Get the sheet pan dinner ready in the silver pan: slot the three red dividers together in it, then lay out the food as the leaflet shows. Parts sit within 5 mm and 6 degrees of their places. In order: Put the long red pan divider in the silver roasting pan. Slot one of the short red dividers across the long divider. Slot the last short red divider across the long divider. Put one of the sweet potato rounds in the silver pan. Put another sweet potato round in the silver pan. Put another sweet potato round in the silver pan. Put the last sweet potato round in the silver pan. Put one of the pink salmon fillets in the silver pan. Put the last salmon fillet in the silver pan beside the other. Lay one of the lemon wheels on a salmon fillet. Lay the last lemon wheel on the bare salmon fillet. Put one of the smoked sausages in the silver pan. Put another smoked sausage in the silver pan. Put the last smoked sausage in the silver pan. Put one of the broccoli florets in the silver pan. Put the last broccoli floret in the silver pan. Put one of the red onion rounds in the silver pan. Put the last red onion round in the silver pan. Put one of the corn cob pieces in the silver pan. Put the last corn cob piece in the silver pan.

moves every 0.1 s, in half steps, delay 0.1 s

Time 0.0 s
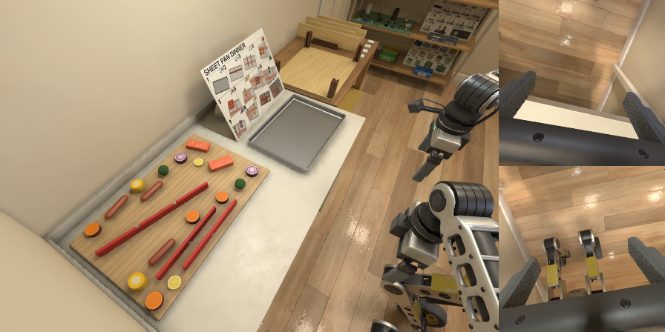C551 R613626356500600500549500587110e678583387 L580636299500600500451500413110e578593228

hold
R500494500 L500494500
R500480500e500482500 L500480500e500482500
R500464500e500464500 L500464500e500464500
R500456500e500456500 L500456500e500456500
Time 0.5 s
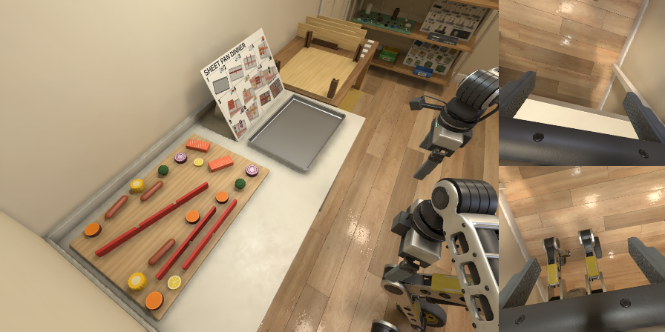C551 R613623356500600500549500587110e678582386 L580632299500600500451500413110e578592228

R500460500e500458500 L500460500e500458500
R500470500e499464502 L500468500e498464499
R500484500e499480502 Le498480499
L500498500
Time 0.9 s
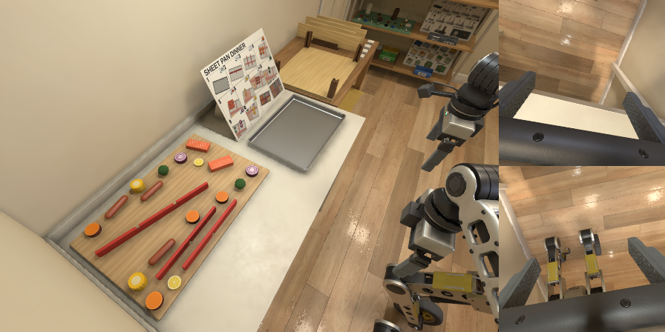C551 R613615356500600500549500587110e678573386 L580624299500600500451500413110e578583228

R500500500
hold
hold
hold
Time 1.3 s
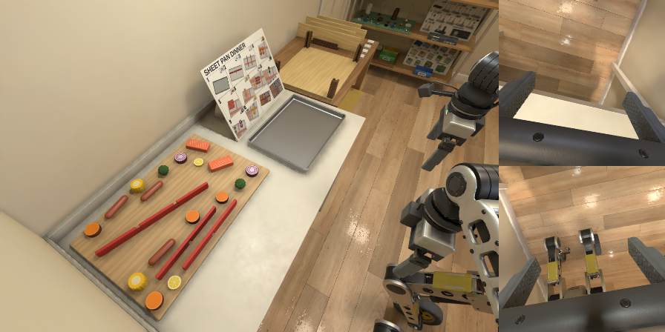C551 R613615356500600500549500587110e678572387 L580625299500600500451500413110e578582228

B505500498
B514500495
B525500492
B535500488
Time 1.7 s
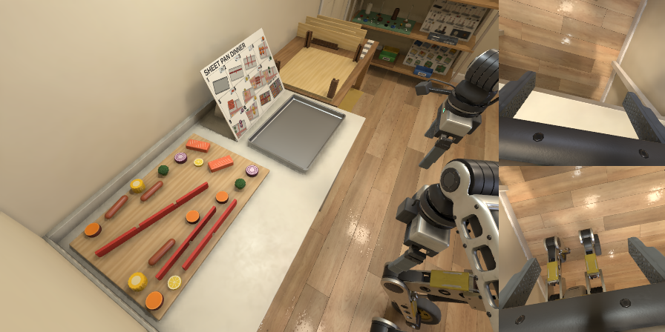C551 R611615359500600500550500587110e676572388 L577624302500600500450500413110e576582230

B544499484
B552499482
B558499480
R499502502 B563499478
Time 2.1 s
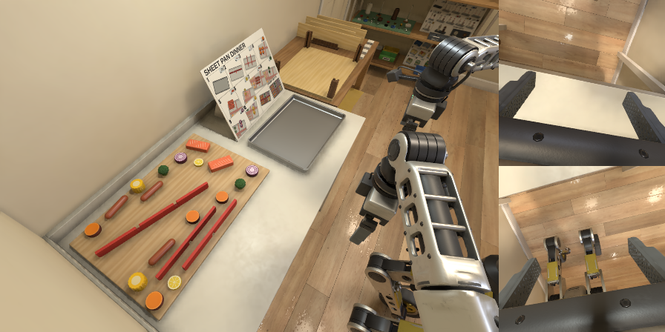C551 R598615372500600500554500584110e666572397 L561624317500600500446500416110e558582244

L499500502 B566498476
B568498476
B568499476
B565499477
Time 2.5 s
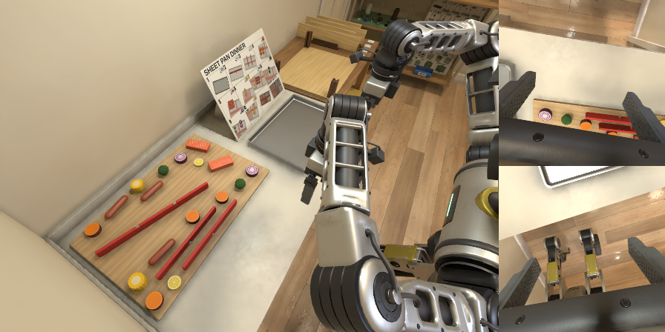C551 R580615393500600500560500580110e650572413 L539625341500600500440500420110e532582268

B561499479
B556499481
B549499483
L501500498 B541499485
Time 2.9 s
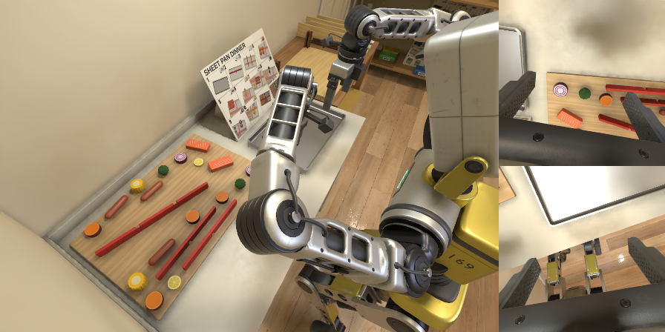C551 R565615413500600500565500576110e635572428 L521625363500600500435500424110e508582291

R501498498 B532499488
B521500492
B511500496
B503500495
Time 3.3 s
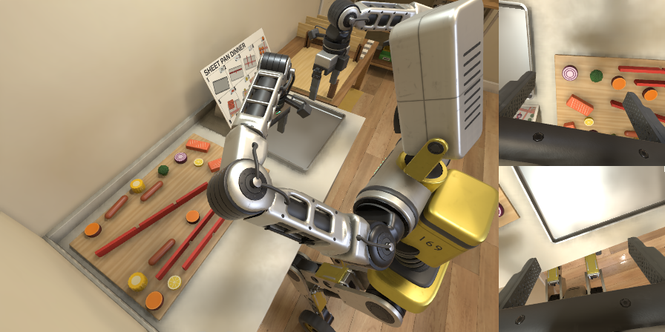C551 R558615423500600500567500574110e628572437 L513625374500600500433500426110e496582305

B499500484
B499500467
R502500501 B500500452
L501500503 B501500441
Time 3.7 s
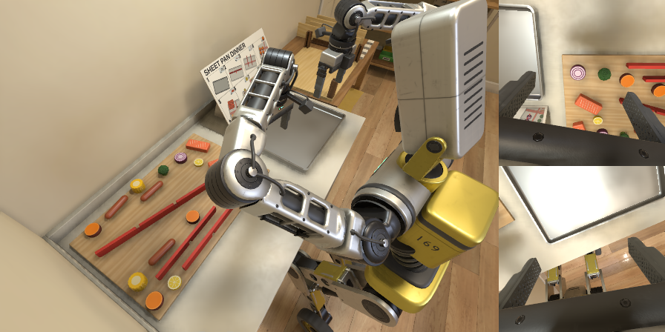C551 R565615425500600500572500569110e633572436 L516625380500600500428500431110e495582310

R502500501 B501500433
R502500501 B500500430
R502500501 B500500431
B500500437
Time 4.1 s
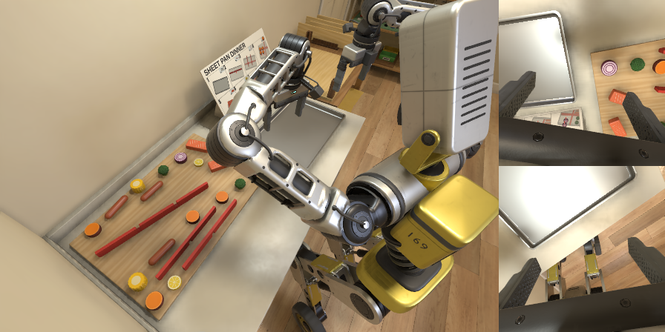C551 R584615432500600500585500553110e653572429 L528625397500600500416500446110e493582332

B500500447
B500500460
R498500499 B500500476
hold
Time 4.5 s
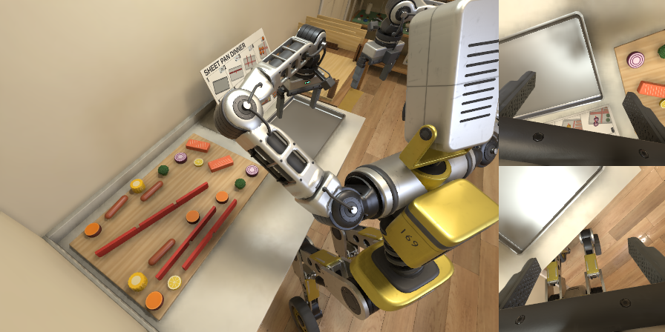C551 R599615434500600500591500540110e668572420 L538624408500600500409500459110e494582351

R496500499 L498500499
hold
hold
hold
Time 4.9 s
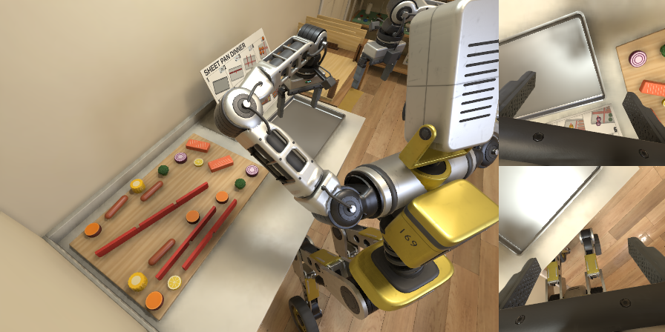C551 R599615433500600500592500540110e669572419 L538625408500600500408500460110e494582352

L481508488500490500495
L460516476500478500484
L440522466500466500500
L430526460500460500489
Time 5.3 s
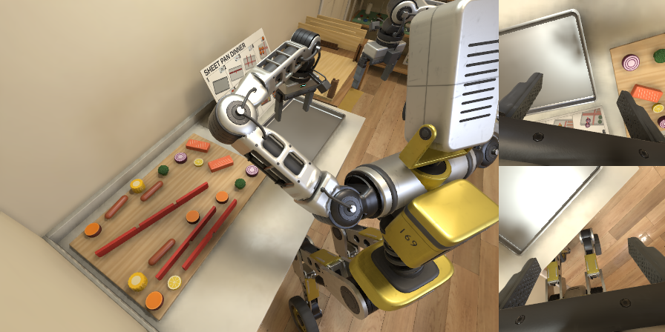C551 R599615433500600500592500540110e669572419 L532627405500600500413500450094e491584349

L422528452500456500500e463528430
L418530451500454500488e465532424
L418530451500454500500e469538426
L418532451499454502489e474544430
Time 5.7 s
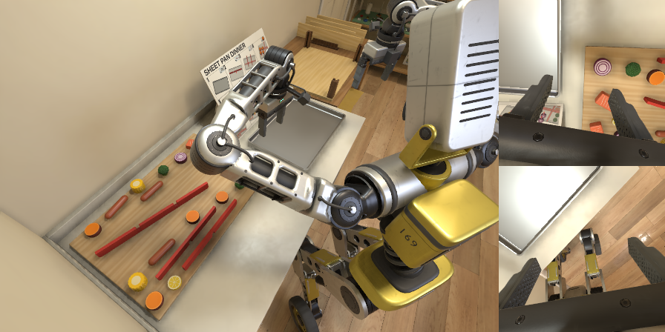C551 R599615433500600500592500540110e669572419 L515633395500600501435501424071e483590334

L416532450499454502500e479546432
L416532450498454499488e484548431
L418530453498454499500
L418530453499454502489
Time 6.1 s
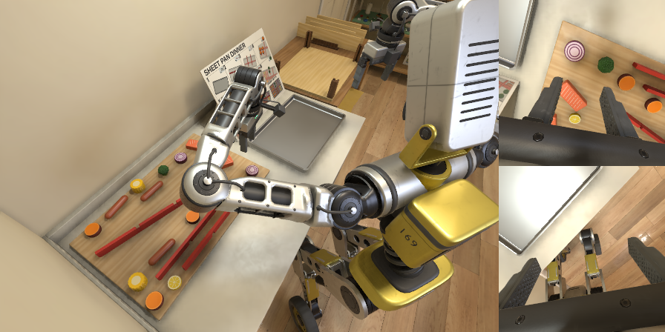C551 R599615433500600500592500540110e669572419 L497640384501600500464500407048e478600318

L418530451499454502500
L416532450500454500492
L416532450500454500500
L418532451499454502500
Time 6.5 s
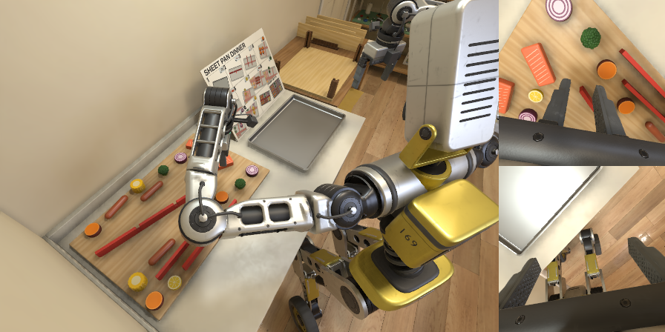C551 R599615433500600500592500540110e669572419 L479647374501600500499500400029e477612306

L418530451499454502500
L418530453499454502500
L418532453500454500500
L418530451500454500500
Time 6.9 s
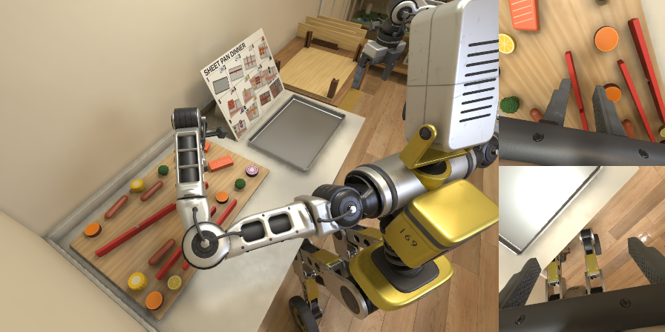C551 R599615433500600500592500540110e669572419 L462654363500600500533500406029e479620297

L420530452499454502500
L423530455499458502500
L432528460499472502500
L440524466499484502500
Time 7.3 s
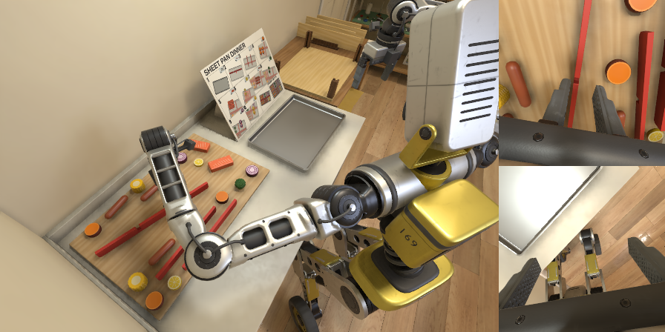C551 R599615433500600500592500540110e669572419 L445660353501600500561500421029e481624293

L452520475
L464514482
L481508488
L493502495
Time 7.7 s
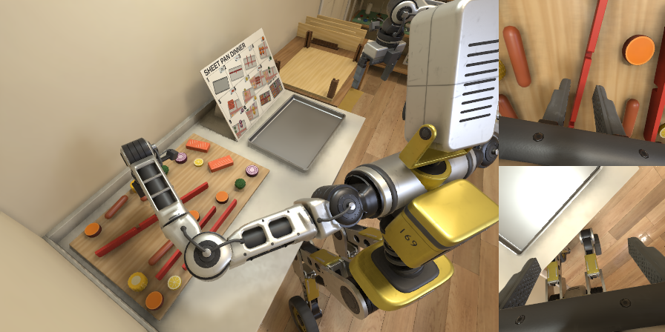C551 R599615433500600500592500540110e669572419 L435664347500600500565500424029e481624293

hold
hold
L504514501
L506528500500498500500
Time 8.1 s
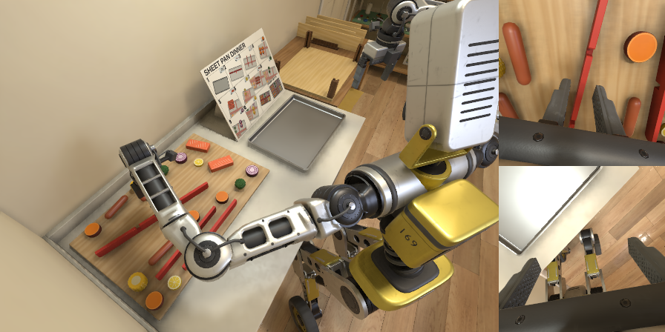C551 R599615433500600500592500540110e669572419 L435664347500600500564500424029e481624293

L504538500
L502540501
L500536500
L501530498
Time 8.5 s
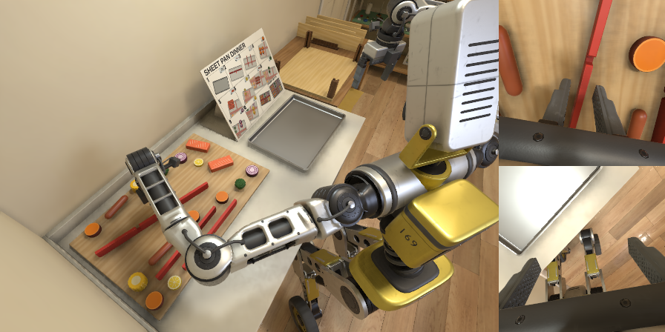C551 R599615433500600500592500540110e669572419 L436673347500600500565500424029e481625292

L500520500
L500512500
L500506500
hold
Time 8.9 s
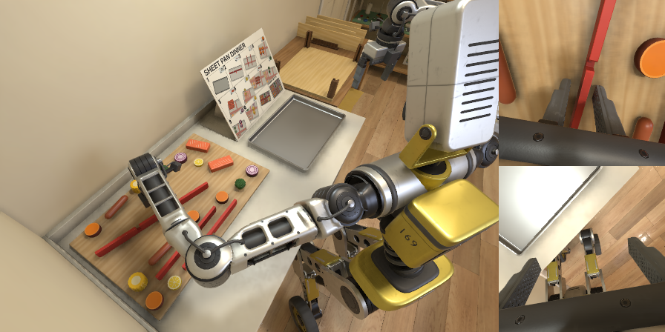C551 R599615433500600500592500540110e669572419 L436677347500600500565500424029e481625292

hold
L500500500500500500471
hold
hold
hold
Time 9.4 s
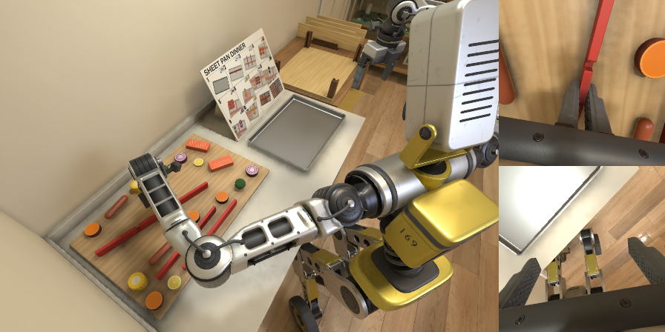C551 R599615433500600500592500540110e669572419 L436677347500600500565500424009e481625291

L500498500
L500482500
L501464503
L503442503
L509428506500498500500
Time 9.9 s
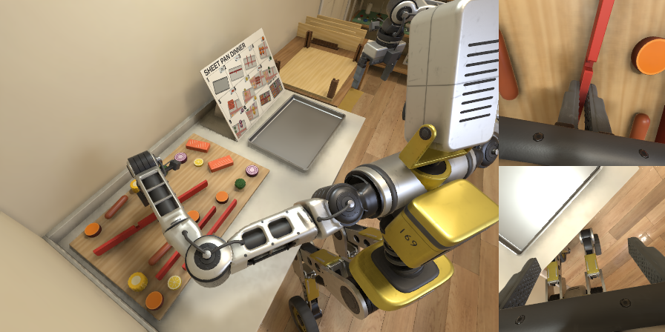C551 R599615433500600500592500540110e669572419 L436673347500600500565500424009e481625292

L532430523500496500500
L559444542500494500500
L577468556500494500500
L586488560500494500500
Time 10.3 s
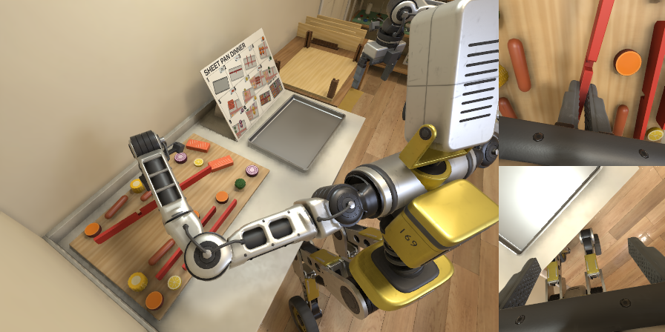C551 R599615433500600500592500540110e669572419 L443659352500600500567500426009e480623293

L589498563501494498500
L589500563501494498500
L589500563501494498500
L589500563501494498500
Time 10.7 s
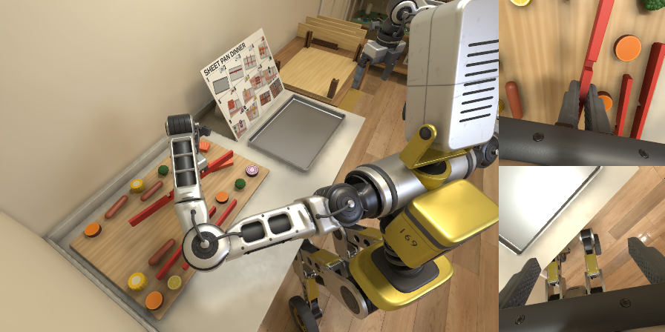C551 R599615433500600500592500540110e669572419 L461657365499600500571501429009e479620297

L588500565500494500500e490466548
L588500565500494500500e491458557
L588498565501494498500
L589502563501494498500
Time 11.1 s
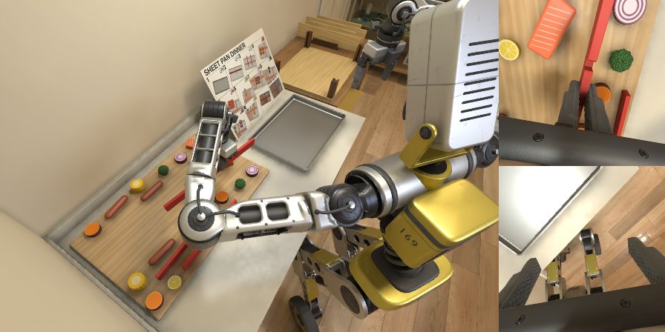C551 R599615433500600500592500540110e669572419 L480657379499600500574501433009e477614308

L589500563500494500500
L589500563500494500500
L588500565501494498500
L587500564501494498500e519464589
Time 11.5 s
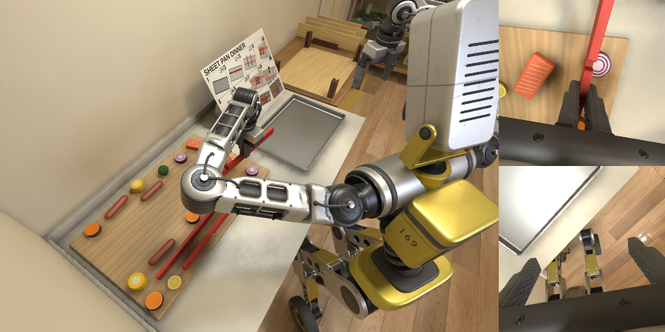C551 R599615433500600500592500540110e669572419 L500657392499600499577500436009e477606324

L587502562501494498500e525466589
L584502561502494501500e530472587
L576506553502494501500
L565508547
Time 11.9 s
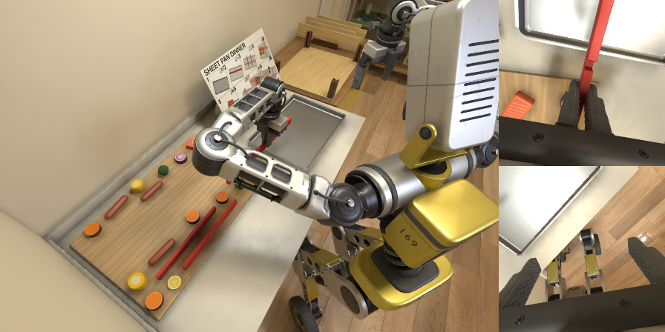C551 R599615433500600500592500540110e669572419 L518658406500600500580500440009e482599344

L552508538501498498500
L540508529501498498500
L521504517
L506500507
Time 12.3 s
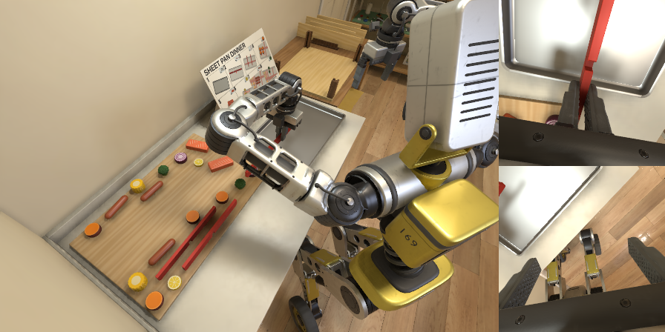C551 R599615433500600500592500540110e669572419 L530660414500600500581500442009e488598356

L500500500
hold
L501500503
L511500517
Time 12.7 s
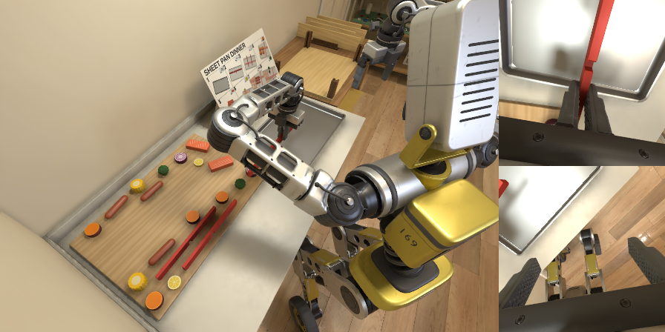C551 R599615433500600500592500540110e669572419 L531660415500600500581500442009e488598357

L524500533
L536502551
L542504562
L550504571e556498565
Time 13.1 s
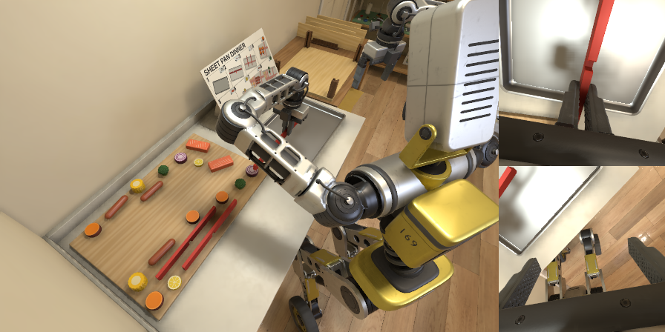C551 R599615433500600500592500540110e669572419 L537660423500600500581500442009e492598364

L554504577
L555504579
L554506577
L550508571
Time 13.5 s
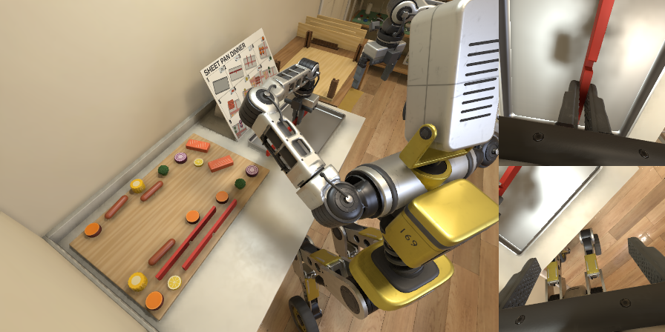C551 R599615433500600500592500540110e669572419 L548662439500600499581500442009e506599379

L544512562
L530524544
L516538526
L505538510
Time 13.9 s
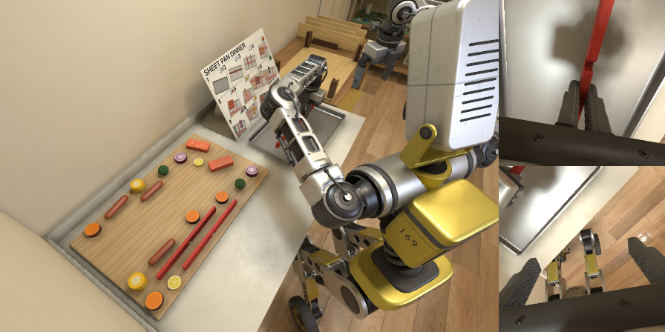C551 R599615433500600500592500540110e669572419 L557666451500600500581500442009e520604388

L501530503
L498516499
L498506499
hold
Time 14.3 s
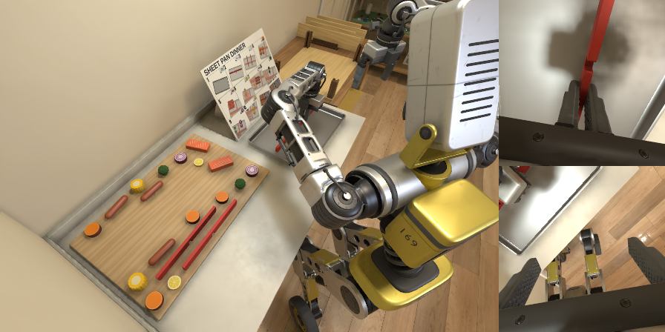C551 R599615433500600500592500540110e669572419 L557671452500600500581500442009e521608390

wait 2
L500502500499498502500
L502506501499496502500
L502508501
L500510500
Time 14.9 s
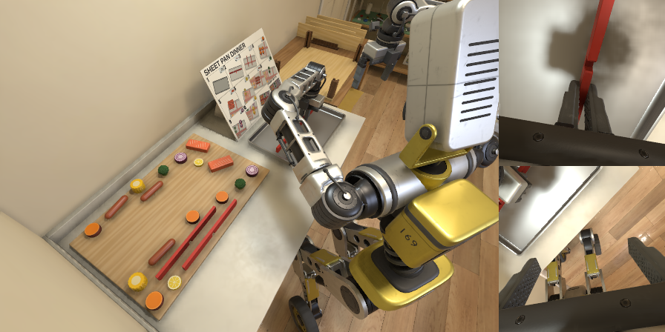C551 R599615433500600500592500540110e669572419 L557672452499600500582500443009e521608390

L500510500
L500512500
L500512500
L500510500
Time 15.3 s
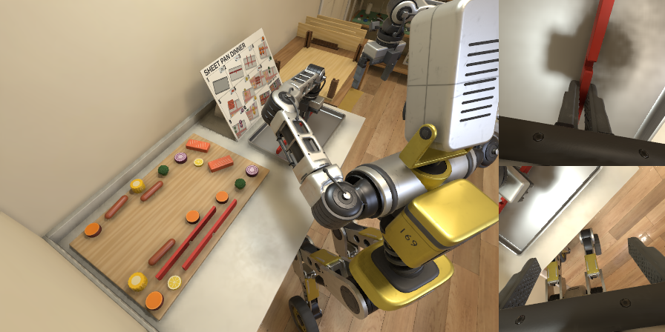C551 R599615433500600500592500540110e669572419 L557674452500600500582500443009e521609390

L500510500
L500510500
L500512500
L501510498
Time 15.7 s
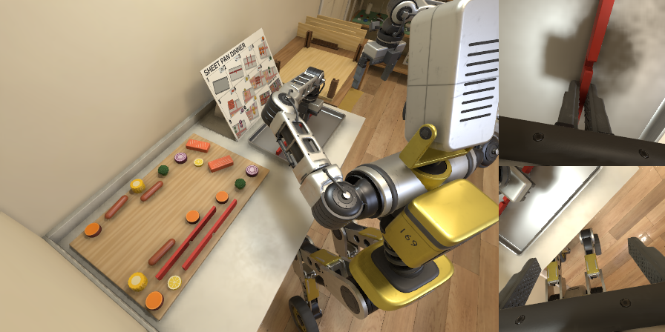C551 R599615433500600500592500540110e669572419 L557677452499600500582500443009e521610390

L501510498
L500510500
hold
hold
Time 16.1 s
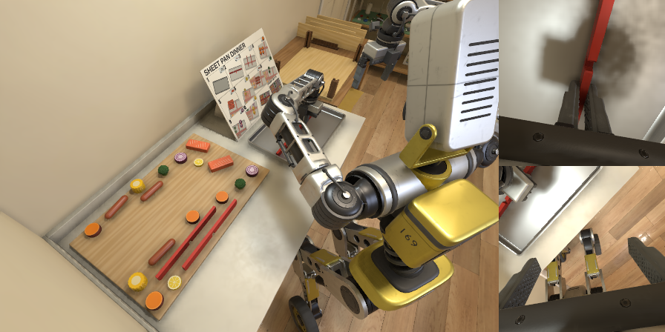C551 R599615433500600500592500540110e669572419 L557679452500600500582500443009e521611390

L500500500
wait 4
L500500500500500500510
L500500500500500500509
hold
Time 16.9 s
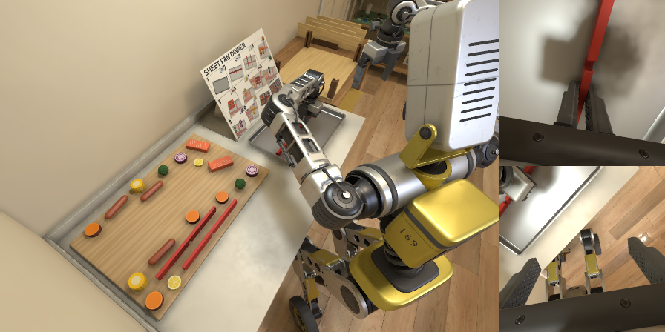C551 R599615433500600500592500540110e669572419 L557679452500600500582500443019e521611390

hold
L500494500
L500478500
L498456499
L499436497
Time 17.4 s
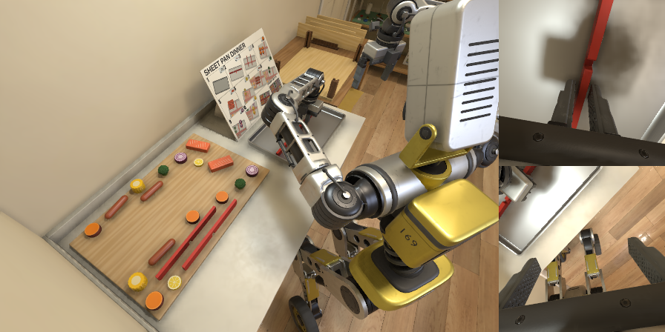C551 R599615433500600500592500540110e669572419 L557677452499600500582500443018e521610390

L489428485
L470434460
L453450439
L442474424498498499500
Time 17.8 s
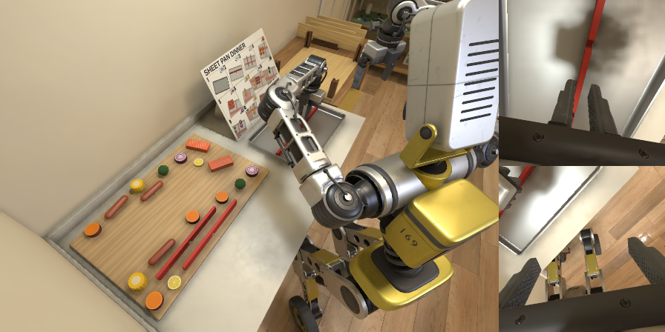C551 R599615433500600500592500540110e669572419 L554663448499600500582501443018e517603386

L436490417
L435498414
L435500414500500500503
L435502414e434494416
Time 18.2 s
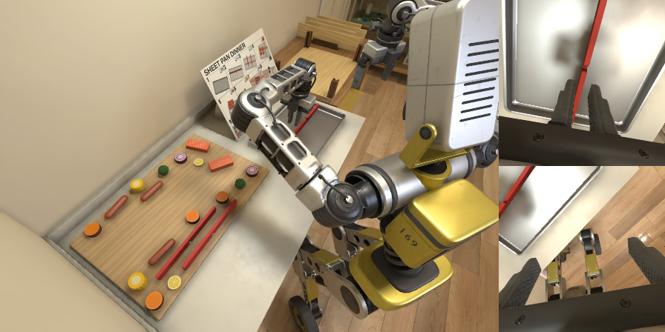C551 R599615433500600500592500540110e669572419 L541659431500600500583500444018e499599372

L435502414
L437502415
L435502414
L435502414497498501500
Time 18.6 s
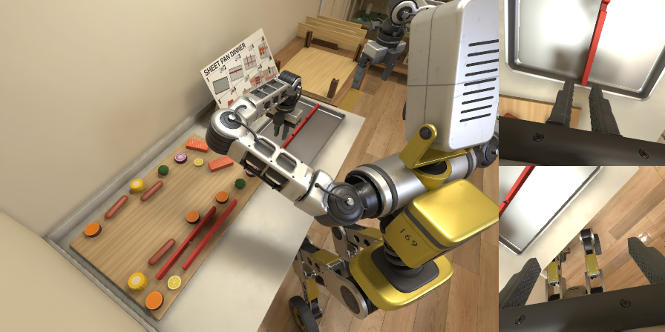C551 R599615433500600500592500540110e669572419 L527659412500600501583501444021e486599353

L435502412
L435502414
L435500414
L437500415
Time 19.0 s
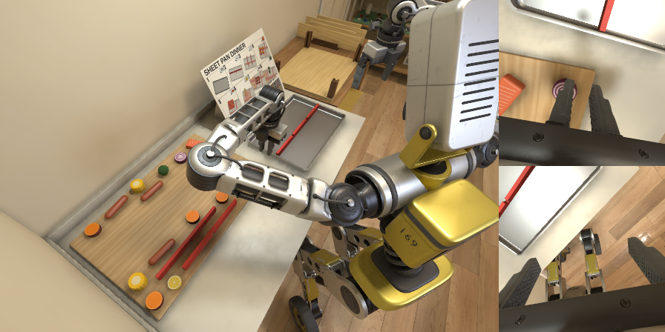C551 R599615433500600500592500540110e669572419 L513659394500600501583501445021e477604331

L437500415498500499503
L435502414
L435502414
L435500414
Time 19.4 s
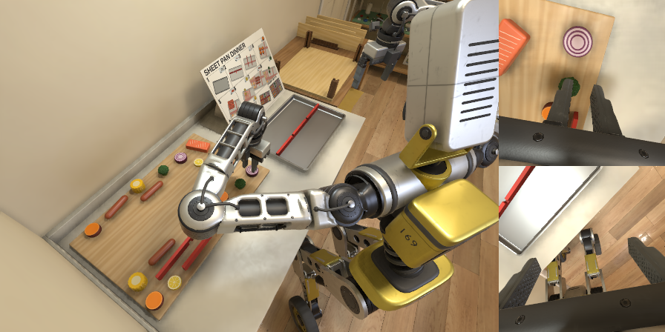C551 R599615433500600500592500540110e669572419 L500659375500600500583500445024e477614308

L435500414499498502500
L434500416e536558424
L435500414e539554434
L435500414498500499500e540536441
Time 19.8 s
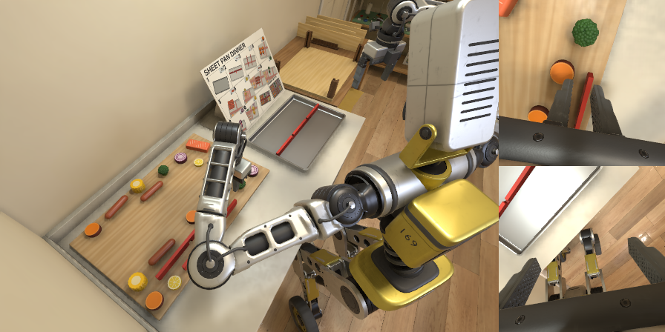C551 R599615433500600500592500540110e669572419 L486659357500600501584501446024e483627288

L435502414e542514441
L435502414e542496441
L433500414e543486444
L433500414e540478453
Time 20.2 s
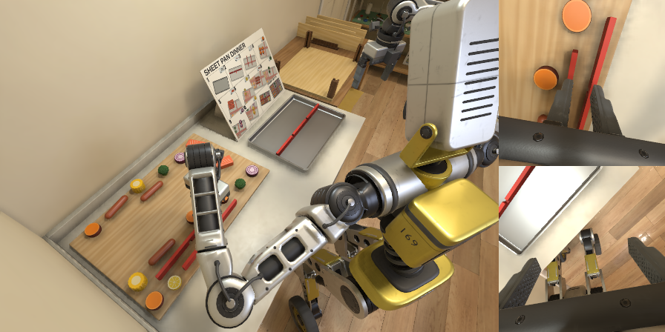C551 R599615433500600500592500540110e669572419 L472659339500600501584500446024e492631275

L434500416e538464457
L438506418e533458466
L442508424499498502500e529456470
L447514432e524458482
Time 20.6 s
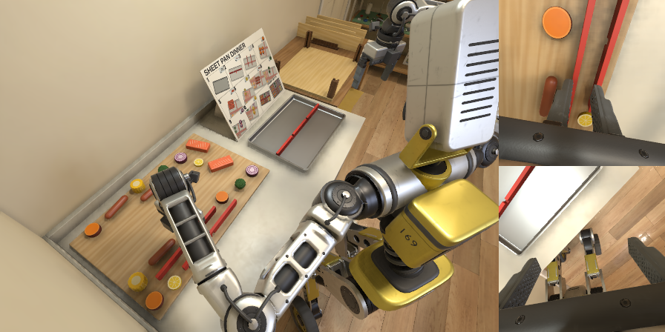C551 R599615433500600500592500540110e669572419 L458660321501600500584500446024e500625266

L455518444
L466518456
L477514470
L491508486
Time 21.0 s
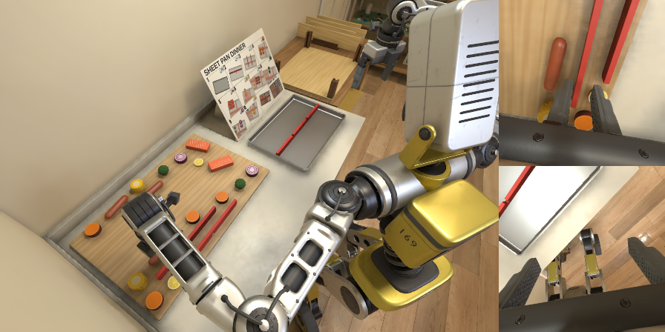C551 R599615433500600500592500540110e669573419 L448663308500600500584500446024e504619263

hold
hold
hold
L511504517
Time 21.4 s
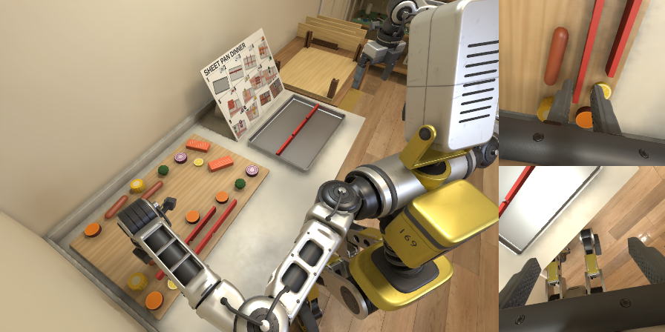C551 R599615433500600500592500540110e669572419 L447664306500600500584500446024e504619263

L522508532
L526512538
L524512537
L523512539
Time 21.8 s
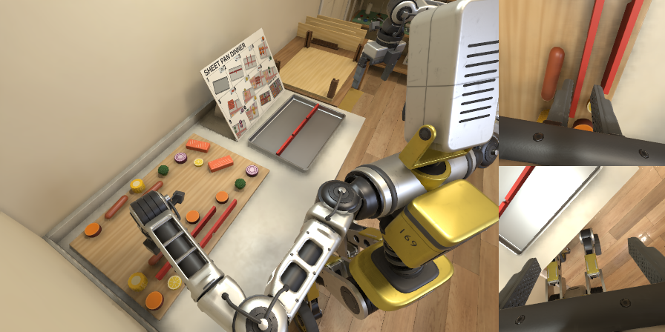C551 R599615433500600500592500540110e669572419 L451666313500600500584500446024e504619263

L522514537
L513526522e494506504
L503538508e497510501
L500536500
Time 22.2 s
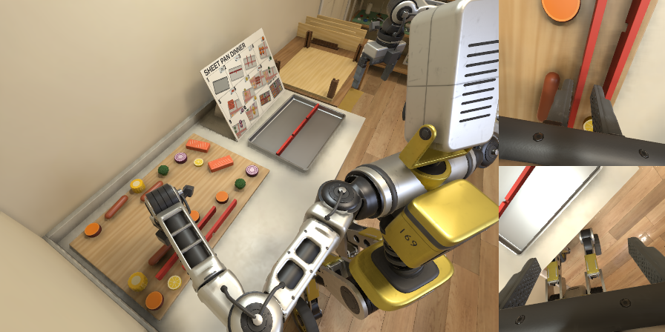C551 R599615433500600500592500540110e669572419 L455670319500600500584500446024e502619264

L500528500
L500520500
L500514500
hold
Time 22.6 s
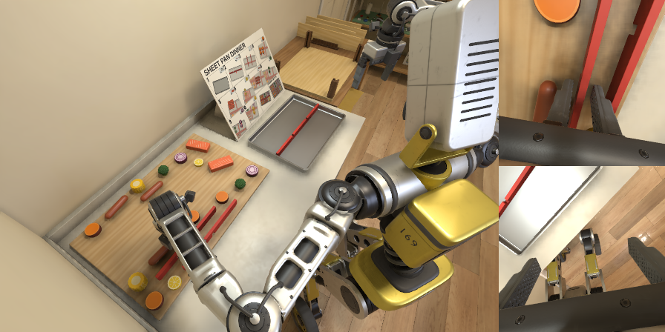C551 R599615433500600500592500540110e669572419 L455676319500600500584500446024e502620264

hold
L500500500500500500476
hold
hold
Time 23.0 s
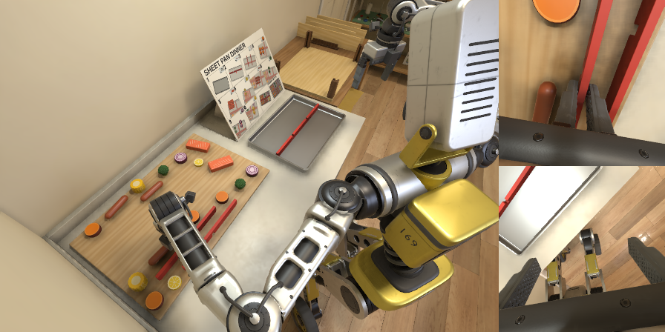C551 R599615433500600500592500540110e669572419 L455677319500600500584500446008e502620264

hold
L500498500
L500484500
L500466500
L502444501500498500500
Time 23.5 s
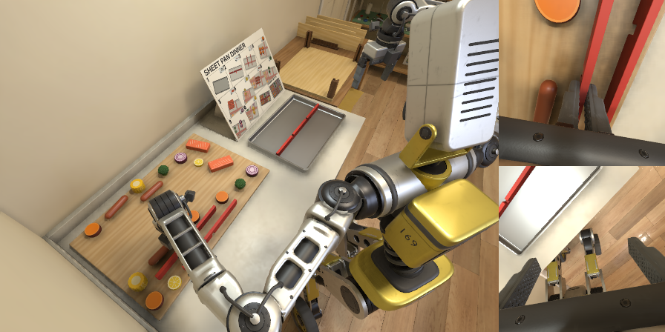C551 R599615433500600500592500540110e669572419 L455674319500600500584500446008e502620264

L506430507500494500500e493500506
L521430528500486500500e487496512
L540442552500480500500e483482515
L557464569498476499500
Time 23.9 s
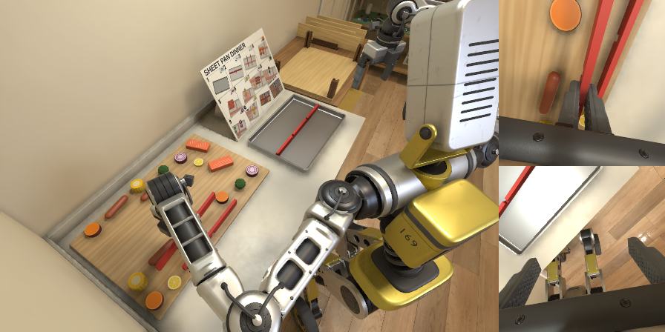C551 R599615433500600500592500540110e669572419 L458660323499600500588501453008e501619265

L564486579501476498500
L567498582501476498500
L567500582501474498500
L567500582500474500500
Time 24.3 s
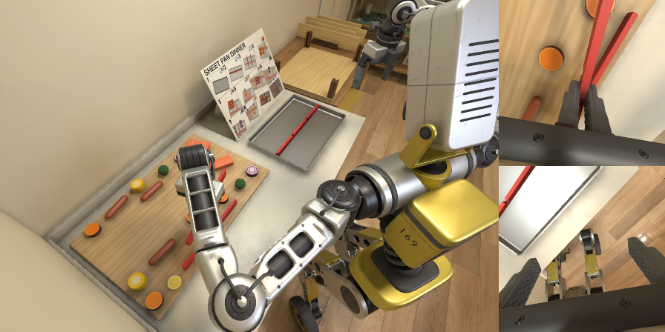C551 R599615433500600500592500540110e669572419 L472657340500600499595500469008e495617272

L567500582502474501500
L567500582503476499500
L567500582501476498500
L567500582500474500500
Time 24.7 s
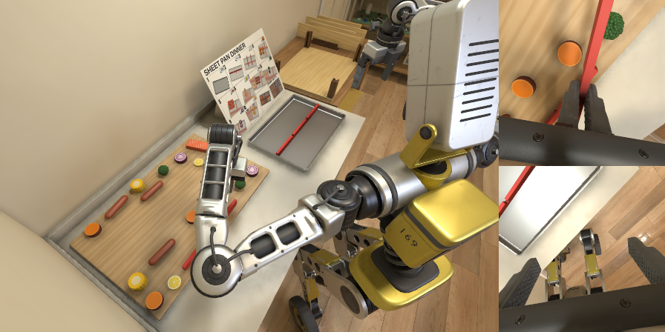C551 R599615433500600500592500540110e669572419 L486657357500600500599500488008e485618285

L565500581500474500500
L565500581501474498500e468514610
L566500584503474499500e477508613
L567500582502474501500e489504616
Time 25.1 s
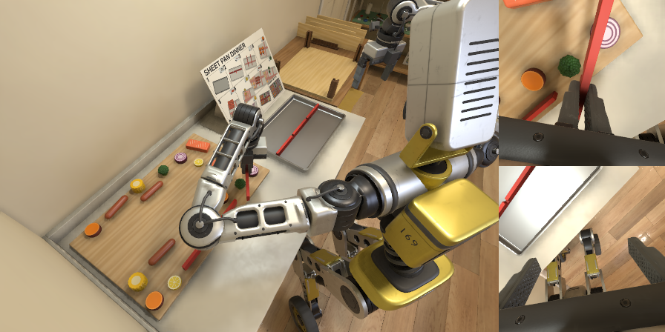C551 R599615433500600500592500540110e669572419 L501657375500600499600500507008e476622308

L567500582500476500500e497502617
L565498581500476500500
L565500581502474501500e515492609
Re502498501 L567500582502474501500e523476599
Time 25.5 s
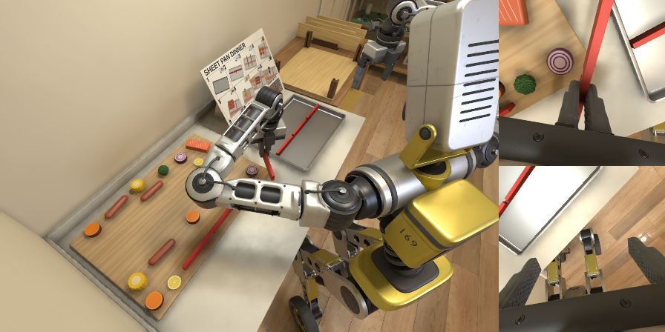C551 R599615433500600500592500540110e669572419 L515657393500600499597501525008e476623333

L567500582501476498500e530474593
L567500582501476498500
L567500582502474501500
L565500581502474501500
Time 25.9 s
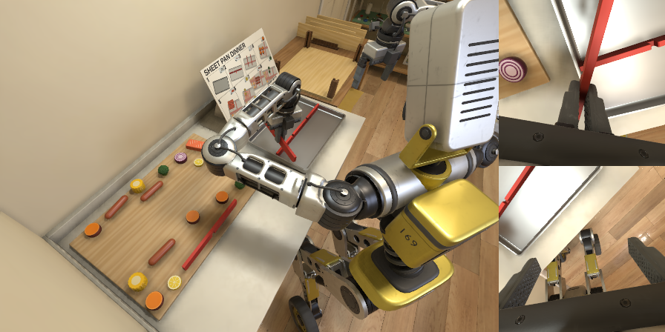C551 R599615433500600500592500540110e669572419 L530657411500600499590500543008e483618355

L565498581502476501500
L567500582503476499500
L566500584503476499500
L564502583502476501500
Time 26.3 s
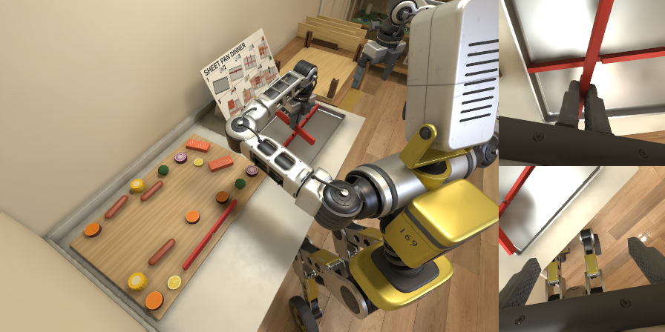C551 R599615433500600500592500540110e669572419 L544657428500600499581500559008e496617374

L565506581500476500500
L562516578501476498500
L557528574503476499500
L547540561502478501500
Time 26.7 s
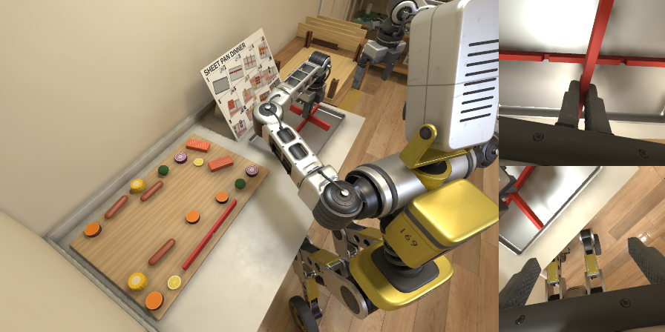C551 R599615433500600500592500540110e669572419 L558660445500600499569501572008e514616387

L537546549502482501500
L527542536503486499500
L520534527503488499500
L509520516
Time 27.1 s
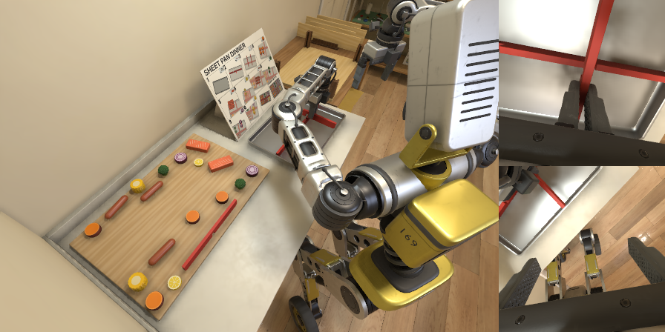C551 R599615433500600500592500540110e669572419 L566668455500600500559500581008e528619393

L502508505500498500500
hold
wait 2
L500502500
L500506500
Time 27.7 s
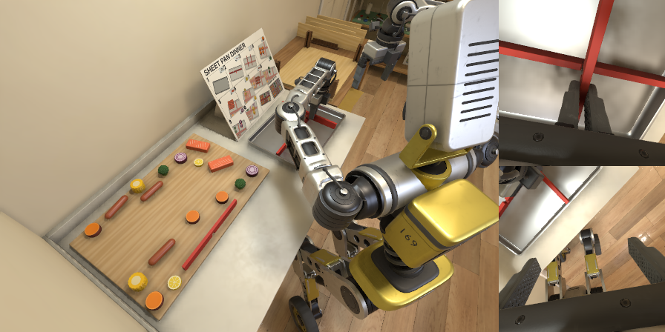C551 R599615433500600500592500540110e669572419 L567670456500600500557500582008e530621394

L498510499500498500500
L498512499
L500512500
L500510500
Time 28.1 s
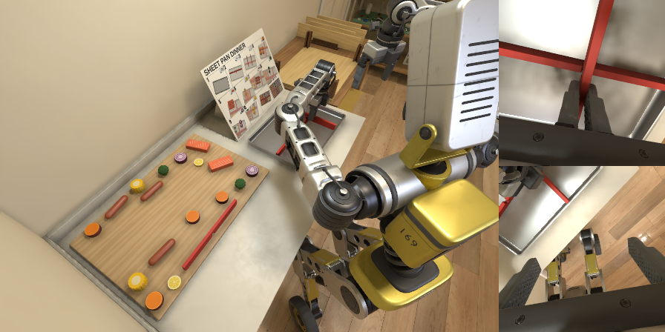C551 R599615433500600500592500540110e669572419 L567672456500600500557500582008e530622394

L500510500
L499510502
L499512502
L500512500
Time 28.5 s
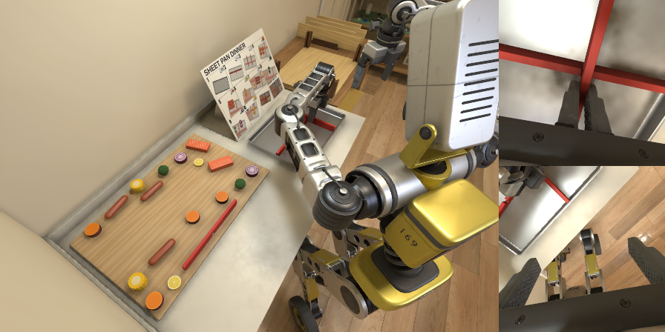C551 R599615433500600500592500540110e669572419 L567675456500600500557500582008e530623394

L501512498
L500512500
L500512500
L500510500
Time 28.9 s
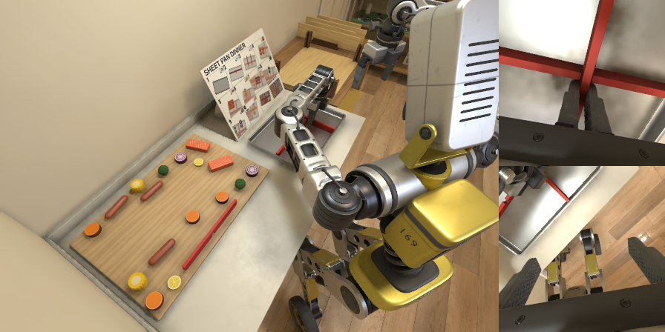C551 R599615433500600500592500540110e669572419 L567677456500600500557500582008e530624394

L500510500
hold
L500508500
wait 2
L500500500
hold
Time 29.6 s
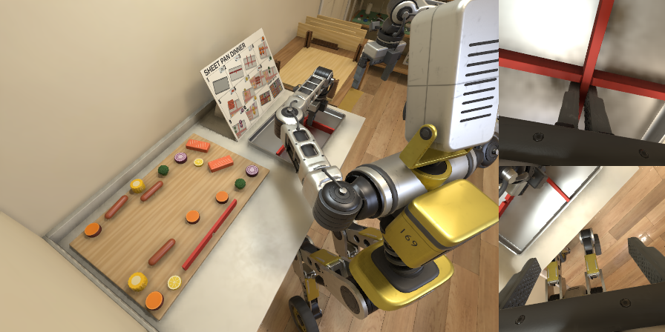C551 R599615433500600500592500540110e669572419 L567679456500600500557500582008e530625394

hold
hold
L500500500500500500510
L500500500500500500509
hold
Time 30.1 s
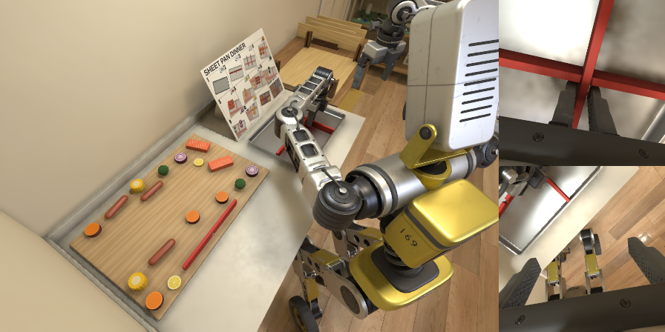C551 R599615433500600500592500540110e669572419 L567679456500600500557500582018e530625394

hold
L500496500
L500482500
L500464500
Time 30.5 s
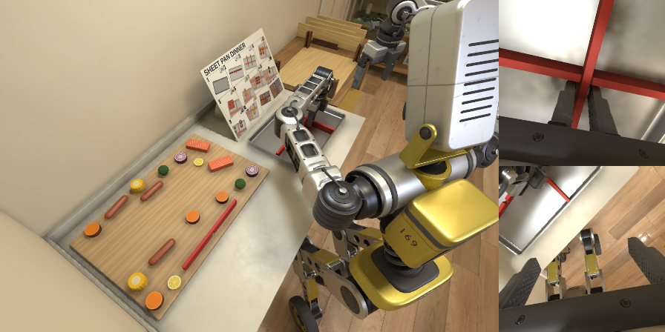C551 R599615433500600500592500540110e669572419 L567678456500600500557500582017e530625394

L498442499500498500500
L493430491500492500500
L476432467500482500500
L458446443500472500503
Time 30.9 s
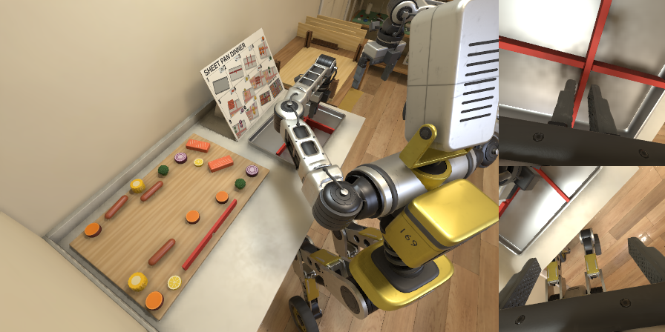C551 R599615433500600500592500540110e669572419 L566665455500600500553500585017e529619394

L443468426500468500500
L438488418498468499500
L437498413498468499500
L437502413498468499503
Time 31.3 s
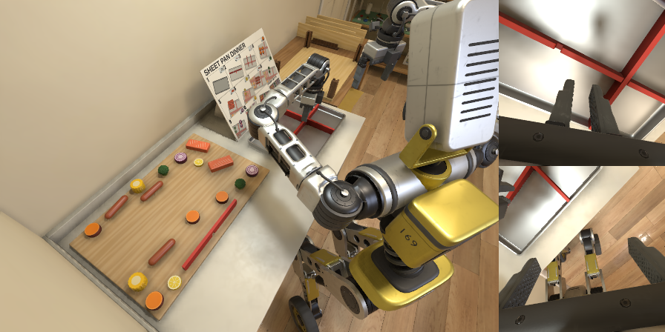C551 R599615433500600500592500540110e669572419 L553659439500600501532499595020e510616385

L437502413498468499500
L435502412498466499500
L436502411498466499500
L437502413497468501503
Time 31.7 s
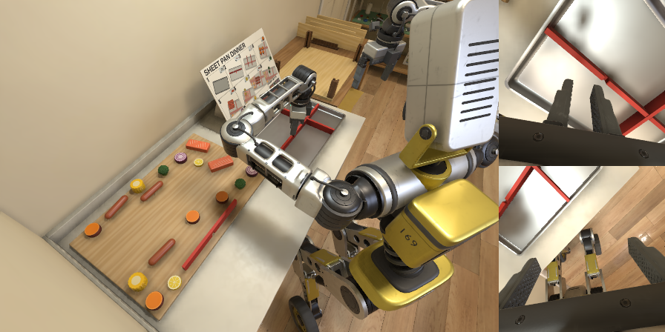C551 R599615433500600500592500540110e669572419 L540659420500600501508499600023e493618370

L437502413497468501500
L437502413498468499500
L435502412498468499500
L435500412498468499503
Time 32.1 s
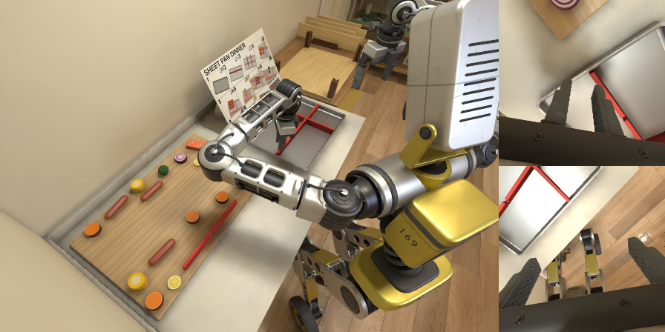C551 R599615433500600500592500540110e669572419 L526659402500600501484499599026e481619351

L437500413498468499500
L437502413498468499500
L437502413498468499500
L437500413497466501500
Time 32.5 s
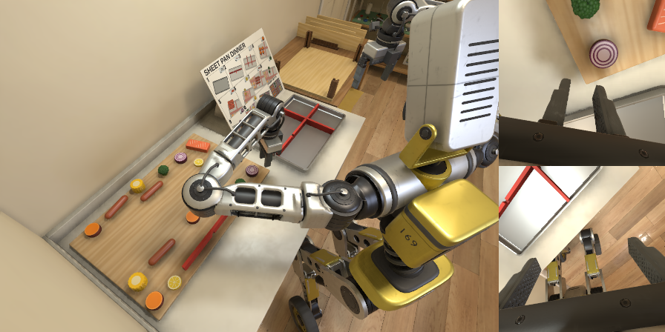C551 R599615433500600500592500540110e669572419 L512659383500600501461500592029e475620326

L437500415497468501500
L437500415500468500500
L437500413500468500500
L439500414498468499500
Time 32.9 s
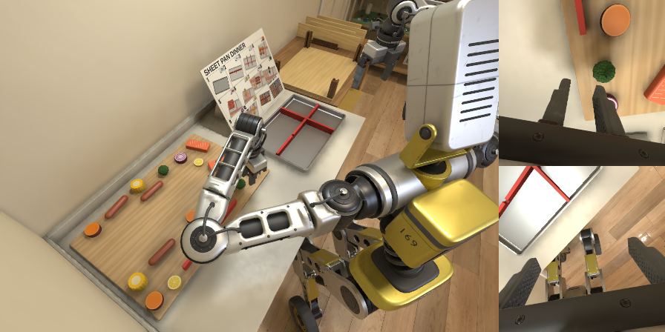C551 R599615433500600500592500540110e669572419 L499659364500600501440500580029e478621300

L440500418497468501500e547504407
L441500421499470502500e549508418
L447500428500474500500
L454500437500478500500
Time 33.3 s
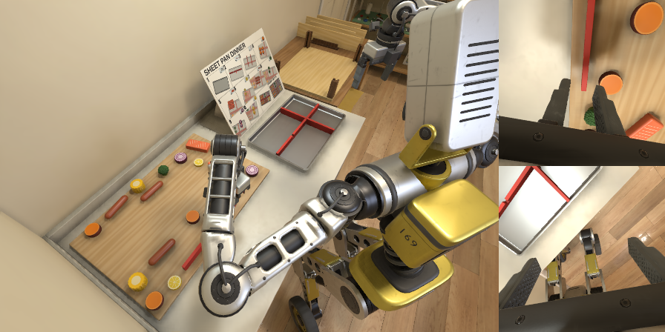C551 R599615433500600500592500540110e669572419 L486659347500600500423500564029e489621279

L463500451497482501500
L472500463497484501500e525488473
L484500481e514484486
hold
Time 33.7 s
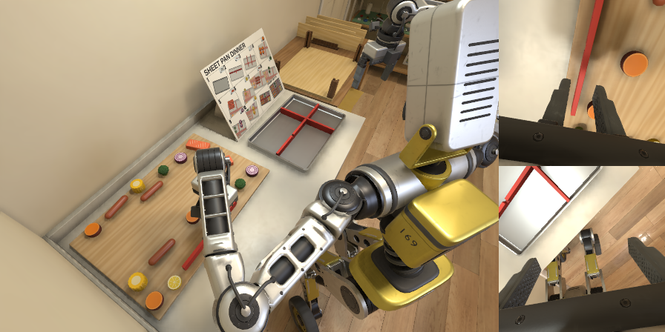C551 R599615433500600500592500540110e669572419 L479659337500600500415500553029e496621270

L500500500
hold
L499502497
L493512491
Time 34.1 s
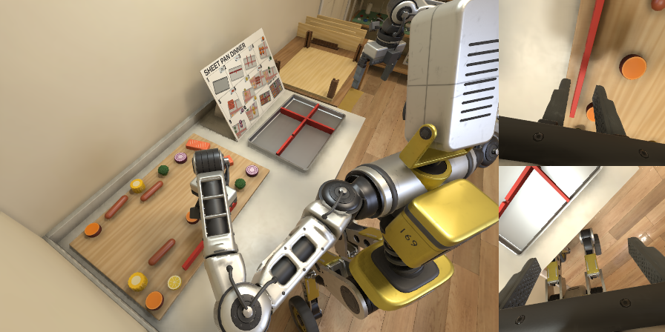C551 R599615433500600500592500540110e669572419 L478659337500600500416500554029e497620269

L488526482
L492538486
L498546495
L500548500
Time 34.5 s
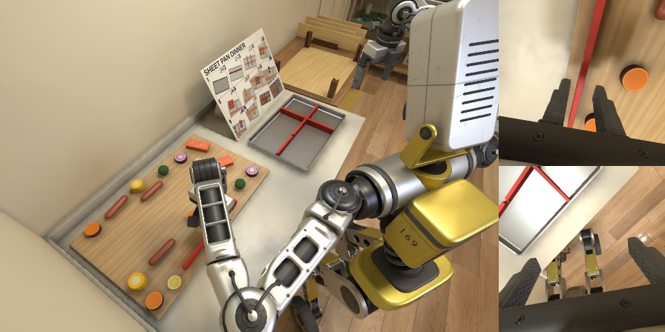C551 R599615433500600500592500540110e669572419 L477665334500600500416500554029e499619267

L500544500502500501500
L500536500e503506497
L500528500
L499518502
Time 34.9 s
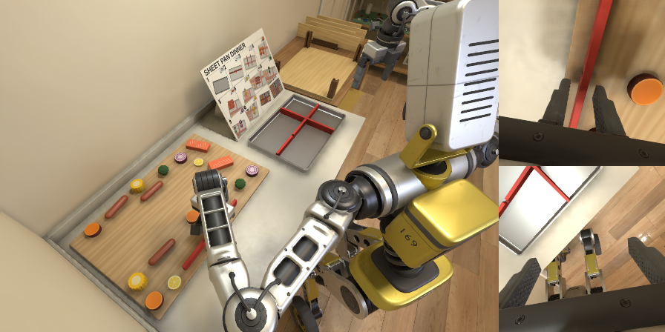C551 R599615433500600500592500540110e669572419 L477674334500600500416500554029e500619266

L500512500
L500506500
hold
L500500500500500500471
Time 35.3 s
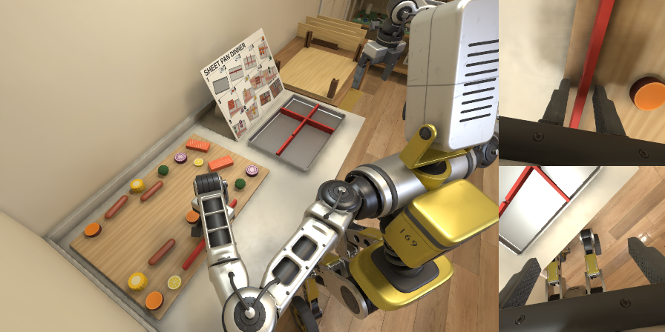C551 R599615433500600500592500540110e669572419 L477677334500600500416500554029e500619266

hold
hold
hold
hold
L500490500
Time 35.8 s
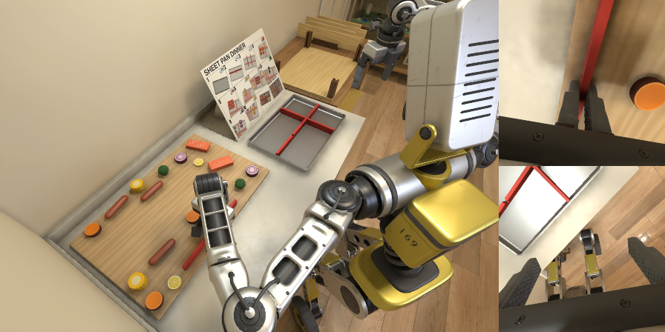C551 R599615433500600500592500540110e669572419 L477677334500600500416500554008e500619266

L500472500
L502450501500502500500
L503432503500506500500
L515430521500516500500
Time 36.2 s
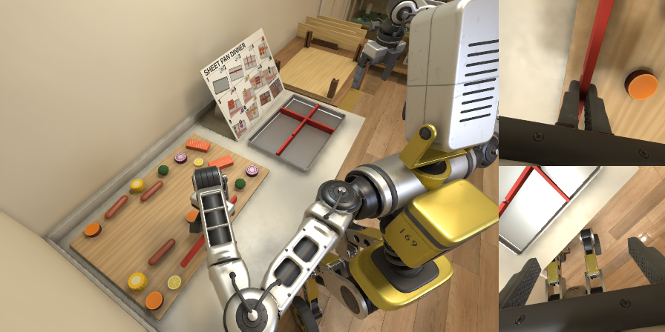C551 R599615433500600500592500540110e669572419 L477669334500600500416500554008e500619266

L535438548498528499500e456510541
L550458569498536499500
L557480578500538500500
L562496582500538500500
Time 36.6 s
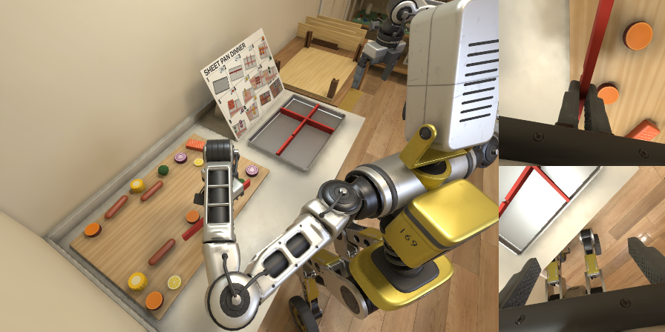C551 R599615433500600500592500540110e669572419 L485658345500600500430500571008e493620274

L564500583501538498500
L562500584501538498500
L562500584500536500500
L562500584500536500500
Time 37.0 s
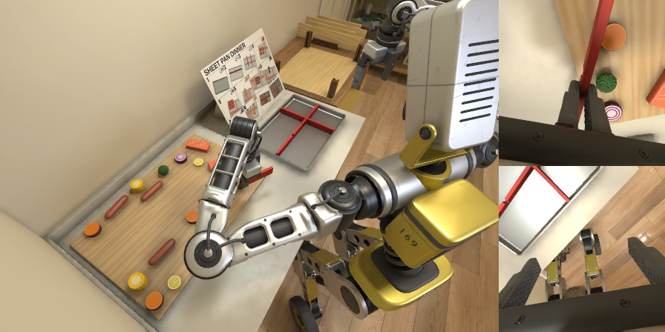C551 R599615433500600500592500540110e669572419 L498657363500600500453500588008e481620293

L562500582501538498500
Re500500500 L562500582503538499500e486498617
L562500584502538501500
L562498584502538501500
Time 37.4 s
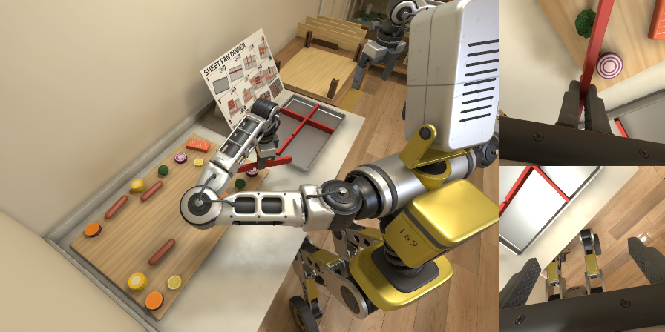C551 R599615433500600500592500540110e669572419 L512657381500600500479500598008e475621319

L564500583501536498500
L562500582501536498500e528494610
L562500582500538500500e532476599
L562500584502538501500
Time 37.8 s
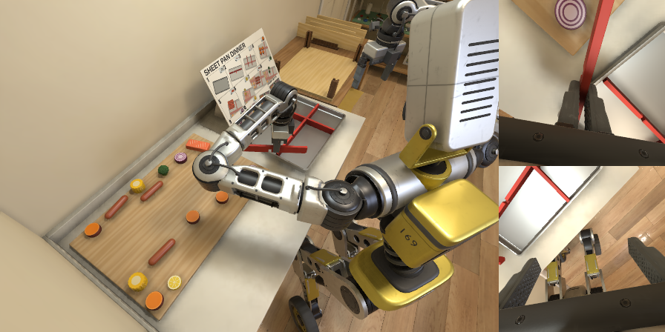C551 R599615433500600500592500540110e669572419 L526657399500600499507501600008e478621345

L562502584502536501500
L560510582502536501500
L559522579503538499500
L552534570501534498500
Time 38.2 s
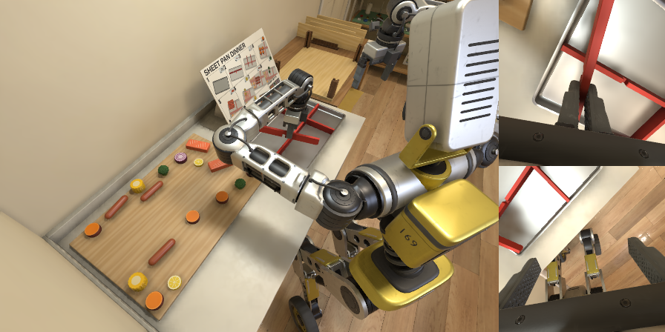C551 R599615433500600500592500540110e669572419 L539659417499600500534501594008e488618365

L540544557500530500500
L530544544502526501500
L521540534503520499500
L514528520503512499500
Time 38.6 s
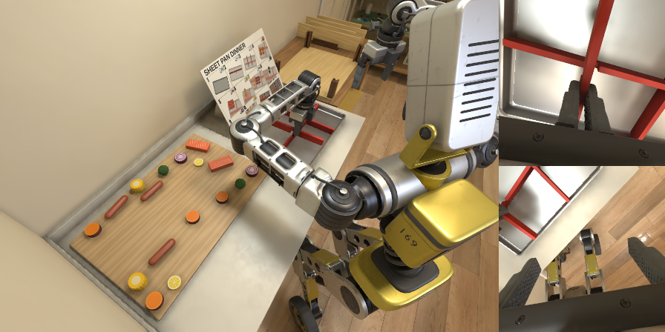C551 R599615433500600500592500540110e669572419 L548668429499600499554501584008e498622376

L505512509
L499502502500502500500
hold
hold
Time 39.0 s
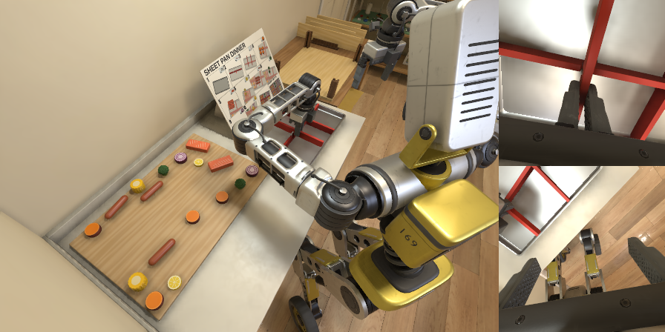C551 R599615433500600500592500540110e669572419 L549670431500600500557500582008e500624378

hold
L501500498
L501504498
L501508498
L500510500
L502510501
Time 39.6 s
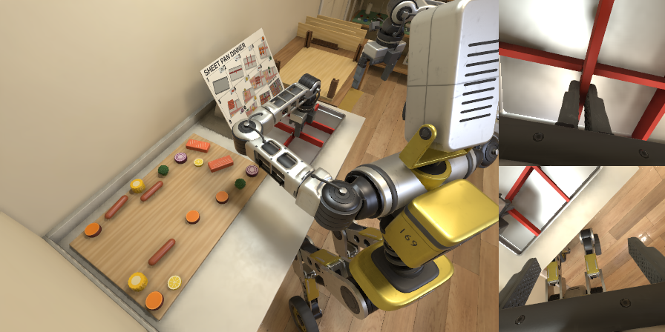C551 R599615433500600500592500540110e669572419 L549671430500600500557500582008e500624378

L502512501
L500512500
L500510500
L500510500
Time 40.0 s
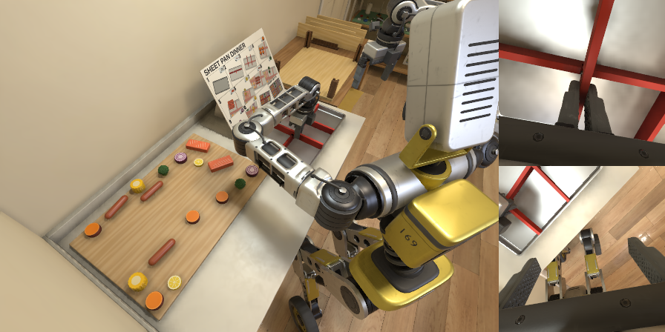C551 R599615433500600500592500540110e669572419 L549674430500600500557500582008e500625378

L500512500
L500516500
L500516500
L501516498
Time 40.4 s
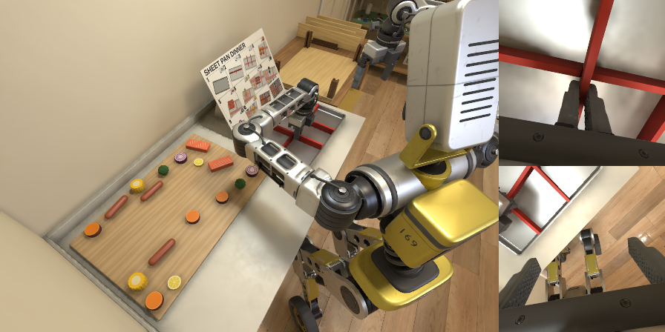C551 R599615433500600500592500540110e669572419 L549676431501600499557500582009e500626378

L501516498
L500500500500500500500
L501500498
L503500499
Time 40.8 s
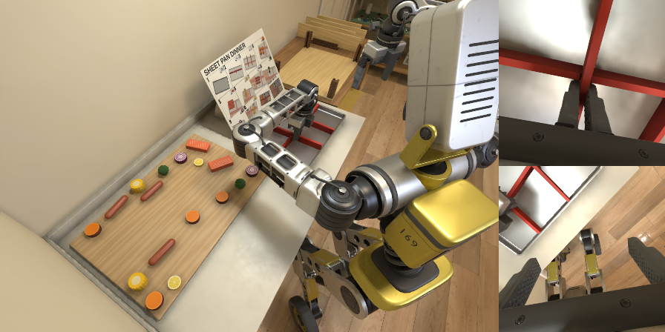C551 R599615433500600500592500540110e669572419 L549676431501600500557500582008e500627378

hold
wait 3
L503504499499500502500
L501508498
L501512498501502503500
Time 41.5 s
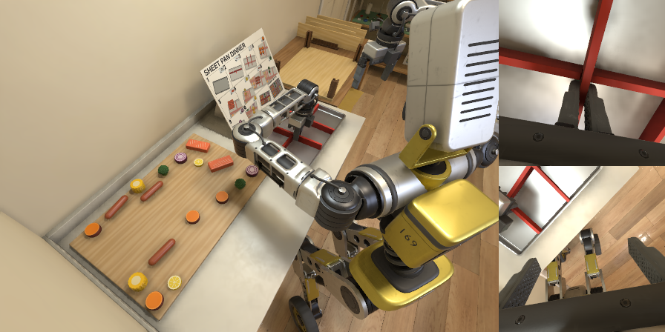C551 R599615433500600500592500540110e669572419 L549676431500600500557500582008e500627378

L501518498
L500500500500500500500
hold
hold
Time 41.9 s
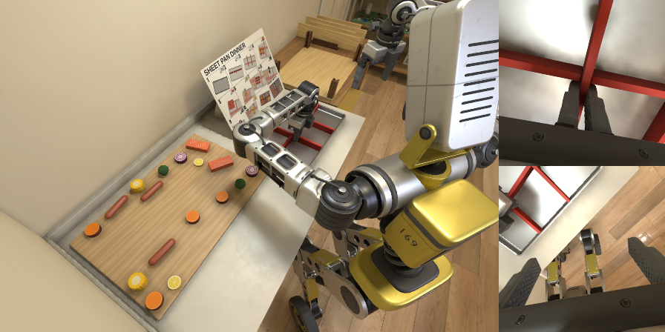C551 R599615433500600500592500540110e669572419 L549676431500600500557500582008e500627378

hold
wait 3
L501496498499502502500
L501492498
L501488498
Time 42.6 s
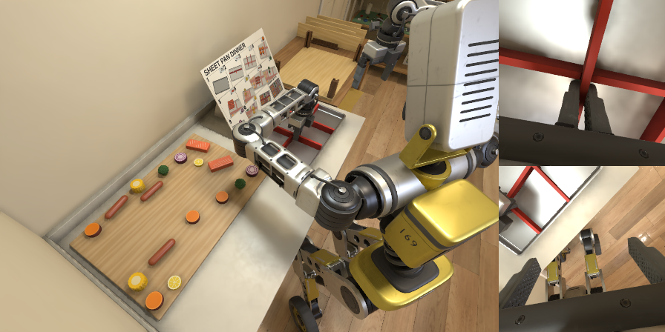C551 R599615433500600500592500540110e669572419 L549676431499600500558501582008e500626378

L501490498
L500494496
L500500496
L499506497
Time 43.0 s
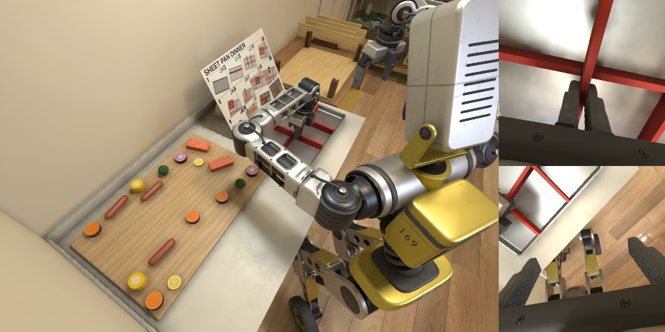C551 R599615433500600500592500540110e669572419 L549674430500600500558501581008e500626378

L500512500
L500514500
L501514498
L501516498
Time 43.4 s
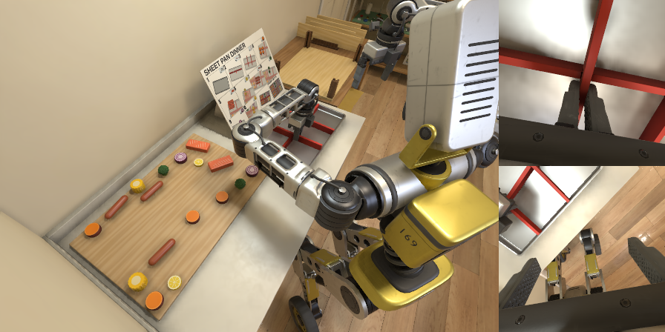C551 R599615433500600500592500540110e669572419 L549676430500600499558500582009e500626378

L501518498501500503500
L500500500500500500500
L503496497
hold
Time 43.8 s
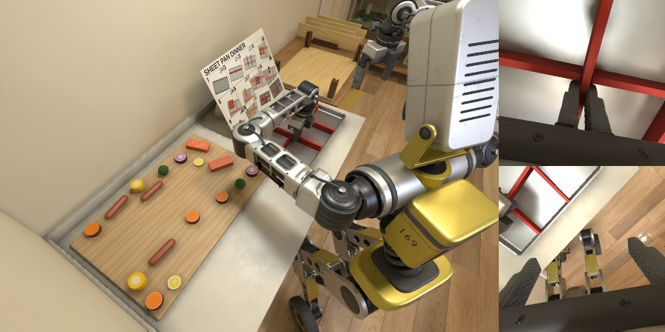C551 R599615434500600500592500540110e669572419 L549676430500600500558500582008e500627377

L501500498500500500500
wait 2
L501500498
L501496498499500502500
L503490499
L503486499
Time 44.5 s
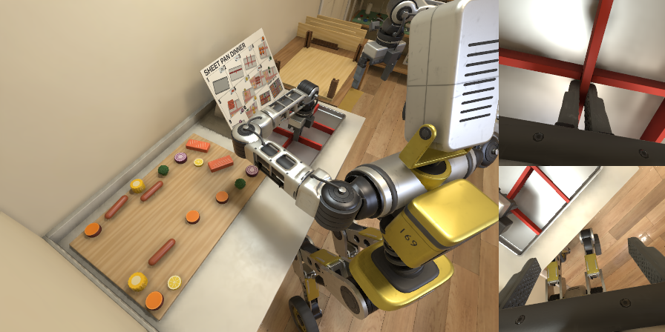C551 R599615433500600500592500540110e669572419 L549676430500600500558500582008e500627377

L502490501
L503496503
L504502506
L503508503
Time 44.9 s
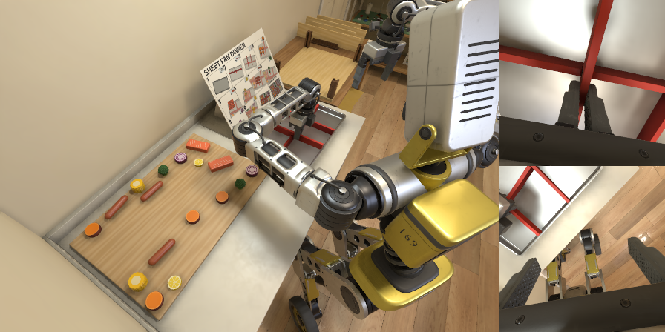C551 R599615433500600500592500540110e669572419 L549674430499600500558501582008e500625378

L500512500
L500512500
L500512500
L501514498
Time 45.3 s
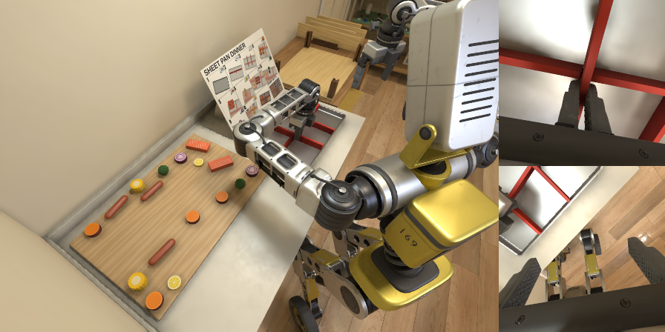C551 R599615433500600500592500540110e669572419 L549676430500600499558501582008e500626378

L501516498
L500500500500500500500
hold
hold
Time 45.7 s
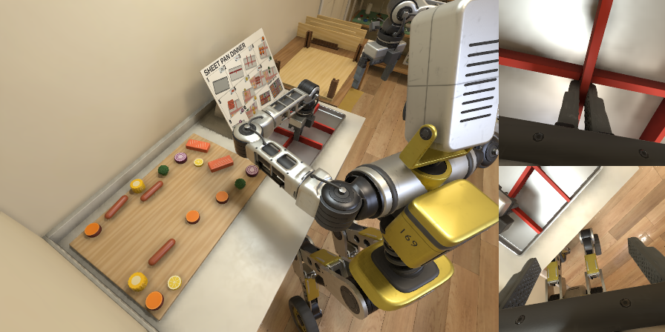C551 R599615433500600500592500540110e669572419 L549676431500600500557500582008e500627378

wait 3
L503500499
L503498499502500501500
L500494500
hold
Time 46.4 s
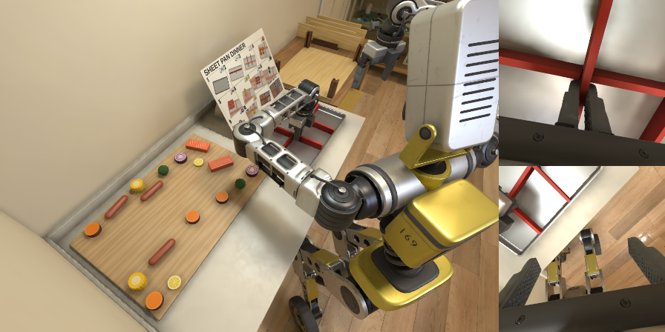C551 R599615433500600500592500540110e669572419 L549676431500600500557500582008e500627378

L497498501
L496502500
L497508501
L500512500
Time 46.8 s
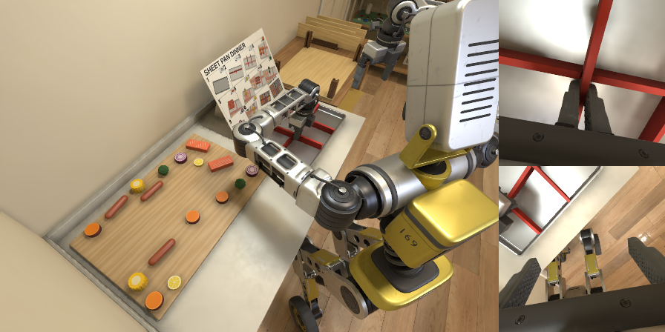C551 R599615433500600500592500540110e669572419 L549676431500600500557500582008e500626378

L500512500
L500512500
L500514500
L501514498
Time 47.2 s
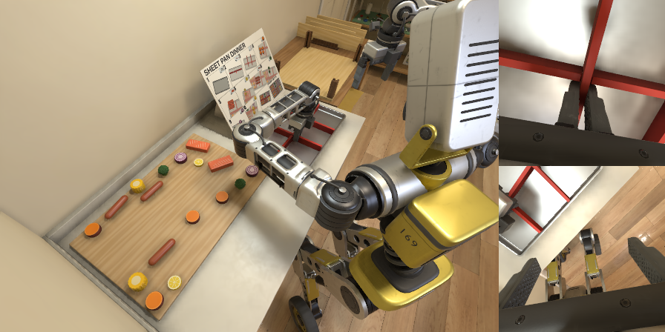C551 R599615433500600500592500540110e669572419 L549678431498600502557500582009e500627378

hold
hold
L501504498497500497510
L501498498497500497509
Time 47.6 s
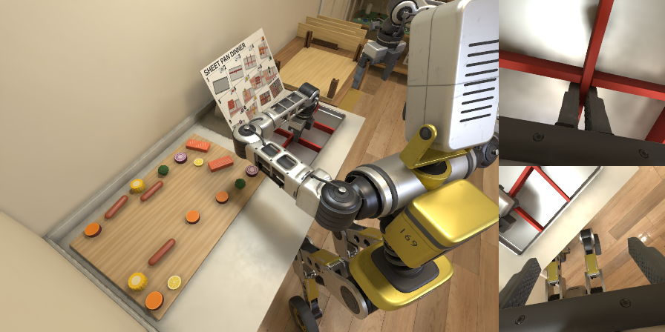C551 R599615433500600500592500540110e669572419 L549679431498600502557500582008e500628378

L503484499
L501464498
L499442497
L494428493500500500507
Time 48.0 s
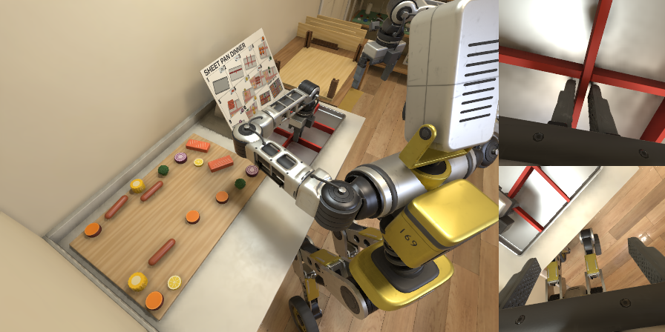C551 R599615433500600500592500540110e669572419 L549675430500600501557500582017e500626378

L473430475
L449442450498498499506
L431466434
L425486428500498500507
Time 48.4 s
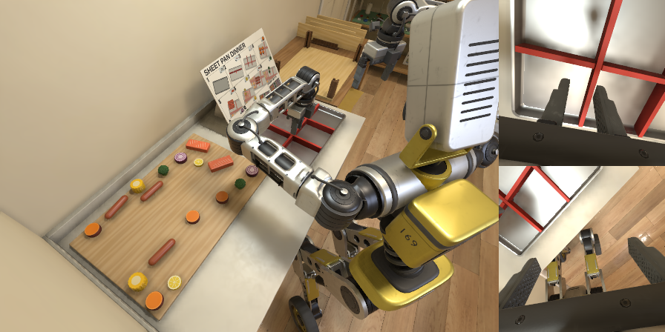C551 R599615433500600500592500540110e669572419 L543661425500600501557500582031e495620373

L422498424
L420500424498498499506
L420502424
L422502424499500502507
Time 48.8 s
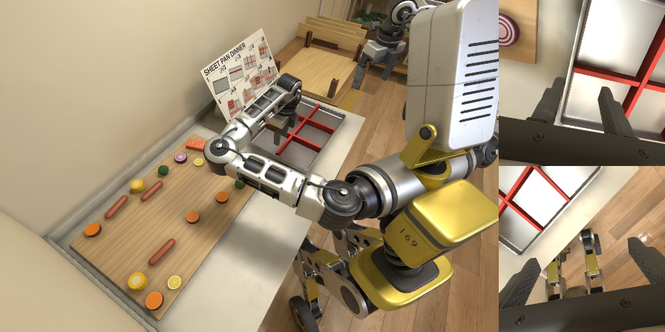C551 R599615433500600500592500540110e669572419 L527659409500600501556499583044e482620354

L422500424499498502500
L422500424498498499506
L422500424
L422500424499498502505
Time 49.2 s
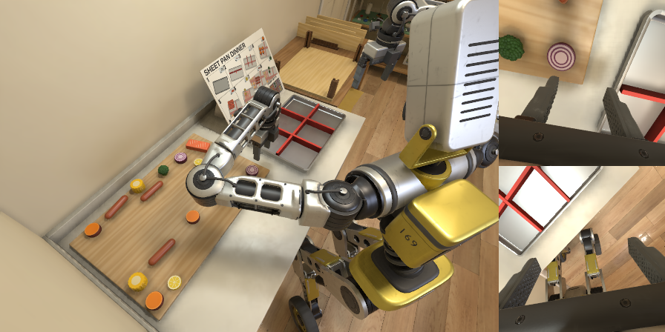C551 R599615433500600500592500540110e669572419 L510659393500600501555499584057e475622331

L422500424499498502500
L422500424
L421500426498498499500
L421500426
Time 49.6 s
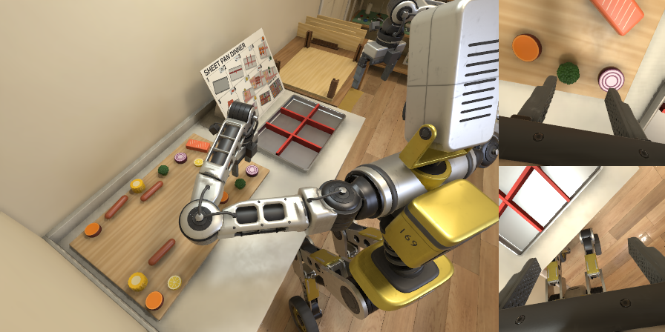C551 R599615433500600500592500540110e669572419 L493659376500600501554500584062e476621308

L422500424500498500500
L422502424
L423506427499498502500
L426514430e527502446
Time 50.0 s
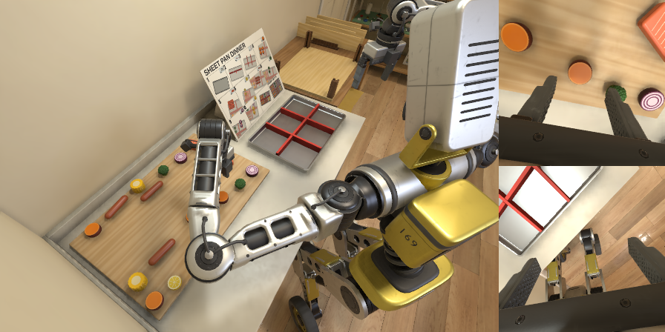C551 R599615433500600500592500540110e669572419 L476659360500600501553499585062e482620290

L436522438
L447528449500498500500
L460530461
L469526471
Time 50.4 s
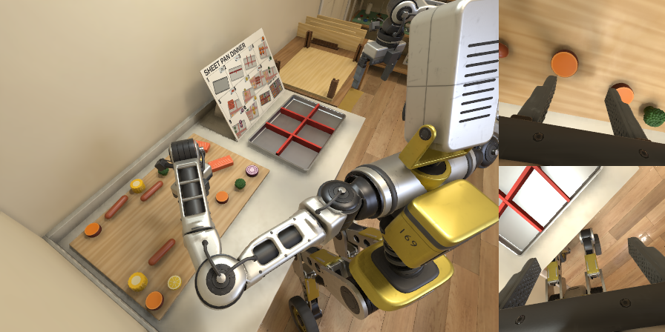C551 R599615433500600500592500540110e669572419 L462664347500600501552499585062e488620280

L483516483
hold
hold
hold
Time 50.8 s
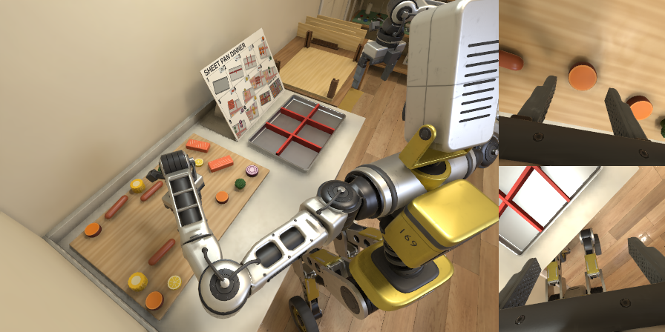C551 R599615433500600500592500540110e669572419 L458667343500600501552500586062e489619278

L499506502
L499514502
L499528502
L499538502
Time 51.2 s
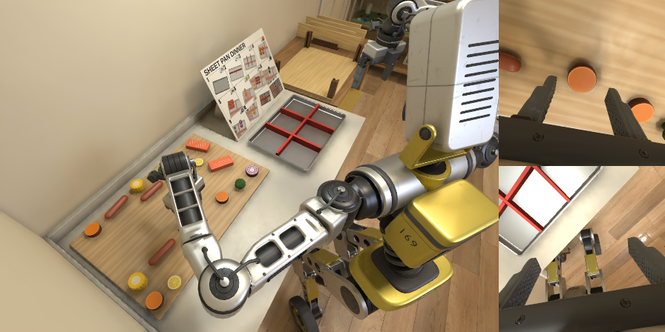C551 R599615433500600500592500540110e669572419 L458669343500600501552500586062e489619278

L500536500
L500528500
L500520500
L500514500
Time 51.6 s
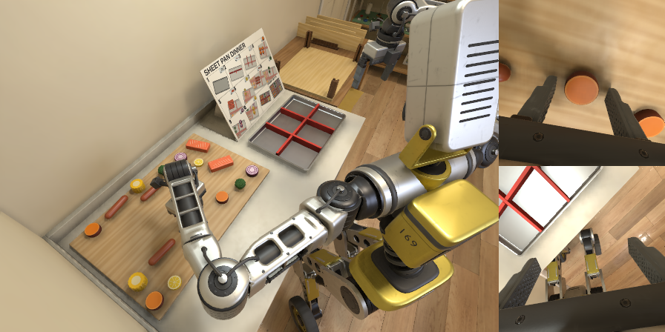C551 R599615433500600500592500540110e669572419 L458677343500600500552500586062e489619278

hold
hold
hold
L500500500500498500478
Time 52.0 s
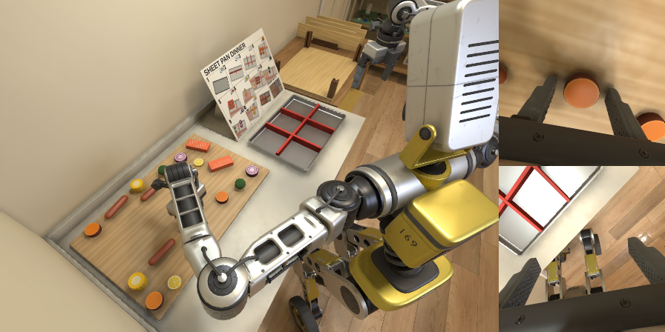C551 R599615433500600500592500540110e669572419 L458678343500600500552500586062e489619278

hold
hold
hold
L500492500
L500476500
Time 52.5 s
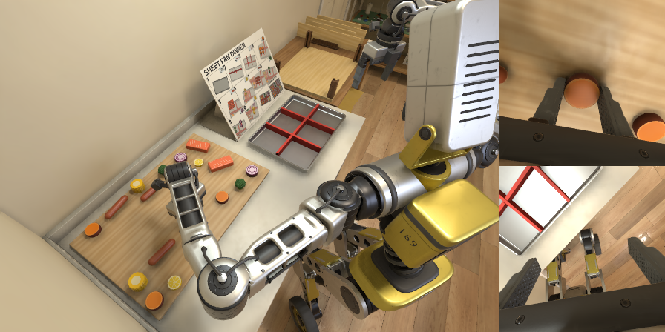C551 R599615433500600500592500540110e669572419 L458678343500600500551500586041e489619278

L502456501500502500500e498510499
L502436501
L518432514500508500500
L545438528498516499500
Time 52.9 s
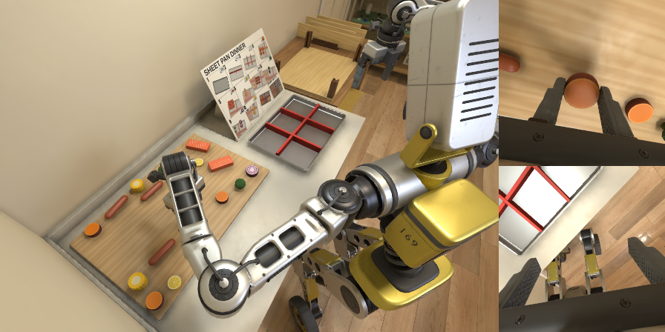C551 R599615433500600500592500540110e669572419 L458667343500600501552500585041e489620278

L569454544498522499500
L581478551500522500500
L586494555500522500500
L588500556500522500500
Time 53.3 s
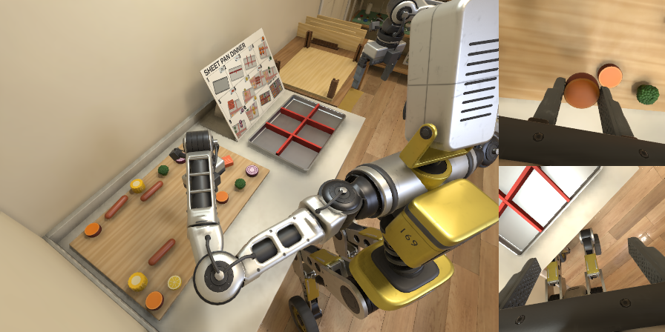C551 R599615433500600500592500540110e669572419 L473659353499600500565500576041e486620282

L590500557501522498500
L590500557501522498500
L588502556500522500500
L588502556500522500500
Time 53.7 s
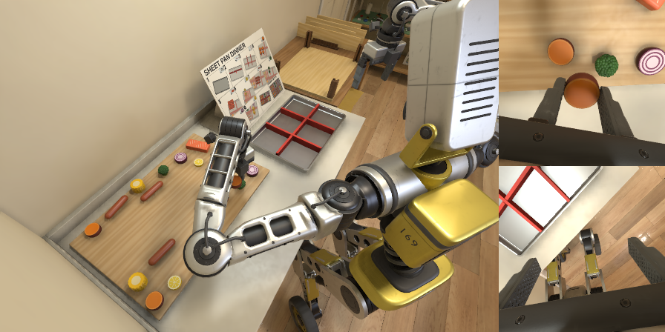C551 R599615433500600500592500540110e669572419 L492659365499600500577501564041e480620294

L588500556501522498500
L588500556501522498500
Re500502500 L588500556500522500500e489496610
L590500557500522500500
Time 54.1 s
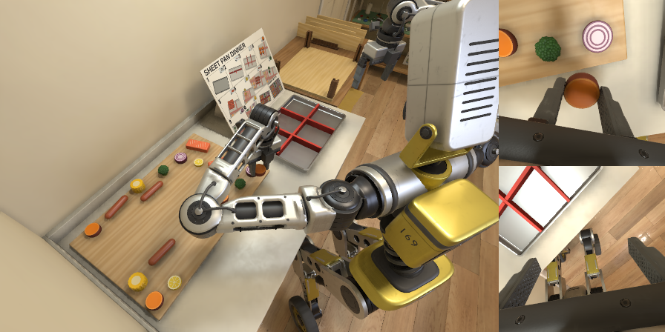C551 R599615433500600500592500540110e669572419 L512659377499600500586501551041e475621314

L590500557501522498500
L588502554501522498500
L587506553500522500500
L584512554500522500500
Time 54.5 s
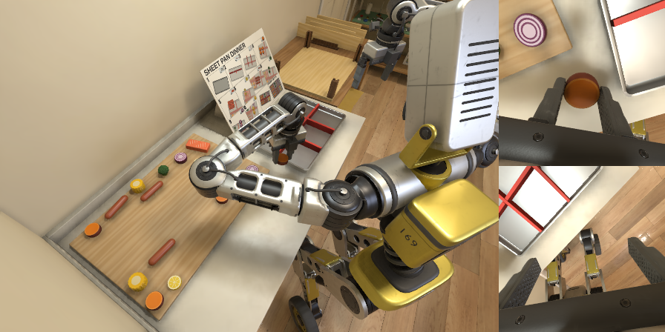C551 R599615433500600500592500540110e669572419 L531660389499600500593501536041e477621340

L575520549501520498500
L564528540501518498500e534508567
L550532532501514498500e532510551
L539530526500512500500e525510540
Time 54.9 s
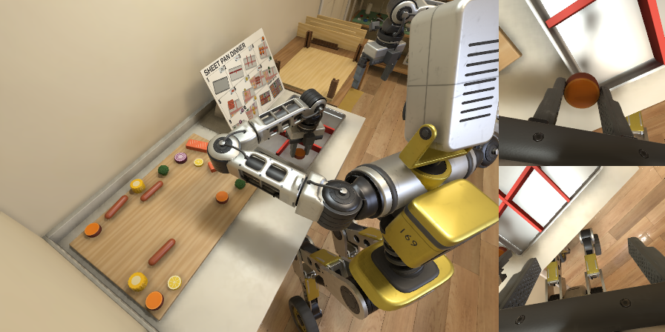C551 R599615433500600500592500540110e669572419 L546664399499600500598501522041e485622360

L526522517500508500500
L512508507
hold
L500500500503500499500
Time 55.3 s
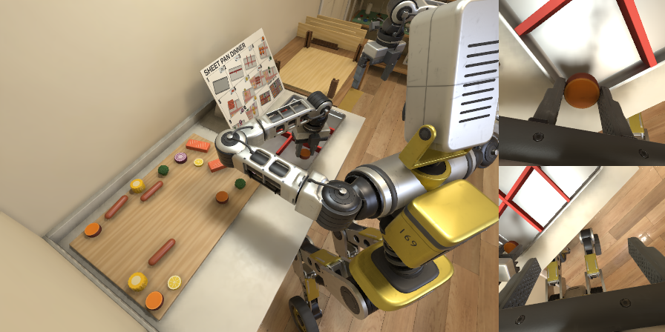C551 R599615433500600500592500540110e669573419 L551668402499600499598501517041e489623366

L498500499
hold
L500508500
L503524499
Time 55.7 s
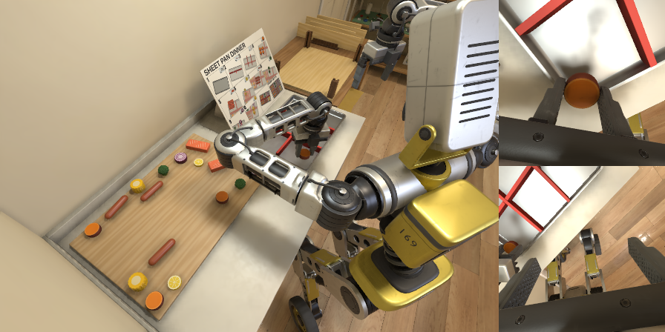C551 R599615433500600500592500540110e669573419 L551668401500600501598500517041e489624366

L503536499
L501540498
L500536500
L500528500
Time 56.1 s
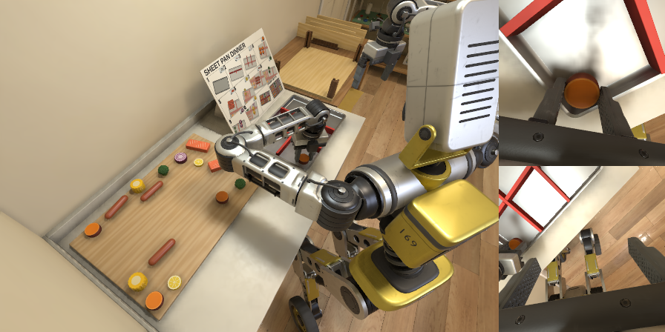C551 R599615433500600500592500540110e669573419 L551676401500600500598500517041e489627366

L500520500
L500512500
L500508500
hold
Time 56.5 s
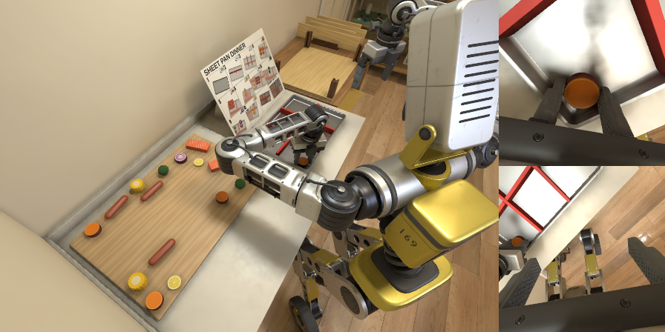C551 R599615433500600500592500540110e669573419 L551680401500600501598500517041e489630365

L500502500498500499504
hold
L500492500500500500500
L500476500
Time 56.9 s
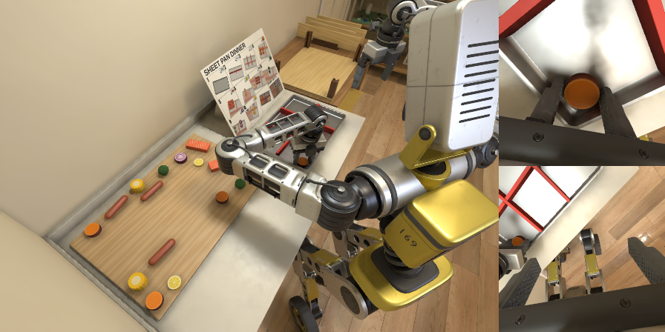C551 R599615433500600500592500540110e669573419 L551680401500600500599500517045e489630365

L500456500
L500436500500498500500
L485426494502492501500
L459426484506484502500
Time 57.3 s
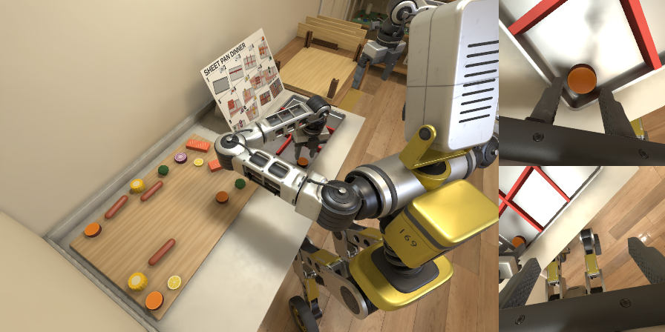C551 R599615433500600500592500540110e669573419 L551669401500600501598500518045e489626366

L433444474507478503503
L414470466507478503500
L405490463506478502500
L402498459506478502500
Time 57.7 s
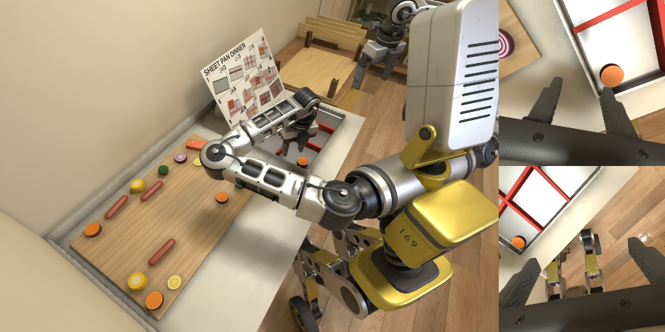C551 R599615433500600500592500540110e669573419 L535659395498600506594500533048e481620353

L402498459507478503500
L402500459507478505500
L401500461507478505503
L401500461505476504500
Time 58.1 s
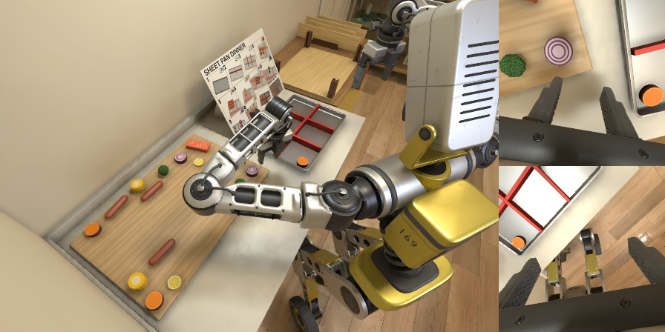C551 R599615433500600500592500540110e669573419 L514659387494599510587500549050e475621328

L402500459505476504500
L402500459507478505500
L402498459506478507500
L402498459506478507500
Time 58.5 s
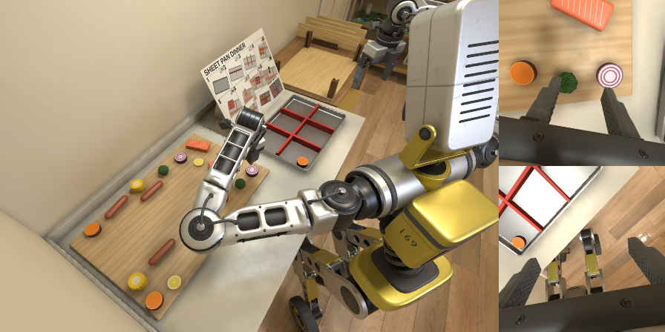C551 R599615433500600500592500540110e669573419 L493659378489598514578500563051e477622306

L399500461506478507503
L400500459504478506500
L400500459504476506500
L402498459506476507500
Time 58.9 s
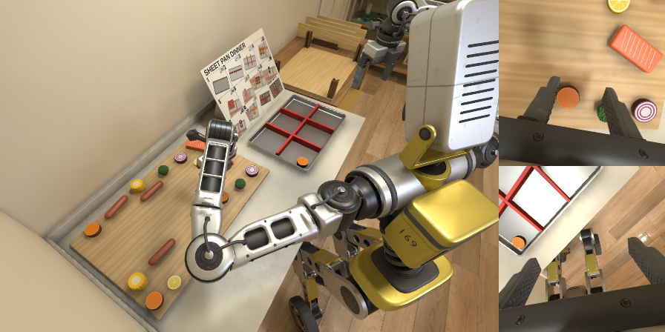C551 R599615433500600500592500540110e669573419 L471659369483597515566500575054e481621291

L402498459505478509500
L402498459503478508500e510502480
L400500459503478508500e504504489
L400500459503476508500e503504493
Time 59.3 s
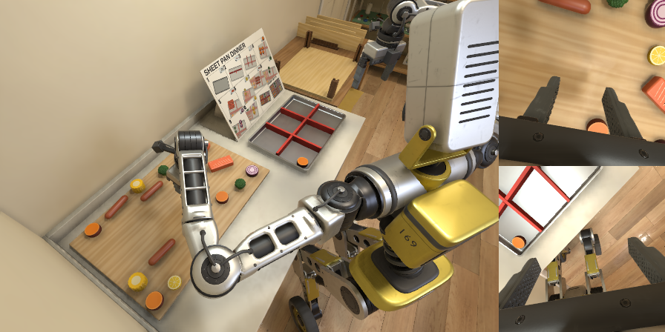C551 R599615433500600500592500540110e669573419 L450659360476596515552500585054e485620285

L401498457503476508500
L401500457503478508500
L402500459503478508500
L402498459503478510500
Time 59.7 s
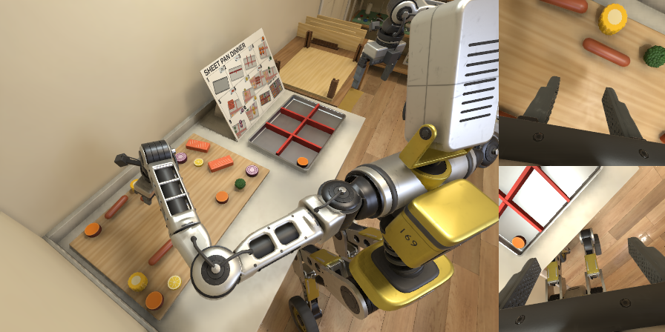C551 R599615433500600500592500540110e669572419 L428659351469594513537500593054e485620285

L400498459501478509500
L400500459501478509500
L402504459501476509500
L405508463503478510500
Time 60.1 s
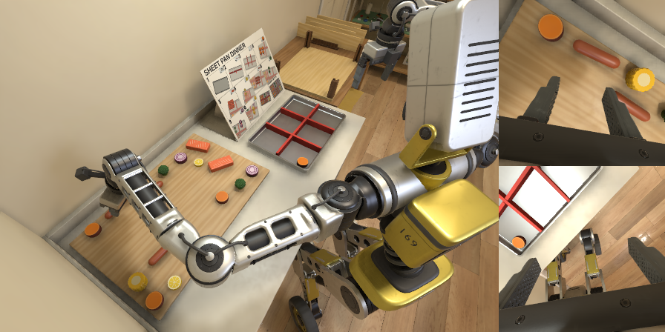C551 R599615433500600500592500540110e669572419 L407658341462592508521500598054e482620290

L414518466502480507500
L426526469502482507500
L440530477500484506500
L455528484500488506500
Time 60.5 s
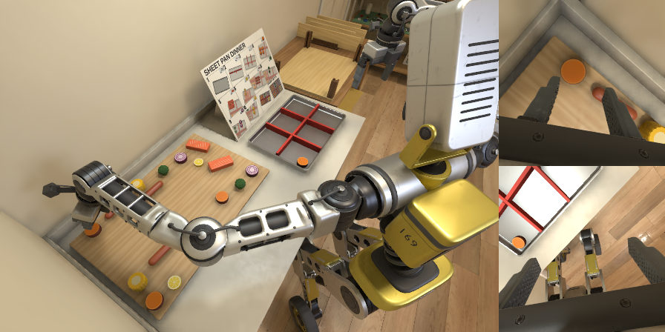C551 R599615433500600500592500540110e669572419 L389663334457590503506500600054e478622300

L471520493500492504500
L486508497
hold
hold
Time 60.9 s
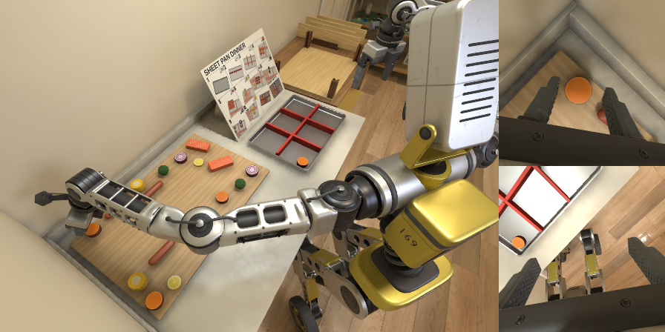C551 R599615433500600500592500540110e669572419 L384666332455589501501500600054e476623307

hold
hold
L500508500
L498516499
L498528499
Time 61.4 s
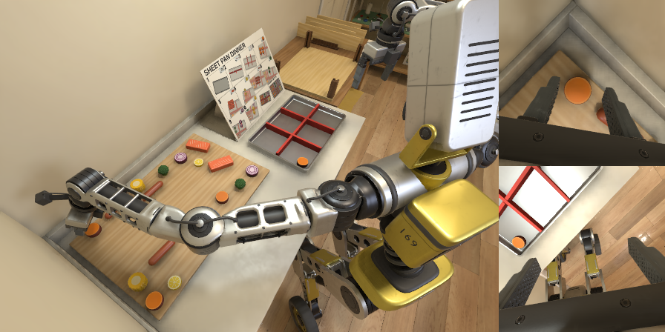C551 R599615433500600500592500540110e669572419 L384667332455589501502500600054e476623307

L500538500
L500536500
L500528500
L502520501
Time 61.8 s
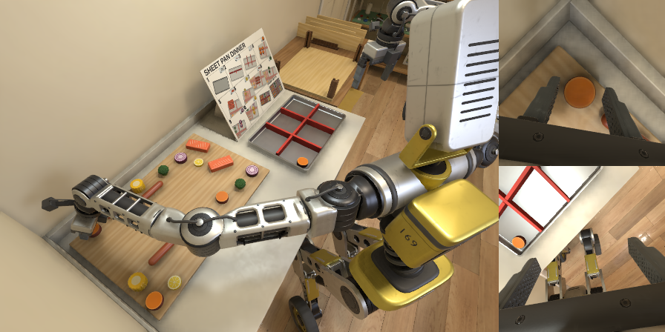C551 R599615433500600500592500540110e669572419 L384674332455589501501500600054e476624307

L502514501
hold
L500502500
L500500500500500500485
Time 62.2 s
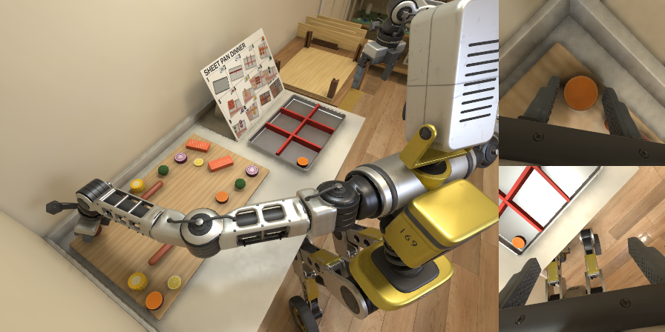C551 R599615433500600500592500540110e669572419 L384677332455589501502500600054e476625306

hold
hold
hold
L500498500
L500484500
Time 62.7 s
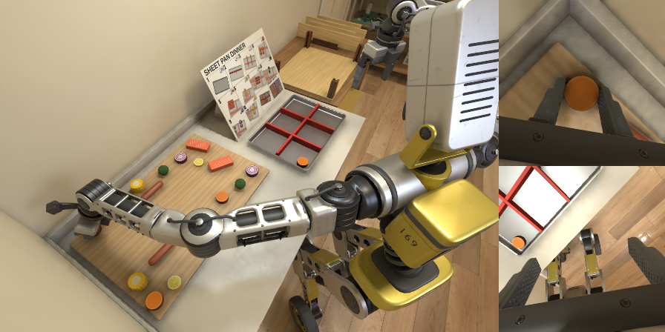C551 R599615433500600500592500540110e669572419 L384677332455589501501500600041e476625306

L500466500
L502444501500502500500
L507432505500504500500
L530432516500510500500
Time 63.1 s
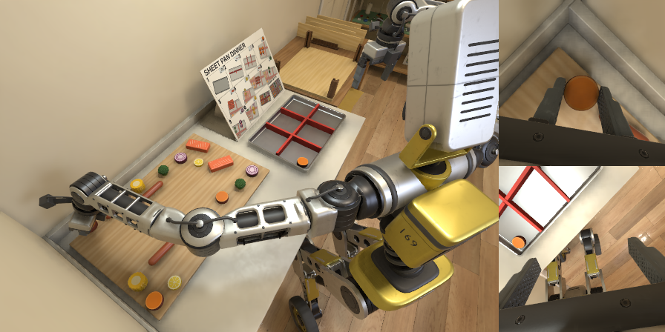C551 R599615433500600500592500540110e669572419 L384668332455589502503500600041e476624306

L559442530500518500500
L580462538500520500500
L592486545500520500500
Re500500500 L598500547500522500500e524498443
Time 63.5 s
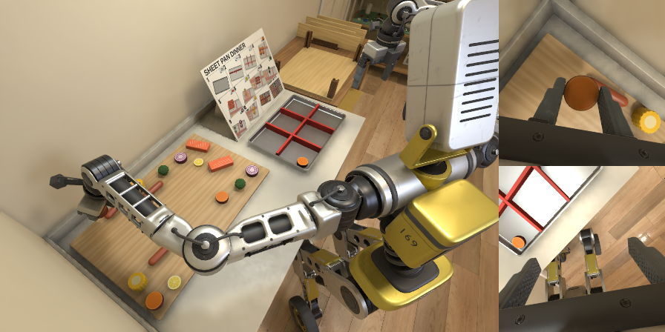C551 R599615433500600500592500540110e669572419 L397657339454589507515500599041e480621295

L598502547501522498500
L598502547501522498500
L600504548499522497500
L599504549499522497500
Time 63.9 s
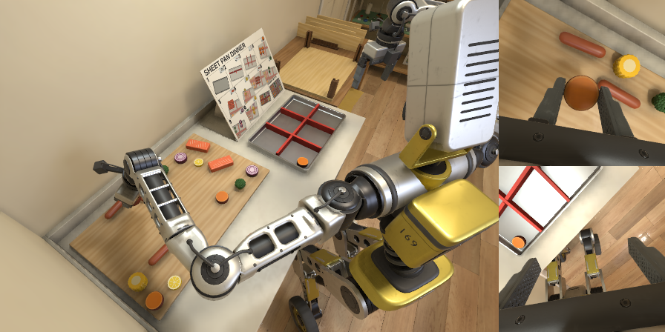C551 R599615433500600500592500540110e669572419 L418657348456589514530501595041e485620285

L597504549501522498500
L598504547501522498500
L600502548501522498500e502504494
L600502548501522498500e499506502
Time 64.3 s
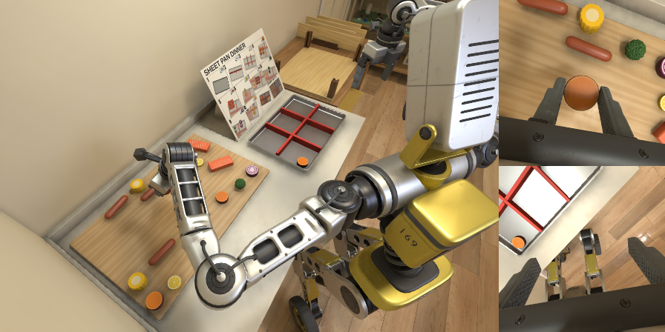C551 R599615433500600500592500540110e669572419 L439657358458589520545501589041e487619281

L598502547501522498500e494504509
L598502547499522497500
L598502547499522497500
L598502547501522498500
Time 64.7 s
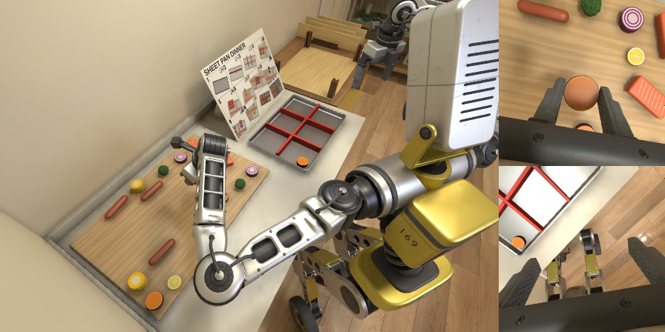C551 R599615433500600500592500540110e669572419 L460657368463589527559501581041e486620282

L598502547501520498500
L598500547500520500500
L596500546500522500500
L597500544501522498500
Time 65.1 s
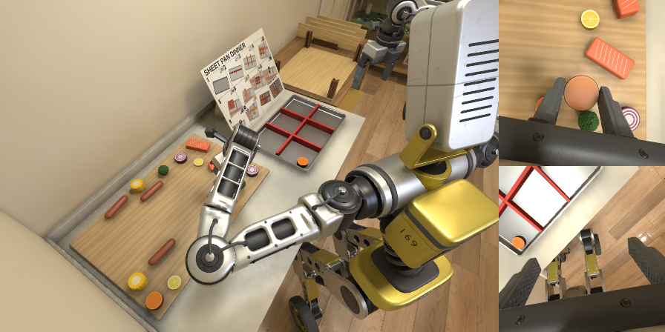C551 R599615433500600500592500540110e669572419 L481657378467589532571501571041e482620290

L598502545499522497500
L598502547498522499500
Re500500500 L596500546500520500500e480498602
L597500544500520500500
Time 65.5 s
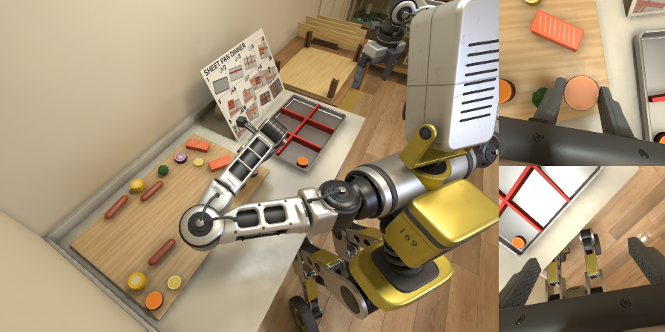C551 R599615433500600500592500540110e669572419 L502658388473589537581501558041e476622308

L597500544500522500500
L598500545501522498500
L598500547501522498500
L598500547500522500500e529492619
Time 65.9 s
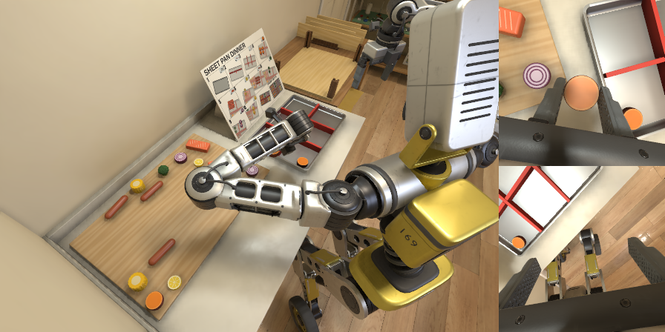C551 R599615433500600500592500540110e669572419 L524658398479589541589500545041e475621332

L597504544500520500500
L595510542500520500500
L590518539501520498500
L577526534501518498500
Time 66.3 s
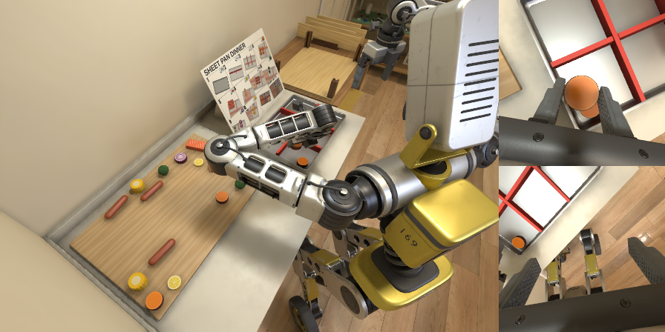C551 R599615433500600500592500540110e669572419 L544659407485589543595501531041e484621357

L562532529501516498500
L549532523500514500500
L537528516500510500500
L520516508501506498500
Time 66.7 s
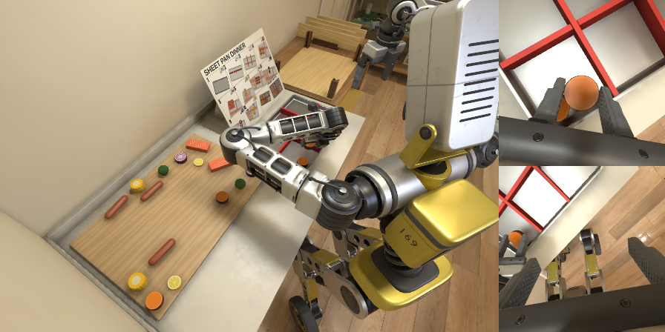C551 R599615433500600500592500540110e669572419 L557666413490589544598501520041e492624370

hold
hold
hold
L499516502
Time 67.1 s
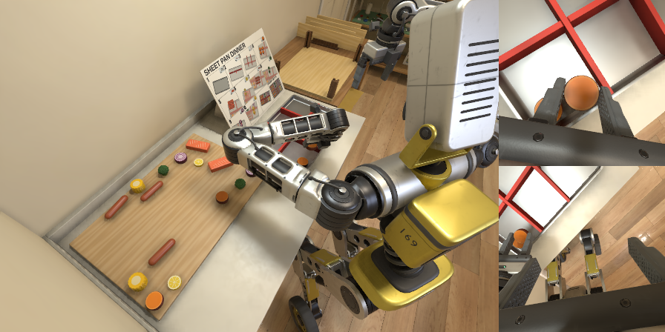C551 R599615433500600500592500540110e669572419 L559667414492589544598500518041e493626371

L499532502
L497540501
L500538500e501512498
L500532500e501510498
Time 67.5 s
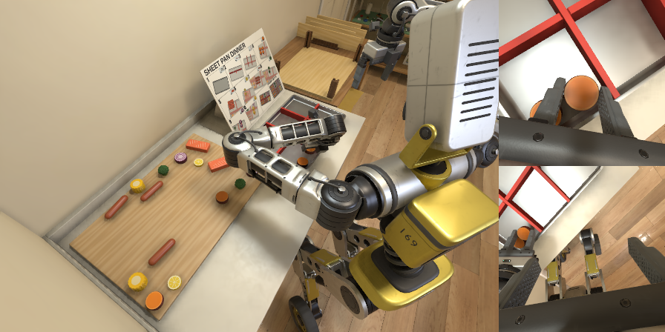C551 R599615433500600500592500540110e669572419 L558674414492589544598500518041e493629371

L500524500
L498516499
L500510500
L500506500
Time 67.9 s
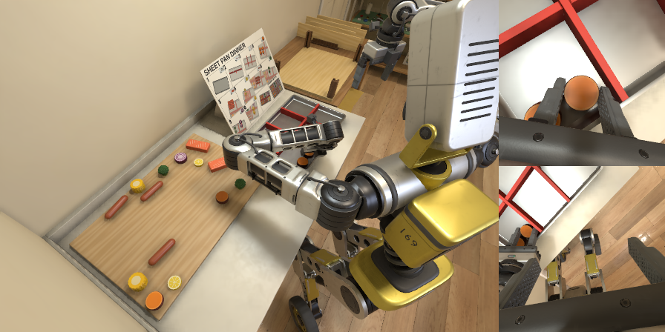C551 R599615433500600500592500540110e669572419 L558678414492589545598500518041e493631370

L500502500500500500504
L500502500
L500500500
L500490500
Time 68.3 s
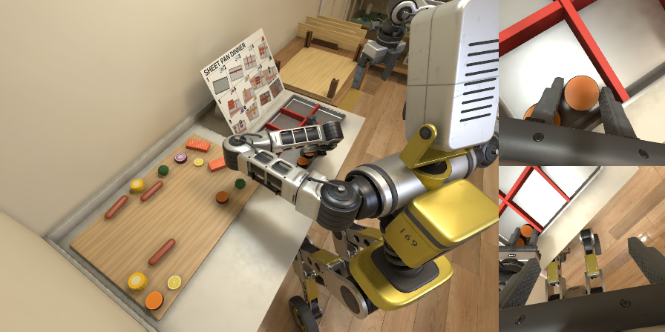C551 R599615433500600500592500540110e669572419 L558679414492589544598500518045e493632370

L500476500
L500462500
L500454500
L502450501
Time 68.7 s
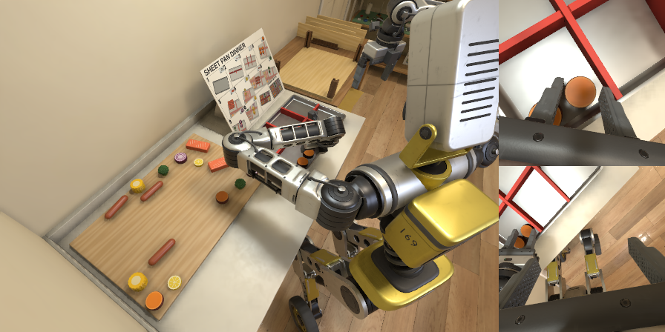C551 R599615433500600500592500540110e669572419 L558673414492589545598500518045e493629371

L500450500
L500456500
L500466500
L500480500
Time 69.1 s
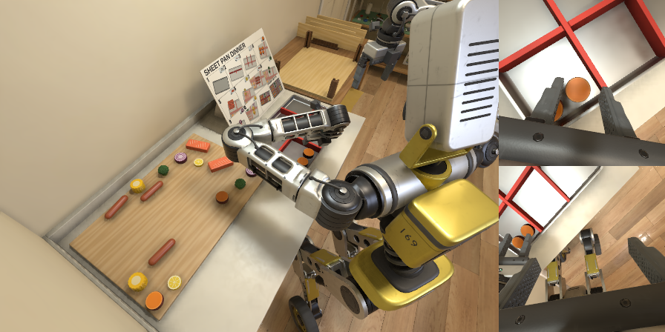C551 R599615433500600500592500540110e669572419 L558663414492589545598500518045e493624371

hold
hold
hold
L493490497
L481482493500496500500
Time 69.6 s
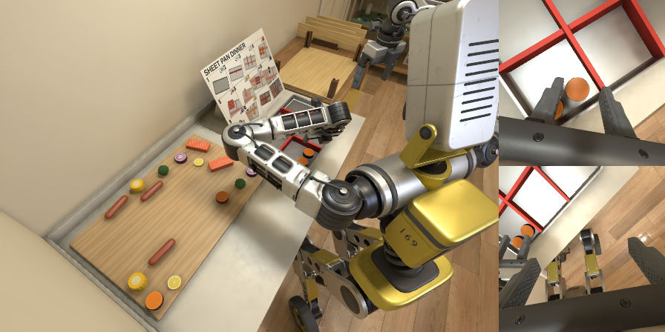C551 R599615433500600500592500540110e669572419 L558661414492589545598500518045e493622372

L458484481502486501500
L436490471502478501503
L418496463502470501500
L405498458499466502500e450494418
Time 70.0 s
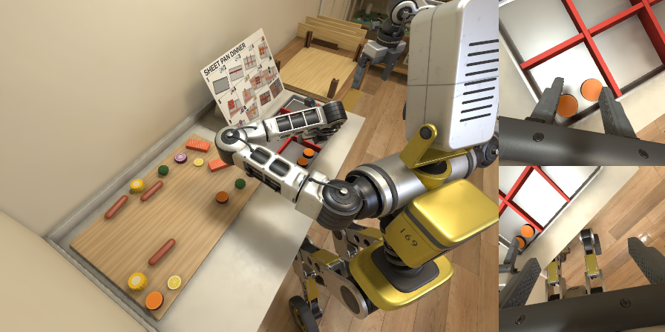C551 R599615433500600500592500540110e669572419 L550658410488589544596500527048e488621365

L401500457499464502500
L402500455502464501503
L402500455502464501500
L400500454499464502500
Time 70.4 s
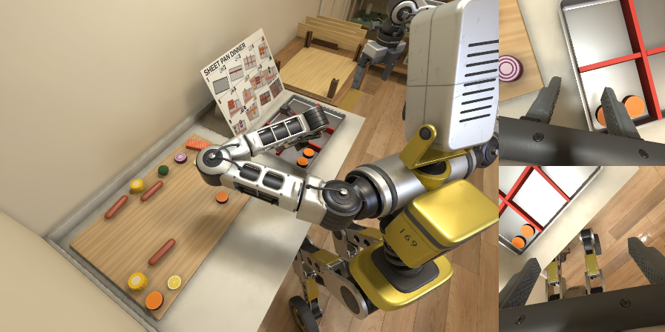C551 R599615433500600500592500540110e669572419 L529658401476588541586500551051e479621346

L400500452499464502500
L403500451501464503504
L407498446501464503500
L409498443501462503500
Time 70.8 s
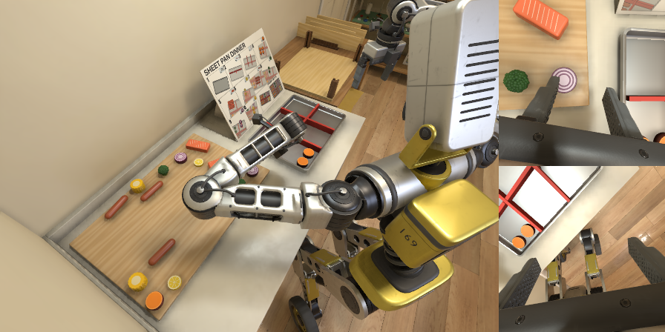C551 R599615433500600500592500540110e669572419 L508658391466588533569500572055e475622324

L410500439502462501500
L412500433500464500503
L416500429499464502500
L421498428501464503500
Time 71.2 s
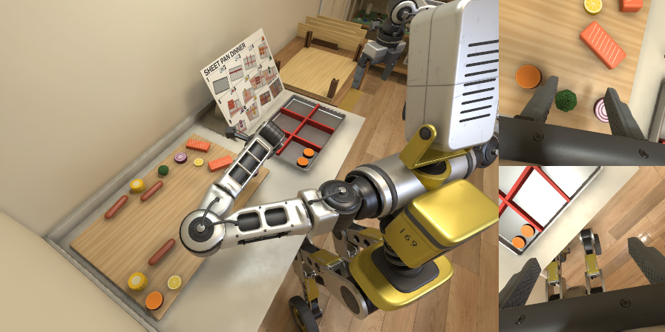C551 R599615433500600500592500540110e669572419 L488658377458588523547499588058e478621302

L424500425501464503500
L426500420499464502504e535498428
L430500415499464502500e539504434
L435498414499464502500
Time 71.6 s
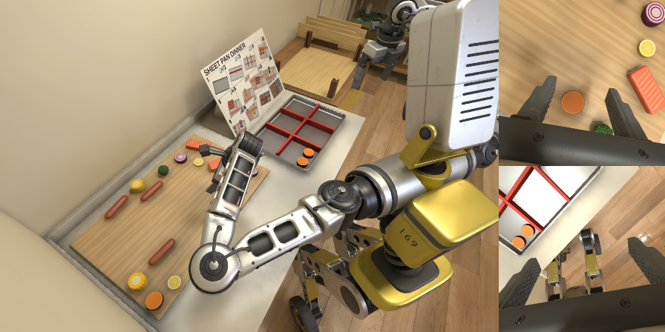C551 R599615433500600500592500540110e669572419 L471658361452587511522500598062e485620285

L441500410499464502500
L444500407499464502500
L450500403499464502500
L455498401499464502500
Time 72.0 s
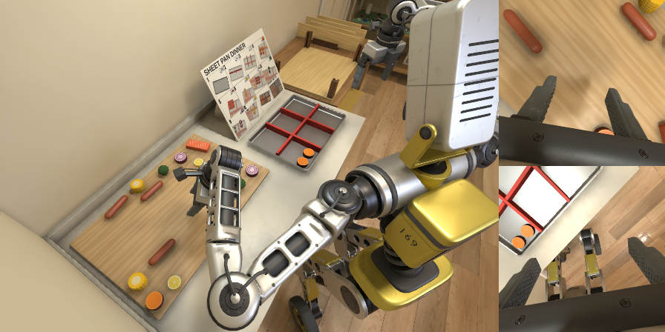C551 R599615433500600500592500540110e669572419 L458658341450586498495500600062e494620272

L462500399499464502500e546500458
L469500398499464502500e544506464
L474500395499464502500
L474500395499464502500
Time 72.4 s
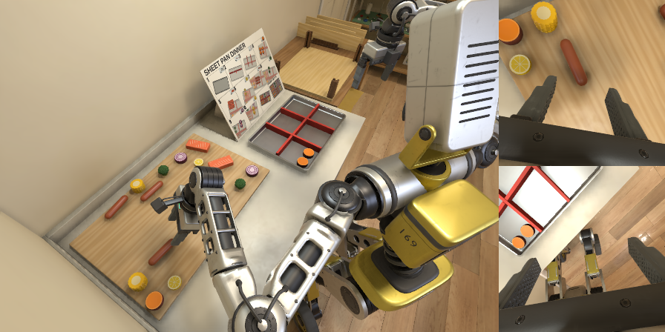C551 R599615433500600500592500540110e669572419 L449658320451586484468500595062e504620263

L476508396497464501500
L478514403497466501500
L482522415499470502500e525504486
L485530430499474502500e520508488
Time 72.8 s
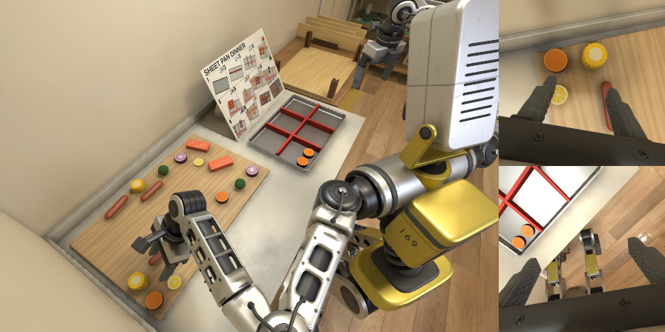C551 R599615433500600500592500540110e669572419 L444660297457585471444500583062e513619257

L489530446499478502500e511508494
L492524460499482502500
L495514479
hold
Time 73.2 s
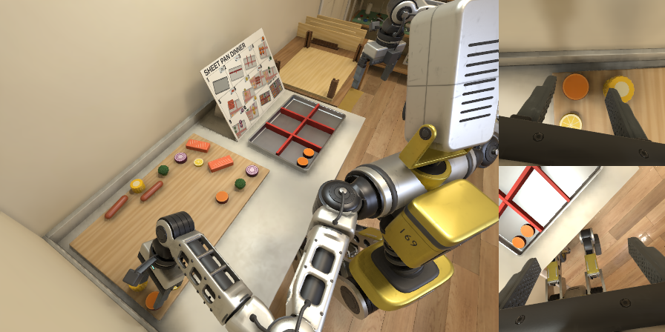C551 R599615433500600500592500540110e669572419 L441665285461585464431499573062e516621256

L500500500
hold
L500500500
L499506497
L497514497
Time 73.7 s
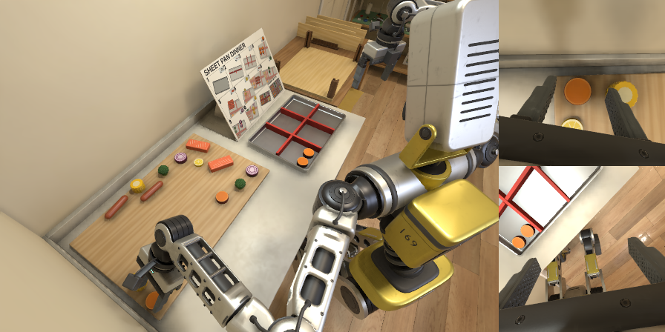C551 R599615433500600500592500540110e669572419 L441666284461585464431499572062e516621255

L497528497
L498538499
L500536500
L502528501
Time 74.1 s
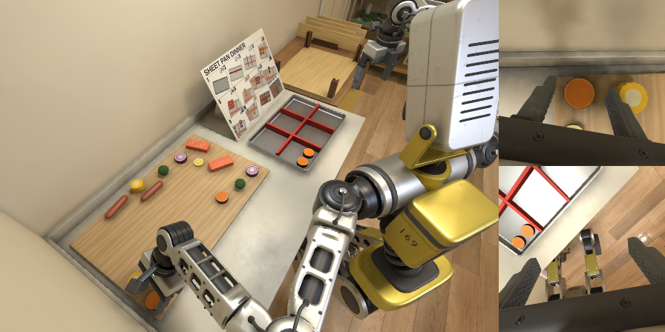C551 R599615433500600500592500540110e669572419 L441673283461585463431499572062e516621256

L500518500
L499512502
L500508500
hold
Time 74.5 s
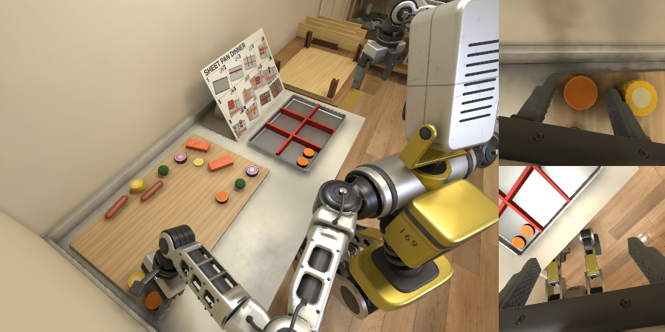C551 R599615433500600500592500540110e669572419 L441676284461585463431499572062e515621256

L500500500
L500498500500498500477
hold
L500500500
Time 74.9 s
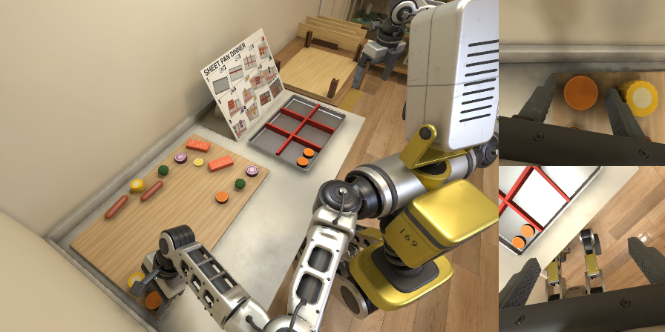C551 R599615433500600500592500540110e669572419 L441677283462585463430499571045e515621256

hold
L500498500
L500484500
L500468500e503500499
Re498498499 L502448501500504500500e503498497
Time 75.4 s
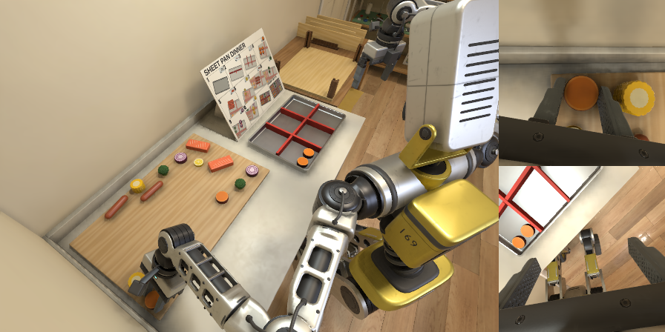C551 R599615433500600500592500540110e669572419 L441674283462585463430500571041e515621256

Re500500500 L502434507500508500500e503492499
L508432533498518499500e497488503
L516440564498528499500e492490503
L520462585500534500500e484498509
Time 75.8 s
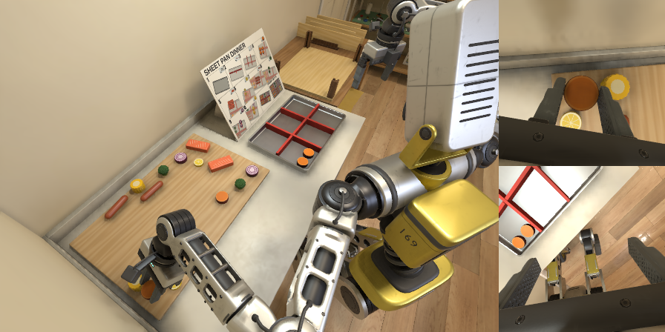C551 R599615433500600500592500540110e669572419 L442661288458585467438500578041e516620255

L524484598500536500500e475498514
L526496603500536500500e470502516
L528500603501534498500e460502525
L526500603501534498500e457500528
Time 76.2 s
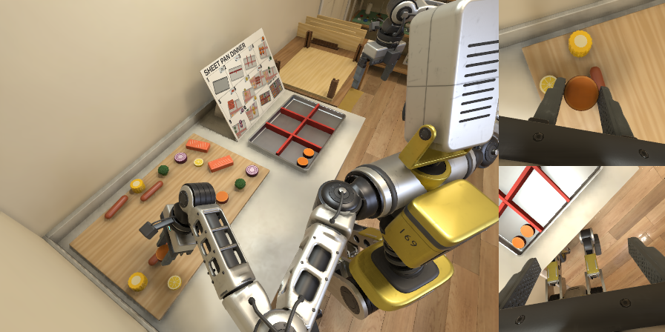C551 R599615433500600500592500540110e669572419 L448657309451585479460500592041e511619258

L528500603500536500500e456498530
L533502603500536500500e455502534
L538500601502536501500e454504540
L543500598500536500500e454504542
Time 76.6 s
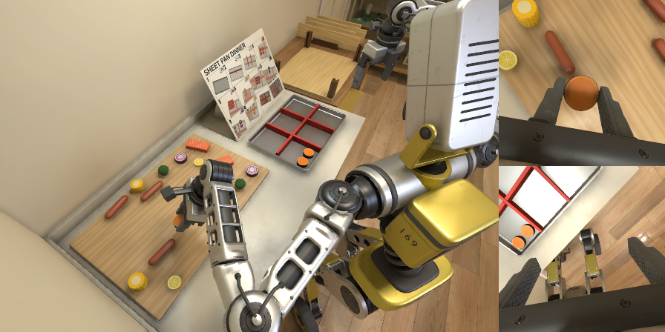C551 R599615433500600500592500540110e669572419 L454657332447585492486500599041e501619265

L546500595501534498500e452500550
L552502593501534498500e454502553
L554500592502536501500e456504558
L559500590500536500500
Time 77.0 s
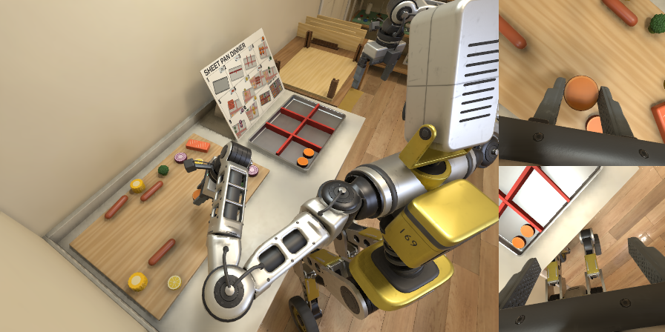C551 R599615433500600500592500540110e669572419 L465657352447585506512500599041e491620276

L563500587500536500500
L566500584500536500500
L569500583501536498500
L571500582501536498500
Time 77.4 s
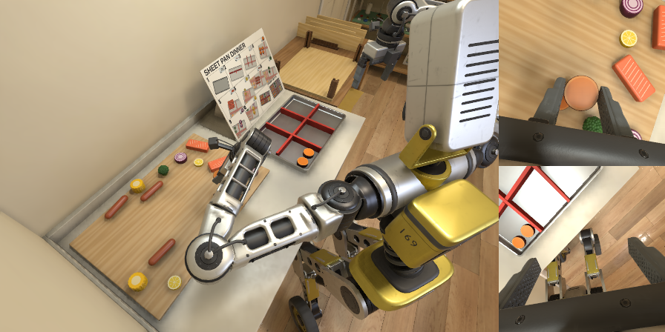C551 R599615433500600500592500540110e669572419 L479657371451585520538501592041e481621291

L574500579500536500500
L578500576502534501500e479504593
Re502498501 L579500572500534500500e488498592
L583500567501536498500
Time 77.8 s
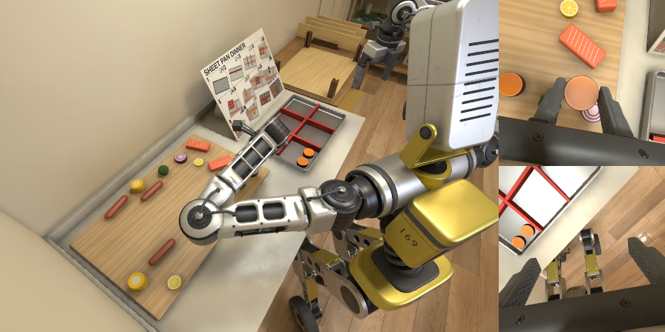C551 R599615433500600500592500540110e669572419 L495657388458585532561500579041e476622311

L586500566501536498500
L587500562500536500500
L589500558500536500500
L591502557500536500500e516498590
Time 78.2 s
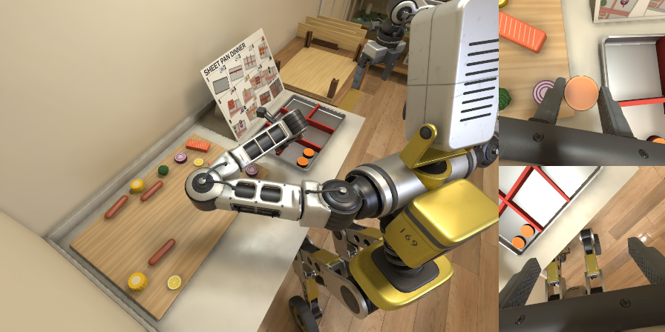C551 R599615433500600500592500540110e669572419 L514657402468585542580501560041e475622332

L591504557501536498500e524496587
L588508556503534499500
L583516552502534501500
L572528546500530500500
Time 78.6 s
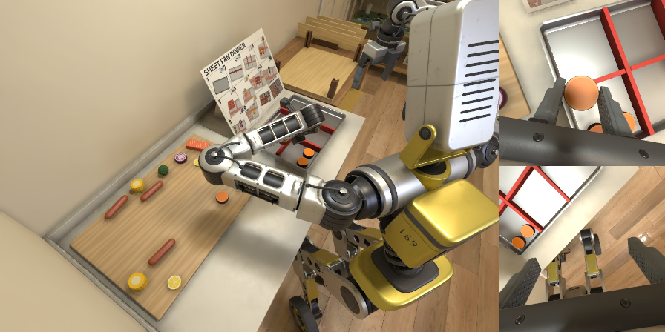C551 R599615433500600500592500540110e669572419 L533659414480585549593500538041e481623351

L558534538501526498500
L545532528501522498500
L533526519500516500500
L520516510500508500500
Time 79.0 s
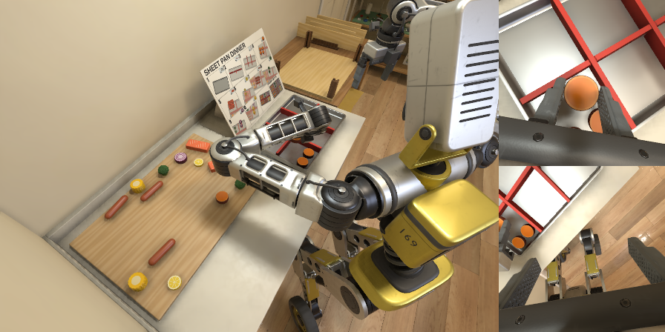C551 R599615433500600500592500540110e669572419 L545665421489585552598500520041e486627361

hold
hold
hold
L496508499
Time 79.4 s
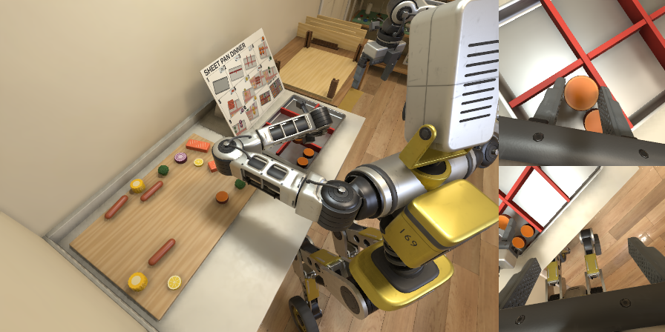C551 R599615433500600500592500540110e669572419 L547667422490585552598500518041e487628363

L493516497
L493520497
L498522499
L500528500
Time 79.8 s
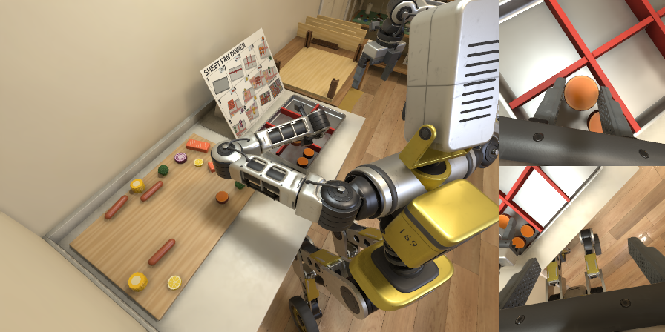C551 R599615433500600500592500540110e669572419 L546670422490585552598500518041e487629362

L500534500
L500532500
L500524500e499506497
L500516500
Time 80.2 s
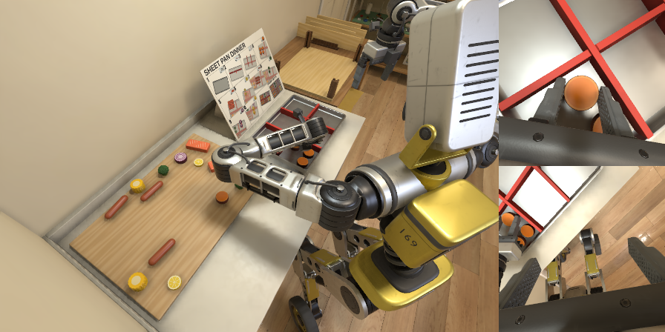C551 R599615433500600500592500540110e669572419 L546677422490585552598500518041e487633361

L500510500
L500506500
L500502500500500500504
L500502500
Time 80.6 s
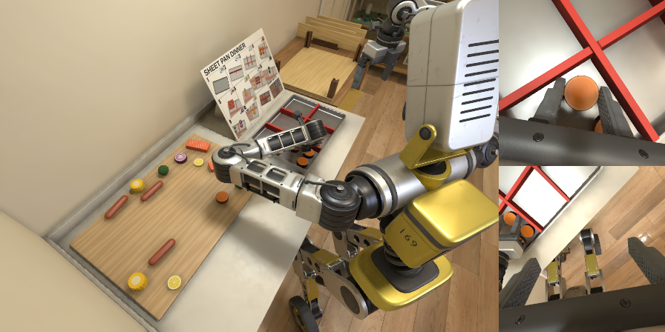C551 R599615433500600500592500540110e669572419 L546679422490585552598500518041e487634361

L500498500
L500484500
L500466500
L498446499
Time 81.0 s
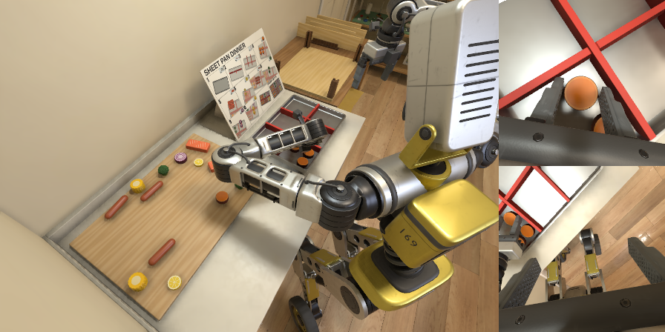C551 R599615433500600500592500540110e669572419 L546676422490585552598500518045e487633361

L493432495496500499503
L475434475490500498500
L451444455486498499507
L433466440482498497500
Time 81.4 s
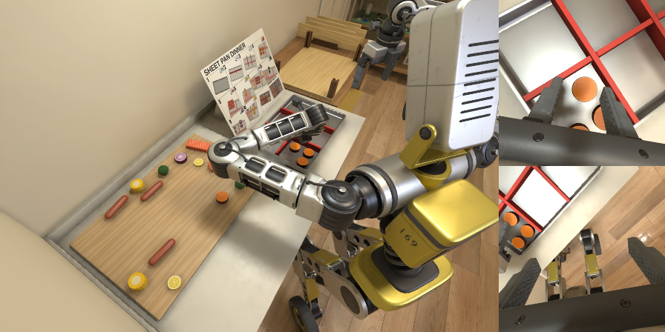C551 R599615433500600500592500540110e669572419 L542663418491587548598500518052e485626359

L423486433483498495503e461484403
L420500430483496495500e464490394
L421502428482496497504e474494395
L421502428482498497500e483496395
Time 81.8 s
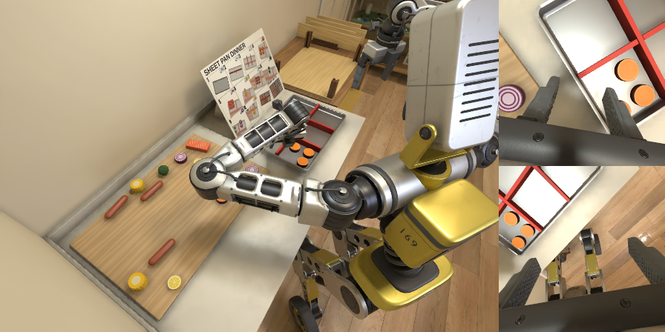C551 R599615433500600500592500540110e669572419 L526660404493593536598500520059e477622340

L421502428482498497503
L421502428480498496500
L421502428480498496500
L421502428483498495500
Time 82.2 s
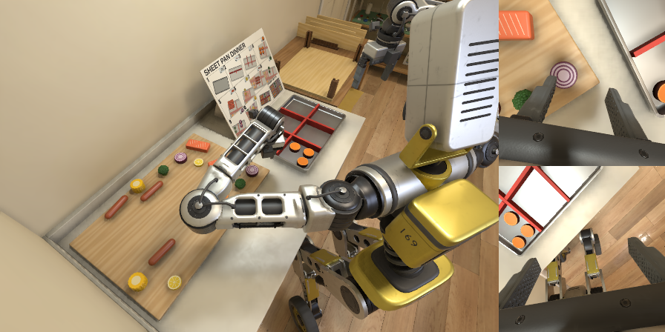C551 R599615433500600500592500540110e669572419 L509660388495597523598500521062e475622317

L421504428483496495500
L422506431482498497500
L427512435482498497500
L436520443484498498500
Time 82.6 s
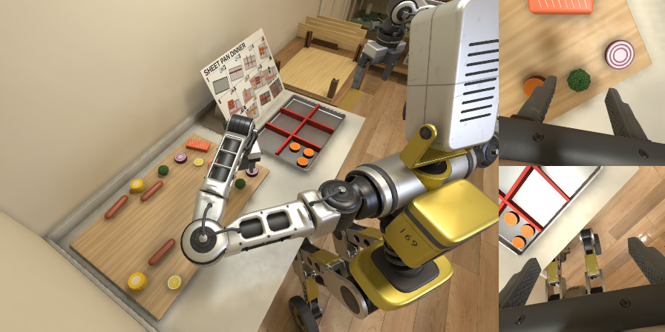C551 R599615433500600500592500540110e669572419 L492661373498599511597500523062e478621299

L446526451488498497500
L458526460490498498500
L469522471492498499500
L482512485
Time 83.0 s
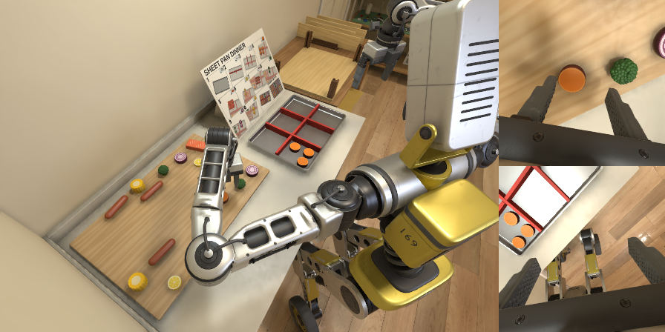C551 R599615433500600500592500540110e669572419 L481667363500600502597499524062e482620291

L493504495497500501500
hold
hold
L498504499
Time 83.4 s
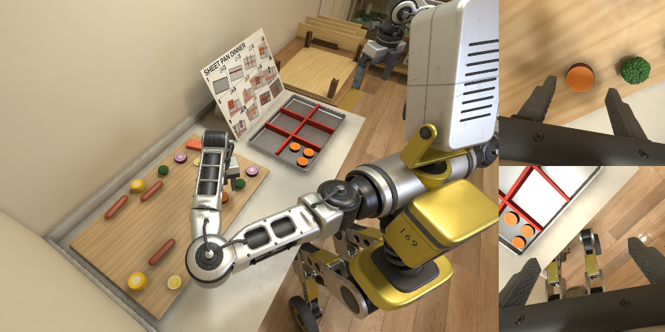C551 R599615433500600500592500540110e669572419 L479668362500600500597500525062e482620290

L497512497
L499528497
L500540500
L500536500
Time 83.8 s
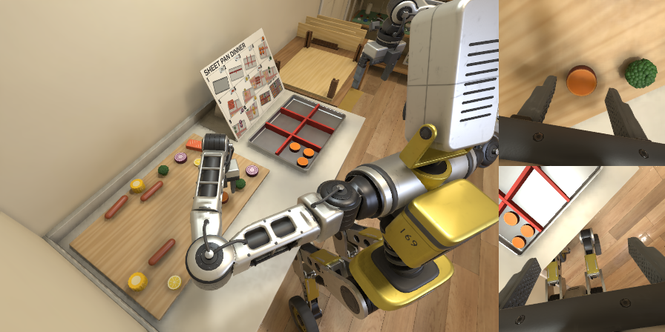C551 R599615433500600500592500540110e669572419 L479672361500600500597500525062e482620289

L500528500
L500520500
L500512500
L500506500
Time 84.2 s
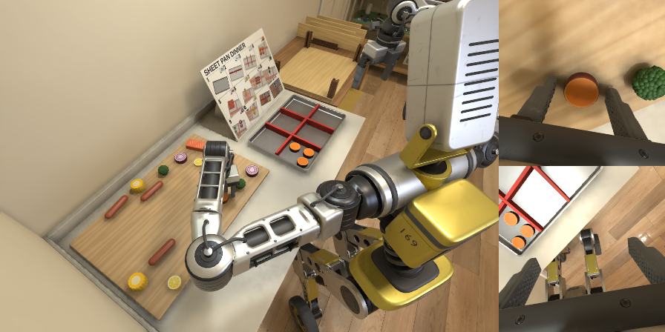C551 R599615433500600500592500540110e669572419 L479677361500600500597500525062e482620289

hold
hold
L500500500500500500477
hold
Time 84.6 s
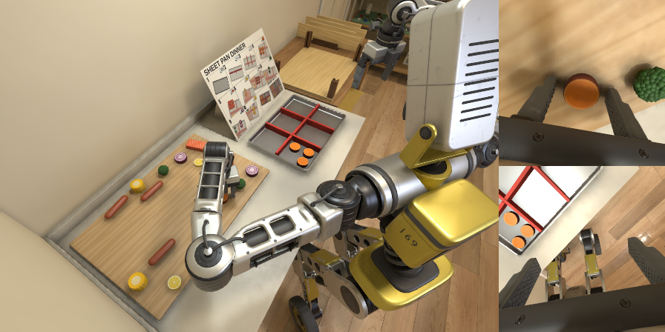C551 R599615433500600500592500540110e669572419 L479678361500600500597500525062e482620289

hold
hold
L500498500
L500484500
L500466500
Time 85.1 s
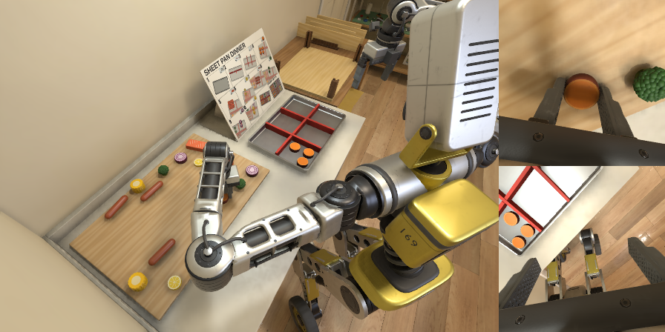C551 R599615433500600500592500540110e669572419 L479678361500600500597500525041e482620289

L502446501
L510434508
L532438528500502500500
L557452546
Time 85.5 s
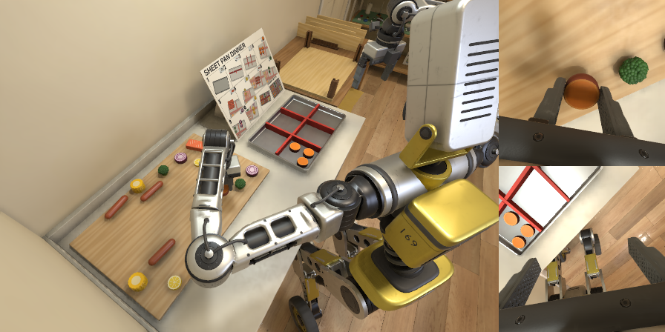C551 R599615433500600500592500540110e669572419 L481666363500600500597500525041e482620290

L572472558500502500500
Re498500499 L578490563500502500500e475506585
L581498566e479502593
L581500566500504500500
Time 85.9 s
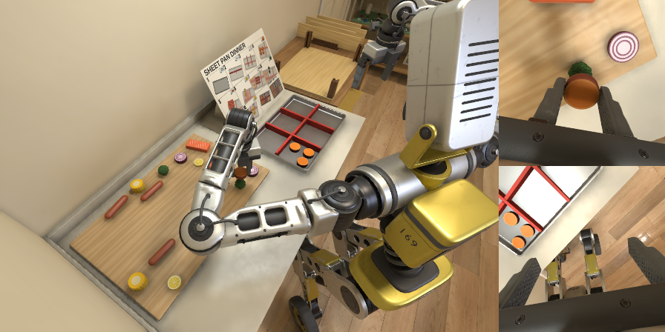C551 R599615433500600500592500540110e669572419 L496660375499600500597501523041e477622305

L582502564
L582502564501502498500
L581500566501502498500
L580502566501504498500e517496605
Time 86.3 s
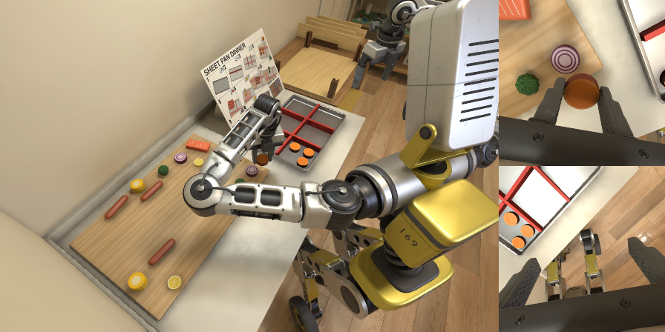C551 R599615433500600500592500540110e669572419 L514661389500600500598500521041e475622328

L578506563
L575512560502502501500
L566522552
L553526545500502500500
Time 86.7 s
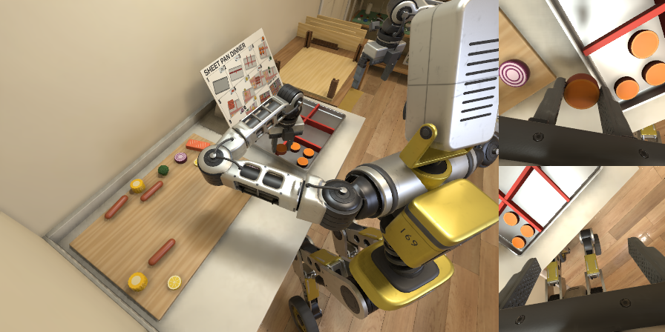C551 R599615433500600500592500540110e669572419 L531662403499600500598501519041e480622350

L542526536501502498500
L533522526
L518514514
hold
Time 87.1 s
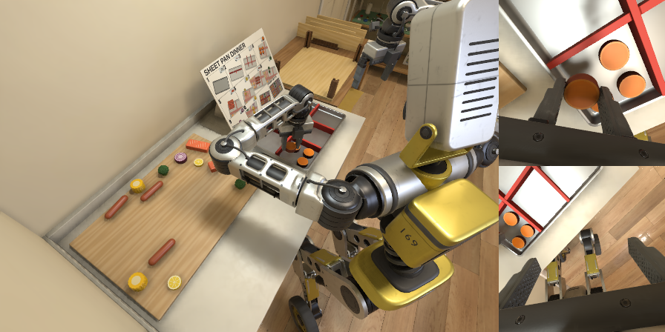C551 R599615433500600500592500540110e669572419 L539668409500600500598500518041e486625361

hold
hold
L497508501
L497516503
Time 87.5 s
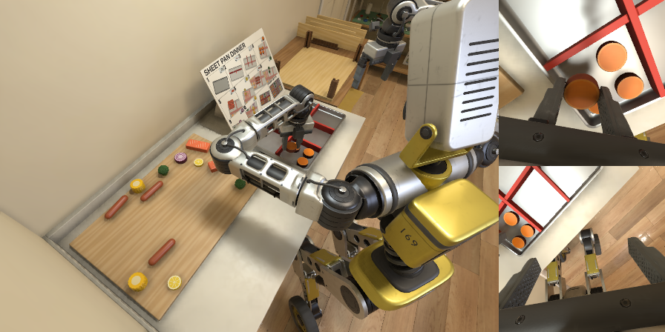C551 R599615433500600500592500540110e669572419 L539668410500600500598500518041e486625362

L497520503
L497522501
L500528500
L500534500
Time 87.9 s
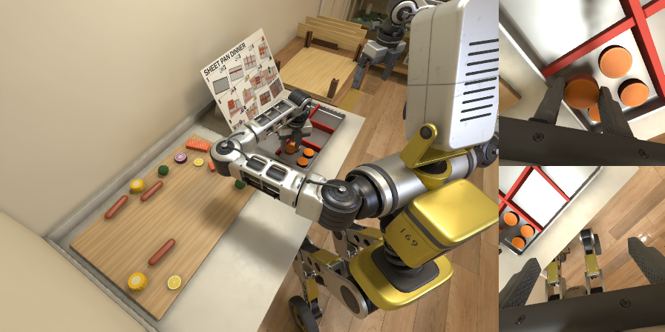C551 R599615433500600500592500540110e669572419 L539673410500600500598500518041e486627362

L500532500
L500524500
L500516500
L500510500
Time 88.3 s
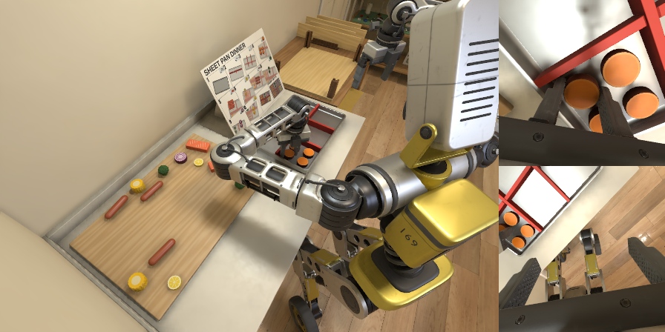C551 R599615433500600500592500540110e669572419 L539679410500600500598500518041e486630361

L500506500
L500502500500500500504
hold
L500498500
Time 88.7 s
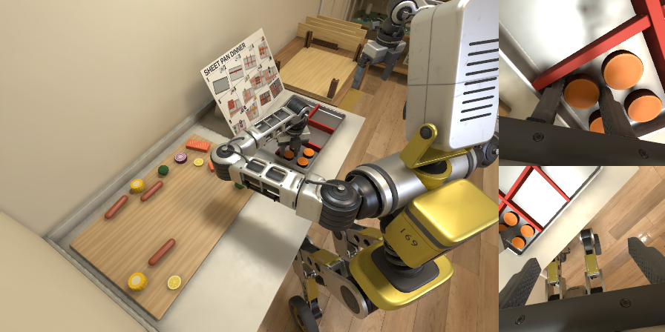C551 R599615433500600500592500540110e669572419 L539680410500600500598500518045e486631361

L500484500
L500466500
L498446499
L494432500502504501513
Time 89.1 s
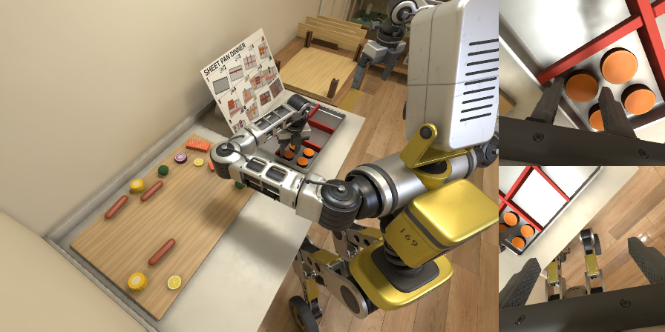C551 R599615433500600500592500540110e669572419 L539675410500600500598500518045e486629361

L466430504502508501500
L435440507502512501518
L411464508504514500500
L402484509504514500512
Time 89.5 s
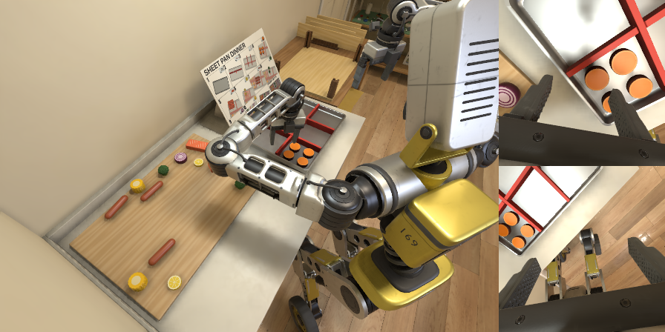C551 R599615433500600500592500540110e669572419 L529661411500600502599500511071e484623358

L397496511504514501500
L397500511504514501513
L395500510506514502500
L395500510506514500512
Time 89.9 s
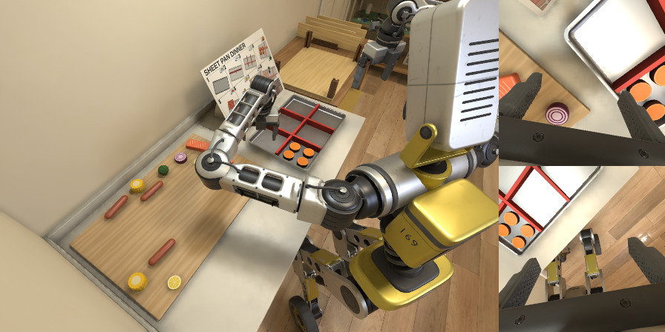C551 R599615433500600500592500540110e669572419 L507660413500600505600500501096e479623347

L395500510504514500500e489494472
L395502510504514501500
L397500511506516502500
L398502509506516500500
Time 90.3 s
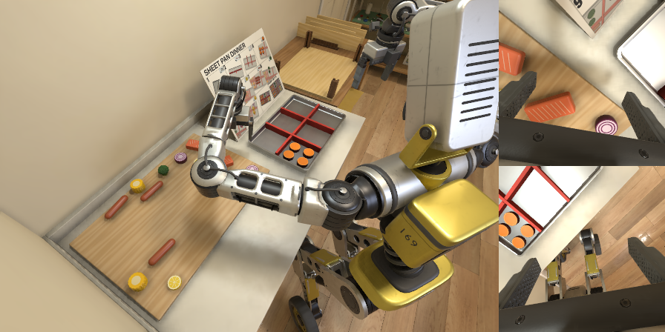C551 R599615433500600500592500540110e669572419 L484660416501600509600500490108e477622341

L399506510504514500500
L404510510504514501500
L417518510504512501500
L430524509504510500500
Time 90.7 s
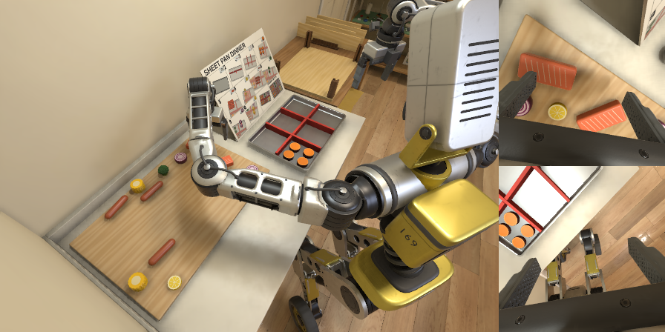C551 R599615433500600500592500540110e669572419 L463662418503599512598500479108e477622342

L446524507504508500500
L459520505502506501500
L477512504501504503500
L493506502
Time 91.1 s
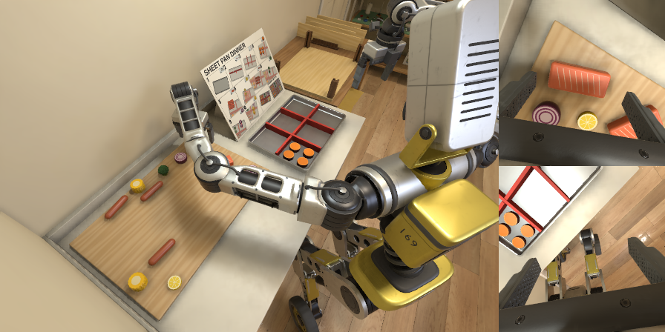C551 R599615433500600500592500540110e669572419 L452667419504599513597499474108e479623346

hold
L500500500500500500500
hold
hold
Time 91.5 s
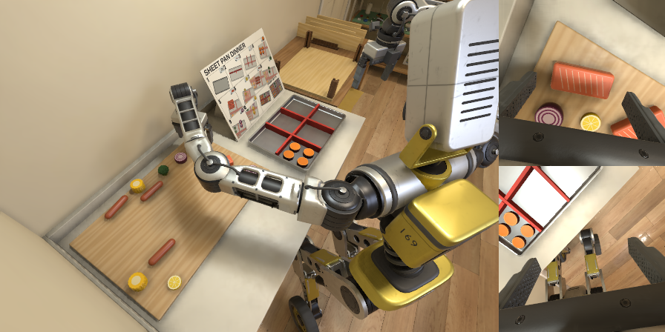C551 R599615433500600500592500540110e669572419 L452667419503599514596500474108e479624346

L504504501
L503510503
L501526503
L502538501
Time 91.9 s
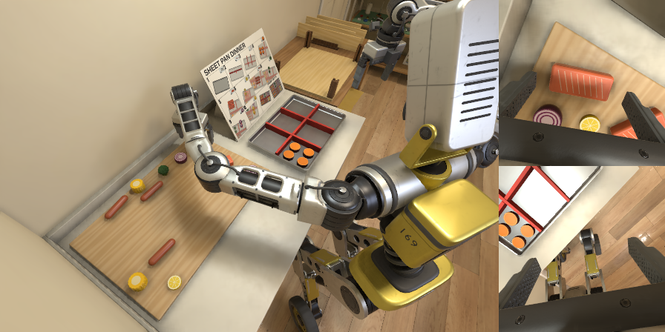C551 R599615433500600500592500540110e669572419 L452669419503599514596500474108e479624346

L500536500
L500528500
L500520500
L500514500
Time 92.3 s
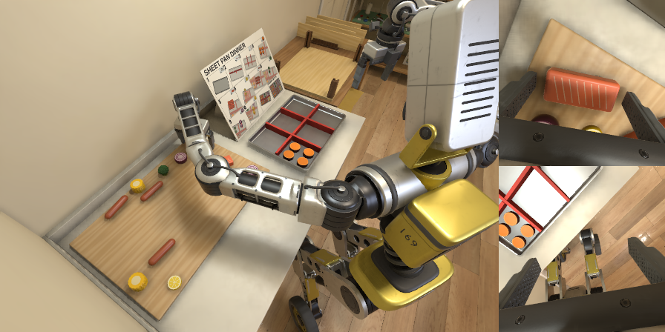C551 R599615433500600500592500540110e669572419 L452676419503599514596500474108e479627346

hold
hold
L500500500500500500476
hold
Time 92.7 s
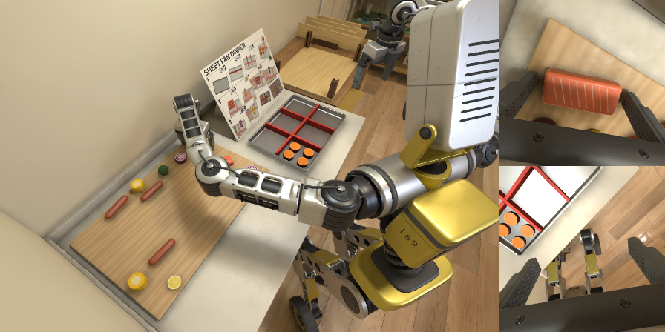C551 R599615433500600500592500540110e669572419 L452677419503599514596500474108e479628346

hold
hold
L500498500
L500484500
L500466500
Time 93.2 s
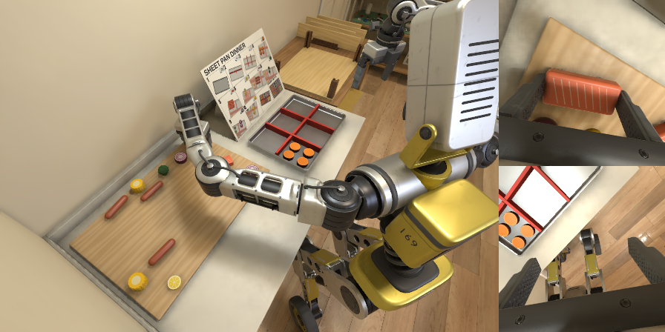C551 R599615433500600500592500540110e669572419 L452677419504599514596500474086e479627346

L504444501500496500500
L512434503500490500500
L529442507500480500500
L547458512500470500500
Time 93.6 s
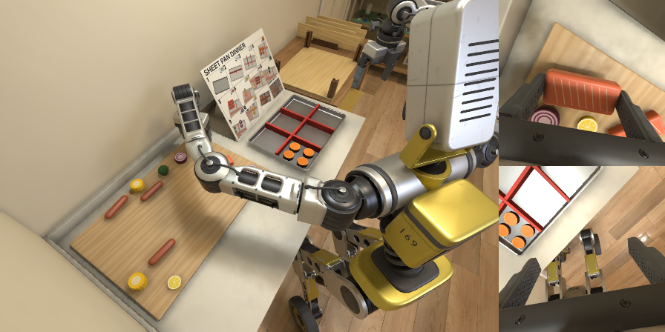C551 R599615433500600500592500540110e669572419 L453667420503599514597500477086e479624346

L563474516500464500500
L569486516500462500500
L571496517501462498500
L571500517501464498500
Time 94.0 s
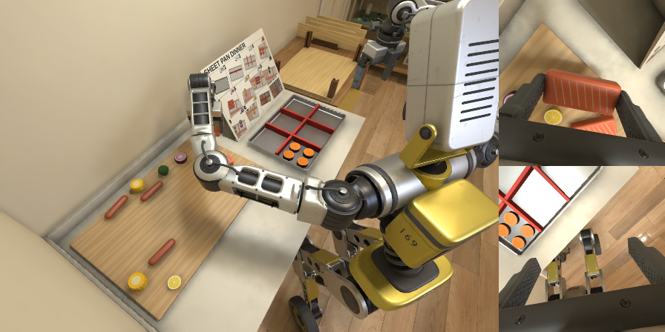C551 R599615433500600500592500540110e669572419 L466660423499599514600501502086e479622346

L571500517500464500500
L569500516498462499500e505494519
L571500517499462497500
L571500517501464498500
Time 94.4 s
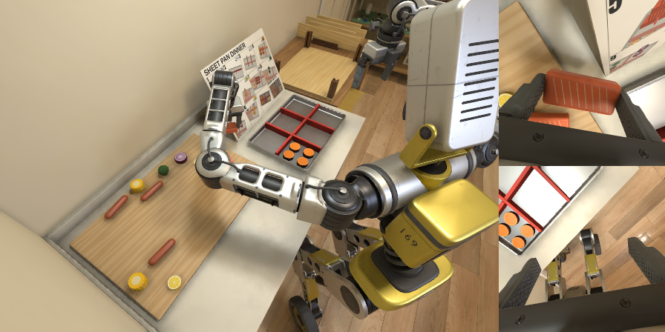C551 R599615433500600500592500540110e669572419 L481660426495599513596501529086e480622349

L571502517500464500500
L569504516500462500500
L569506516500462500500
L570510514500464500500
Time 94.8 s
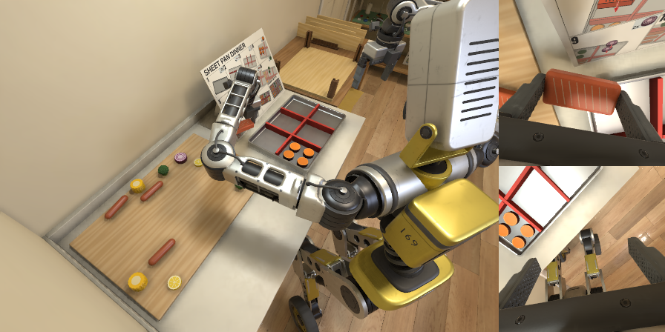C551 R599615433500600500592500540110e669572419 L496660430492599512584500554086e482622355

L567516515500464500500
L561524513501466498500
L553524512501470498500
L541522510500476500500
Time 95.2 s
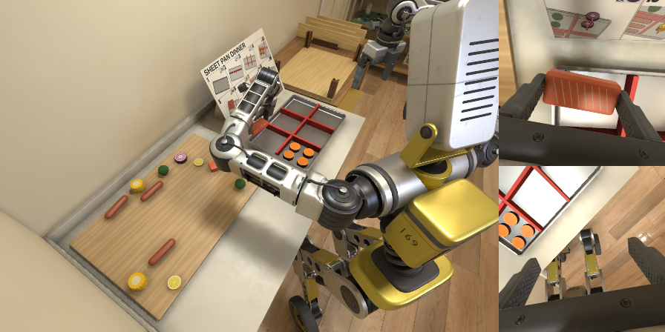C551 R599615433500600500592500540110e669572419 L510664433489599510567500575086e487624363

L524514505500486500500
hold
hold
hold
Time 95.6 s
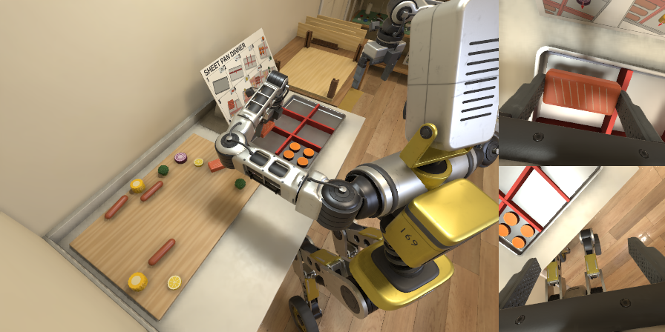C551 R599615433500600500592500540110e669572419 L516667434489599508557500582086e489625366

L497506501
L497514503
L497520503
L500522500
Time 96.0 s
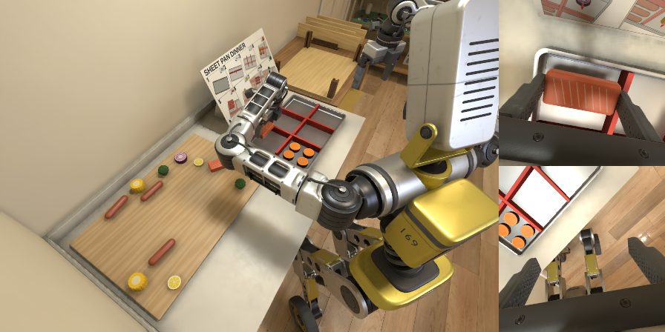C551 R599615433500600500592500540110e669572419 L515669435489599508558500582086e489626366

L500528500
L500534500
L500532500
L500524500
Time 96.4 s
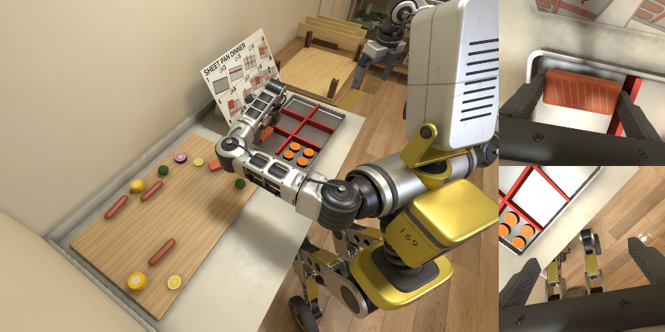C551 R599615433500600500592500540110e669572419 L515676435489599508558500582086e489628366

L500514500
L500510500
L500506500
L500504500500500500504
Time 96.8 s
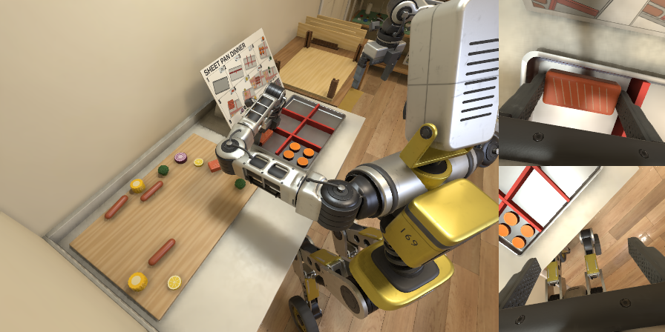C551 R599615433500600500592500540110e669572419 L515679435489599508558500582086e489630366

hold
L500498500
L500484500
L500466500
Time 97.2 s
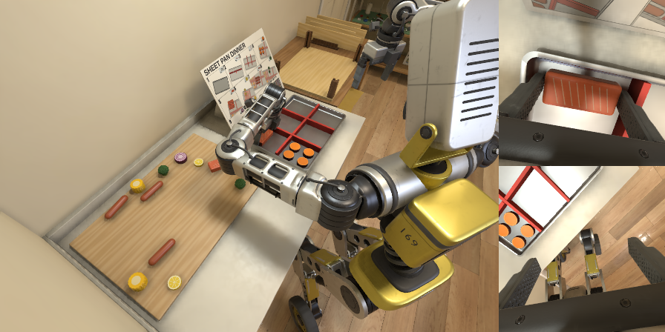C551 R599615433500600500592500540110e669572419 L515679435489599508558500582090e489630366

L499446497
L493434491498504499506
L470438471497514497500
L448450452495522496505
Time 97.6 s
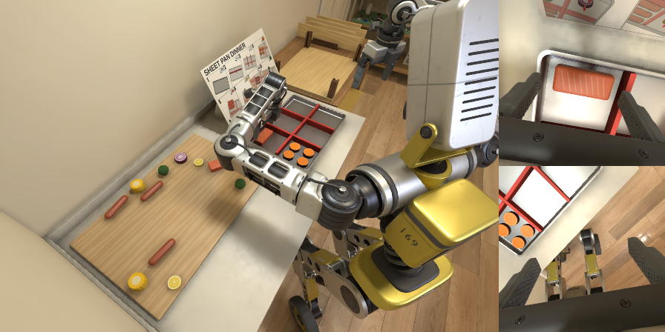C551 R599615433500600500592500540110e669572419 L514667433489599508560500580096e489626366

L432472437496524494500
L428490431494526493506
L424500430493526495500
L424502430493526495500
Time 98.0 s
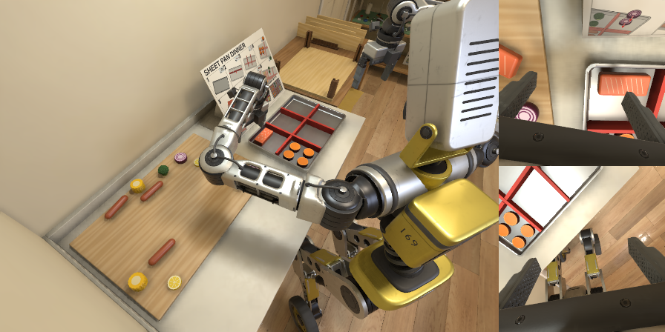C551 R599615433500600500592500540110e669572419 L500662419495600506574500568107e481624352

L427506428493524495500
L430508432494524498500
L437516441494522498500
L446520451494518498500
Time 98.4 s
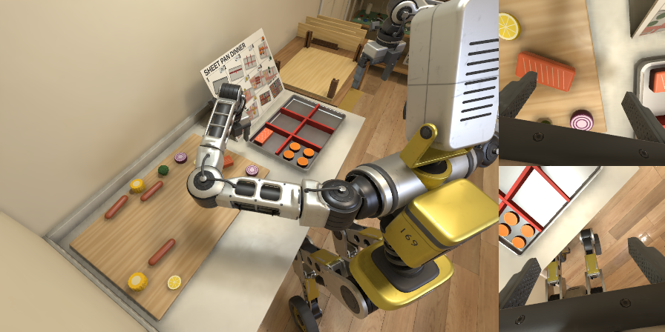C551 R599615433500600500592500540110e669572419 L484663405498600503585500553107e476624335

L457522462496514499500
L469518471496512499500
L483512483
hold
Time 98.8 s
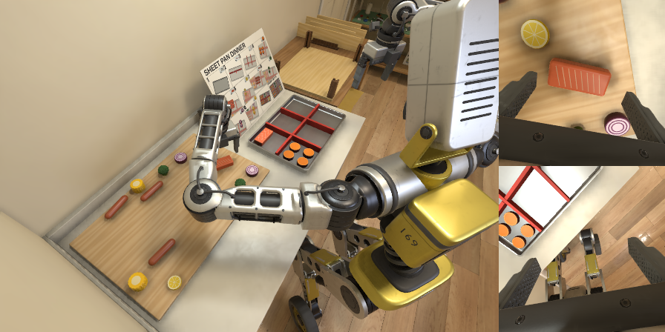C551 R599615433500600500592500540110e669572419 L476667397500600500590500544107e475625326

L500500500
hold
L500504500
L500524500
L500542500
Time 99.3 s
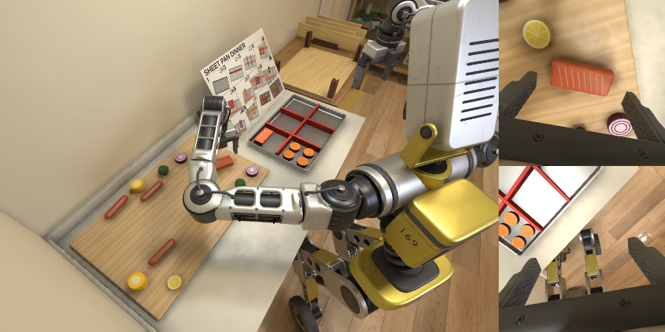C551 R599615433500600500592500540110e669572419 L475668397500600500590500544107e475625326

L500542500
L500530500
L500520500
L500514500
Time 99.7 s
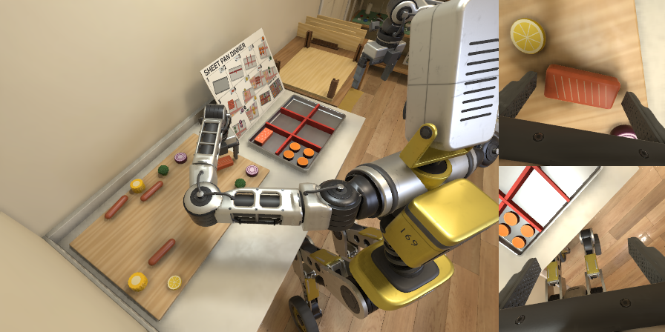C551 R599615433500600500592500540110e669572419 L475676397500600500590500544107e475627325

hold
hold
L500500500500500500477
hold
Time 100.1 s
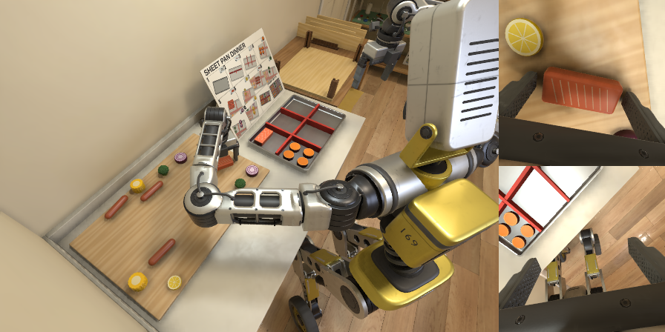C551 R599615433500600500592500540110e669572419 L475677397500600500590500544107e475628325

hold
hold
L500496500
L500486500
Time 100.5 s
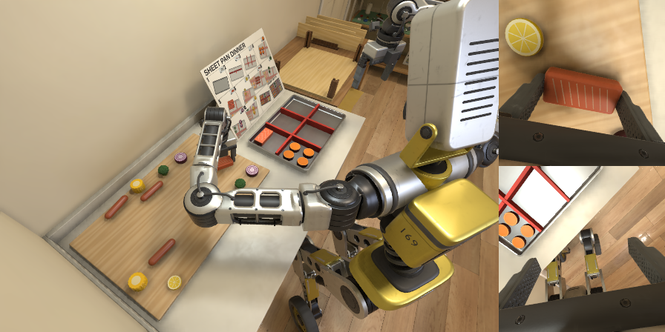C551 R599615433500600500592500540110e669572419 L475677397500600500590500544086e475628325

L500470500e498482499
L502452501e499478504
L507438505500498500500e500486511
L529440518500490500500e501488526
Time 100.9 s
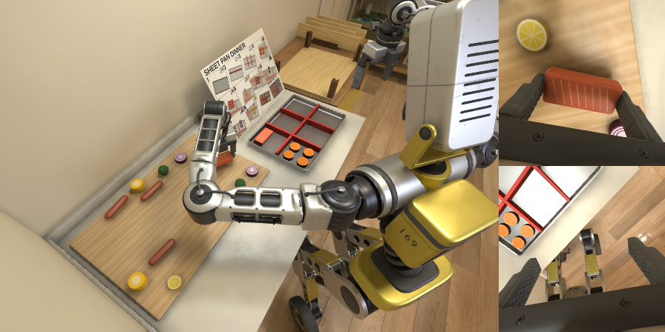C551 R599615433500600500592500540110e669572419 L476670397500600500590500544086e475625325

L554450532500482500500
L574470542500478500500
L583488545500478500500
L585498546500478500500
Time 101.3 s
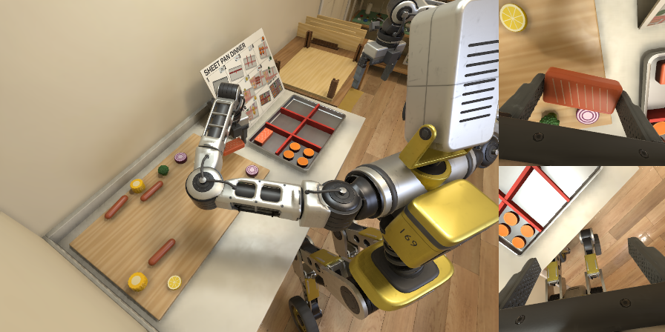C551 R599615433500600500592500540110e669572419 L488661404500600500583500556086e476623333

L584498548500478500500
L584500548501478498500
L582502547501478498500
L579508546500478500500
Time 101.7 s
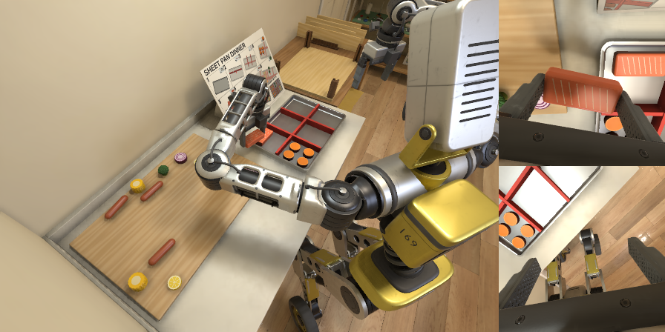C551 R599615433500600500592500540110e669572419 L506661414500600500573500569086e479623347

L576512543500480500500
L567518537500482500500
L555524530500484500500
L544524526501488498500
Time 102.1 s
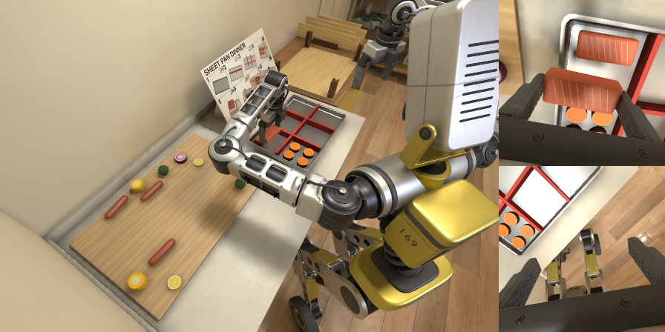C551 R599615433500600500592500540110e669572419 L522664423500600500562501579086e486624361

L533518519501490498500
L518510509
L506504502
L500500500
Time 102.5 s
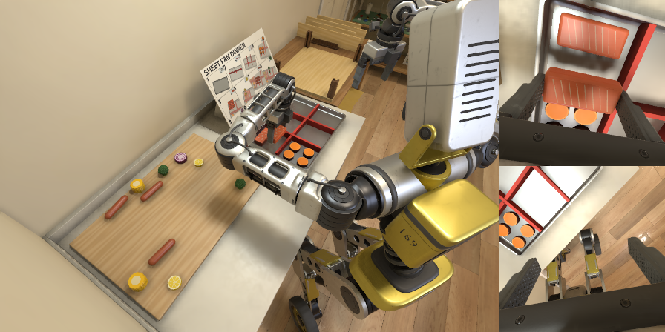C551 R599615433500600500592500540110e669572419 L528667426500600500557500582086e489626366

hold
L500502500
L497516501
L497532501
L498538499
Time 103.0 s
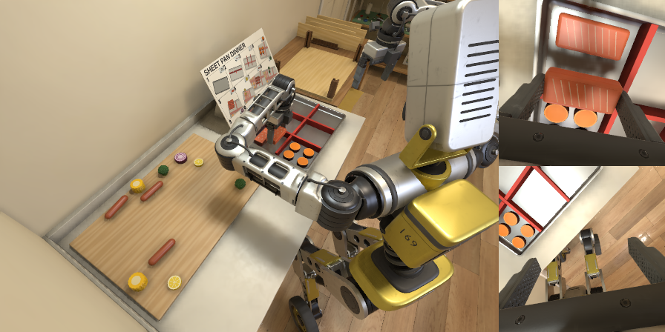C551 R599615433500600500592500540110e669572419 L527670426500600500557500582086e489627366

L500538500
L500532500e499506497
L500524500
L500514500502500501500
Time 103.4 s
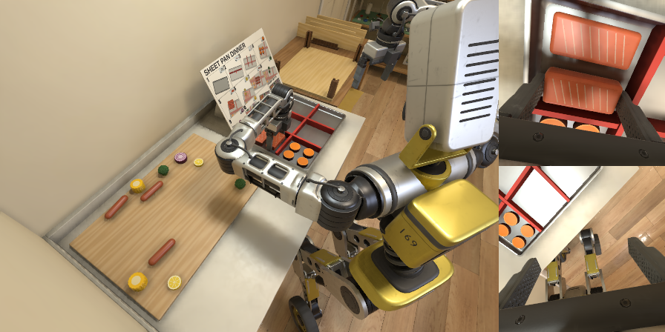C551 R599615433500600500592500540110e669572419 L527677426500600500557500582086e489630366

L500510500
L500506500
L500502500500500500504
hold
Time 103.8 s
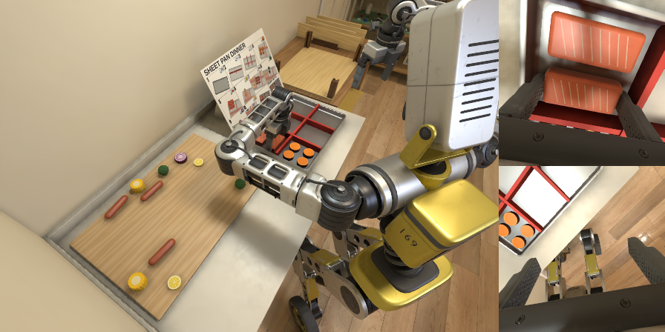C551 R599615433500600500592500540110e669572419 L527679426500600501557500582086e489630365

L500498500
L500486500
L500468500
L500446500
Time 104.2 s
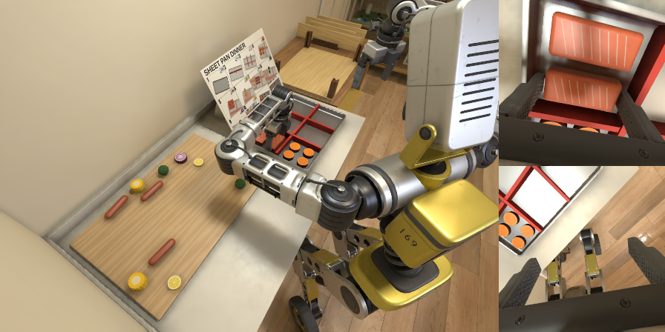C551 R599615433500600500592500540110e669572419 L527677426500600500557500582090e489630365

L498432495500500500496
L486430475
L472436450498498499496e472466461
L459458428e462474433
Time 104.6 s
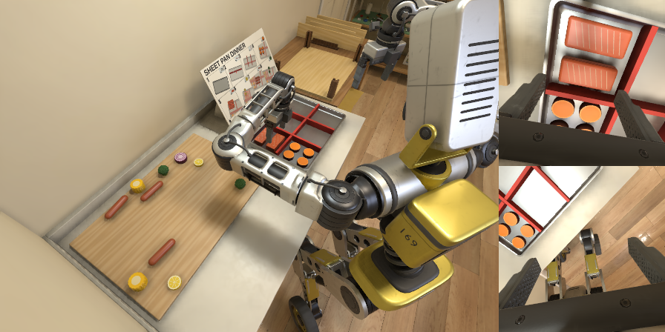C551 R599615433500600500592500540110e669572419 L525663423500600501557500582082e488624364

L453480417500498500496
L449496411
L449498411498500499496
L450500409498500499500
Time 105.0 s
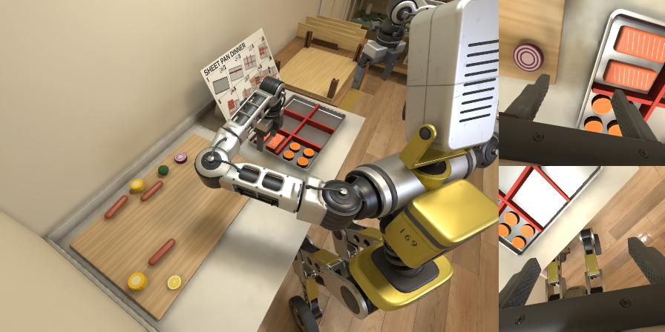C551 R599615433500600500592500540110e669572419 L515659405500600501556499583074e479621347

L449500411499498502496
L449502411
L449502411498498499496
L449500411
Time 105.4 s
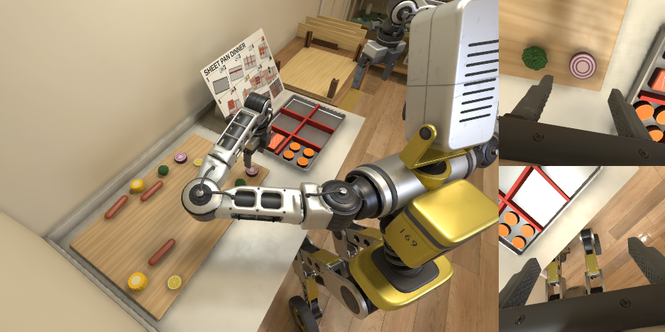C551 R599615433500600500592500540110e669572419 L504659385499600501555500583066e475622325

L449500411498500499496
L449500411
L450500409500498500497
L450500409
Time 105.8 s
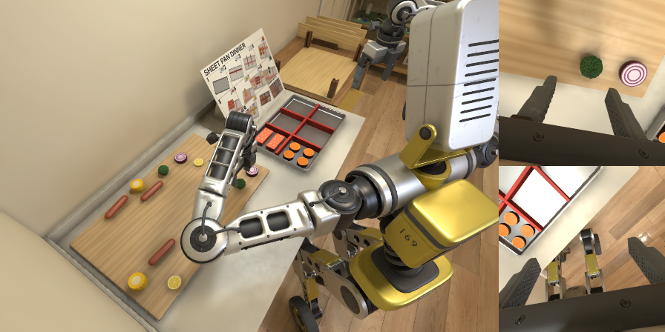C551 R599615433500600500592500540110e669572419 L493659366500600501555499584059e478621300

L449500411497498501497
L448500413e550500416
L449500411500498500500e555506425
L449500411
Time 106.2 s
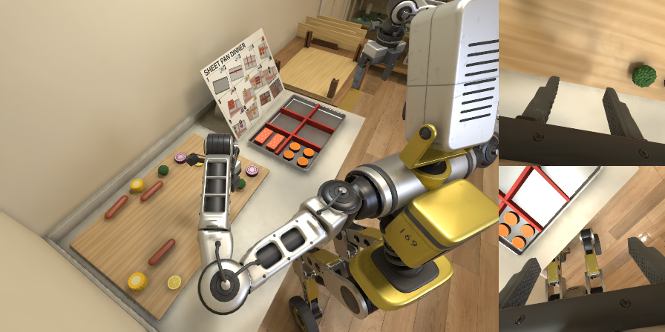C551 R599615433500600500592500540110e669572419 L482659347500600500554500584056e489620279

L449500411
L449500411e556482449
L449500411497498501500e554476455
L451500412e547470467
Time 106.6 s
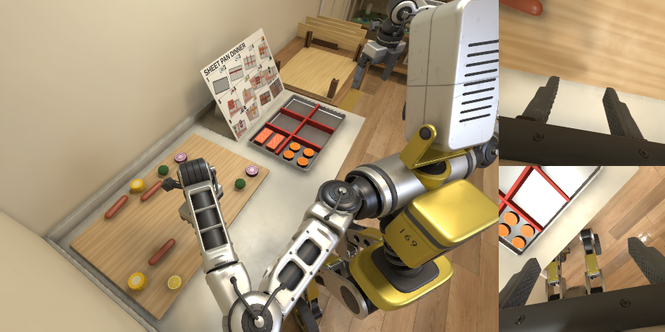C551 R599615433500600500592500540110e669572419 L471659327500600501553499585056e501619265

L451502412500498500500
L450508414
L452516419
L459524428
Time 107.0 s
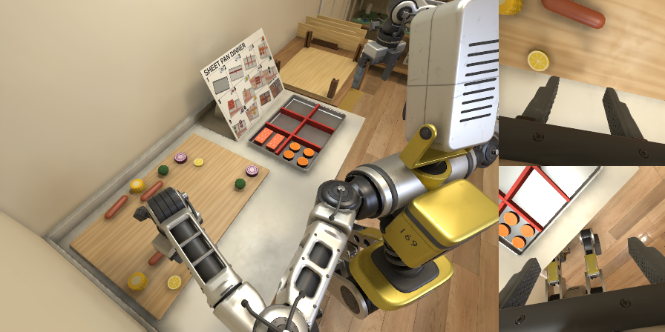C551 R599615433500600500592500540110e669572419 L460660309501600501552499585056e510615259

L467528442499498502500
L474528456
L481524467
L488514480
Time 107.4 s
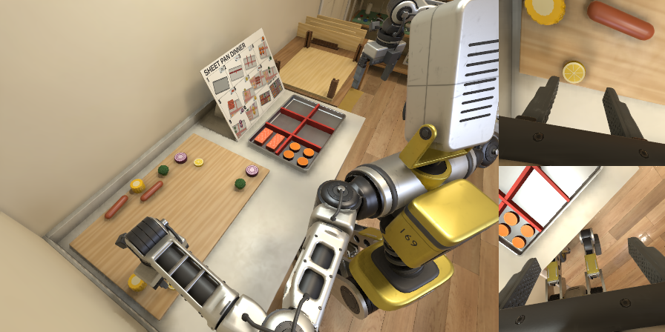C551 R599615433500600500592500540110e669572419 L453666297500600501551499586056e513615257

hold
hold
hold
hold
L500508500e497506501
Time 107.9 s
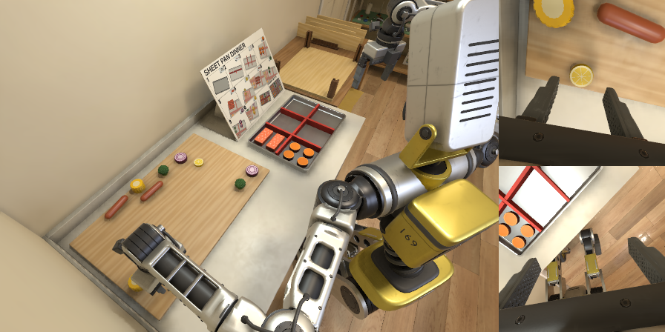C551 R599615433500600500592500540110e669572419 L452667295500600501551500586056e514615257

L500518500e495510502
L499530502e497508501
L500538500e497506501
L500536500e497506501
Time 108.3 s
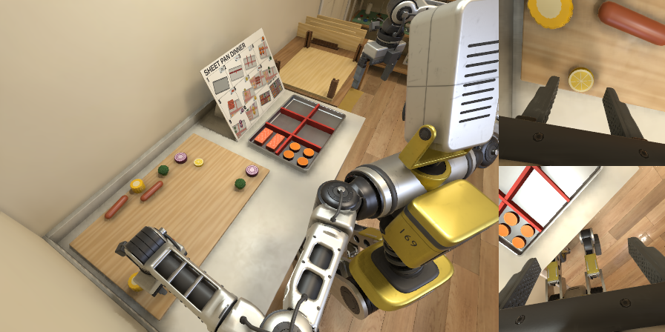C551 R599615433500600500592500540110e669572419 L452672295500600500551500586056e513617257

L500528500e497506501
L500520500e497504501
L500514500e497504501
Le500502500
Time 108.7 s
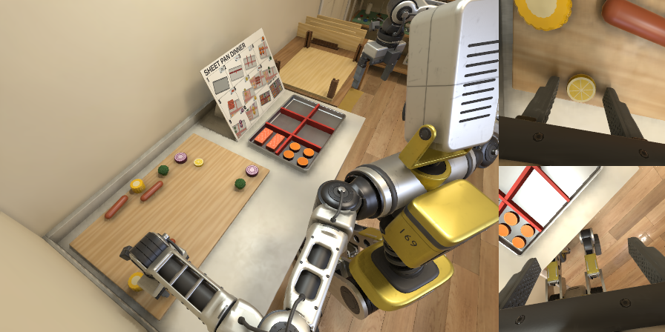C551 R599615433500600500592500540110e669572419 L452678295500600500551500586056e513618257

hold
hold
L500500500498500499474
L500500500
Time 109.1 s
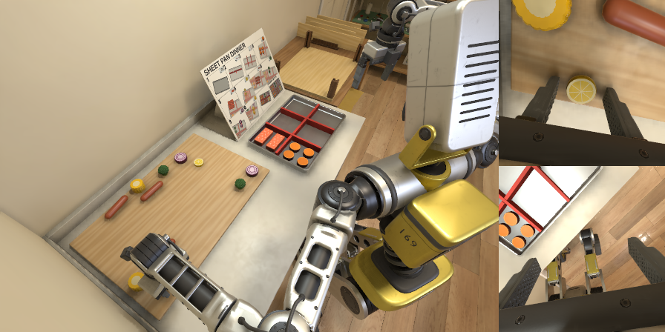C551 R599615433500600500592500540110e669572419 L452678295500600500551500586056e513618257

L500500500500500500500
hold
L500498500
L500484500
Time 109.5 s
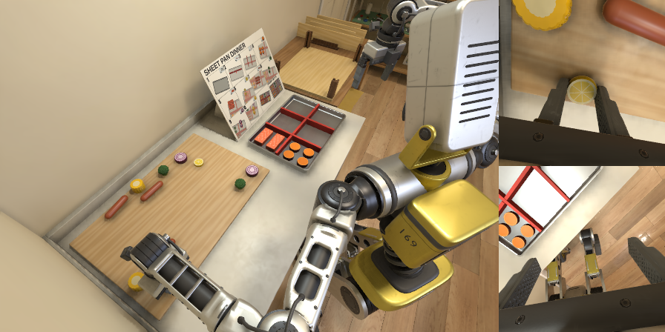C551 R599615433500600500592500540110e669572419 L452678295500600500551500586035e513618257

L500466500
L502446501
L503434508500502500500e500492500
L514432531500506500500e491494505
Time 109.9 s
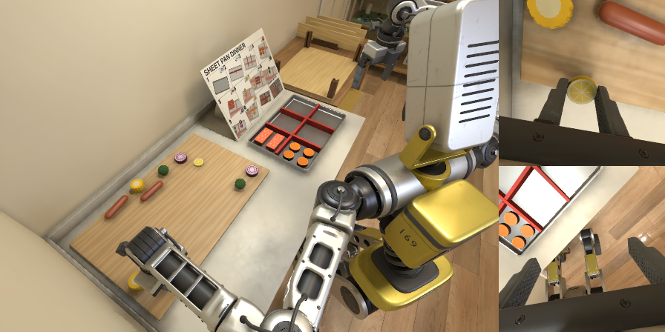C551 R599615433500600500592500540110e669572419 L452670296500600500551500586035e513616257

L525442557500510500500
L536464578498510499500
L540484589501510498500
L543498594501512498500
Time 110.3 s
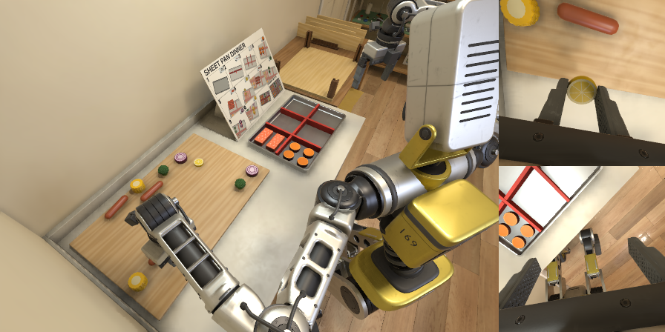C551 R599615433500600500592500540110e669572419 L458659309499600499557501582035e511614259

L543500594500512500500e459508527
L545500595500510500500
L543500594503510499500
L543502594501512498500
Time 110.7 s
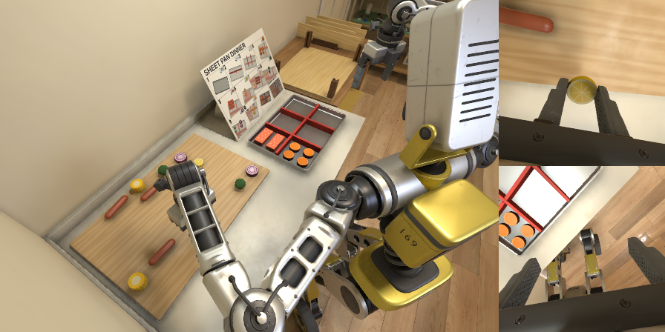C551 R599615433500600500592500540110e669572419 L468659329499600499563501577035e502615265

L543500594500512500500
L543500594500512500500
L543500594503510499500
L543500594503510499500
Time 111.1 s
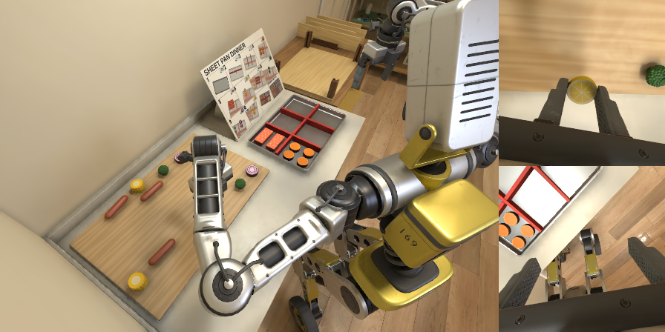C551 R599615433500600500592500540110e669572419 L477659350500600499570501571035e490616278

L543500594500512500500
L543500594500512500500
L543500594500510500500
L543500594500510500500e471520607
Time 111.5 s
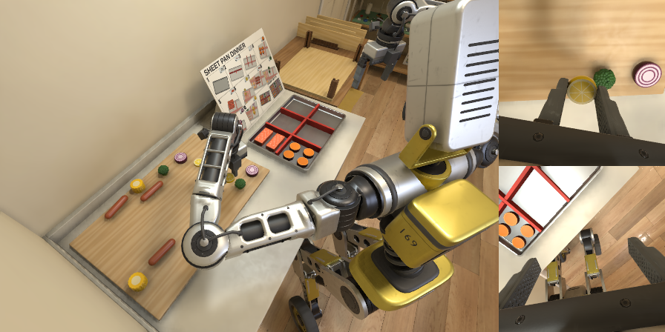C551 R599615433500600500592500540110e669572419 L486659370500600500576500565035e479621298

L543500594502512501500e483512609
L543500594502512501500
L545500595500512500500
L545500595500510500500e508498606
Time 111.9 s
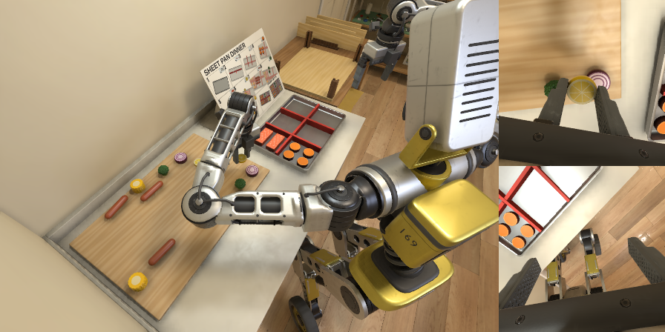C551 R599615433500600500592500540110e669572419 L496659390500600500581500559035e475625322

L543502594502510501500e515486598
L543500594503512499500e520478592
L543502594503512499500e527482590
L540510591502510501500e533492586
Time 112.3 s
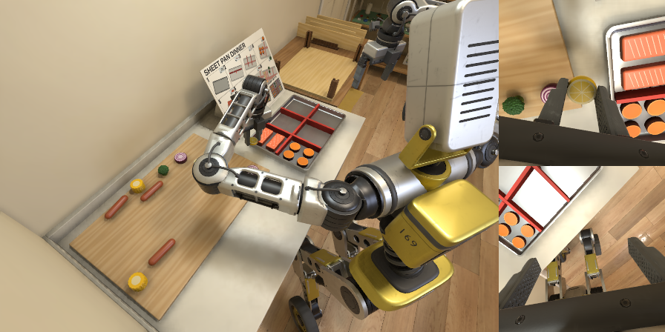C551 R599615433500600500592500540110e669572419 L505659411500600499586500552035e478623344

L538520584500510500500e535500580
L534528573500510500500
L528534560502508501500
L520534547503506499500
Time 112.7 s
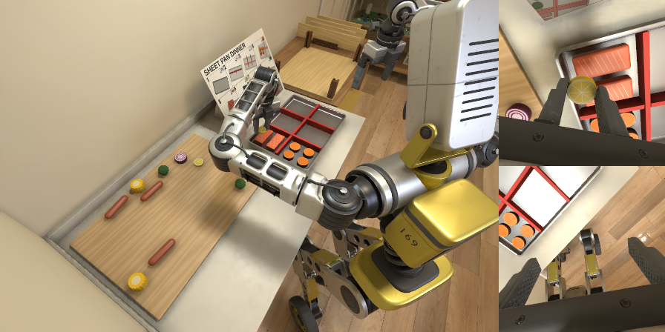C551 R599615433500600500592500540110e669572419 L513663428500600499589501545035e486622361

L515528534503506499500
L508516518
L502506505
hold
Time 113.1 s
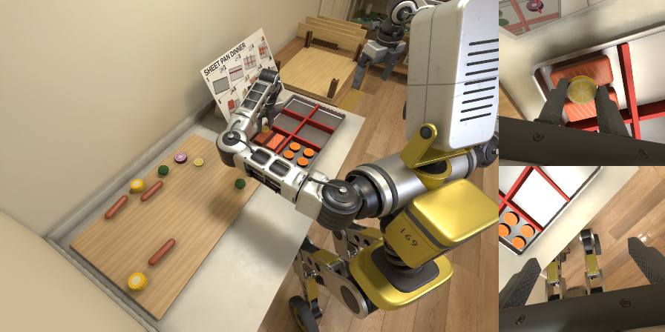C551 R599615433500600500592500540110e669572419 L516668434500600500591500542035e490624368

hold
L500512500
L500524500
L500526500
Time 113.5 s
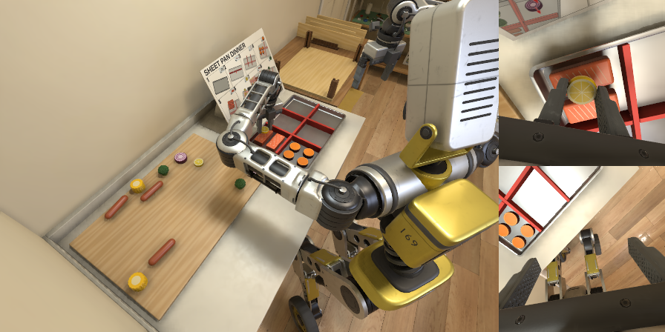C551 R599615433500600500592500540110e669572419 L516670434500600500591500543035e490625367

L500522500
L500516500
L500510500
L500506500
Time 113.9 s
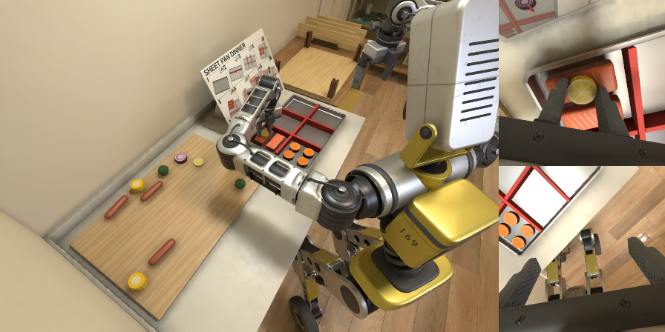C551 R599615433500600500592500540110e669572419 L516674434500600500591500542035e490627367

L500504500500500500510
L500500500500500500508
hold
hold
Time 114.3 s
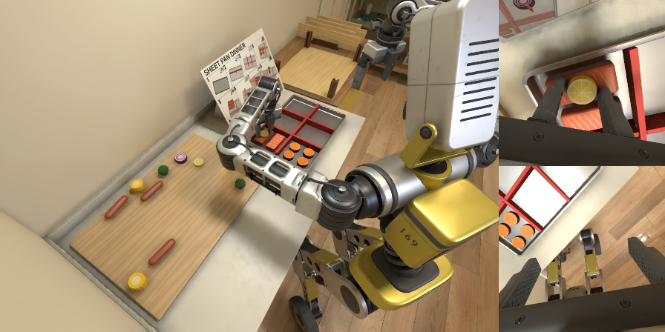C551 R599615433500600500592500540110e669572419 L516675434500600500591500543043e490627367

L500498500
L500484500
L498468499
L491450494
L477442487500498500504
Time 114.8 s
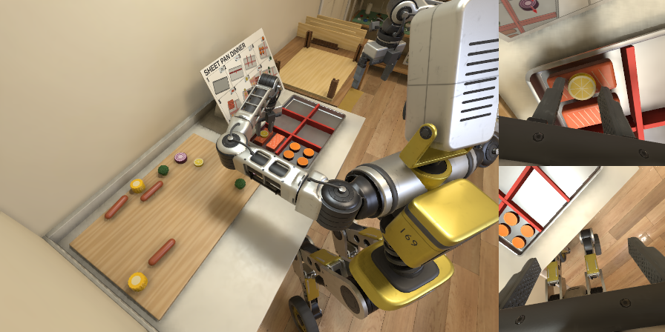C551 R599615433500600500592500540110e669572419 L516672434500600500591500542043e490626367

L449452471
L424472457500498500504
L413490449498498499500
L411496448498498499503
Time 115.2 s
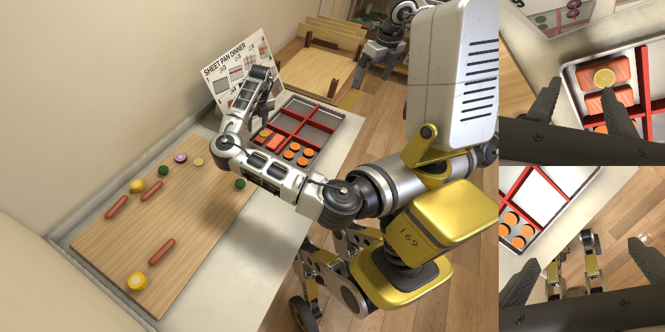C551 R599615433500600500592500540110e669572419 L506662428500600501590500544051e485622360

L409500447500496500500
L409500447
L409502447499498502500
L411502448499496502500
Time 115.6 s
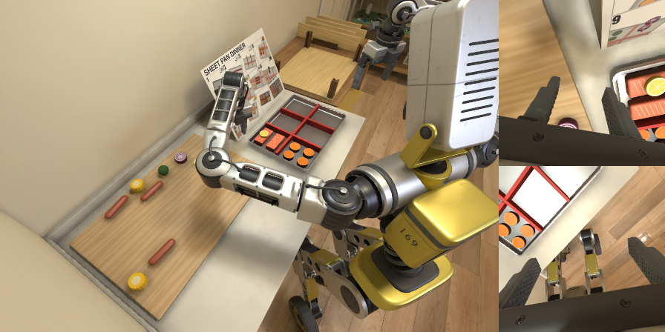C551 R599615433500600500592500540110e669572419 L486661417500600501589499546054e479622347

L413506449
L414510451500498500503
L424516457498498499500
L437520464
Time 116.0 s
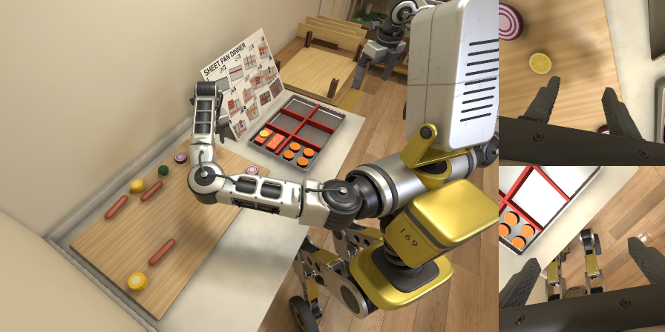C551 R599615433500600500592500540110e669572419 L467663406500600500588500547057e476622336

L451522472500498500500
L464520477
L479512488499498502500
hold
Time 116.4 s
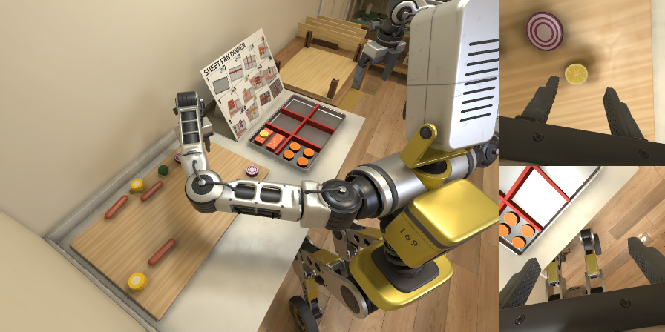C551 R599615433500600500592500540110e669572419 L456667399501600500587499548057e475624331

hold
hold
L499508502
L499516502
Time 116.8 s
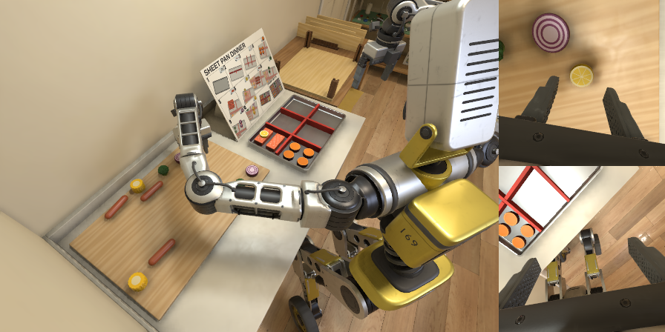C551 R599615433500600500592500540110e669572419 L455668399500600500587500549057e475624331

L497530501
L498538499
L500536500
L502528501
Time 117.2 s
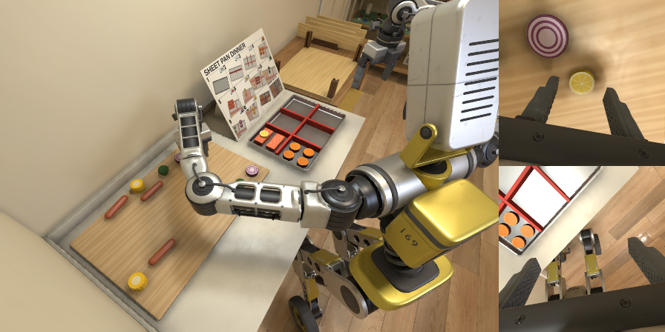C551 R599615433500600500592500540110e669572419 L455673399500600499587500549057e475625331

L500520500
L500514500
hold
L500502500
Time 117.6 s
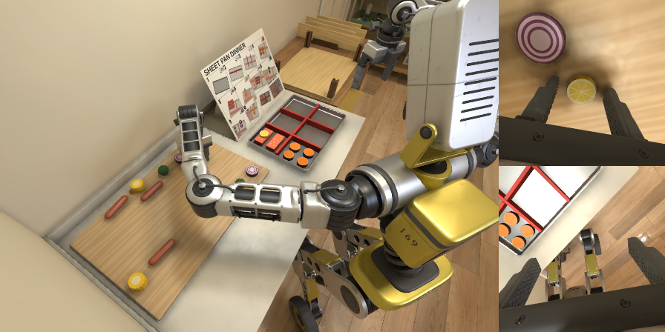C551 R599615433500600500592500540110e669572419 L455678399500600499587500549057e475627330

L500500500502500501474
hold
hold
hold
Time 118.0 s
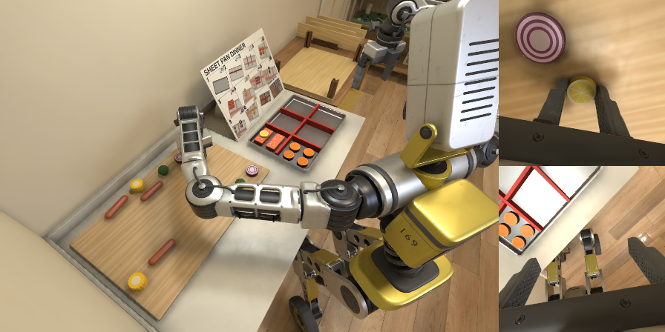C551 R599615433500600500592500540110e669572419 L455678399500600500587500549035e475627330

L500498500
L500484500500500500495
L500466500
L504446501
L511434504
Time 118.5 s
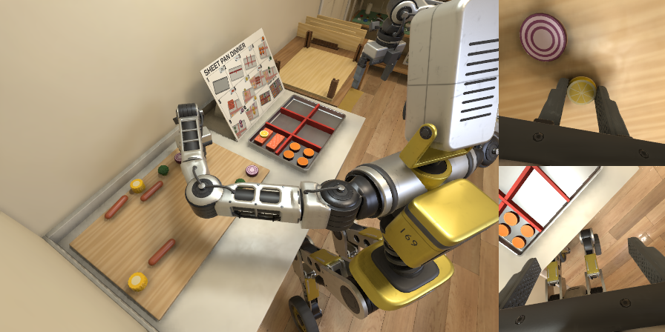C551 R599615433500600500592500540110e669572419 L455675399500600500587500549035e475626330

L539438515498502499500e499476514
L570452525
L588472532500502500500
L594488535501504498500
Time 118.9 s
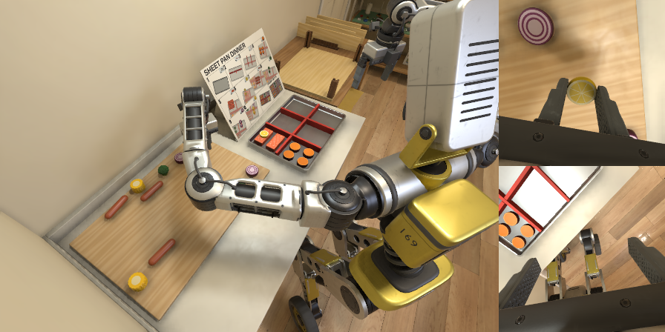C551 R599615433500600500592500540110e669572419 L463662402500600500588501548035e475622333

L598498536
L598502536498502499500
L598502536500502500500
L598500536500504500500
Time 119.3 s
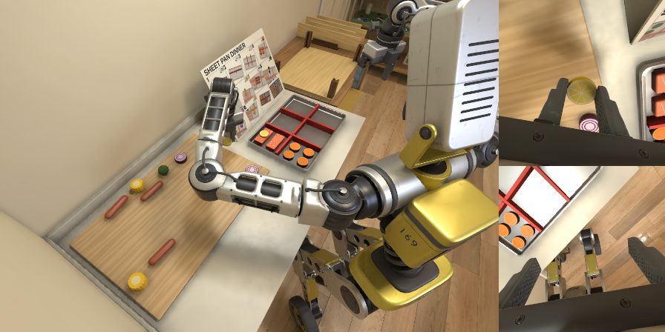C551 R599615433500600500592500540110e669572419 L484661410500600500589500546035e477622340

L597500538
L597502538501502498500e520496557
L596508535501502498500e525498557
L590512533500504500500e527500558
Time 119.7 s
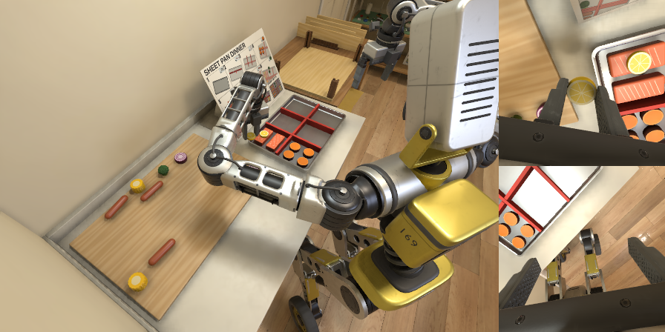C551 R599615433500600500592500540110e669572419 L505661418500600500589500545035e481622352

L579520529
L566526524
L551528518501502498500
L537524515
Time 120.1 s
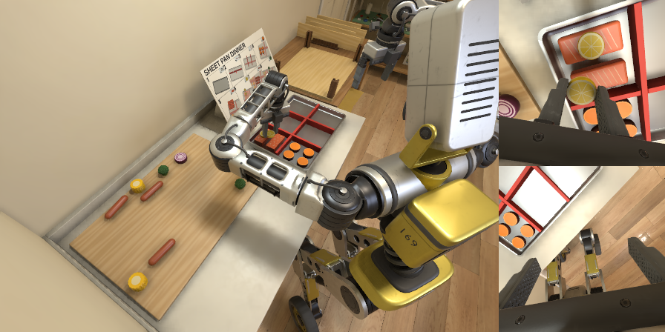C551 R599615433500600500592500540110e669572419 L522665424499600499590501543035e487623363

L522514509
L507504503
L500500500
hold
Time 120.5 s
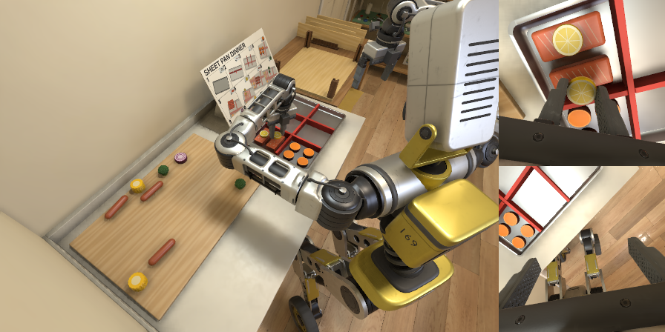C551 R599615433500600500592500540110e669572419 L528668426500600500591500542035e489625366

L500502500
L499512502
L497522501
L497526501
L499522502
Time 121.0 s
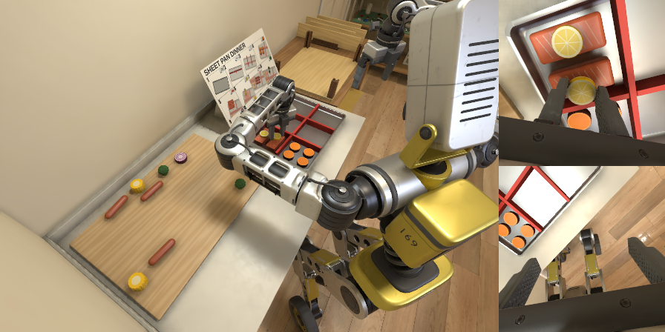C551 R599615433500600500592500540110e669572419 L527671426500600500591500542035e489626366

L502516501
L500510500
L500506500
L500502500500500500510
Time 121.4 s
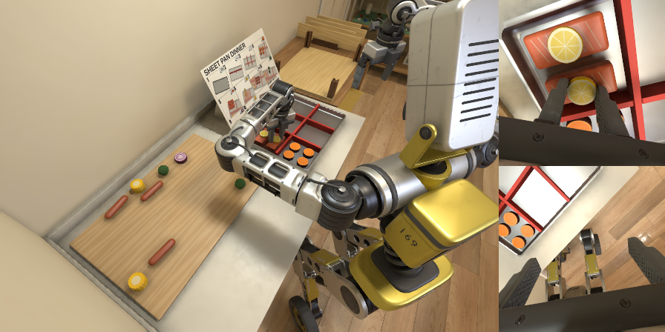C551 R599615433500600500592500540110e669572419 L527675426500600500591500542035e489628366

L500500500500500500508
hold
hold
L500498500
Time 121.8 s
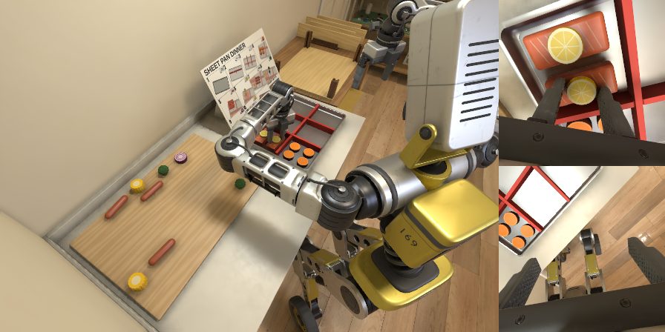C551 R599615433500600500592500540110e669572419 L527675426500600500591500542043e489628366

L500484500
L498464499
L496444494500502500500
L489436485500506500500
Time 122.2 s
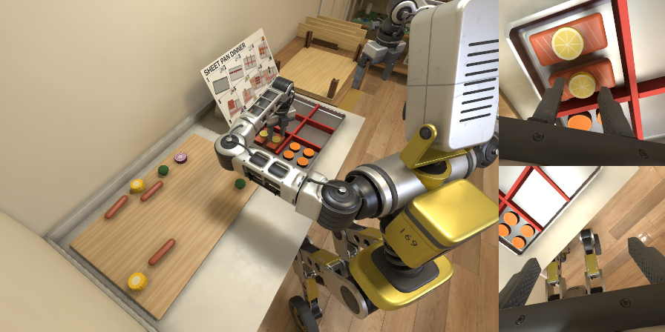C551 R599615433500600500592500540110e669572419 L527670426500600500591500542043e489626366

L467446457500512500500
L447464432500518500500
L435482419500522500500
L434494416500524500500
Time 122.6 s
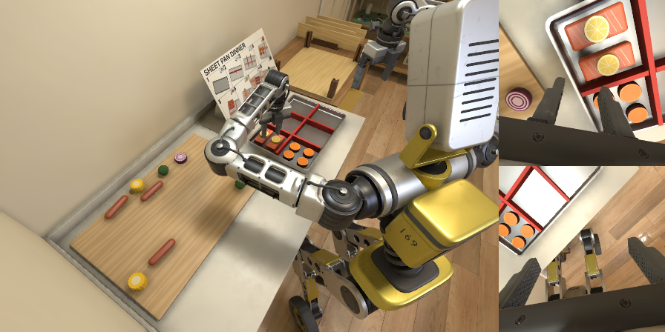C551 R599615433500600500592500540110e669572419 L519660416500600501595500532043e484622358

L435500414498524499500
L432500415498524499500
L432500415498524499500
L434500416499524502500
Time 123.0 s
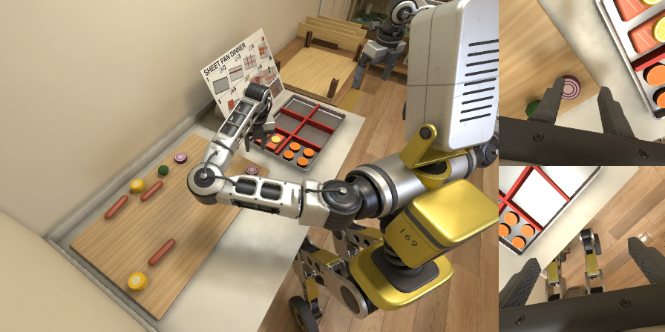C551 R599615433500600500592500540110e669572419 L504659397500600500599500515043e476622336

L435500414499524502500
L435500414498524499500
L434500416498524499500
L434502416500524500500
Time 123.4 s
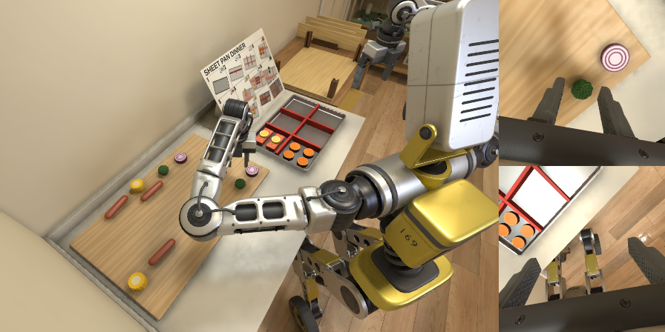C551 R599615433500600500592500540110e669572419 L490659379500600500600500497043e475622313

L432500415500524500500
L432500415499524502500
L434500416499524502500
L434500416498524499500e533498431
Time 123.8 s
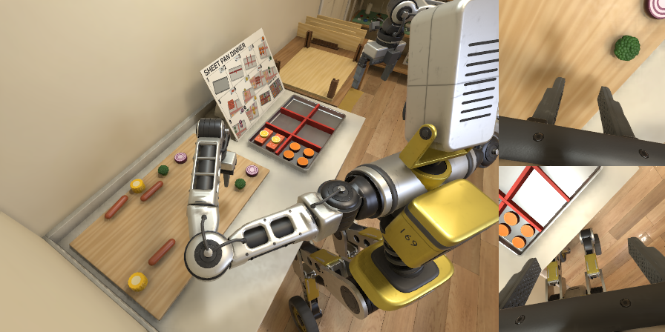C551 R599615433500600500592500540110e669572419 L475659361500600500598500479043e481620292

L434500416498524499500e534502440
L434500416500524500500e533504449
L433500414499524502500
L435502414499524502500
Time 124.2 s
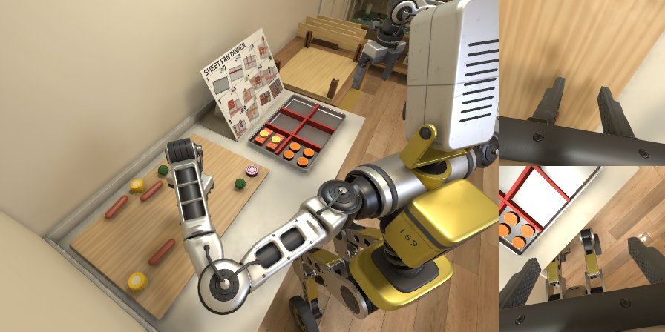C551 R599615433500600500592500540110e669572419 L461659342500600501593500462043e489620279

L435506419500524500500
L436514421500522500500
L445524431499520502500
L456530442499518502500
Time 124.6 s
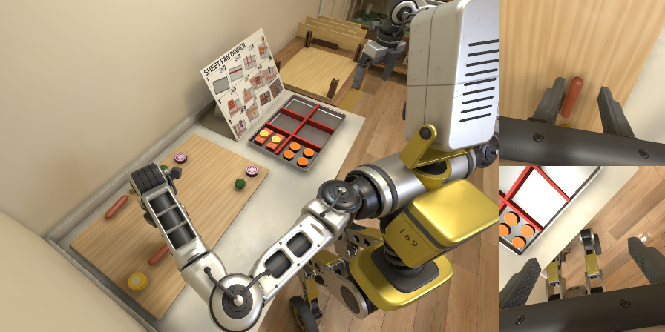C551 R599615433500600500592500540110e669572419 L447661325500600501585500447043e494619272

L466530455497514501500
L475526466497512501500e504508495
L485514483e500506500
L495504496
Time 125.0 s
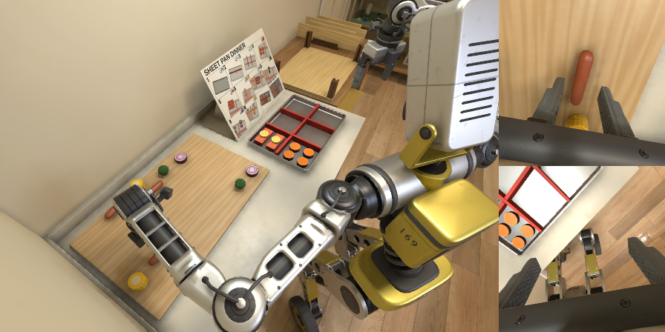C551 R599615433500600500592500540110e669572419 L440667316500600500579500439043e496619270

L500500500500500500500
hold
hold
L498500499
L499504497
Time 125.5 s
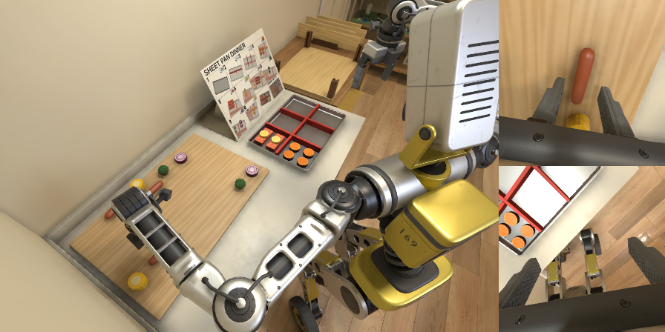C551 R599615433500600500592500540110e669572419 L440668316500600500579500439043e496619270

L499522497
L500542500
L500542500
L500530500
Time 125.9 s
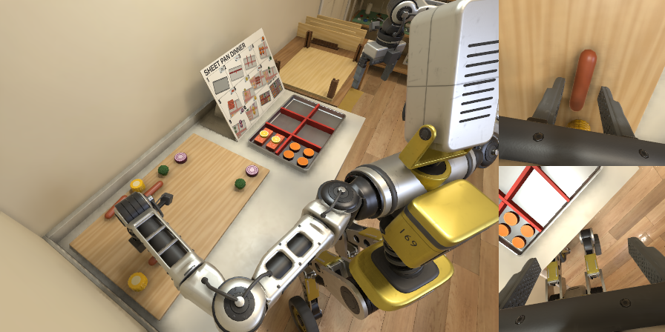C551 R599615433500600500592500540110e669572419 L440673315500600500579500439043e496619270

L500520500
L500514500
hold
hold
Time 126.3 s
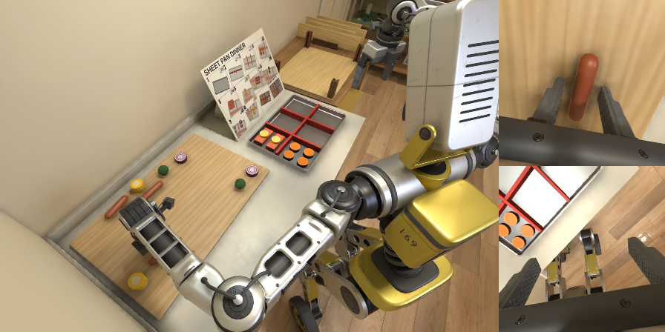C551 R599615433500600500592500540110e669572419 L440678315500600500579500439043e496619270

L499500502500500500477
hold
L500500500
hold
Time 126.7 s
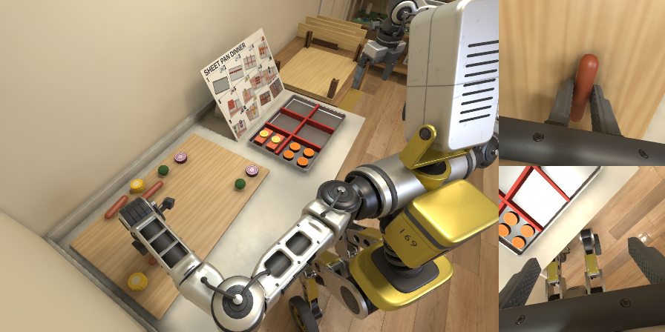C551 R599615433500600500592500540110e669572419 L440678315500600500579500439022e496619270

L500496500
L500482500
L500466500
L502444501e500502500
L506430507e497504503
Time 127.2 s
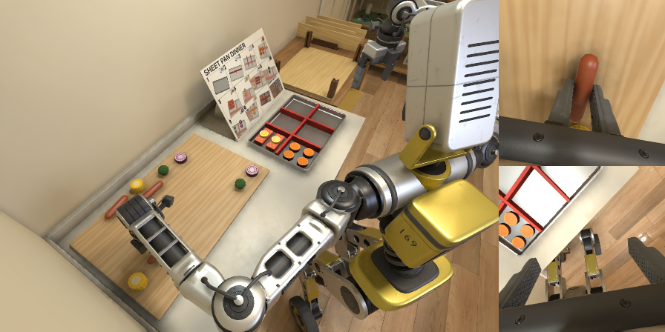C551 R599615433500600500592500540110e669572419 L440674315500600500579500439022e496619270

L528432528500498500500e497504503
L549444551
L564466568500496500500
L571486575
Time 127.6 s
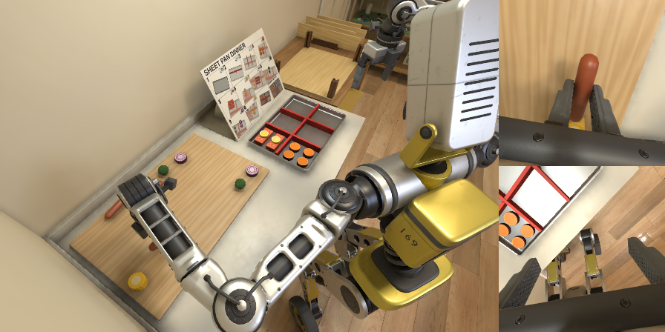C551 R599615433500600500592500540110e669572419 L446660321499600500580500439022e495619271

L575498577501496498500
L575500577501496498500
L575502577501496498500e476504529
L575500577501496498500e469506540
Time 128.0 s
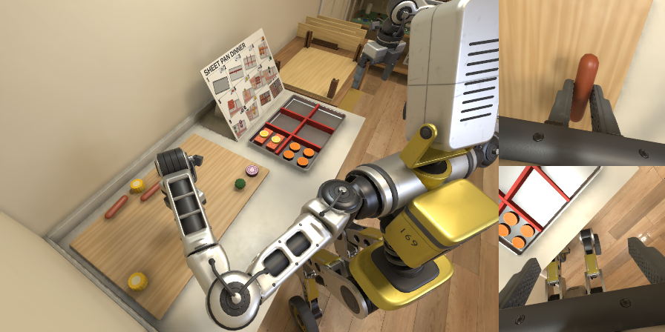C551 R599615433500600500592500540110e669572419 L461658337500600500581500442022e492619274

L575500577500496500500e464508548
L574500579500496500500
L574500579501496498500
L575500577501496498500
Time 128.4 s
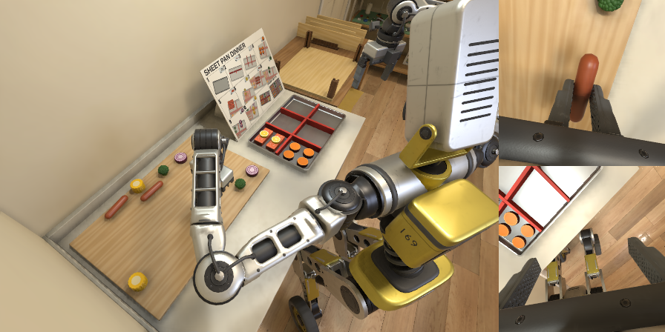C551 R599615433500600500592500540110e669572419 L478658354499600500583500444022e485620285

L575500577
L575500577500496500500
L575500577500496500500
L573500578503496499500
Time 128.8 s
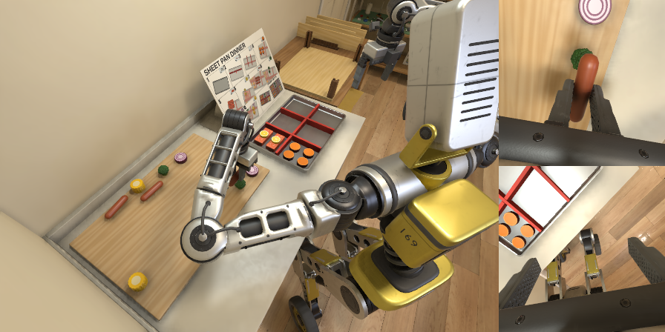C551 R599615433500600500592500540110e669572419 L494658371500600499584500447022e477621303

L573500578503496499500
Re498500499 L575500577500496500500e499498613
L575500577500496500500
L574500579501496498500
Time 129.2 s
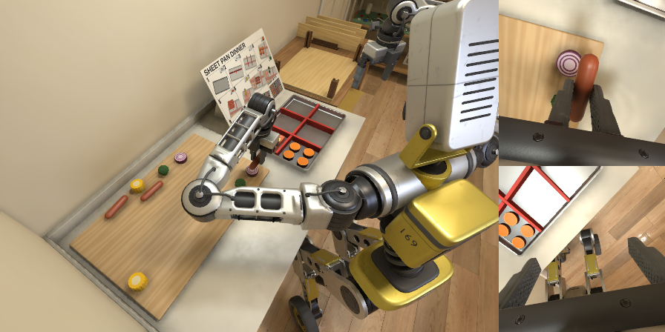C551 R599615433500600500592500540110e669572419 L510658387500600500586500449022e475622328

L573500576501496498500
L575500577502496501500e534482599
L575500577502496501500e541472593
L573500576e549480590
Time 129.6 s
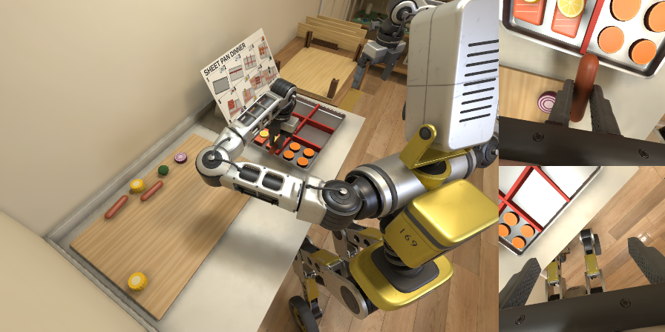C551 R599615433500600500592500540110e669572419 L526658404500600500588500452022e481620351

L571508575501496498500e554494586
L568518572
L559528562502496501500
L549534551
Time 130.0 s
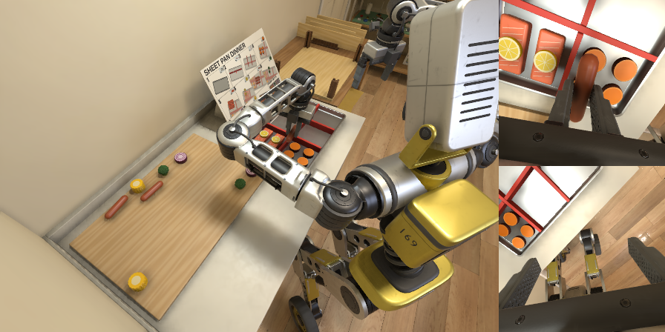C551 R599615433500600500592500540110e669572419 L542660420500600499589500454022e492618370

L536534540
L526528527501498498500
L516516515
hold
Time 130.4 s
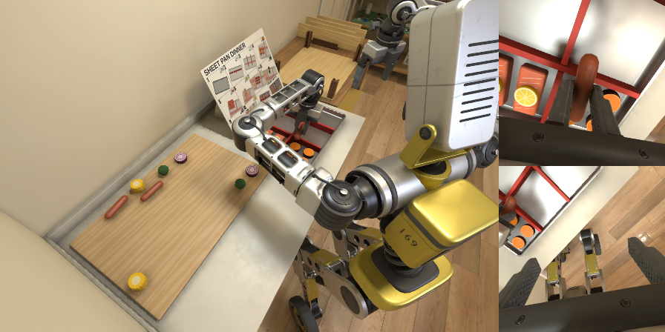C551 R599615433500600500592500540110e669572419 L551667429500600500590500456022e500621378

hold
L498500499
hold
hold
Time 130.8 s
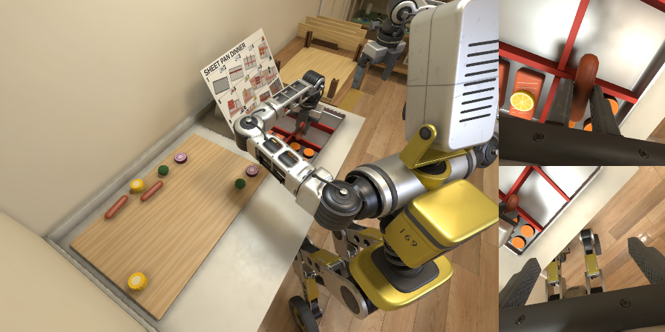C551 R599615433500600500592500540110e669572419 L551667430500600500590500456022e501621379

B500500495
B500500481
L502500501 B500500463
B500500452
R502500501 B500500453
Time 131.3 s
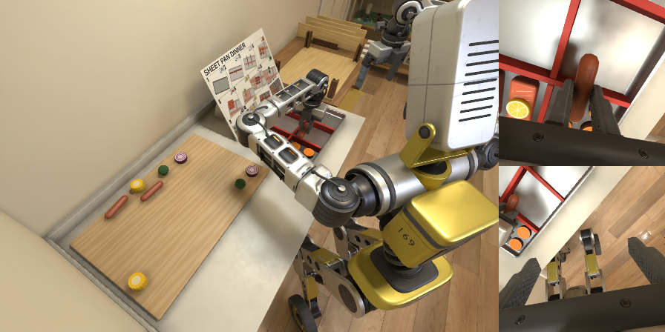C551 R605615434500600500594500535110e673572415 L557668433500600500587500451022e504621384

B500500465
B500500484
R498500499
L497500501
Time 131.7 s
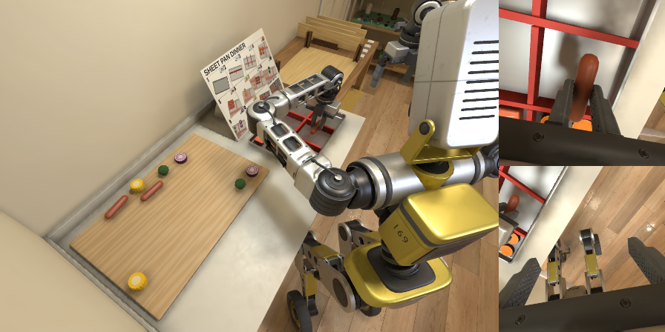C551 R616615433500600500597500525110e682572408 L568668437500600500582500442022e510621395

hold
hold
hold
L500516500
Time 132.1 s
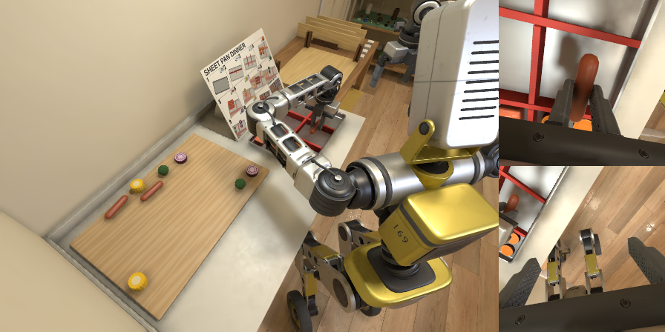C551 R615615433500600500597500525110e681572408 L567668437500600500582500443022e509621395

L501532498500502500500
L501540498
L500538500
L500532500
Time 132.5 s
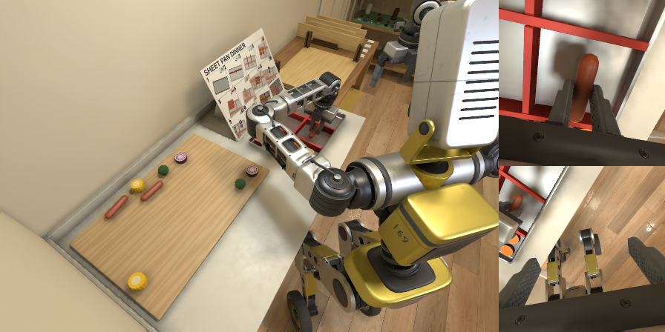C551 R615615433500600500597500525110e681572408 L567674437500600500581500442022e509624394

L500524500
L500516500
L500510500
L500506500
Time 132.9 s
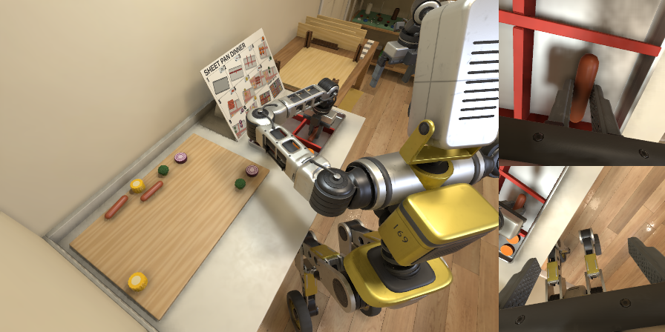C551 R615615433500600500597500525110e681572408 L567679437500600500581500442022e509627394

L500504500500500500503
hold
L500498500
L500484500
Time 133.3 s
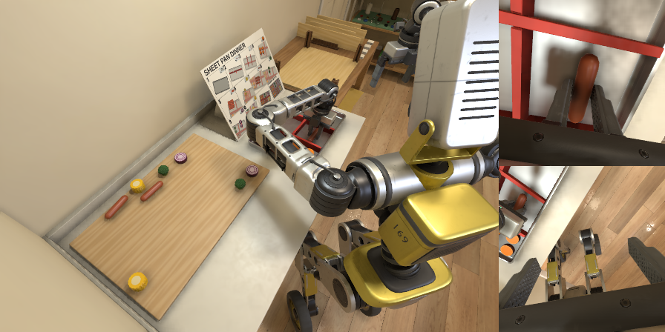C551 R615615433500600500597500525110e681572408 L567680437500600500581500442025e509627394

L500466500
L500446500
L494432498
L473428487
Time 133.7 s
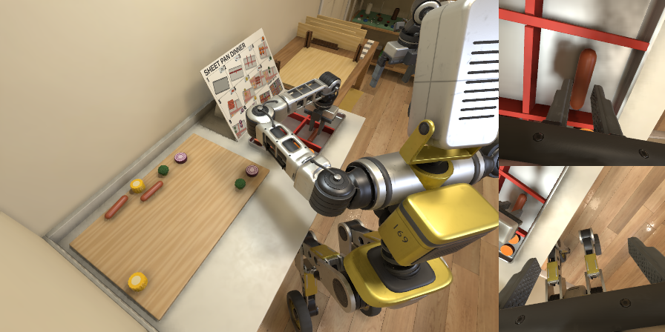C551 R615615433500600500597500525110e681572408 L567671437500600500581500442025e509624394

L447436475500500500503
L426458465
L413480459
L408496455
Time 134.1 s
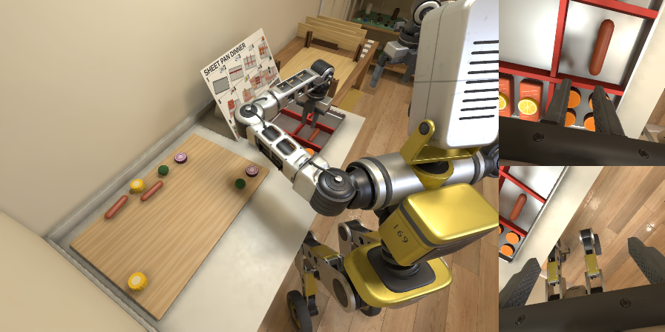C551 R615615433500600500597500525110e681572408 L555659431500600500581500442028e501618388

L408500455
L408500455
L408500455497500501504
L408500455
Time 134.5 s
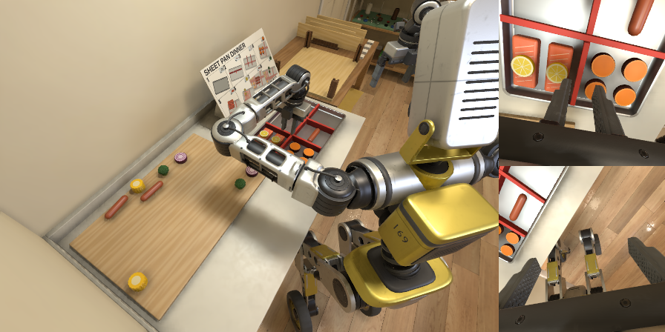C551 R615615433500600500597500525110e681572408 L535659422500600500581500442028e487619373

L407500457500500500504
L406500455
L406500455
L408500455
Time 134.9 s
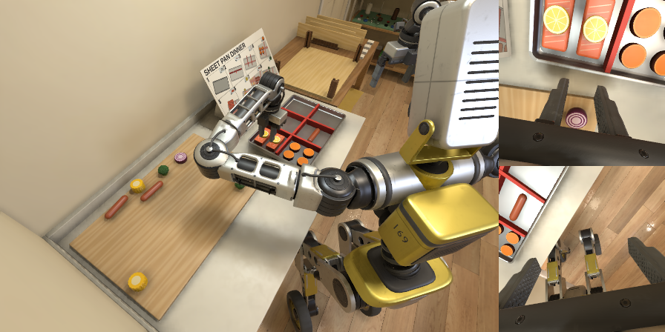C551 R615615433500600500597500525110e681572408 L514659412501600501581500442033e478621354

L407500457499498502500
L407500457
L408500455500500500503
L408500455
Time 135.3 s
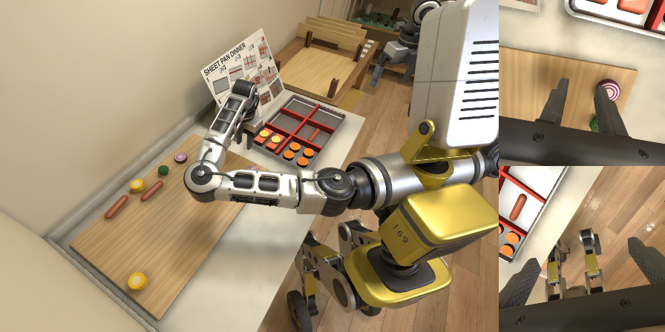C551 R615615433500600500597500525110e681572408 L494659402500600500582500442034e474621337

L407500457
L407500457
L406500455
L406500455
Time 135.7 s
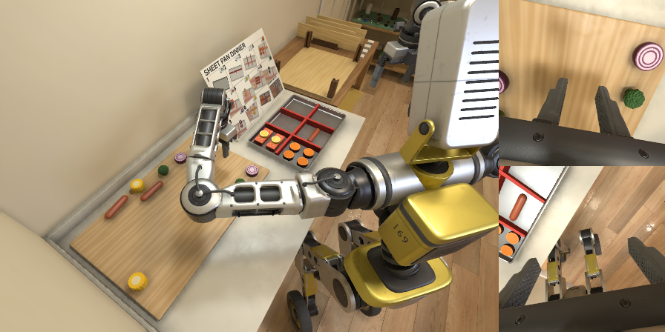C551 R615615433500600500597500525110e681572408 L474659393501600500582500442036e474621324

L408500455
L407500457499498502500
L407500457
L408502455
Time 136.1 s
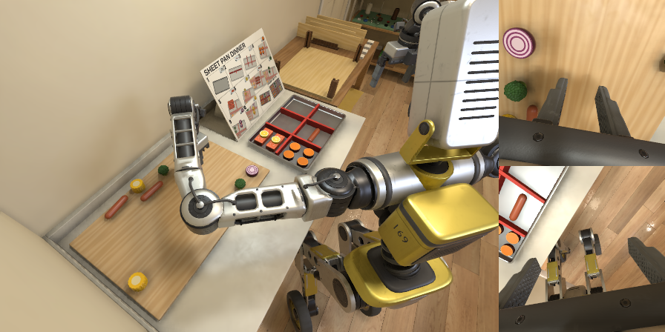C551 R615615433500600500597500525110e681572408 L454659383500600500582500443036e475621317

L408504455
L409508458
L415514460
L428522465
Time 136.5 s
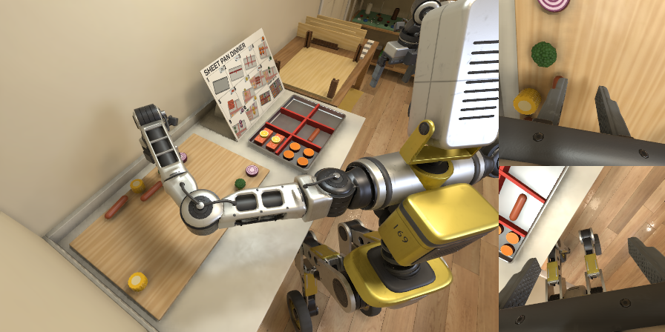C551 R615615433500600500597500525110e681572408 L434660374501600500582500443036e475621316

L440530472
L452530479
L465526484
L481514493
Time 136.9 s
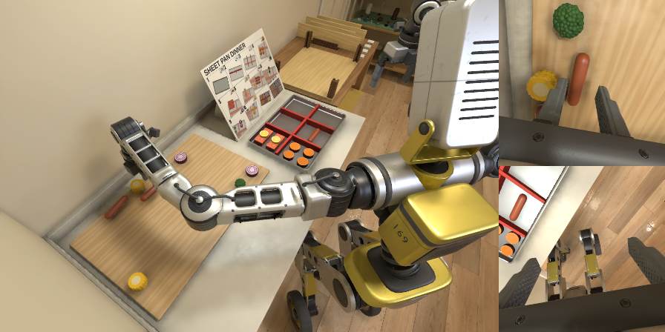C551 R615615433500600500597500525110e681572408 L422666368500600500582500443036e475622319

L493504497
hold
hold
L500504500
L499510497
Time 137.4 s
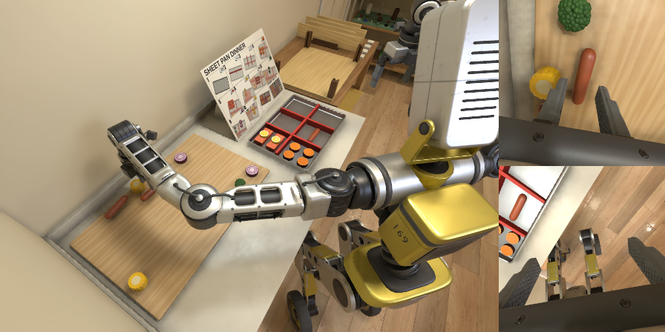C551 R615615433500600500597500525110e681572408 L420667367500600500582500443036e475622320

L499524497
L501538498
L500538500
L500528500
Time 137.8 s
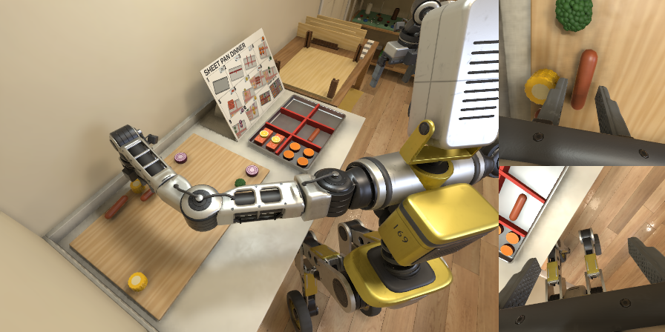C551 R615615433500600500597500525110e681572408 L420672367500600500582500443036e475622320

L500518500
L500514500
hold
hold
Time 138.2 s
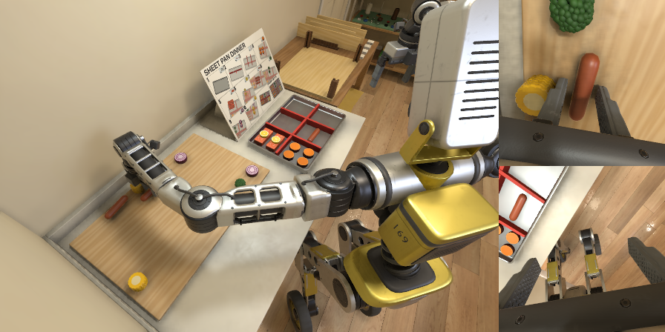C551 R615615433500600500597500525110e681572408 L420677367500600500582500443036e475623319

hold
L500500500500500500483
hold
hold
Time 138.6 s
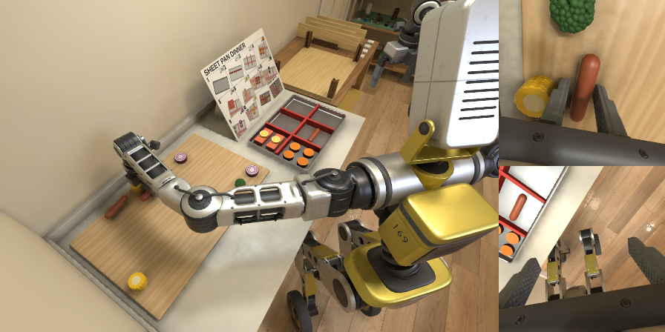C551 R615615433500600500597500525110e681572408 L420677367500600500582500443022e475623319

hold
L500490500
L500474500
L502454501
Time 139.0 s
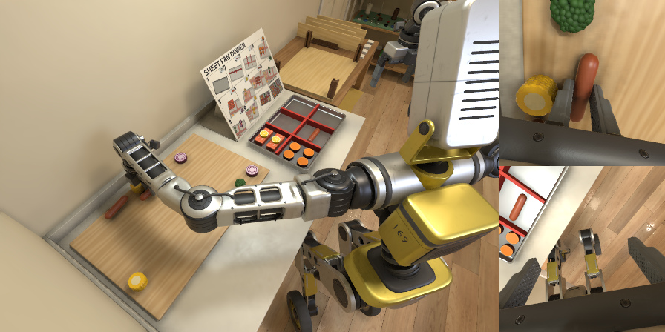C551 R615615433500600500597500525110e681572408 L420676367500600500582500443022e475623319

L504436501
L520430510
L547436527
L571454538
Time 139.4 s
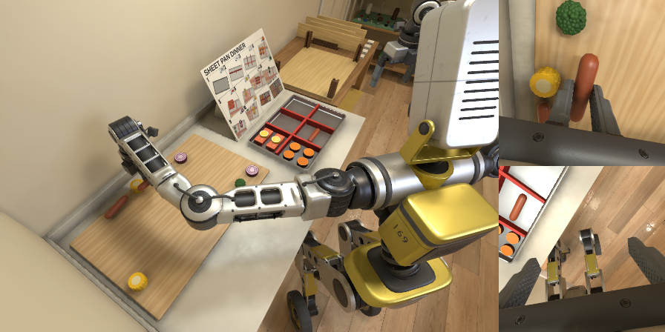C551 R615615433500600500597500525110e681572408 L423663368500600500582500443022e475622320

L587476547
L592494549
L594500552
L595502552
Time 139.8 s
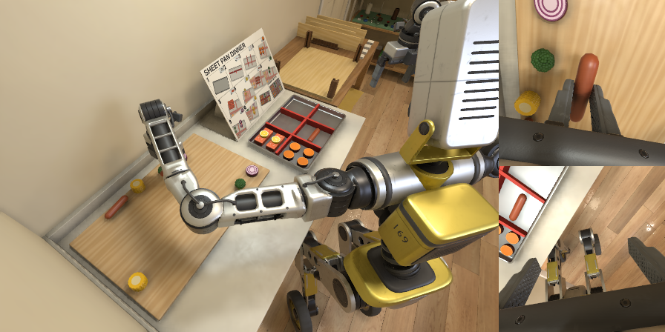C551 R615615433500600500597500525110e681572408 L442658378499600500582501443022e475621317

L595502552
L595502552
L595502552
L595502552
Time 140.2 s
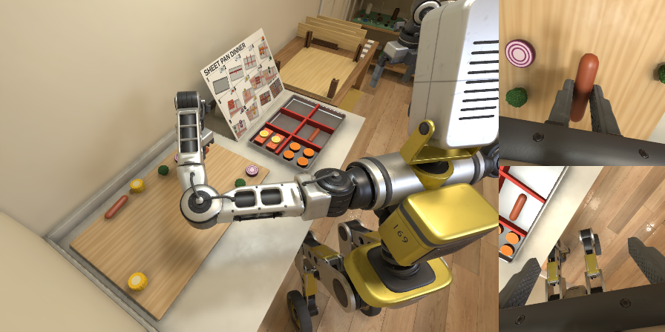C551 R615615433500600500597500525110e681572408 L462658390499600500582501443022e475621320

L594500552
L592500551e496502554
L594500552e498500559
L594500550e502500567
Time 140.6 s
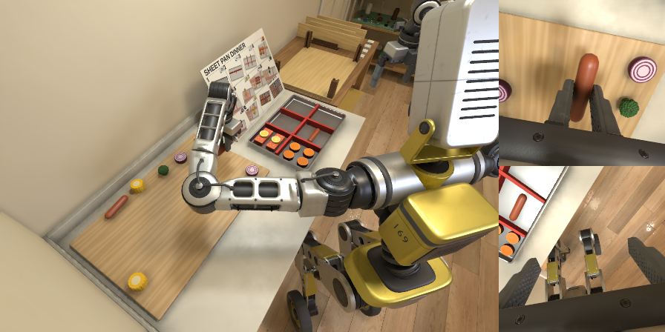C551 R615615433500600500597500525110e681572408 L482658401499600500582500443022e474623330

L594500550
L594500552
L594500552
L592500551
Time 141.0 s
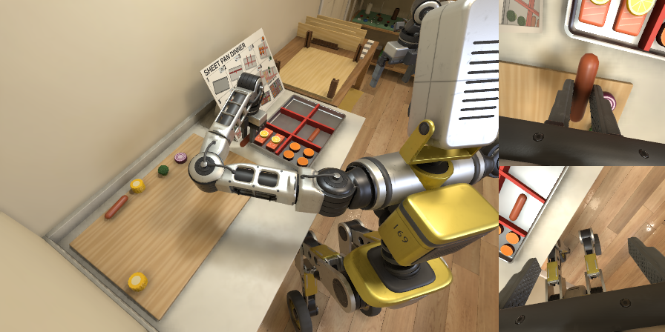C551 R615615433500600500597500525110e681572408 L503658412500600500582500443022e475624346

L592500551e529492584
L594500552e533482581
Re501500498 L594500552500502500500e540480580
L594500552e545472576
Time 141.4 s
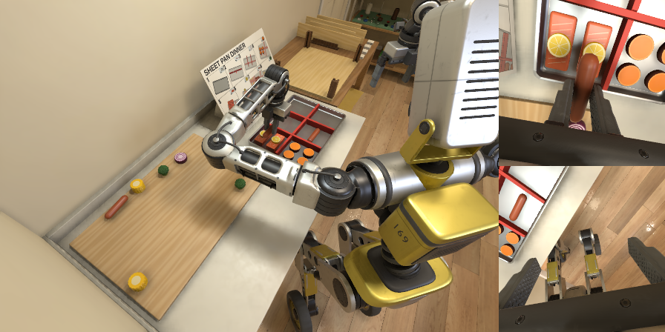C551 R615615433500600500597500525110e681572408 L523658423500600500582500443022e481622364

L594500550e551478574
L592504549e558488572
L588514550
L581522545
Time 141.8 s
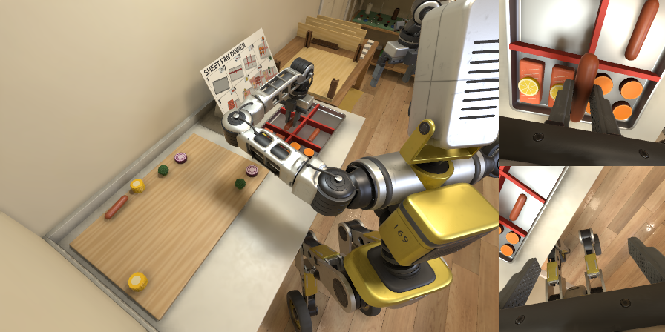C551 R615615433500600500597500525110e681572408 L543659433499600499582500442022e493618381

L569530538
L553534529
L541532522
L526522515
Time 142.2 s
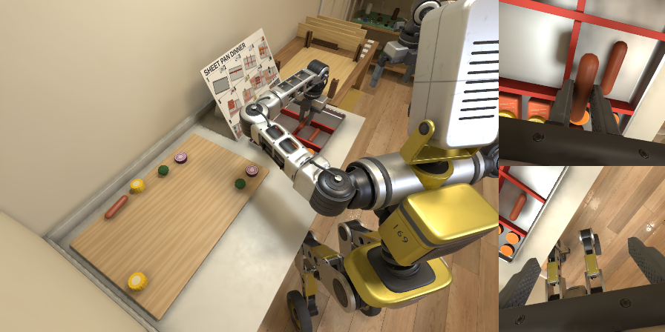C551 R615615433500600500597500525110e681572408 L557665441499600499582500442022e505620391

hold
L502502501
hold
hold
L500516500
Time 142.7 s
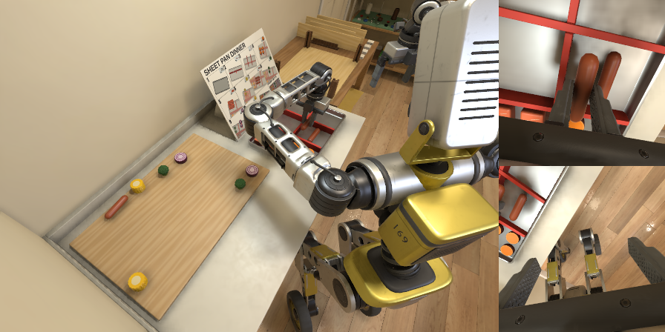C551 R615615433500600500597500525110e681572408 L559668442500600500582500442022e508621393

L500532500
L500540500
L500538500
L501532498
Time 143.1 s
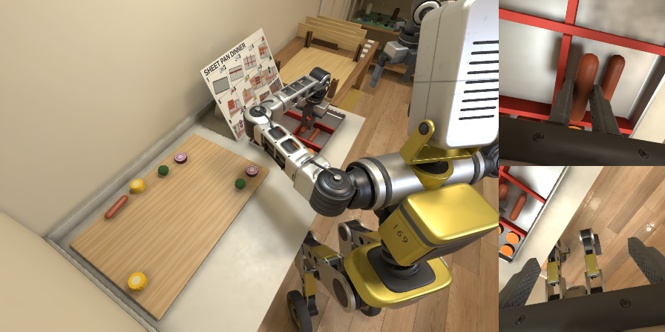C551 R615615433500600500597500525110e681572408 L560673442500600500582500442022e507624393

L500524500
L500516500
L500510500
L500506500
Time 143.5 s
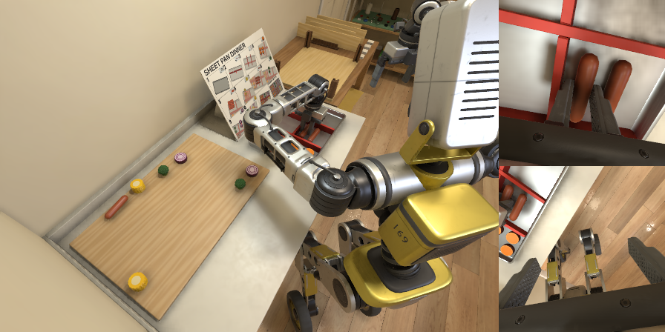C551 R615615433500600500597500525110e681572408 L560679442500600500582500442022e507627393

L500502500501502498503
L500502500
L500498500500500500500
L500484500
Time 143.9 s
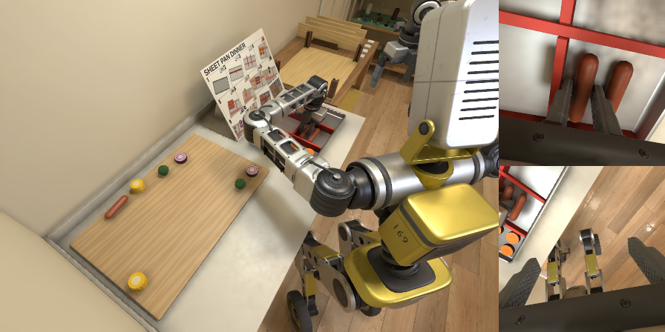C551 R615615433500600500597500525110e681572408 L560680442500600500581500442025e507627393

L502466501
L500446500
L494430498500500500503
L477424489501498503500
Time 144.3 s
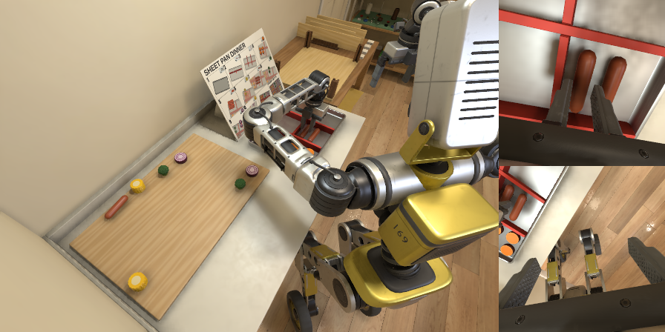C551 R615615433500600500597500525110e681572408 L560673442500600500581500442025e507624393

L456428476501498503504
L431450462501498503500
L416476452503498503500
L408494449503496503500
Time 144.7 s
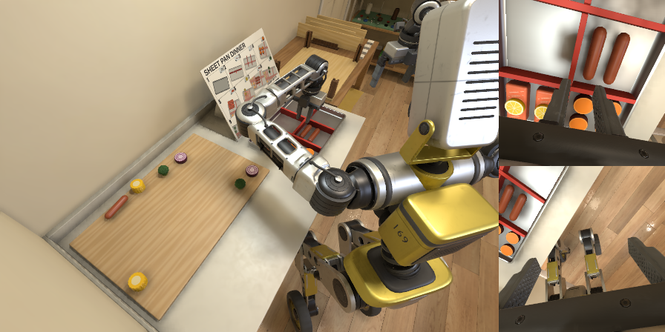C551 R615615433500600500597500525110e681572408 L551658438499600501582502443029e500617388

L408498449500496504503
L408500449500498504500
L408500449501498503500
L408502449501498503500
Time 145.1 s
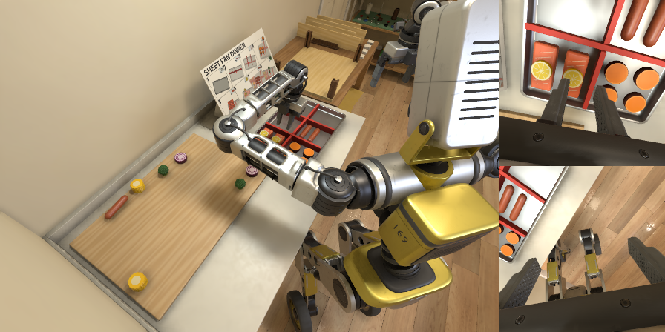C551 R615615433500600500597500525110e681572408 L531657427496600503583505445032e486618372

L408500449500498504504
L408500449500498504500
L408500449501496503500
L408500449501496503500
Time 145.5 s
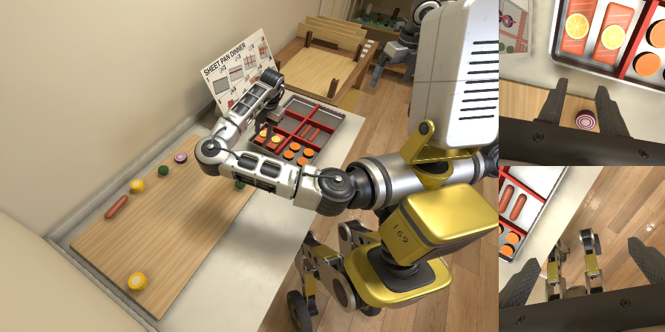C551 R615615433500600500597500525110e681572408 L511657415493600505584508446036e477620353

L408500449500498504503
L408500451502498505500
L408500451
L408500449501496503500
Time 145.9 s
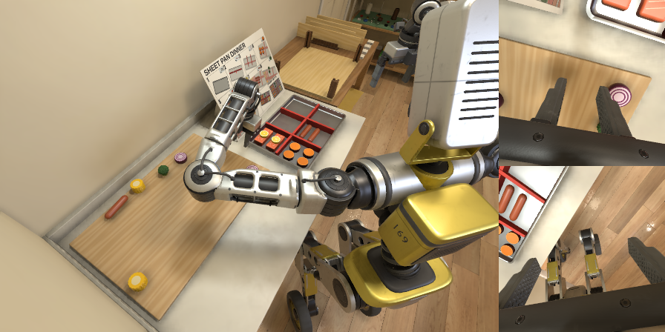C551 R615615433500600500597500525110e681572408 L491657405491599506585511448039e474621335

L408500449500496504504
L408500449502498505500
L408500449502498505500
L408500449
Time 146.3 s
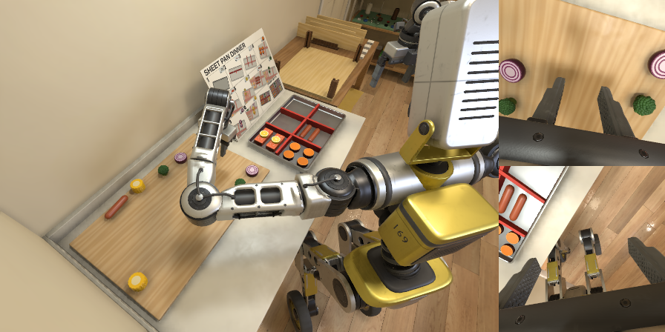C551 R615615433500600500597500525110e681572408 L471658394489599507585513450043e475621320

L408500449501496503500
L408500449502496505500
L408500449
L408500449500498504500e505504481
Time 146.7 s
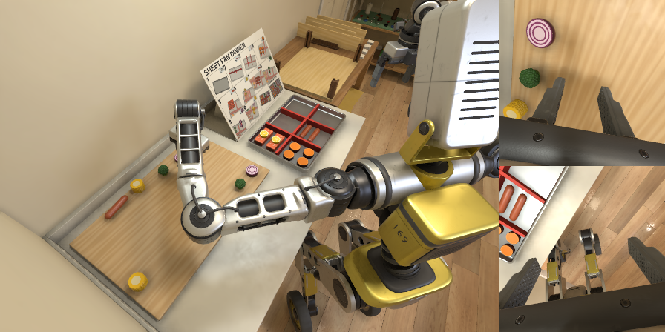C551 R615615433500600500597500525110e681572408 L451658382486599508586516452043e477621310

L408500449502496505500e503504488
L408498449e500502494
L408498449503498503500e497500501
L409502452502498505500e494500509
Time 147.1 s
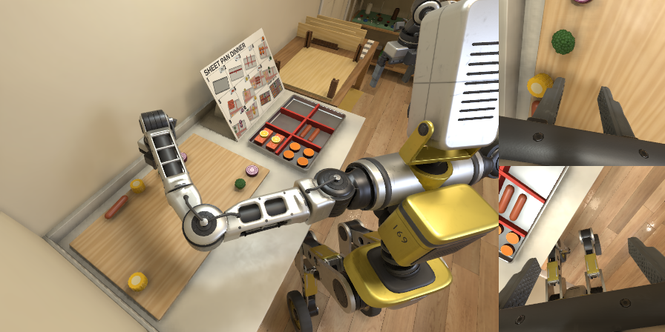C551 R615615433500600500597500525110e681572408 L431657371483598509587519454043e478621307

L409504452502496505500
L411510452500496504500
L415518454500498504500
L429530462500498504500
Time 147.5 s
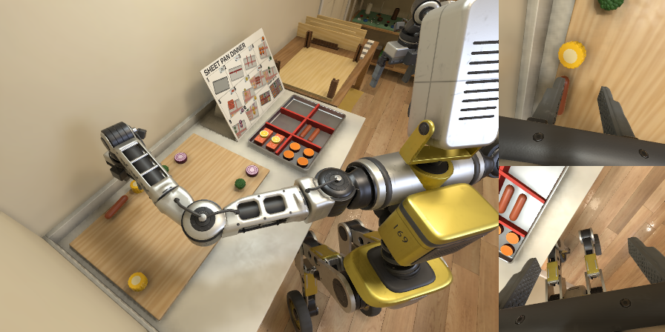C551 R615615433500600500597500525110e681572408 L411658360481598510587522456043e477621311

L441536468500498504500
L455534478500498504500
L467530485
L481518493
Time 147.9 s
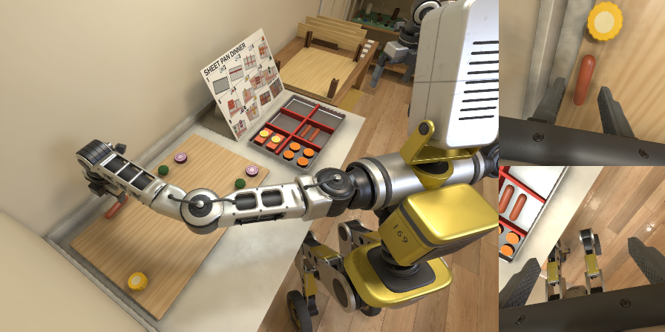C551 R615615433500600500597500525110e681572408 L398665353479597511587524457043e475621318

hold
hold
hold
L501500498
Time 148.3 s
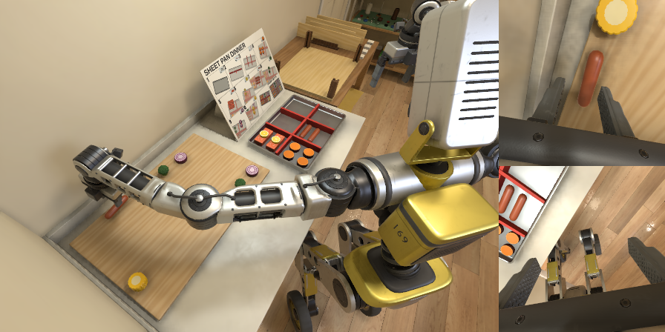C551 R615615433500600500597500525110e681572408 L396668352478597511587524457043e475622320

L501504496502498501500
L501524496
L501542498500500500500
L500542500
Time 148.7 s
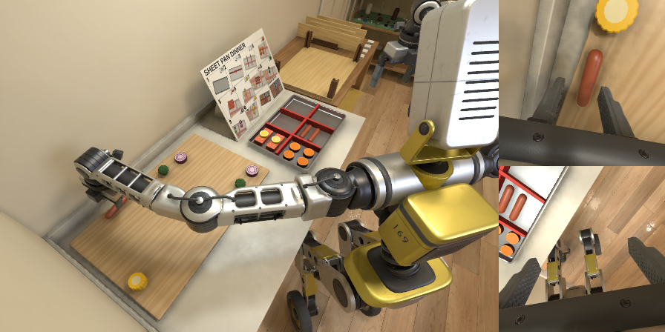C551 R615615433500600500597500525110e681572408 L396670351477597511587525459043e475622318

L500530500
L500518500
L500512500
hold
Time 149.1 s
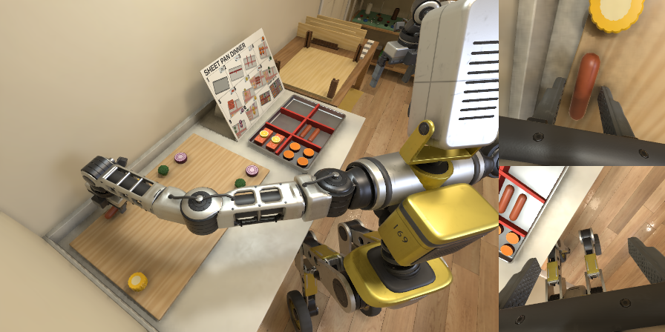C551 R615615433500600500597500525110e681572408 L396677351478597511587525458043e475623318

L500504500
hold
L500504500500500500478
hold
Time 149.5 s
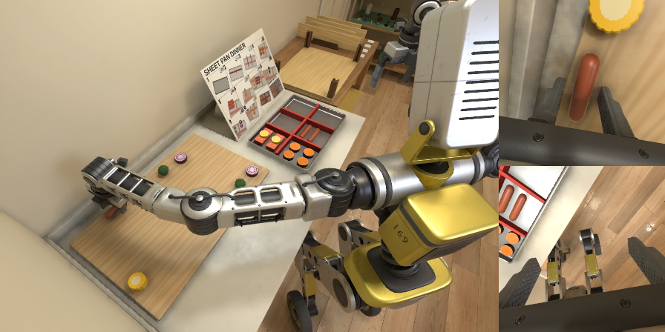C551 R615615433500600500597500525110e681572408 L396677351478597511587525458038e475623318

hold
hold
L500492500
L500476500500500500497
L502454501500500500496
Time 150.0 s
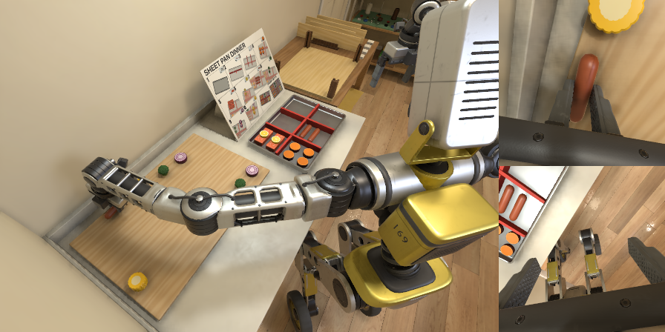C551 R615615433500600500597500525110e681572408 L396677351478597511587525458021e475623318

L504434501500500500509
L520428510499500497500
L549436523497502497500
L575454534497502497500
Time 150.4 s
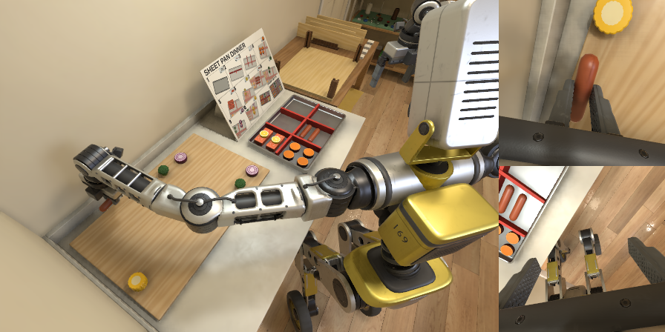C551 R615615433500600500597500525110e681572408 L398664352478597511587524458021e475621317

L592478540499502497500
Re499500502 L599494543500504496500e514506454
L602502546498504493500
L601502548
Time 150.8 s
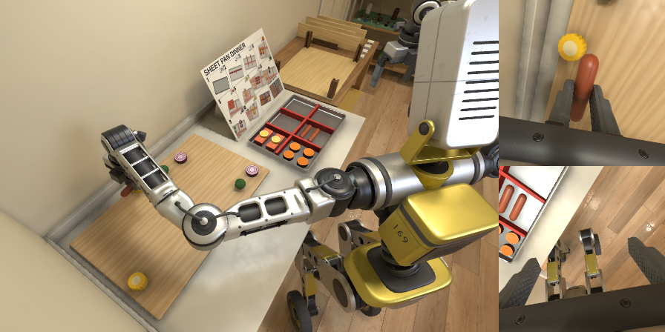C551 R615615433500600500597500525110e681572408 L416658360479597510587523456021e478621306

L600504546498502495500
L601502544498502493500
L602502546498504493500
L602502546
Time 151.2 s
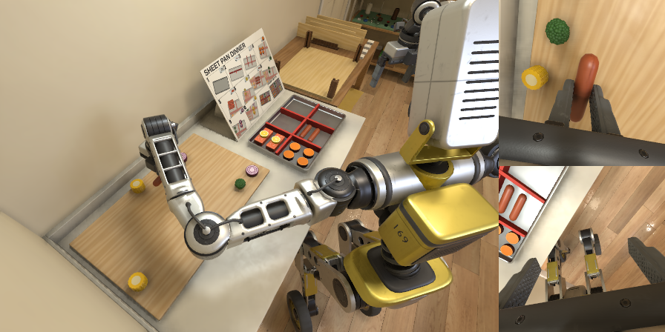C551 R615615433500600500597500525110e681572408 L437658370482598509587520454021e479621303

L602502546498502495500
L602502546498502495500
L600502546498504495500
L600502546498504495500
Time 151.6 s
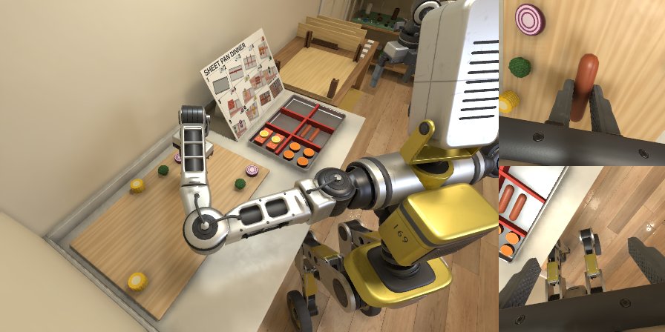C551 R615615433500600500597500525110e681572408 L459658379485599507586517453021e478621306

L600502546498502495500
L598502545500502496500
L598500545500504496500
L598500545498504495500
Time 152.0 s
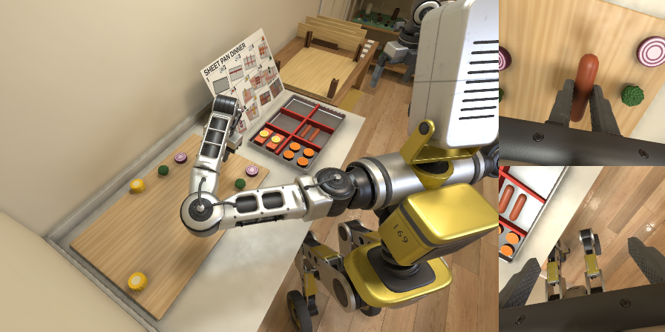C551 R615615433500600500597500525110e681572408 L480658389488599507586514451021e475621316

Re500500500 L598500545498502495500e494492581
L598500545498502495500e499488585
L598498545e504492589
L598502545497502497500e511492597
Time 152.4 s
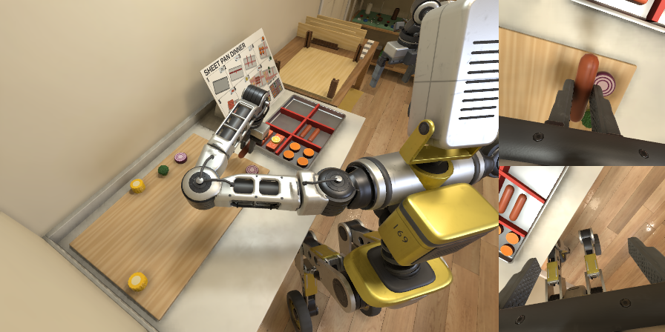C551 R615615433500600500597500525110e681572408 L502658399491599505585510449021e474620334

L598500545498504495500
L598500545
L599500543500502496500
L599500543
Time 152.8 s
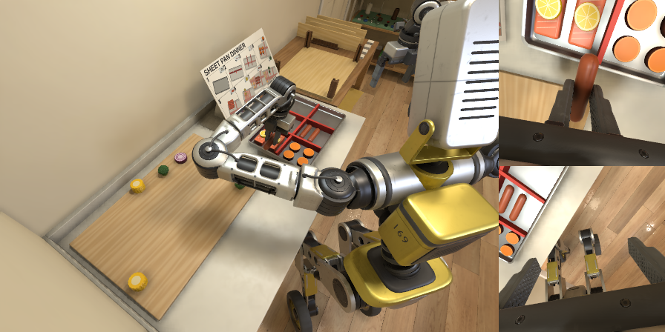C551 R615615433500600500597500525110e681572408 L523658409493600504584508447021e478618355

L598500545497504497500
L598502545497504497500
L598502545500502496500
L597504544500502496500e568492574
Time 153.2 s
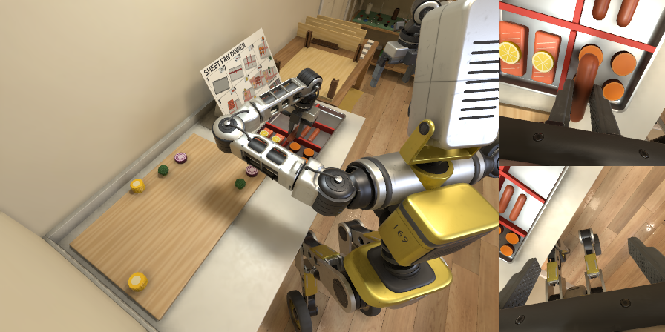C551 R615615433500600500597500525110e681572408 L545658418496600502583504445021e489617376

L594510541500504496500e571492566
L586520538500504496500
L571532532
L556536526499500497500
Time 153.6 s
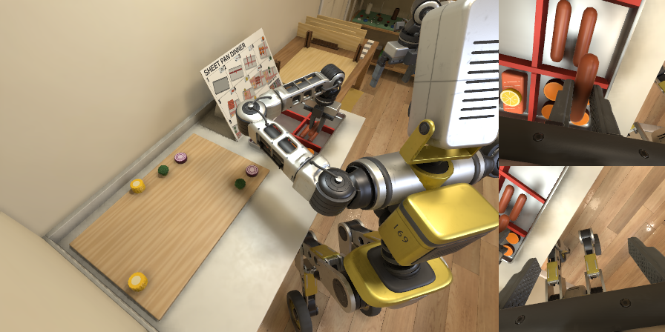C551 R615615433500600500597500525110e681572408 L565661427498600501582502443021e504617391

L543532521499502497500
L527522513
L511510504
hold
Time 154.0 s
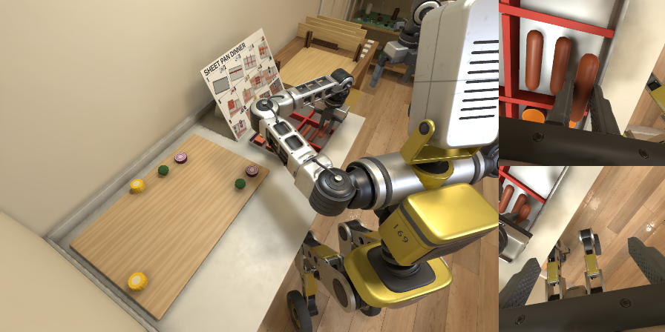C551 R615615433500600500597500525110e681572408 L574667431500600500582500442021e512620396

L500498500
hold
L500508500
L499524502
L499536502
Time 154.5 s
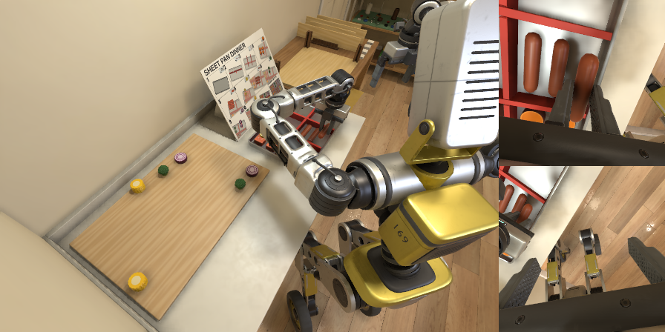C551 R615615433500600500597500525110e681572408 L575668432500600500582500442021e512620396

L499540502
L500536500
L500528500
L500520500
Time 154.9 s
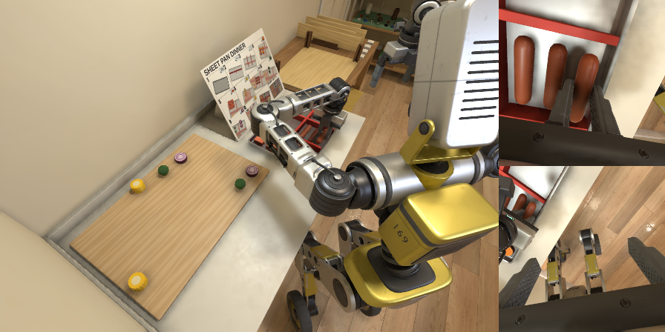C551 R615615433500600500597500525110e681572408 L575676432500600500582500442021e512624396

L500512500
L500508500
hold
L500502500500500500510
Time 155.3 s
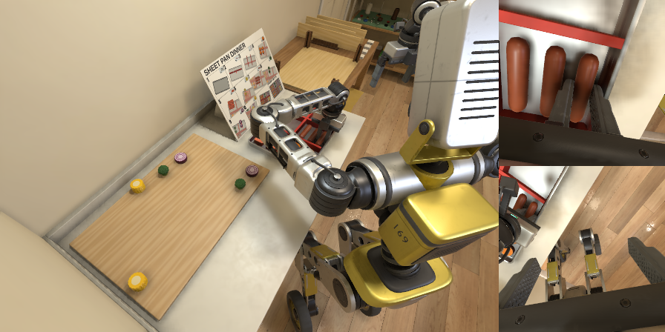C551 R615615433500600500597500525110e681572408 L575679432500600500582500442021e512626396

L500502500500500500504
L500494500
L501478498
L500454500500498500500
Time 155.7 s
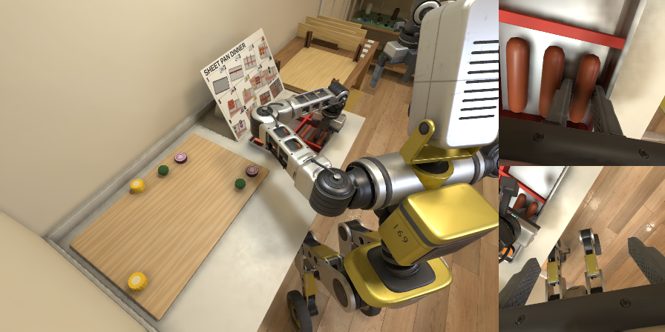C551 R615615433500600500597500525110e681572408 L575679432500600500582500442025e512626396

L498436499500496500500
L484430487500488500506
L459434469500478500500
L437452454500470500508
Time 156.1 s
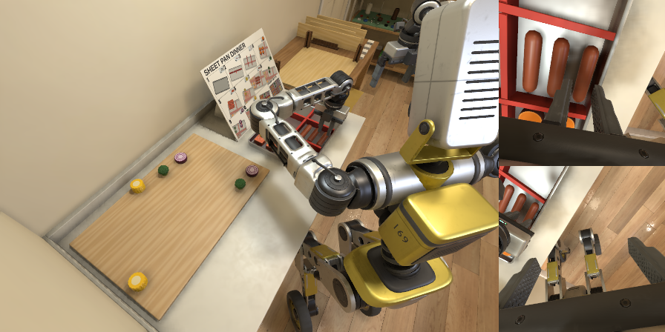C551 R615615433500600500597500525110e681572408 L574667431500600500584500446029e511620396

L422476446500468500500
L416492441500468500506
L415500439498468499500
L415502437498468499506
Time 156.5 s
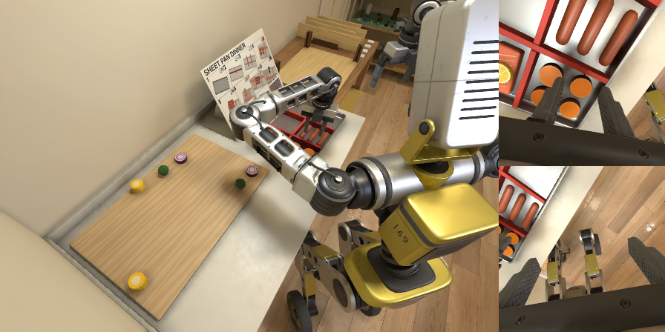C551 R615615433500600500597500525110e681572408 L558660420500600501594500466043e496617384

L415502437497468501500
L415500439497468501506
L415500439500468500500
L415502439500468500504
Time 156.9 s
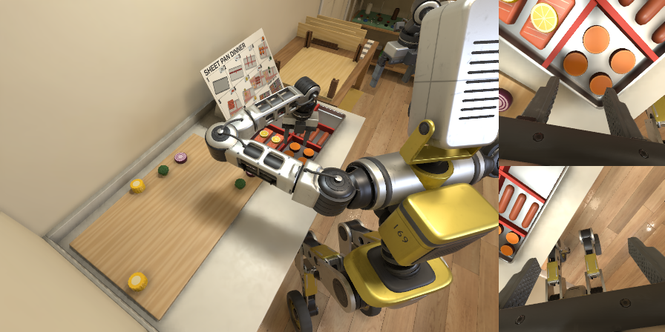C551 R615615433500600500597500525110e681572408 L539660406500600500599500490055e482619365

L415502437497468501500
L415500439497468501500
L415500439500468500500
L416504439500468500500
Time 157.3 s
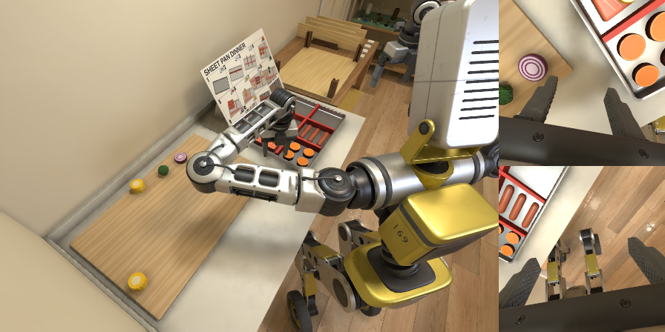C551 R615615433500600500597500525110e681572408 L521660393500600500599500514059e474620340

L418506440497470501500
L424512447497472501500
L435518453499474502500
L446520462500478500500
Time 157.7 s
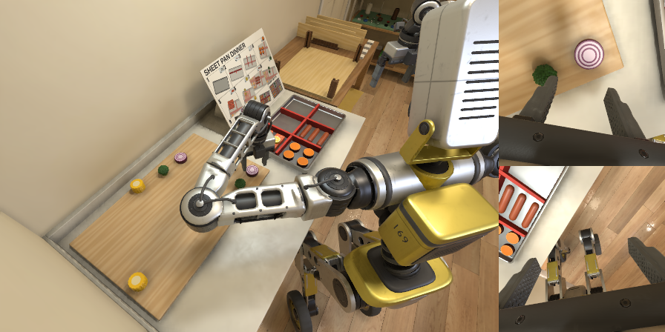C551 R615615433500600500597500525110e681572408 L503662380500600500593500536059e475621315

L458518471500484500500e515504450
L471514480499490502500e510506469
L487506490e503502486
L496502499500498500500e500500496
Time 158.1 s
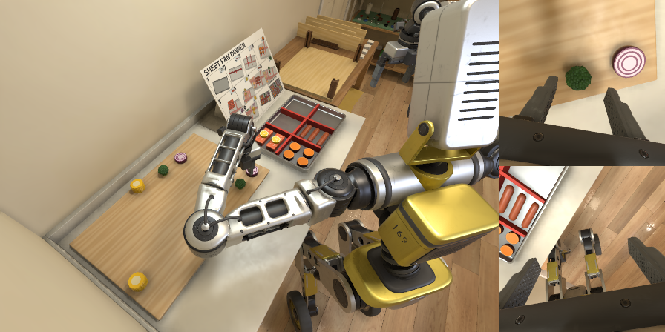C551 R615615433500600500597500525110e681572408 L494666374500600500588500548059e479621304

Le500502500
L502500501
hold
L500512500
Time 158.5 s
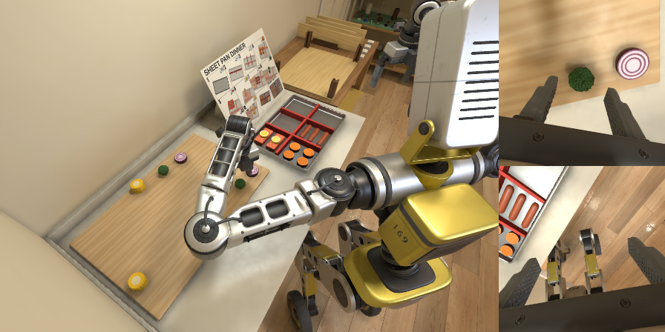C551 R615615433500600500597500525110e681572408 L494666373500600500587500549059e479622303

L501534498
L499544497
L501536498
L500524500
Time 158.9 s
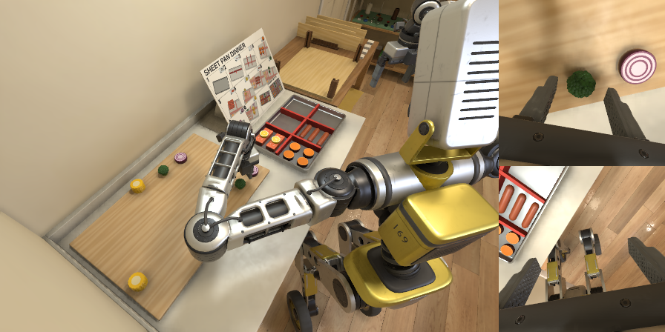C551 R615615433500600500597500525110e681572408 L494672373500600500587500549059e479621303

L500516500
L500510500
hold
hold
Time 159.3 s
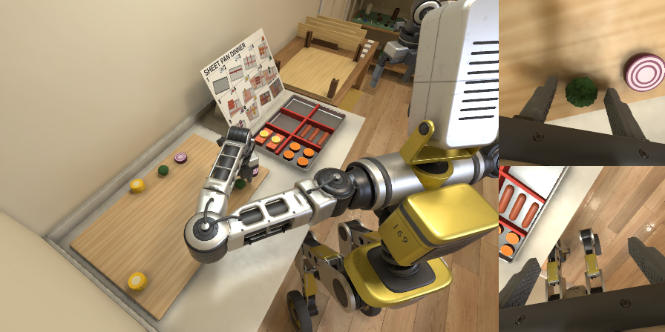C551 R615615433500600500597500525110e681572408 L494676373500600500587500549059e479621302

L500500500500500500474
hold
hold
hold
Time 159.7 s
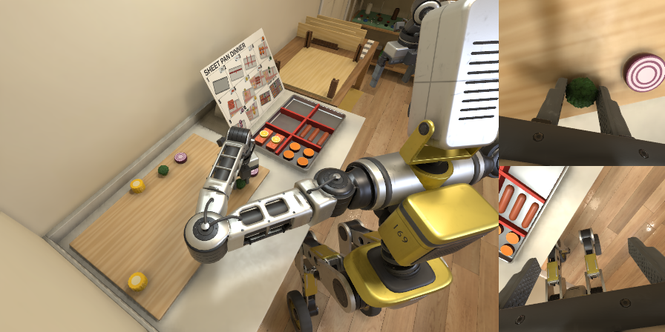C551 R615615433500600500597500525110e681572408 L494676373500600500587500549037e479621302

L500498500
L500484500
L499466502
L503446508
L512436518
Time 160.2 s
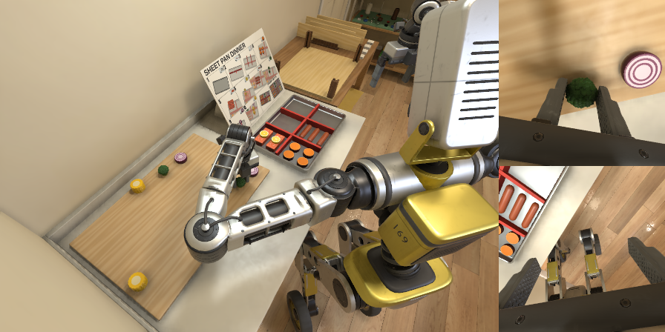C551 R615615433500600500597500525110e681572408 L494672373500600500587500549037e479621302

L530446544
L547466572500502500500
L556484587500504500500
L559496590e489496622
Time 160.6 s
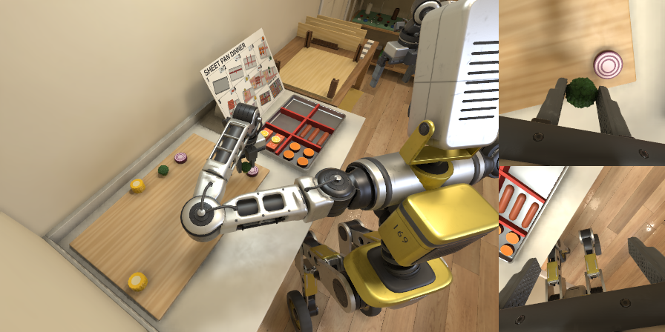C551 R615615433500600500597500525110e681572408 L500661382500600500588500548037e475621316

L559500590500502500500e499492618
L559500590
L559500590502502501500
L560500588
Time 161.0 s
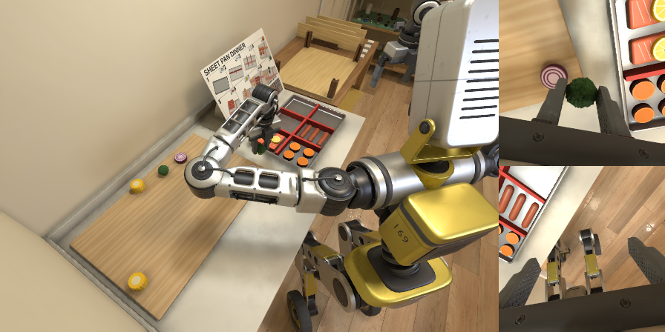C551 R615615433500600500597500525110e682572408 L512660402500600499589500547037e475620342

L557500589502504501500
L557500589
L559500590501502498500e550490592
L557502589501502498500
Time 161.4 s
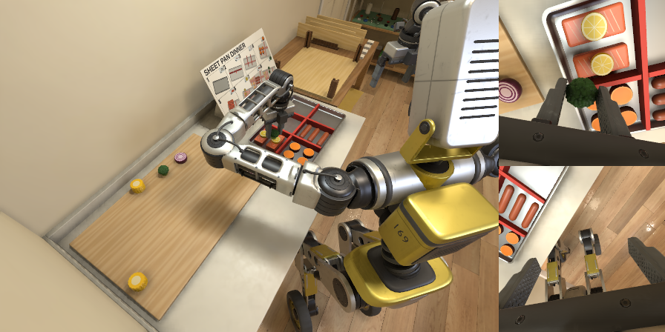C551 R615615433500600500597500525110e682572408 L525660421499600499589501545037e482620365

L556504587
L555508584502502501500
L548514575
L539518565502502501500
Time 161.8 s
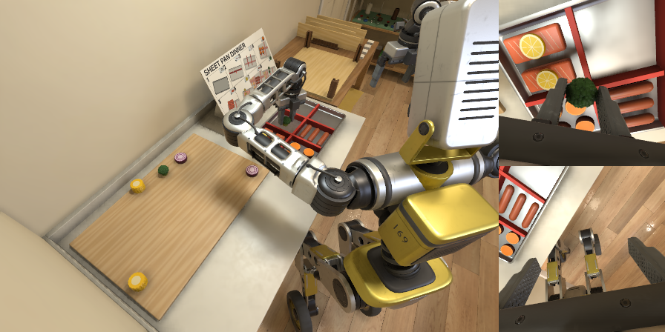C551 R615615433500600500597500525110e681572408 L538661440500600499590501544037e495618383

L532520551503502499500
L524518537
L511512521
L503504508
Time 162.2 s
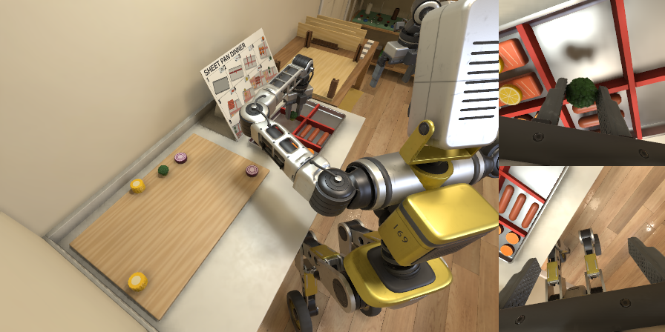C551 R615615433500600500597500525110e681572408 L545665451500600500590500543037e505619392

hold
hold
L498516499
L498534499
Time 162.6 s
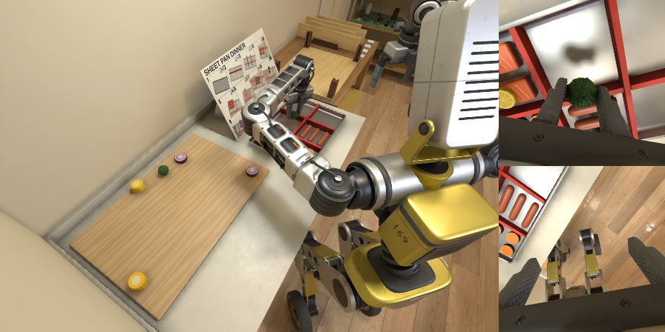C551 R615615433500600500597500525110e681572408 L546666452500600500591500543037e506620392

L498542499
L499538502
L500532500
L500524500
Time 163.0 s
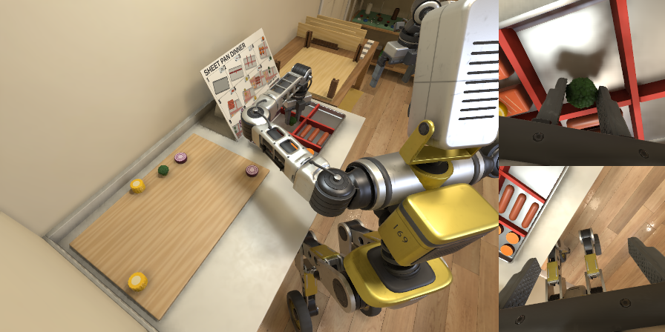C551 R615615433500600500597500525110e681572408 L546674452500600500591500543037e506623392

L498516499
L500510500
L500506500
L500502500500500500510
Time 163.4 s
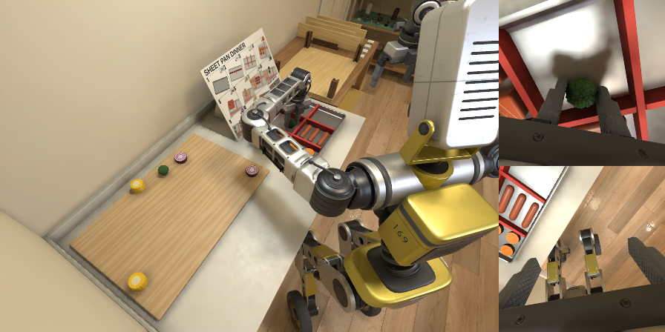C551 R615615433500600500597500525110e681572408 L546678452500600500591500543037e505625392

L500500500500500500509
hold
hold
L500498500
L500484500
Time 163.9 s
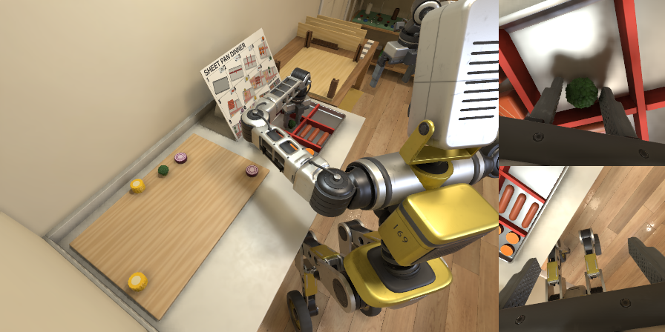C551 R615615433500600500597500525110e681572408 L546678452500600500591500543046e505625392

L500466500
L498444499
L491432496499498502500
L468434483501492503500
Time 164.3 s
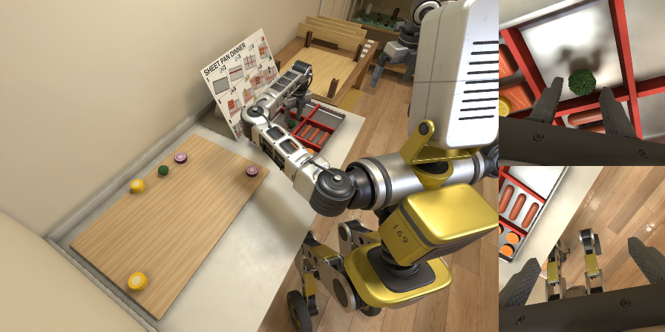C551 R615615433500600500597500525110e681572408 L545669452500600500590500543046e505622392

L440444468504488501503
L420466458506488502500
L411486452506488502504
L408498449505488504500
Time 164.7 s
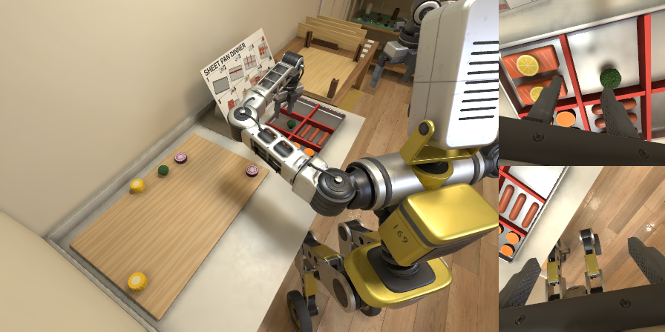C551 R615615433500600500597500525110e681572408 L532659445498600504587500550052e497617385

L406500448503486503500
L408500451503486503500
L408500451503488503503
L406500450503488503500
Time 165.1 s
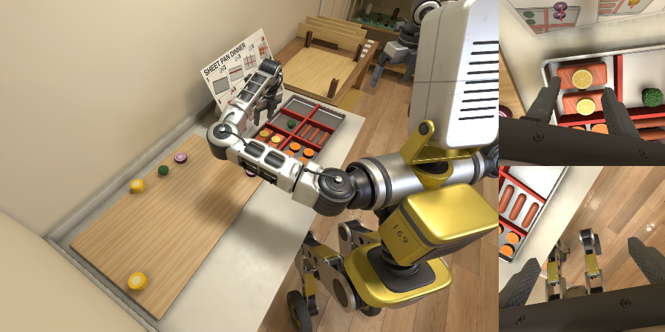C551 R615615433500600500597500525110e681572408 L512659434495600507581500558055e484618369

L406500450505488504500
L408500449505488504500
L408500449503486503504e479498423
L406500450503486503500
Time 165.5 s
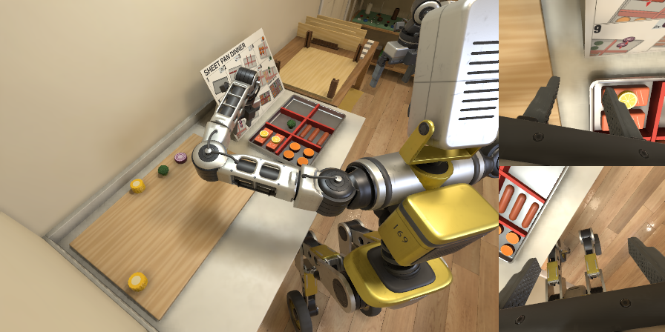C551 R615615433500600500597500525110e681572408 L491659423492599510576500565059e477620352

L406498450503488503500
L406500448502488505500
L408500451504486506500
L408500451504486506500
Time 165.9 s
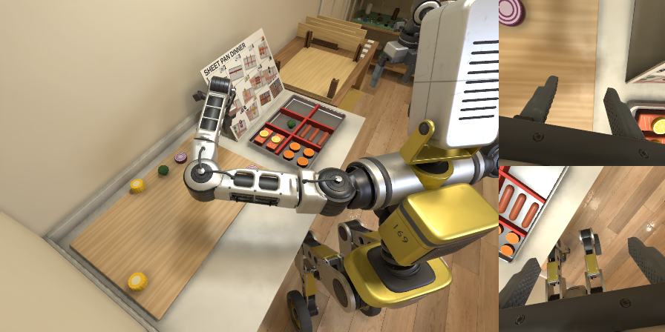C551 R615615433500600500597500525110e681572408 L471659412488599511569500573059e474620337

L406500450504488506500
L406500448502488505500
L408500449503488503500
L409504452503488503500
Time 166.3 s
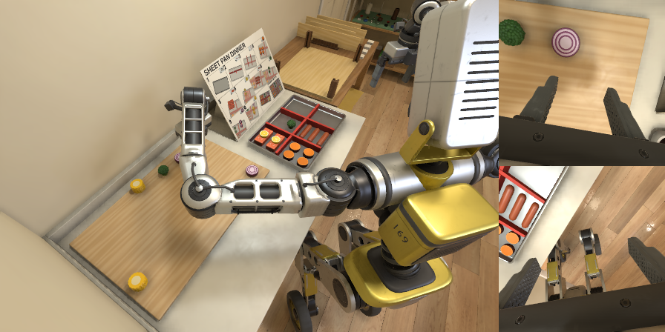C551 R615615433500600500597500525110e681572408 L451659401484598512562500579059e474621326

L411510452504488506500
L422518459502488505500
L435522464502490505500
L451522472502492505500
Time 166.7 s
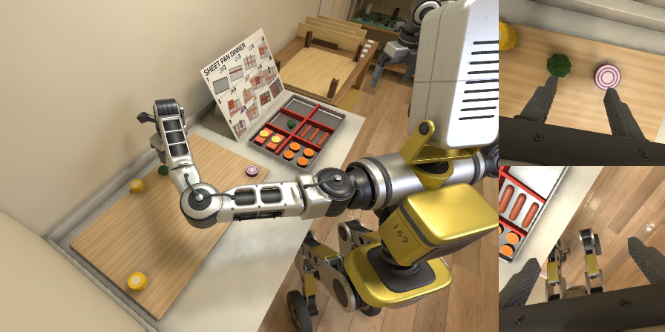C551 R615615433500600500597500525110e681572408 L433662392480597513555500584059e474621321

L461520478501494503500
L478512489
L494504498
hold
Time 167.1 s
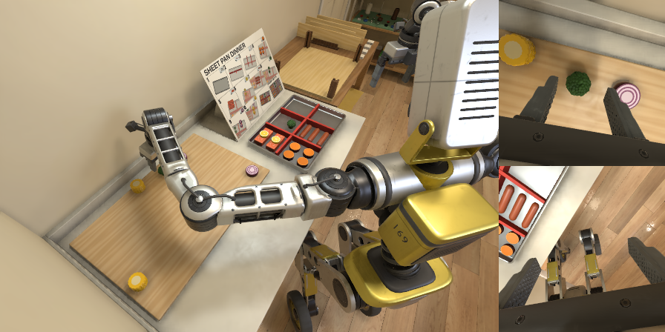C551 R615615433500600500597500525110e681572408 L426665388478597513552500586059e475622319

hold
L496506499
L495512496
L497526497
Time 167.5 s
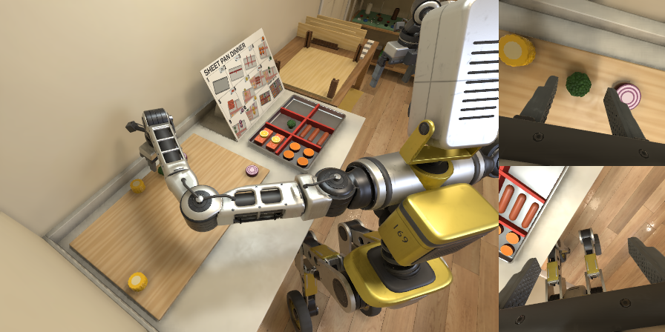C551 R615615433500600500597500525110e681572408 L426666388478597513552500586059e475622319

L501536498
L500536500
L500528500502498501500
L500520500
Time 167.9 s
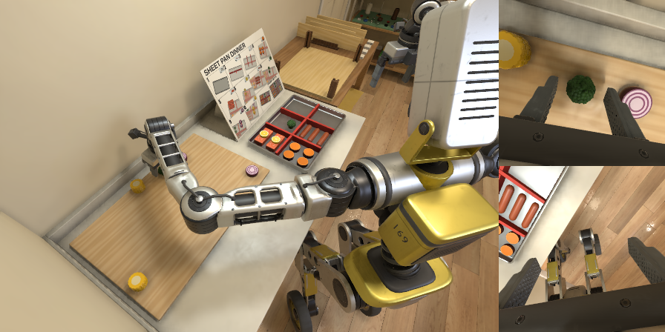C551 R615615433500600500597500525110e681572408 L425673387478597513552500586059e475622318

L500514500500500500500
hold
hold
L500500500500500500475
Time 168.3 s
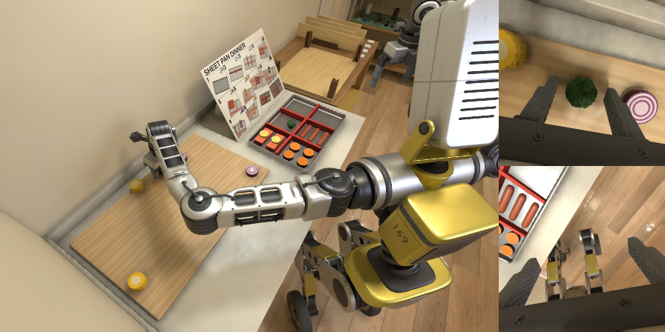C551 R615615433500600500597500525110e681572408 L425675387478597513551500586059e475622318

hold
hold
hold
L500496500
L500482500500500500496
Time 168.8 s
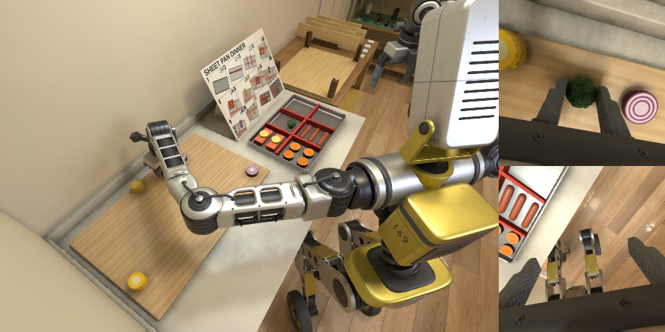C551 R615615433500600500597500525110e681572408 L425675387478597513551500586037e475622318

L502464501
L505444504500502500500
L515434510500504500500
L542442529500508500500
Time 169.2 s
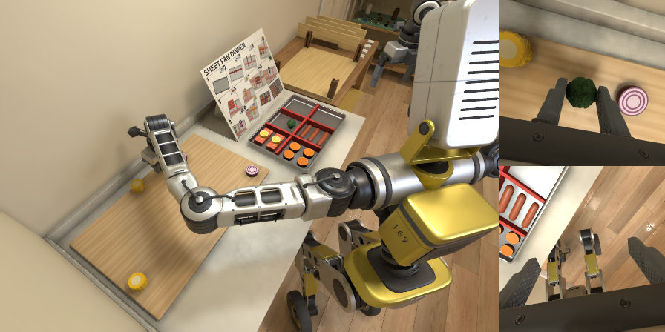C551 R615615433500600500597500525110e681572408 L426668388478597514552500585037e475622318

L569460549500510500500
L584480559500514500500
L590494561500514500500
Re500500500 L592500562498514499500e496494533
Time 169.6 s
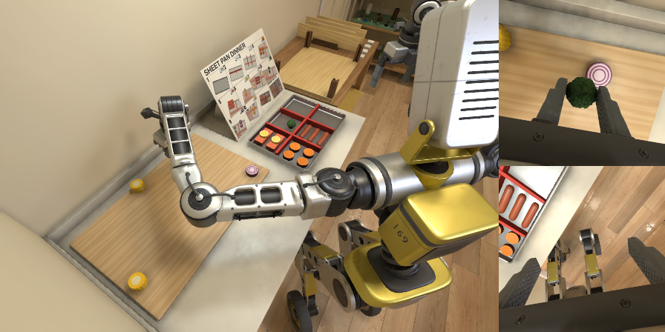C551 R615615433500600500597500525110e681572408 L439659396478596515558500581037e474621322

L590502561498514499500
L590498561501514498500
L590502561501514498500
L590502561500514500500
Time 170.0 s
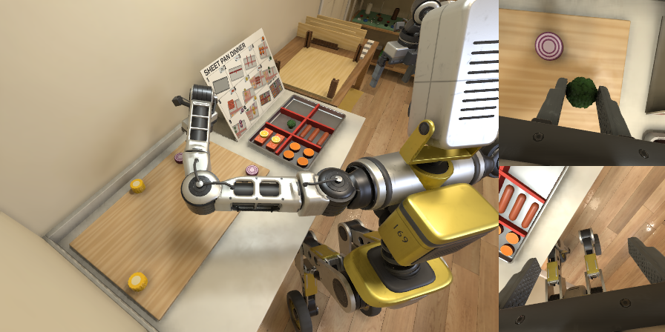C551 R615615433500600500597500525110e681572408 L459658410480597517566500575037e474620330

L590500561500514500500
L590500561500514500500
L590500561500514500500
L590500561501514498500e516490569
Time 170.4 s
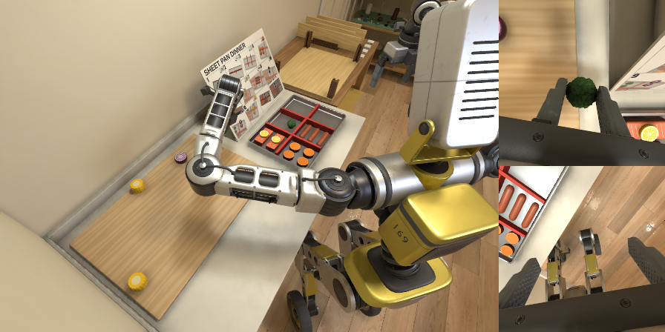C551 R615615433500600500597500525110e681572408 L478659423482597519574501568037e475620343

L589500563501514498500
L589500563500514500500
L590502561500514500500
L590500561502514501500
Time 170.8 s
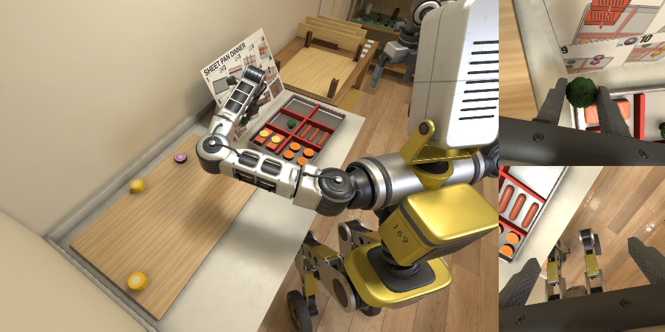C551 R615615433500600500597500525110e681572408 L498659436484597520580501559037e479619359

L590500561502514501500
L589504558500514500500
L585510557501514498500
L575518551501512498500
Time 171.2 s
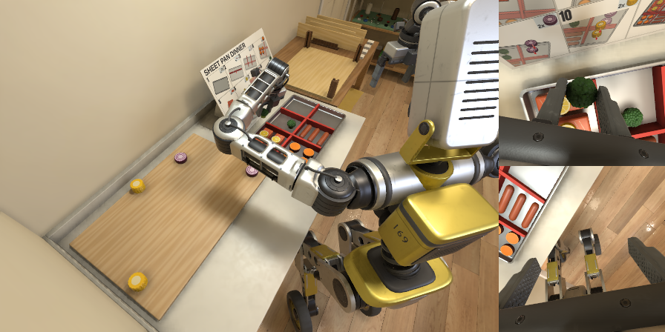C551 R615615433500600500597500525110e681572408 L517659449486597522586501551037e489618376

L562524544500510500500
L551524535502508501500
L537522525502506501500
L521512512
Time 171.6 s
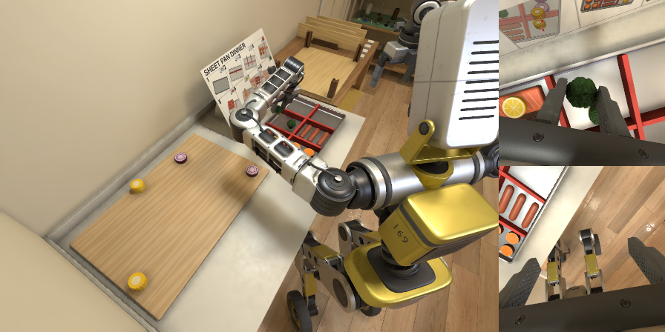C551 R615615433500600500597500525110e681572408 L531664459488597523590501544037e499620386

L507504505500502500500
hold
hold
L500516500
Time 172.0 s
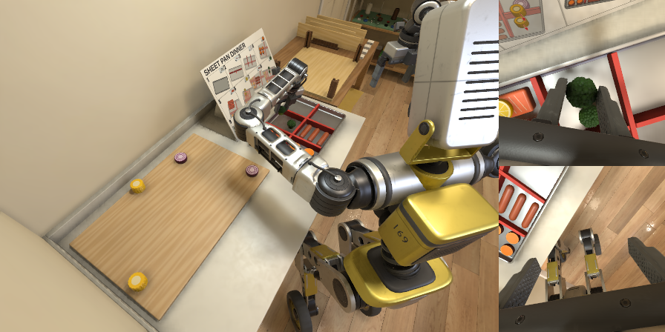C551 R615615433500600500597500525110e681572408 L534665461488597523591501542037e501621388

L500532500501500498500
L498540499
L498538499
L500532500
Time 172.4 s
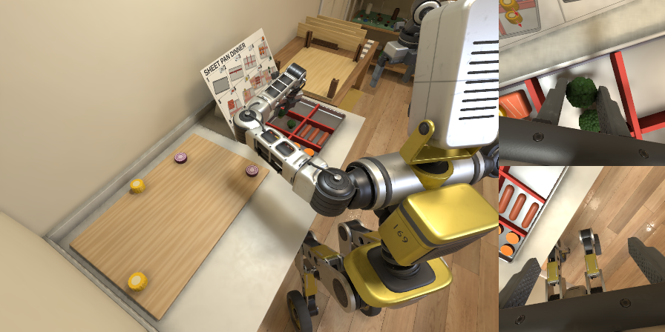C551 R615615433500600500597500525110e681572408 L534671461489597524591500542037e500623388

L500524500
L500516500
L500510500e500498500
L500506500
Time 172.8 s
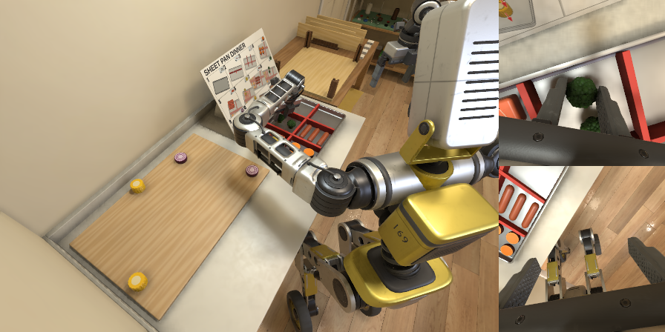C551 R615615433500600500597500525110e681572408 L534676461489597524591500542037e500626388

L500502500500500500510
L498502499500500500509
hold
L500500500
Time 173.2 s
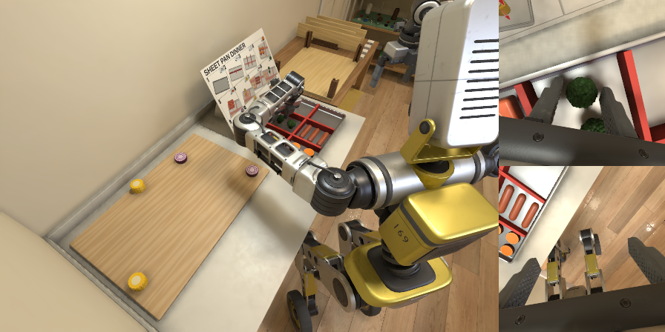C551 R615615433500600500597500525110e682572408 L534677461489597524591500542046e500626388

L500498500
L500484500
L500466500
L498446499
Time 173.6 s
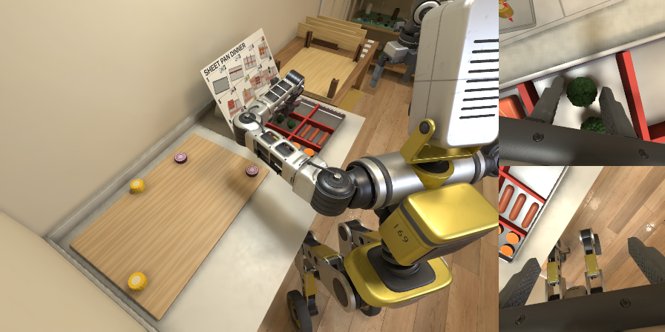C551 R615615433500600500597500525110e682572408 L534675461489597524591500542046e500625387

L491432494500498500503
L465434480501494503500
L438448465501492503503
L419470453502492501500
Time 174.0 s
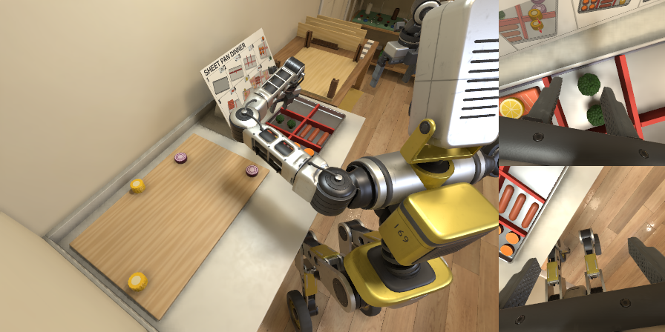C551 R615615433500600500597500525110e682572408 L529662458487596524589500545052e498619386

L413490449502492501504
L409500447502492501500
L409500447502492501503
L409500447502492501500
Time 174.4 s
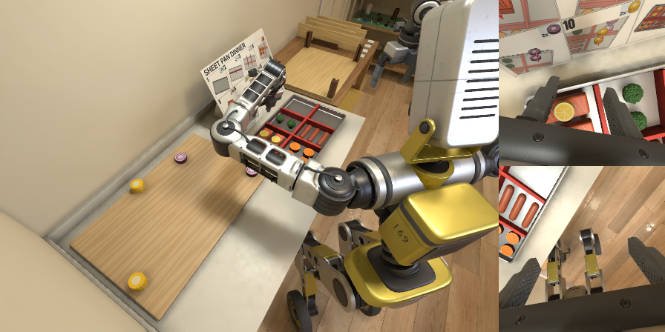C551 R615615433500600500597500525110e682572408 L510659447486596525587500550059e486619372

L411500448501492503503
L411500448501490503500
L409500447502490501503
L409500447502492501500
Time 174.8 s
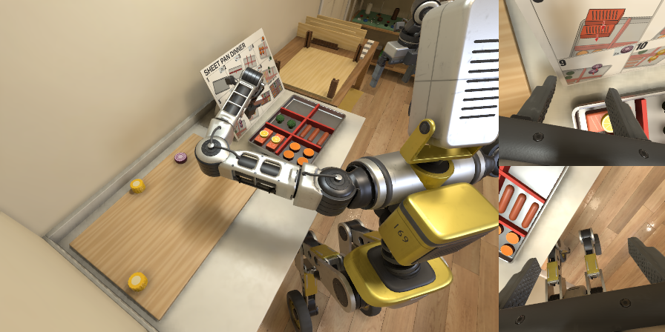C551 R615615433500600500597500525110e682572408 L490659435483595526583500556065e478620356

L409500447501492503500
L409500447501490503500
L409500447501490503500
L409500447502492501500
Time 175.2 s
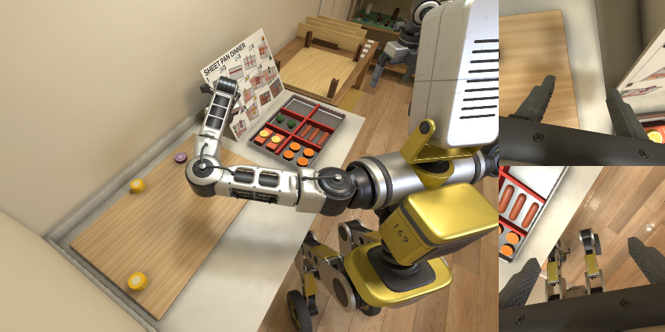C551 R615615433500600500597500525110e682572408 L470659424480595526579500561065e474621341

L409502447502492501500
L411508448501492503500
L416514450501492503500
L427520456501492503500
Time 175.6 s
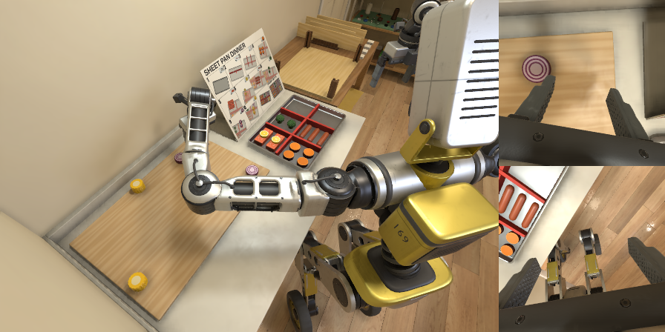C551 R615615433500600500597500525110e682572408 L451660413478594526576500566065e474621329

L439526463501494503500
L453528473501494503500
L463524479
L481514488502498501500
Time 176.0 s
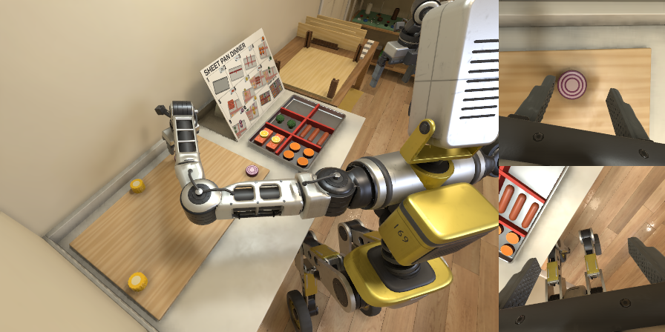C551 R615615433500600500597500525110e682572408 L439666405475594525572500569065e474622323

hold
hold
hold
L500506500
L503514499
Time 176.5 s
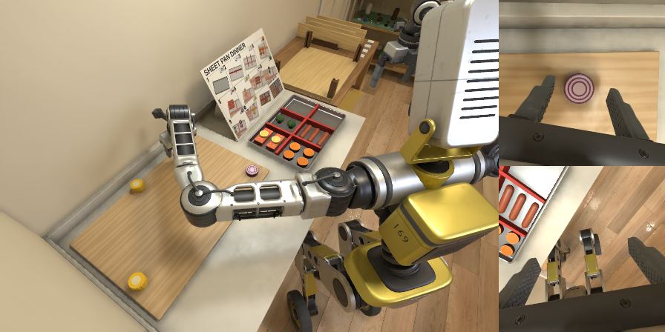C551 R615615433500600500597500525110e682572408 L437667404475593526572500569065e474622322

L503528499
L500536500
L500536500
L500530500
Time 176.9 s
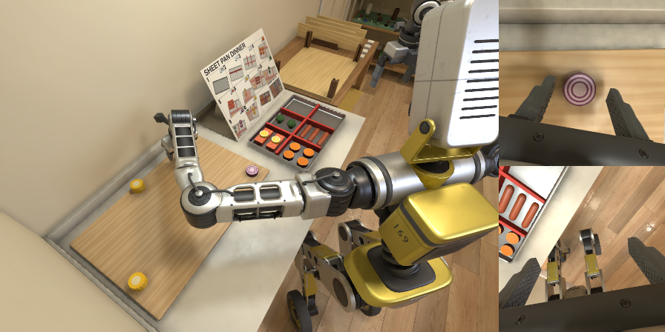C551 R615615433500600500597500525110e682572408 L437672404475593526572500569065e474622322

L500520500
L500512500
L500506500
hold
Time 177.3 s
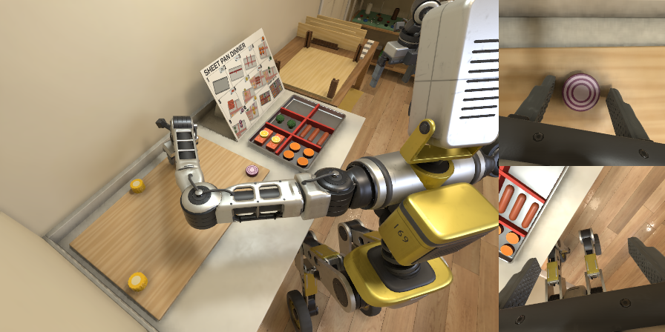C551 R615615433500600500597500525110e682572408 L437677404475593526572500569065e474623322

hold
L500500500500500500478
hold
hold
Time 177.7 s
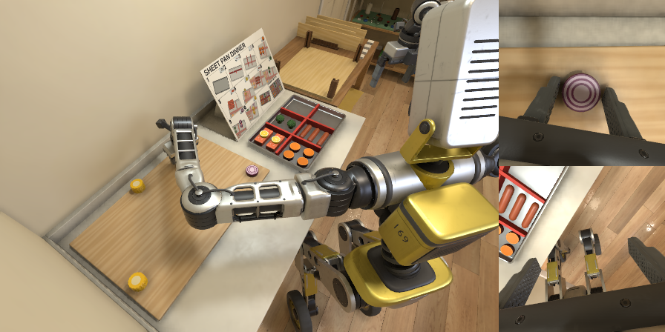C551 R615615433500600500597500525110e682572408 L437677404475593526572500569045e474623322

hold
L500496500
L500484500
L500466500
L502446501
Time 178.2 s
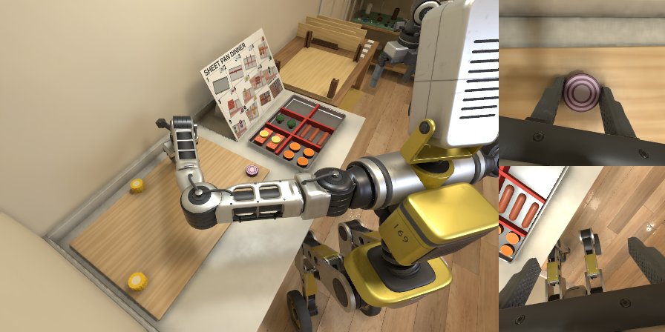C551 R615615433500600500597500525110e682572408 L437676404475593526572500569045e474623322

L507434503
L530432516500504500500
L557440529498506499500
L578462537498506499500
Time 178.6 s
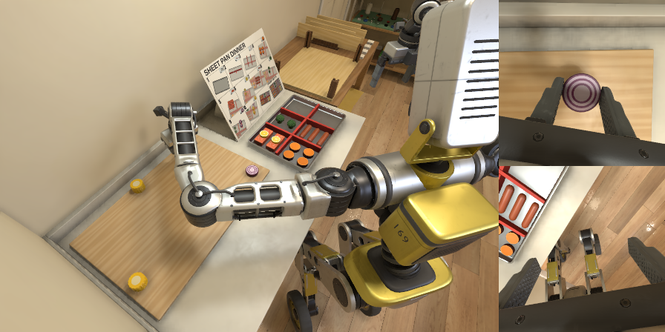C551 R615615433500600500597500525110e682572408 L440663406475593527573500569045e474622322

L589484541500506500500
Re500502500 L595498544500506500500e499494530
L596500546500508500500e500492539
L593498547500508500500e501494548
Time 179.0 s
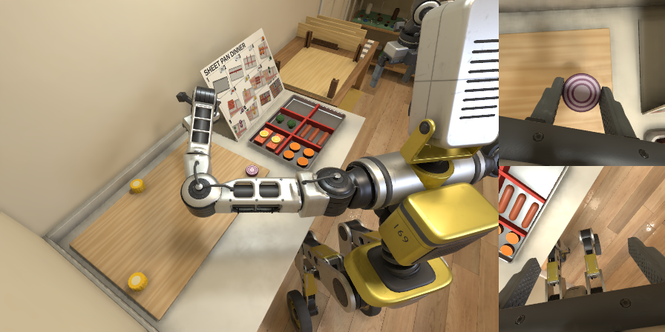C551 R615615433500600500597500525110e681572408 L459658414476593527576500565045e474621329

L591502547500506500500
L590502550500506500500
L591500553501508498500
L590500555499508497500
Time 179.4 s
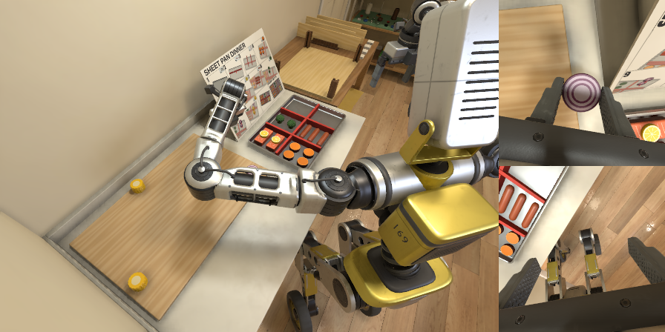C551 R615615433500600500597500525110e681572408 L479658424477593528579501561045e474620340

L587500558500506500500
L584500559500506500500
L584500561500508500500e528490576
L583500563500508500500
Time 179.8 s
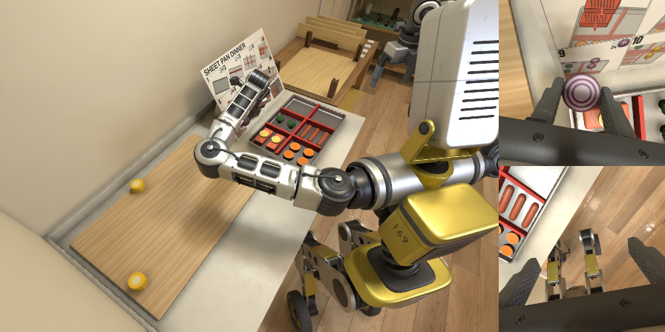C551 R615615433500600500597500525110e681572408 L498658437479593529582500557045e478620357

L582500564500506500500
L580500566501506498500
L579500567503508499500
L576500570502508501500
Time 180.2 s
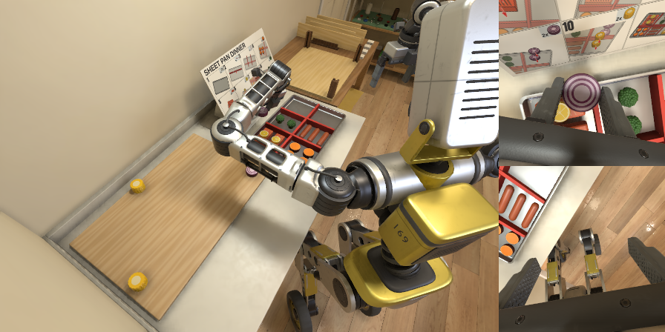C551 R615615433500600500597500525110e681572408 L515658451481594530585500553045e488618374

L575500572500506500500
L574500574500506500500
L572502573502508501500
L570508573502508501500
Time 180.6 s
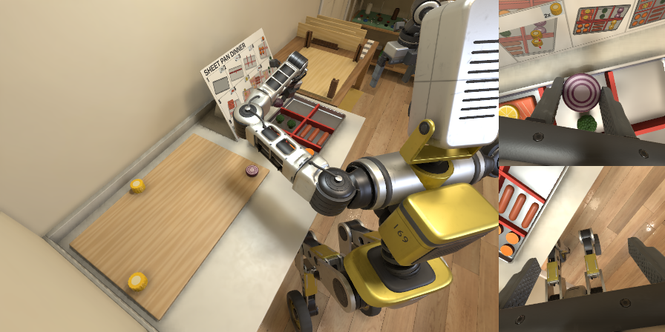C551 R615615433500600500597500525110e681572408 L532658466483594531587500549045e502618390

L565516569502506501500
L557526559503506499500
L546532548503506499500
L533532537
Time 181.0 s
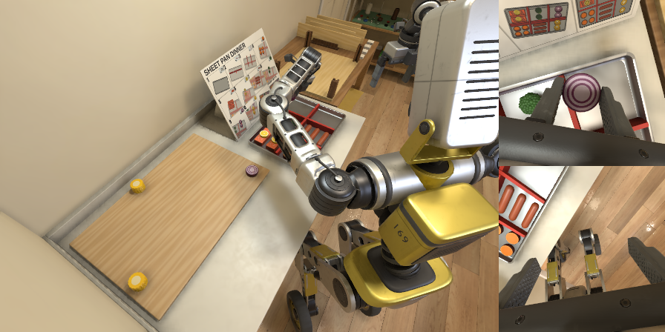C551 R615615433500600500597500525110e681572408 L546661480484593532590500544045e520618400

L526528527500502500500
L513516516
hold
hold
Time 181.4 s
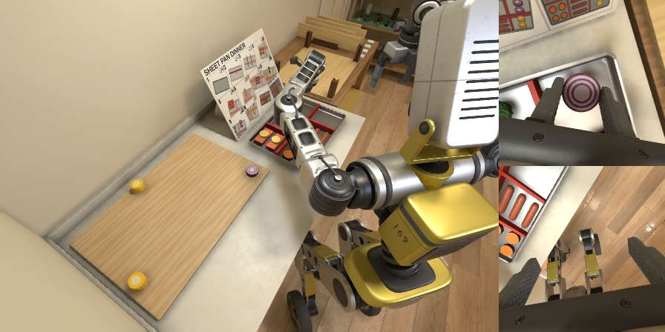C551 R615615433500600500597500525110e681572408 L552667486485594532590500543045e530621403

hold
L499518502
L499534502
L500542500
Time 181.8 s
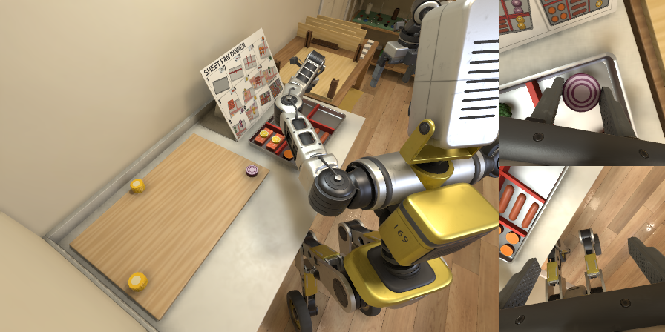C551 R615615433500600500597500525110e681572408 L552668487485593532590500543045e530621403

L500536500
L500532500
L500524500
L500516500
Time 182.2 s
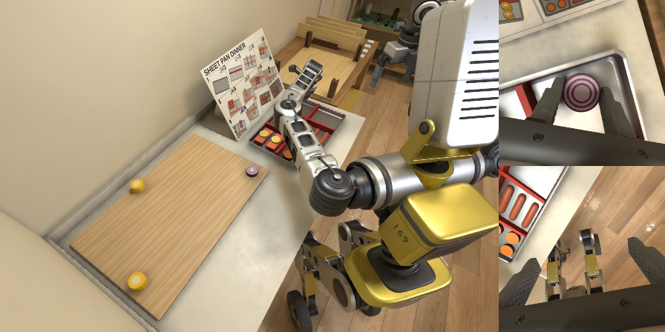C551 R615615433500600500597500525110e681572408 L552677487485593532590500543045e530625403

L500510500
L500506500
L500502500500500500504
hold
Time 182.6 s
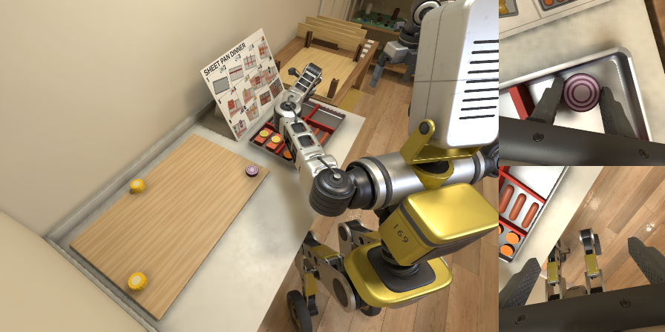C551 R615615433500600500597500525110e681572408 L552679487485593532590500543045e530627403

hold
L500500500
L500498500
L500484500
L500466500
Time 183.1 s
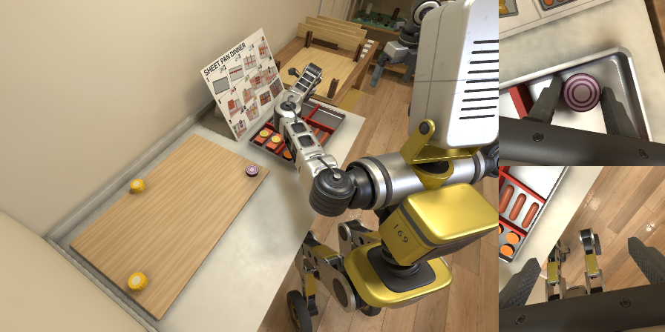C551 R615615433500600500597500525110e681572408 L552679487485593532590500543049e530627403

L500446500
L498434495500500500503
L488430471
L474436447498498499503
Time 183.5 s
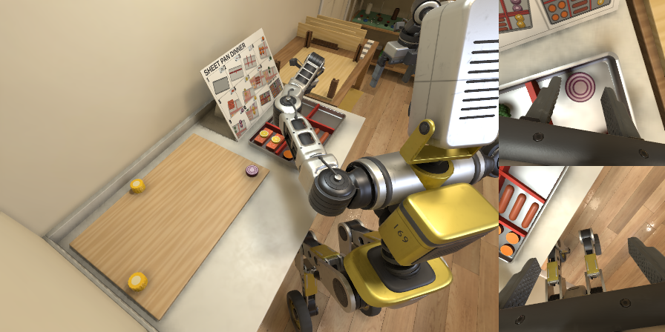C551 R615615433500600500597500525110e681572408 L551667486485593533591500543052e530621403

L461460425496498499500
L457482412496498499503
L453496406496498499500
L453500406496498499500
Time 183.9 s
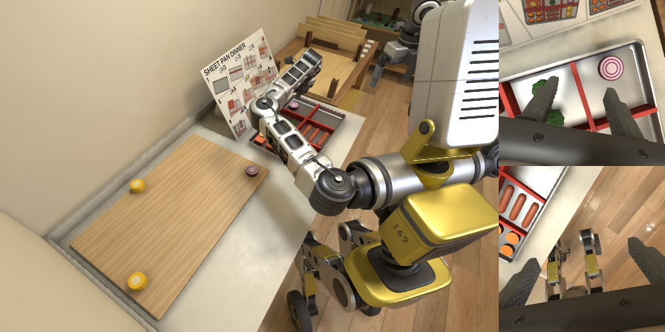C551 R615615433500600500597500525110e682572408 L543659469485594531590500544057e512618396

L454504405494498498500
L454504405494498498505
L454504405
L453502406496498499503e439496425
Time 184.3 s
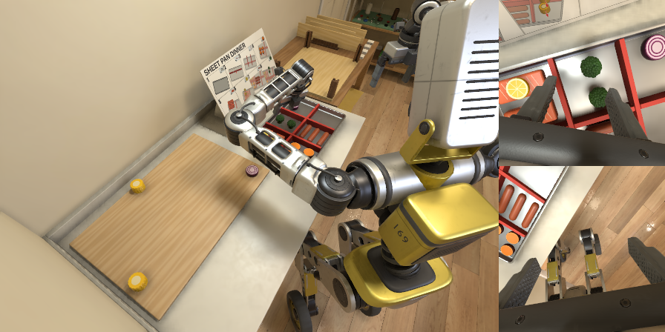C551 R615615433500600500597500525110e682572408 L533659449486595529589500545062e495619383

L453502406
L454502405494498498500
L454504405
L454504405496498499500
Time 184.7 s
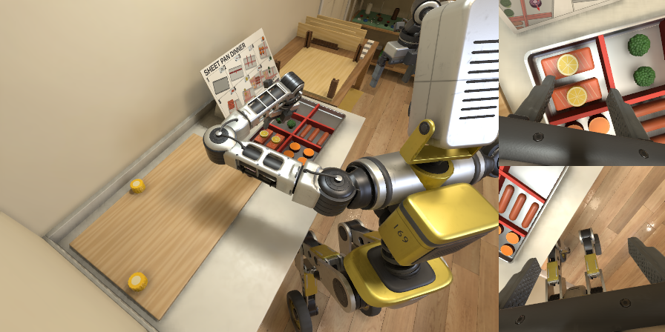C551 R615615433500600500597500525110e682572408 L523659429486595527589500546065e482619365

L454504405496498499500
L453504406496498499500
L454508409494498498500
L457514412
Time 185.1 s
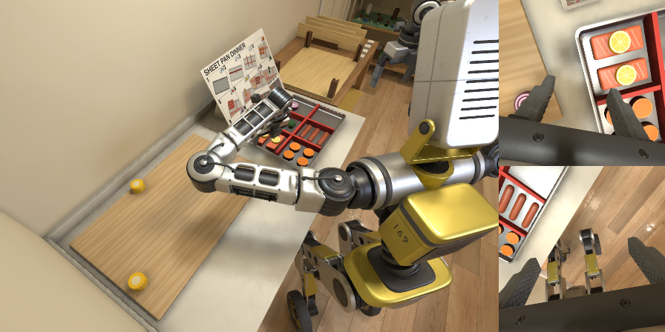C551 R615615433500600500597500525110e682572408 L513660409487596526588500547065e475620344

L463522423496498499500
L469528436
L476528452
L482524463498500499500
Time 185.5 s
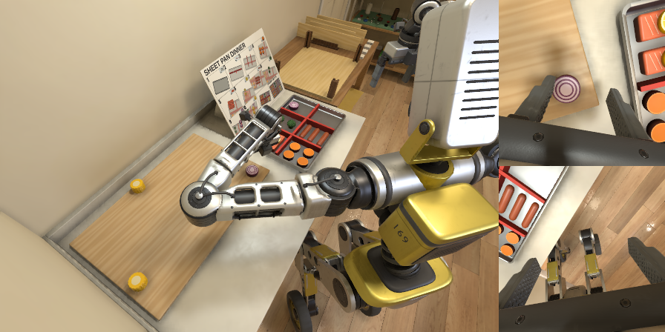C551 R615615433500600500597500525110e682572408 L505664393487596524588500548065e474621322

L491514479
hold
hold
L500500500
L498502499
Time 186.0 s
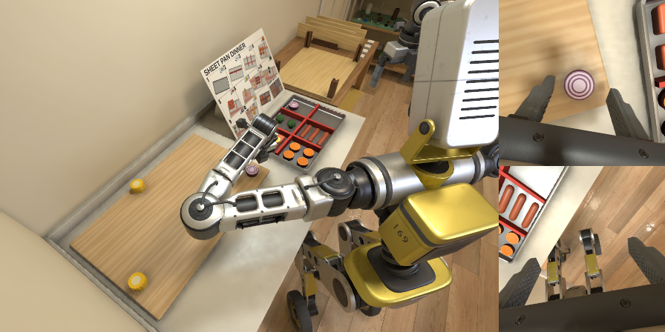C551 R615615433500600500597500525110e682572408 L504667390488596523588500548065e476621314

L498506499
L500514500498498499500
L500528500
L500538500
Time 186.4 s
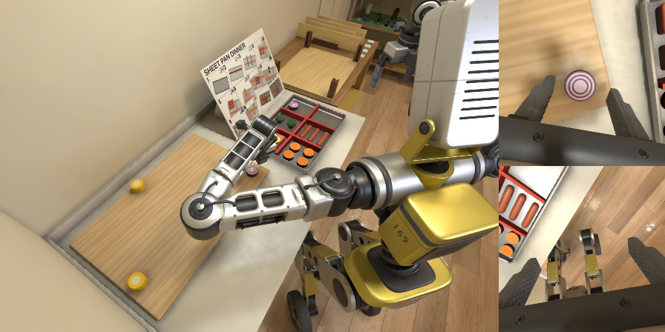C551 R615615433500600500597500525110e681572408 L504669390488597522587500549065e476621314

L501536498
L501528498
L500518500
L500512500
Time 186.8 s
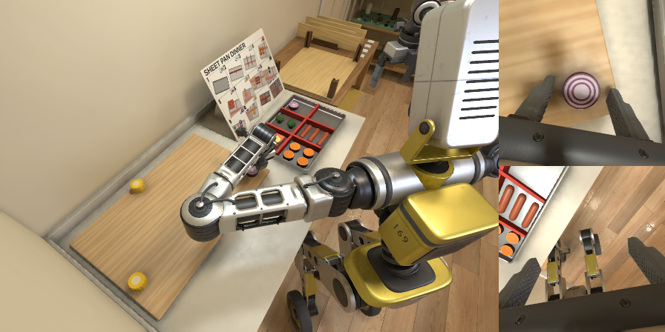C551 R615615433500600500597500525110e681572408 L504676389488597522587500549065e476622314

hold
L500502500
hold
L499500502500500500478
hold
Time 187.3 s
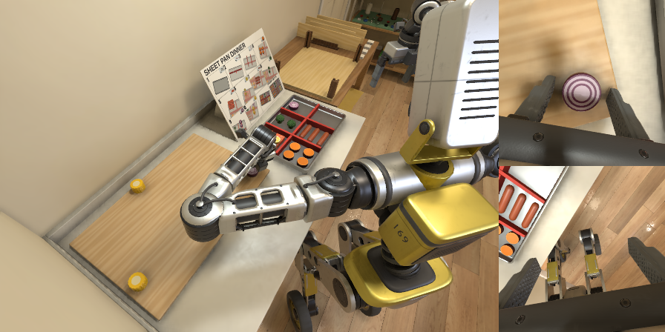C551 R615615433500600500597500525110e681572408 L504677390488597522587500549065e476622314

L500500500
hold
L500492500
L500478500
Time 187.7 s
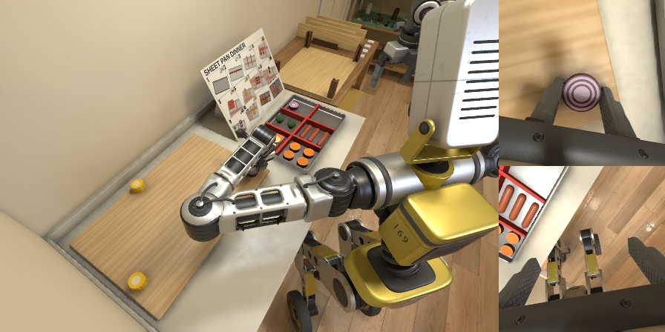C551 R615615433500600500597500525110e681572408 L504677390488597522587500549045e476622314

L502458501
L502440501
L511432517
L526438543500502500500
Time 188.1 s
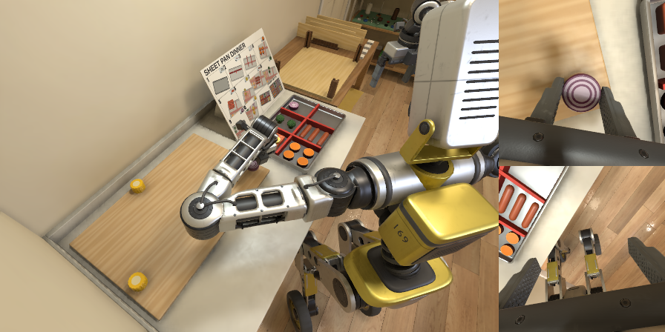C551 R615615433500600500597500525110e681572408 L504667390488597522587500549045e476621314

L543454566
Re498500499 L551476578499502502500e498490621
L556492582
L557498585502502501500
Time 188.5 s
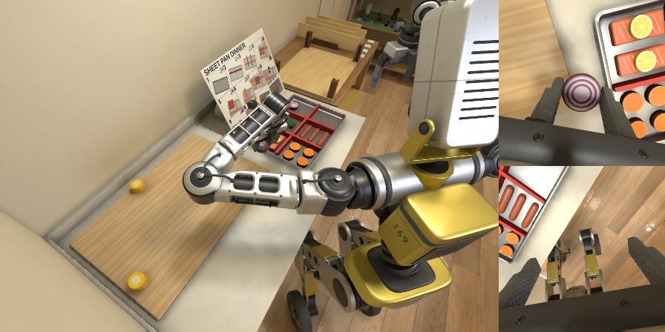C551 R615615433500600500597500525110e681572408 L513659404487597522588501547045e474620335

L559500585
L557500585500502500500
L557502585500502500500
L555502584
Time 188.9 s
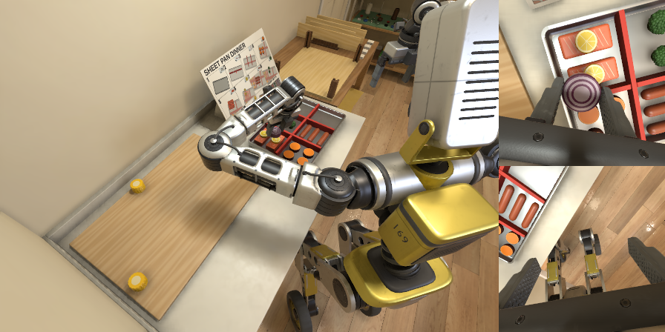C551 R615615433500600500597500525110e681572408 L526659423488597522589501546045e480619360

L555500584503502499500
L556500587
L556502587500502500500
L556500587500504500500
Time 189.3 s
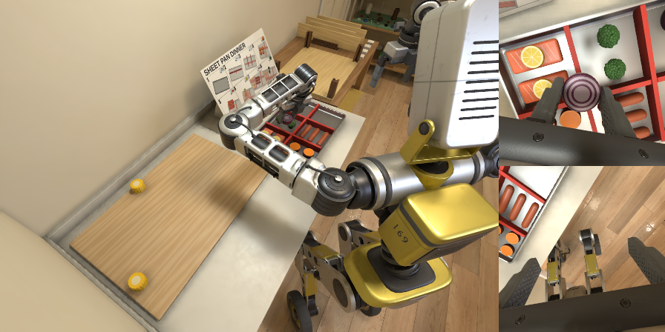C551 R615615433500600500597500525110e681572408 L538659441488597523589500546045e491619378

L557500585
L555502584
L553506585
L551512582502502501500
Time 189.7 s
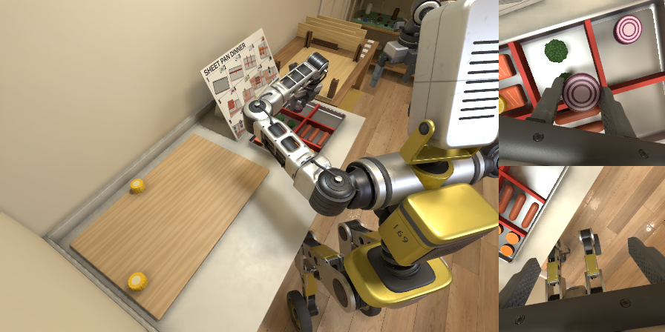C551 R615615433500600500597500525110e681572408 L551659459488597522590501544045e507618393

L548520575
L540528563503502499500
L530530550503502499500
L521530538
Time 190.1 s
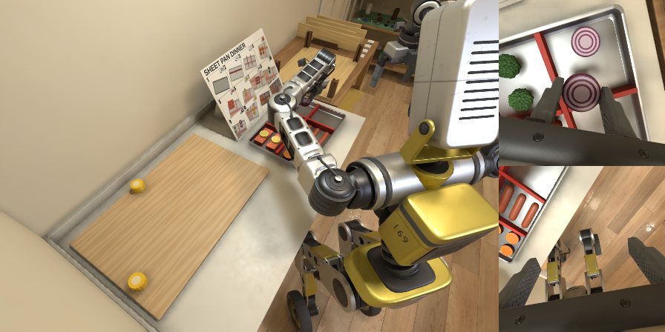C551 R615615433500600500597500525110e681572408 L561664474489597522590501543045e525619402

L514522525502502501500
L506510513
hold
hold
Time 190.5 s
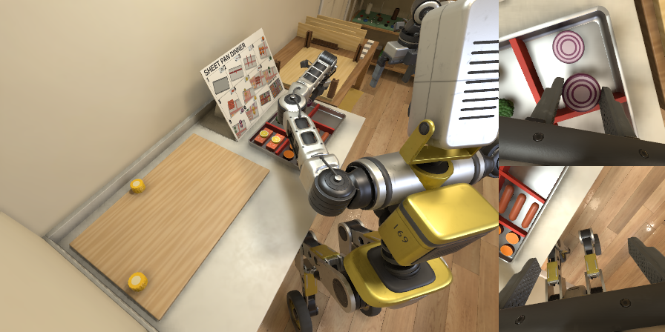C551 R615615433500600500597500525110e681572408 L563668478489597523591501542045e533620404

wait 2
L499516502
L499532502
L499540502
L500538500
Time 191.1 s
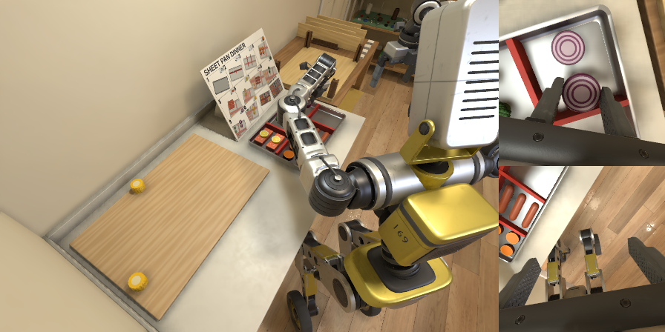C551 R615615433500600500597500525110e681572408 L563671479489597523591500542045e533622404

L500532500
L500524500
L500516500
L500510500
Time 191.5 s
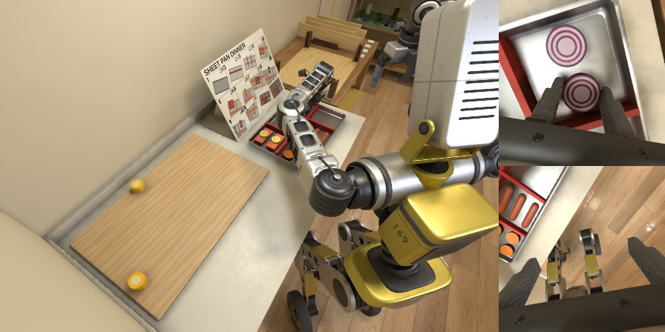C551 R615615433500600500597500525110e681572408 L563678479489597523591500542045e533626404

L500506500
L500504500500500500504
hold
L500498500
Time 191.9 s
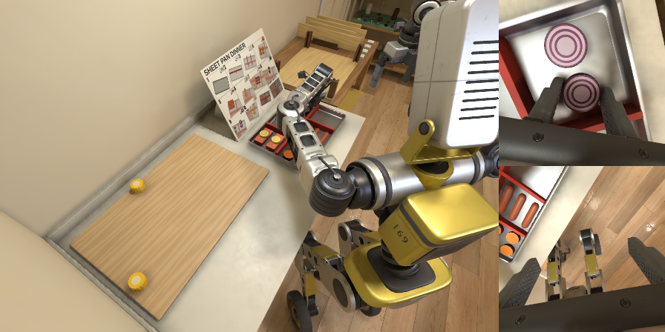C551 R615615433500600500597500525110e681572408 L563680479489597523591500542049e533626404

L500482500
L500466500
L498446499500498500500
L495430496
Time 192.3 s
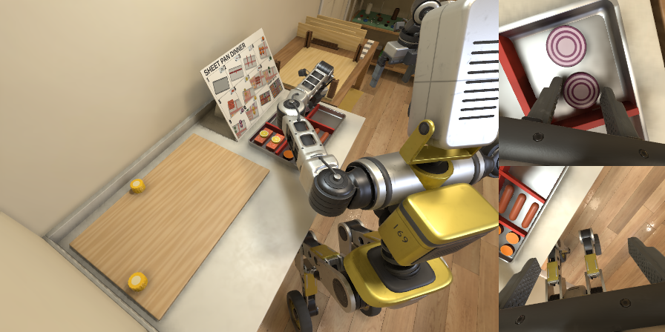C551 R615615433500600500597500525110e681572408 L563676479489597523591500542049e533625404

L477426482502494501500
L453434467502488501503
L428456454500486500500
L418480446500486500500
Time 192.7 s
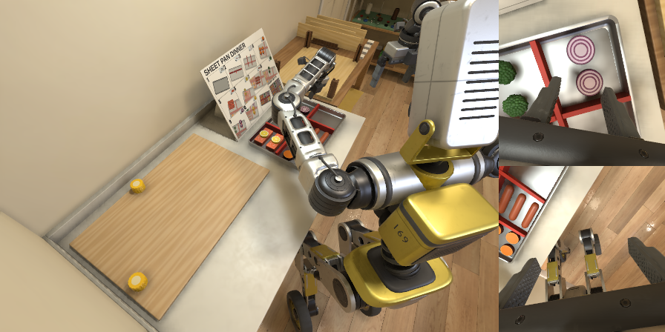C551 R615615433500600500597500525110e681572408 L558661475487596524588500547052e526617402

L414496440500486500500
L413500438500486500500
L410502439500488500500
L412504440500488500503
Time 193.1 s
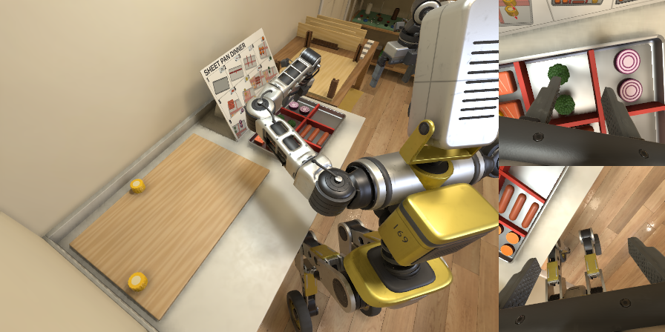C551 R615615433500600500597500525110e681572408 L540658463485596523583500555052e506617392

L412502440499486502500
L412500440499486502503e438496433
L414500440502486501500
L414500440502486501500
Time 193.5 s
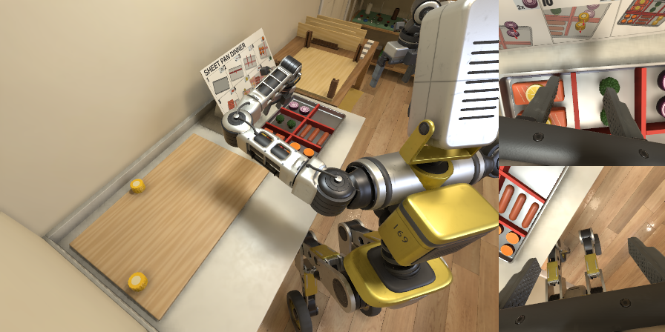C551 R615615433500600500597500525110e681572408 L521659450482596522578500563056e491618379

L414502440499486502500
L412502440499488502500
L412500440499488502500
L412500440499486502503
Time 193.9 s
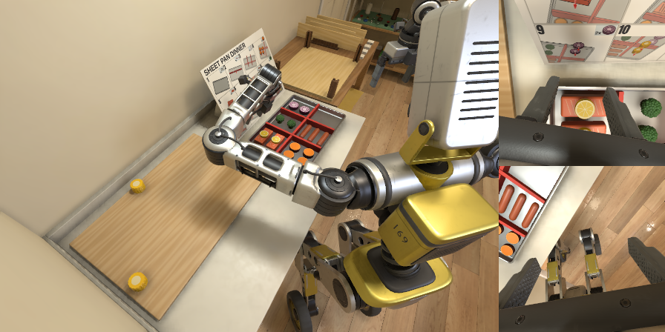C551 R615615433500600500597500525110e681572408 L502659437479595522571500570056e481619362

L414500440500486500500
L414500440502486501500
L414500440501486503500
L414500440499488502500
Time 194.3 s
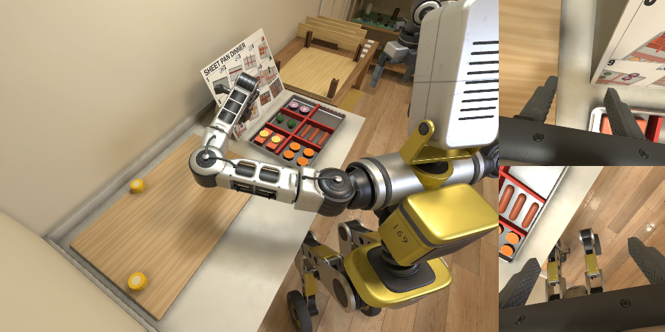C551 R615615433500600500597500525110e681572408 L483659424476595520563499577059e475620345

L414500440499488502500
L414500440501486503503
L414500440502486501500
L412500440500486500500
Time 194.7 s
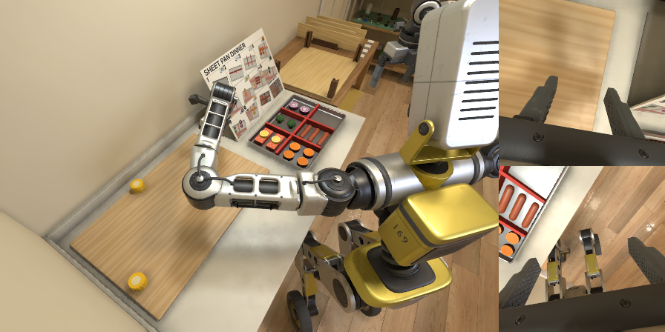C551 R615615433500600500597500525110e681572408 L464659411473595518556500583059e474621331

L413500438499486502500
L415500439501488503503
L414498440501488503503
L414498440501486503500
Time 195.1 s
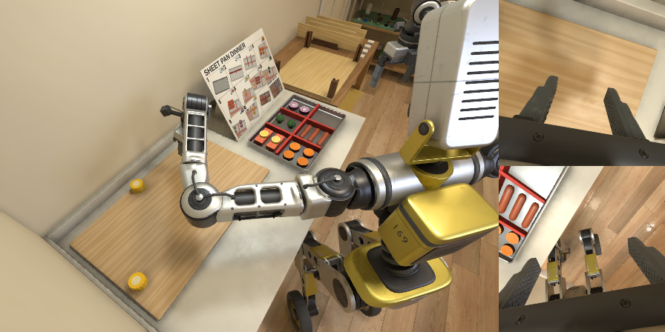C551 R615615433500600500597500525110e681572408 L445659398471594516547500588062e475621320

L414500440501486503500
L414502440499486502500
L416508441499488502500
L420514445501488503500
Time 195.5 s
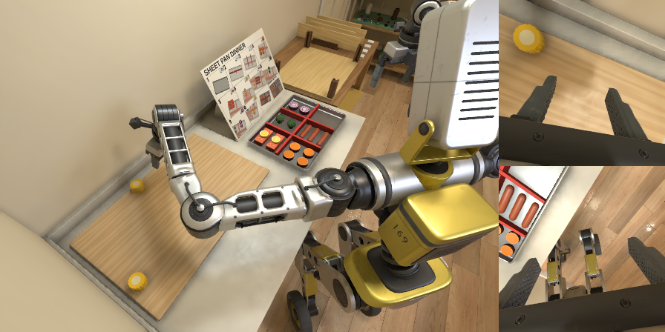C551 R615615433500600500597500525110e681572408 L427659385468594513538500593062e476621315

L431522451501488503500
L443528458499490502500
L454528469499492502500
L466524478501494503500
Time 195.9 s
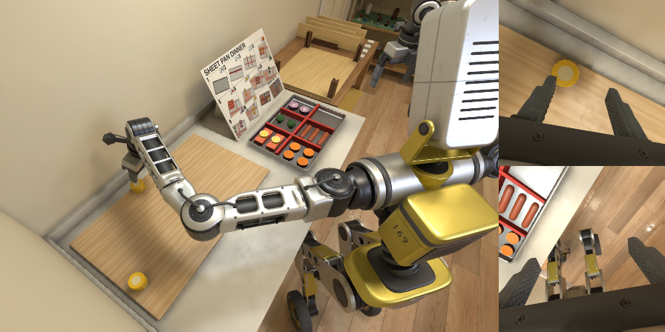C551 R615615433500600500597500525110e681572408 L411663374467594511530500595062e476621314

L482514486
hold
L500500500
hold
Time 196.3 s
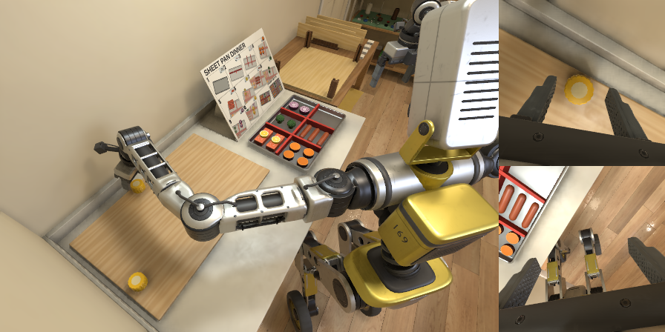C551 R615615433500600500597500525110e681572408 L407666371465593510528500596062e476622314

L500504500
L501522498
L501538496
L501538498
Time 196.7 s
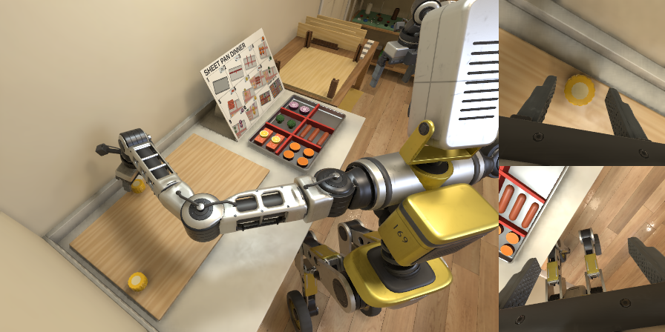C551 R615615433500600500597500525110e681572408 L407670371465593510528500596062e476622314

L500530500
L500520500
L500514500
hold
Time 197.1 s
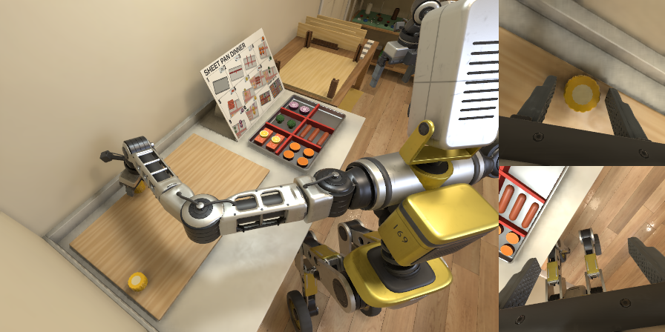C551 R615615433500600500597500525110e681572408 L407675371465593510528500596062e476622313

hold
L500500500498500499476
hold
L500500500500500500500
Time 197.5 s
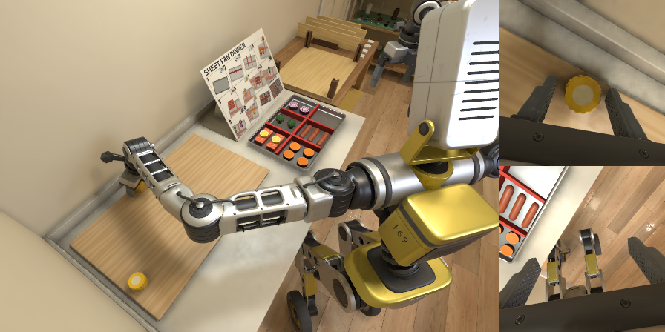C551 R615615433500600500597500525110e681572408 L407676371466593509528500596048e476622313

hold
L500496500
L502482501
L502464501
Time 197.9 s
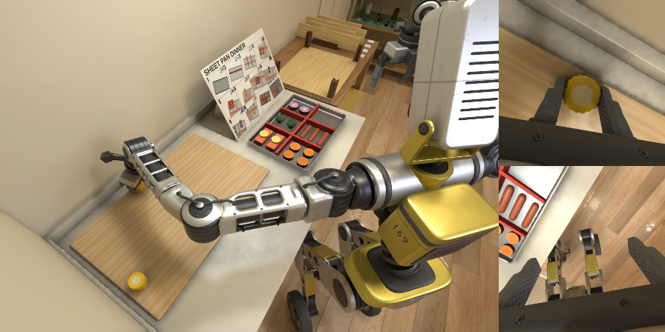C551 R615615433500600500597500525110e681572408 L407675371466593510528500596040e476622313

L502444501
L507430505500502500500
L533430519500508500500
L563442537500512500500
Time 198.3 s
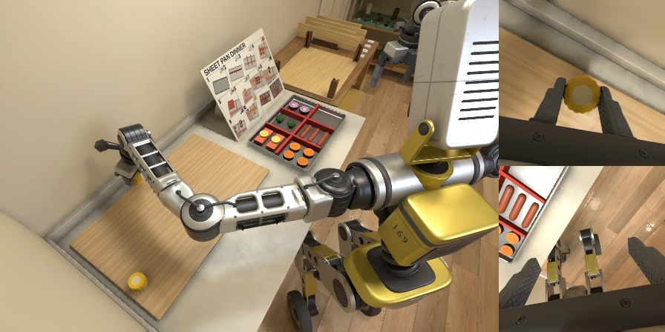C551 R615615433500600500597500525110e681572408 L408663372466593510529500596040e476621313

L582466547500512500500
L591488553500512500500
L595500554500514500500
L595502554501514498500
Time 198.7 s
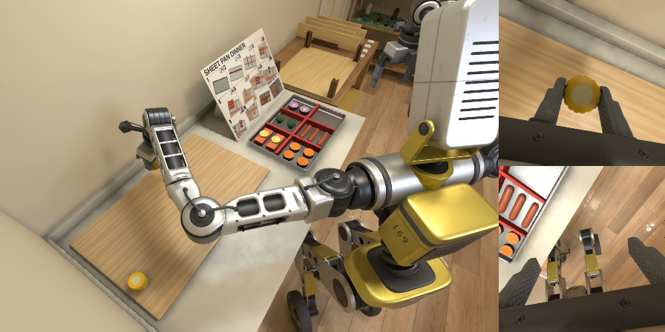C551 R615615433500600500597500525110e681572408 L426656382466593514538500593040e476621311

L595502554499512497500
L597502555499512497500
L596502557500514500500
L595500554500514500500
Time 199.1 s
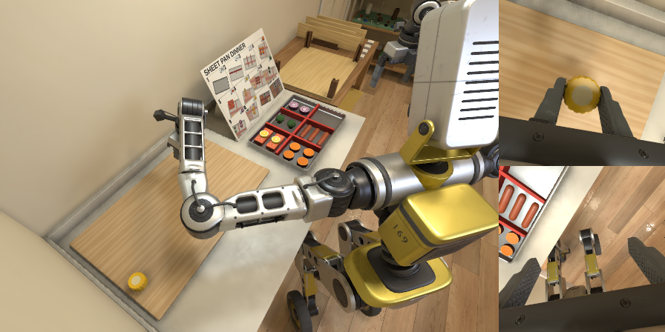C551 R615615433500600500597500525110e681572408 L447656393468593516546500589040e476621314

L595500554501514498500
L595502554501514498500
Re500500500 L595502554500514500500e494500558
L595500554500514500500
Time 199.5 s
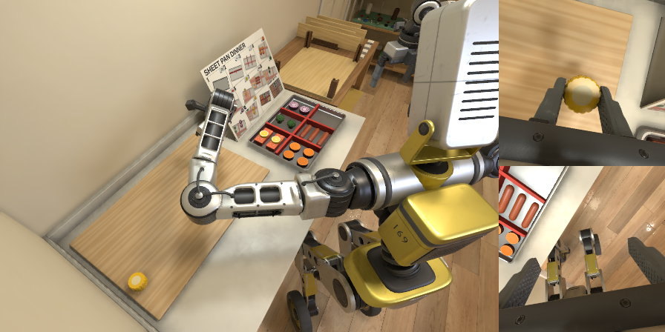C551 R615615433500600500597500525110e681572408 L467657405470593520556500583040e474622323

L595498554501512498500
L595502552499512497500
L595500554498514499500
L595500554500514500500
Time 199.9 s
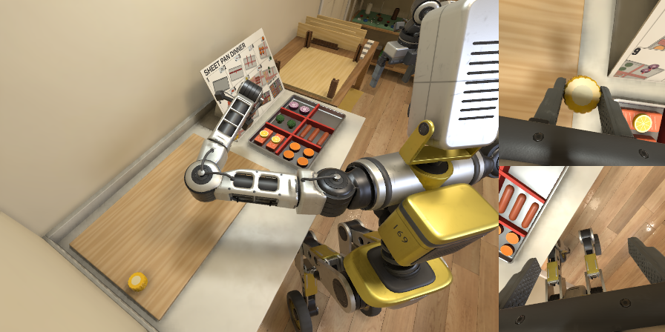C551 R615615433500600500597500525110e681572408 L488657417472593522563500578040e474622338

L595500554500514500500e518498585
L593500554500512500500e525496585
L593500554501512498500e531498585
L595500554501514498500e537500586
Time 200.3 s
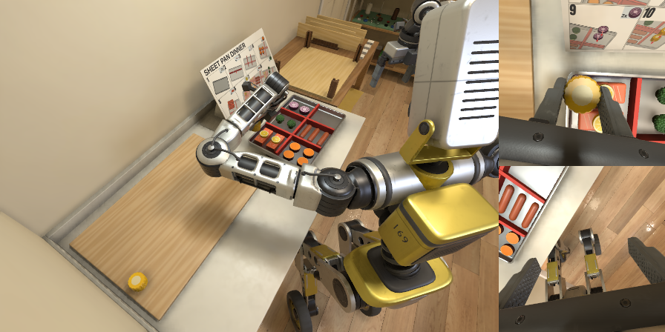C551 R615615433500600500597500525110e681572408 L508657428474593525570501571040e478622357

L595500554500514500500e546494580
L595500552502514501500
L595500552502514501500
L595498554501512498500
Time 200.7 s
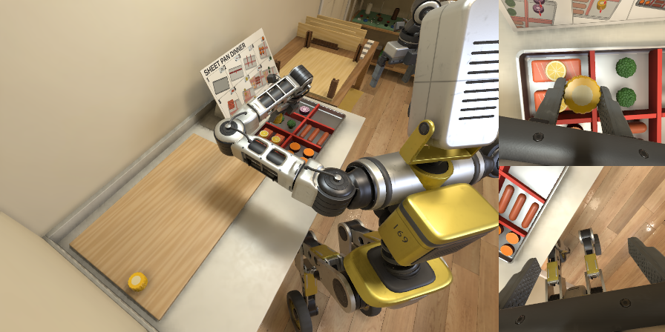C551 R615615433500600500597500525110e681572408 L529657440477593528577500563040e488621375

L595498554501512498500
L593500554500514500500
L594502552500514500500
L595502552502514501500
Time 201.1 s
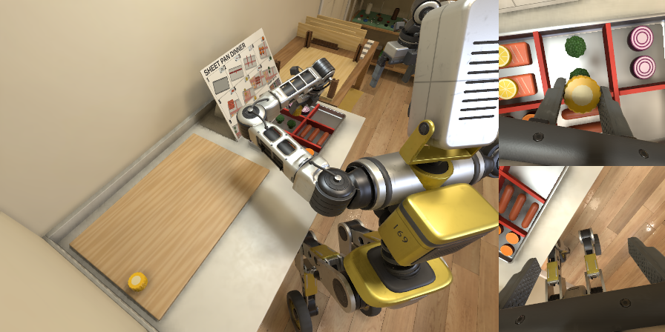C551 R615615433500600500597500525110e681572408 L549657452480594529583501556040e503621390

L594508552503514499500
L588516550501512498500
L576526543500512500500
L562534535502510501500
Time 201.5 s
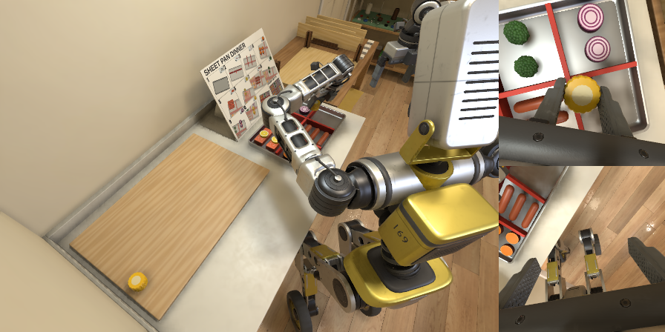C551 R615615433500600500597500525110e681572408 L569659462483594531588500548040e521620400

L547534527503508499500
L535530520501506498500
L519516512
hold
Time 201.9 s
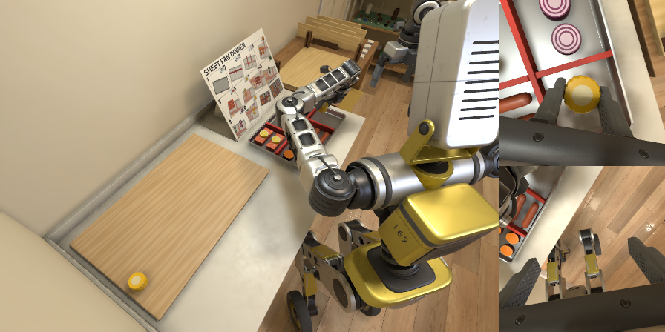C551 R615615433500600500597500525110e681572408 L579666468485594532590500543040e532623404

hold
hold
L499516502
L499534502
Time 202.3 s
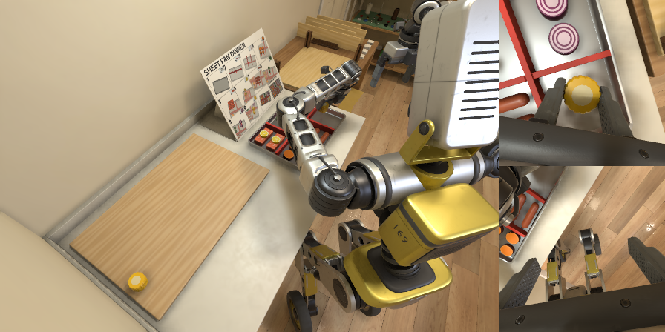C551 R615615433500600500597500525110e681572408 L579666468485593532590500543040e532623404

L500542500
L500538500
L500530500
L500524500
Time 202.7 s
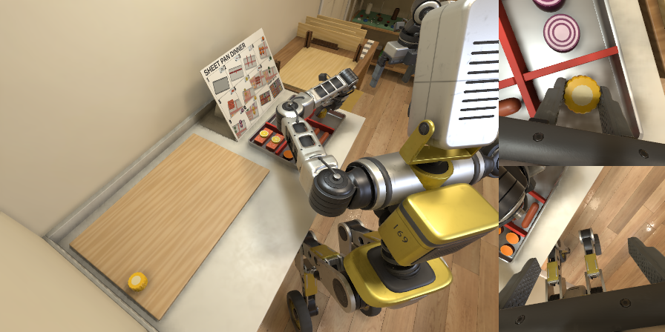C551 R615615433500600500597500525110e681572408 L579675468485594532590500543040e532627404

L500516500
L500510500
L500506500
L500504500500500500504
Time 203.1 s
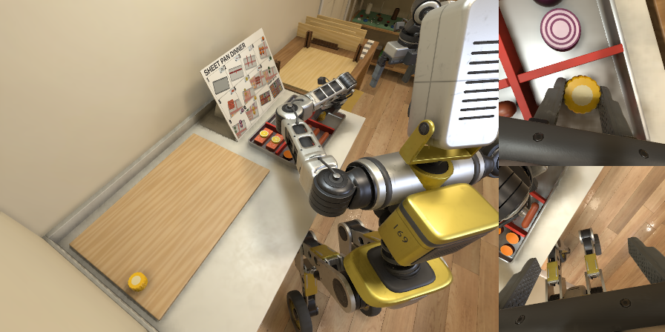C551 R615615433500600500597500525110e681572408 L579678468485593532590500543040e532629404

hold
L500498500
L500484500
L500464500
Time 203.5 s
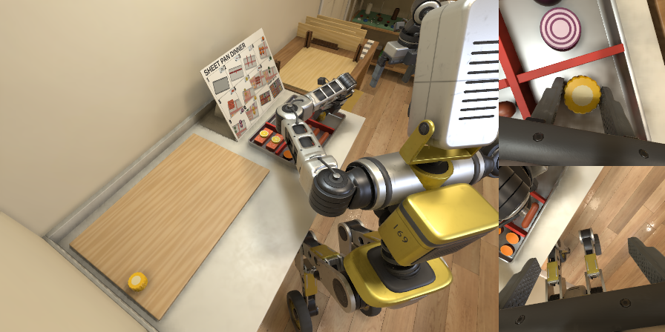C551 R615615433500600500597500525110e681572408 L579678468485594532590500543044e532629403

L499444497502498501500
L494432493502494501500
L473430476502486501500
L448440456500480500503
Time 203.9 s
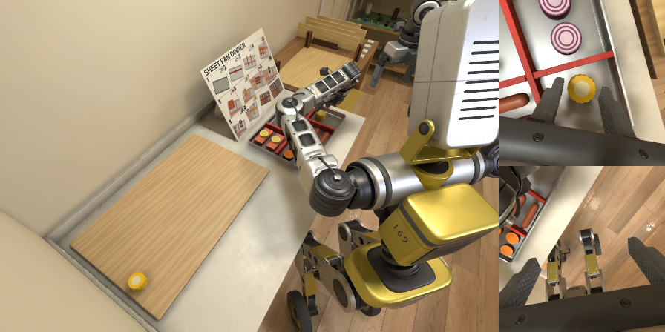C551 R615615433500600500597500525110e681572408 L578665467484593533589500546044e532624404

L428462442502476501500
L420486434501474503500e422492469
L417498431501474503500e420482462
L416500429501474503500e419468453
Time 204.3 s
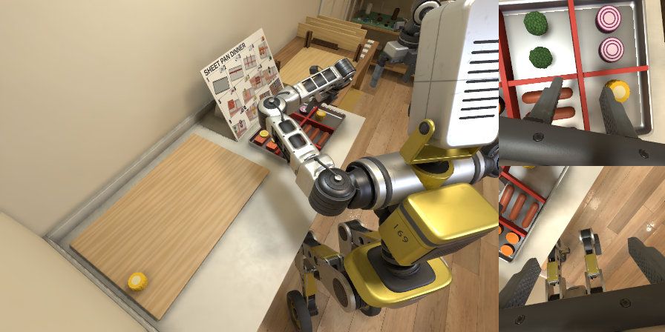C551 R615615433500600500597500525110e681572408 L563658454477592531580499561047e518620399

L416502429499476502500e422460446
L416502429499476502504e429474444
L417500427499474502500e432478439
L417502427499474502500e438478435
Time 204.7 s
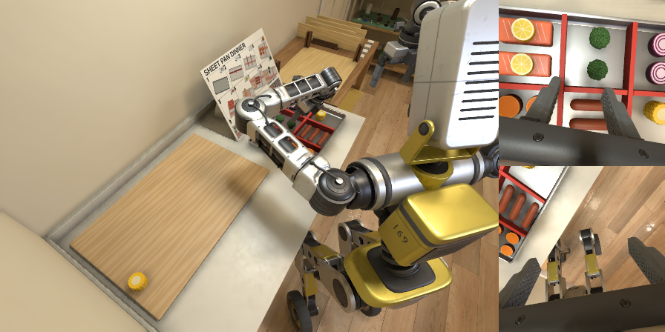C551 R615615433500600500597500525110e681572408 L545658439471592527567499574051e501613388

L417502427499474502500e441488432
L418502425499474502500
L420502424499474502500
L420502424501474503504
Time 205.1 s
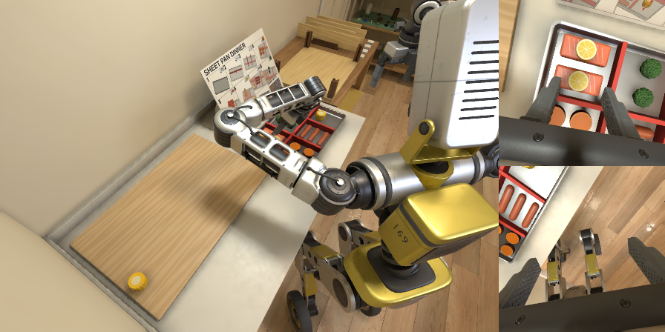C551 R615615433500600500597500525110e681572408 L527658423465591522552499585051e488611373

L423500423501474503500
L424500421499474504500
L426500421499474504500
L426500421499474502500
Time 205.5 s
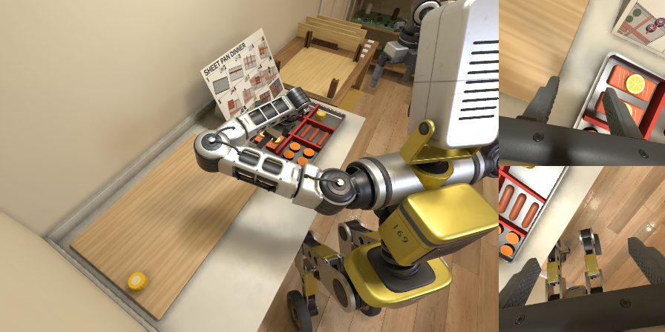C551 R615615433500600500597500525110e681572408 L510658406460590515535500594055e478614355

L426500420501476503500
L426500420500476504504
L429500418499474504500
L430500417499474502500
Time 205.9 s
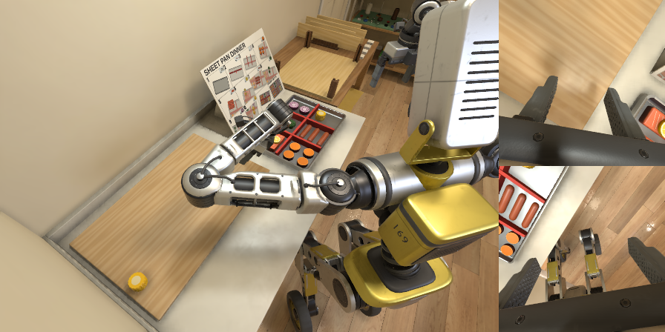C551 R615615433500600500597500525110e681572408 L495658389456589508517499599059e474618332

L431500417499476502500
L431500417499476504500e525526398
L432500415499474504500e533530405
L435500414499474502500e538520408
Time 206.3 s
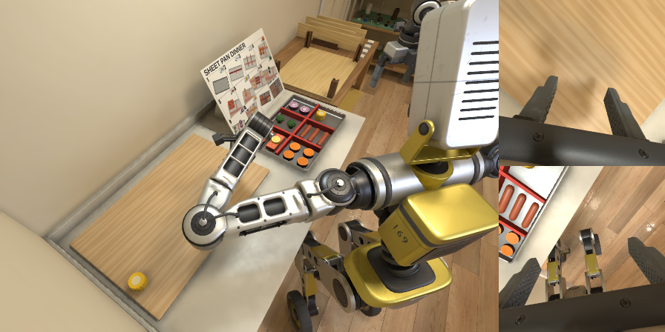C551 R615615433500600500597500525110e681572408 L479658371454589500499500600059e477623309

L435500414499476502500e545500412
L435500414499476504500e549480414
Re501500498 L437498413499474504500e554466422
L438498411499474504500e556460429
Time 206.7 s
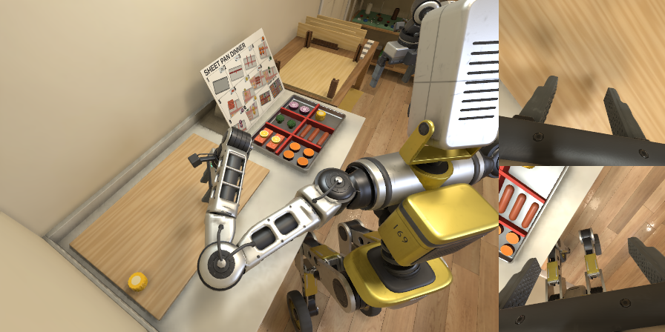C551 R615615433500600500597500525110e681572408 L465658352453588491480500598059e487624289

L438498411499476504500e553470441
L440498412499476504500
L443500411499474504500
L443500411499474502500
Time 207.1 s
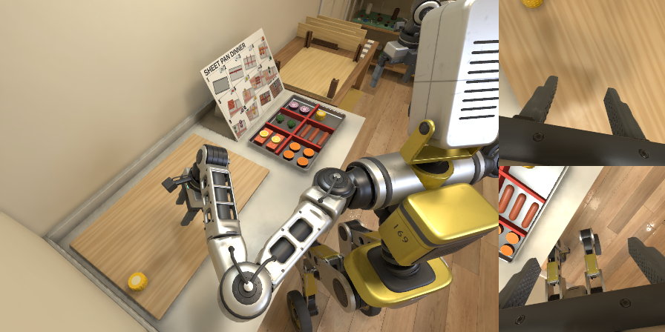C551 R615615433500600500597500525110e681572408 L452658333454587481462500593059e498618276

L441500408499476502500
L443502411499476504500e524500482
L444506413499476504500e515506489
L447514417499476504500
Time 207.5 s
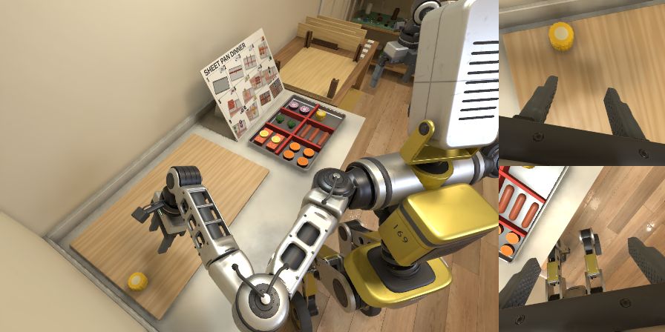C551 R615615433500600500597500525110e681572408 L439658314457586472445500584059e505617271

L453522428499478502500
L461528440497482501500
L471530454497486501500
L479526466499490502500
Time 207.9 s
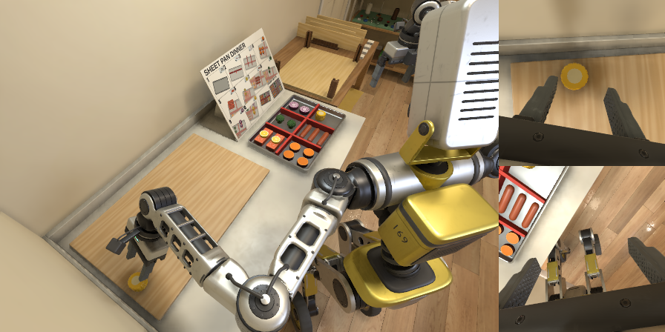C551 R615615433500600500597500525110e681572408 L430663299461585465433500575059e505617270

L488514482499494502500
hold
hold
L502500501
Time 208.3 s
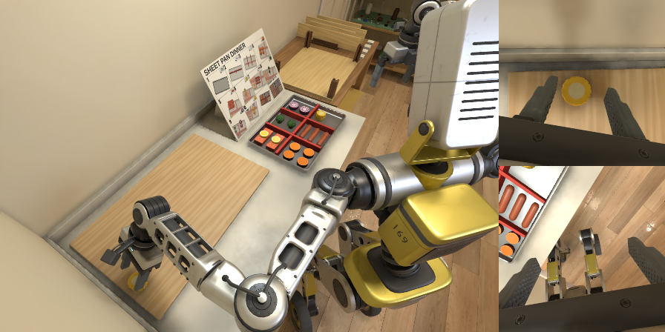C551 R615615433500600500597500525110e681572408 L428666295462585463431500572059e505618271

hold
L500500496
L501504492
L500522494
L501538498e501516498
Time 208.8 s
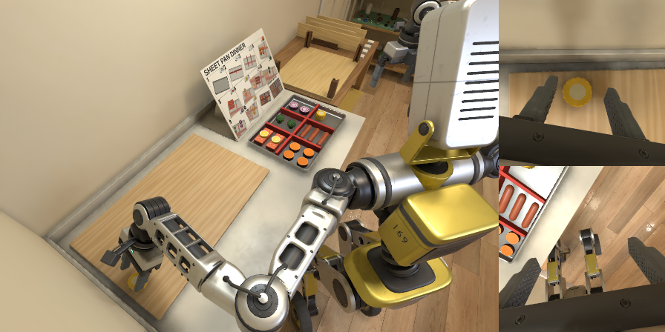C551 R615615433500600500597500525110e681572408 L428666294462585463431500572059e505618270

L500538500
L500530500
L500520500
L499512502
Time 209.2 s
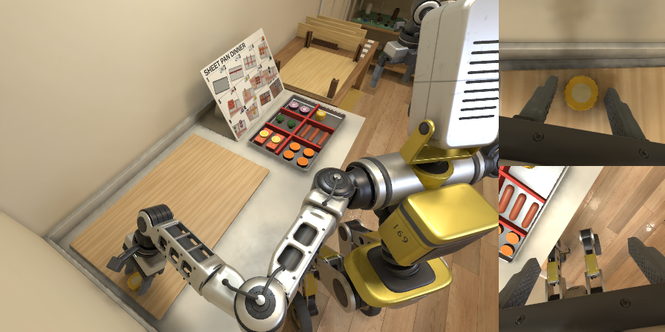C551 R615615433500600500597500525110e681572408 L428674294462585463431500572059e505620270

L500506500
hold
hold
L500500500500500500479
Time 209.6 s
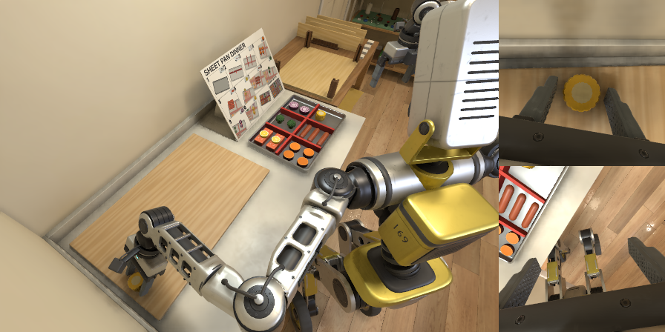C551 R615615433500600500597500525110e681572408 L428675294462585463431500572059e505620270

hold
hold
hold
L500498500
L500484500
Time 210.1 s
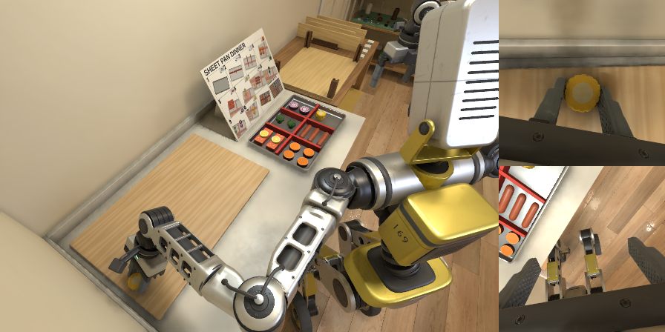C551 R615615433500600500597500525110e681572408 L428676294462585463431500572040e505620270

L500466500
L502444501500502500500
L503430508500508500500
L515432534500520500500e509492495
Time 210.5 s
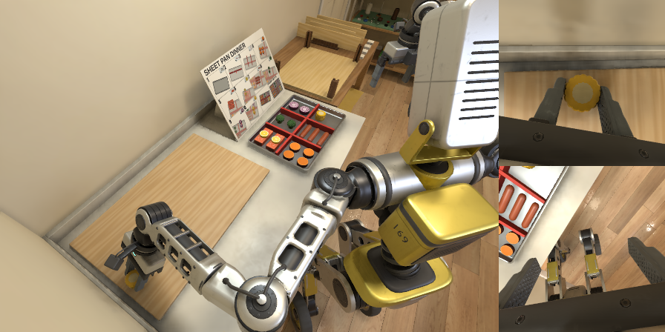C551 R615615433500600500597500525110e681572408 L428669294462585463431500572040e506618270

L530444561500530500500
L540464580500536500500
L545484588500536500500
L548496592500536500500
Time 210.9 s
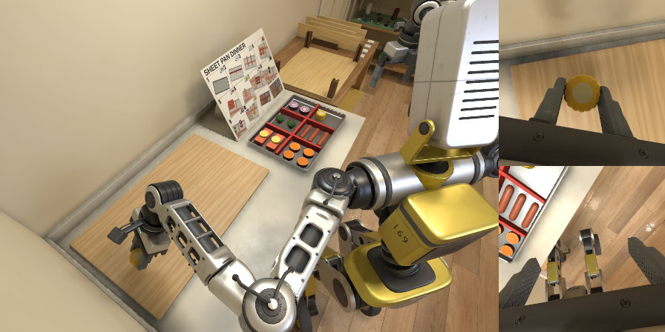C551 R615615433500600500597500525110e681572408 L434657306455585472447500585040e507616269

L549502594500536500500e489506506
L548502596500538500500e483506511
L546500595501538498500e477504515
L549500594501536498500e470504523
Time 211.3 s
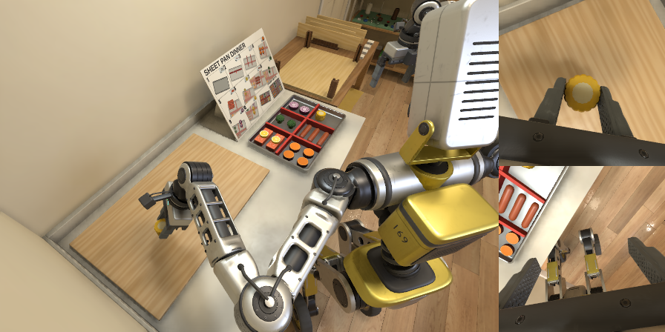C551 R615615433500600500597500525110e681572408 L444656326449584485472500596040e505617270

L549500594500536500500e466502525
L551500595500536500500e461502534
L552500593501536498500e458508537
L554500592501536498500
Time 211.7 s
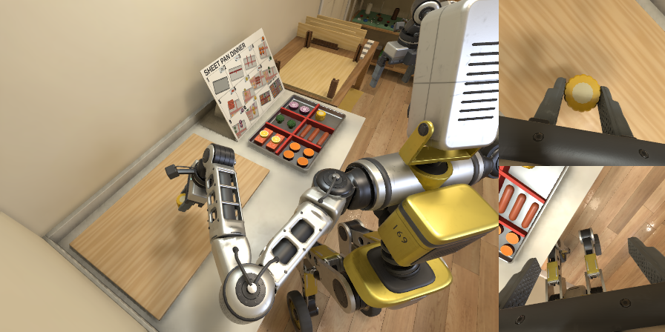C551 R615615433500600500597500525110e681572407 L455656346447585499499500600040e498617276

L557502589500538500500
L560502588500538500500
L563500587500536500500
L566500584501536498500
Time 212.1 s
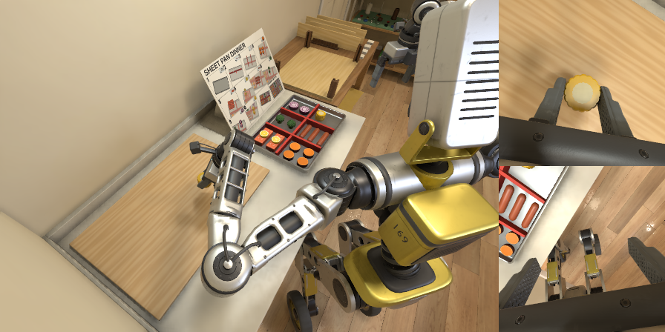C551 R615615433500600500597500525110e681572408 L467656366449585514527501596040e488618287

L569500583501538498500
L569500583502538501500
L569500583502536501500
L569500581500536500500
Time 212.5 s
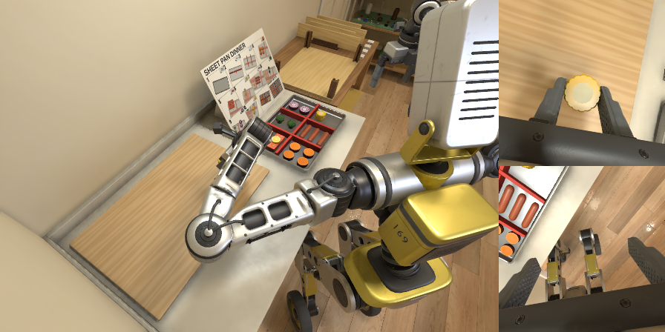C551 R615615433500600500597500525110e681572408 L482656384455585527552500585040e479619303

L573500578500536500500
L576500575501536498500
L579500574501538498500
L579500572500538500500e497508595
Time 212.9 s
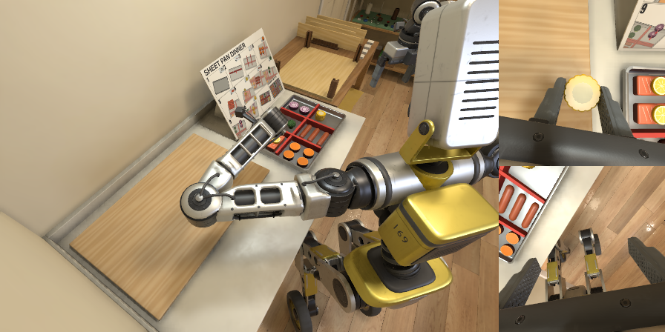C551 R615615433500600500597500525110e681572408 L498656401464585538573500568040e474622324

L582500571500536500500e502506593
L583498569502536501500e511504592
L583500567502538501500
L584500565501538498500
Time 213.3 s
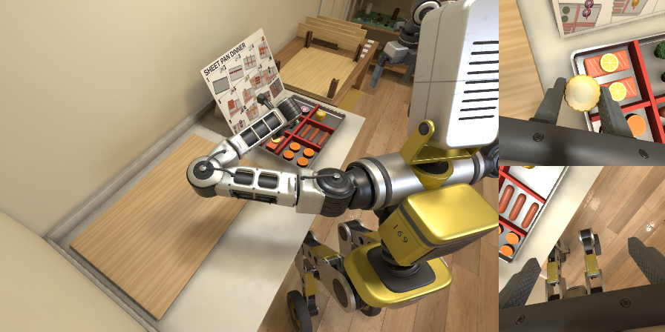C551 R615615433500600500597500525110e681572408 L515656416475585547589501546040e475624345

L587500562501536498500
L589500558500536500500
L592500555500536500500
L593500554500536500500
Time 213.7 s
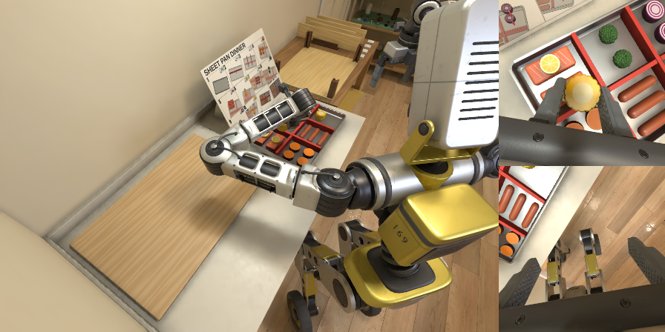C551 R615615433500600500597500525110e681572408 L534656430489585552598500520040e481625363

L594498552503538499500e545500567
L594498550503538499500e545498561
L593500547501536498500e548498558
Re502502501 L592500549500536500500
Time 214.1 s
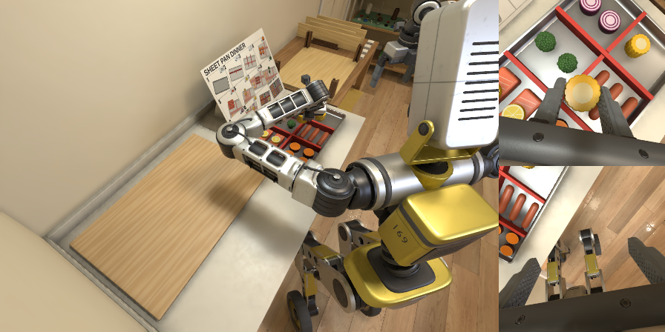C551 R615615433500600500597500525110e681572408 L555656441504585553600500492040e491626378

L592504549500538500500
L593508547501536498500
L588514545501534498500
L575526538500532500500
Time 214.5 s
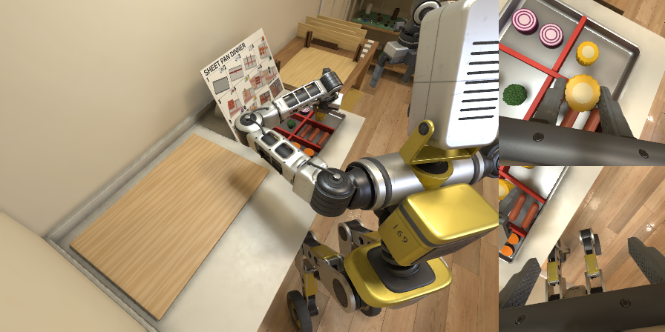C551 R615615433500600500597500525110e681572408 L575657452518585549594500465040e503627390

L561534530502528501500
L546534525503522499500
L536528518501518498500
L520516510
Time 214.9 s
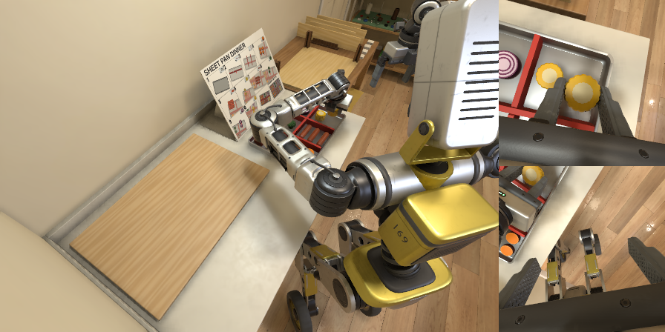C551 R615615433500600500597500525110e681572408 L589663459528585545584501446040e514630397

hold
L498500499
hold
hold
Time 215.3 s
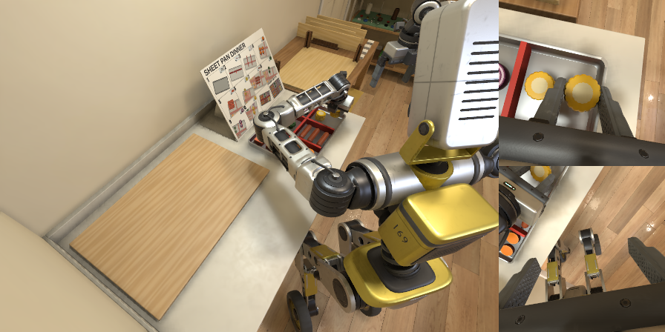C551 R615615433500600500597500525110e681572408 L592666460530585543582500443040e515631397

hold
L498516499
L498532499
L498540499
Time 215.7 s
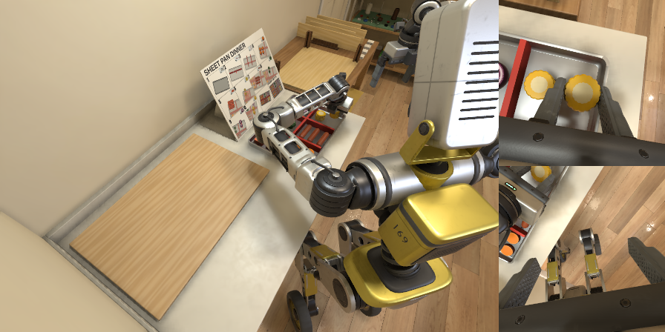C551 R615615433500600500597500525110e681572408 L591668460530585543582500443040e515632397

L500538500
L500532500
L500524500
L500516500
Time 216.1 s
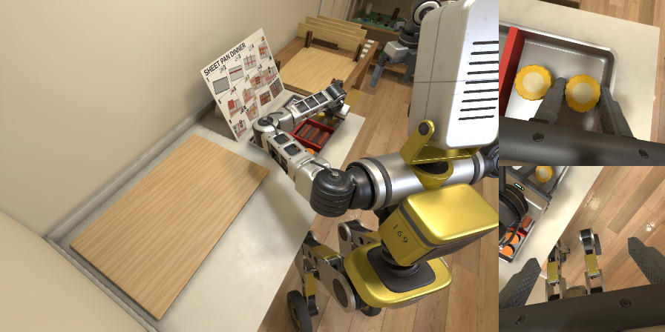C551 R615615433500600500597500525110e681572408 L591675460530585543582500443040e515636396

L500510500
L500506500
L500502500500500500504
hold
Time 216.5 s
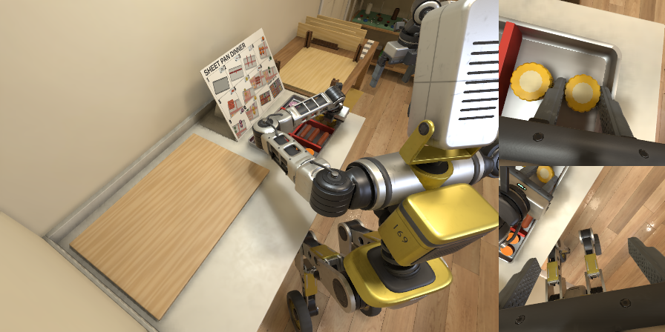C551 R615615433500600500597500525110e681572408 L591677460530585544582500443040e515637396

L500498500
L500484500
L500466500
L498446499
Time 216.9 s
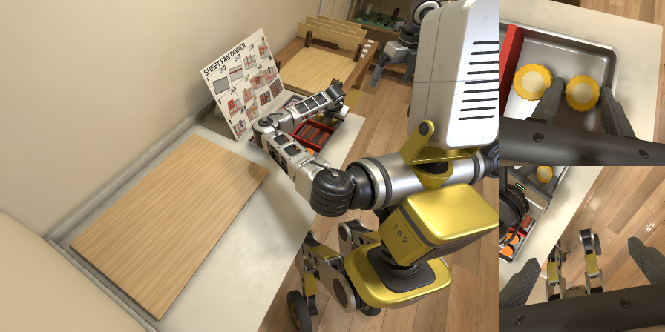C551 R615615433500600500597500525110e681572408 L591675460530585544582500443044e515637396

L494430498499500502514e496456505
L481416493497500503500
L466410487495500502520
L453412484495500502500
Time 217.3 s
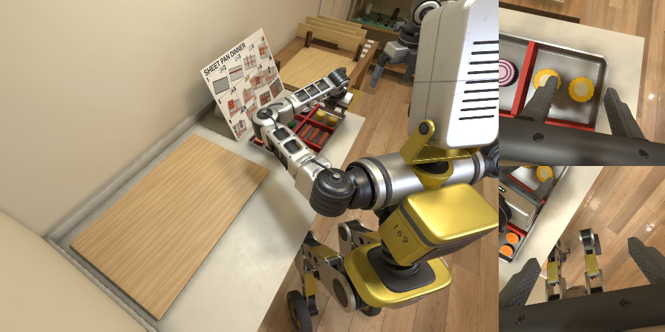C551 R615615433500600500597500525110e681572408 L589659459529586542582500443071e514628397

L443414480494500504514
L442416479494500504500
L442416479494500504514
L440416479494500504500
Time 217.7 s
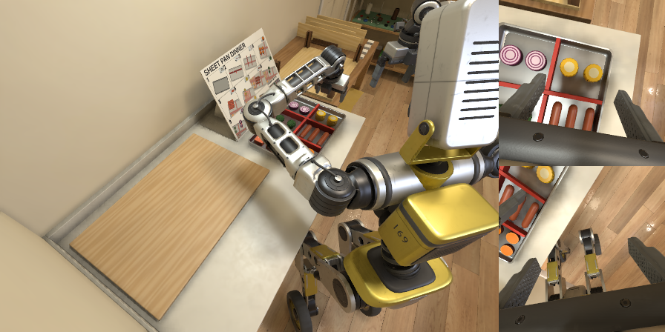C551 R615615433500600500597500525110e681572408 L576641455527588539582500443099e508619394

L440418479494500504510
L442420479494500504500
L444422478494500504500
L450430480494500504500
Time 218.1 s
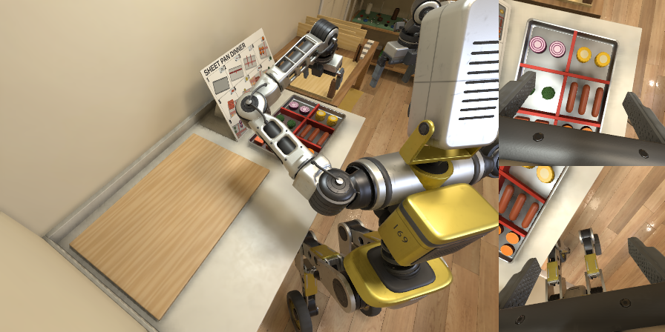C551 R615615433500600500597500525110e681572408 L564623450525590535582500443110e503610389

L456440485494500504500
L466450489
L474462490497500501500
L485480494
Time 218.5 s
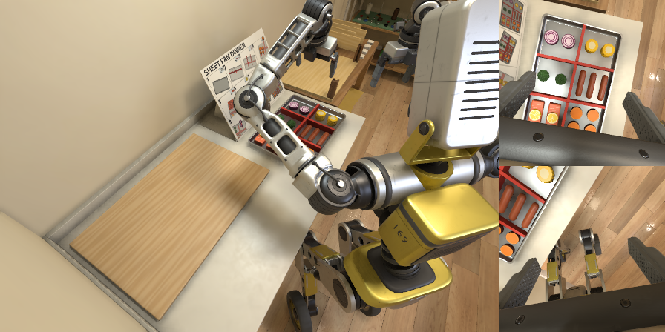C551 R615615433500600500597500525110e681572408 L555610446523592532582500443110e502602386

L494494500
L499500502
hold
hold
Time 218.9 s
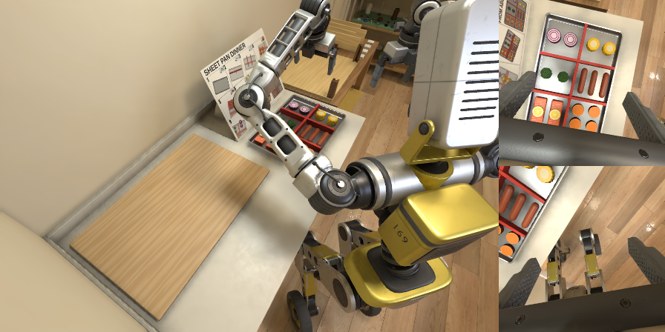C551 R615615433500600500597500525110e681572408 L554609446523592532582500443110e502601386

hold
hold
hold
hold
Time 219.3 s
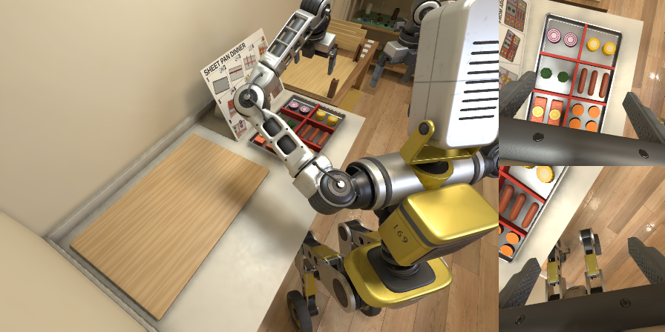C551 R615615433500600500597500525110e681572408 L554609446523592532582500443110e502601386

hold
hold
hold
hold
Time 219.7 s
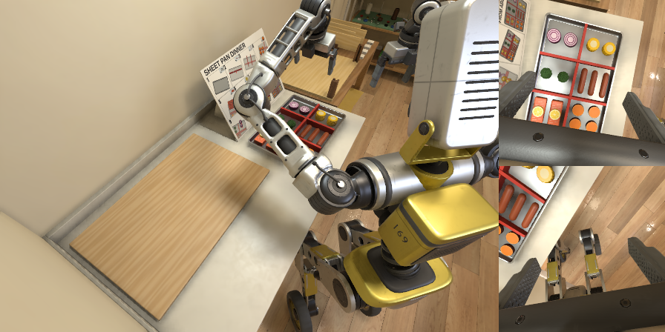C551 R615615433500600500597500525110e681572408 L554609446523592532582500443110e502601386

done
